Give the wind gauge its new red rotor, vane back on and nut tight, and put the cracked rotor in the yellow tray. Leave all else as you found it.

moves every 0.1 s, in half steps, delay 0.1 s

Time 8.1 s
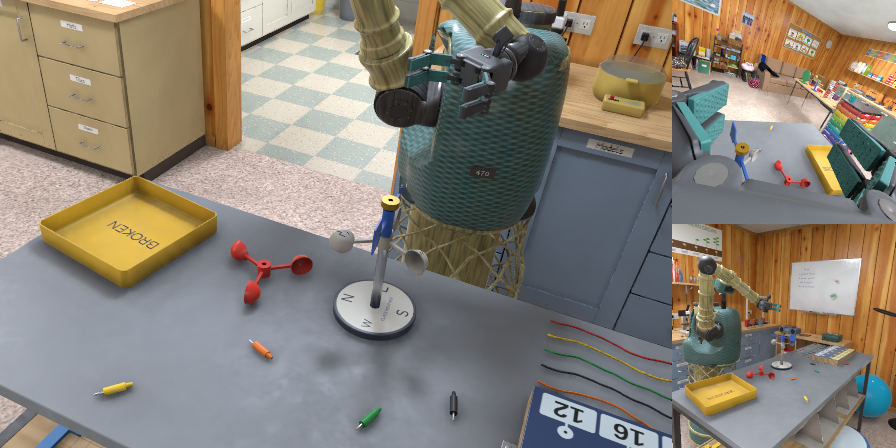C533 R545590480423507437436494577112e502528576

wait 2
R500502497500500497500
R499504496502500496500
R497506492502500493500
R496508491501500489500
R496512488502502486500
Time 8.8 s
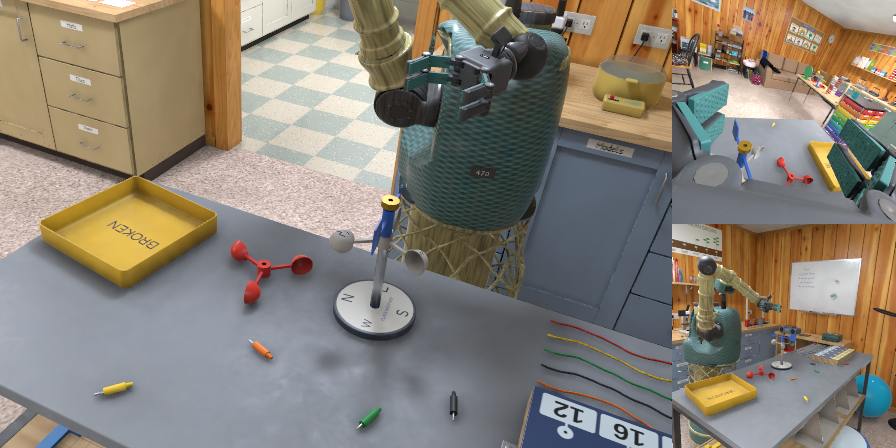C533 R544591479423511437436495577112e500529575

R495514484505502484500
R495518481505502481500
R494520479505502476500
R493522478507502472500
R495524476507502470500
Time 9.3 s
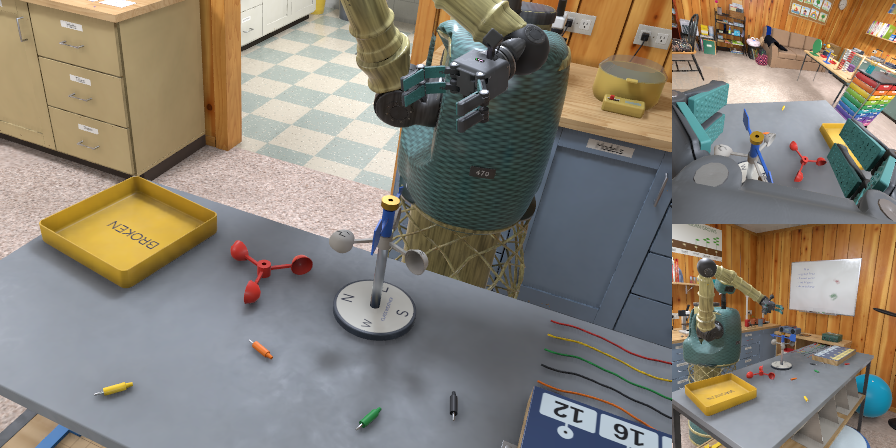C533 R543596474425528440438504578112e495532572

R495526474506502465500
R497530472506504462500
R498532471506504458500
R501534472506506452500
R503534475508506448500
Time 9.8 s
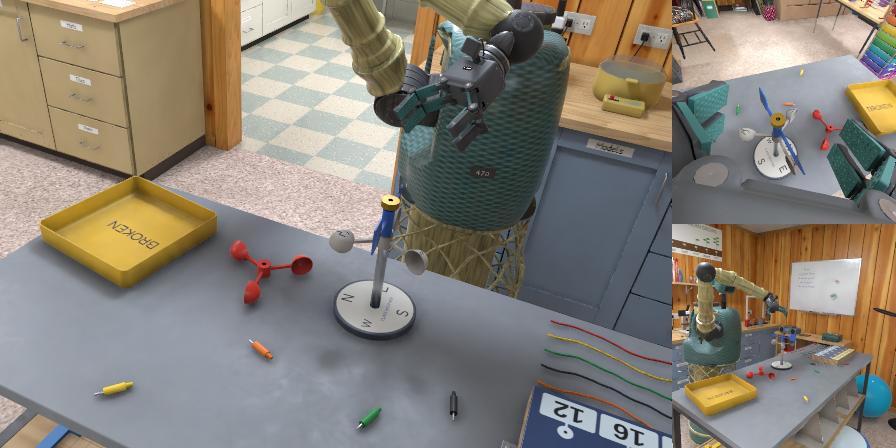C533 R542604467438557445445520581112e484540568

R509536476507508447500e456536491
R517534479507510444500e461532495
R525530486507512444500e461534495
R531528494509514443500e463532498
R538526501509516443500e467528500
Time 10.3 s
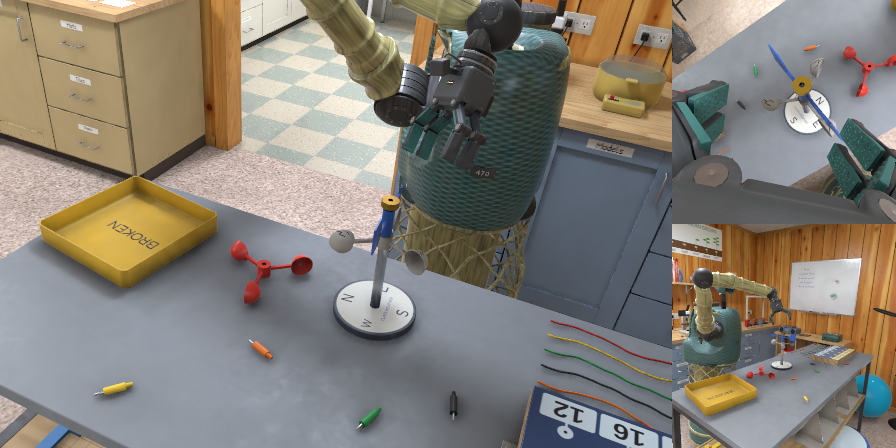C533 R546613462470584456469535588112e473549565

R549522508509518443500e474522502
R557518515512520443500e478518504
R562512518515522443500e482514503
R567506522517524444500e486512505
R568500523517528444500e488510507
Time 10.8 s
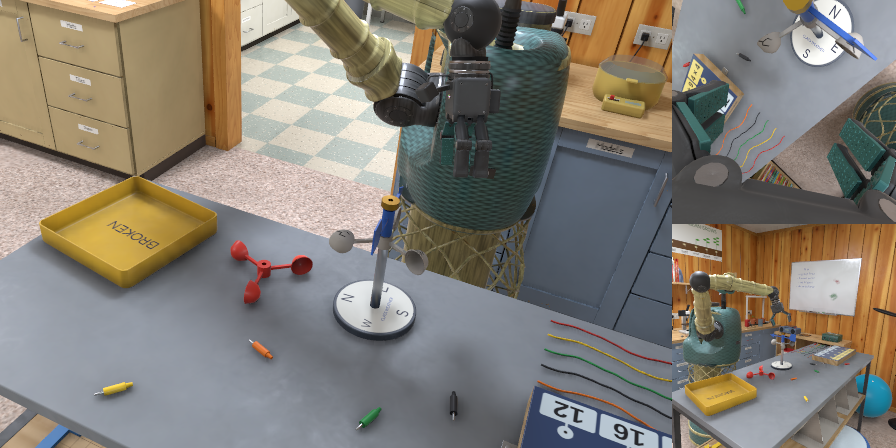C533 R560618465510594468506531595112e467554565

R569492525520530444500e486510508
R570484522523532442500e488508507
R569478518525534441500e489508509
R565468513528536441500e489508509
R560460509531538441500e486508508
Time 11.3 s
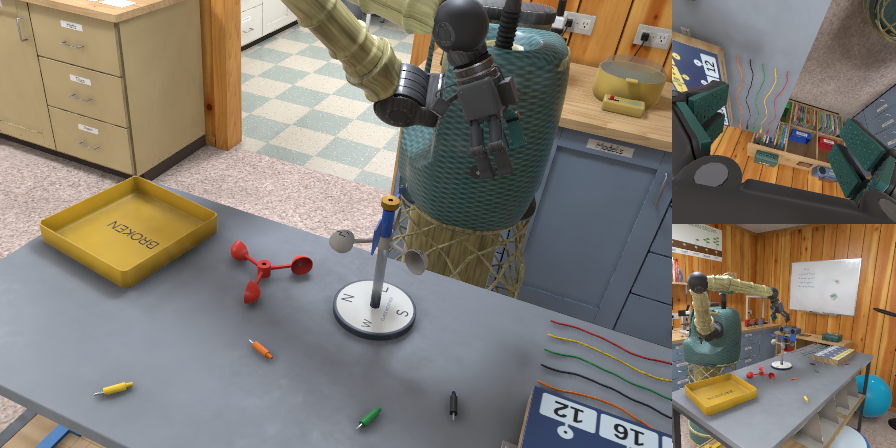C533 R579614470550584478544498590112e465556567

R552454503533542442500e486508508
R545448496536544442500e486510508
R537444489538544441500e486510508
R528442481539544442500e486510508
R518442471542546443500e488510507
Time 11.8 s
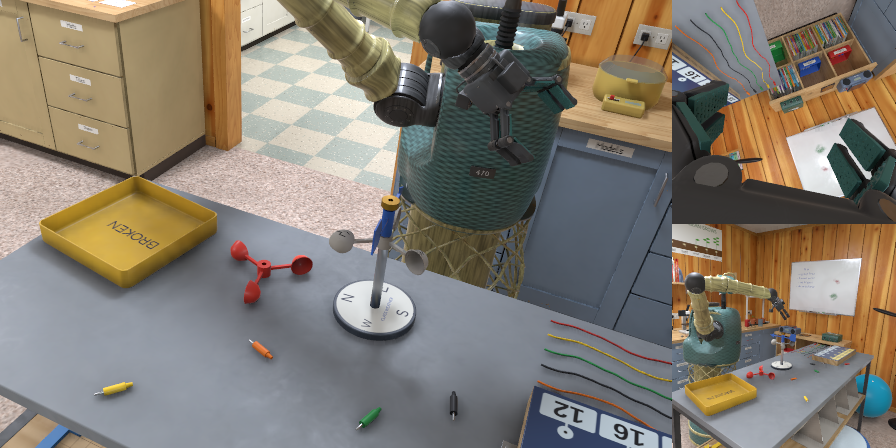C533 R591600469579556475559443557112e463557569

R508444464543546442500e488510507
R497448460546548442500e487510510
R484454457549548442500e487510510
R474460452549548442500e486510508
R464468447550548444500e486510508
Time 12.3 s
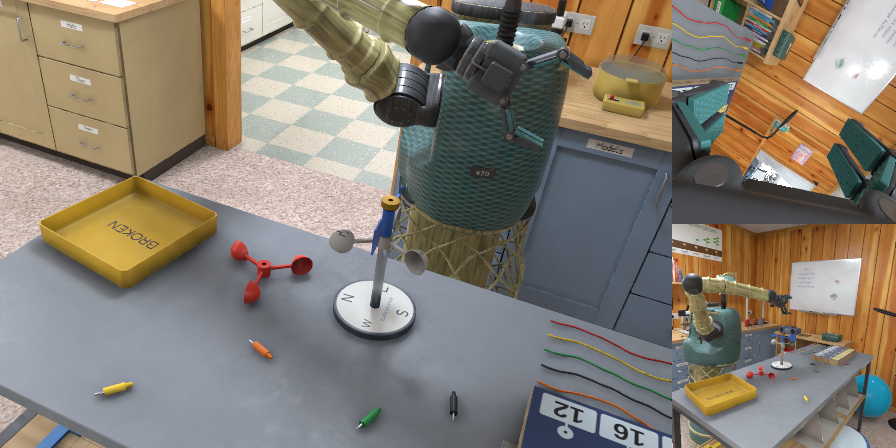C533 R589585457585524453524403494112e460559572

R456478446551548445500e489510509
R448490449551548445500e489510509
R441500452553548444500
R436512456554548446500
R434524460554548449500
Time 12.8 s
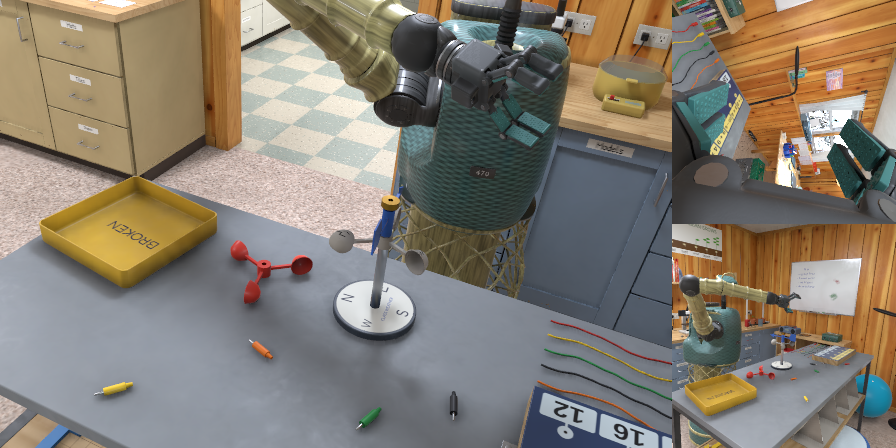C533 R574583442568515428463422449112e457561574

R433534468555548450500e493504510
R433544475555548450500e492506509
R434552483555548453500e493506508
R436556489556550455500e495504504
R443556498556552455500e498502501
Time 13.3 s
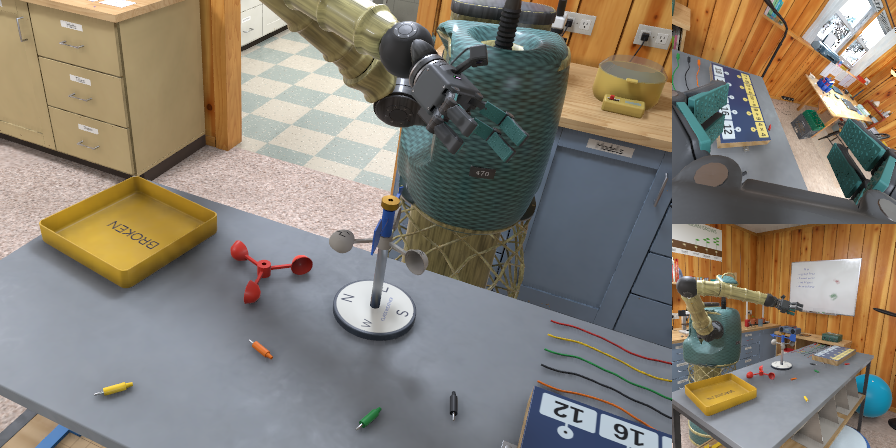C533 R556595436542532415415480450112e454563576

R452552504556552455500e502500496
R468538507551552458500e506498485
R485516504543550464500e512496473
R503496500535546470500e516496462
R512480499529542475500e518498458
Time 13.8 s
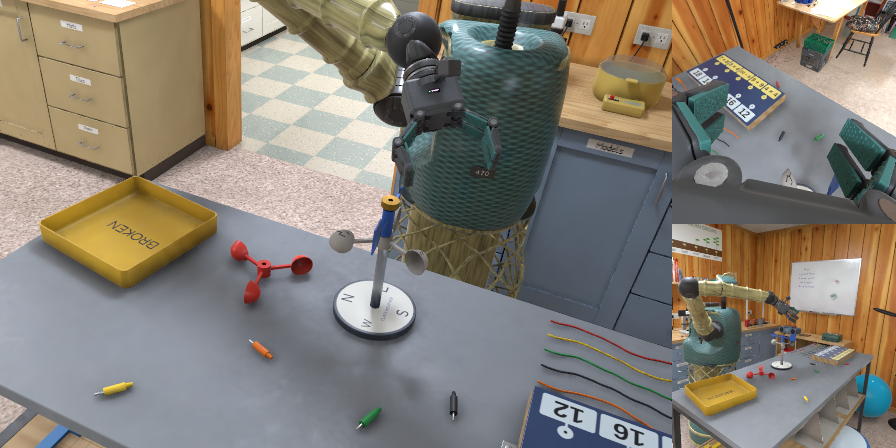C533 R548603436522555420404526492112e455564573

R512472499525542476500e519502455
R507474502525542476500e516506455
R499484506526544475500e514508459
R490498507528546474500e510508464
R484510512528546474500e507512470
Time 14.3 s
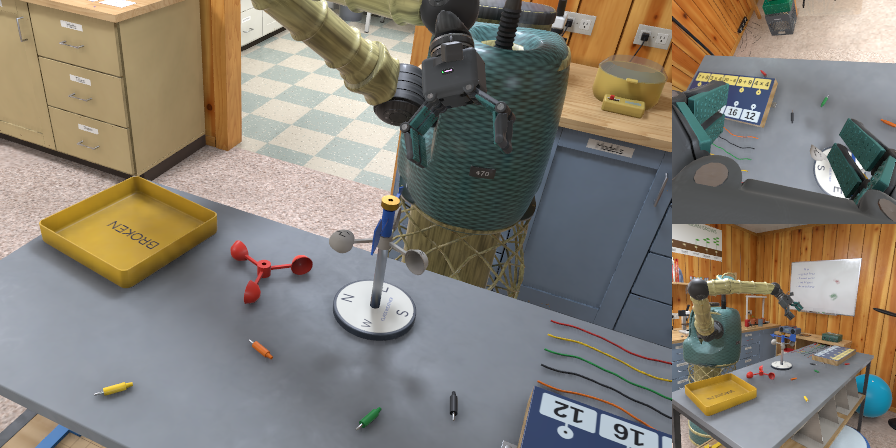C533 R548598437505573432422545543112e459566560

R479516516529546475500e503512475
R476522521530544477500e501512479
R477522523529542478500e499512483
R477524525528542481500e498512484
R477522525528540484500e499510486
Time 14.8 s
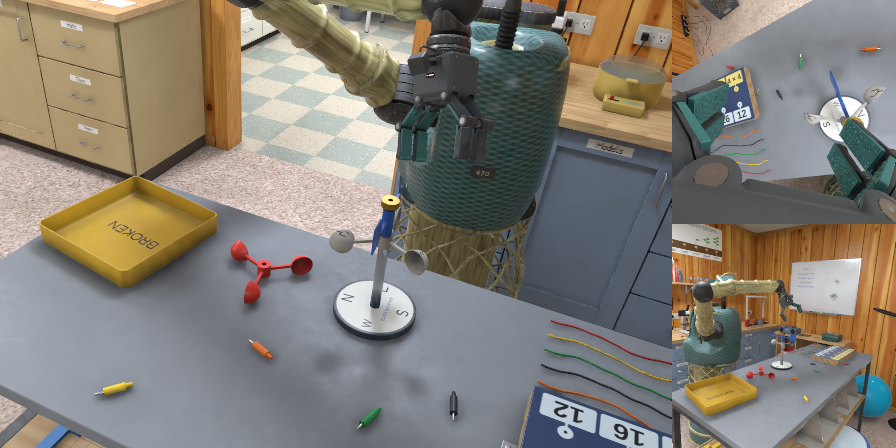C533 R542603442499587451454543578112e459568556

R479522526527536487500e499510488
R481520525526534488500e499512488
R481518525524532489500e498510491
R483516523523530490500e498508491
R485512524522528493500e498508491
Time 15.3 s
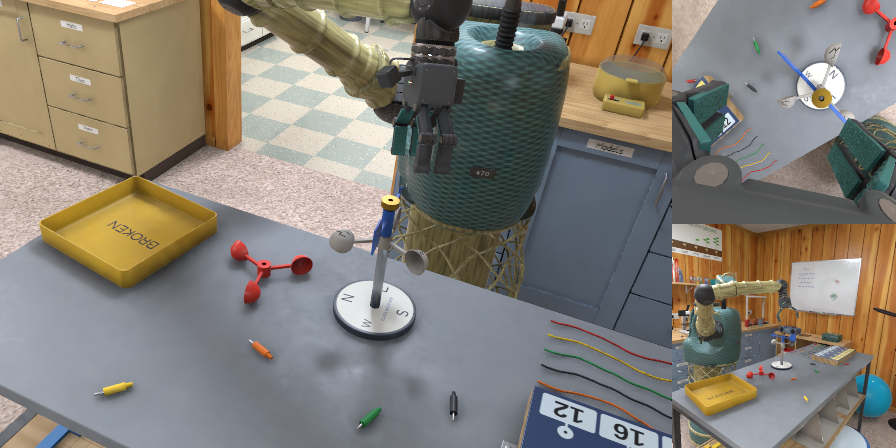C533 R536608450499597476491524597112e458572553

R489510521519524495500e500508490
R490508520518522497500e500506493
R491506517516520495500e501506494
R492504516515518496500e501506494
R494504515513514497500e501504494
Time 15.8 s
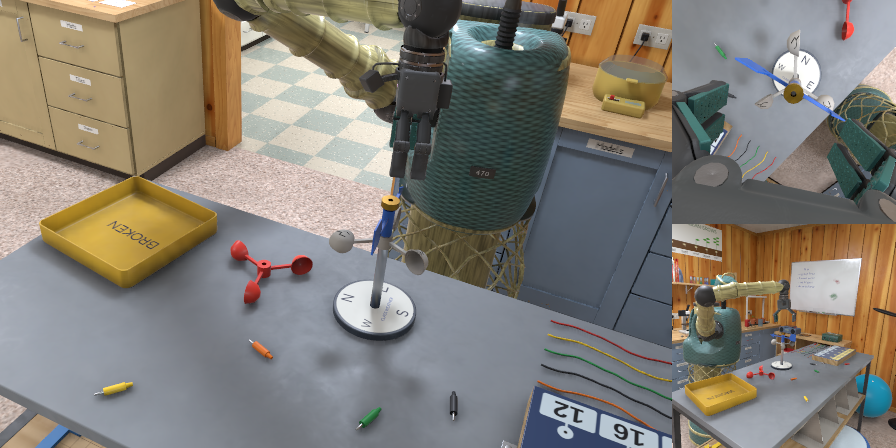C533 R533611455500600491510509599112e458574551

R496502511510512500500e499502496
R497502510507510500500e499504496
R498502507507506500500
R496500505504504499500
hold
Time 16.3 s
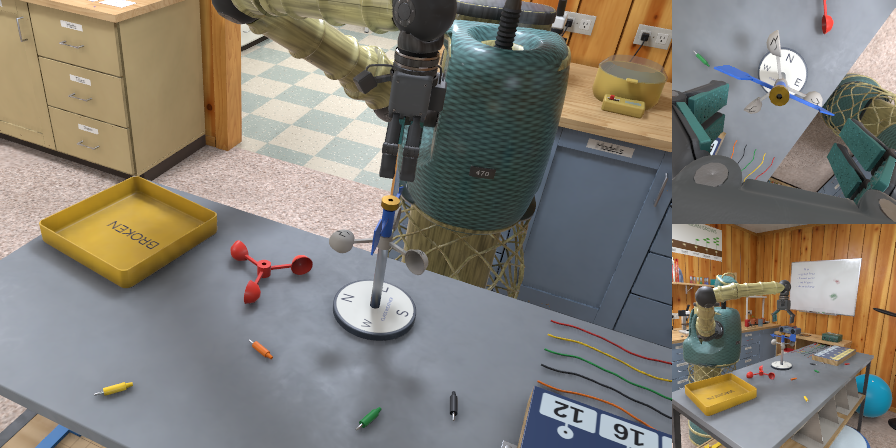C533 R531611457500600499519501598112e458575550

hold
R503500500501500502500
hold
hold
R494514492500500500466
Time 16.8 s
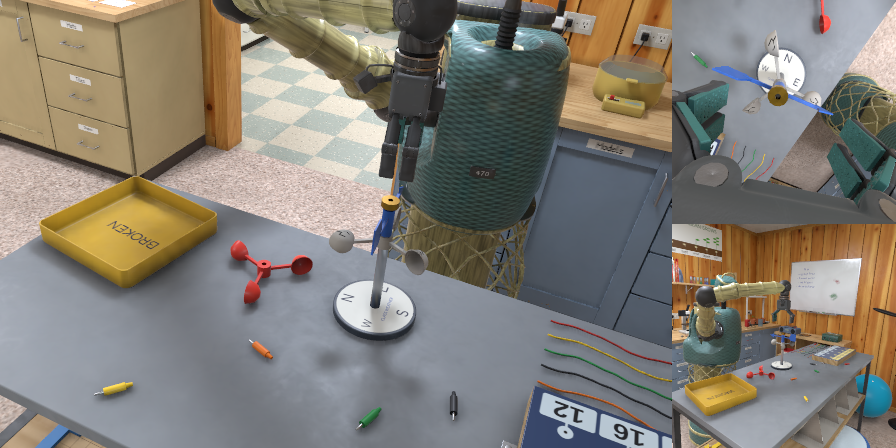C533 R532611458500600500520500598112e458575550

R489532483500500500460
R492554486500500500460
R498564494500500500460
R500556500500500500477e485526494
R501538502
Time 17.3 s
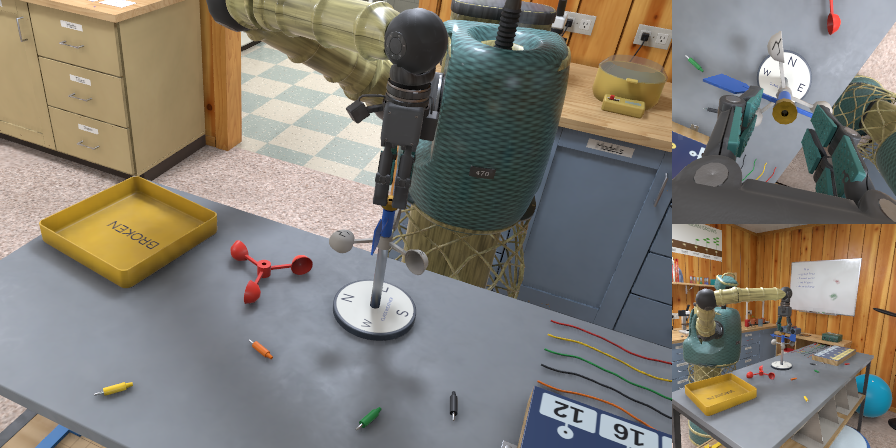C533 R530625455500600500520500598047e456580548

R501518502
R501504502
hold
R502500499500500500460
R502500499500500500460
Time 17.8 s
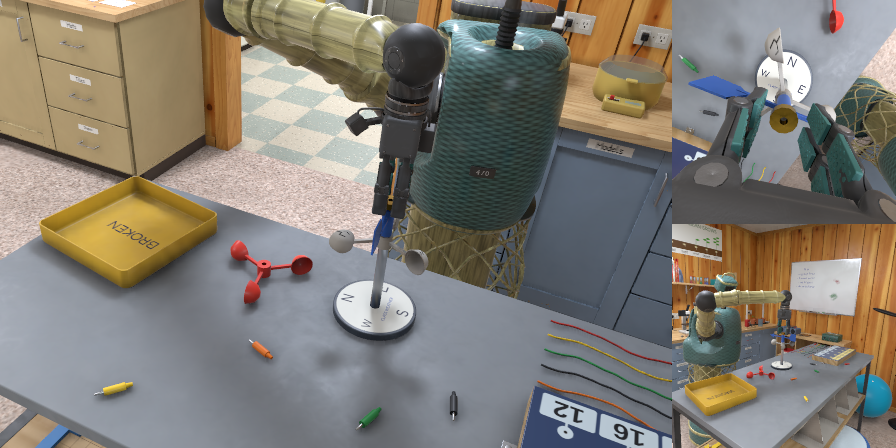C533 R530627455500600500520500598036e455581548

R500500500500500500464
hold
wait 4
R503502500
R503504500500492500500
R503504500500456500500
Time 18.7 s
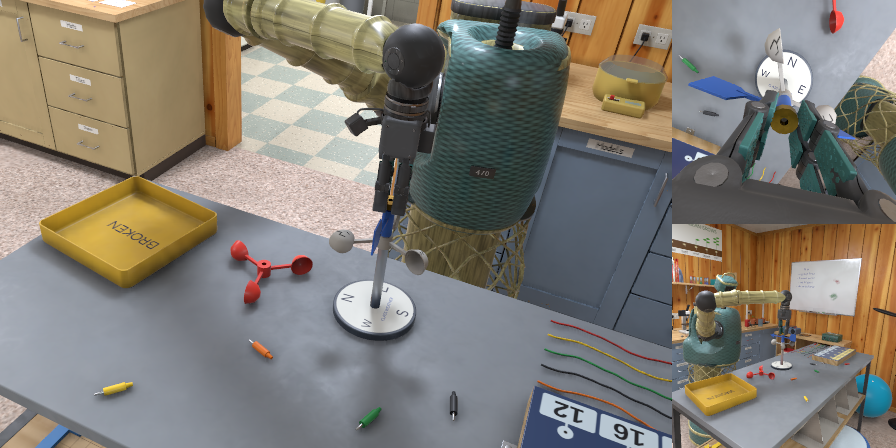C533 R530627455500600500520500598025e455581548

R503504500500416500500
R503504500500398500500e489532489
R503504500500394500500
R503504500500394500500
R503504500500394500500e492530486
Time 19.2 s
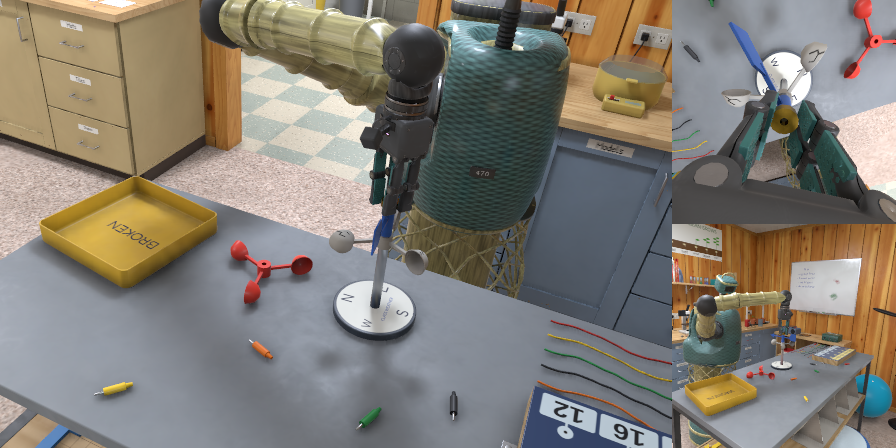C533 R530627455500600500444500583025e453586546

R503504500502394499500
R503504500502396499500
R504504499500396500500e495528486
R504504499500394500500
R504504499500394500500
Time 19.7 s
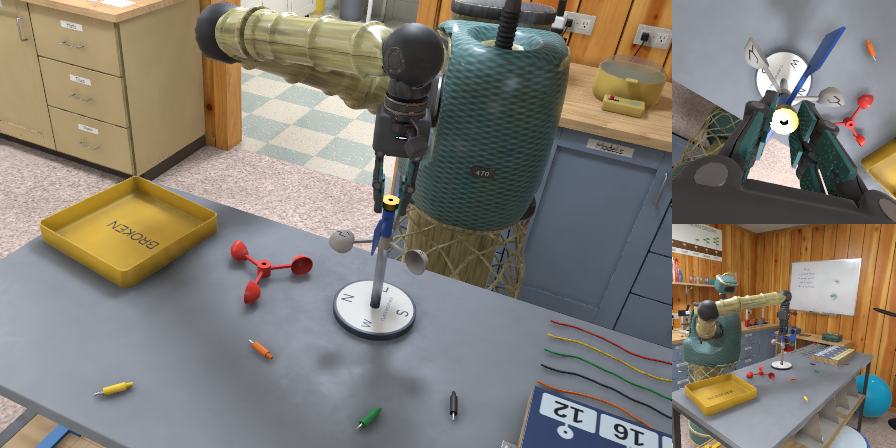C533 R530627455500600500400500500025e451593543

R504504499500394500500e496524488
R504504499500396500500
R504504499500396500500e496528485
R504502499501394502500
R504502499501394502500
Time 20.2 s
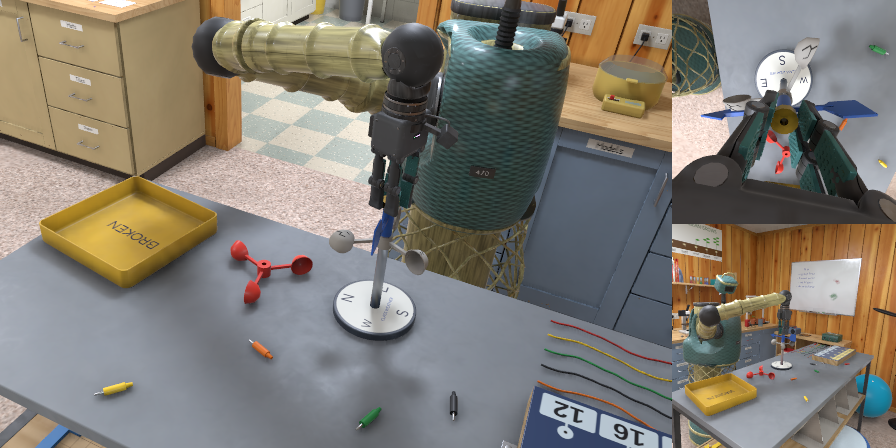C533 R530627455500600500445500417025e450599540

R504502499500394500500e499524488
R504502499500396500500
R504502499500394500500
R504502499500394500500e500524487
R504502499500394500500
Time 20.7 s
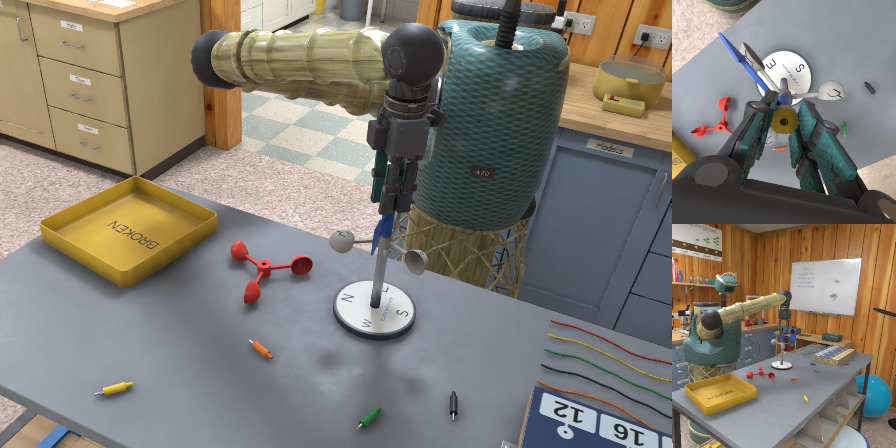C533 R529627455500600500547500412025e450606537

R504502499500396500500
R504502499500396500500e502524486
R504502499500394500500
R506502501500394500500
R506502501501396502500
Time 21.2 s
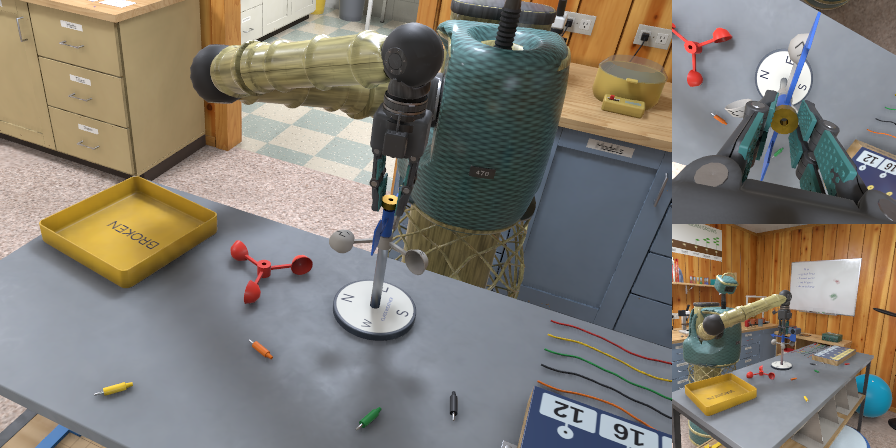C533 R529627455500600500598500481025e450611535

R506502501501396502500e503520488
R504502499500426500500
R504502499500468500500
hold
R504502499500498500500
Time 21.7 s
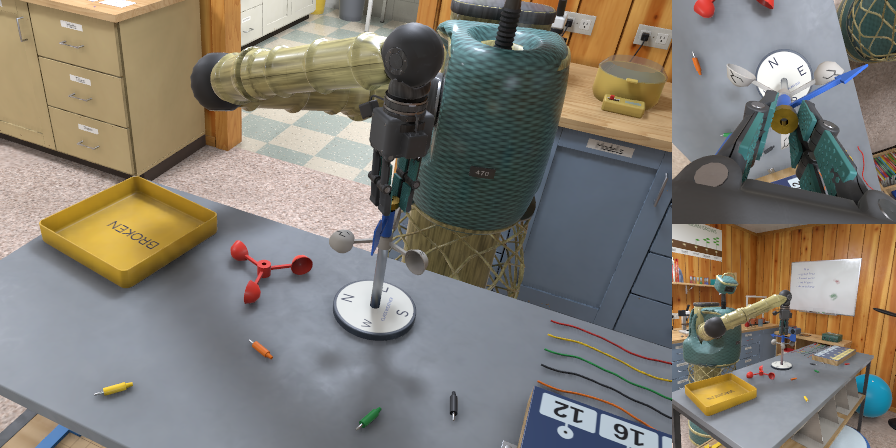C533 R529627455500600500591500541025e450614533

hold
R504502499500500500514
hold
hold
hold
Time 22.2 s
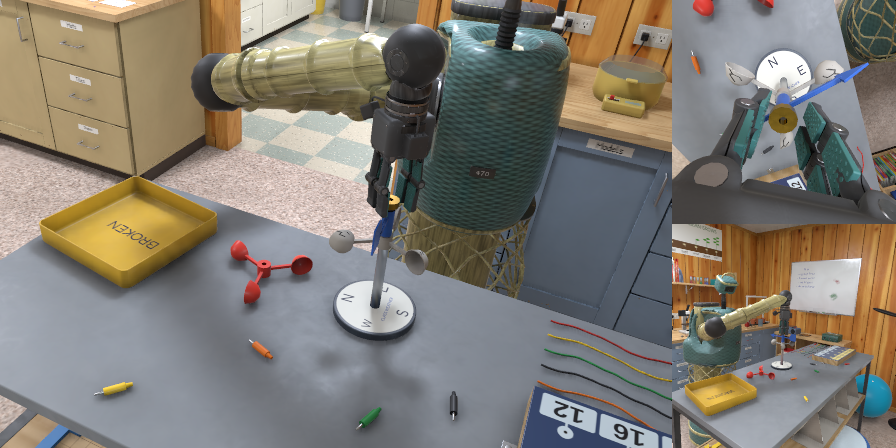C533 R530627455500600500591500542039e450614533

hold
R501500502500530500500
R501500502500574500500
R501498502500598500500e500482507
R501496502500602500500
R502498499500602500500e500482507
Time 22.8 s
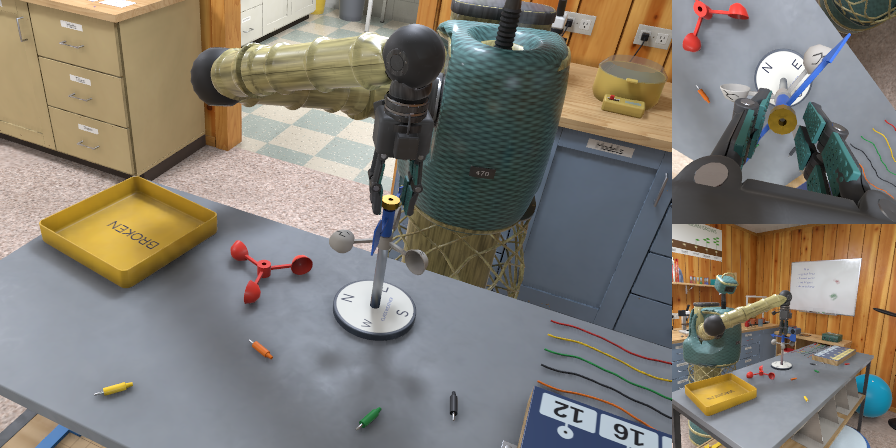C533 R530627455500600500599500488039e450611535

R500498500500604500500
R500500500500604500500e499484508
R500500500500604500500
R501500502500604500500
R501498502500604500500e500482510
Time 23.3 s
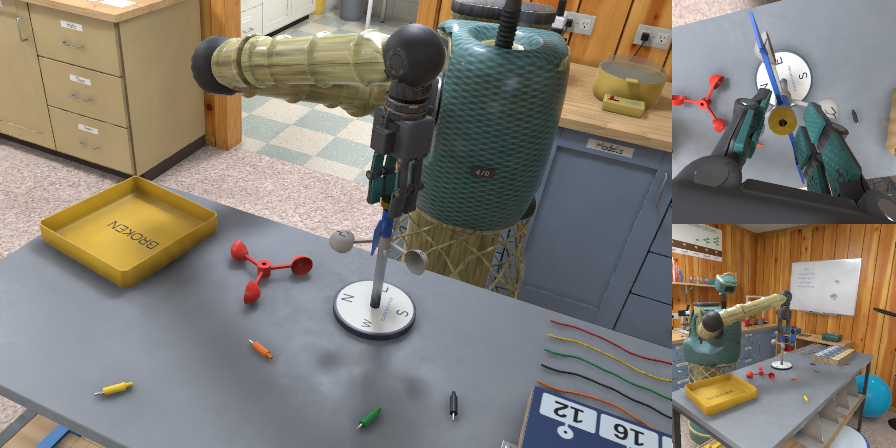C533 R530627455500600500545500411039e450605537

R501498502498604501500
R502500499498604501500
R502498499499604498500e500482510
R501498502499604498500
R500498500500604500500
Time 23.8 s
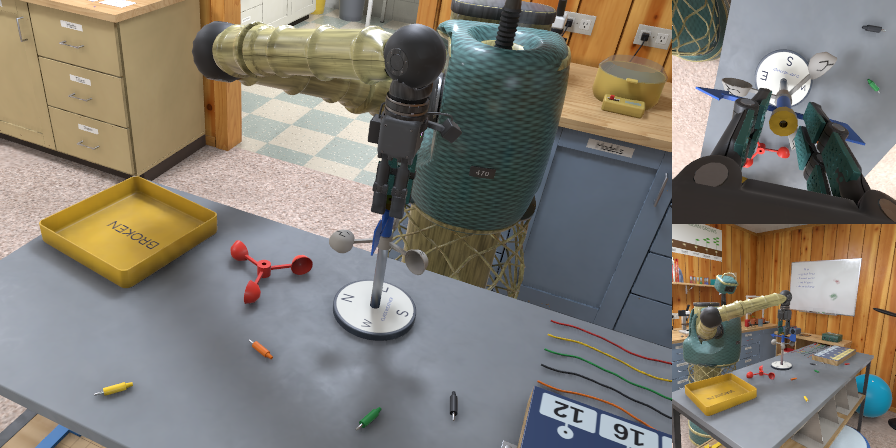C533 R530627455500600500450500413039e450600540

R500498500500602500500e503480510
R503498500500602500500
R500500500500604500500
R500498500500604500500e503478510
R501498502500604500500
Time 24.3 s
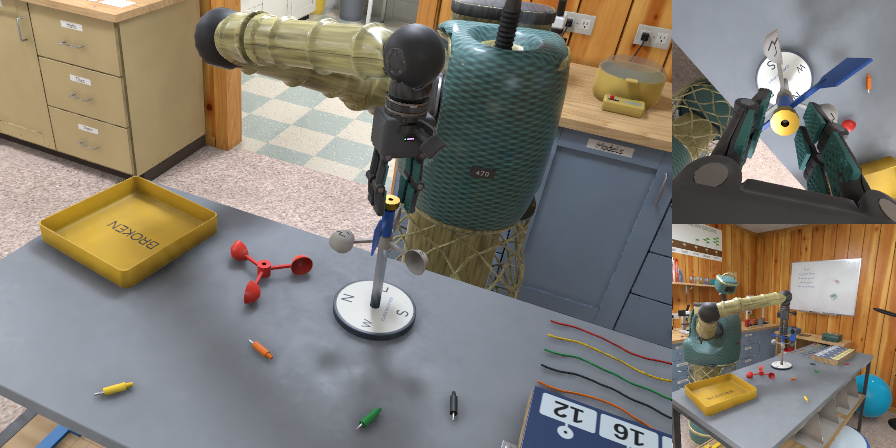C533 R530627455500600500400500493039e451593543

R501500502498604501500
R500500500498604501500e504478512
R500498500500604500500
R502500499500604500500
R503498500500604500500e507474512
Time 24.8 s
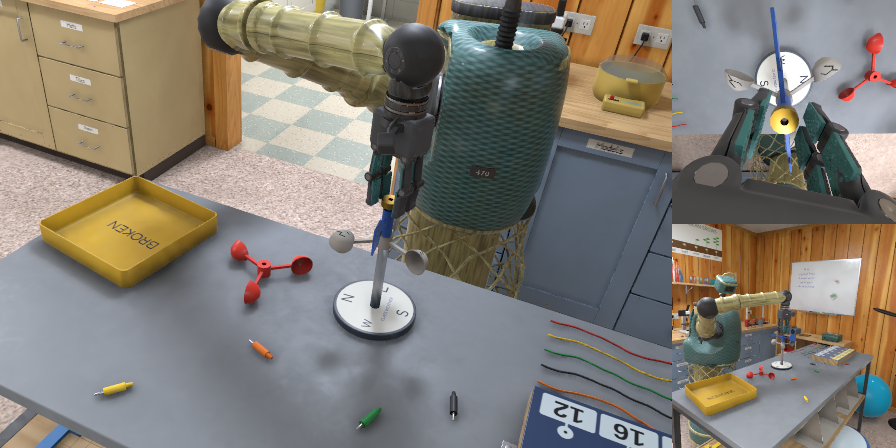C533 R530627455500600500439500579039e453586546

R501498502500602500500
R500500500500604500500
R500498500498602501500e510474513
R501498502498572501500
R501498502500530500500
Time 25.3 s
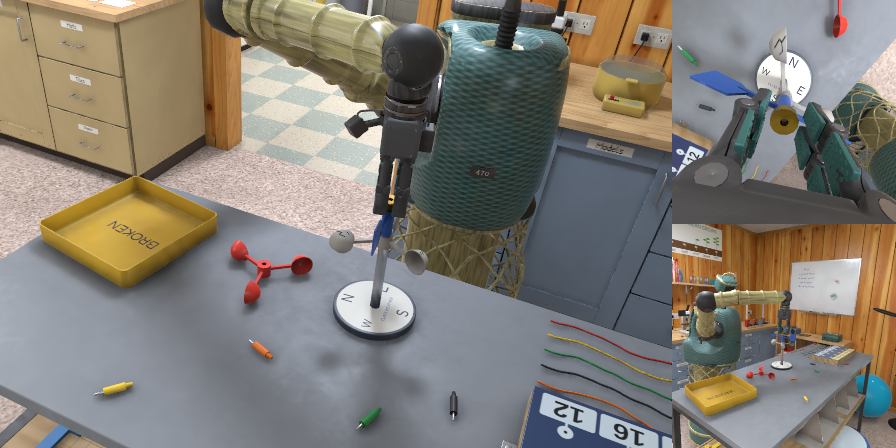C533 R530627455500600500528500596039e455580549

R500500500
R500500500500500500461
hold
hold
hold
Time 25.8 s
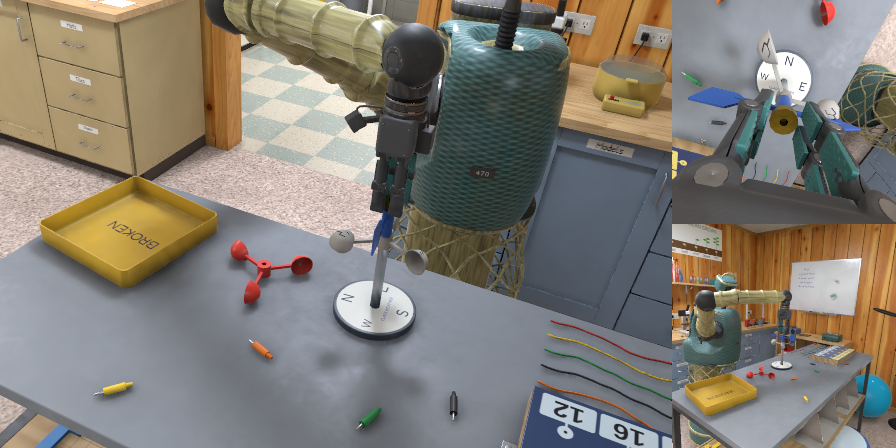C533 R530627455500600500535500594025e455580549

hold
R502498499500468500500
R502498499500426500500
R502498499500402500500
R503498500500396500500e489532486
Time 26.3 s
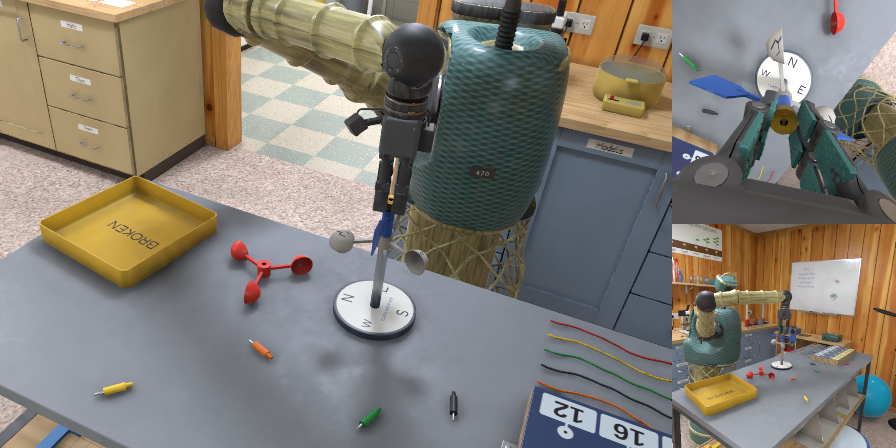C533 R530627455500600500509500600025e455581548

R503498500500396500500
R502498499500396500500
R502498499500396500500
R502498499500396500500e492530486
R502498499500396500500
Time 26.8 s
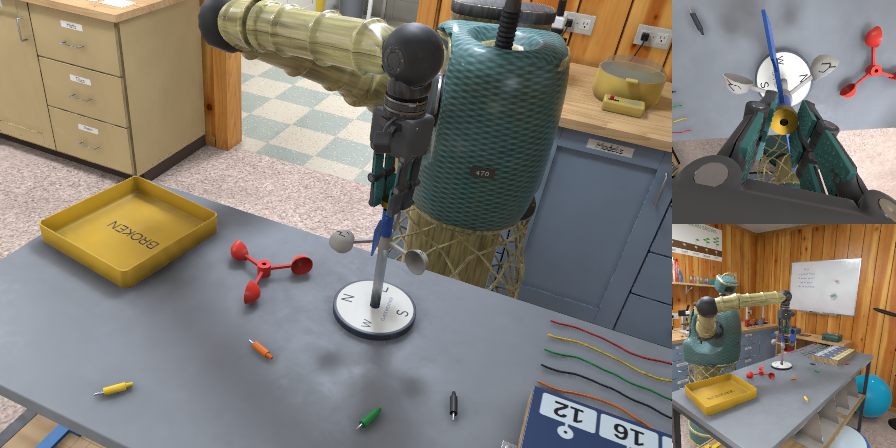C533 R530627455500600500416500555025e452590544

R502498499500396500500
R503498500500396500500
R500498500500398500500e496526488
R500498500500396500500
R502498499500396500500
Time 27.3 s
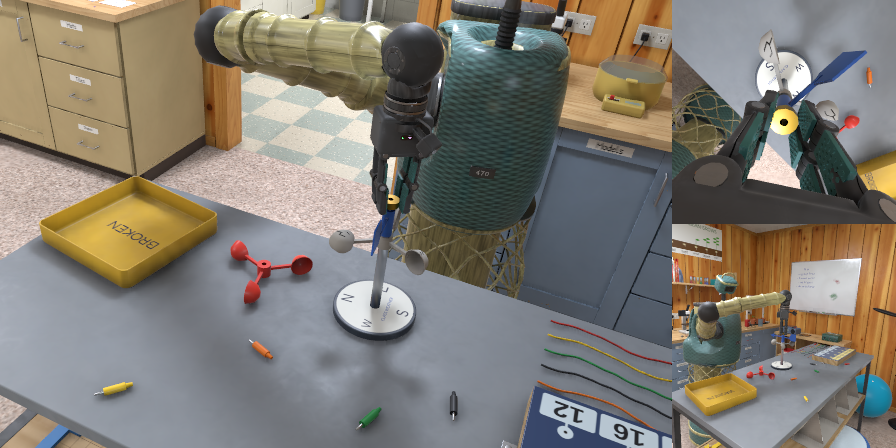C533 R530627455500600500408500461025e450597541

R503498500500396500500e497522487
R502498499500396500500
R500498500500396500500
R500500500498396501500e499524488
R500500500498396501500
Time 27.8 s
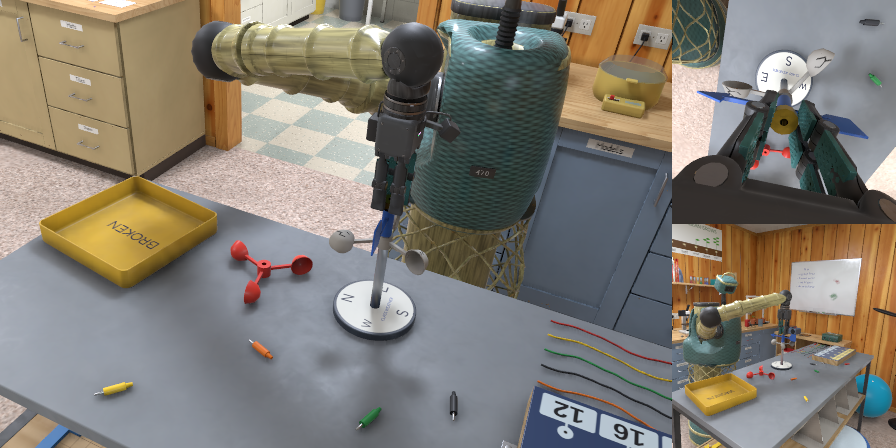C533 R530627455501600500472500404025e450601539

R502498499500396500500
R502500499500396500500e501518489
R500500500498396501500
R500498500498396501500e500522490
R500498500500396500500
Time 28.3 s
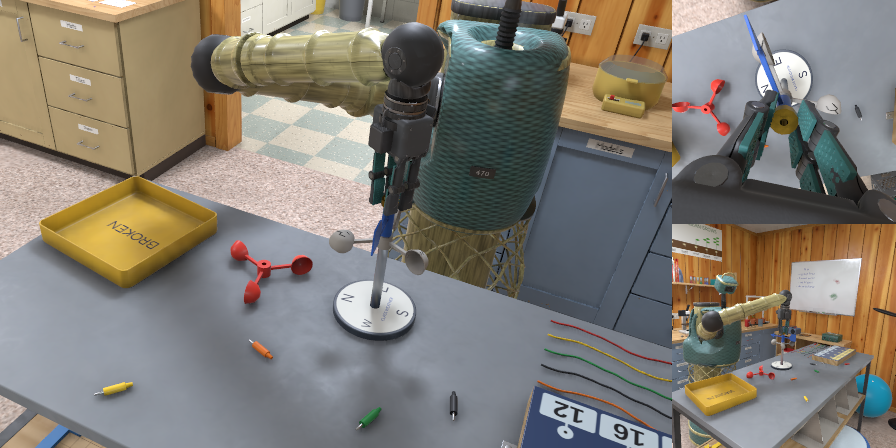C533 R530627455500600500564500423025e450607536

R500498500500396500500
R500498500500396500500e500520490
R500498500500396500500
R500500500500398500500
R500500500500428500500
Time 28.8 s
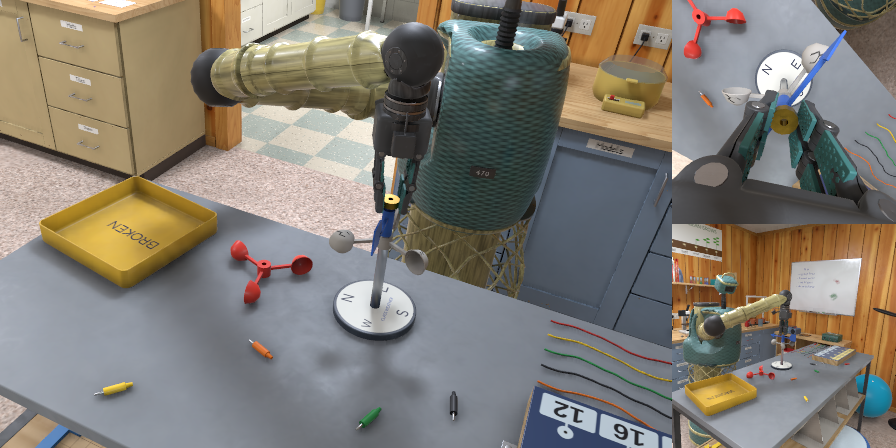C533 R529627455500600500599500510025e450613534

R500500500500470500500
hold
hold
R500500500500500500514
hold
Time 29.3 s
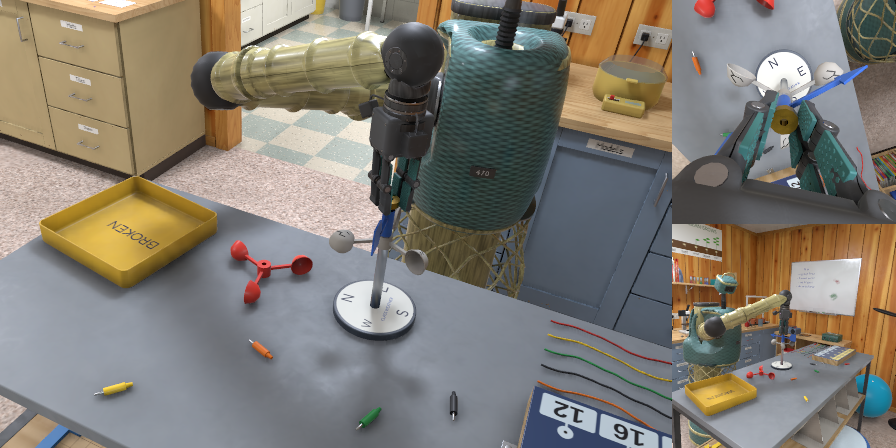C533 R529626455500600500591500542025e450614533

hold
hold
R503498500500514500500
R503498500500552500500e501494502
R503498500500586500500
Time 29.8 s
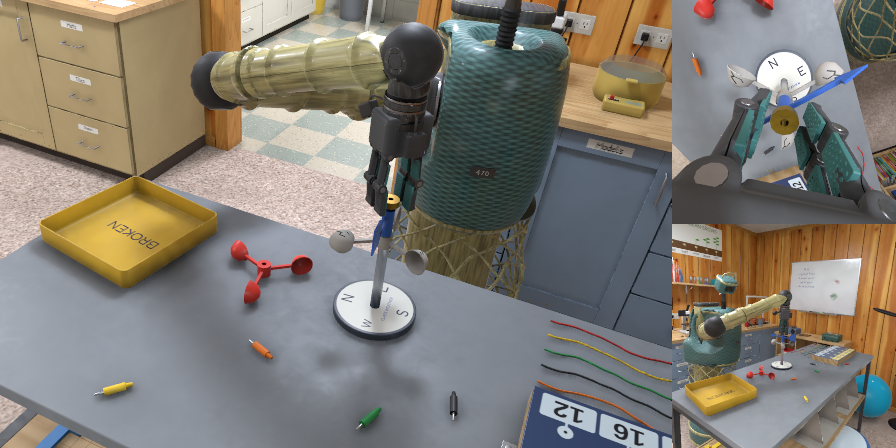C533 R529627455500600500592500538039e450613533

R501500502500602500500e499484508
R501500502500604500500
R500500500500604500500e499484508
R502498499500604500500
R502498499500604500500
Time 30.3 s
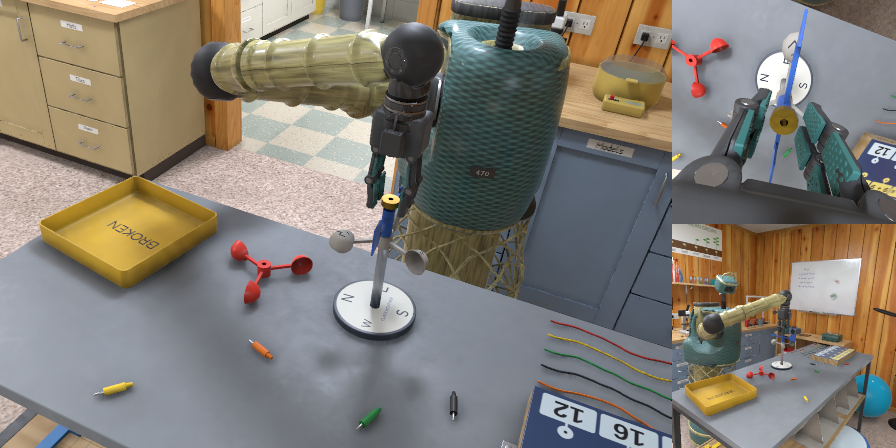C533 R529627455500600500582500443039e450608536

R501498502498604501500e500482510
R501500502500604500500
R500500500500604500500
R500498500500604500500e500480510
R503498500500604500500
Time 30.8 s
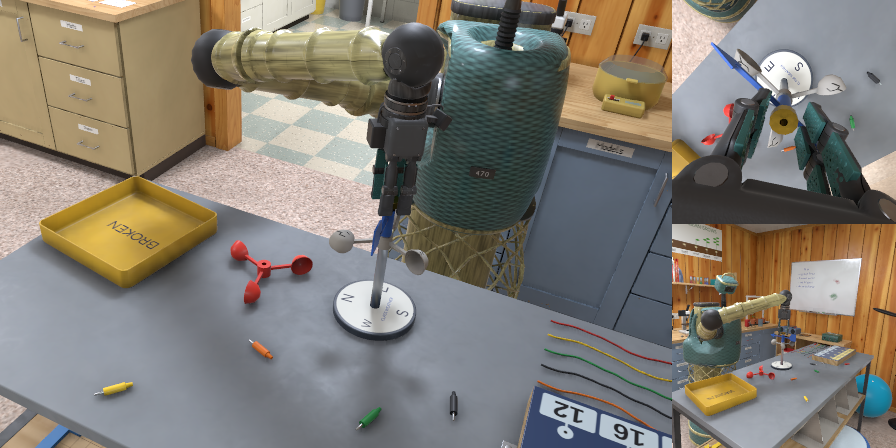C533 R529627455500600500497500400039e450603538

R503500500500604500500
R500500500498604501500e501480512
R500498500498604501500
R503498500499604498500
R503498500499604498500e503478510
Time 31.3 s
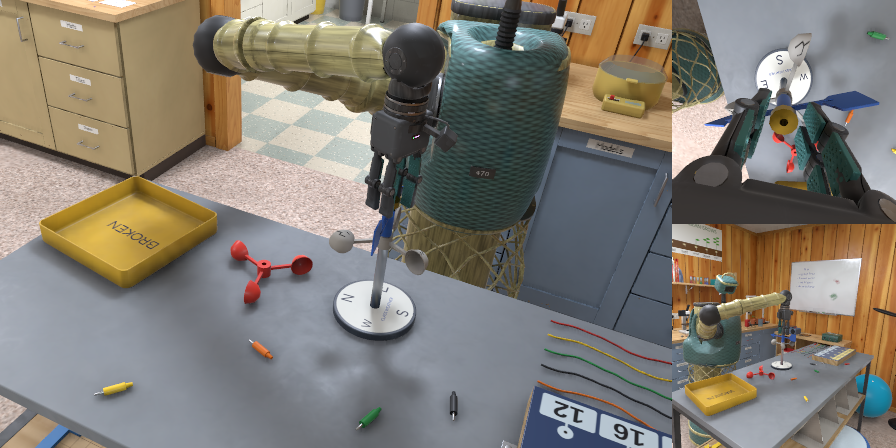C533 R530627455500600500415500447039e451596541

R501498502500602500500
R500500500500604500500e504480509
R500500500500604500500
R500498500500604500500
R501496502500604500500e506476511
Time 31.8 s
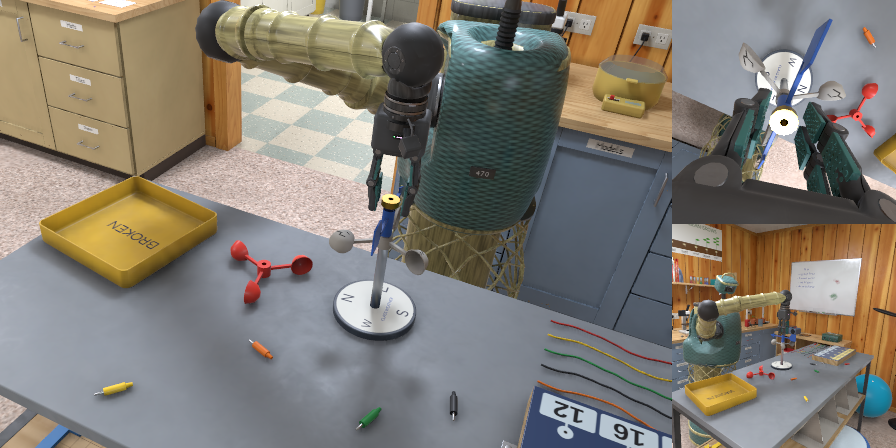C533 R530627455500600500405500531039e452592544

R503498500500604500500
R502500499498602501500
R500500500498602501500e509474511
R501498502500604500500
R503498500500604500500
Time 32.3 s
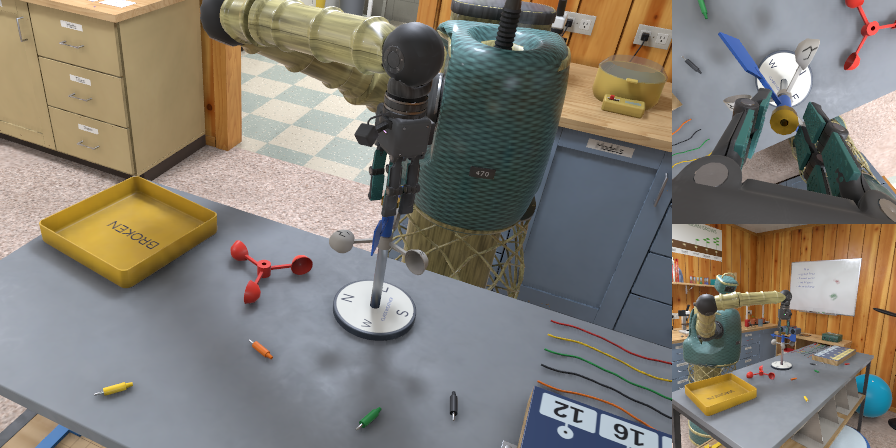C533 R530627455500600500483500598039e454583548

R503498500500592500500e507476510
R501498502500552500500
R498502501500516500500
hold
R502498499500498500461
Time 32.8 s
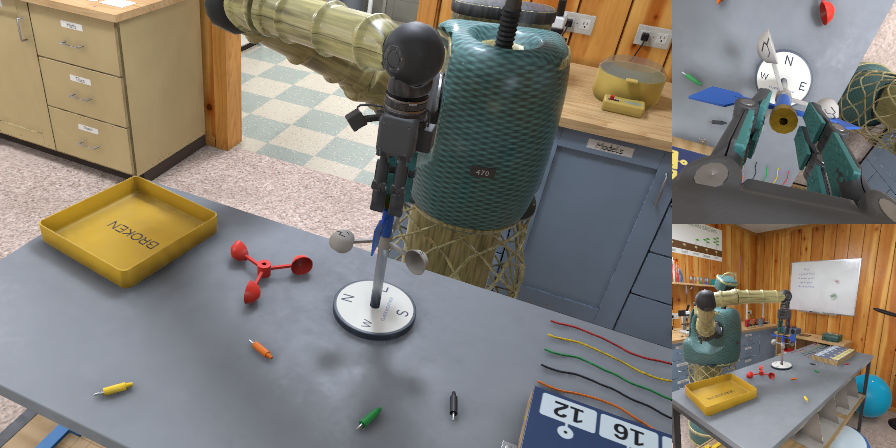C533 R530627455500600500535500594039e455580549

hold
R500500500500500500500
hold
R500500500500488500500
R500500500500448500500
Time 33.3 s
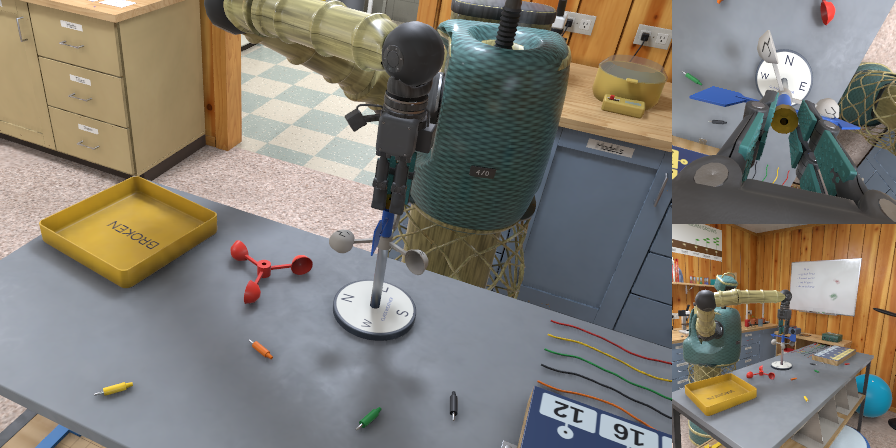C533 R530626455500600500535500594025e455580549

R500500500500412500500
R500500500500398500500e490530487
R502500499500396500500
R502500499500396500500
R502500499500396500500e492530486
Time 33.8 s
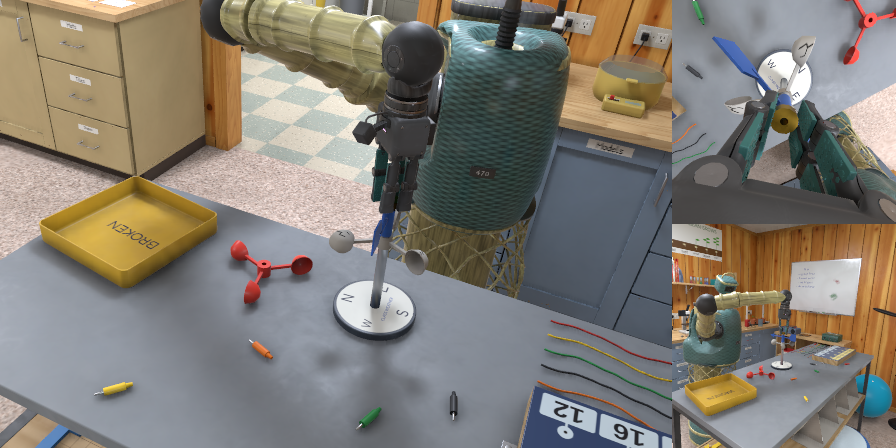C533 R530626455500600500461500592025e453585546

R500500500500396500500
R500500500500396500500
R502500499500396500500e493526488
R502500499500396500500
R502500499500396500500
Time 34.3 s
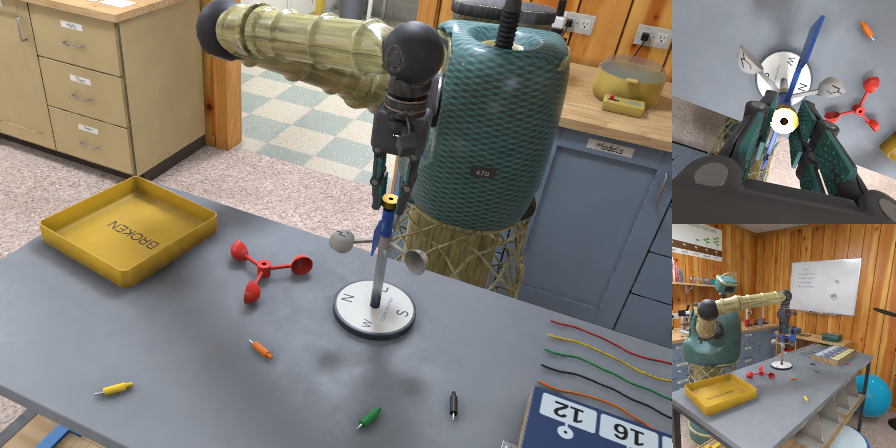C533 R530626455500600500402500519025e451593543

R502500499500396500500e496526488
R502500499500396500500
R502500499500396500500
R502500499500396500500e497524490
R502500499500396500500
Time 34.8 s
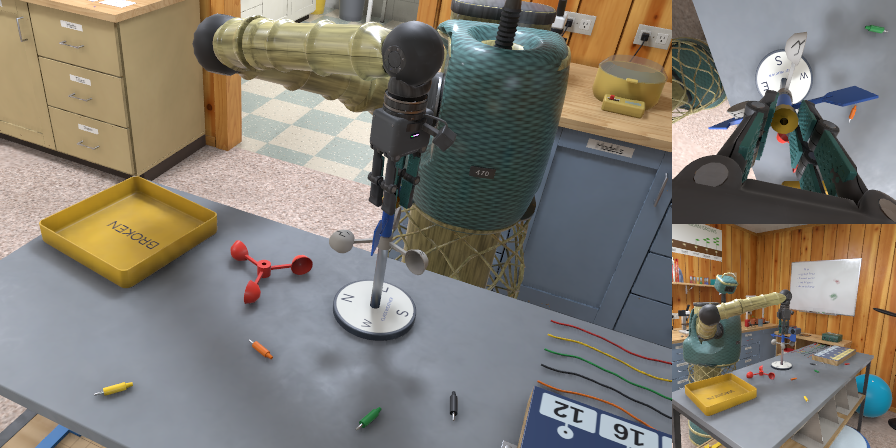C533 R529626455500600500437500422025e450600540

R502500499500396500500
R503500500500396500500e497522490
R503500500500396500500
R503500500500396500500
R503500500500396500500e498522491
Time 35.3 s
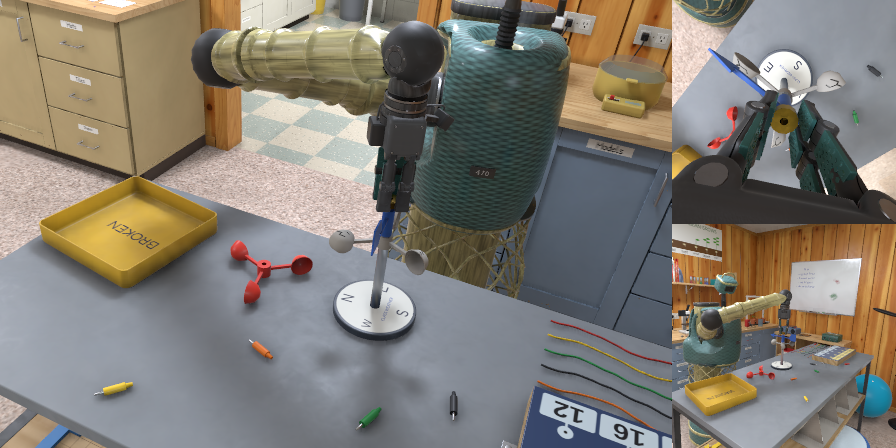C533 R529626455500600500520500402025e450604537

R503500500500396500500
R503500500500396500500e500522490
R501500502500396500500
R501500502500396500500
R501500502500396500500e501522489
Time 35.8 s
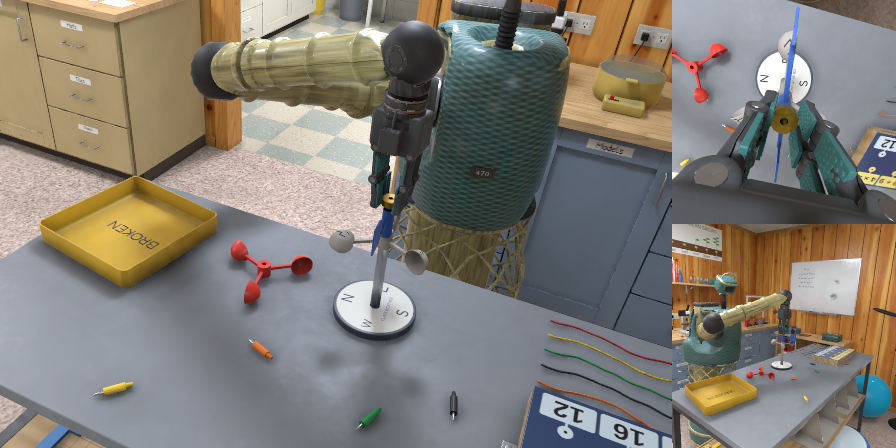C533 R529626455500600500592500462025e450610535

R500500500500396500500
R500500500500408500500
R501500502500448500500
R500500500500484500500
hold
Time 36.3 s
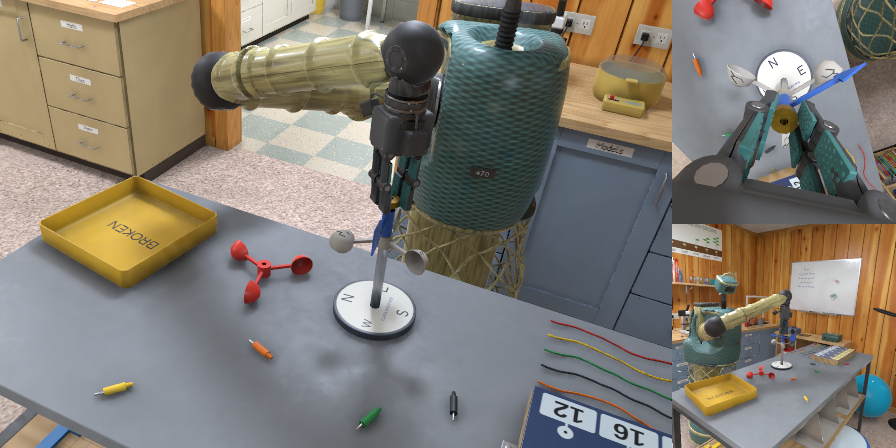C533 R529626455500600500591500541025e450614533

hold
R500500500500500500514
hold
hold
hold
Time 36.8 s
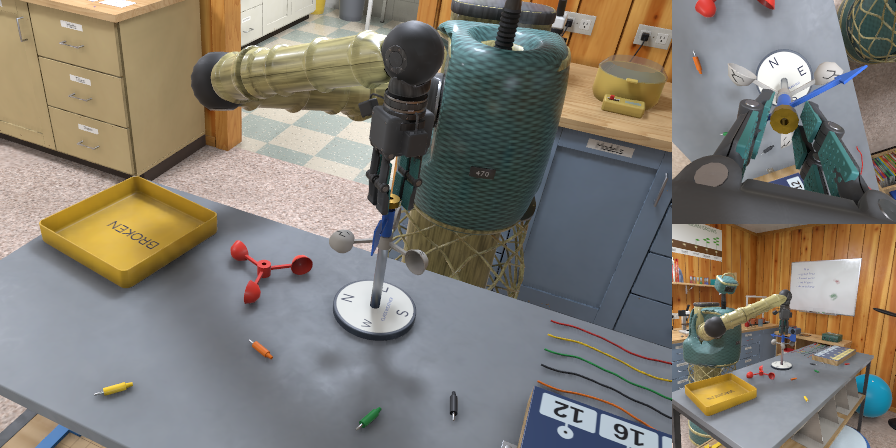C533 R529626455500600500591500542039e450614533

R503500500500514500500
R503500500500552500500e500498500
R501498502500586500500
R501498502500602500500
R501498502500604500500
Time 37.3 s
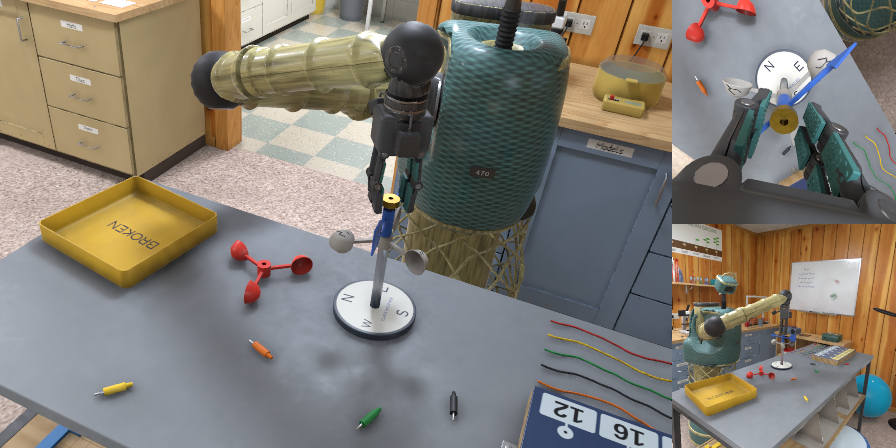C533 R529626455500600500600500498039e450611534

R503500500500604500500e500484507
R502500499500604500500
R500500500500604500500
R500498500500604500500e500480510
R501498502500602500500
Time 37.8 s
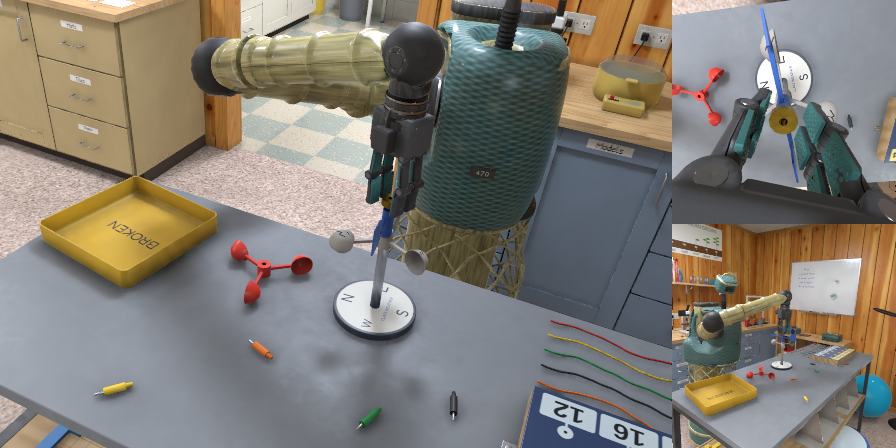C533 R529626455500600500553500415039e450606537

R502498499500604500500e500482510
R500498500498604501500
R501498502498604501500
R503500500499604498500e500482510
R503500500499602498500
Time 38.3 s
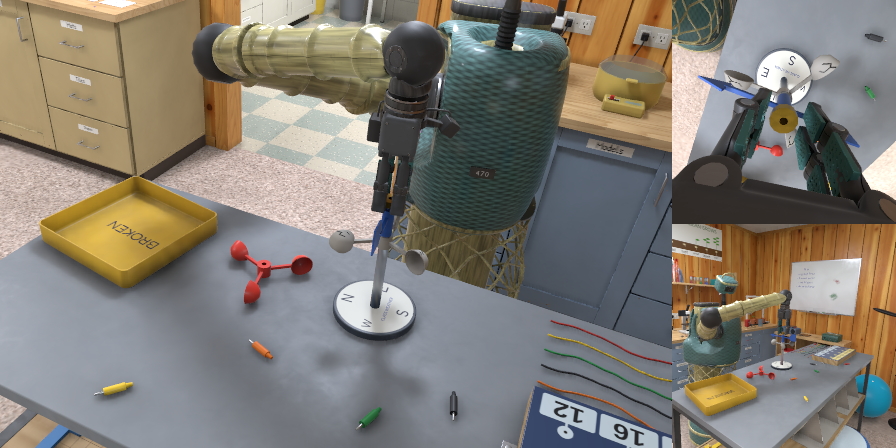C533 R530626455500600500459500409039e450600540

R500500500500604500500
R500498500500604500500e503478510
R501498502500604500500
R501500502500604500500e503480510
R502500499500604500500
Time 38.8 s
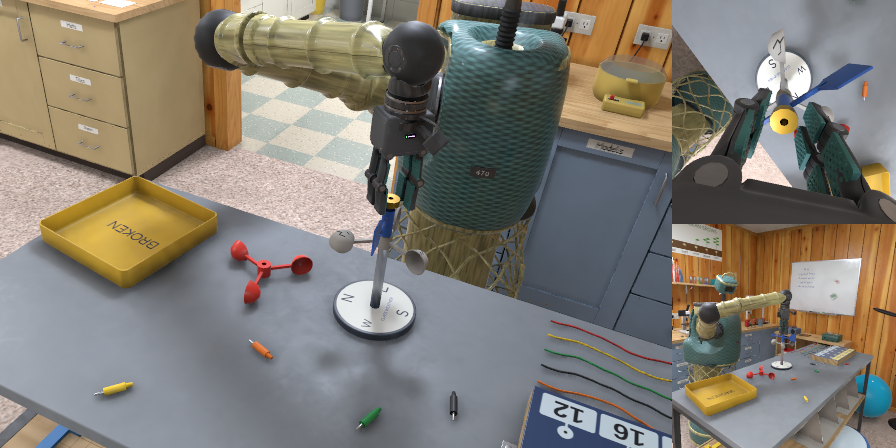C533 R530626455500600500404500473039e451595542

R502500499500604500500e504480509
R501498502498604501500
R501498502498602501500
R501498502500602500500e506476511
R502498499500604500500
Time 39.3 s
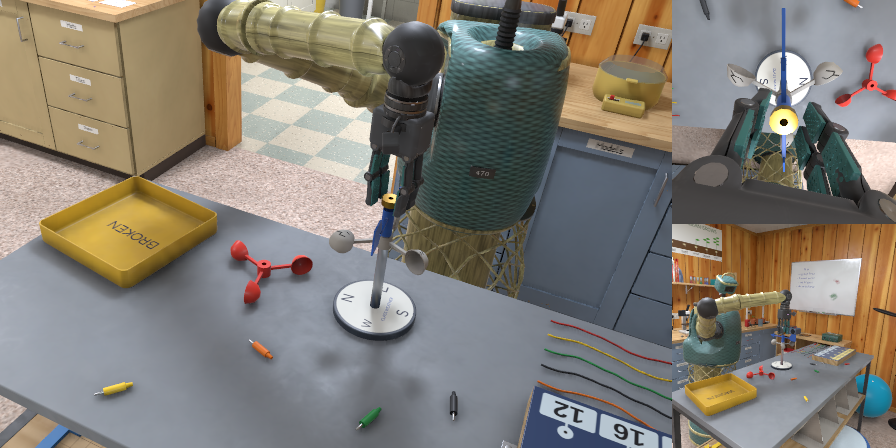C533 R530626455500600500424500565039e452589545

R502500499500604500500
R501498502500604500500e507476512
R501498502498604501500
R500500500500590500500
R502500499500552500500
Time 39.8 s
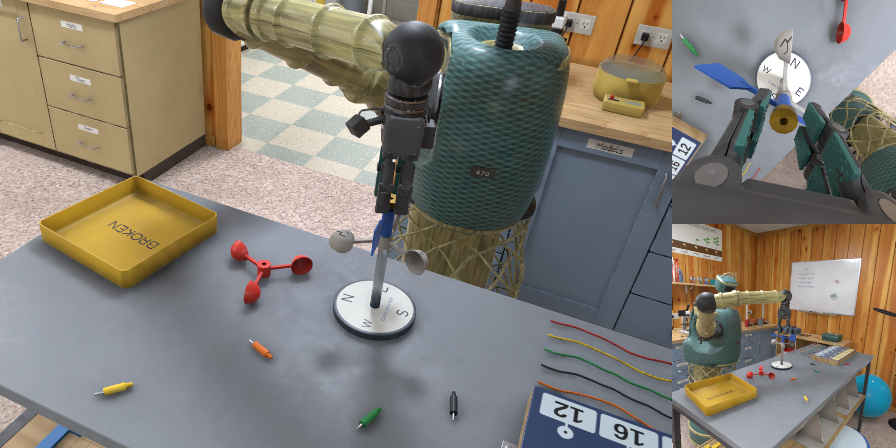C533 R530626455500600500521500598039e455580549

hold
hold
R501498502500498500461
R501498502
hold
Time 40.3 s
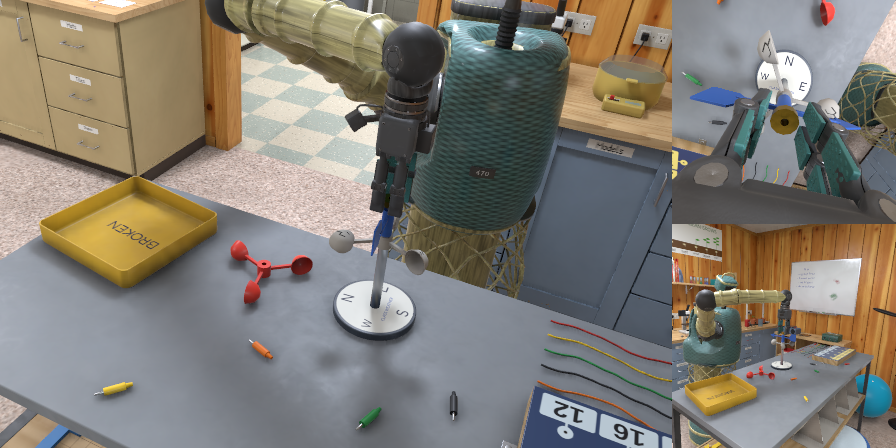C533 R530626455500600500535500594036e456579549

hold
R500500500500488500500
R500500500500448500500e491520492
R500498500500412500500
R500498500500398500500
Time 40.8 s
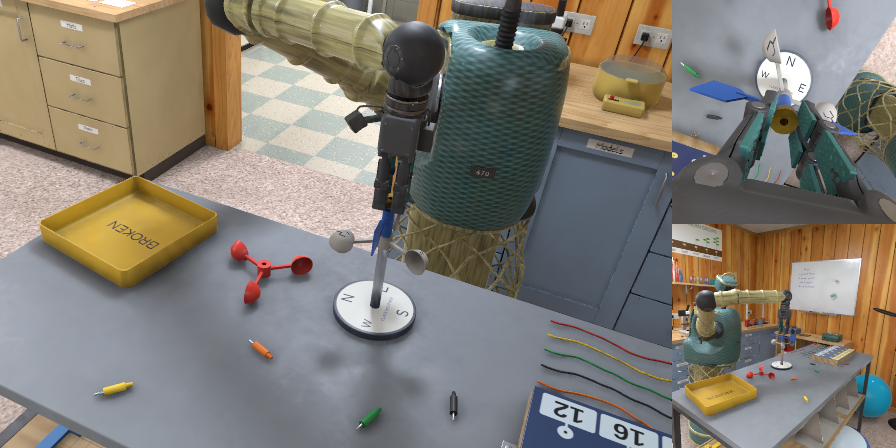C533 R530626455500600500518500598025e455581548

R503498500500396500500e490530487
R502498499500396500500
R500498500500396500500
R500498500500396500500e491528489
R500498500500396500500
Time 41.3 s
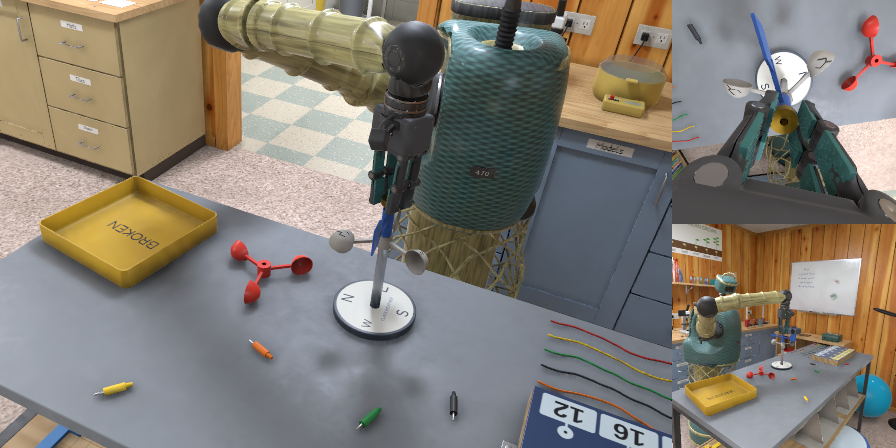C533 R530626455500600500429500570025e452588545

R502498499500396500500
R502498499500396500500e496526488
R502498499500396500500
R500498500500396500500
R500498500500396500500e496524488
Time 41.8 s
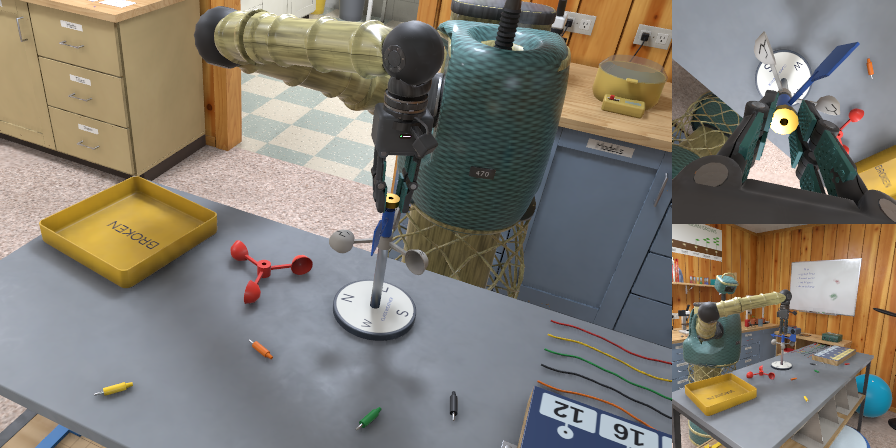C533 R530626455500600500405500470025e451596542

R502498499501398502500
R502498499500396500500
R502498499500396500500e497522490
R500498500500396500500
R500498500500396500500
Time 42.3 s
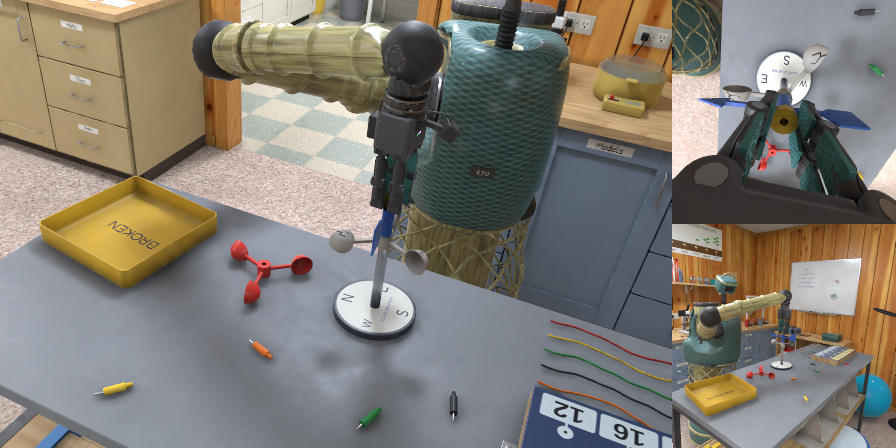C533 R529626455500600500471500404025e450602539

R503498500500396500500e500522487
R502498499500396500500
R502498499500396500500
R501498502500396500500e500520490
R500498500500396500500
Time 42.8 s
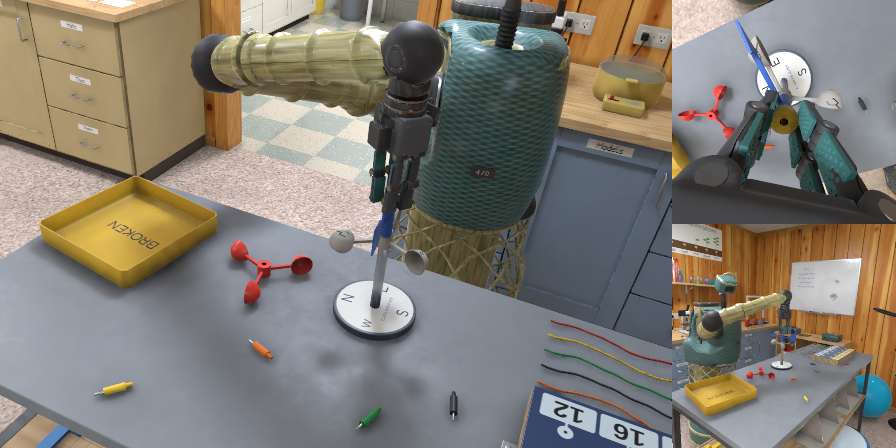C533 R529626455500600500556500417025e450607536

R500498500500396500500
R501498502500396500500e501522489
R500498500500396500500
R500498500500396500500
R501498502500410500500
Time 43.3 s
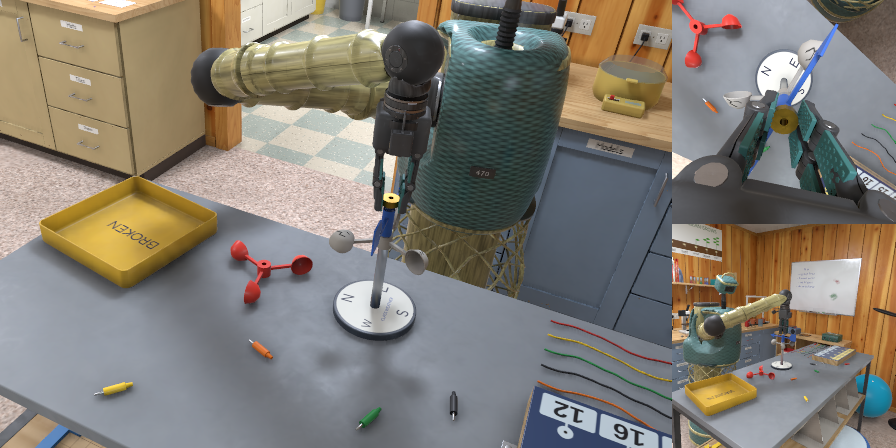C533 R529626455500600500600500501025e450612534

R500498500500448500500
hold
R500498500500498500500
hold
hold
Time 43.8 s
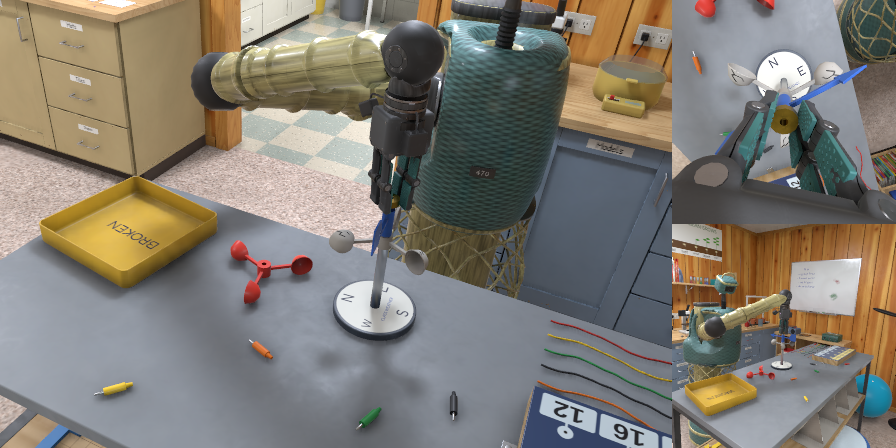C533 R529626455500600500591500542025e450614533

R500498500500500500514
hold
hold
hold
R503500500500514500500
R503500500500554500500e500494503
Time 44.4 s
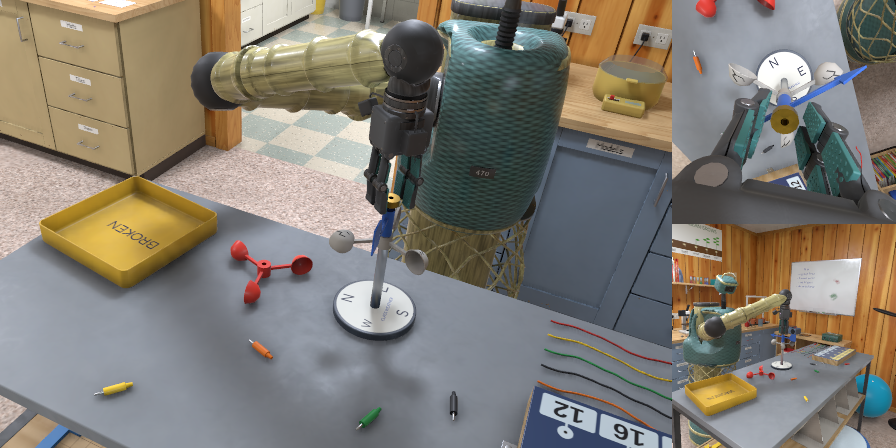C533 R529626455500600500591500542039e450614533

R501498502500588500500
R501498502500602500500e499484508
R501498502500604500500
R502500499500604500500
R502498499500604500500e500484507
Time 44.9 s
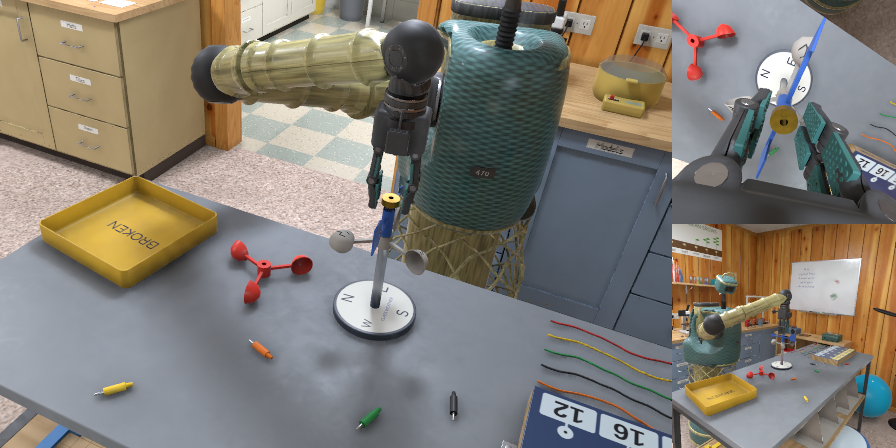C533 R529626455500600500595500468039e450610535

R501500502500604500500
R500500500500602500500
R500498500500602500500e500480510
R503498500500604500500
R503500500500604500500e500482510
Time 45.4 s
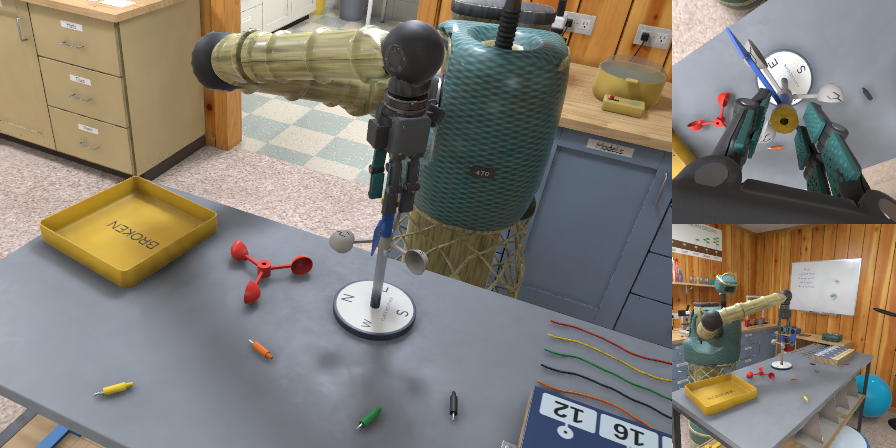C533 R529626455500600500527500404039e450605537

R501500502498604501500
R500500500498604501500
R500498500499604498500e500482510
R501498502499604498500
R500500500500604500500
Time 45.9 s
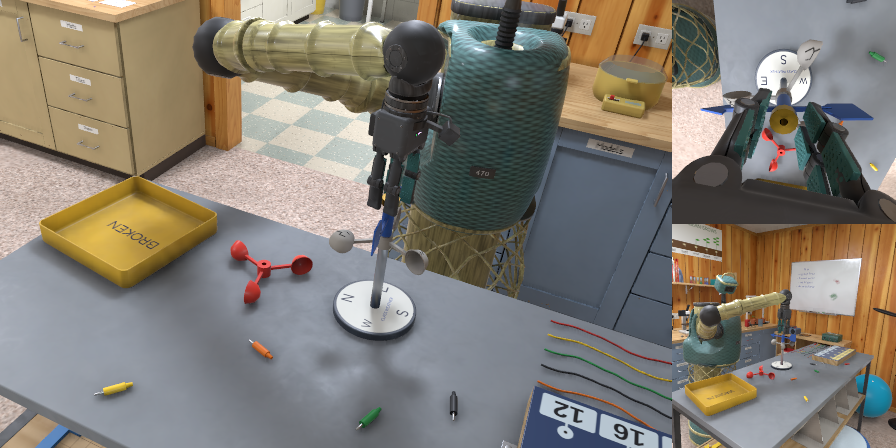C533 R530626455500600500435500424039e450599540

R503498500500602500500e504480509
R503498500500604500500
R500500500500604500500
R500498500500604500500e503478510
R503498500500604500500
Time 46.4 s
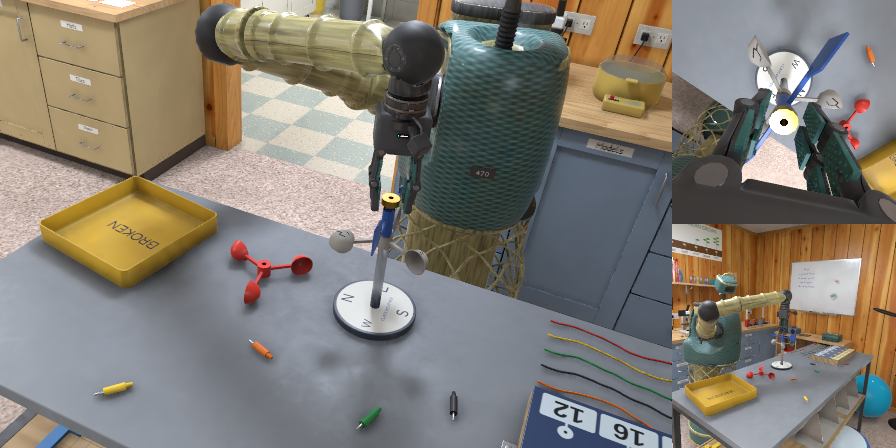C533 R529626455500600500402500522039e452592543

R503500500500604500500
R501500502498604501500e507476512
R500498500498604501500
R502498499500602500500
R503498500500604500500e509474511
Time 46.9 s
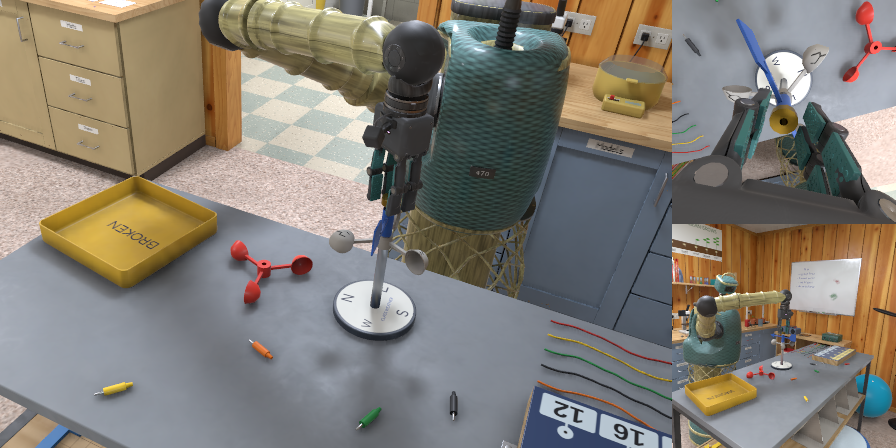C533 R530626455500600500455500590039e453586546

R503500500500604500500
R500500500500590500500
R500498500500552500500
hold
hold
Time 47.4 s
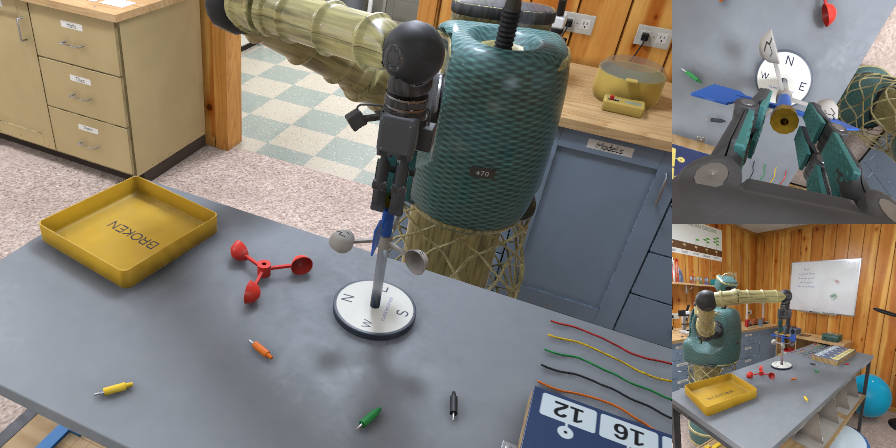C533 R530626455500600500535500594039e456579549

R500500500500498500461
hold
hold
hold
R500500500500488500500
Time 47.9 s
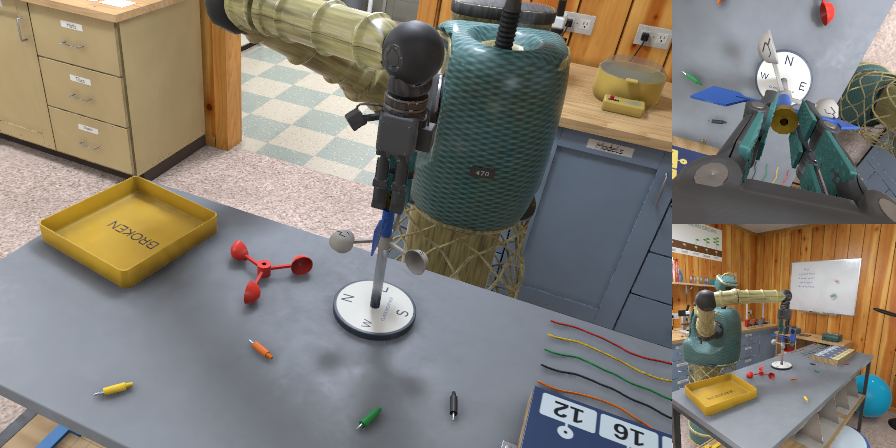C533 R530626455500600500534500594025e455579549

R500500500500450500500e491520492
R500498500500414500500
R500498500500398500500
R501498502500396500500e490530487
R500498500500396500500
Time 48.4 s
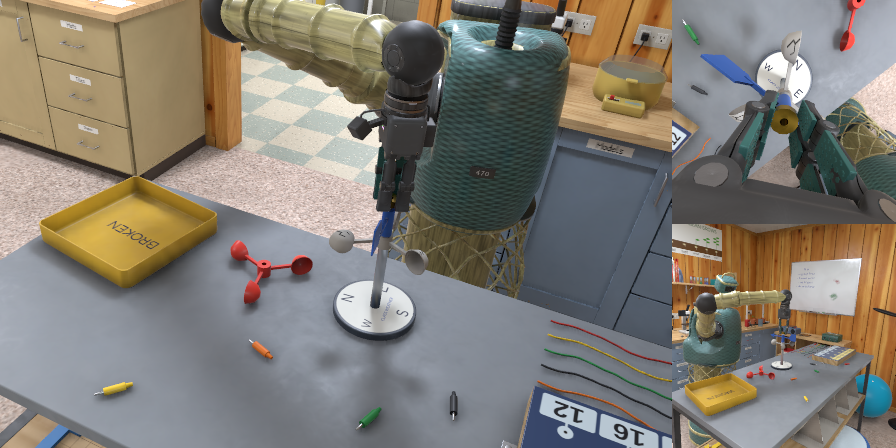C533 R530626455500600500471500596025e453586546

R500498500500396500500
R500498500500396500500
R500498500500396500500e493528488
R500498500500398500500
R500498500500396500500
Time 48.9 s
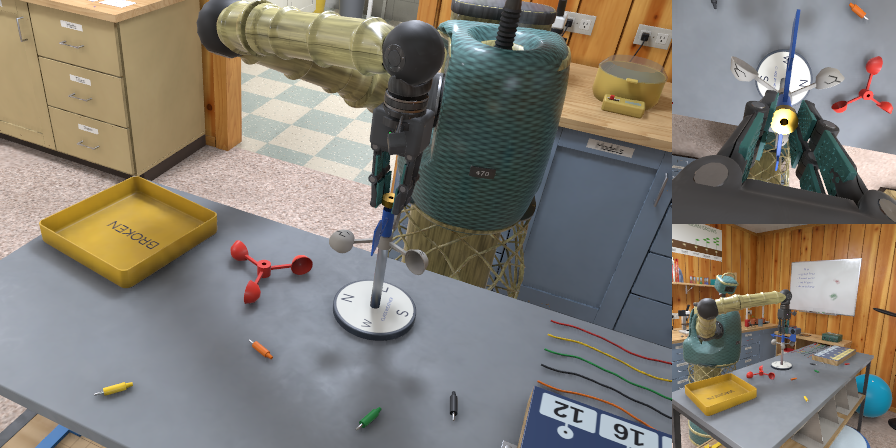C533 R530626455500600500408500539025e452591544

R500498500500396500500e495528486
R500498500500398500500
R500498500500398500500
R500496500500396500500
R500494500500396500500e499522488
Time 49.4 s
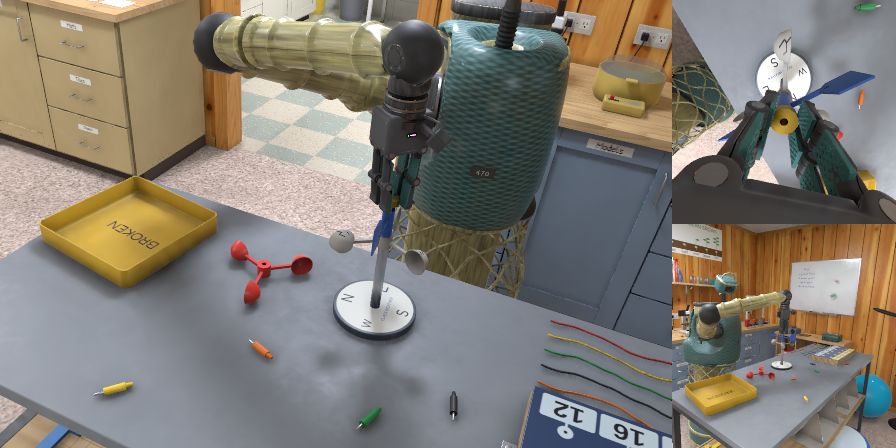C533 R530626455500600500416500446025e450598541

R500494500500396500500
R500492500500396500500
R501492502500396500500
R501490502500398500500e500520487
R502498499501410502500e502520486
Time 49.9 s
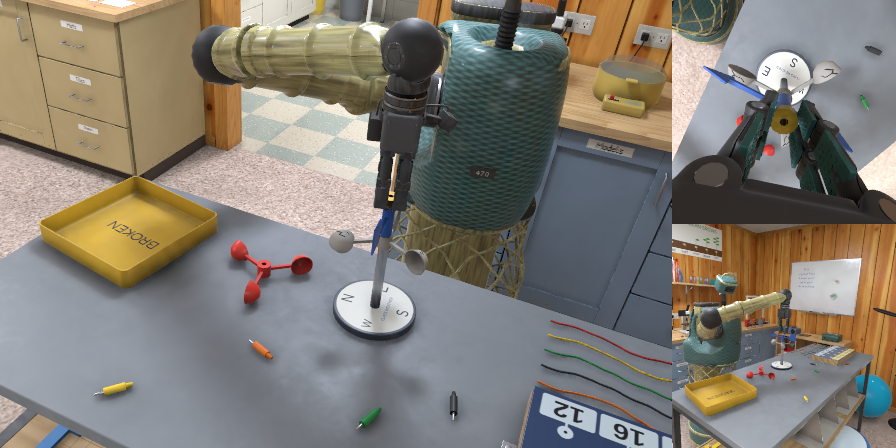C533 R529625455501600500499500400025e450603538

R500500497501448502500
hold
hold
hold
R503482500e503478508
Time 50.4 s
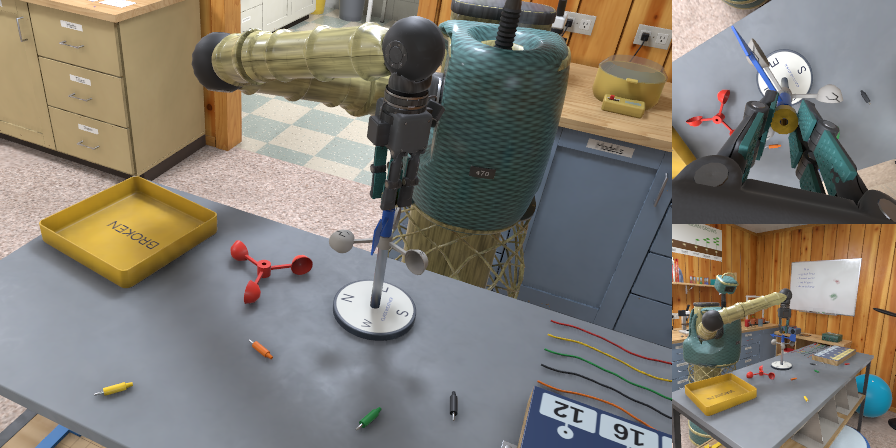C533 R529624455500600500540500408025e450605536

R497464500497502500500e506454518
R481448495490510500500e501440537
R461450489482518503500e493436556
R442462484478524504500e485452562
R431478479475528504500e476482554
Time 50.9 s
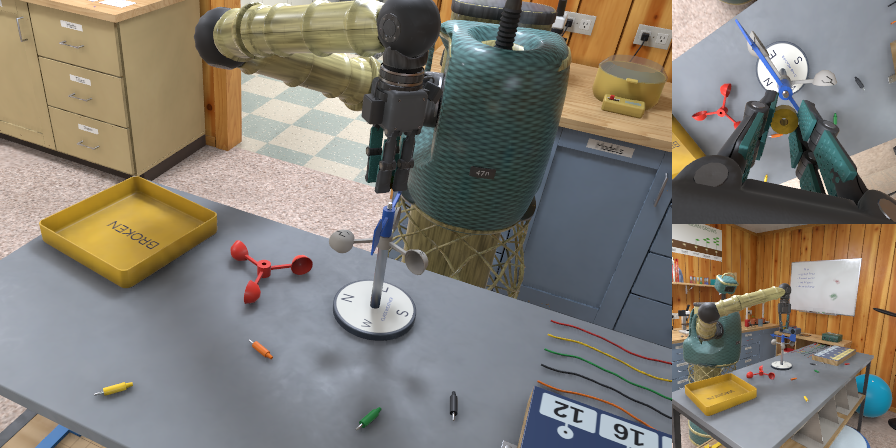C533 R525615454499600494533495406025e450594544

R427490478474530502500
R426496476474530502500
R425502477476530501500
R425508477477530503500
R422520477480532500500
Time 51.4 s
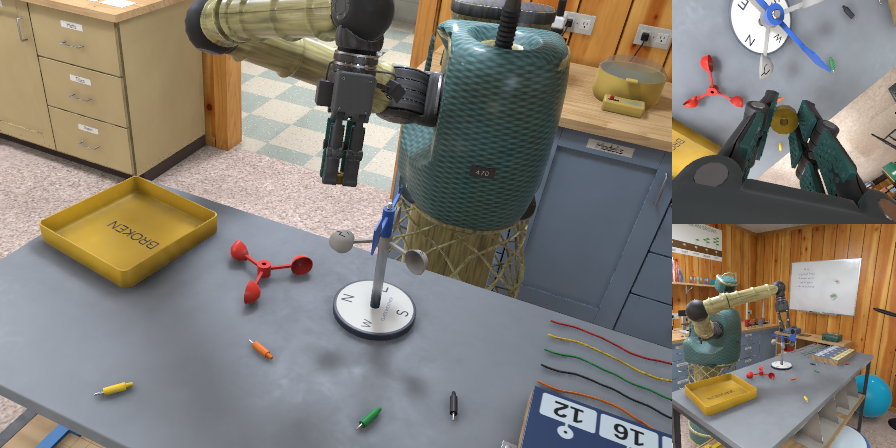C533 R505613448493596473507474404025e443593556

R419532476482534499500
R421544475484536495500
R425556477487536493500e476542518
R430566478491536492500
R434572480494536489500
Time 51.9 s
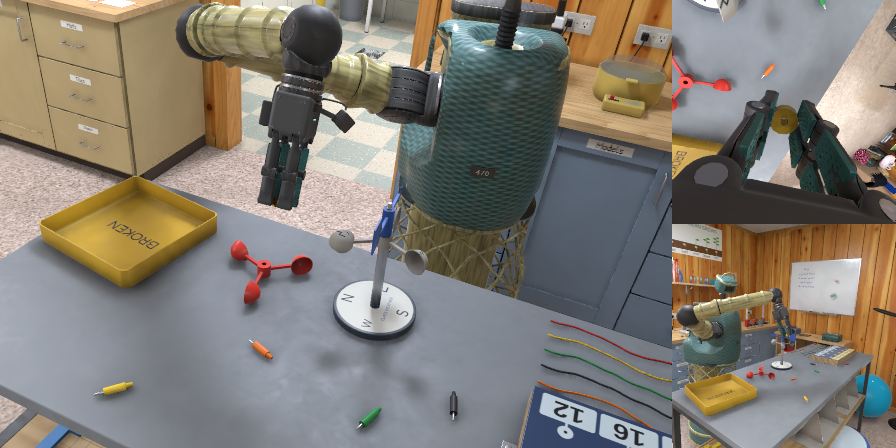C533 R484622441485591462476460412025e436602564

R442576484496536488500
R446578486500536487500
R451576485505534486500
R455574487508534484500
R460572490511532484500
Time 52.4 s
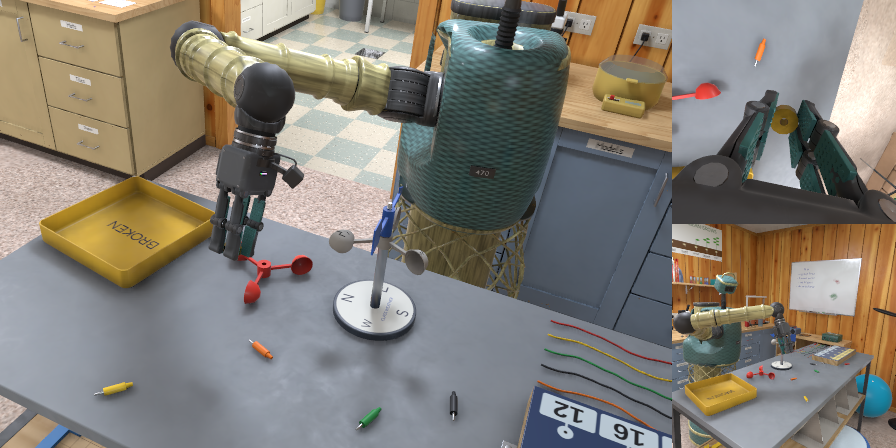C533 R466645436484594469441466427025e433611564

R464570492515530483500e503524478
R470568493518530484500e505524474
R475568494519528485500
R482566496519528485500
R488564497519526485500
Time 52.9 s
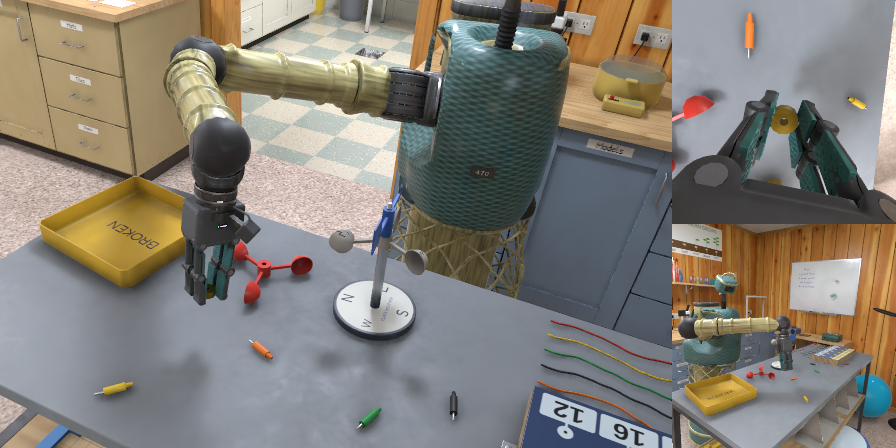C533 R458663434492599485420485442025e434616559

R492562499519522488500
R496558498514516492500
R499548498508508497500
R501534502
R501522502
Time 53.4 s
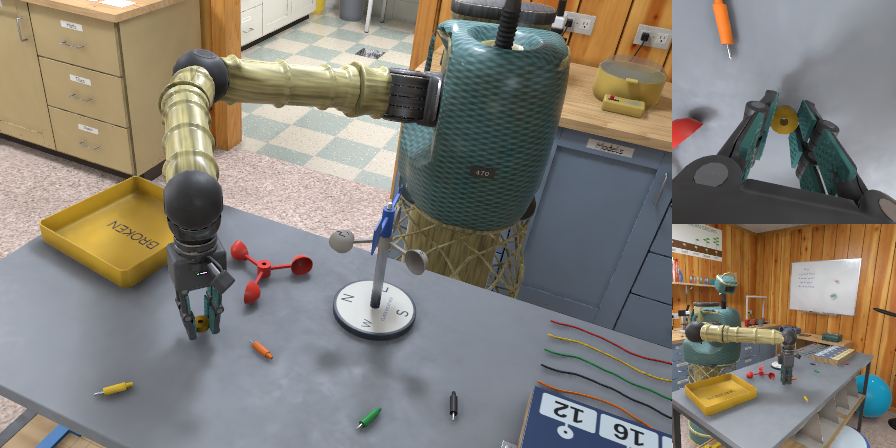C533 R455680433500600501410500456025e437621552

R503514500
R503510500
R501508502
hold
hold
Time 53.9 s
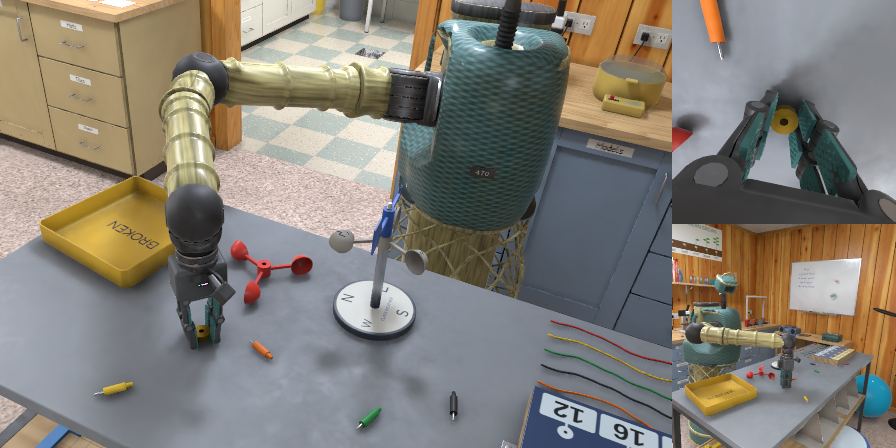C533 R455684433500600500410500456025e436621552

R500502500500500500522
hold
hold
R503500500
hold
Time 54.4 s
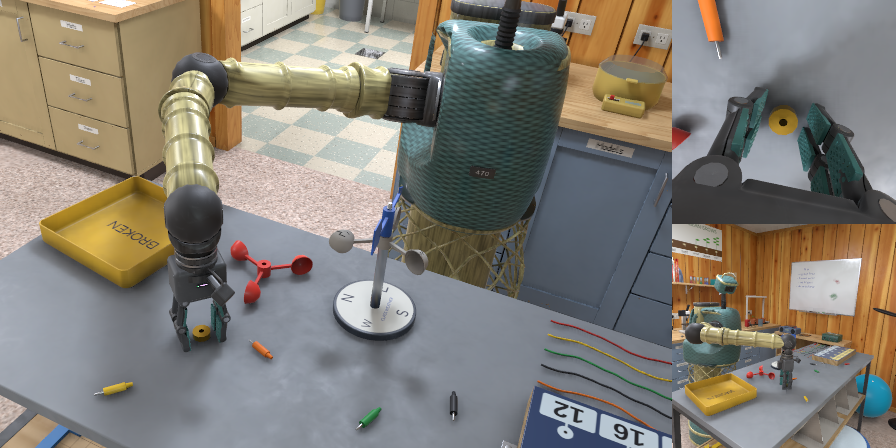C533 R455684433500600500410500456047e436622552

hold
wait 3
R503496500
hold
hold
hold
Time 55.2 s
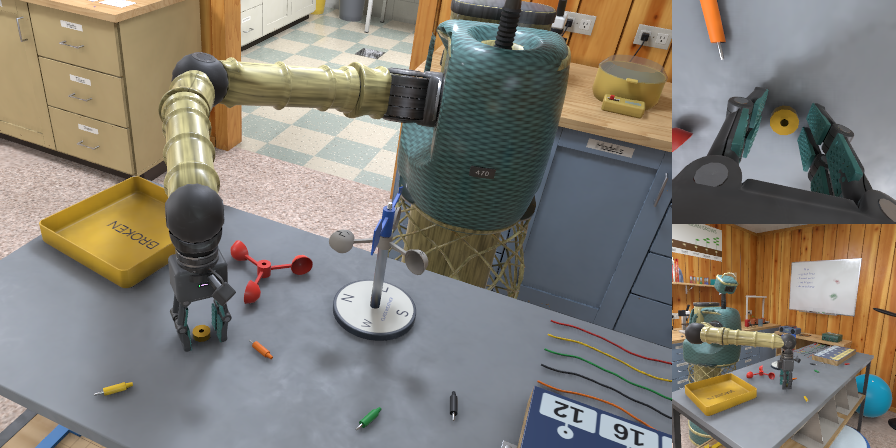C533 R456684433500600500410500456047e436622552

R501476502
R503450500498502501500
R506428501491504504500e497482515
R511422501480508510500e489484531
R515420503474514512500
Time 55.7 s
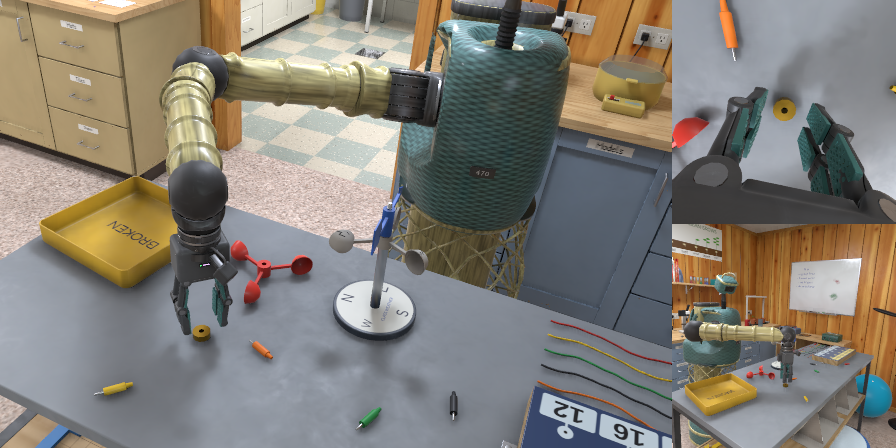C533 R456673433498600495409496458047e436619553

R522420506471516512500
R534416509470516510500
R545412513470518507500
R555410516474518505500
R561412517480518500500
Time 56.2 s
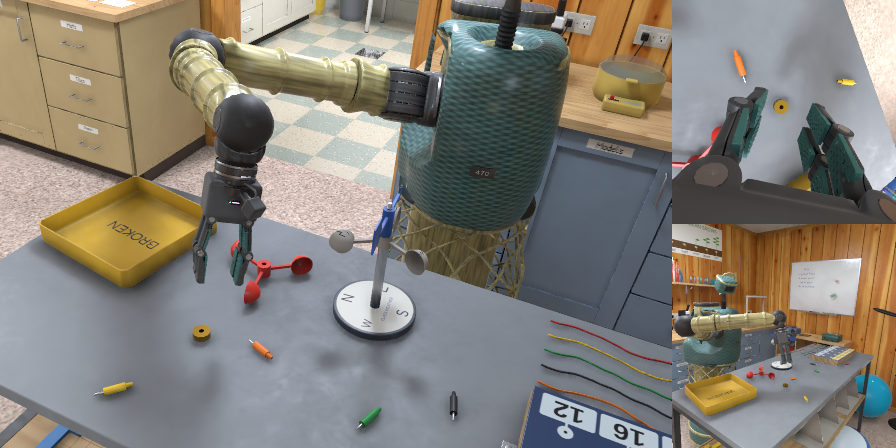C533 R466647436485593468405477478047e433611566

R565414516486518495500e507474502
R567416519491518492500e511472494
R569418521494518489500e516466488
R571418521496518488500
R577424522499518488500
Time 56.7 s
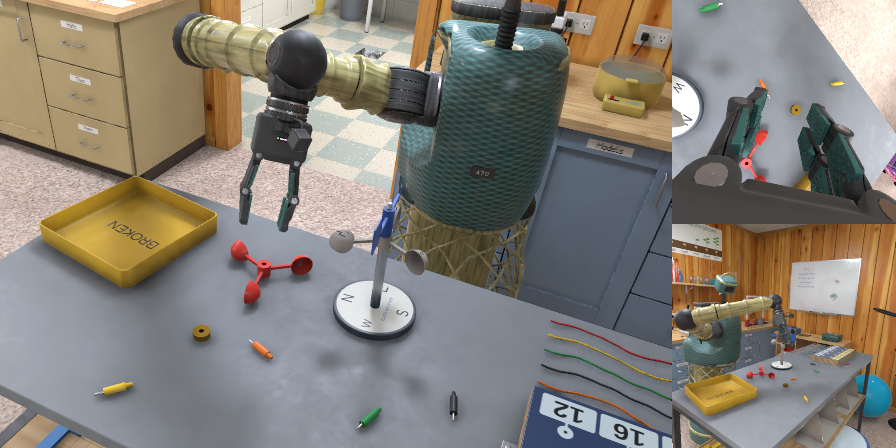C533 R484625442485591462401483497047e436602565

R581432524499518488500
R588442526499518488500
R593454527499518486500
R599470527497518487500e523472477
R603488529497518490500e522476476
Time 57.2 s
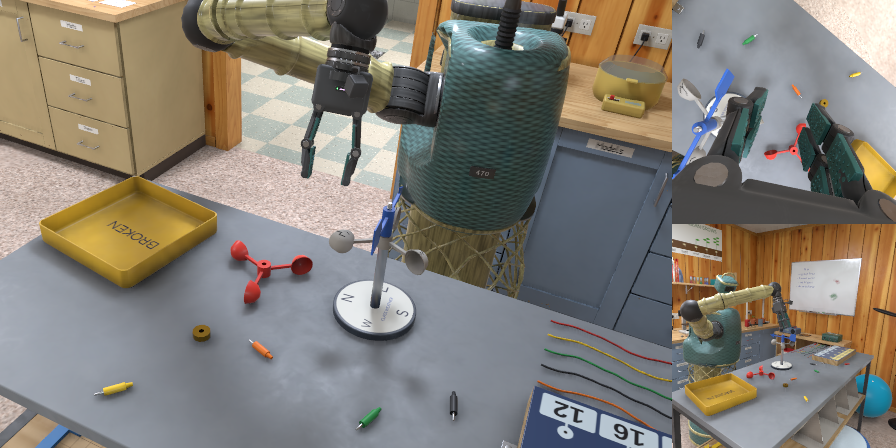C533 R509610449489592462401495515047e442592560

R600504529492518493500e521476479
R595518528489518496500e519480483
R570532519489514499500
R540538510492510499500
R515526503
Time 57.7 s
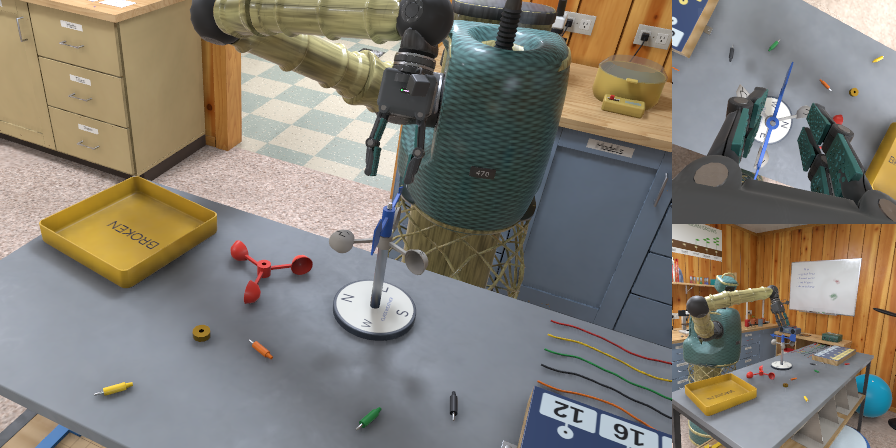C533 R529615455486589456404499529047e446588556

R504510502499502498500
hold
hold
R500522500
R500550500
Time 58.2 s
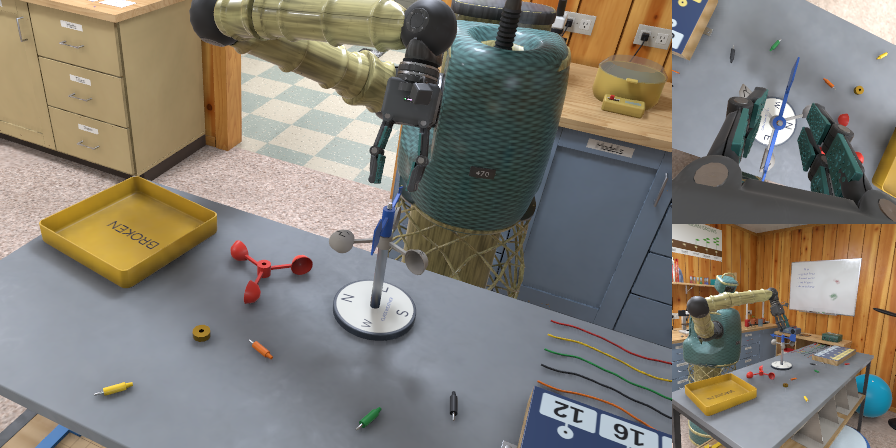C533 R530618455486588456405500531047e446588555

R500570500
R500578500
R500566500e488530494
R501546502
R501524502
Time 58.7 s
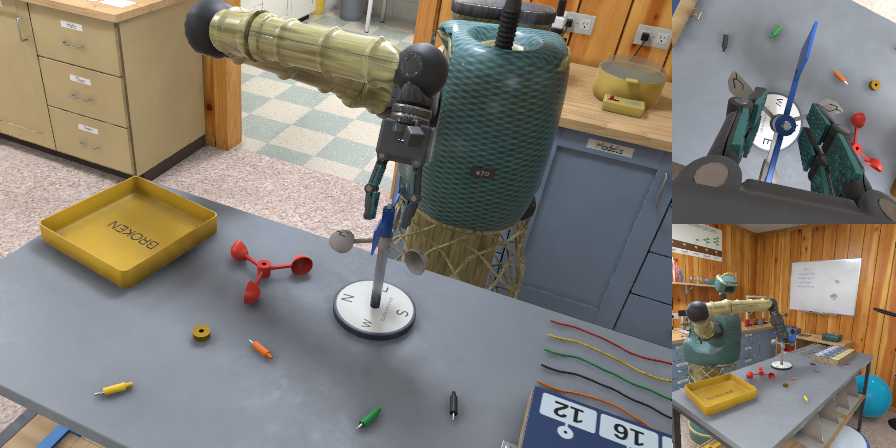C533 R530635455486589456405500531047e444595555

hold
hold
R502500499500500500460
R502500499500500500460
R502500499500500500460
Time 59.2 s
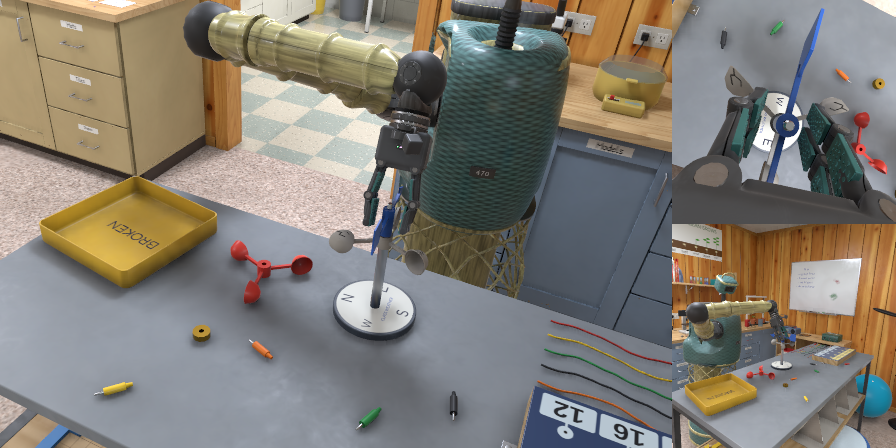C533 R530637455486589456405500531042e443596554

R500498500500500500467
hold
hold
R503500500
hold
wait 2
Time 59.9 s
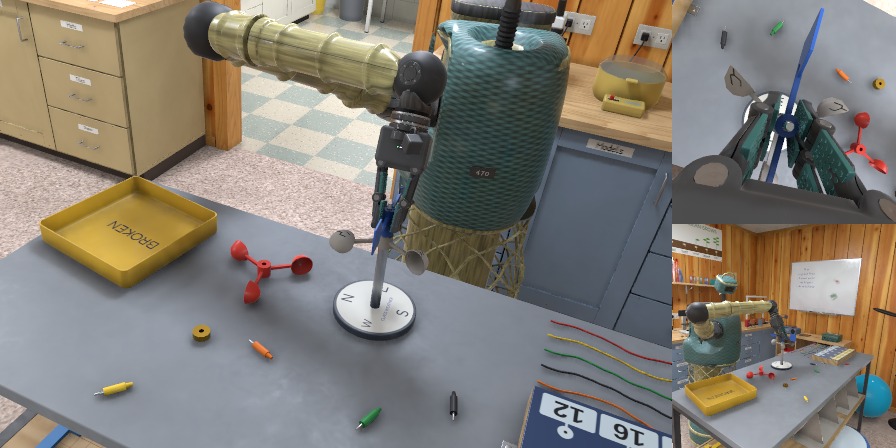C533 R530637455486589456405500531019e443596554

R500472500
R500442500
R503416500
R507406500500498503500e517466499
R528412501502494503500
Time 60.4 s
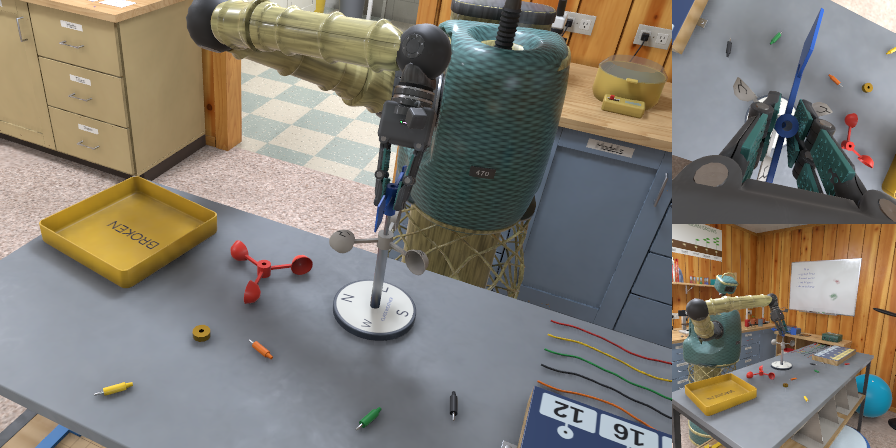C533 R530621455486588455405500530019e446590555

R554434499505490504500
R579468495508486504500
R595506495508484504500
R592536495507484502500e545490443
R586554497507482502500e537504444
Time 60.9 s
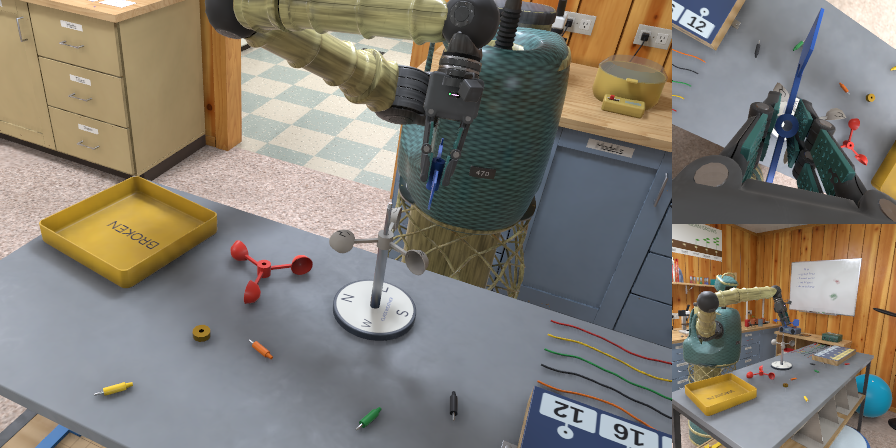C533 R550616455488591460402495518019e458581544

R579566498508482501500
R574572498508482501500
R572574498508482501500
R569576498507482502500
R564578499507482502500e534524446
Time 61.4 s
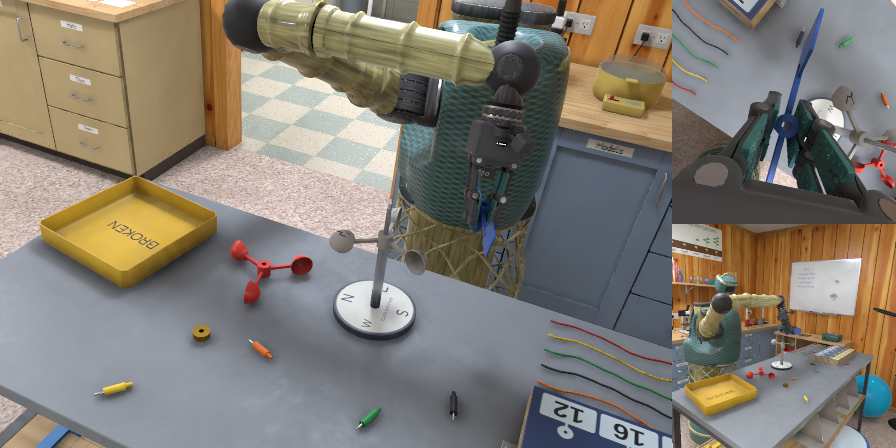C533 R569633454492593465400492502019e466583532

R562582498507482502500e531532446
R555586496507482500500
R549588498507484500500
R540590500506482501500
R530594500506482501500
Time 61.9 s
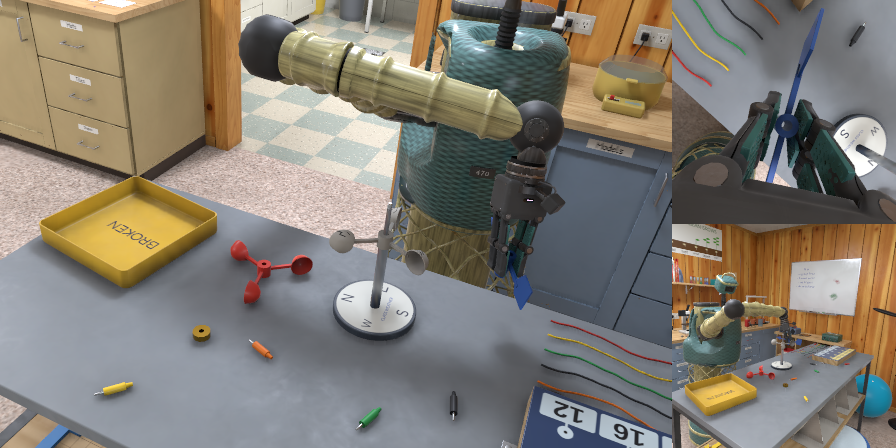C533 R584657454496595470402491485019e475590518

R518588501506486501500e507548470
R508576501504490499500
R503556500502494499500
R501538502
R501524502
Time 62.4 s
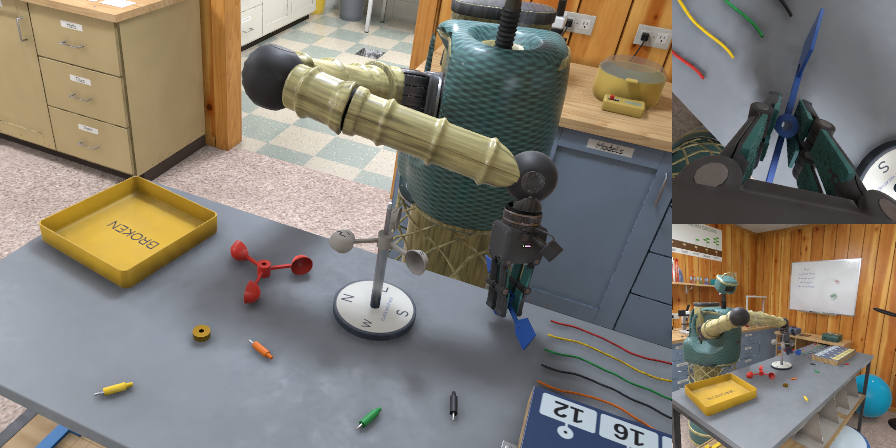C533 R588677454498596473404491475019e478601511

R500518500
R500512500
R500508500
hold
hold
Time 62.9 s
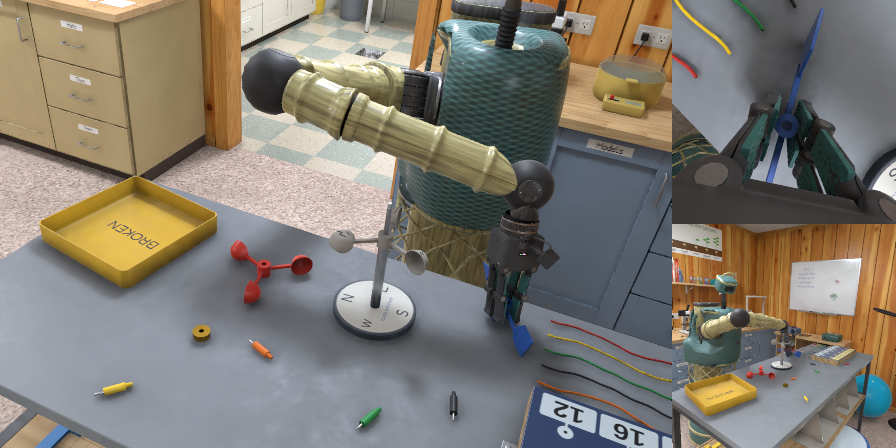C533 R588680454498596473404491475019e478603510

R500504500500500500528
hold
hold
hold
hold
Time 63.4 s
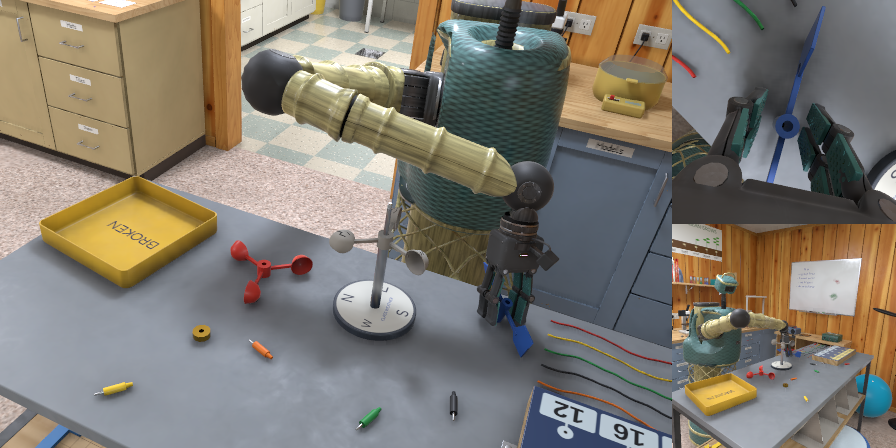C533 R588681454498596473404491475047e478603510

hold
R502478499
R502454499
R501432502e500472513
R498418501500502500500e498468517
R484408499500508500500e492460526
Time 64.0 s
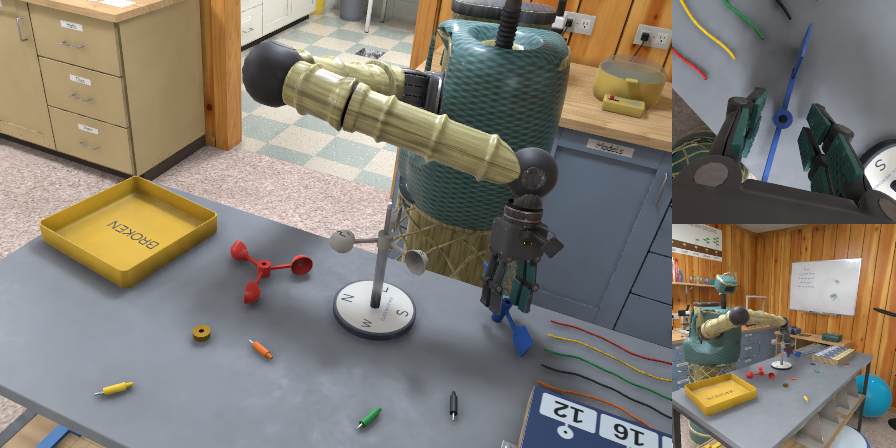C533 R588672454498596473404491475047e478599512

R468404502497514500500e482458536
R454404502496518498500e471462545
R443408501496520498500e468466550
R437412500496520498500e466470551
R436416501494520499500e466472551
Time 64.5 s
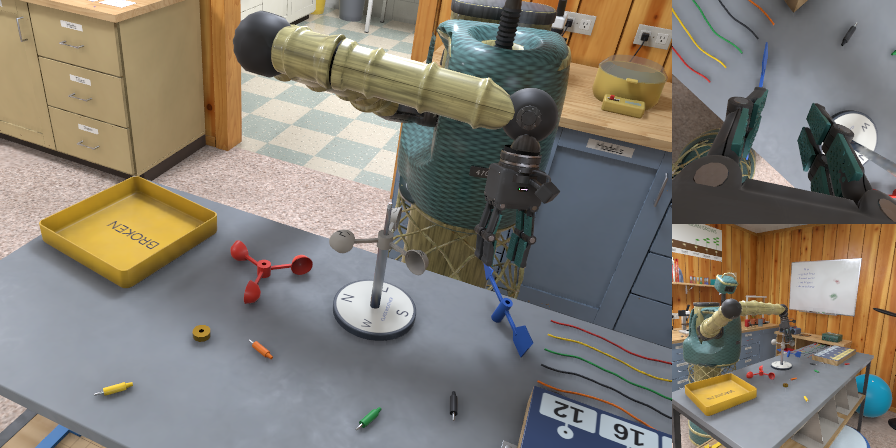C533 R578647454496596471401492488047e472589522

R433416501494520499500e468476550
R430416501496522498500
R427418500496522498500
R426424502493520498500
R418432502493520498500
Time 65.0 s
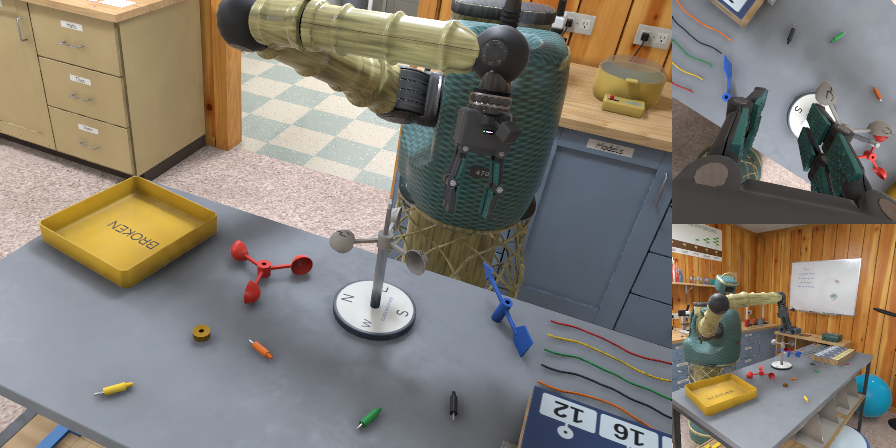C533 R559624454492594468400495508047e462583536

R410446501493520498500e463502551
R404474500493520498500e456518548
R406502502495520496500e454528548
R433526501496516498500e463530534
R466540501497512500500
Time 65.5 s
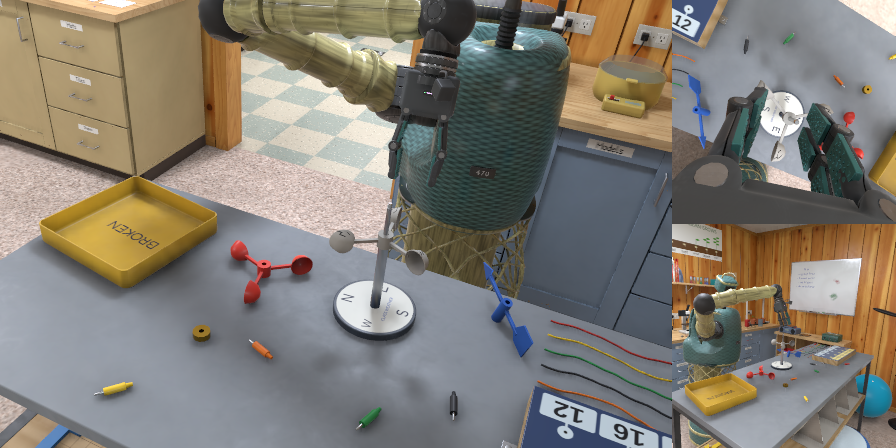C533 R534614454489593464404499527047e451585551

R490530500
R500510500498502501500
hold
hold
R502518499
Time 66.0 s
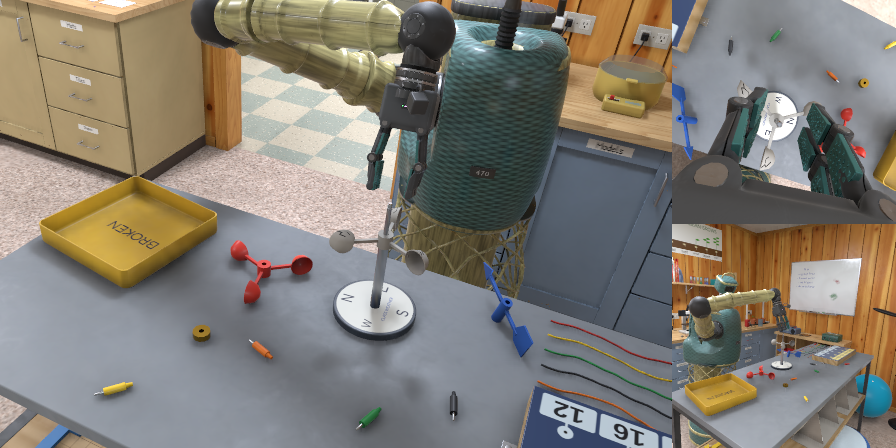C533 R529619454487592462405500532047e447589553

R502536499500502500500
R500554500
R501564502500502500500
R501568502
R503564500
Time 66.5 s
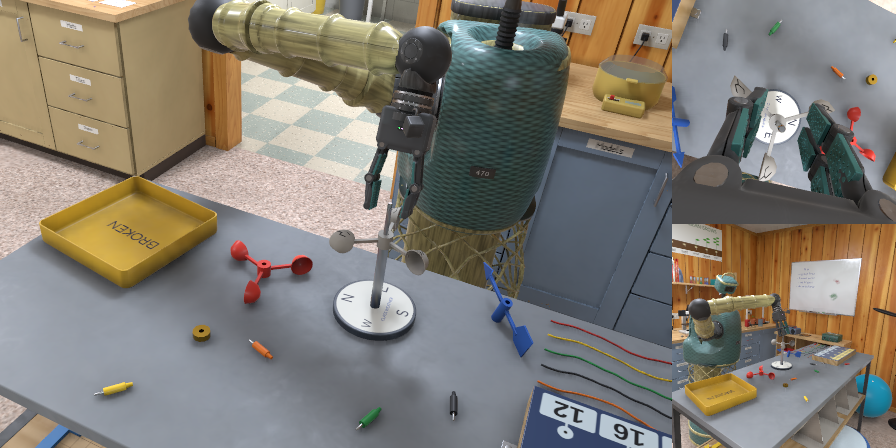C533 R529630454487592463406500533047e446592553

R502550499e492524493
R500532500
R501516502
hold
hold
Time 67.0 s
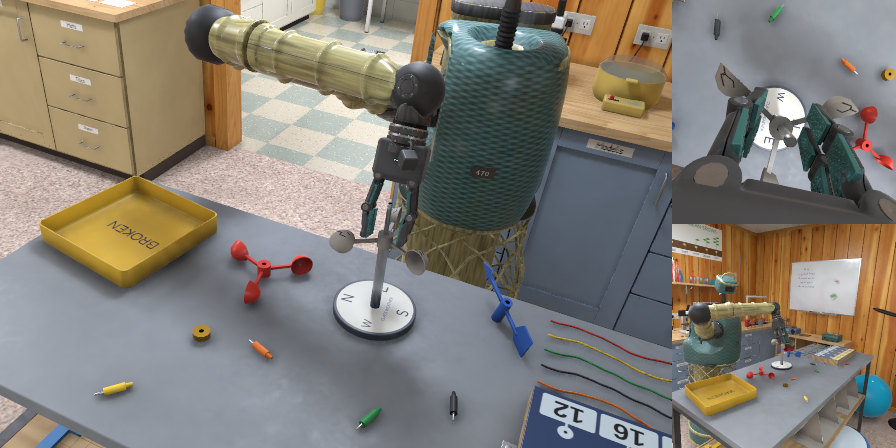C533 R529642454487592463406500533047e444597552

R500498500500500500460
R500498500500500500460
R500500500500500500460
R503500500500500500474
hold
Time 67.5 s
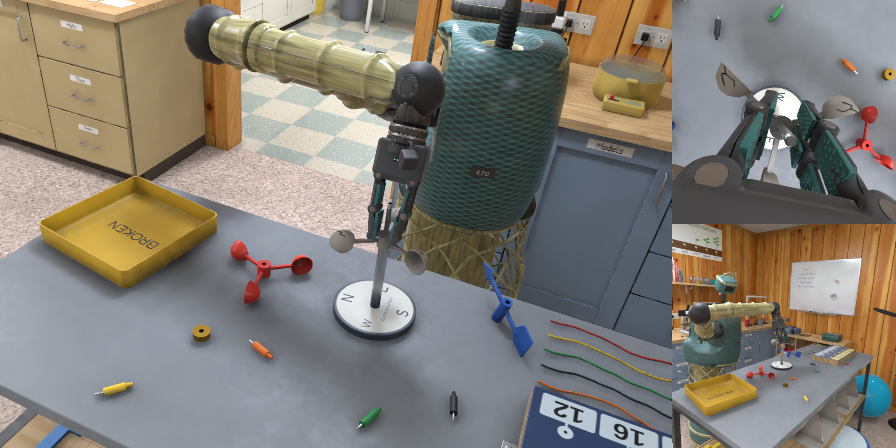C533 R529642454487592462406500533025e444597552

hold
R502478499
R502456499
R503434500
R503422500
R503414500e514470502
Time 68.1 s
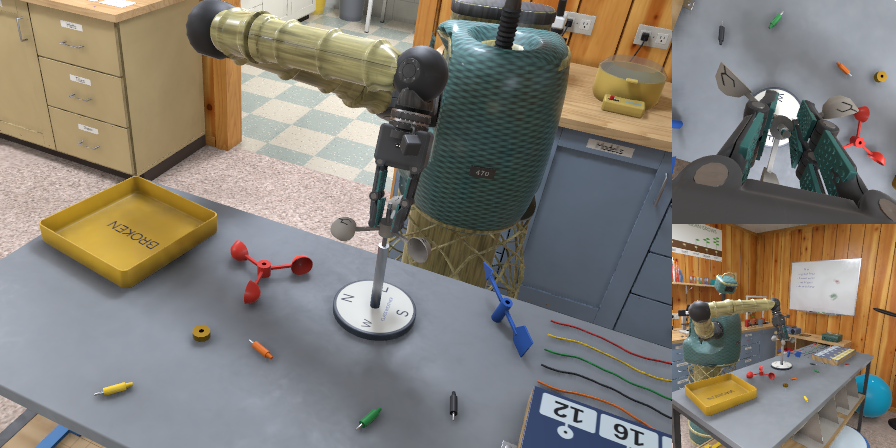C533 R529631454487592463406500533025e446591553

R497412502500502500500e512474503
R474420509500504500500
R449432522502508499500
R422462532502512499500
R407496536500512500500
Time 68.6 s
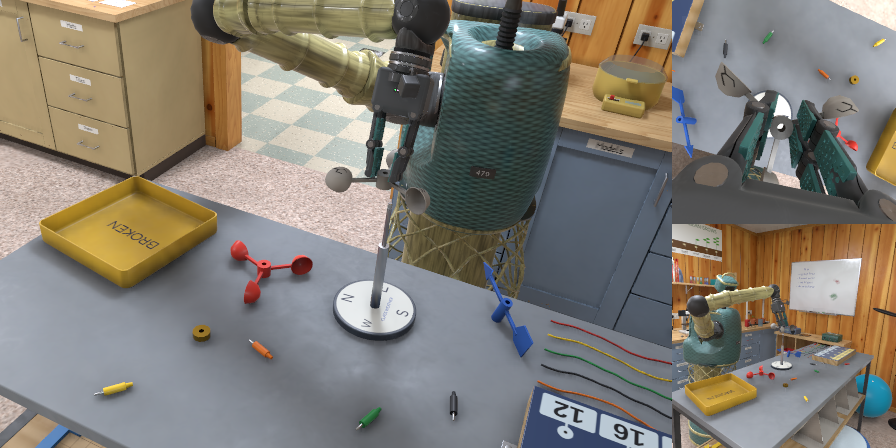C533 R524612456486592463407500536025e446587557

R402516537501512502500
R404524539503514500500e456546561
R405530537503514500500e458552560
R405534537501512502500e462552562
R406534539501514502500e465550562
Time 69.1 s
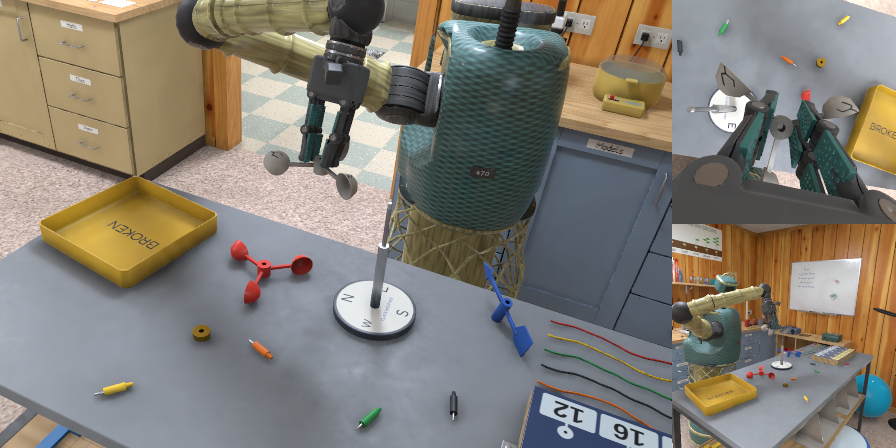C533 R495617467482592466412501548025e432601578

R408534538500514500500
R410536536500512500500
R407536536501512502500
R407534536501514502500
R408534538501514502500
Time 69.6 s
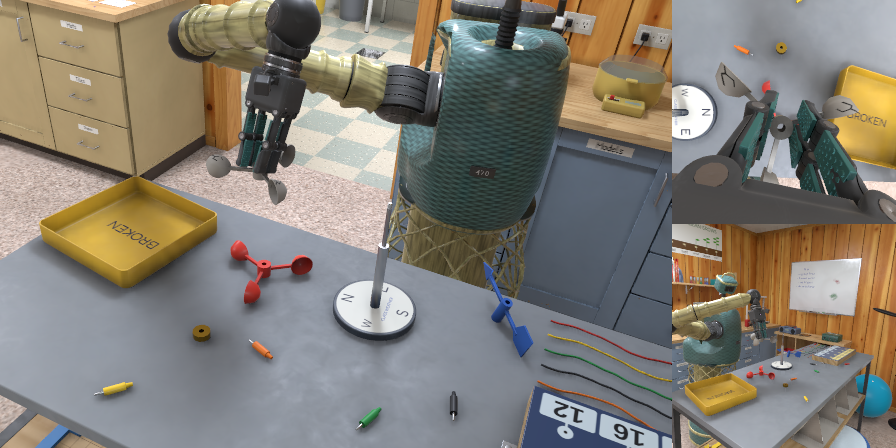C533 R471626476479592468418501557025e426612592

R408534538500512500500
R408534538500512500500
R408534538501514502500
R410534536500514503500
R408534535500514503500
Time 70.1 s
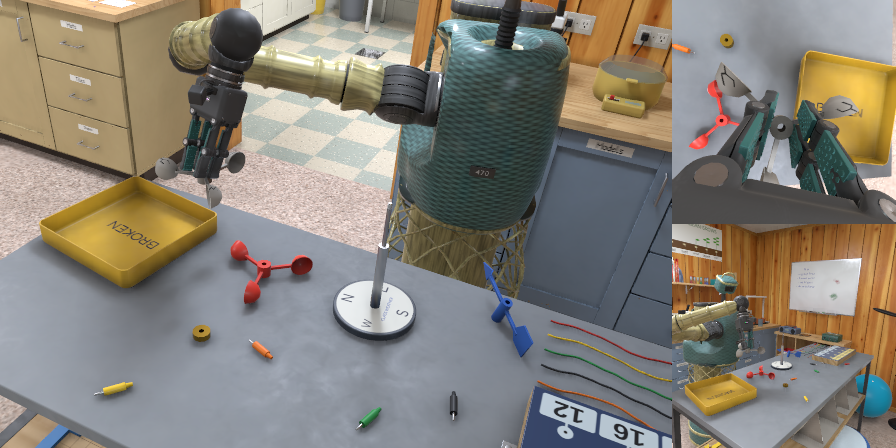C533 R443636487475593472426500568025e421628611

R407536536500514500500
R408536538500512500500
R410536536500512503500
R413540534500512503500
R419544532500512503500
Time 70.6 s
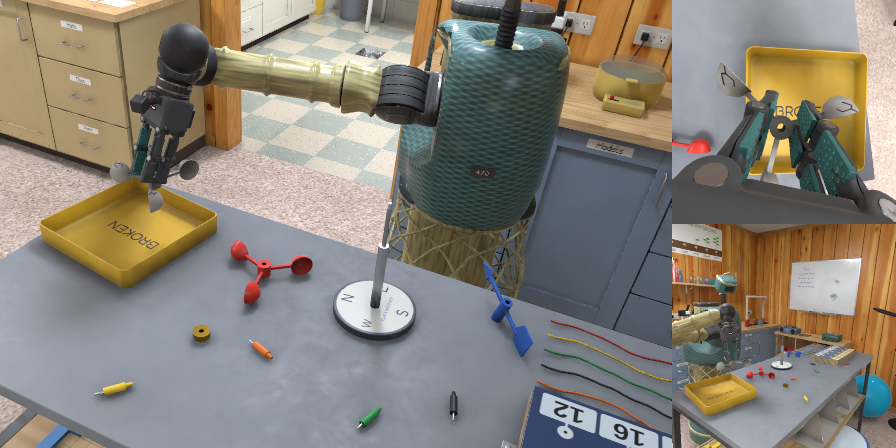C533 R420646496472592475434501575025e421638621

R438544525500510503500
R462536516500508503500
R485518507
R501502502
hold
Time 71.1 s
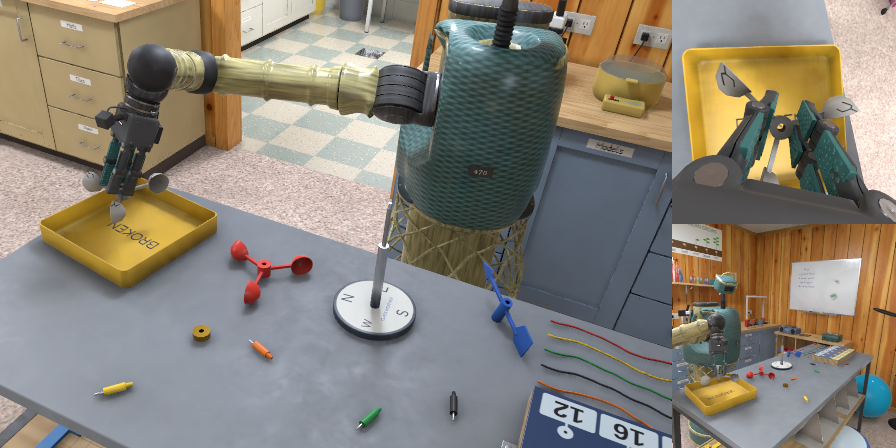C533 R404657502469592477440500580025e422645627

hold
hold
hold
R509498498
R510498497
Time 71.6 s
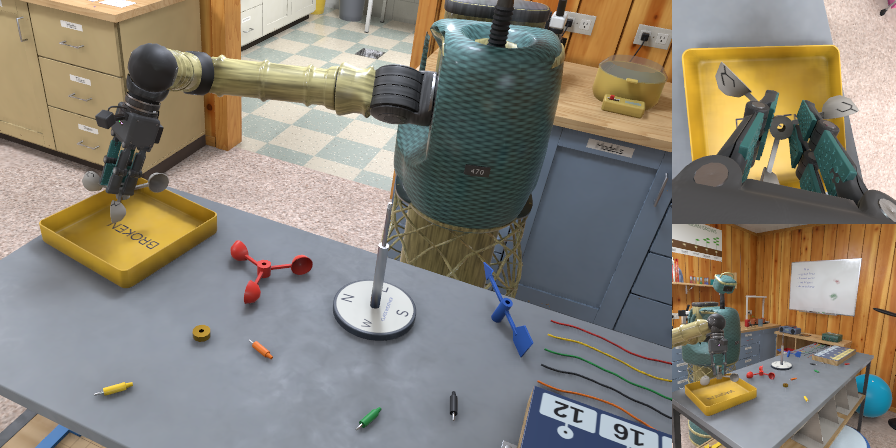C533 R405656502468592477440500580025e422644627

R509498498
hold
hold
hold
hold
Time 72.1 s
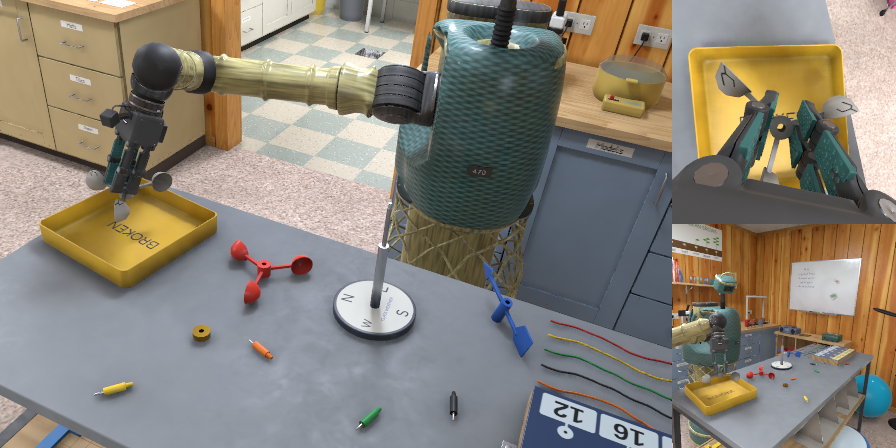C533 R406655502468592477440500580025e422644627

R497522500
R498542501
R498562501
R497572502
R498564501
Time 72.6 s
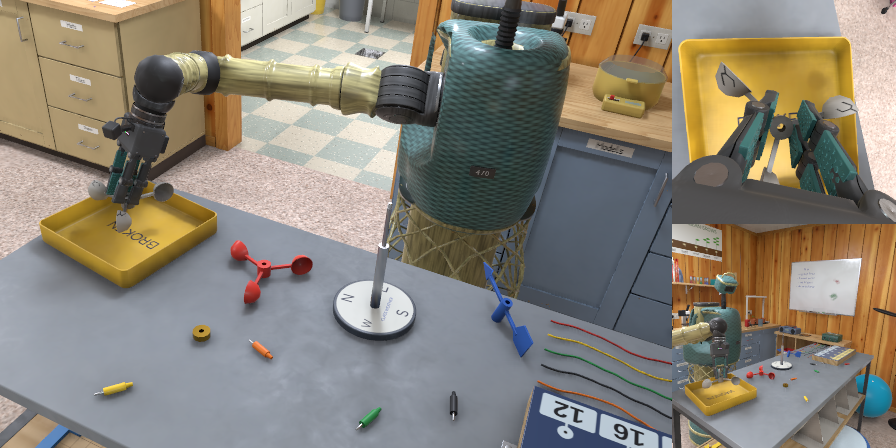C533 R406663502468592477440499580025e422647629

R500548500
R504528499
R507516500
R507506500
R507502500
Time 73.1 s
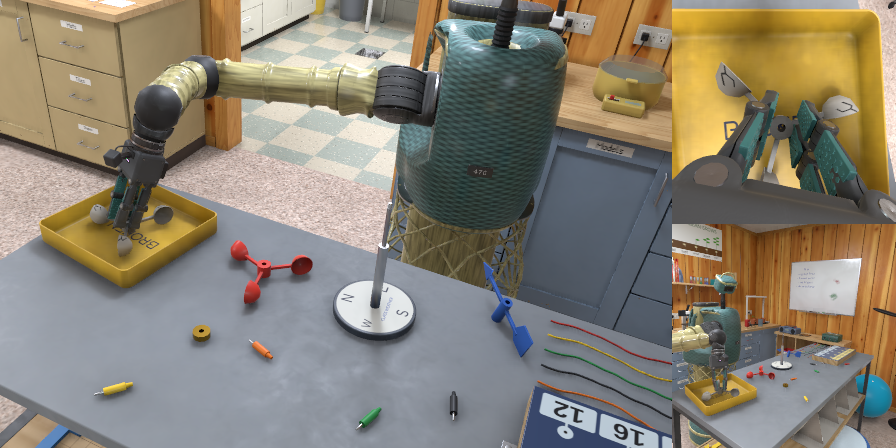C533 R405676502469592477440500580025e422649632

hold
R506502498
hold
hold
R502502499500500500522
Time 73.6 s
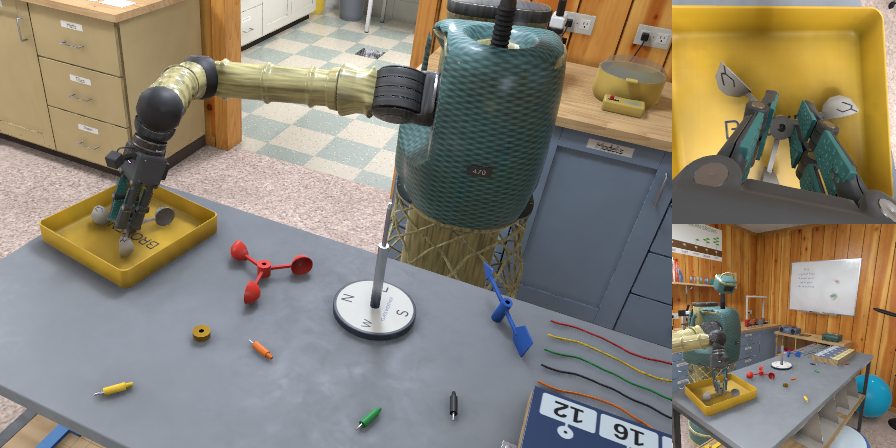C533 R406676502468592477440500580025e422649632

R500502500
hold
hold
hold
hold
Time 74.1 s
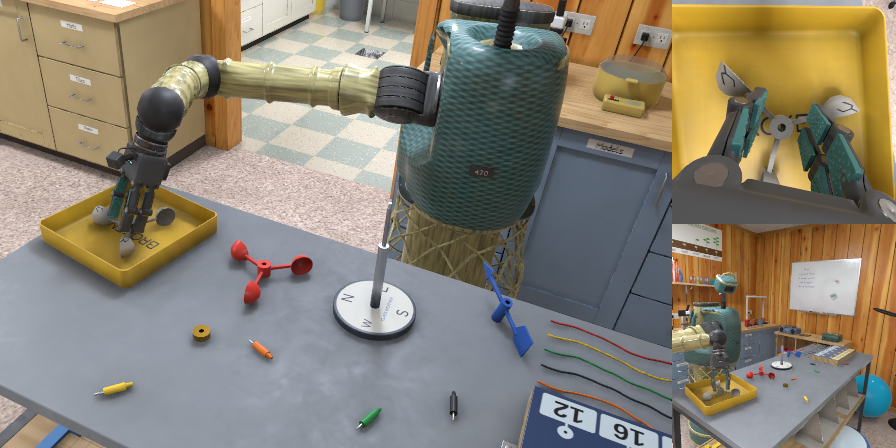C533 R406676502468592477440500580047e422649632

hold
hold
R497500502
R494502502
R494502502
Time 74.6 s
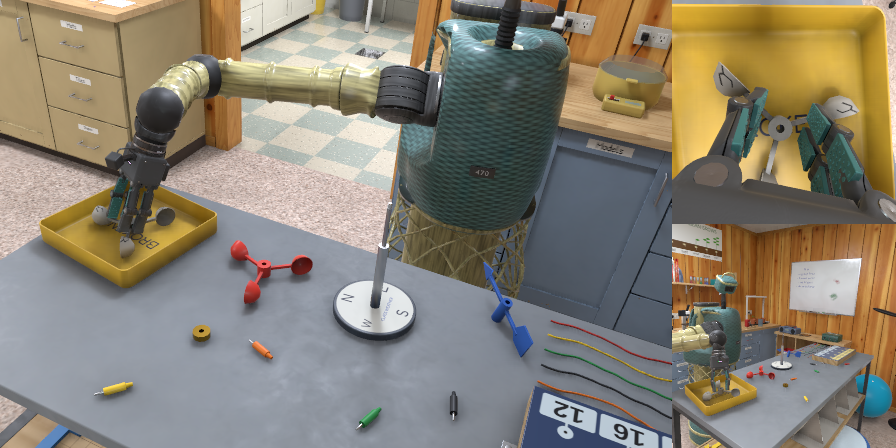C533 R405676502469592477440500580047e423650632

hold
hold
R503488500
R503474500
R502458499
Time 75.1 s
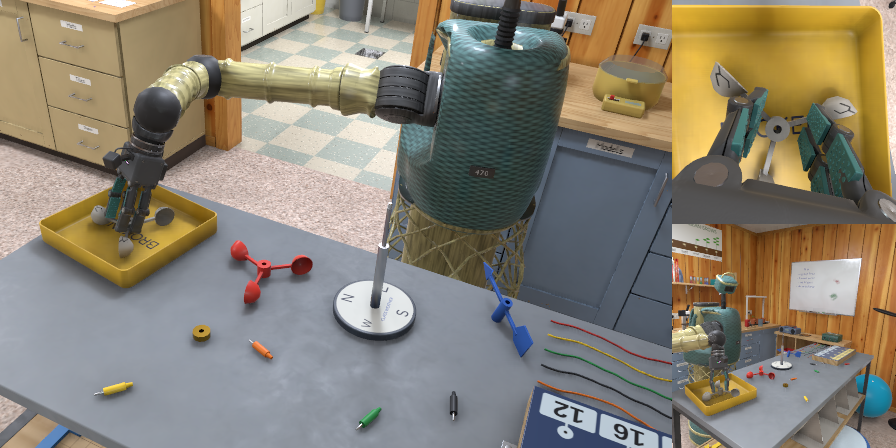C533 R405676502469592477440500580047e423650632

R508450497500502500500
R531444488500504500500
R560440477500508500500
R584452468500512500500
R598470463503512500500
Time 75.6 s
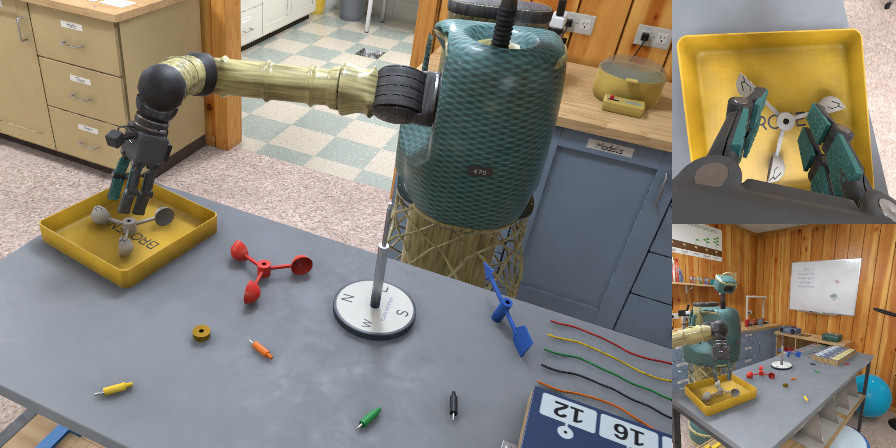C533 R410663500468592477443501582047e422645627

R599482462503512500500
R601486461500512500500
R600490463502512499500e500468447
R598492463502512499500e502468443
R592496462500514497500e505466441
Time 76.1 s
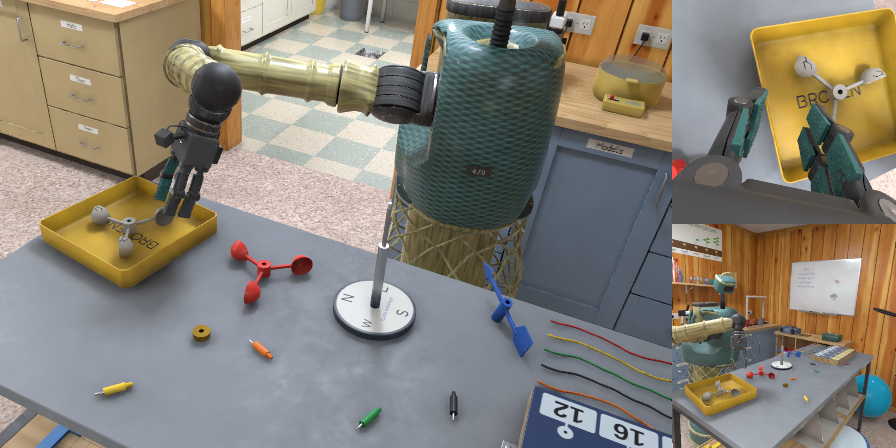C533 R439657489465592482454500589047e421629607

R588496463500514497500e507464440
R586500464500512497500
R583502464499512498500
R589508465499512498500
R590512466500512500500
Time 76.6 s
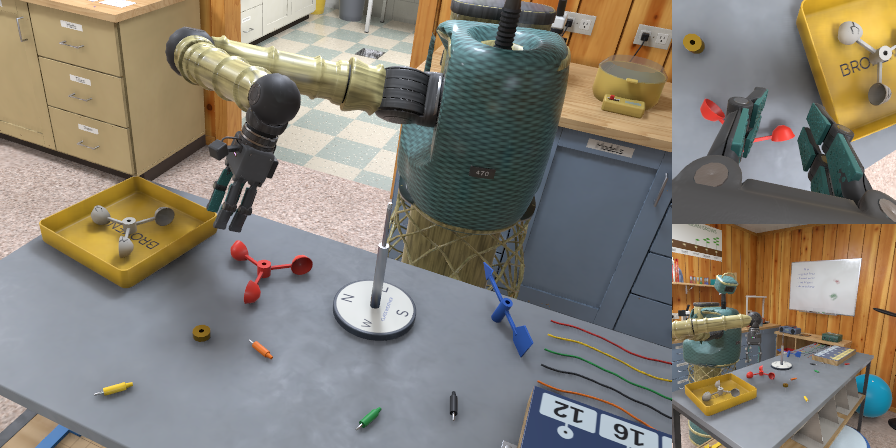C533 R464657479464592487466500594047e425618587

R569522475500510500500
R539530485500506500500
R512524496
hold
R503498500499500498500
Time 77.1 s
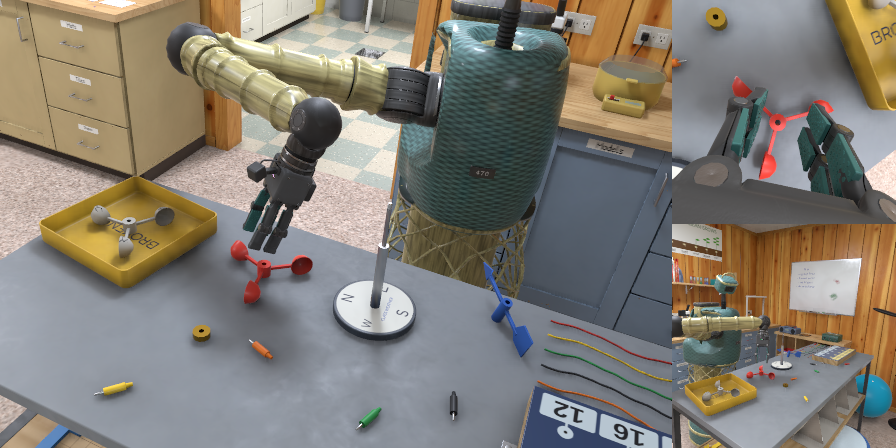C533 R476662474463592489472500596047e428614578

hold
R500502500
R500516500500502500500
R501534502500504500500
R502550503500504500500
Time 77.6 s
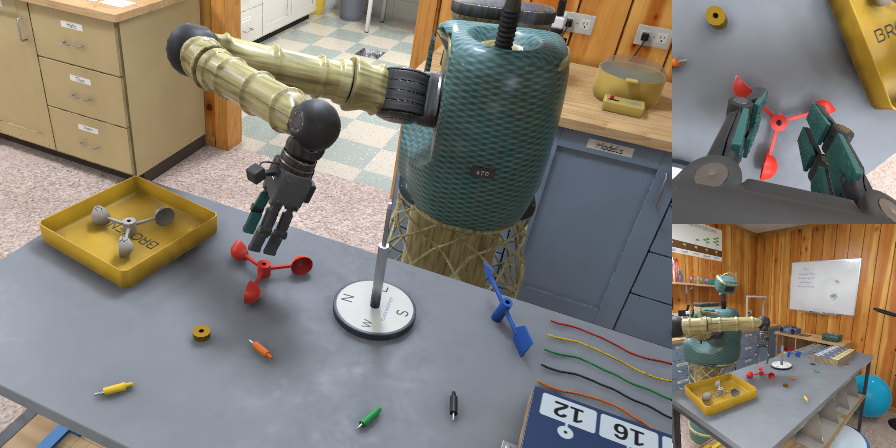C533 R476664474464592489472500596047e428615578

R500558503500504500500
R501548502e498520494
R503532500
R501516502
hold
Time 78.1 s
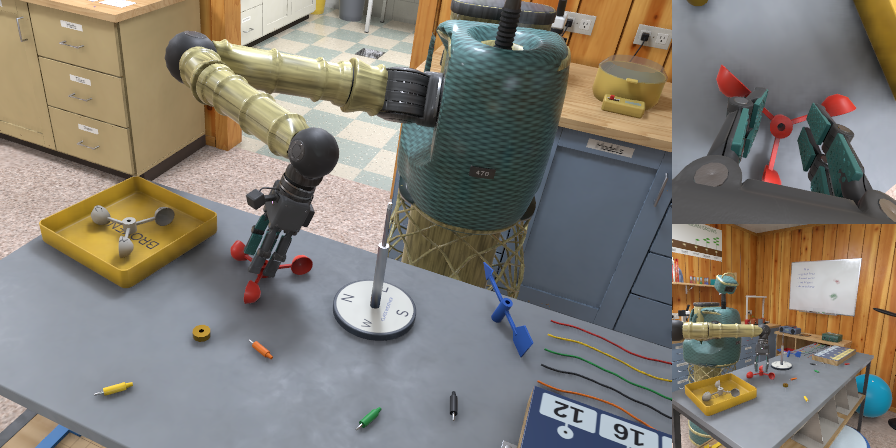C533 R476676475463592490475500597047e427619578

hold
R502498499500500500460
R502498499500500500460
R501498502500500500460
R501500502500500500471
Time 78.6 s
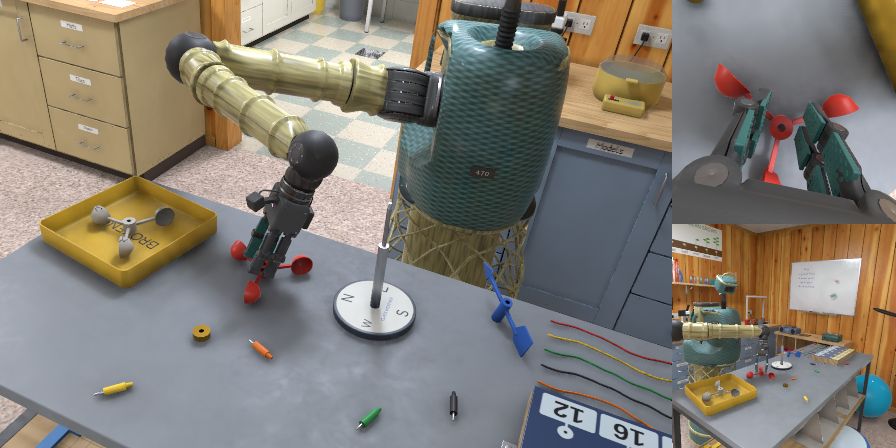C533 R476677475463593490475500597024e427619578

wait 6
R502500499
hold
hold
R503500500
hold
R502496499
R502476499
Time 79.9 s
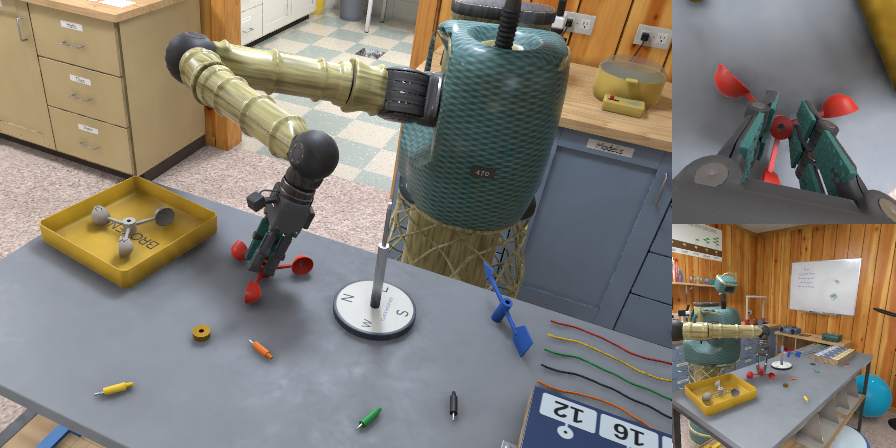C533 R477677475463593490475500597024e427619578

R503450500
R507422500502492499500
R515406496502480499500
R524402495503474498500
R534404492503470498500e508472494
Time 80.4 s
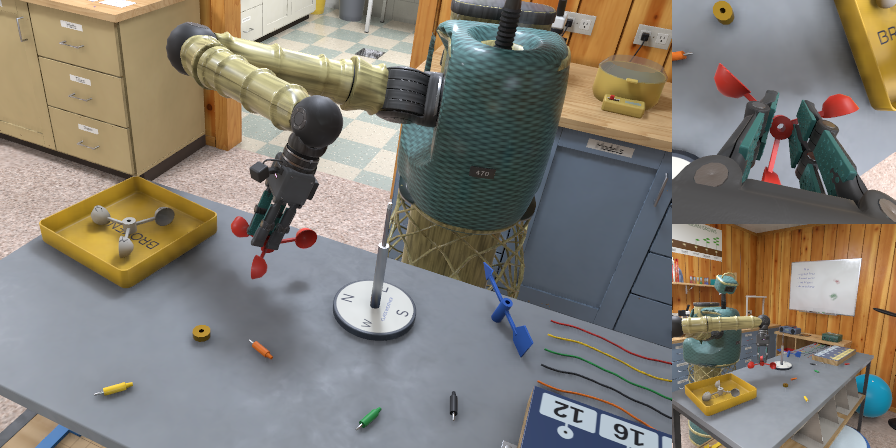C533 R478659474465593487465500594024e428614579

R541408488502468496500
R547412489500470497500
R551414488500470497500
R555414486500468500500
R559418485500468500500
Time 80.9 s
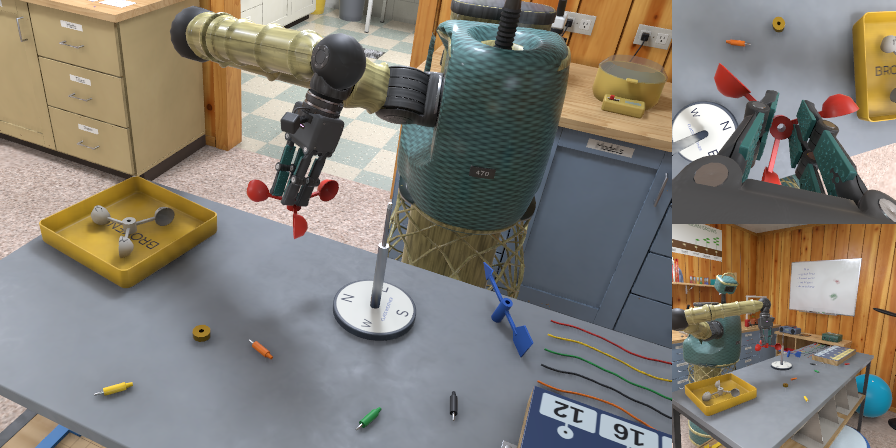C533 R490635471473594480440500580024e431605575

R566422485499470498500e524462469
R572430482499470498500e525466463
R577440482498468501500
R584454478498468501500
R591468478497468500500
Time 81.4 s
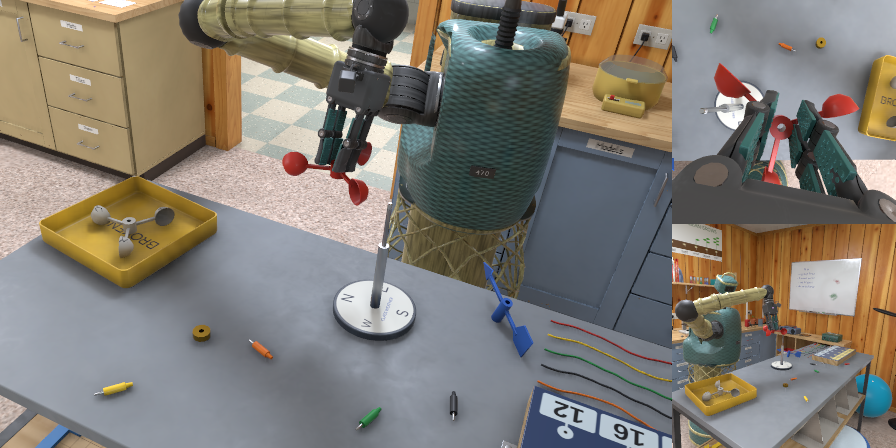C533 R509616467480594472419500559024e439594567

R595488475496470501500
R591506478497472502500e529486453
R571522484497476502500
R543530490497482500500
R518520497497490500500
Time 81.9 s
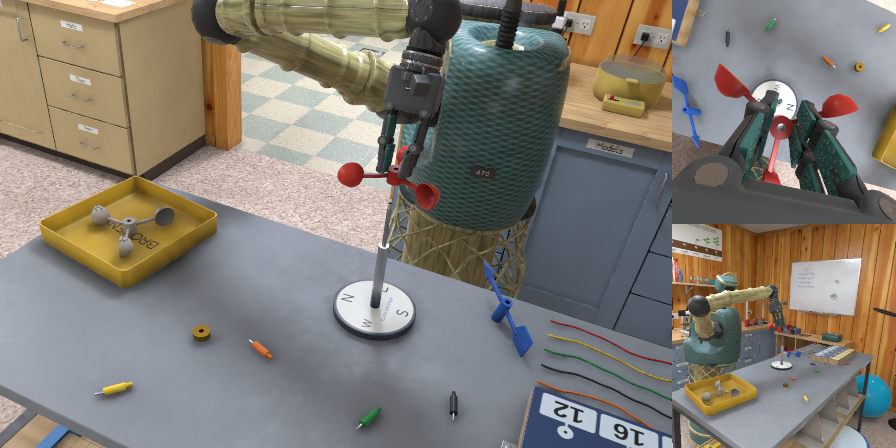C533 R532616461486593465407499536024e447587555

hold
hold
hold
R492500483
R484500469
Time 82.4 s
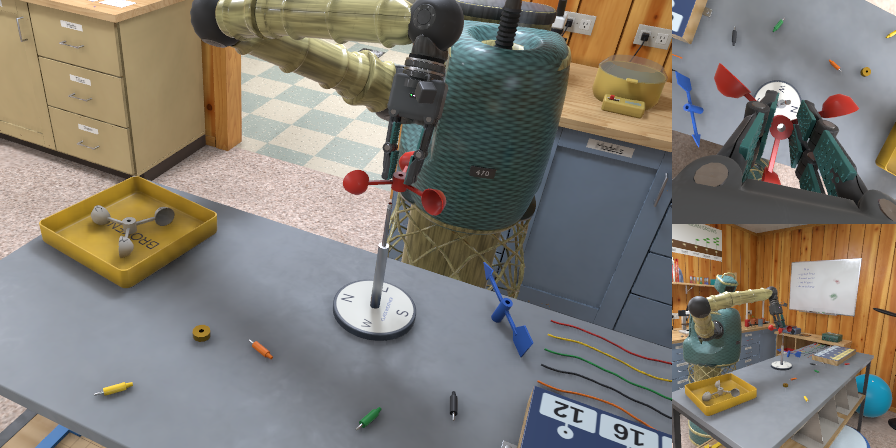C533 R532617460487592464406500534024e447588553

R484504467
R488506471
R493508485
R498510494
R500510500
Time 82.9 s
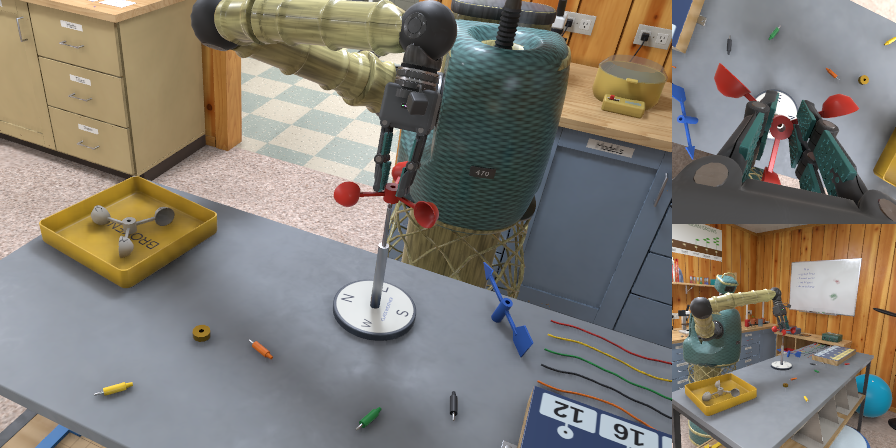C533 R529619454487592464406500534024e448589552

R501512502
R503512500
R502512499
R500508500
hold
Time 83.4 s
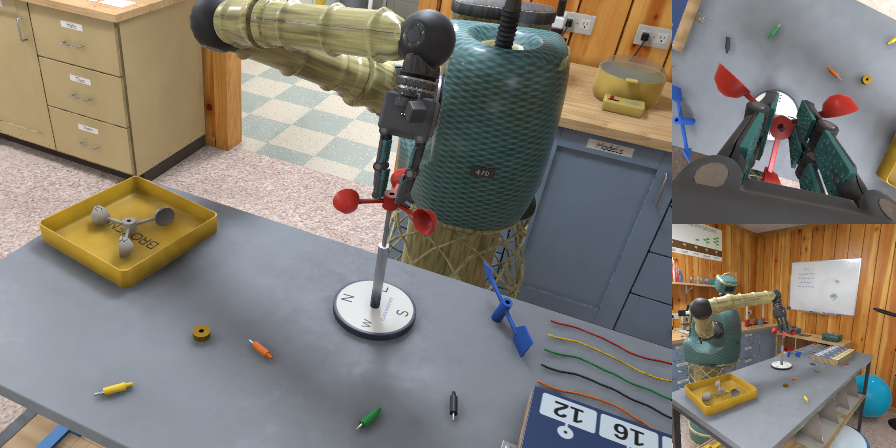C533 R529623454487592464406500534024e447590552

hold
hold
R503522500
R503544500e490522497
R502566499e488532494
R499566498
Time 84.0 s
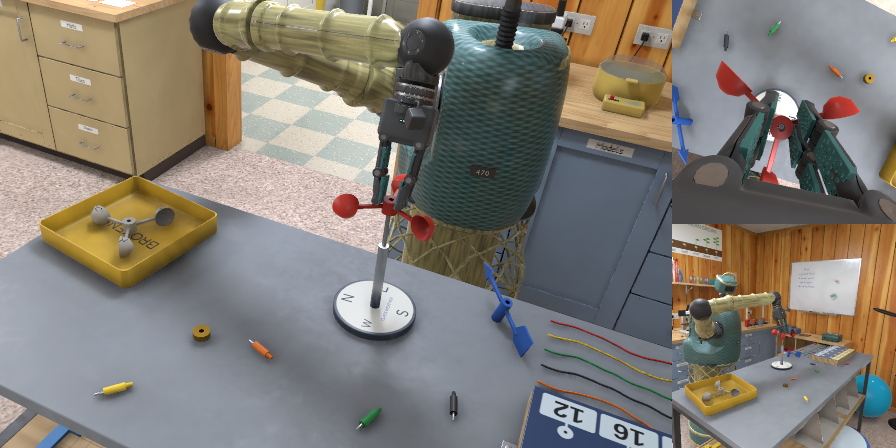C533 R529629454487592464406500534024e446594551

R502558499
R502548499
R502534499
R502520499
R502508499
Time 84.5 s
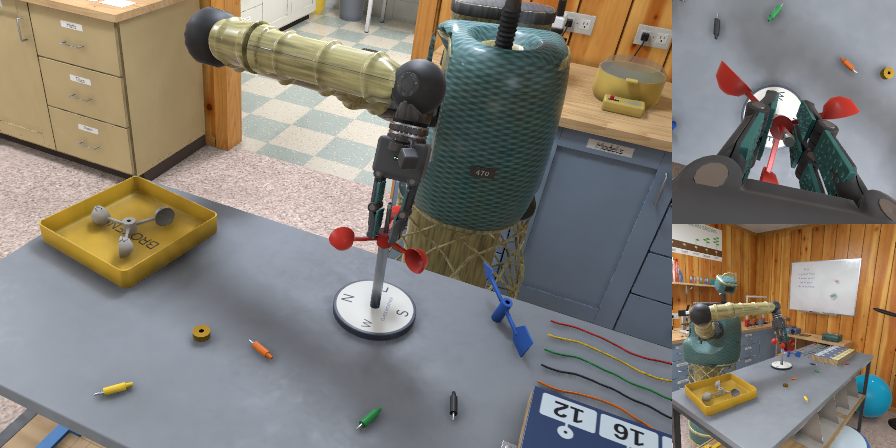C533 R529642454487592464406500534024e444598551

hold
hold
R502504499500500500523
hold
hold
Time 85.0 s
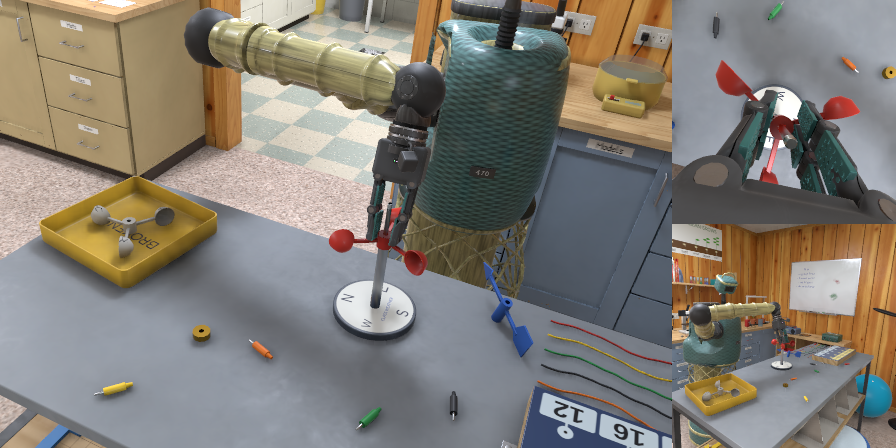C533 R529642454487592464406500534034e444598551

hold
R501498502
hold
hold
R500482500
R500464500
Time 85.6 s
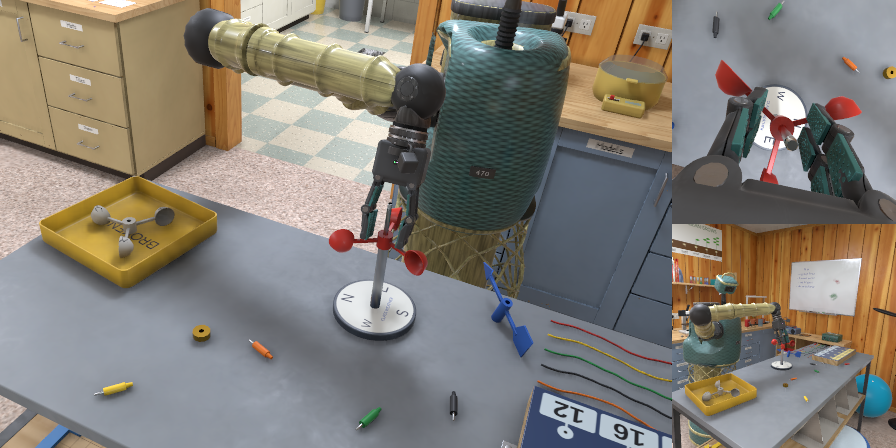C533 R529643454487592464406500534047e444598550

R503446500
R503436500e508480501
R501428502e510478500
R504428499e514472499
R529428498503492500500e526464488
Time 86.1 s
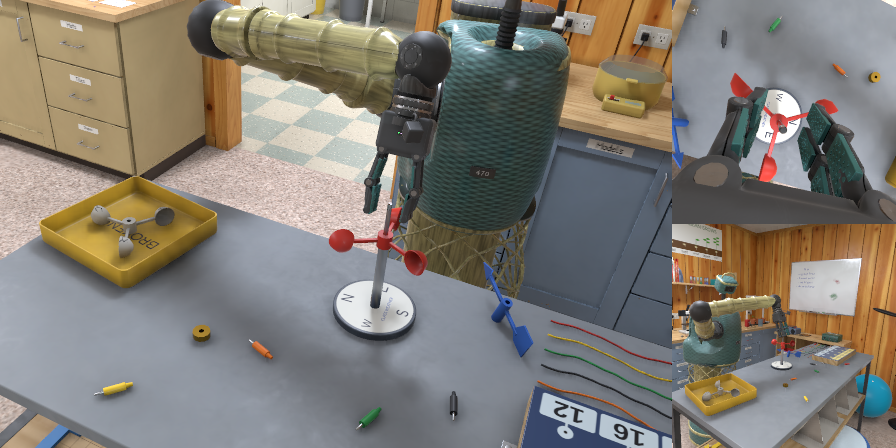C533 R529626454487592464406500534047e447592551

R557436499504486502500e537462472
R582470498505482504500e544468459
R594506498506480505500e547478449
R593536499506480505500e544490446
R587552499505480504500e538500448
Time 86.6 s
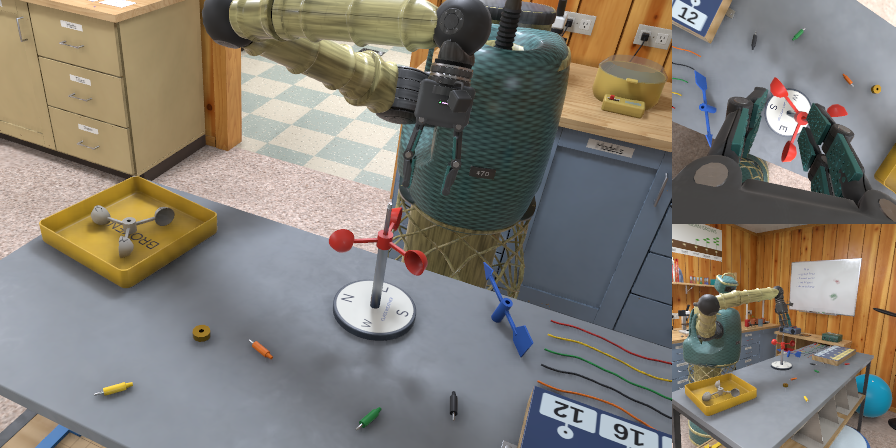C533 R545617454489593466402497521047e456585543

R582564498504478502500
R577568499506478501500
R574572498506478501500
R573574500504478502500
R568578501504478502500e534526449
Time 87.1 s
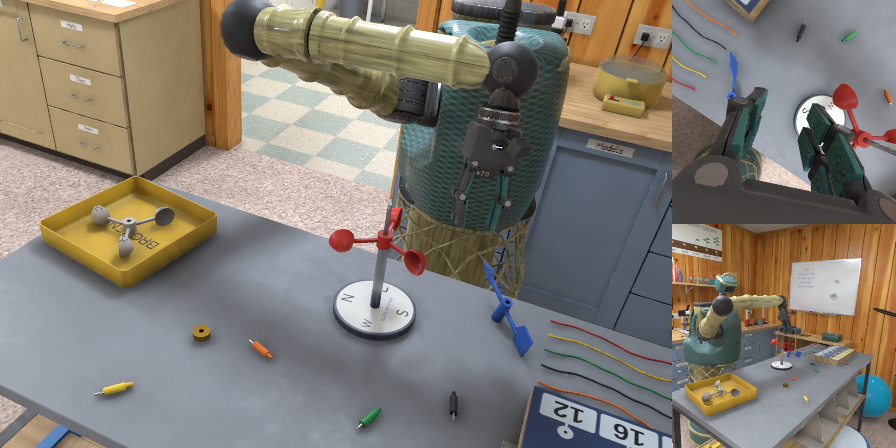C533 R567634454493595469400493501047e466586529

R566578500504478502500e533534447
R563582500506478501500
R554582499504480502500
R538570501503484500500
R521552501503488500500
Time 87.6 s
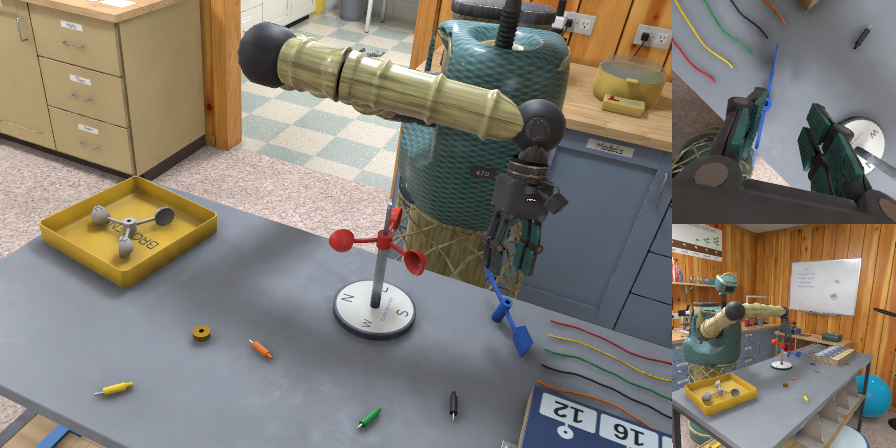C533 R586658454497596473403491479047e477595514

R507528500
R502508499500498500500
hold
hold
R500500500
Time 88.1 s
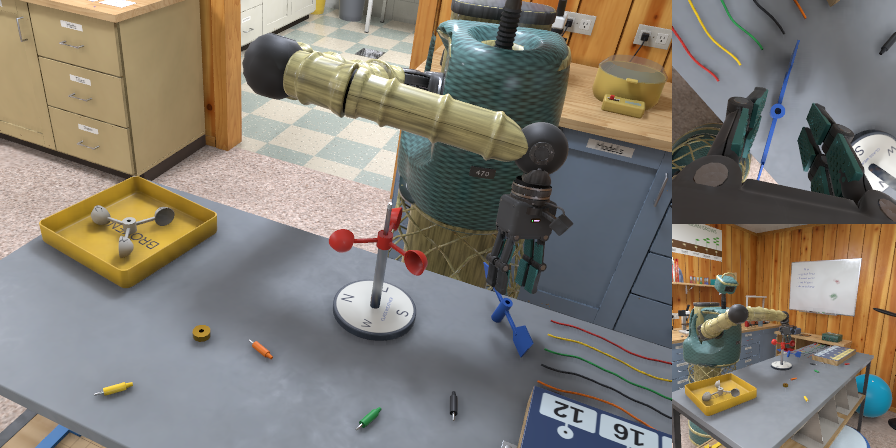C533 R588663454498596473404491475047e478597513

hold
R500510500
R500530500
R500550500
R503566500e495536486
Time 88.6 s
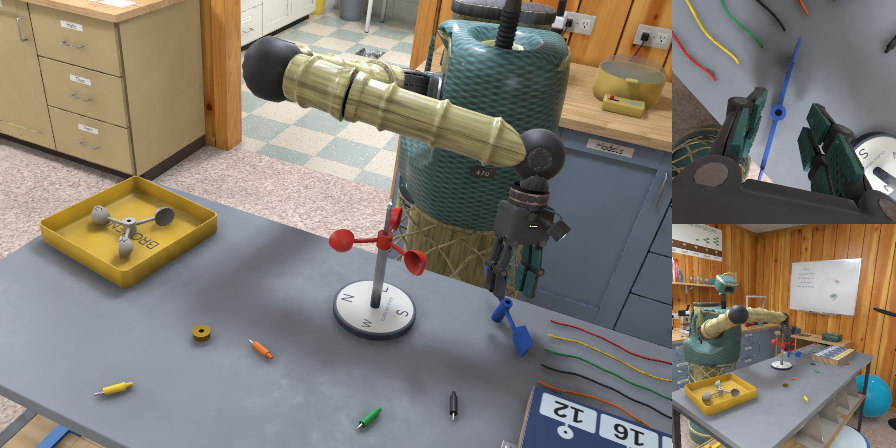C533 R588667454498596473404491475047e478598512

R501564502
R500550500
R500528500
hold
hold
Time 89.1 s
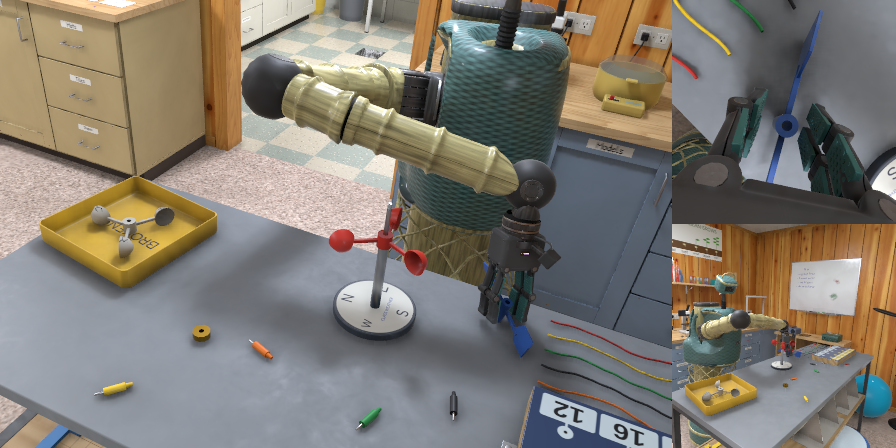C533 R588680454498596473404491475047e478605509

R500500500500500500460
R501500502500500500460
R501500502500500500460
R502498499500500500474
hold
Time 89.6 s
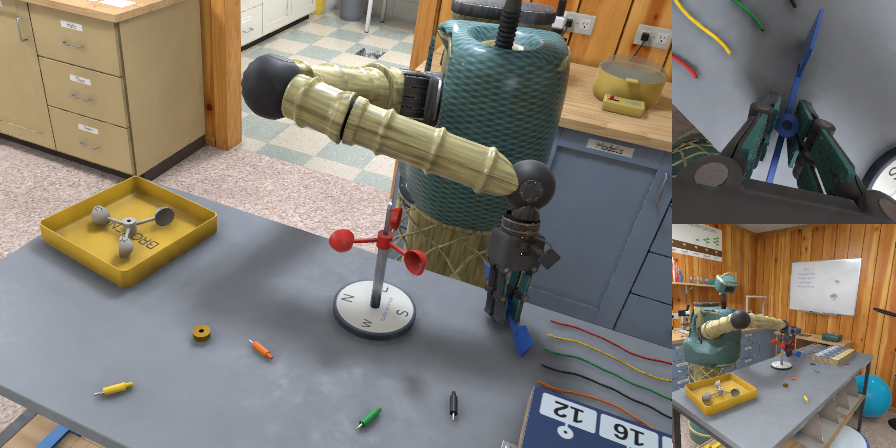C533 R588680454498596473404491475019e478605509

hold
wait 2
R500476500
R498448501
R494418502497506500500e493464520
R488400504494514499500e491456527
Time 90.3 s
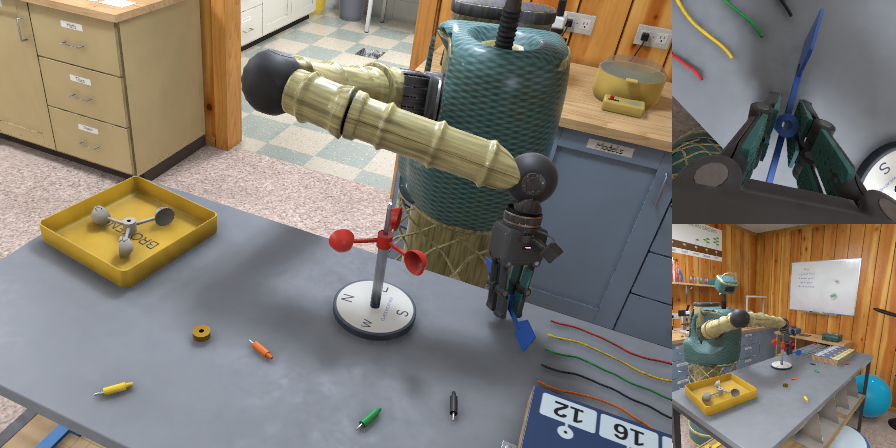C533 R587673454498596473403491476019e477600512

R472394506494518499500e484450538
R462396509493518498500e477452545
R450402510492520499500e469456552
R439408512492520499500e463464556
R433414514493520498500e458472560
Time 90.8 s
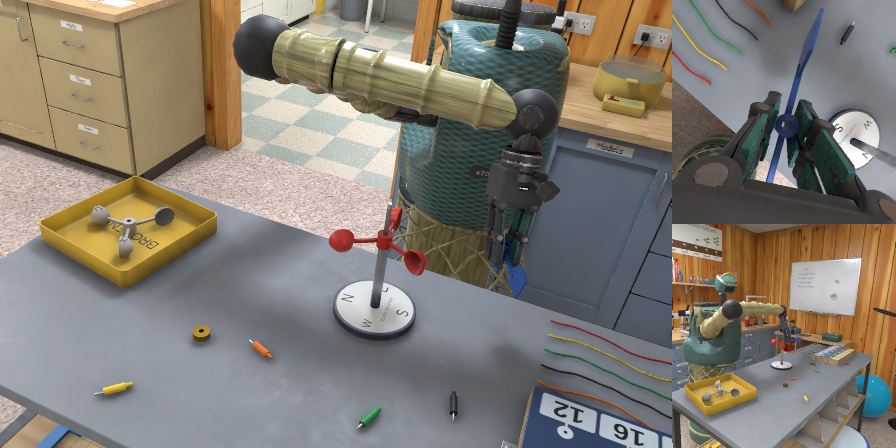C533 R579648455495594468401492491019e472590522

R427418516493520498500e456478561
R424420516492520499500e456482564
R422422517492520499500e459484564
R419426516492520499500e457490566
R414434516490520497500e454498565
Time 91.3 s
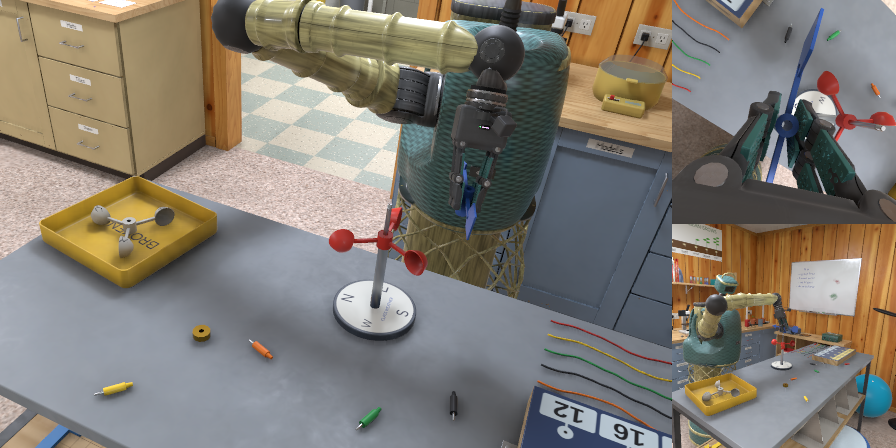C533 R559625459491592462401494510019e459585539

R406456519490520497500e448512570
R405478520492518496500e447522569
R424508516493516498500e456530551
R453526508494512499500
R482524503
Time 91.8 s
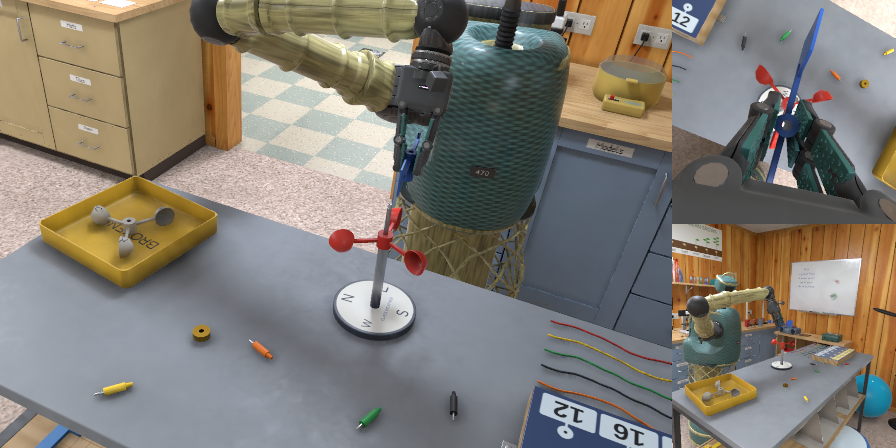C533 R535616464487589456404500528019e446589556

R497508502500502500500
hold
hold
R497500480
R491500462
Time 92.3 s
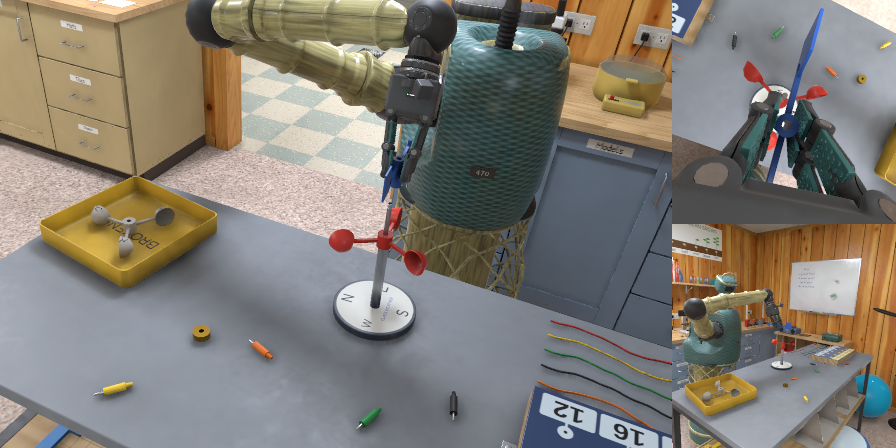C533 R532619465486589456405500530019e444591558

R489502456
R489506463
R494508479
R501510494
R503510500
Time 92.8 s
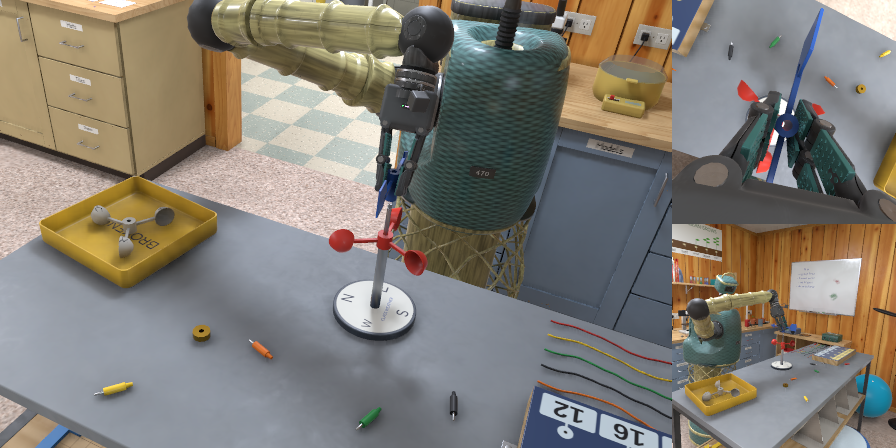C533 R529621455486589456405500530019e445591555

R501510502
R500512500
R500512500
R503508500
hold
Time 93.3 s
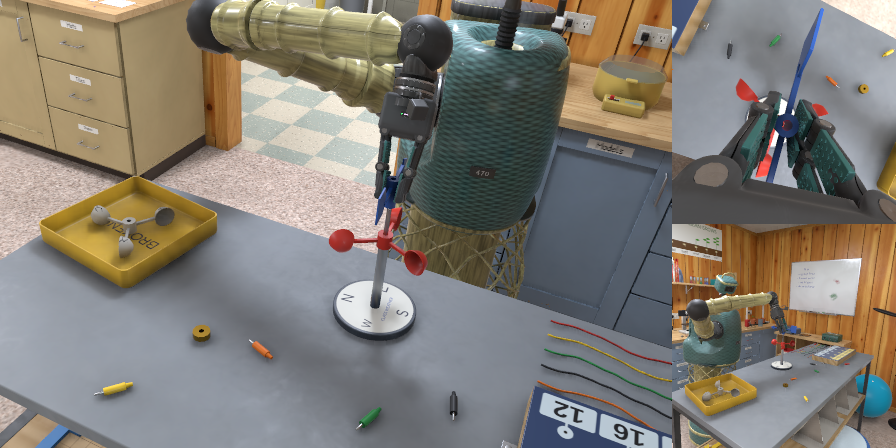C533 R529624455486589456405500530019e445592555

hold
R500500500
R500502500
R500514500
R500528500
R500540500
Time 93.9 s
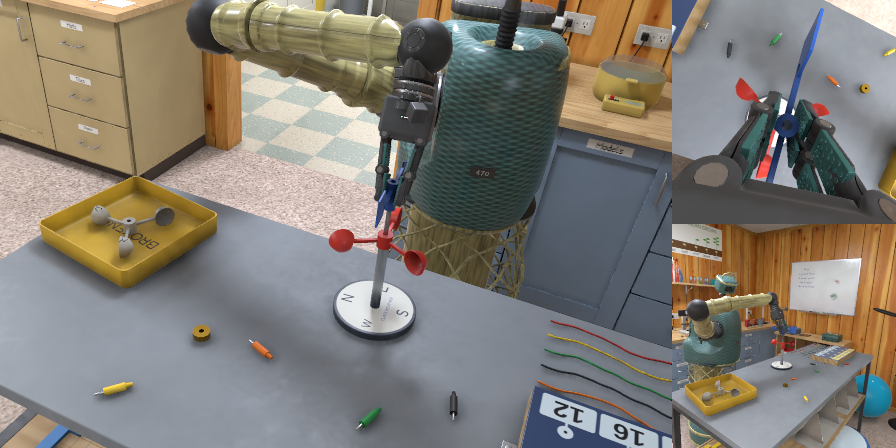C533 R530625455486589456405500530019e445593554

R501544502e492522496
R503540500e494520495
R502532499e495516496
R502522499
R501516502
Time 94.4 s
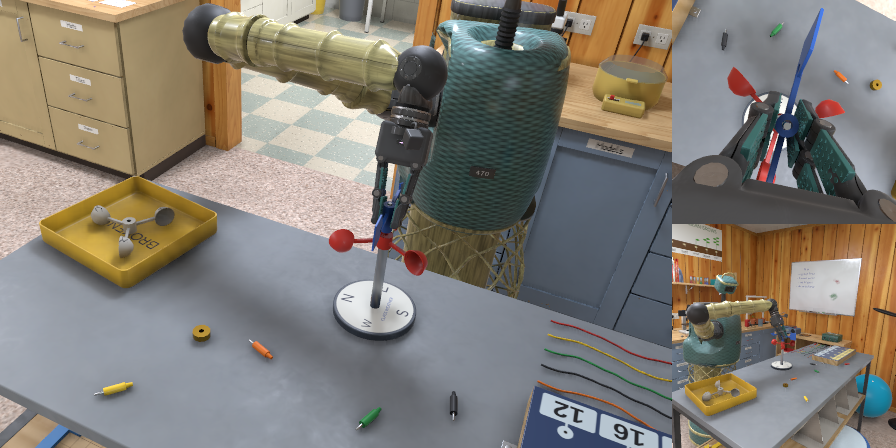C533 R530636455486589456405500530019e443597554

R501510502
hold
hold
R502506499500500500528
hold
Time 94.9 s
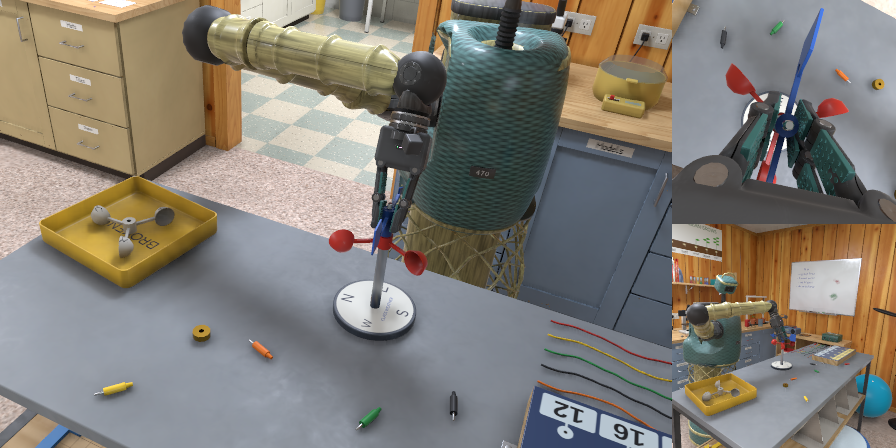C533 R530637455486588455405500530019e443598554

hold
R500498500
hold
hold
hold
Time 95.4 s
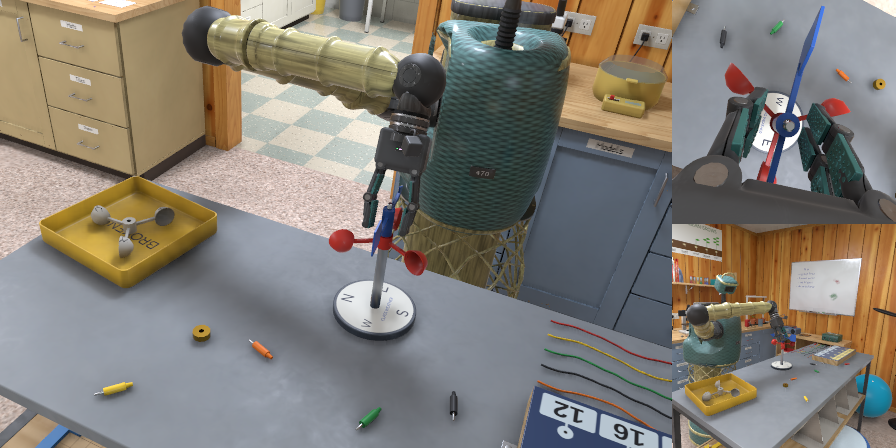C533 R530638455486588455405500530047e443598554

R500474500
R500446500
R503420500
R499410498
R470418490507494500500e503484508
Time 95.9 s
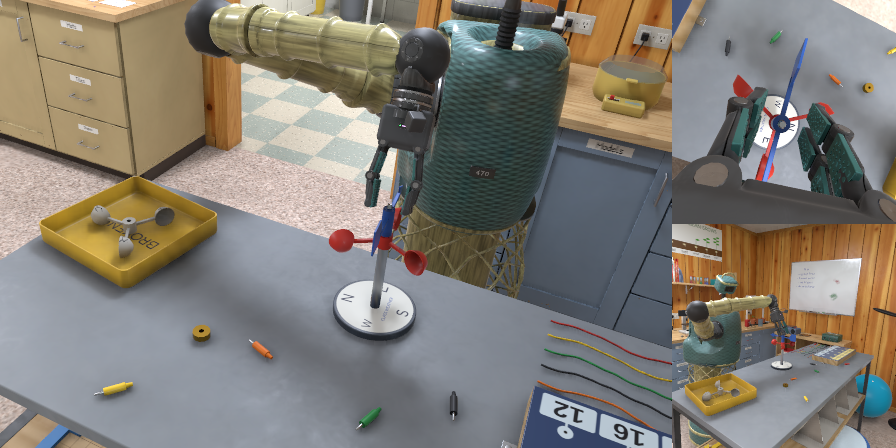C533 R529625455486588455405500530047e444594554

R438438482513488500500
R412464474512484503500
R404482473511482504500
R403492471508480507500
R401500470503482510500
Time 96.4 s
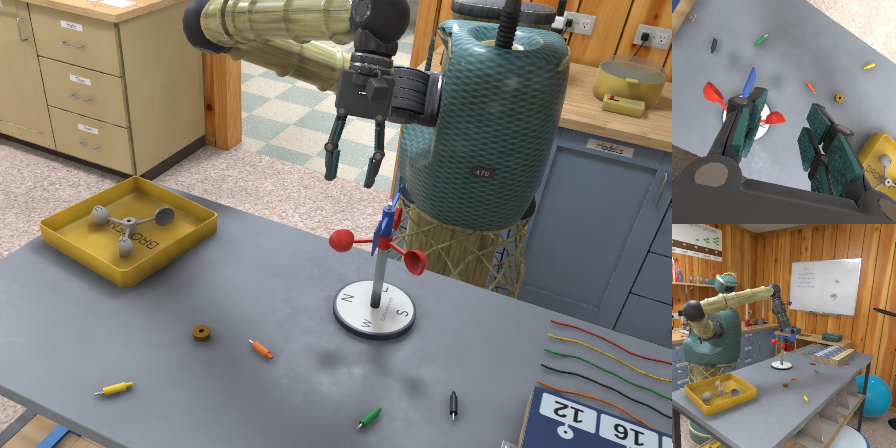C533 R510613449490592463401496517047e442594558

R401514470501482514500e482528516
R403524471501482514500e481532515
R407540471501482514500e481532515
R414552473501484514500e481534515
R423566476501484514500
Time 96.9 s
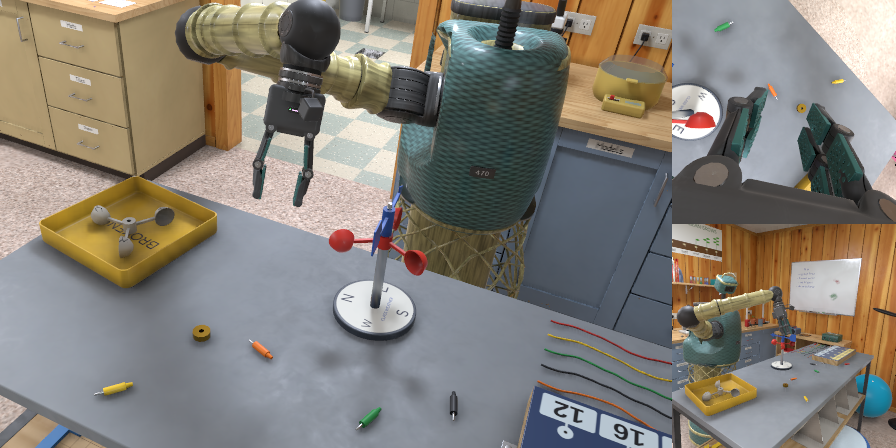C533 R483620441486592463401485499047e437601563

R431574479503482513500
R439584483507482510500
R448590485510482507500
R453592485515480503500
R455592487520480500500
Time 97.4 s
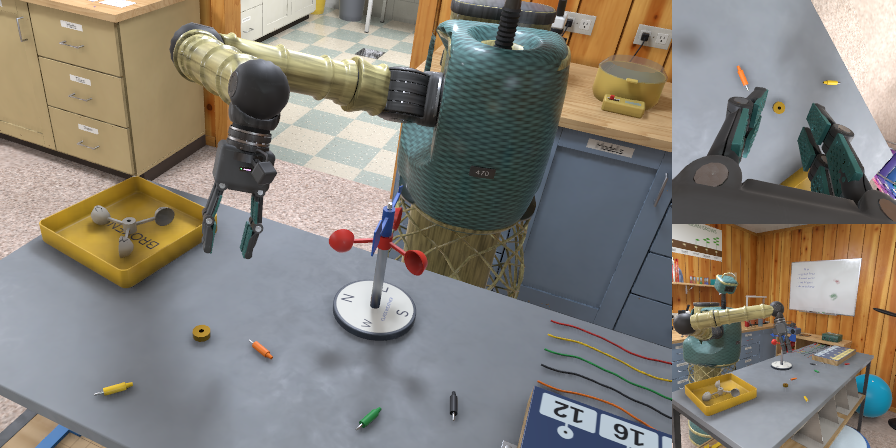C533 R466642436484593467405477481047e433610565

R461590489526482495500
R468586492528484491500e508526464
R477576493530484490500e511526459
R485568497529486488500
R492552499523488490500
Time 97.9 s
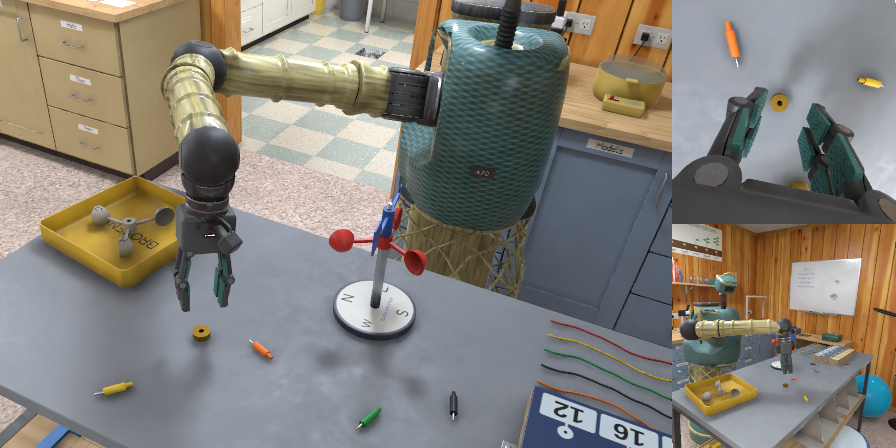C533 R456667433497600492409494460047e435618555

R497536500517492492500
R501516502
R501506502503500500500
hold
hold
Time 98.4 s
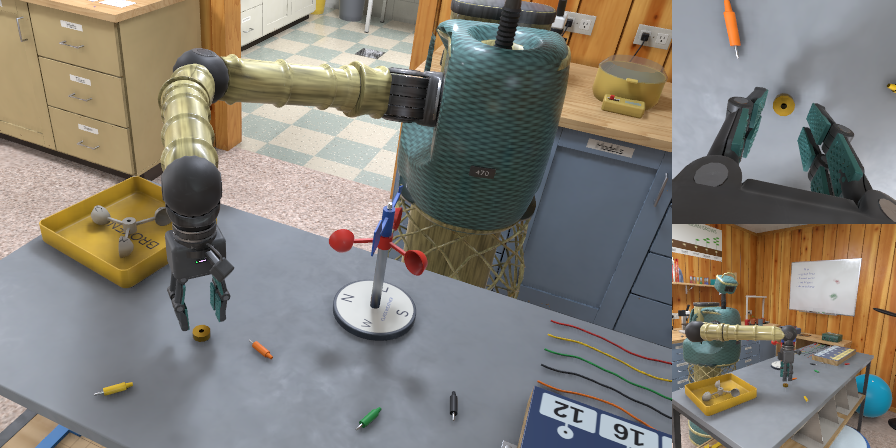C533 R455672433500600500410500456047e437619552

hold
hold
R503524500
R503548500
R501554502
R500542500
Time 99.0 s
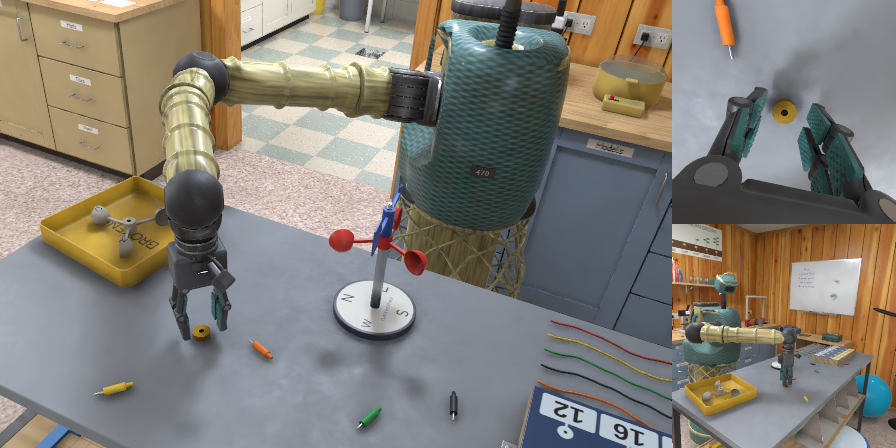C533 R455681433500600500410500456047e436622552

R503522500
hold
hold
R501498502500500500460
R500498500500500500460
R500498500500500500460
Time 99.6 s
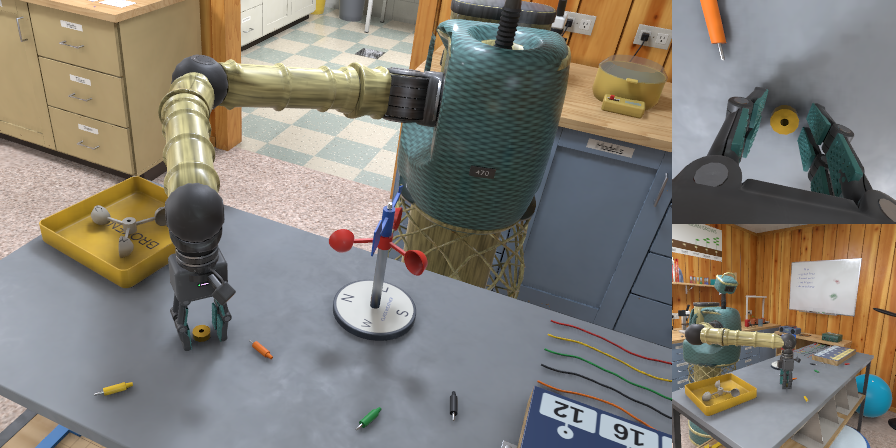C533 R456684433500600500410500456044e436623552

R503498500500500500465
hold
hold
hold
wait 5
R501478502
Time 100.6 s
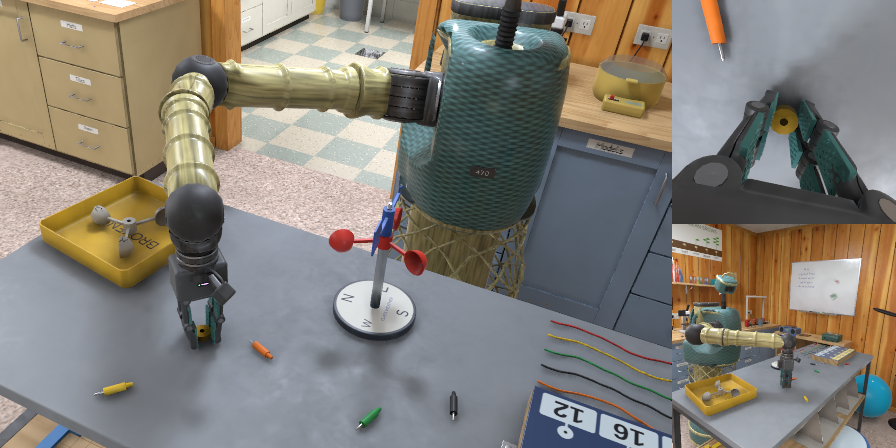C533 R456684433500600500410500456025e436623552

R501456502498498501500
R506436501492490506500
R508428501484482509500
R514424502481478512500e490484530
R519428505481474515500
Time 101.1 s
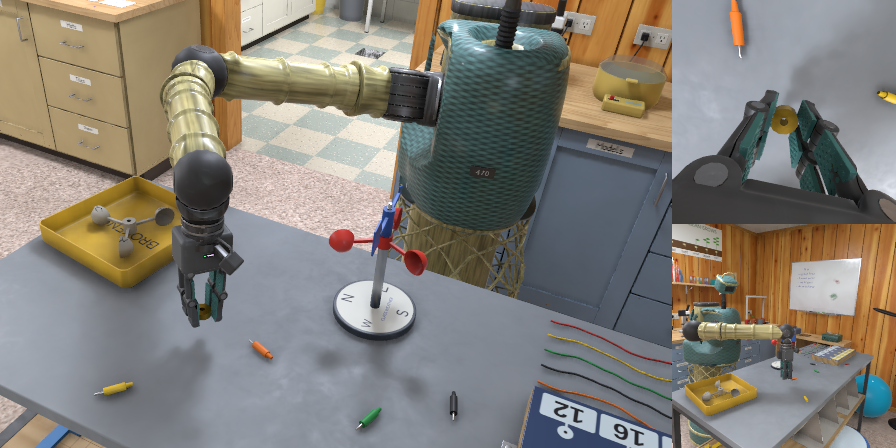C533 R457667434495599490416490447025e435618556

R525432506481472517500
R530430507481472517500
R537428509482470516500
R543428510485468517500
R548428514489468516500
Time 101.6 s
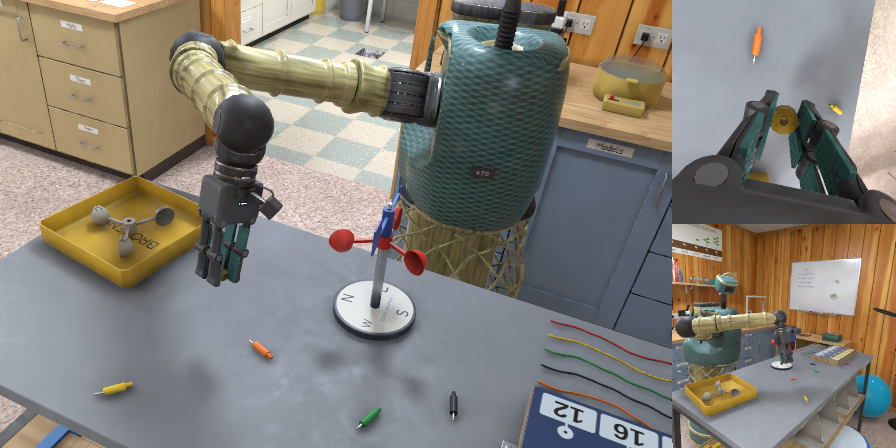C533 R464650435485595472434469431025e433614563

R554428514491468514500
R558424516495466514500e506480501
R561422517501464512500
R563424517504464512500
R566426517507464512500
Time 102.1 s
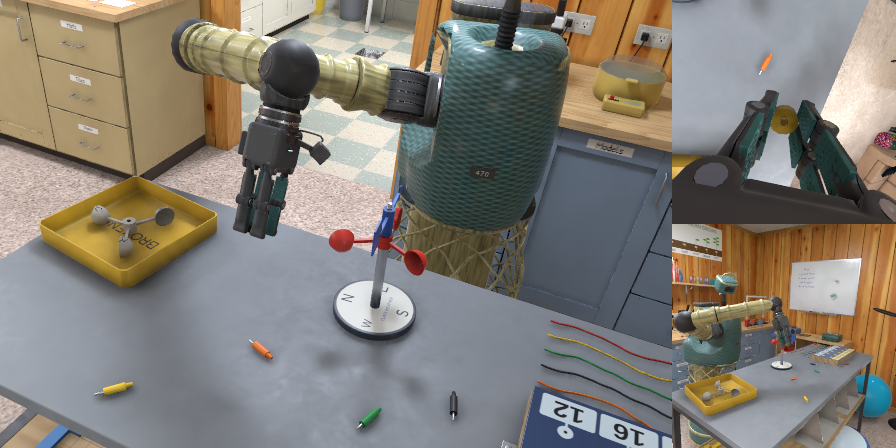C533 R479630440484591462464459416025e434608565

R570430519510464510500
R573436522512466506500
R575446523515466503500
R577454522518466504500
R577468522521468501500e530474460
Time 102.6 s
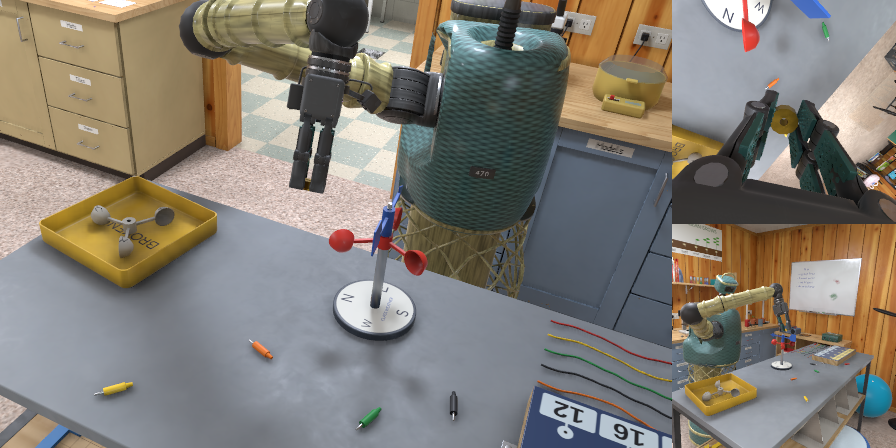C533 R498613446490594467497467406025e440597560

R578480523523470500500
R575492523524470499500
R575498523526470498500
R576502520526472495500
R570506519525474496500e535468470
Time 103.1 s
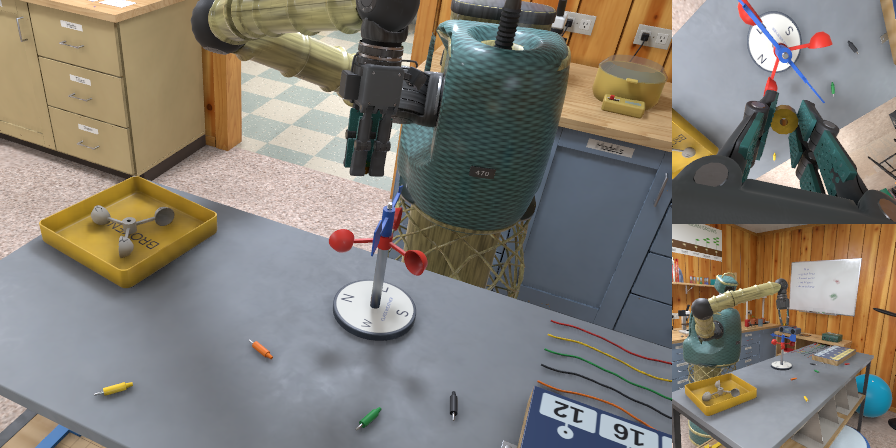C533 R519609452497599486525487404025e448590550

R553512517520478497500e531466481
R538512514516484498500e523476487
R519508505509492498500e512488493
Re504494499
R500500500502500499500
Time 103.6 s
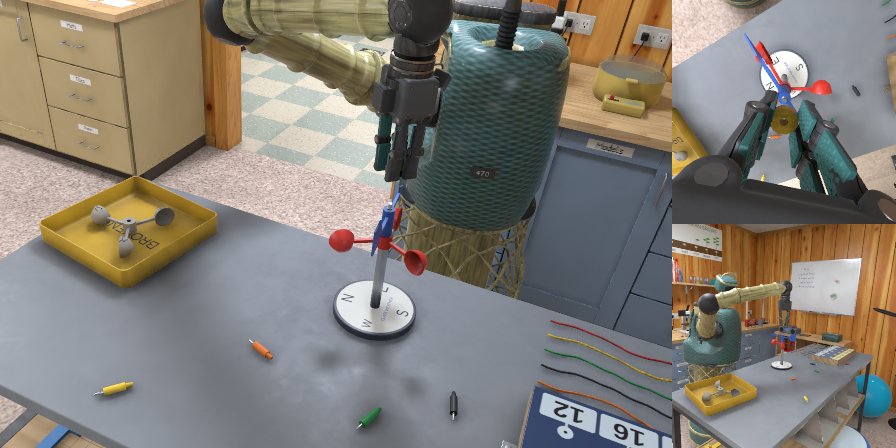C533 R529612455500600500539500408025e455584545

hold
R502504499500500500500
R501524502
R501544502
R500550500
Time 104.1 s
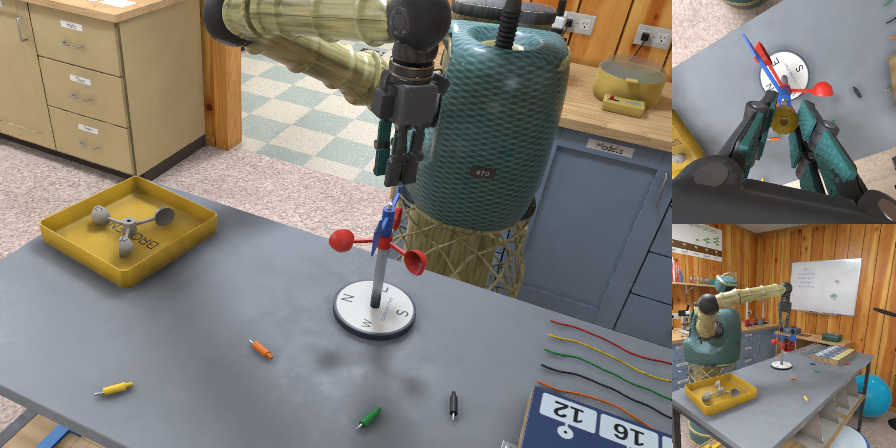C533 R530617456500600500540500408025e454586545

R502542499
R501528502
R501516502
R502512499
R502510499
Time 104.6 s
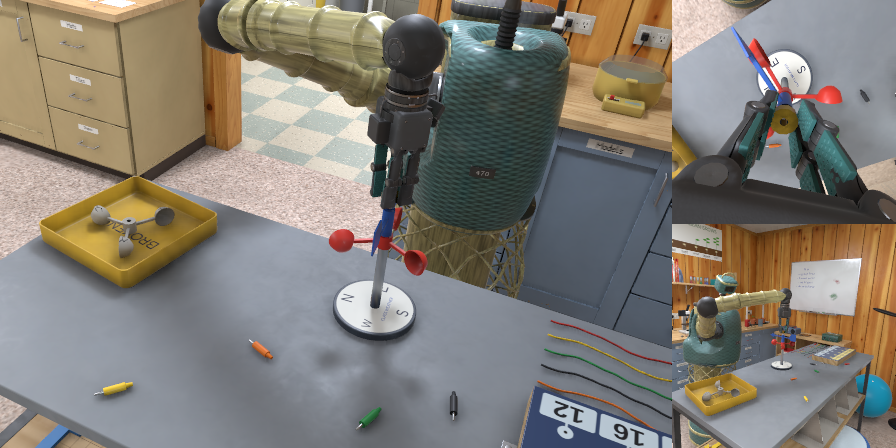C533 R529625455500600500540500408025e452589545

R500508500
R501506502
hold
hold
R500502500500542500500
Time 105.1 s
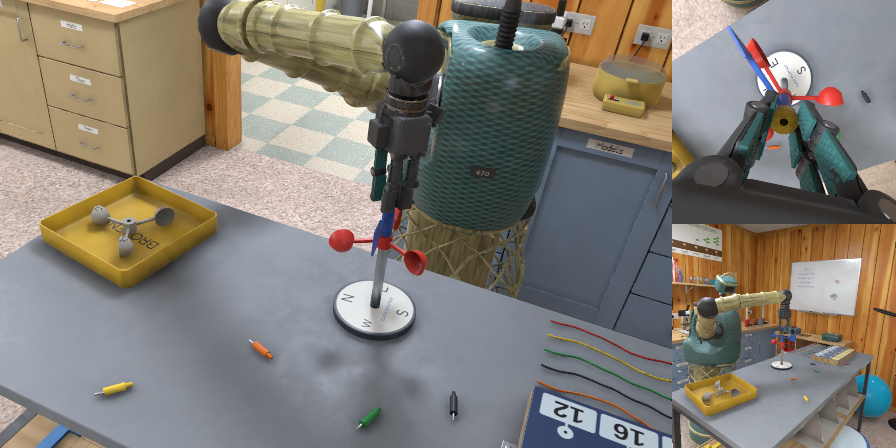C533 R530626455500600500540500408025e452589545

R500500500500586500500
R500500500498604501500e504478512
R498500501498604501500
R498500501500604500500
R498500501500604500500
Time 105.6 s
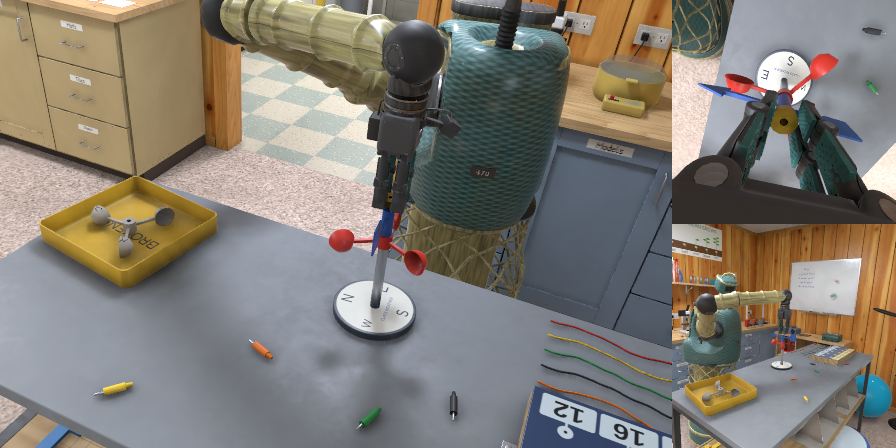C533 R530626455500600501453501412025e454583547

R498500501498602501500
R498500501498602501500
R498500501500604500500e511474511
R498500501500604500500
R498500501500604500500
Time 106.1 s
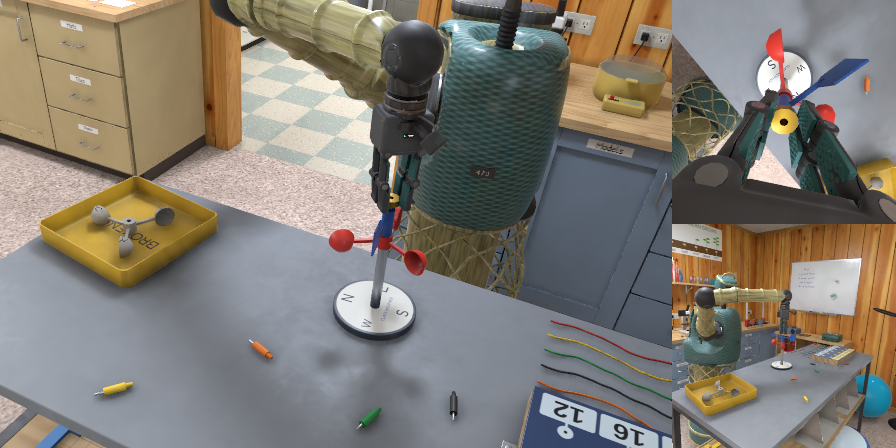C533 R530626455500600500402501480025e457576550

R498502501500604500500
R498500501500604500500
R498500501500604500500
R498498501500604500500e521466514
R498496501500602500500
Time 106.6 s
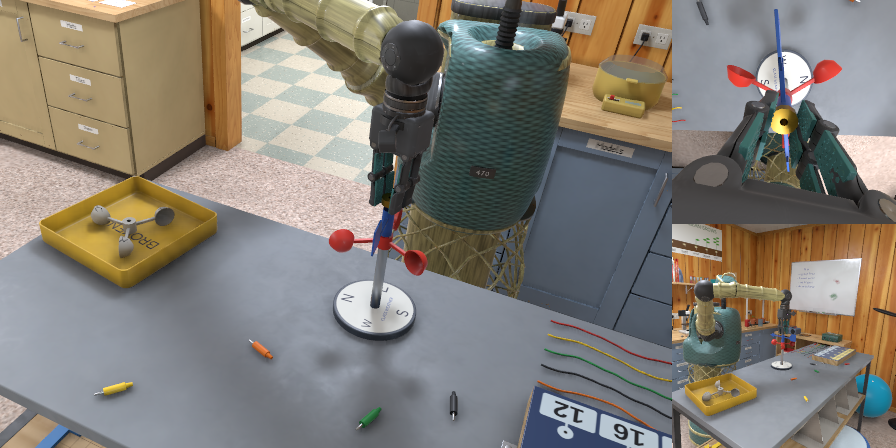C533 R530626455501600500428500570025e462567555

R498496501500602500500
R498494501500604500500
R498492501500604500500
R498490501500596500500e532460516
R498490501500560500500e520476510
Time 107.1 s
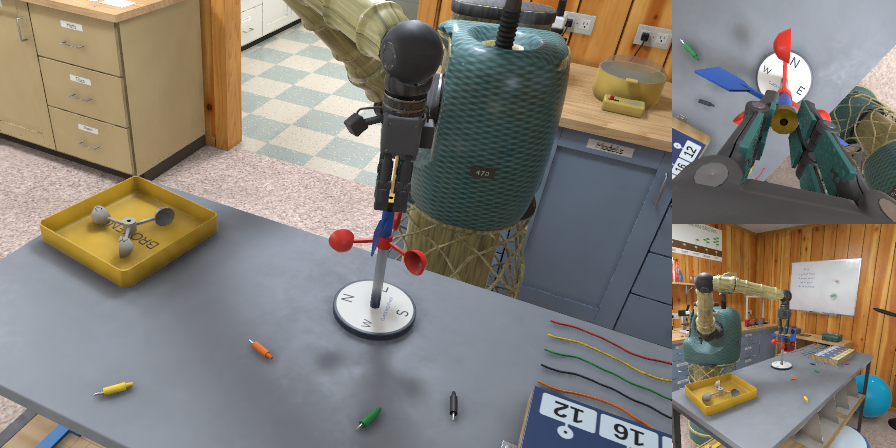C533 R530626455501600500516500599025e469556559

R498490501500522500500e509490506
Re504496502
hold
R500490500500500503514
hold
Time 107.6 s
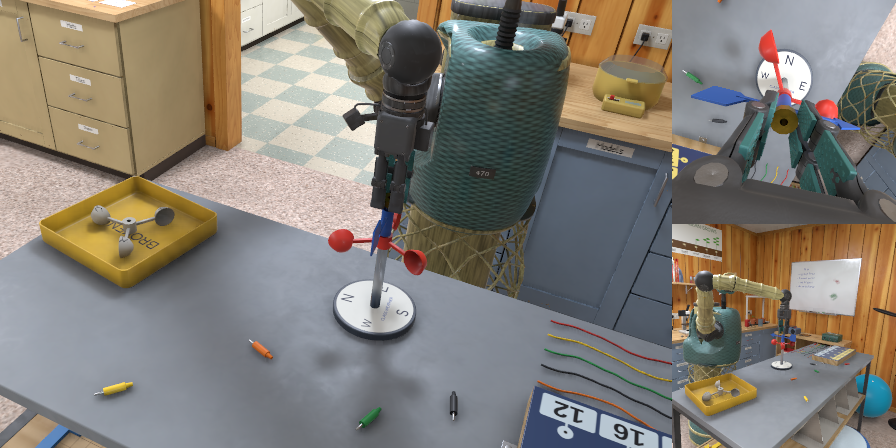C533 R530626455501600500534500594025e471553560

hold
R500500500
R500502500500492500500
R503500500500456500500
R503500500500416500500
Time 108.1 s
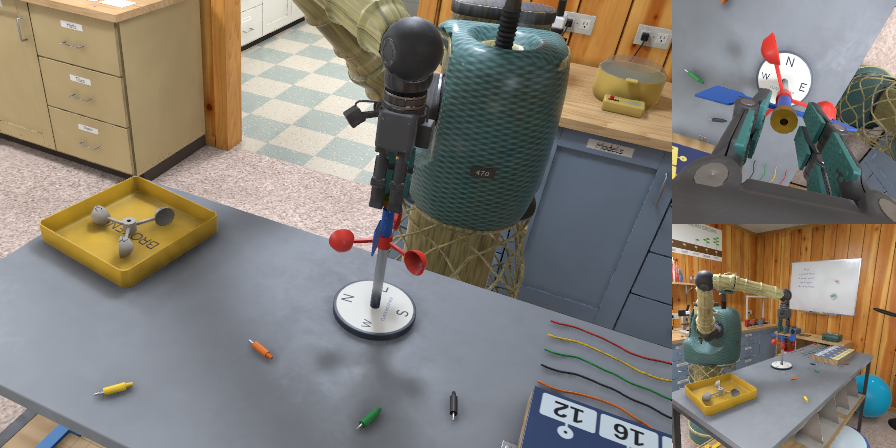C533 R530625455500600500528500596039e472553561

R500502500500398500500
R500502500500396500500
R503500500501396502500e470544480
R503500500501396502500
R502502499502396499500
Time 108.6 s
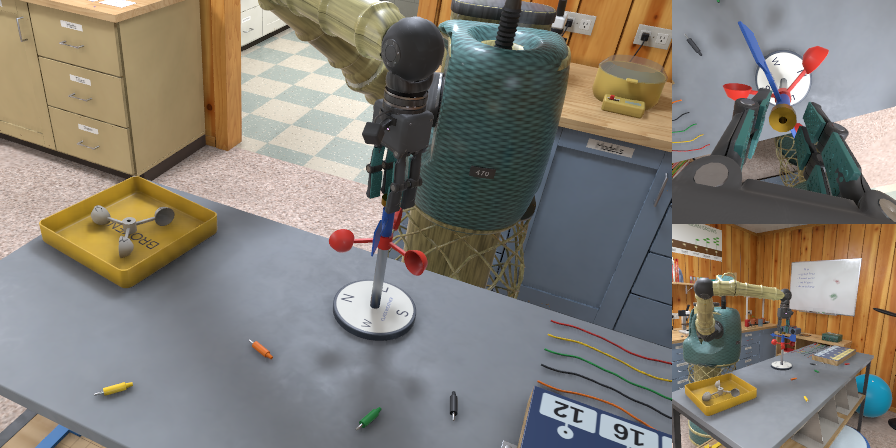C533 R530625455500600500431500572039e462566555

R500500500502396499500
R501500502500396500500
R503500500500396500500
R503500500500398500500
R502500499500396500500
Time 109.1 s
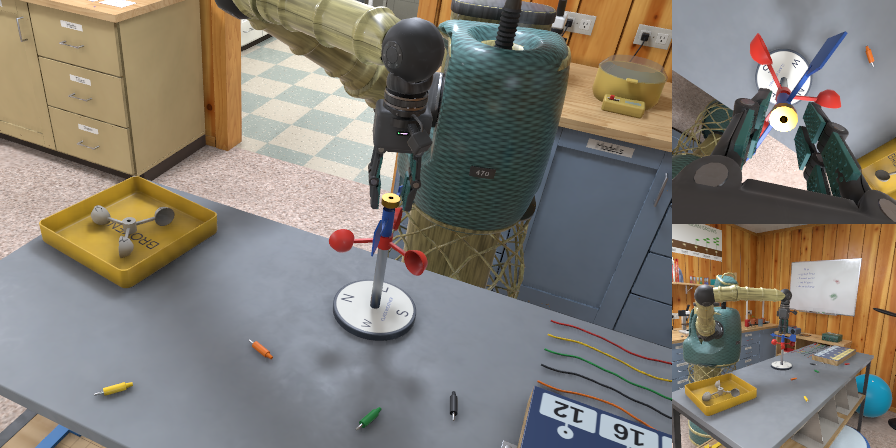C533 R530625455500600500400500492039e458573552

R500500500500396500500e485536484
R500502500500396500500
R500502500500398500500
R503500500500396500500
R503500500501396502500
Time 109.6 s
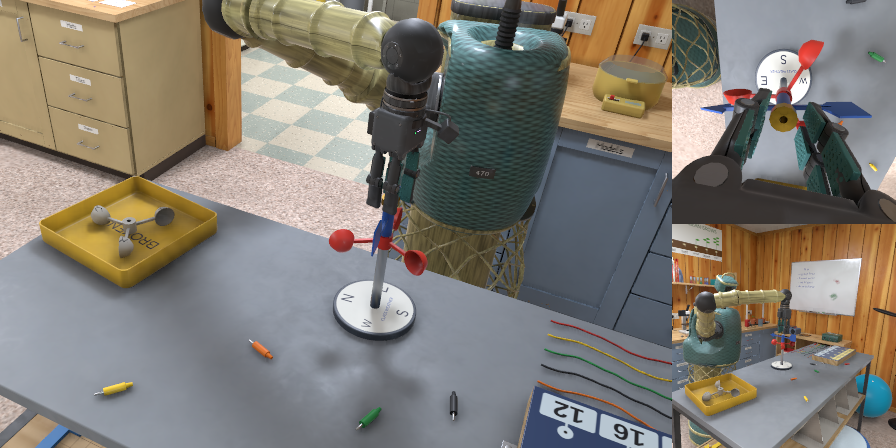C533 R529625455500600500451500413039e454582548

R503500500501398502500
R502500499500396500500e491532484
R500500500500396500500
R500502500500396500500
R503500500500396500500
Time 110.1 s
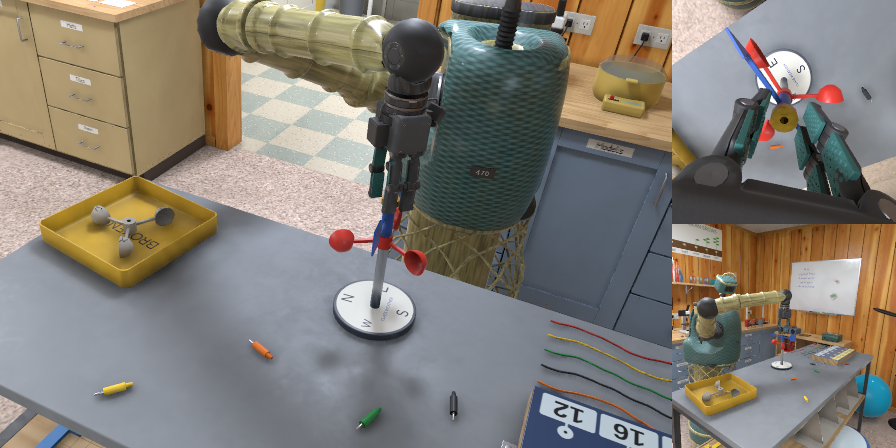C533 R529625455500600500554500416039e452591544

R503500500501396502500
R501500502501398502500
R501502502500398500500e495530486
R500500500500396500500
R502500499500396500500
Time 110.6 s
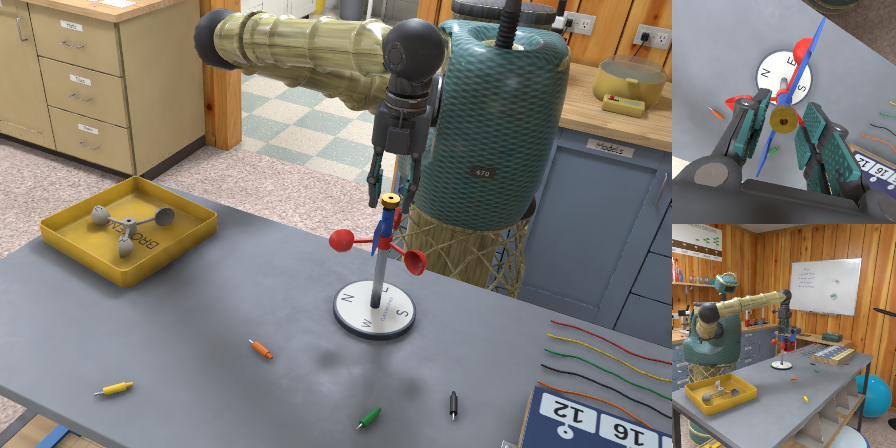C533 R529626455500600500600500498039e450597541

R503500500500402500500
R503500500500440500500
hold
hold
R501500502501500502461
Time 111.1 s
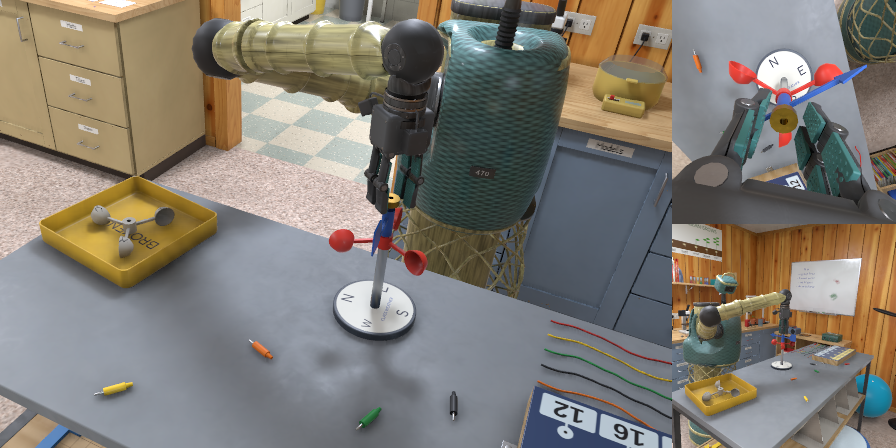C533 R530626455501600500590500543039e450600540

hold
R502500499500500500500
hold
R502500499500508500500
R502500499500544500500
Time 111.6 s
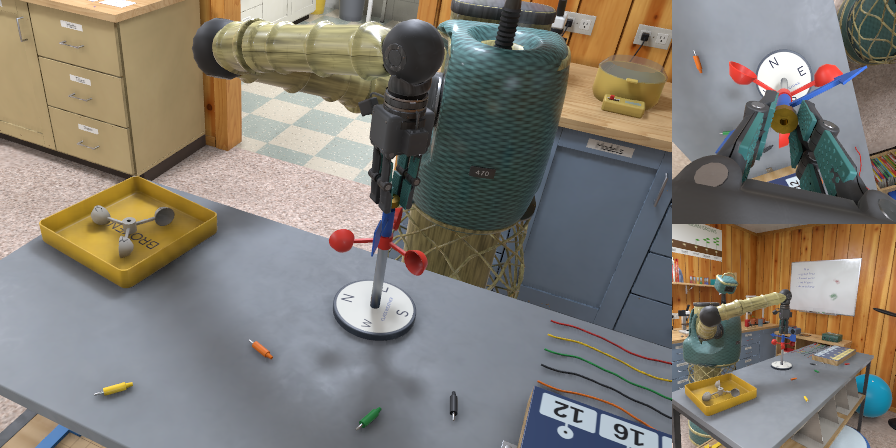C533 R529626455500600500591500542025e450600540

R502500499500582500500
R500500500500600500500e502484509
R500500500500604500500
R500500500500604500500
R500500500498604501500
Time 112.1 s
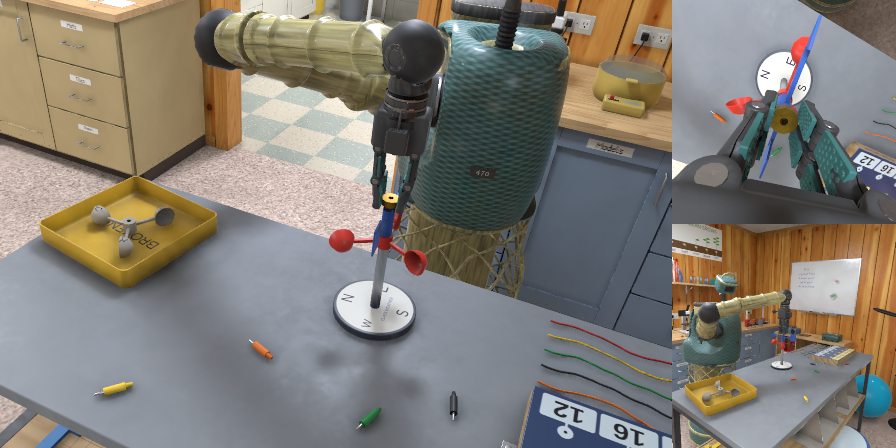C533 R530626455500600500593500464025e451596542

R502500499498604501500
R500500500500604500500e504480509
R500500500500604500500
R500500500500604500500
R500500500500604500500
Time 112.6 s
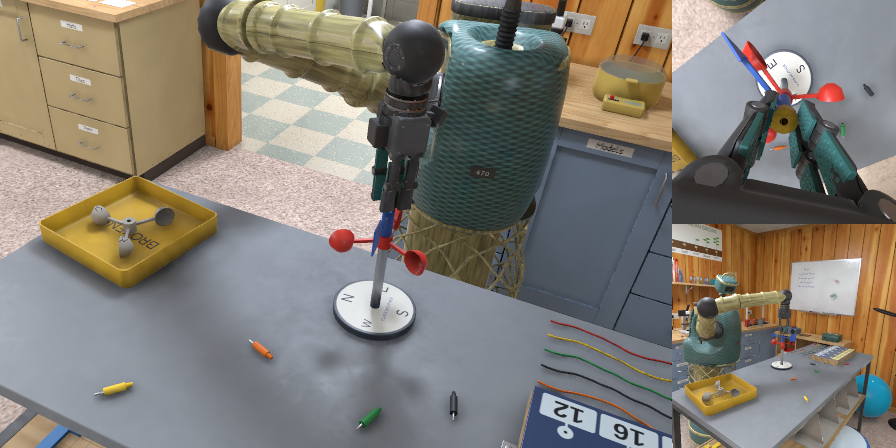C533 R530626455500600500522500402025e452589545

R500500500500604500500
R500500500498604501500e509476511
R500500500500604500500
R500500500500604500500
R501500502498604501500
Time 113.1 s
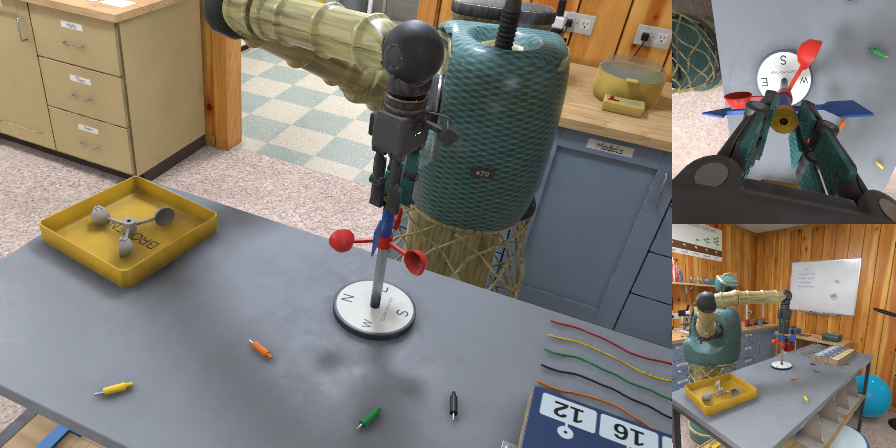C533 R530626455500600500431500427025e455582548

R500500500500604500500
R500500500500604500500e511472511
R501500502500604500500
R500500500500604500500
R501500502500604500500
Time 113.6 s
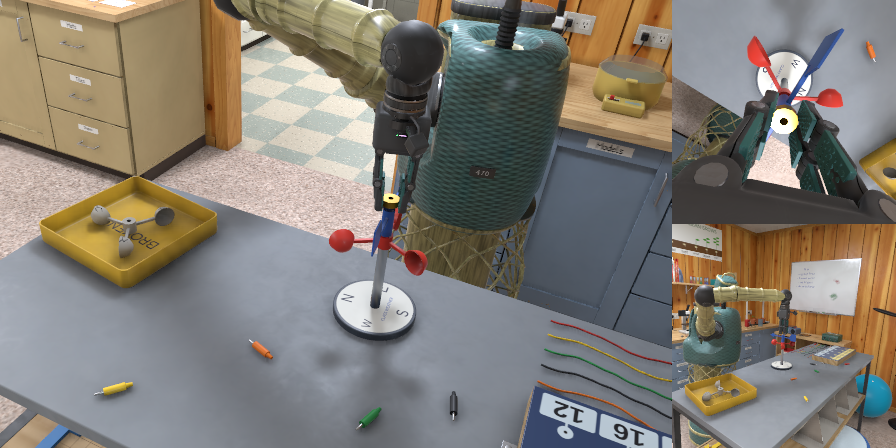C533 R530626455501600500401501517025e458573552

R500500500500604500500
R500500500500604500500e520468513
R500500500500604500500
R500500500500604500500
R500500500500604500500
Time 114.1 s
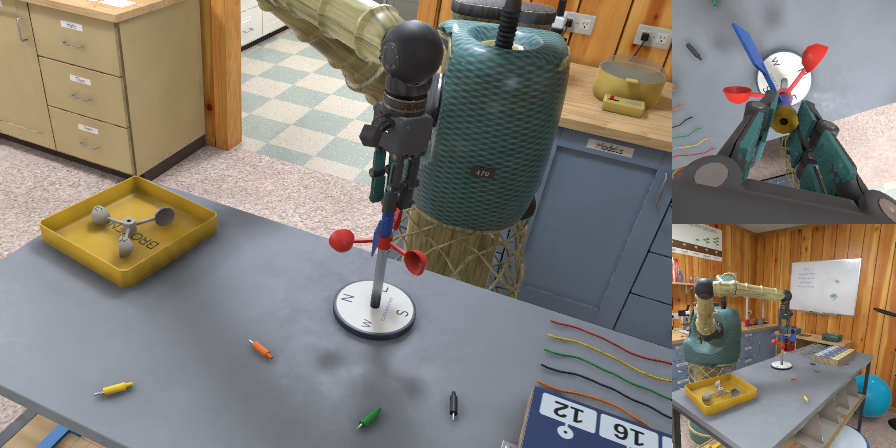C533 R530626455501600500460500592025e463564556

R500500500500602500500
R500500500500596500500
R500500500500560500500e519478508
R500500500501522502500
hold
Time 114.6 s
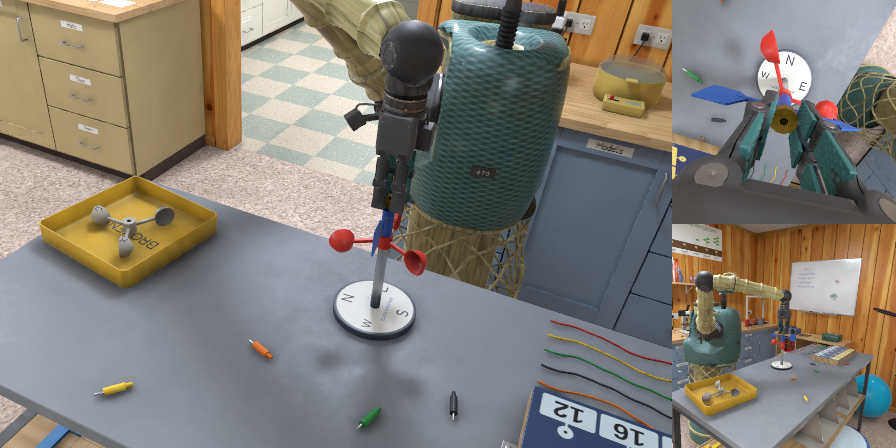C533 R530626455501600500533500594025e471554560

hold
R500500500500498500514
hold
hold
hold
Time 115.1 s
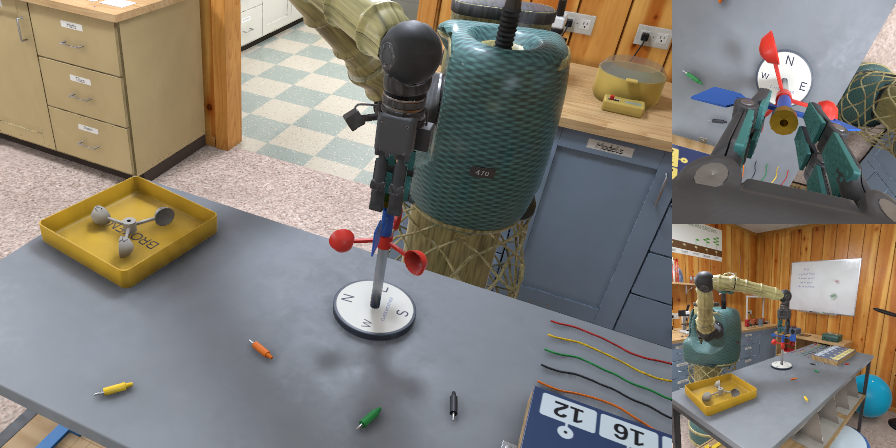C533 R530626455501600500534500594039e471554560

R503498500500492500500
R501500502500456500500
R500500500500418500500
R500502500501400502500
R502500499500396500500
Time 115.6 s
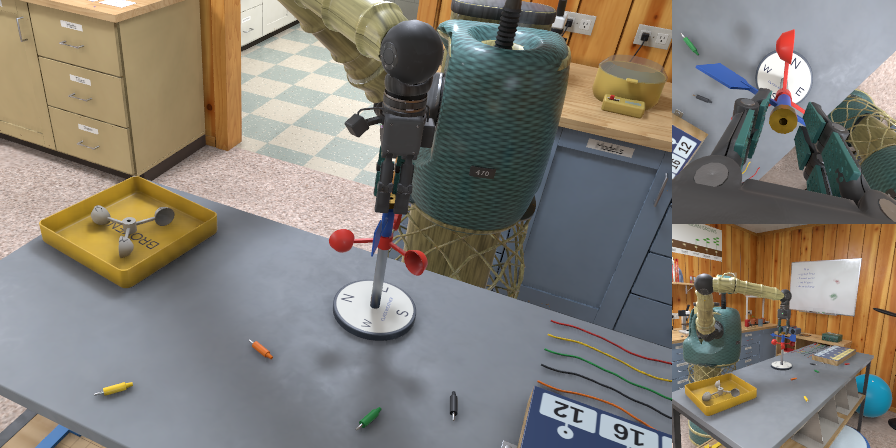C533 R530626455501600500492500600039e468558558

R503500500500396500500
R500500500500398500500e472544483
R500500500500396500500
R500500500500396500500
R503500500500396500500
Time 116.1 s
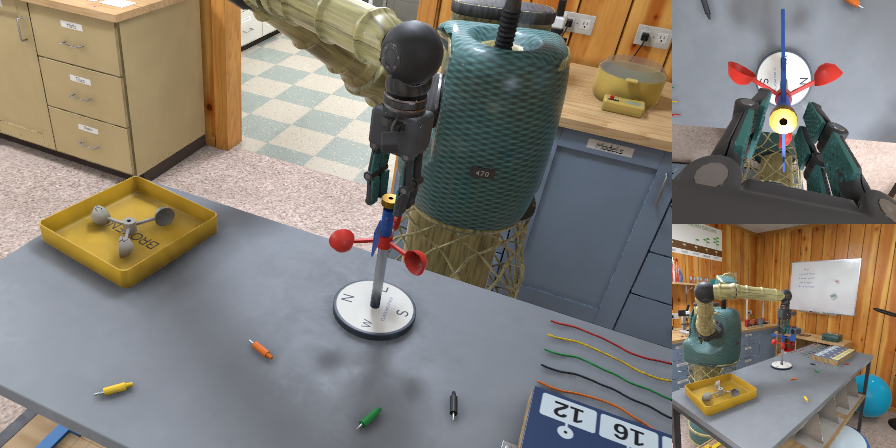C533 R530626455500600500413500549039e461569554

R503500500500396500500
R500500500500396500500
R500500500500398500500
R503500500500396500500e487534483
R503500500500396500500
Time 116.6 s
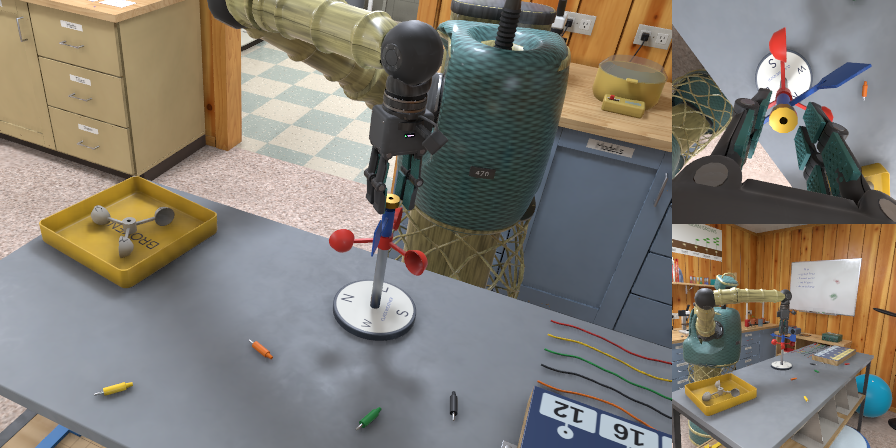C533 R530626455500600500411500455039e456577550

R500502500501396502500
R500500500500396500500
R503498500500396500500
R503500500500398500500
R502500499500396500500e490530487
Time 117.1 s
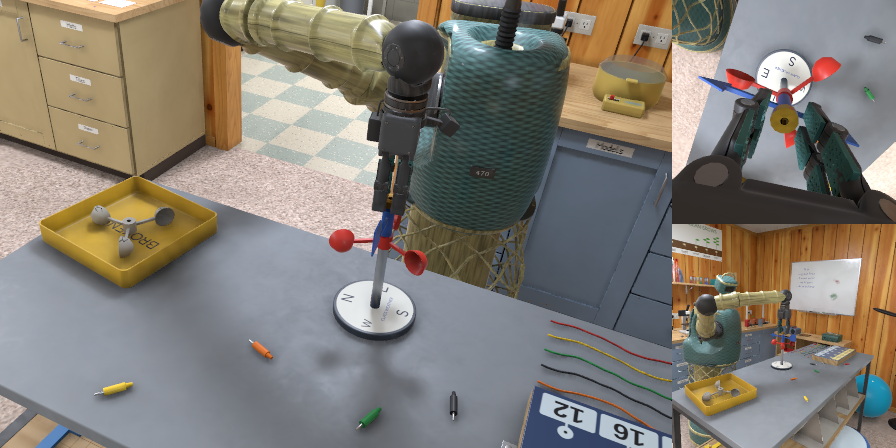C533 R530626455500600500488500401039e453585547

R500500500501396502500
R500500500501396502500
R503500500500396500500
R503500500500398500500e493530488
R500500500500396500500
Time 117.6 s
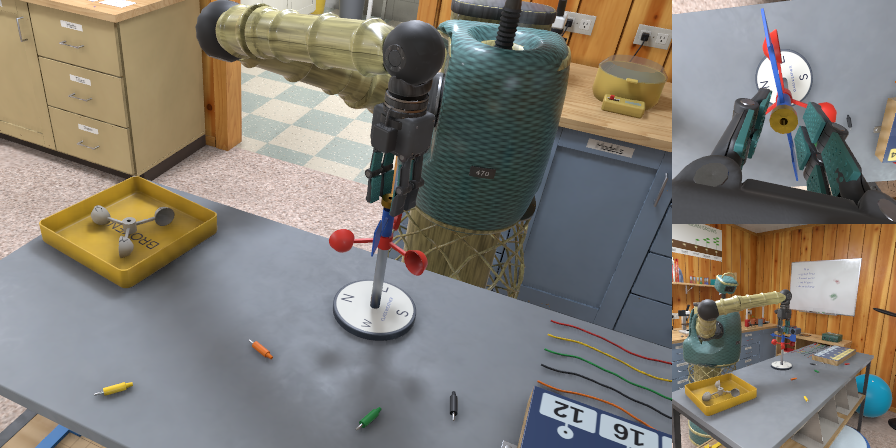C533 R530626455500600500582500443039e451594543

R500500500500396500500
R503498500500396500500
R503500500501396502500
R501500502501404502500
R500500500500440500500
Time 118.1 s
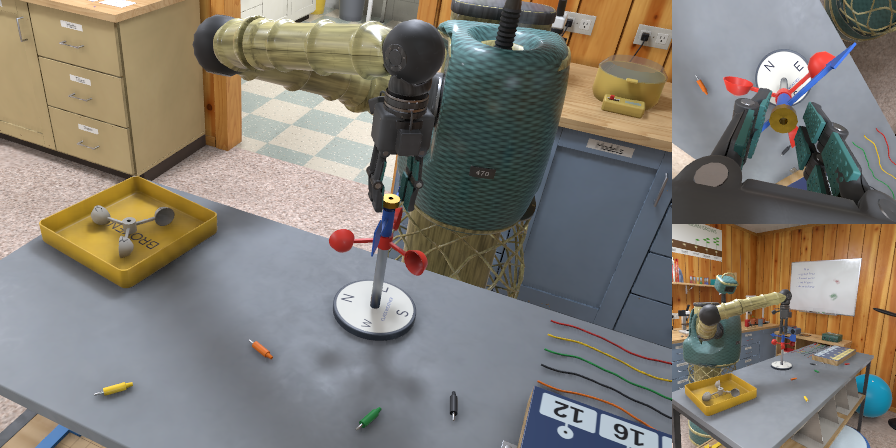C533 R530626455500600500596500527039e450598540

hold
hold
R503500500500500500461
hold
hold
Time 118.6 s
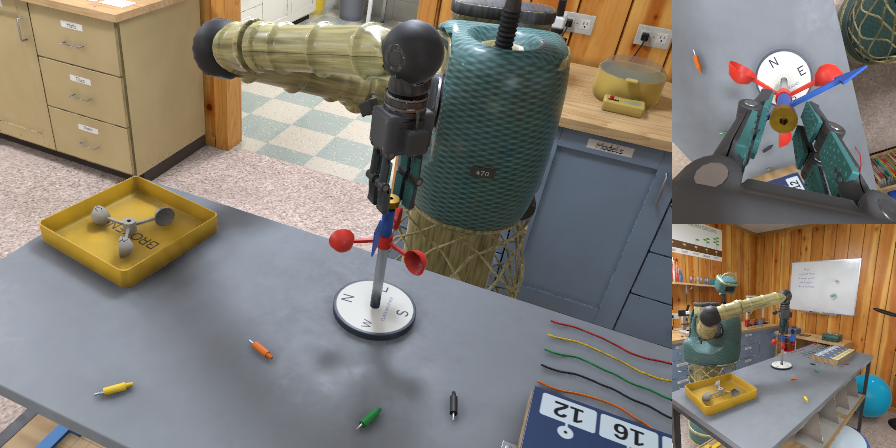C533 R530626455500600500590500543025e450600540

hold
R503500500500508500500
R503500500500544500500e501494502
R503500500500582500500
R503500500500600500500
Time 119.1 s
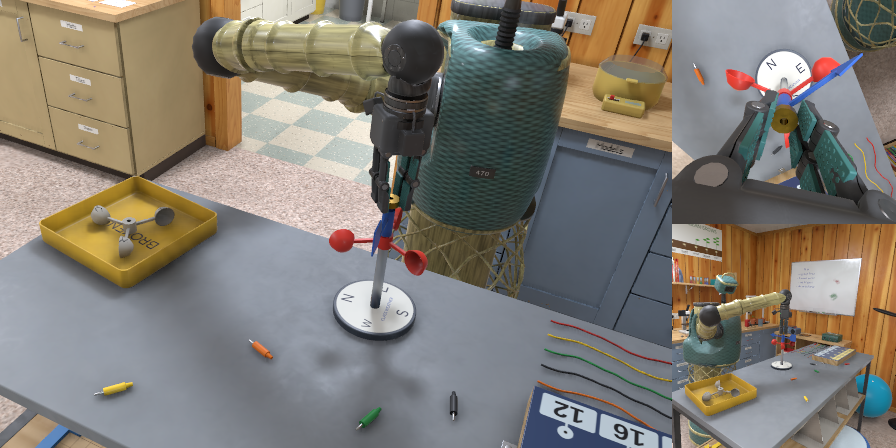C533 R530626455500600500598500522025e450599540

R501500502500604500500e503482508
R500500500500604500500
R500500500500604500500
R503500500500604500500
R503500500500604500500
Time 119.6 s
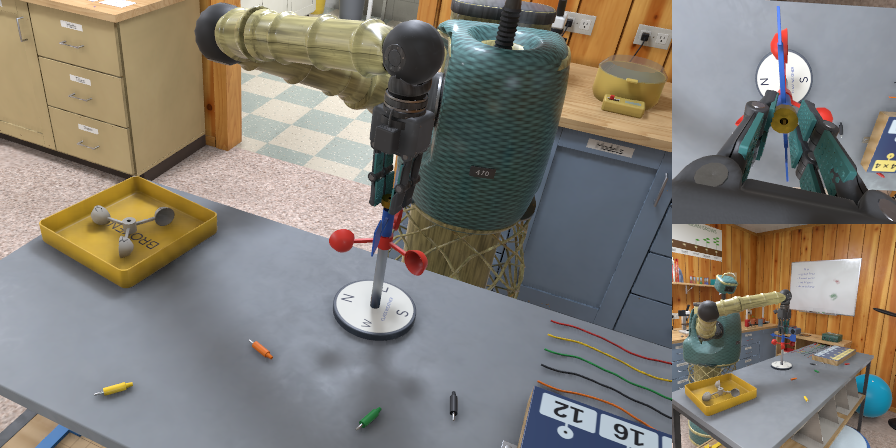C533 R530626455500600500572500431025e451593543

R503500500500604500500
R501500502500604500500e504480509
R500500500500604500500
R500500500500604500500
R501500502500604500500
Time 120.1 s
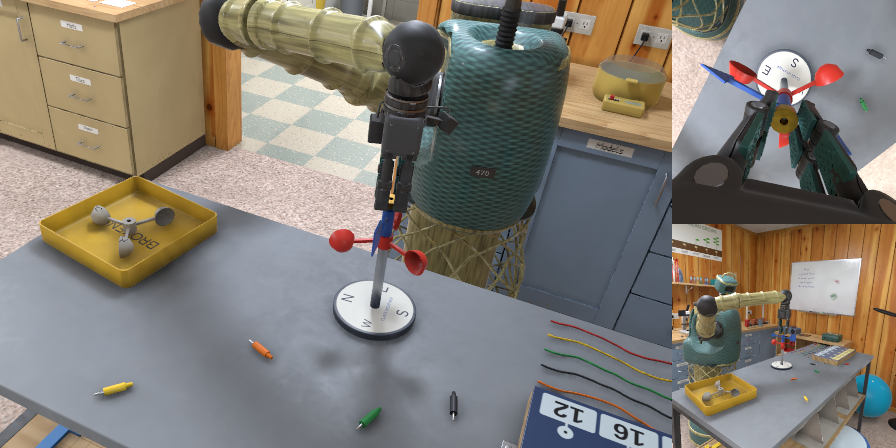C533 R530626455500600500483500401025e453587546

R501502502500604500500
R501502502500604500500e509476511
R501502502500604500500
R501502502500604500500
R501502502500604500500
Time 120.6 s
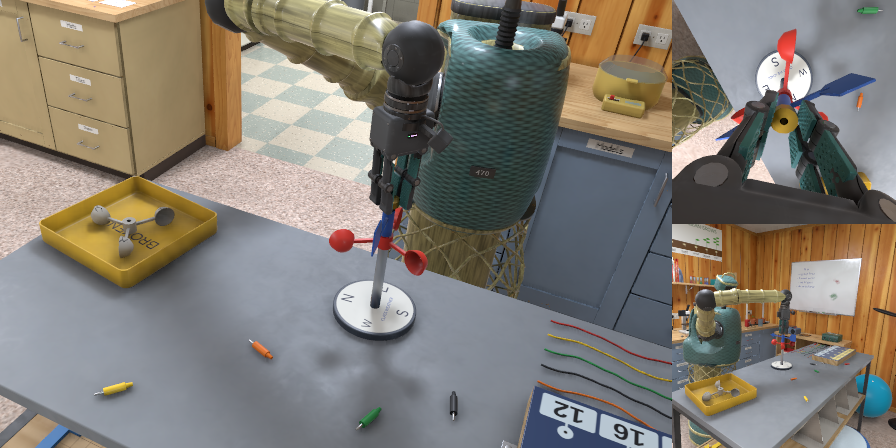C533 R530626455500600500409500459025e455579549

R501502502500604500500
R500502500500604500500e514472512
R500502500500604500500
R500502500500604500500
R501502502500602500500
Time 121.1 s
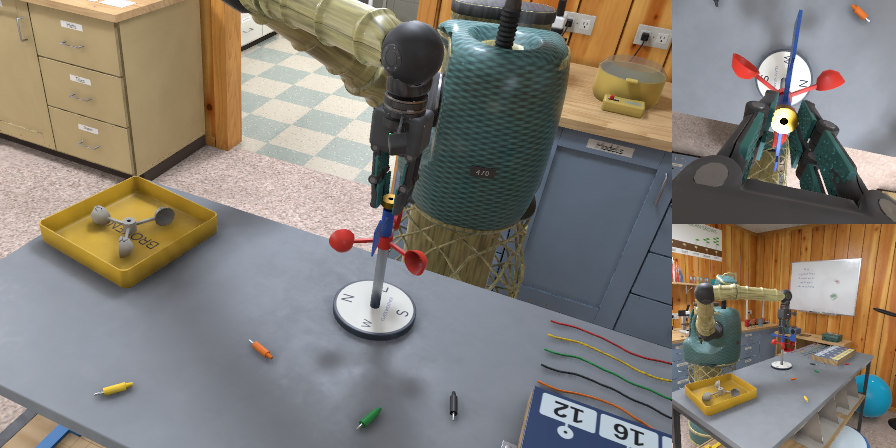C533 R530626455500600500421500562025e461568554

R500502500500604500500
R500502500500604500500e524466515
R500502500500604500500
R500502500500604500500
R500502500498598501500
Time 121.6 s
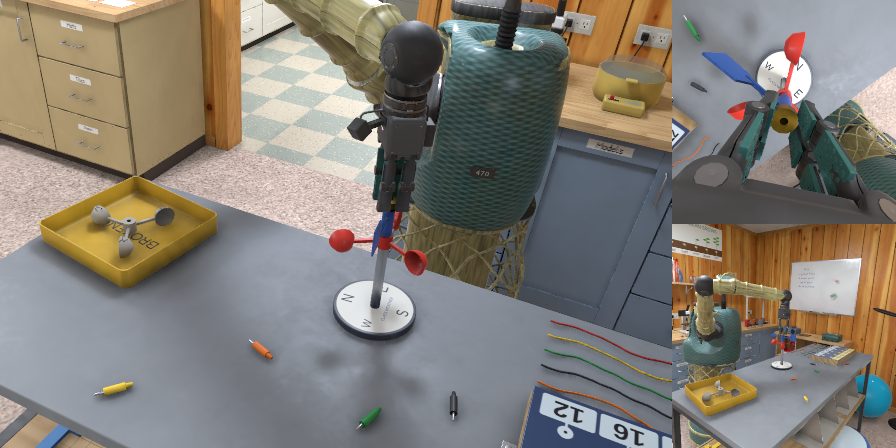C533 R530626455501600500507500600025e468558558

R500500500498560501500
R500500500500520500500
hold
hold
R500500500500500500514
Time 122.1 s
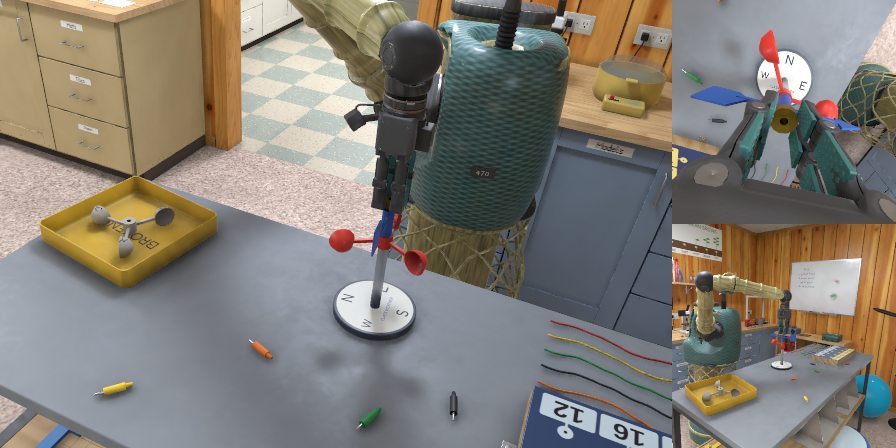C533 R530626455501600500534500594025e471554560

hold
hold
hold
R503500500500476503500
R503500500500434503500e475530487
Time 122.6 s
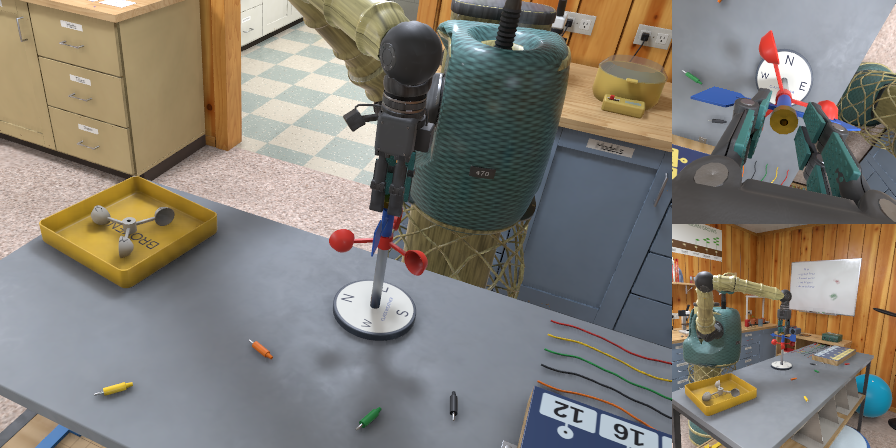C533 R530626455500600500527500596039e470555559

R502500499500406500500
R499502498502398499500
R500500500500396500500
R503500500500396500500
R501500502500396500500
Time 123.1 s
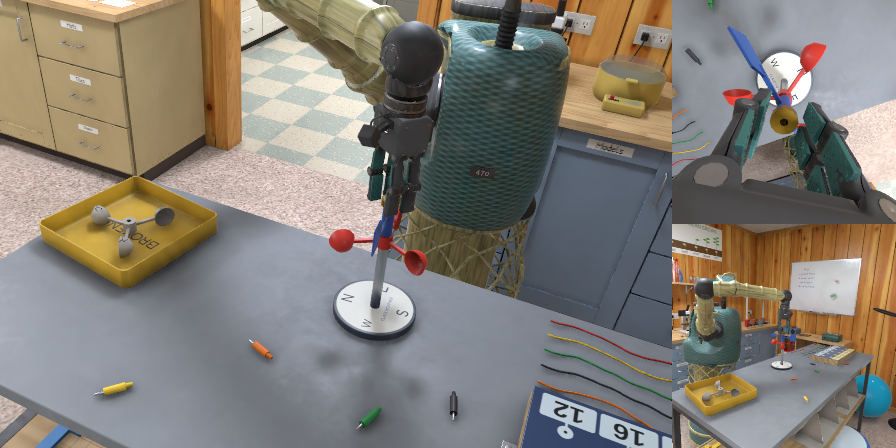C533 R530626455500600500438500579039e462566555

R500502500500396500500
R501500502500396500500
R501500502501396502500e481538482
R503500500501396502500
R502502499500398500500
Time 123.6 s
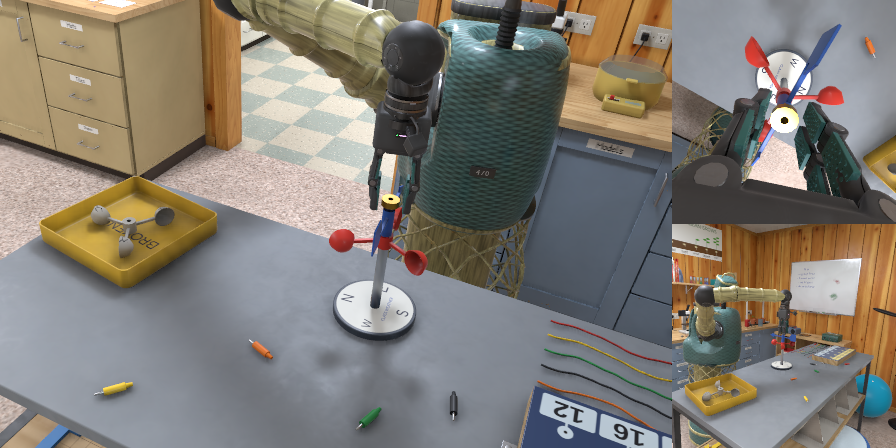C533 R530626455500600500400500502039e458574552

R500500500500396500500
R500498500500396500500
R502500499500396500500
R502500499501396502500e491532484
R501500502501396502500
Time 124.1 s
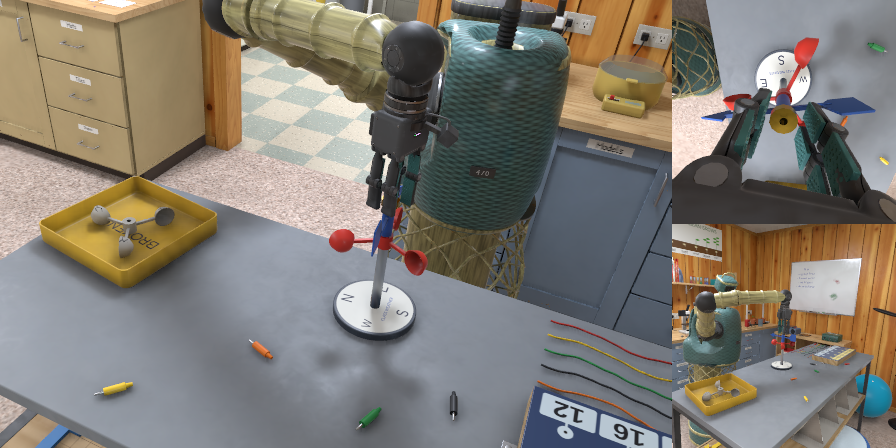C533 R530626455500600500451500413039e454584547

R501500502500396500500
R503500500500396500500
R503500500501398502500
R502500499501398502500
R500500500500396500500e492532486
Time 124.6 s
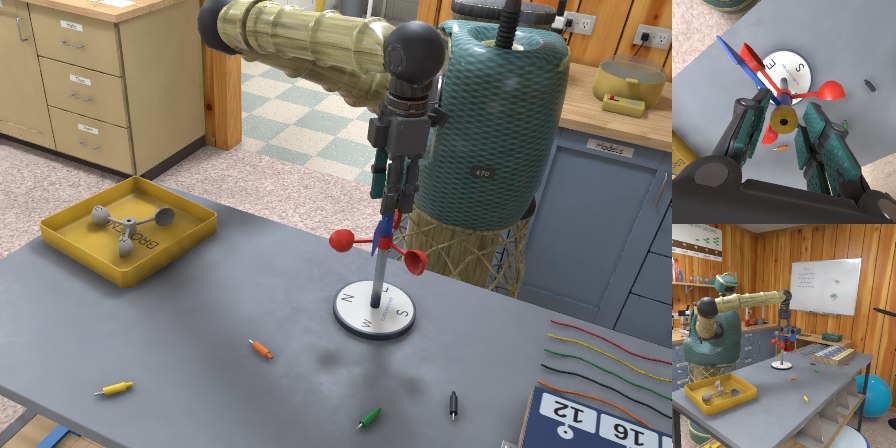C533 R530626455499600500536500407039e452589545

R500500500502396499500
R500500500500396500500
R503500500500396500500
R501498502501396502500
R500500500501396502500
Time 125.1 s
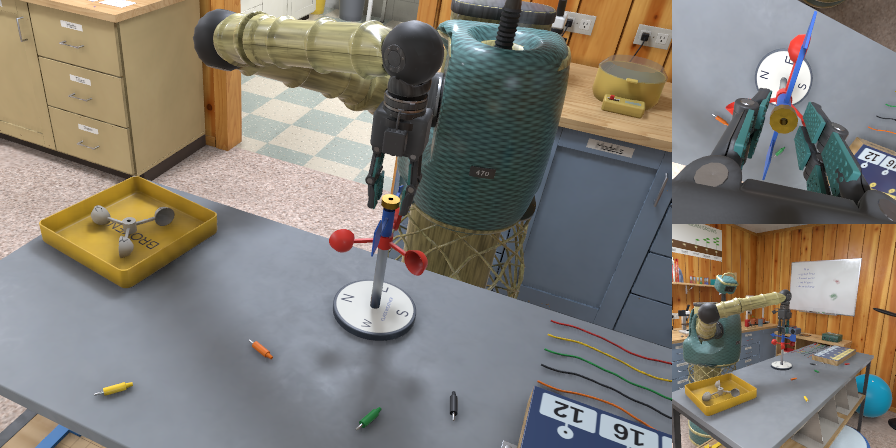C533 R530626455500600500599500488039e450597541

R502500499500396500500e496526488
R503500500500420500500
R501500502500462500500
hold
hold
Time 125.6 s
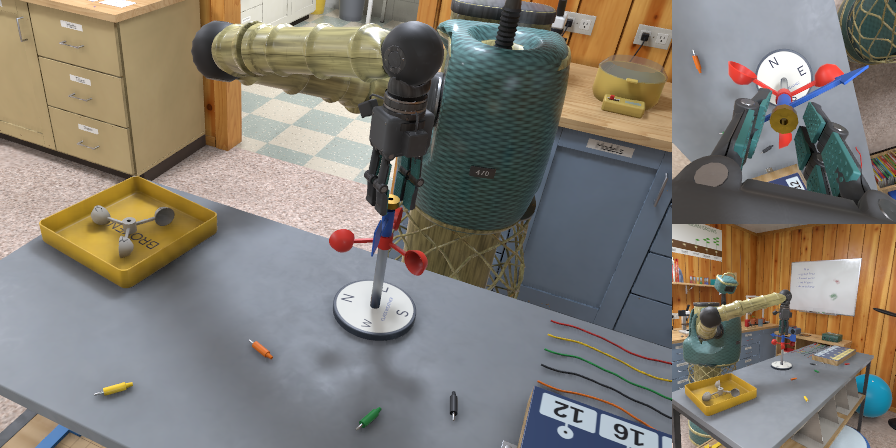C533 R530626455500600500590500543039e450601539

R502500499500500500461
R502500499
hold
hold
hold
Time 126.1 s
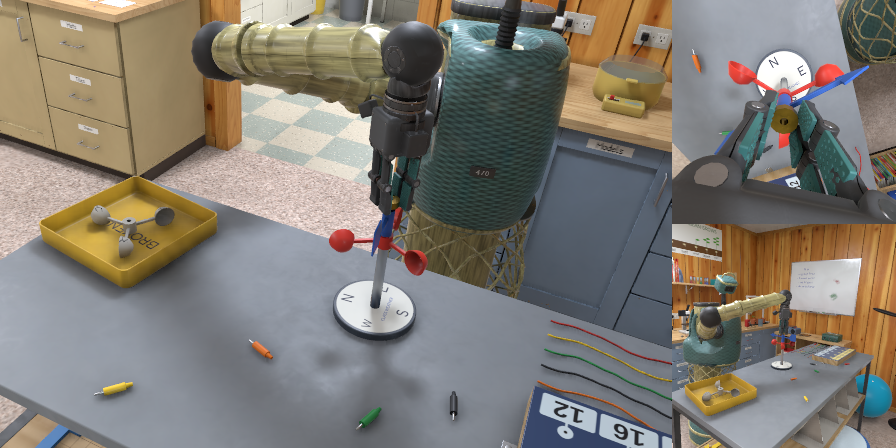C533 R530626455500600500590500543025e450601539

hold
R501498502500524500500
R501498502500566500500
R501498502500594500500
R501498502500602500500e504478509
R501498502500604500500
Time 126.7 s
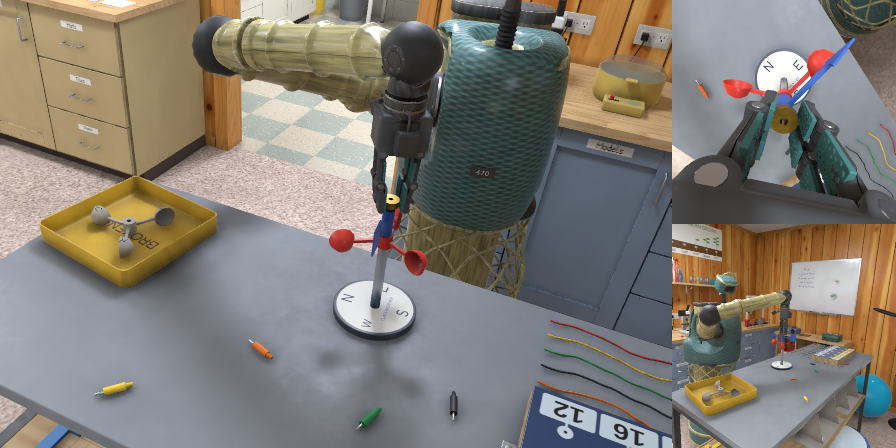C533 R530626455500600500600500503025e450598541

R501498502500606500500
R501498502500604500500e506478508
R501498502500604500500
R501498502500604500500
R501498502500604500500
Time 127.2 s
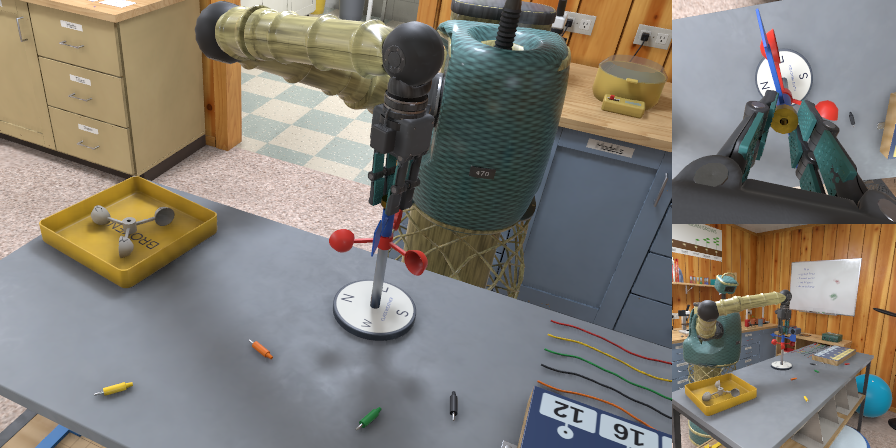C533 R530626455500600500558500419025e451592544

R501498502500604500500e506478508
R501500502500604500500
R501500502500604500500
R502500499500606500500
R502500499500604500500
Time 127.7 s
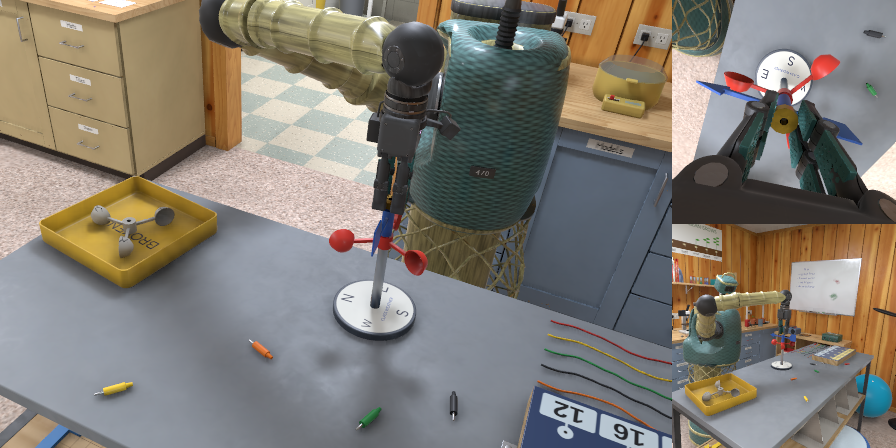C533 R530626455500600500464500407025e453585547

R500500500500604500500
R500500500500604500500e510476513
R500500500500604500500
R500500500500604500500
R500500500500604500500
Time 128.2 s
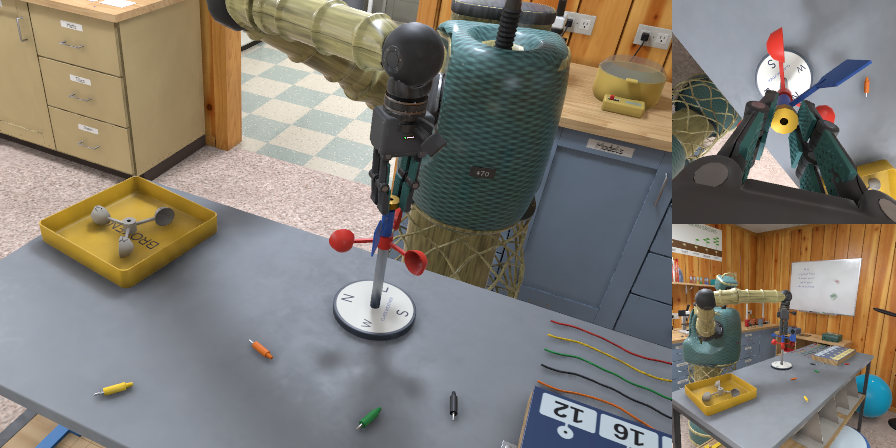C533 R530627455500600501402500478025e456577550

R500500500500604500500
R500500500500604500500e515470513
R500500500500604500500
R500500500500604500500
R500500500498604501500
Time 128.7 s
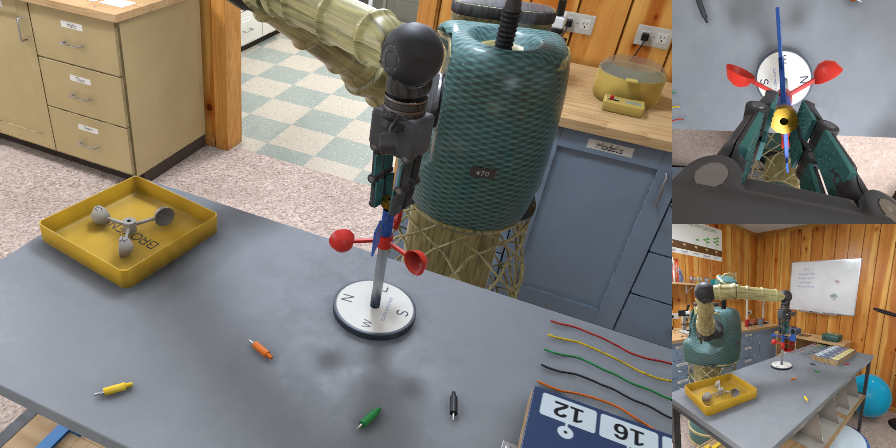C533 R530627455501600501435500576025e462566555

R500500500498604501500e524464515
R500500500500604500500
R500500500500604500500
R500500500498580501500
R500498500498538501500
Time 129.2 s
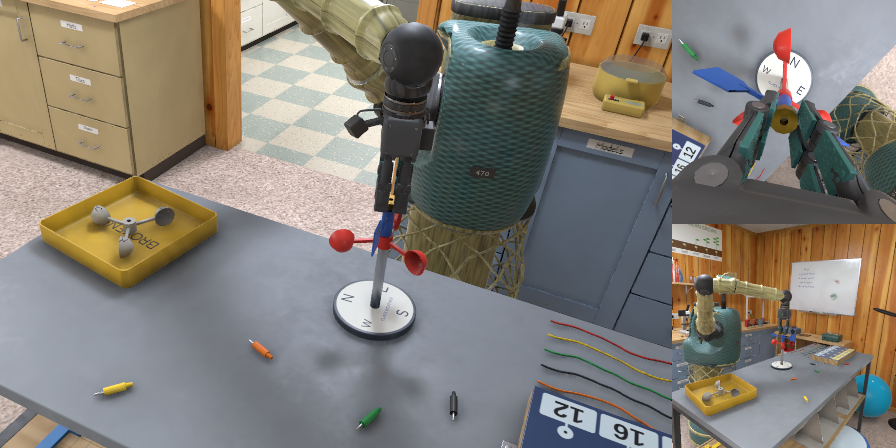C533 R530627455501600500517500598025e468557558

hold
hold
R500498500500500500514
hold
hold
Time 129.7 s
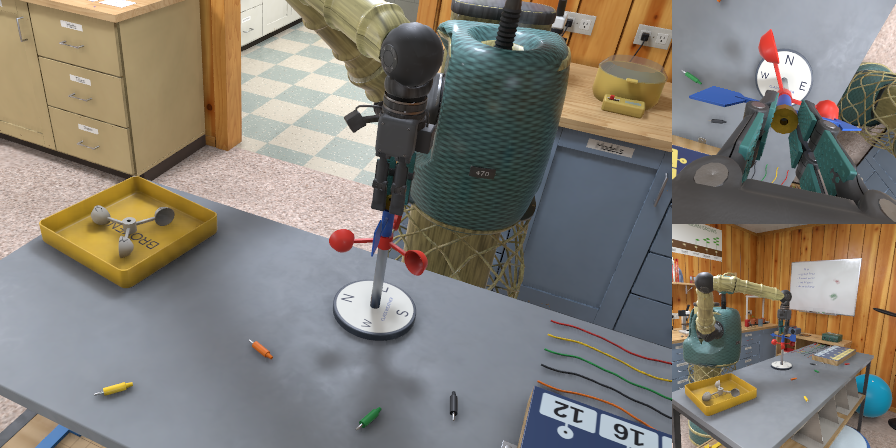C533 R530627455501600500534499594028e470555559

hold
R500500500498492501500
R500500500498456501500
R501500502501416502500
R502502499501400502500
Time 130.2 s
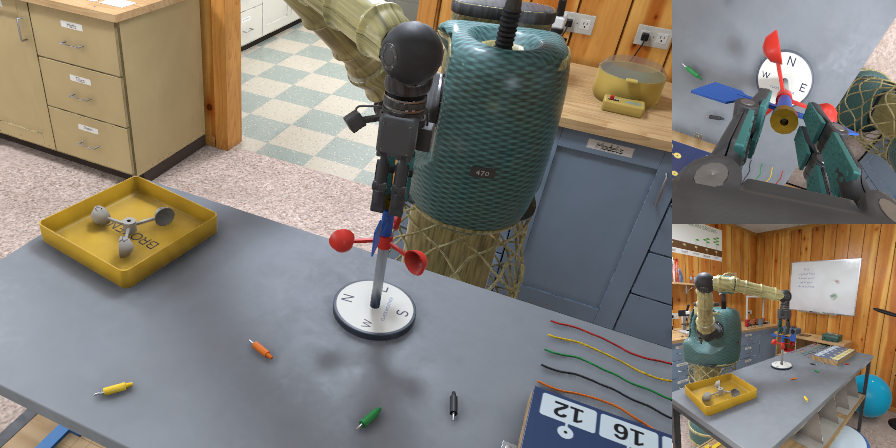C533 R530626455500600500512500599039e467559558

R502502499500396500500e467546480
R503498500500396500500
R501500502500396500500
R500500500500396500500
R500500500502396499500
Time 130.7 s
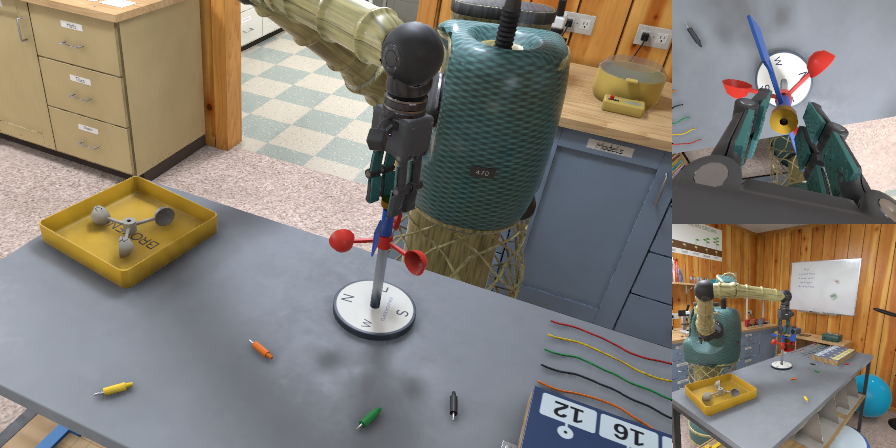C533 R530626455500600500431500572039e461567554

R500500500501398502500
R503502500500398500500e484536482
R503500500500396500500
R500500500500396500500
R500500500501396502500
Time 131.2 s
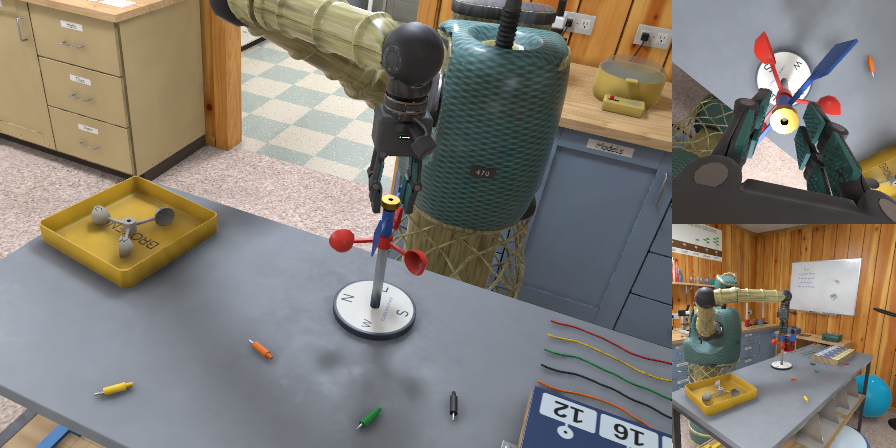C533 R530627455500600500404500473039e456578550

R503500500501396502500
R503500500500398500500e489534486
R501500502500396500500
R500500500500396500500
R502498499500396500500
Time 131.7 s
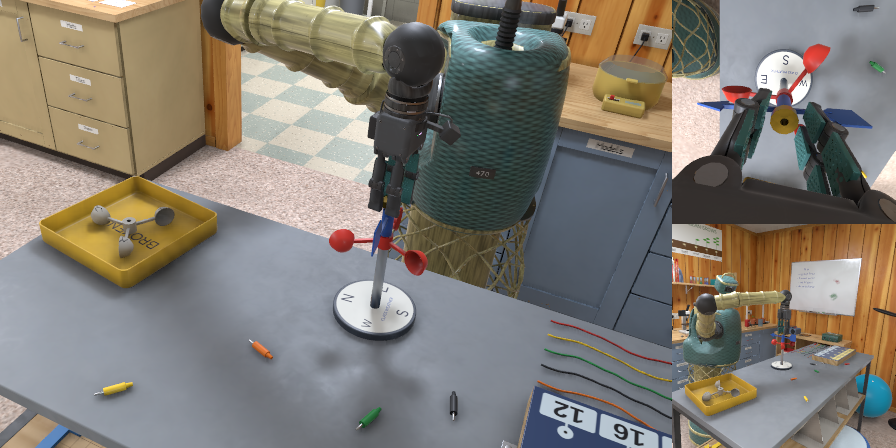C533 R530627455500600500460500408039e453585547

R503500500501396502500
R501500502501396502500
R502500499500398500500e493530485
R502500499500398500500
R500500500501396502500
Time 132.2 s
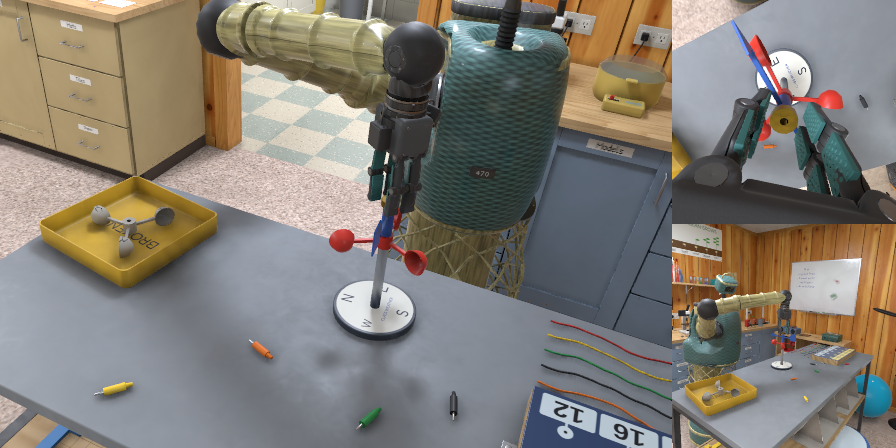C533 R530626455500600499554500416039e451592544

R501500502501396502500
R501498502500396500500
R503500500502396499500
R500500500501396502500e497526487
R502500499500404500500
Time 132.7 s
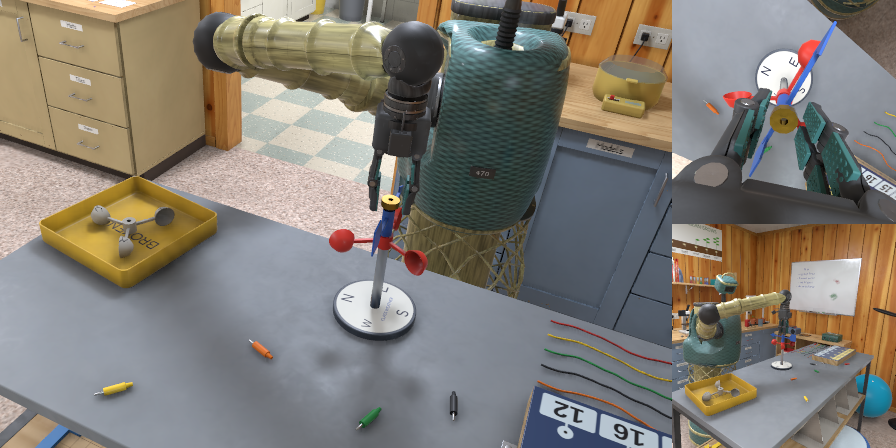C533 R530626455500600500600500498039e450598541

R503500500500440500500
R501500502
hold
R502500499500500500461
hold
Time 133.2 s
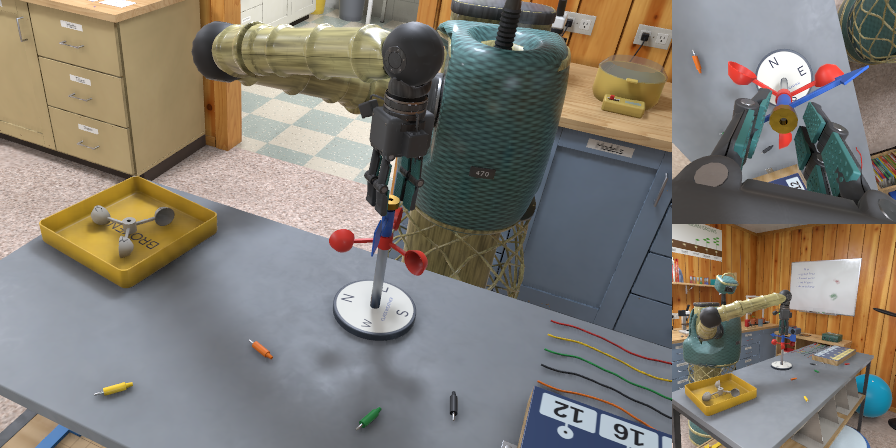C533 R530626455500600500590500543039e450601539

hold
R501498502
hold
hold
hold
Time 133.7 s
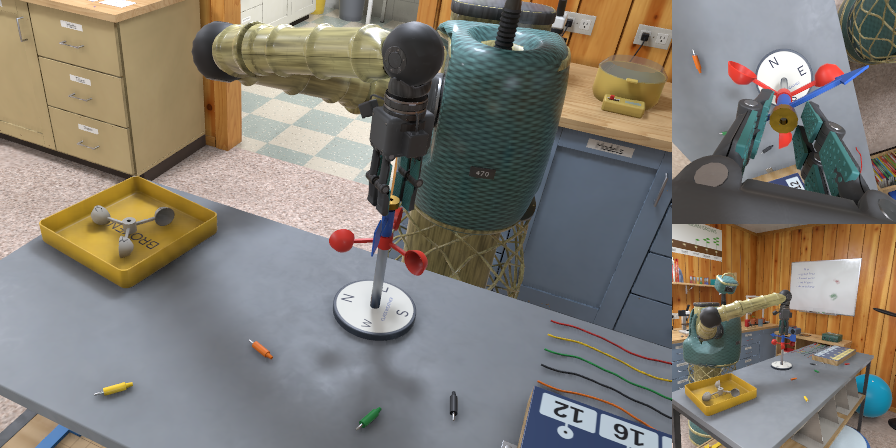C533 R530626455500600500590500543026e450601539

hold
R503500500500506500500
R503500500500542500500
R503500500500582500500
R503500500500600500500
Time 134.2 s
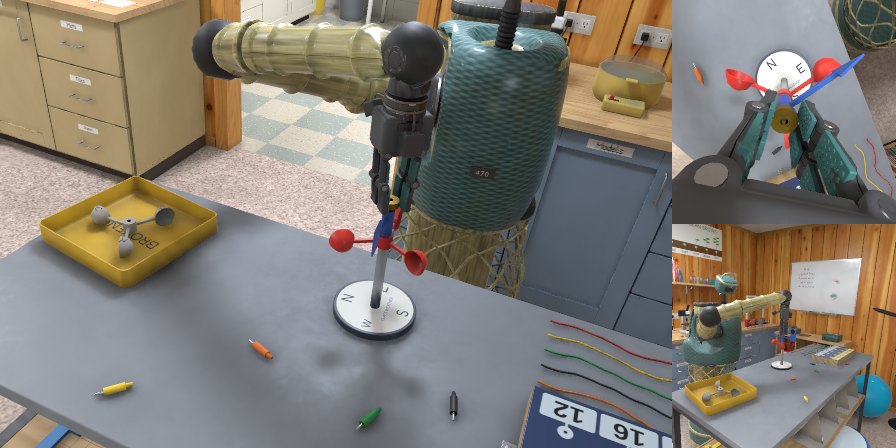C533 R530626455500600500598500522025e450600540

R503500500500604500500e503482508
R503500500500604500500
R503502500500602500500
R503502500500602500500
R503502500500604500500
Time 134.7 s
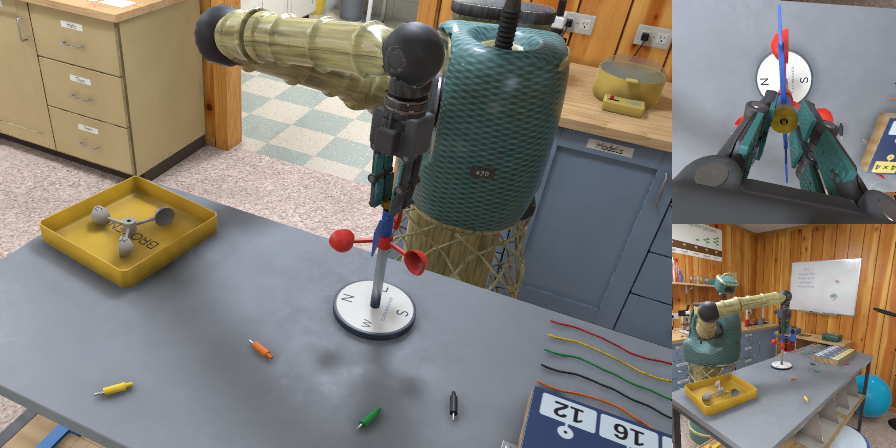C533 R530626455500600500566500425025e451593543

R503502500500604500500e503482508
R503502500500604500500
R503502500500604500500
R503502500500604500500
R503502500500604500500
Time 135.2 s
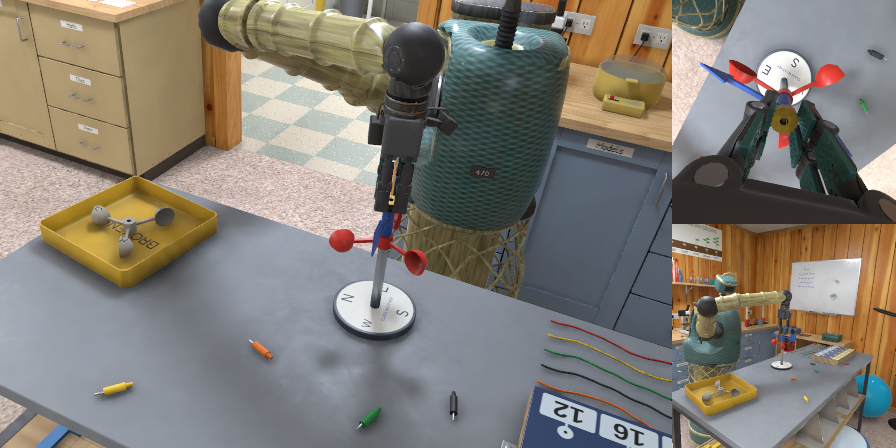C533 R530627455500600500484500401025e453587545

R503504500500602500500
R503504500500602500500e506480511
R503504500500604500500
R503504500500604500500
R503504500500604500500
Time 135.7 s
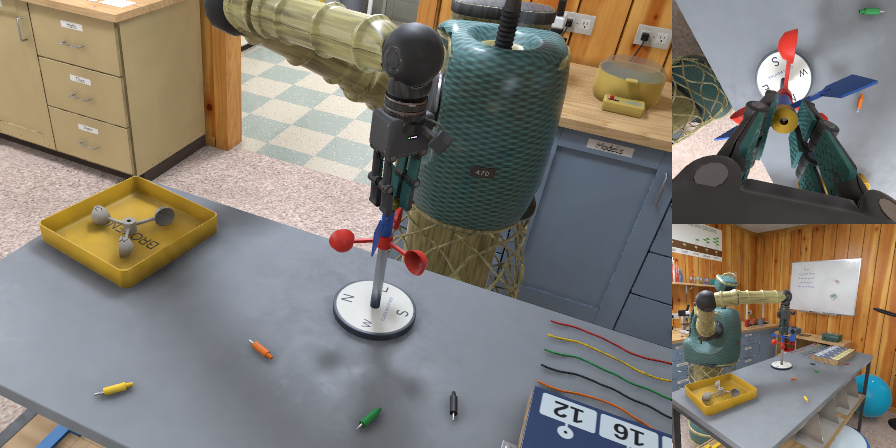C533 R530627455500600501406500467025e456578549

R503504500500604500500
R503504500500602500500e513474513
R503504500500602500500
R503504500500604500500
R503506500500604500500
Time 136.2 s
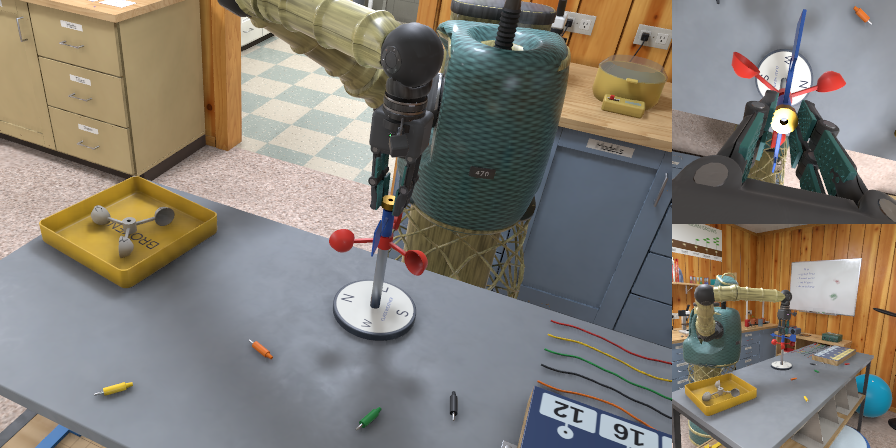C533 R530627455501600500414500551025e459572552

R503506500500604500500e518466514
R502506499500604500500
R502506499500596500500
R502506499500562500500
hold
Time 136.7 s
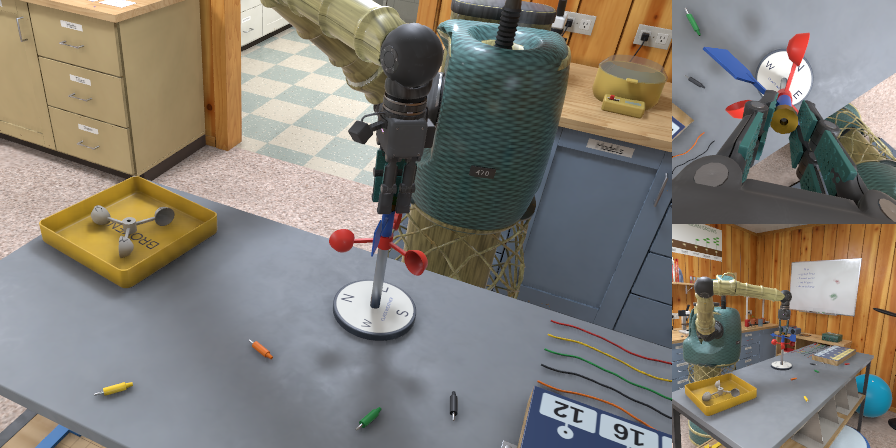C533 R530627455501600500487500599026e465562556

hold
R502504499500504500500
R502504499500504500521
hold
hold
hold
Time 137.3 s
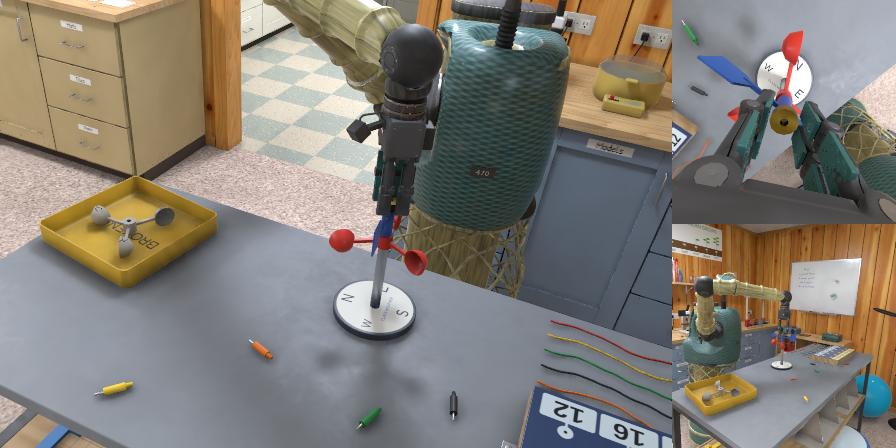C533 R530628455501600500492500600047e466561557

R501496502
R501488502
R501478502
R503466500
R503458500498498501508
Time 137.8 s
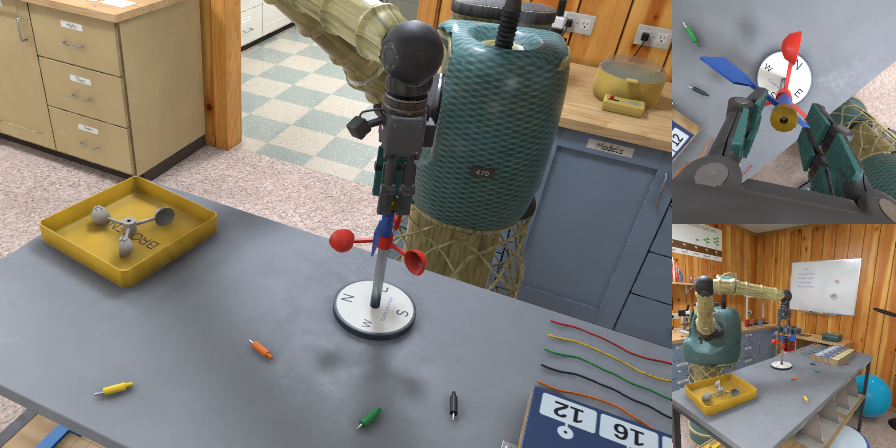C533 R530625455501600500493500600047e466560557

R501446502491490502500e498492517
R500438507482482503515e489494531
R502438519479478506500e484492545
R505440529478478507507
R509446538478478507500
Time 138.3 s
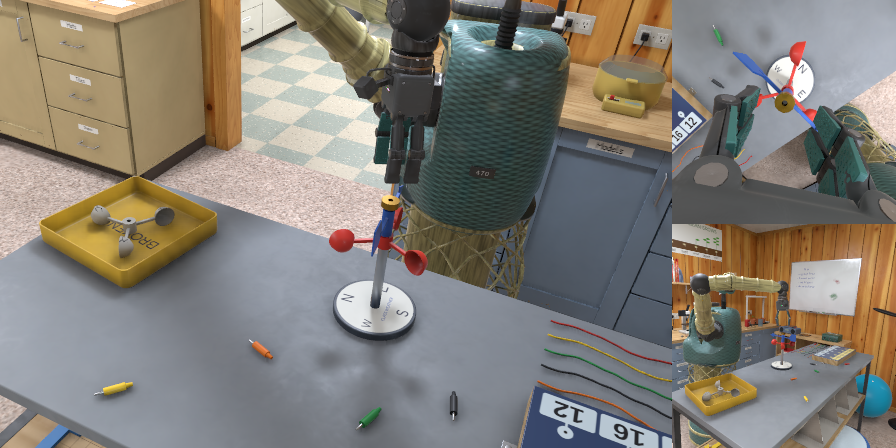C533 R530611457499599489481510598062e465558564

R508454547478478507507
R507464552479478509500
R509472554480480510503
R510480546483484508500e467524536
R506486534489488506500e466536511
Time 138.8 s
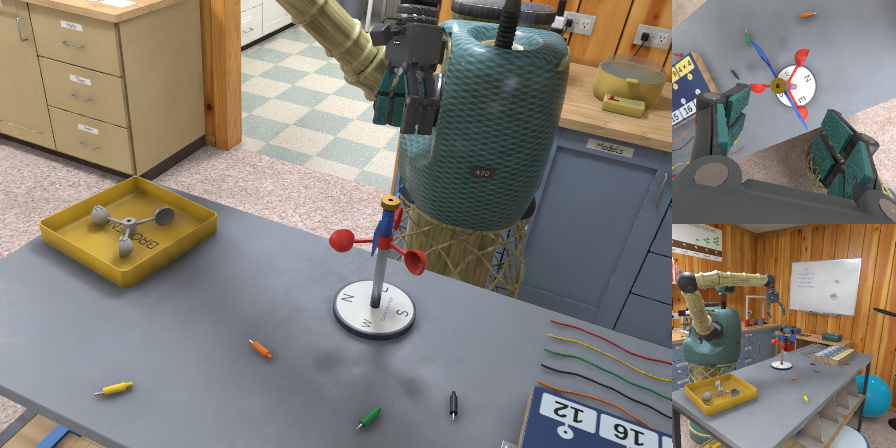C533 R532599470496595468460528588080e458557580

R501496514e480524500
R501500504500498500500
hold
R503498500
hold
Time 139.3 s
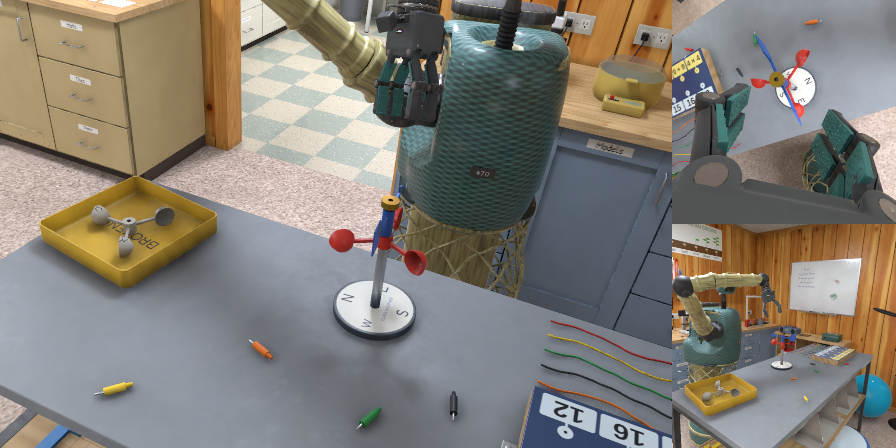C533 R533597474495593463455531583080e453562582

hold
hold
hold
hold
hold
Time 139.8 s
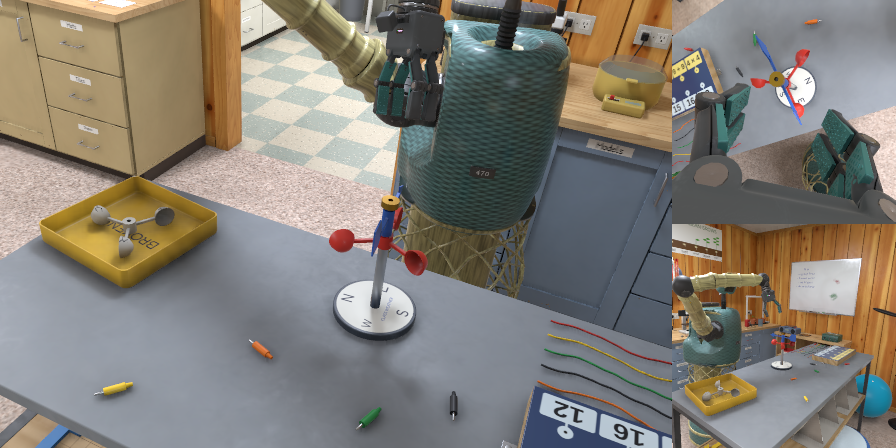C533 R533597474495593463455531584080e453562582

hold
hold
hold
hold
hold
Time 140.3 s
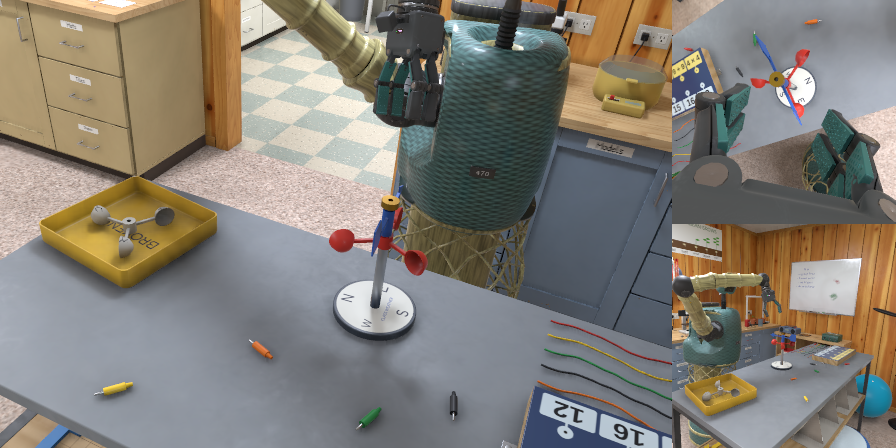C533 R533597474496593463455531584080e453562582

done
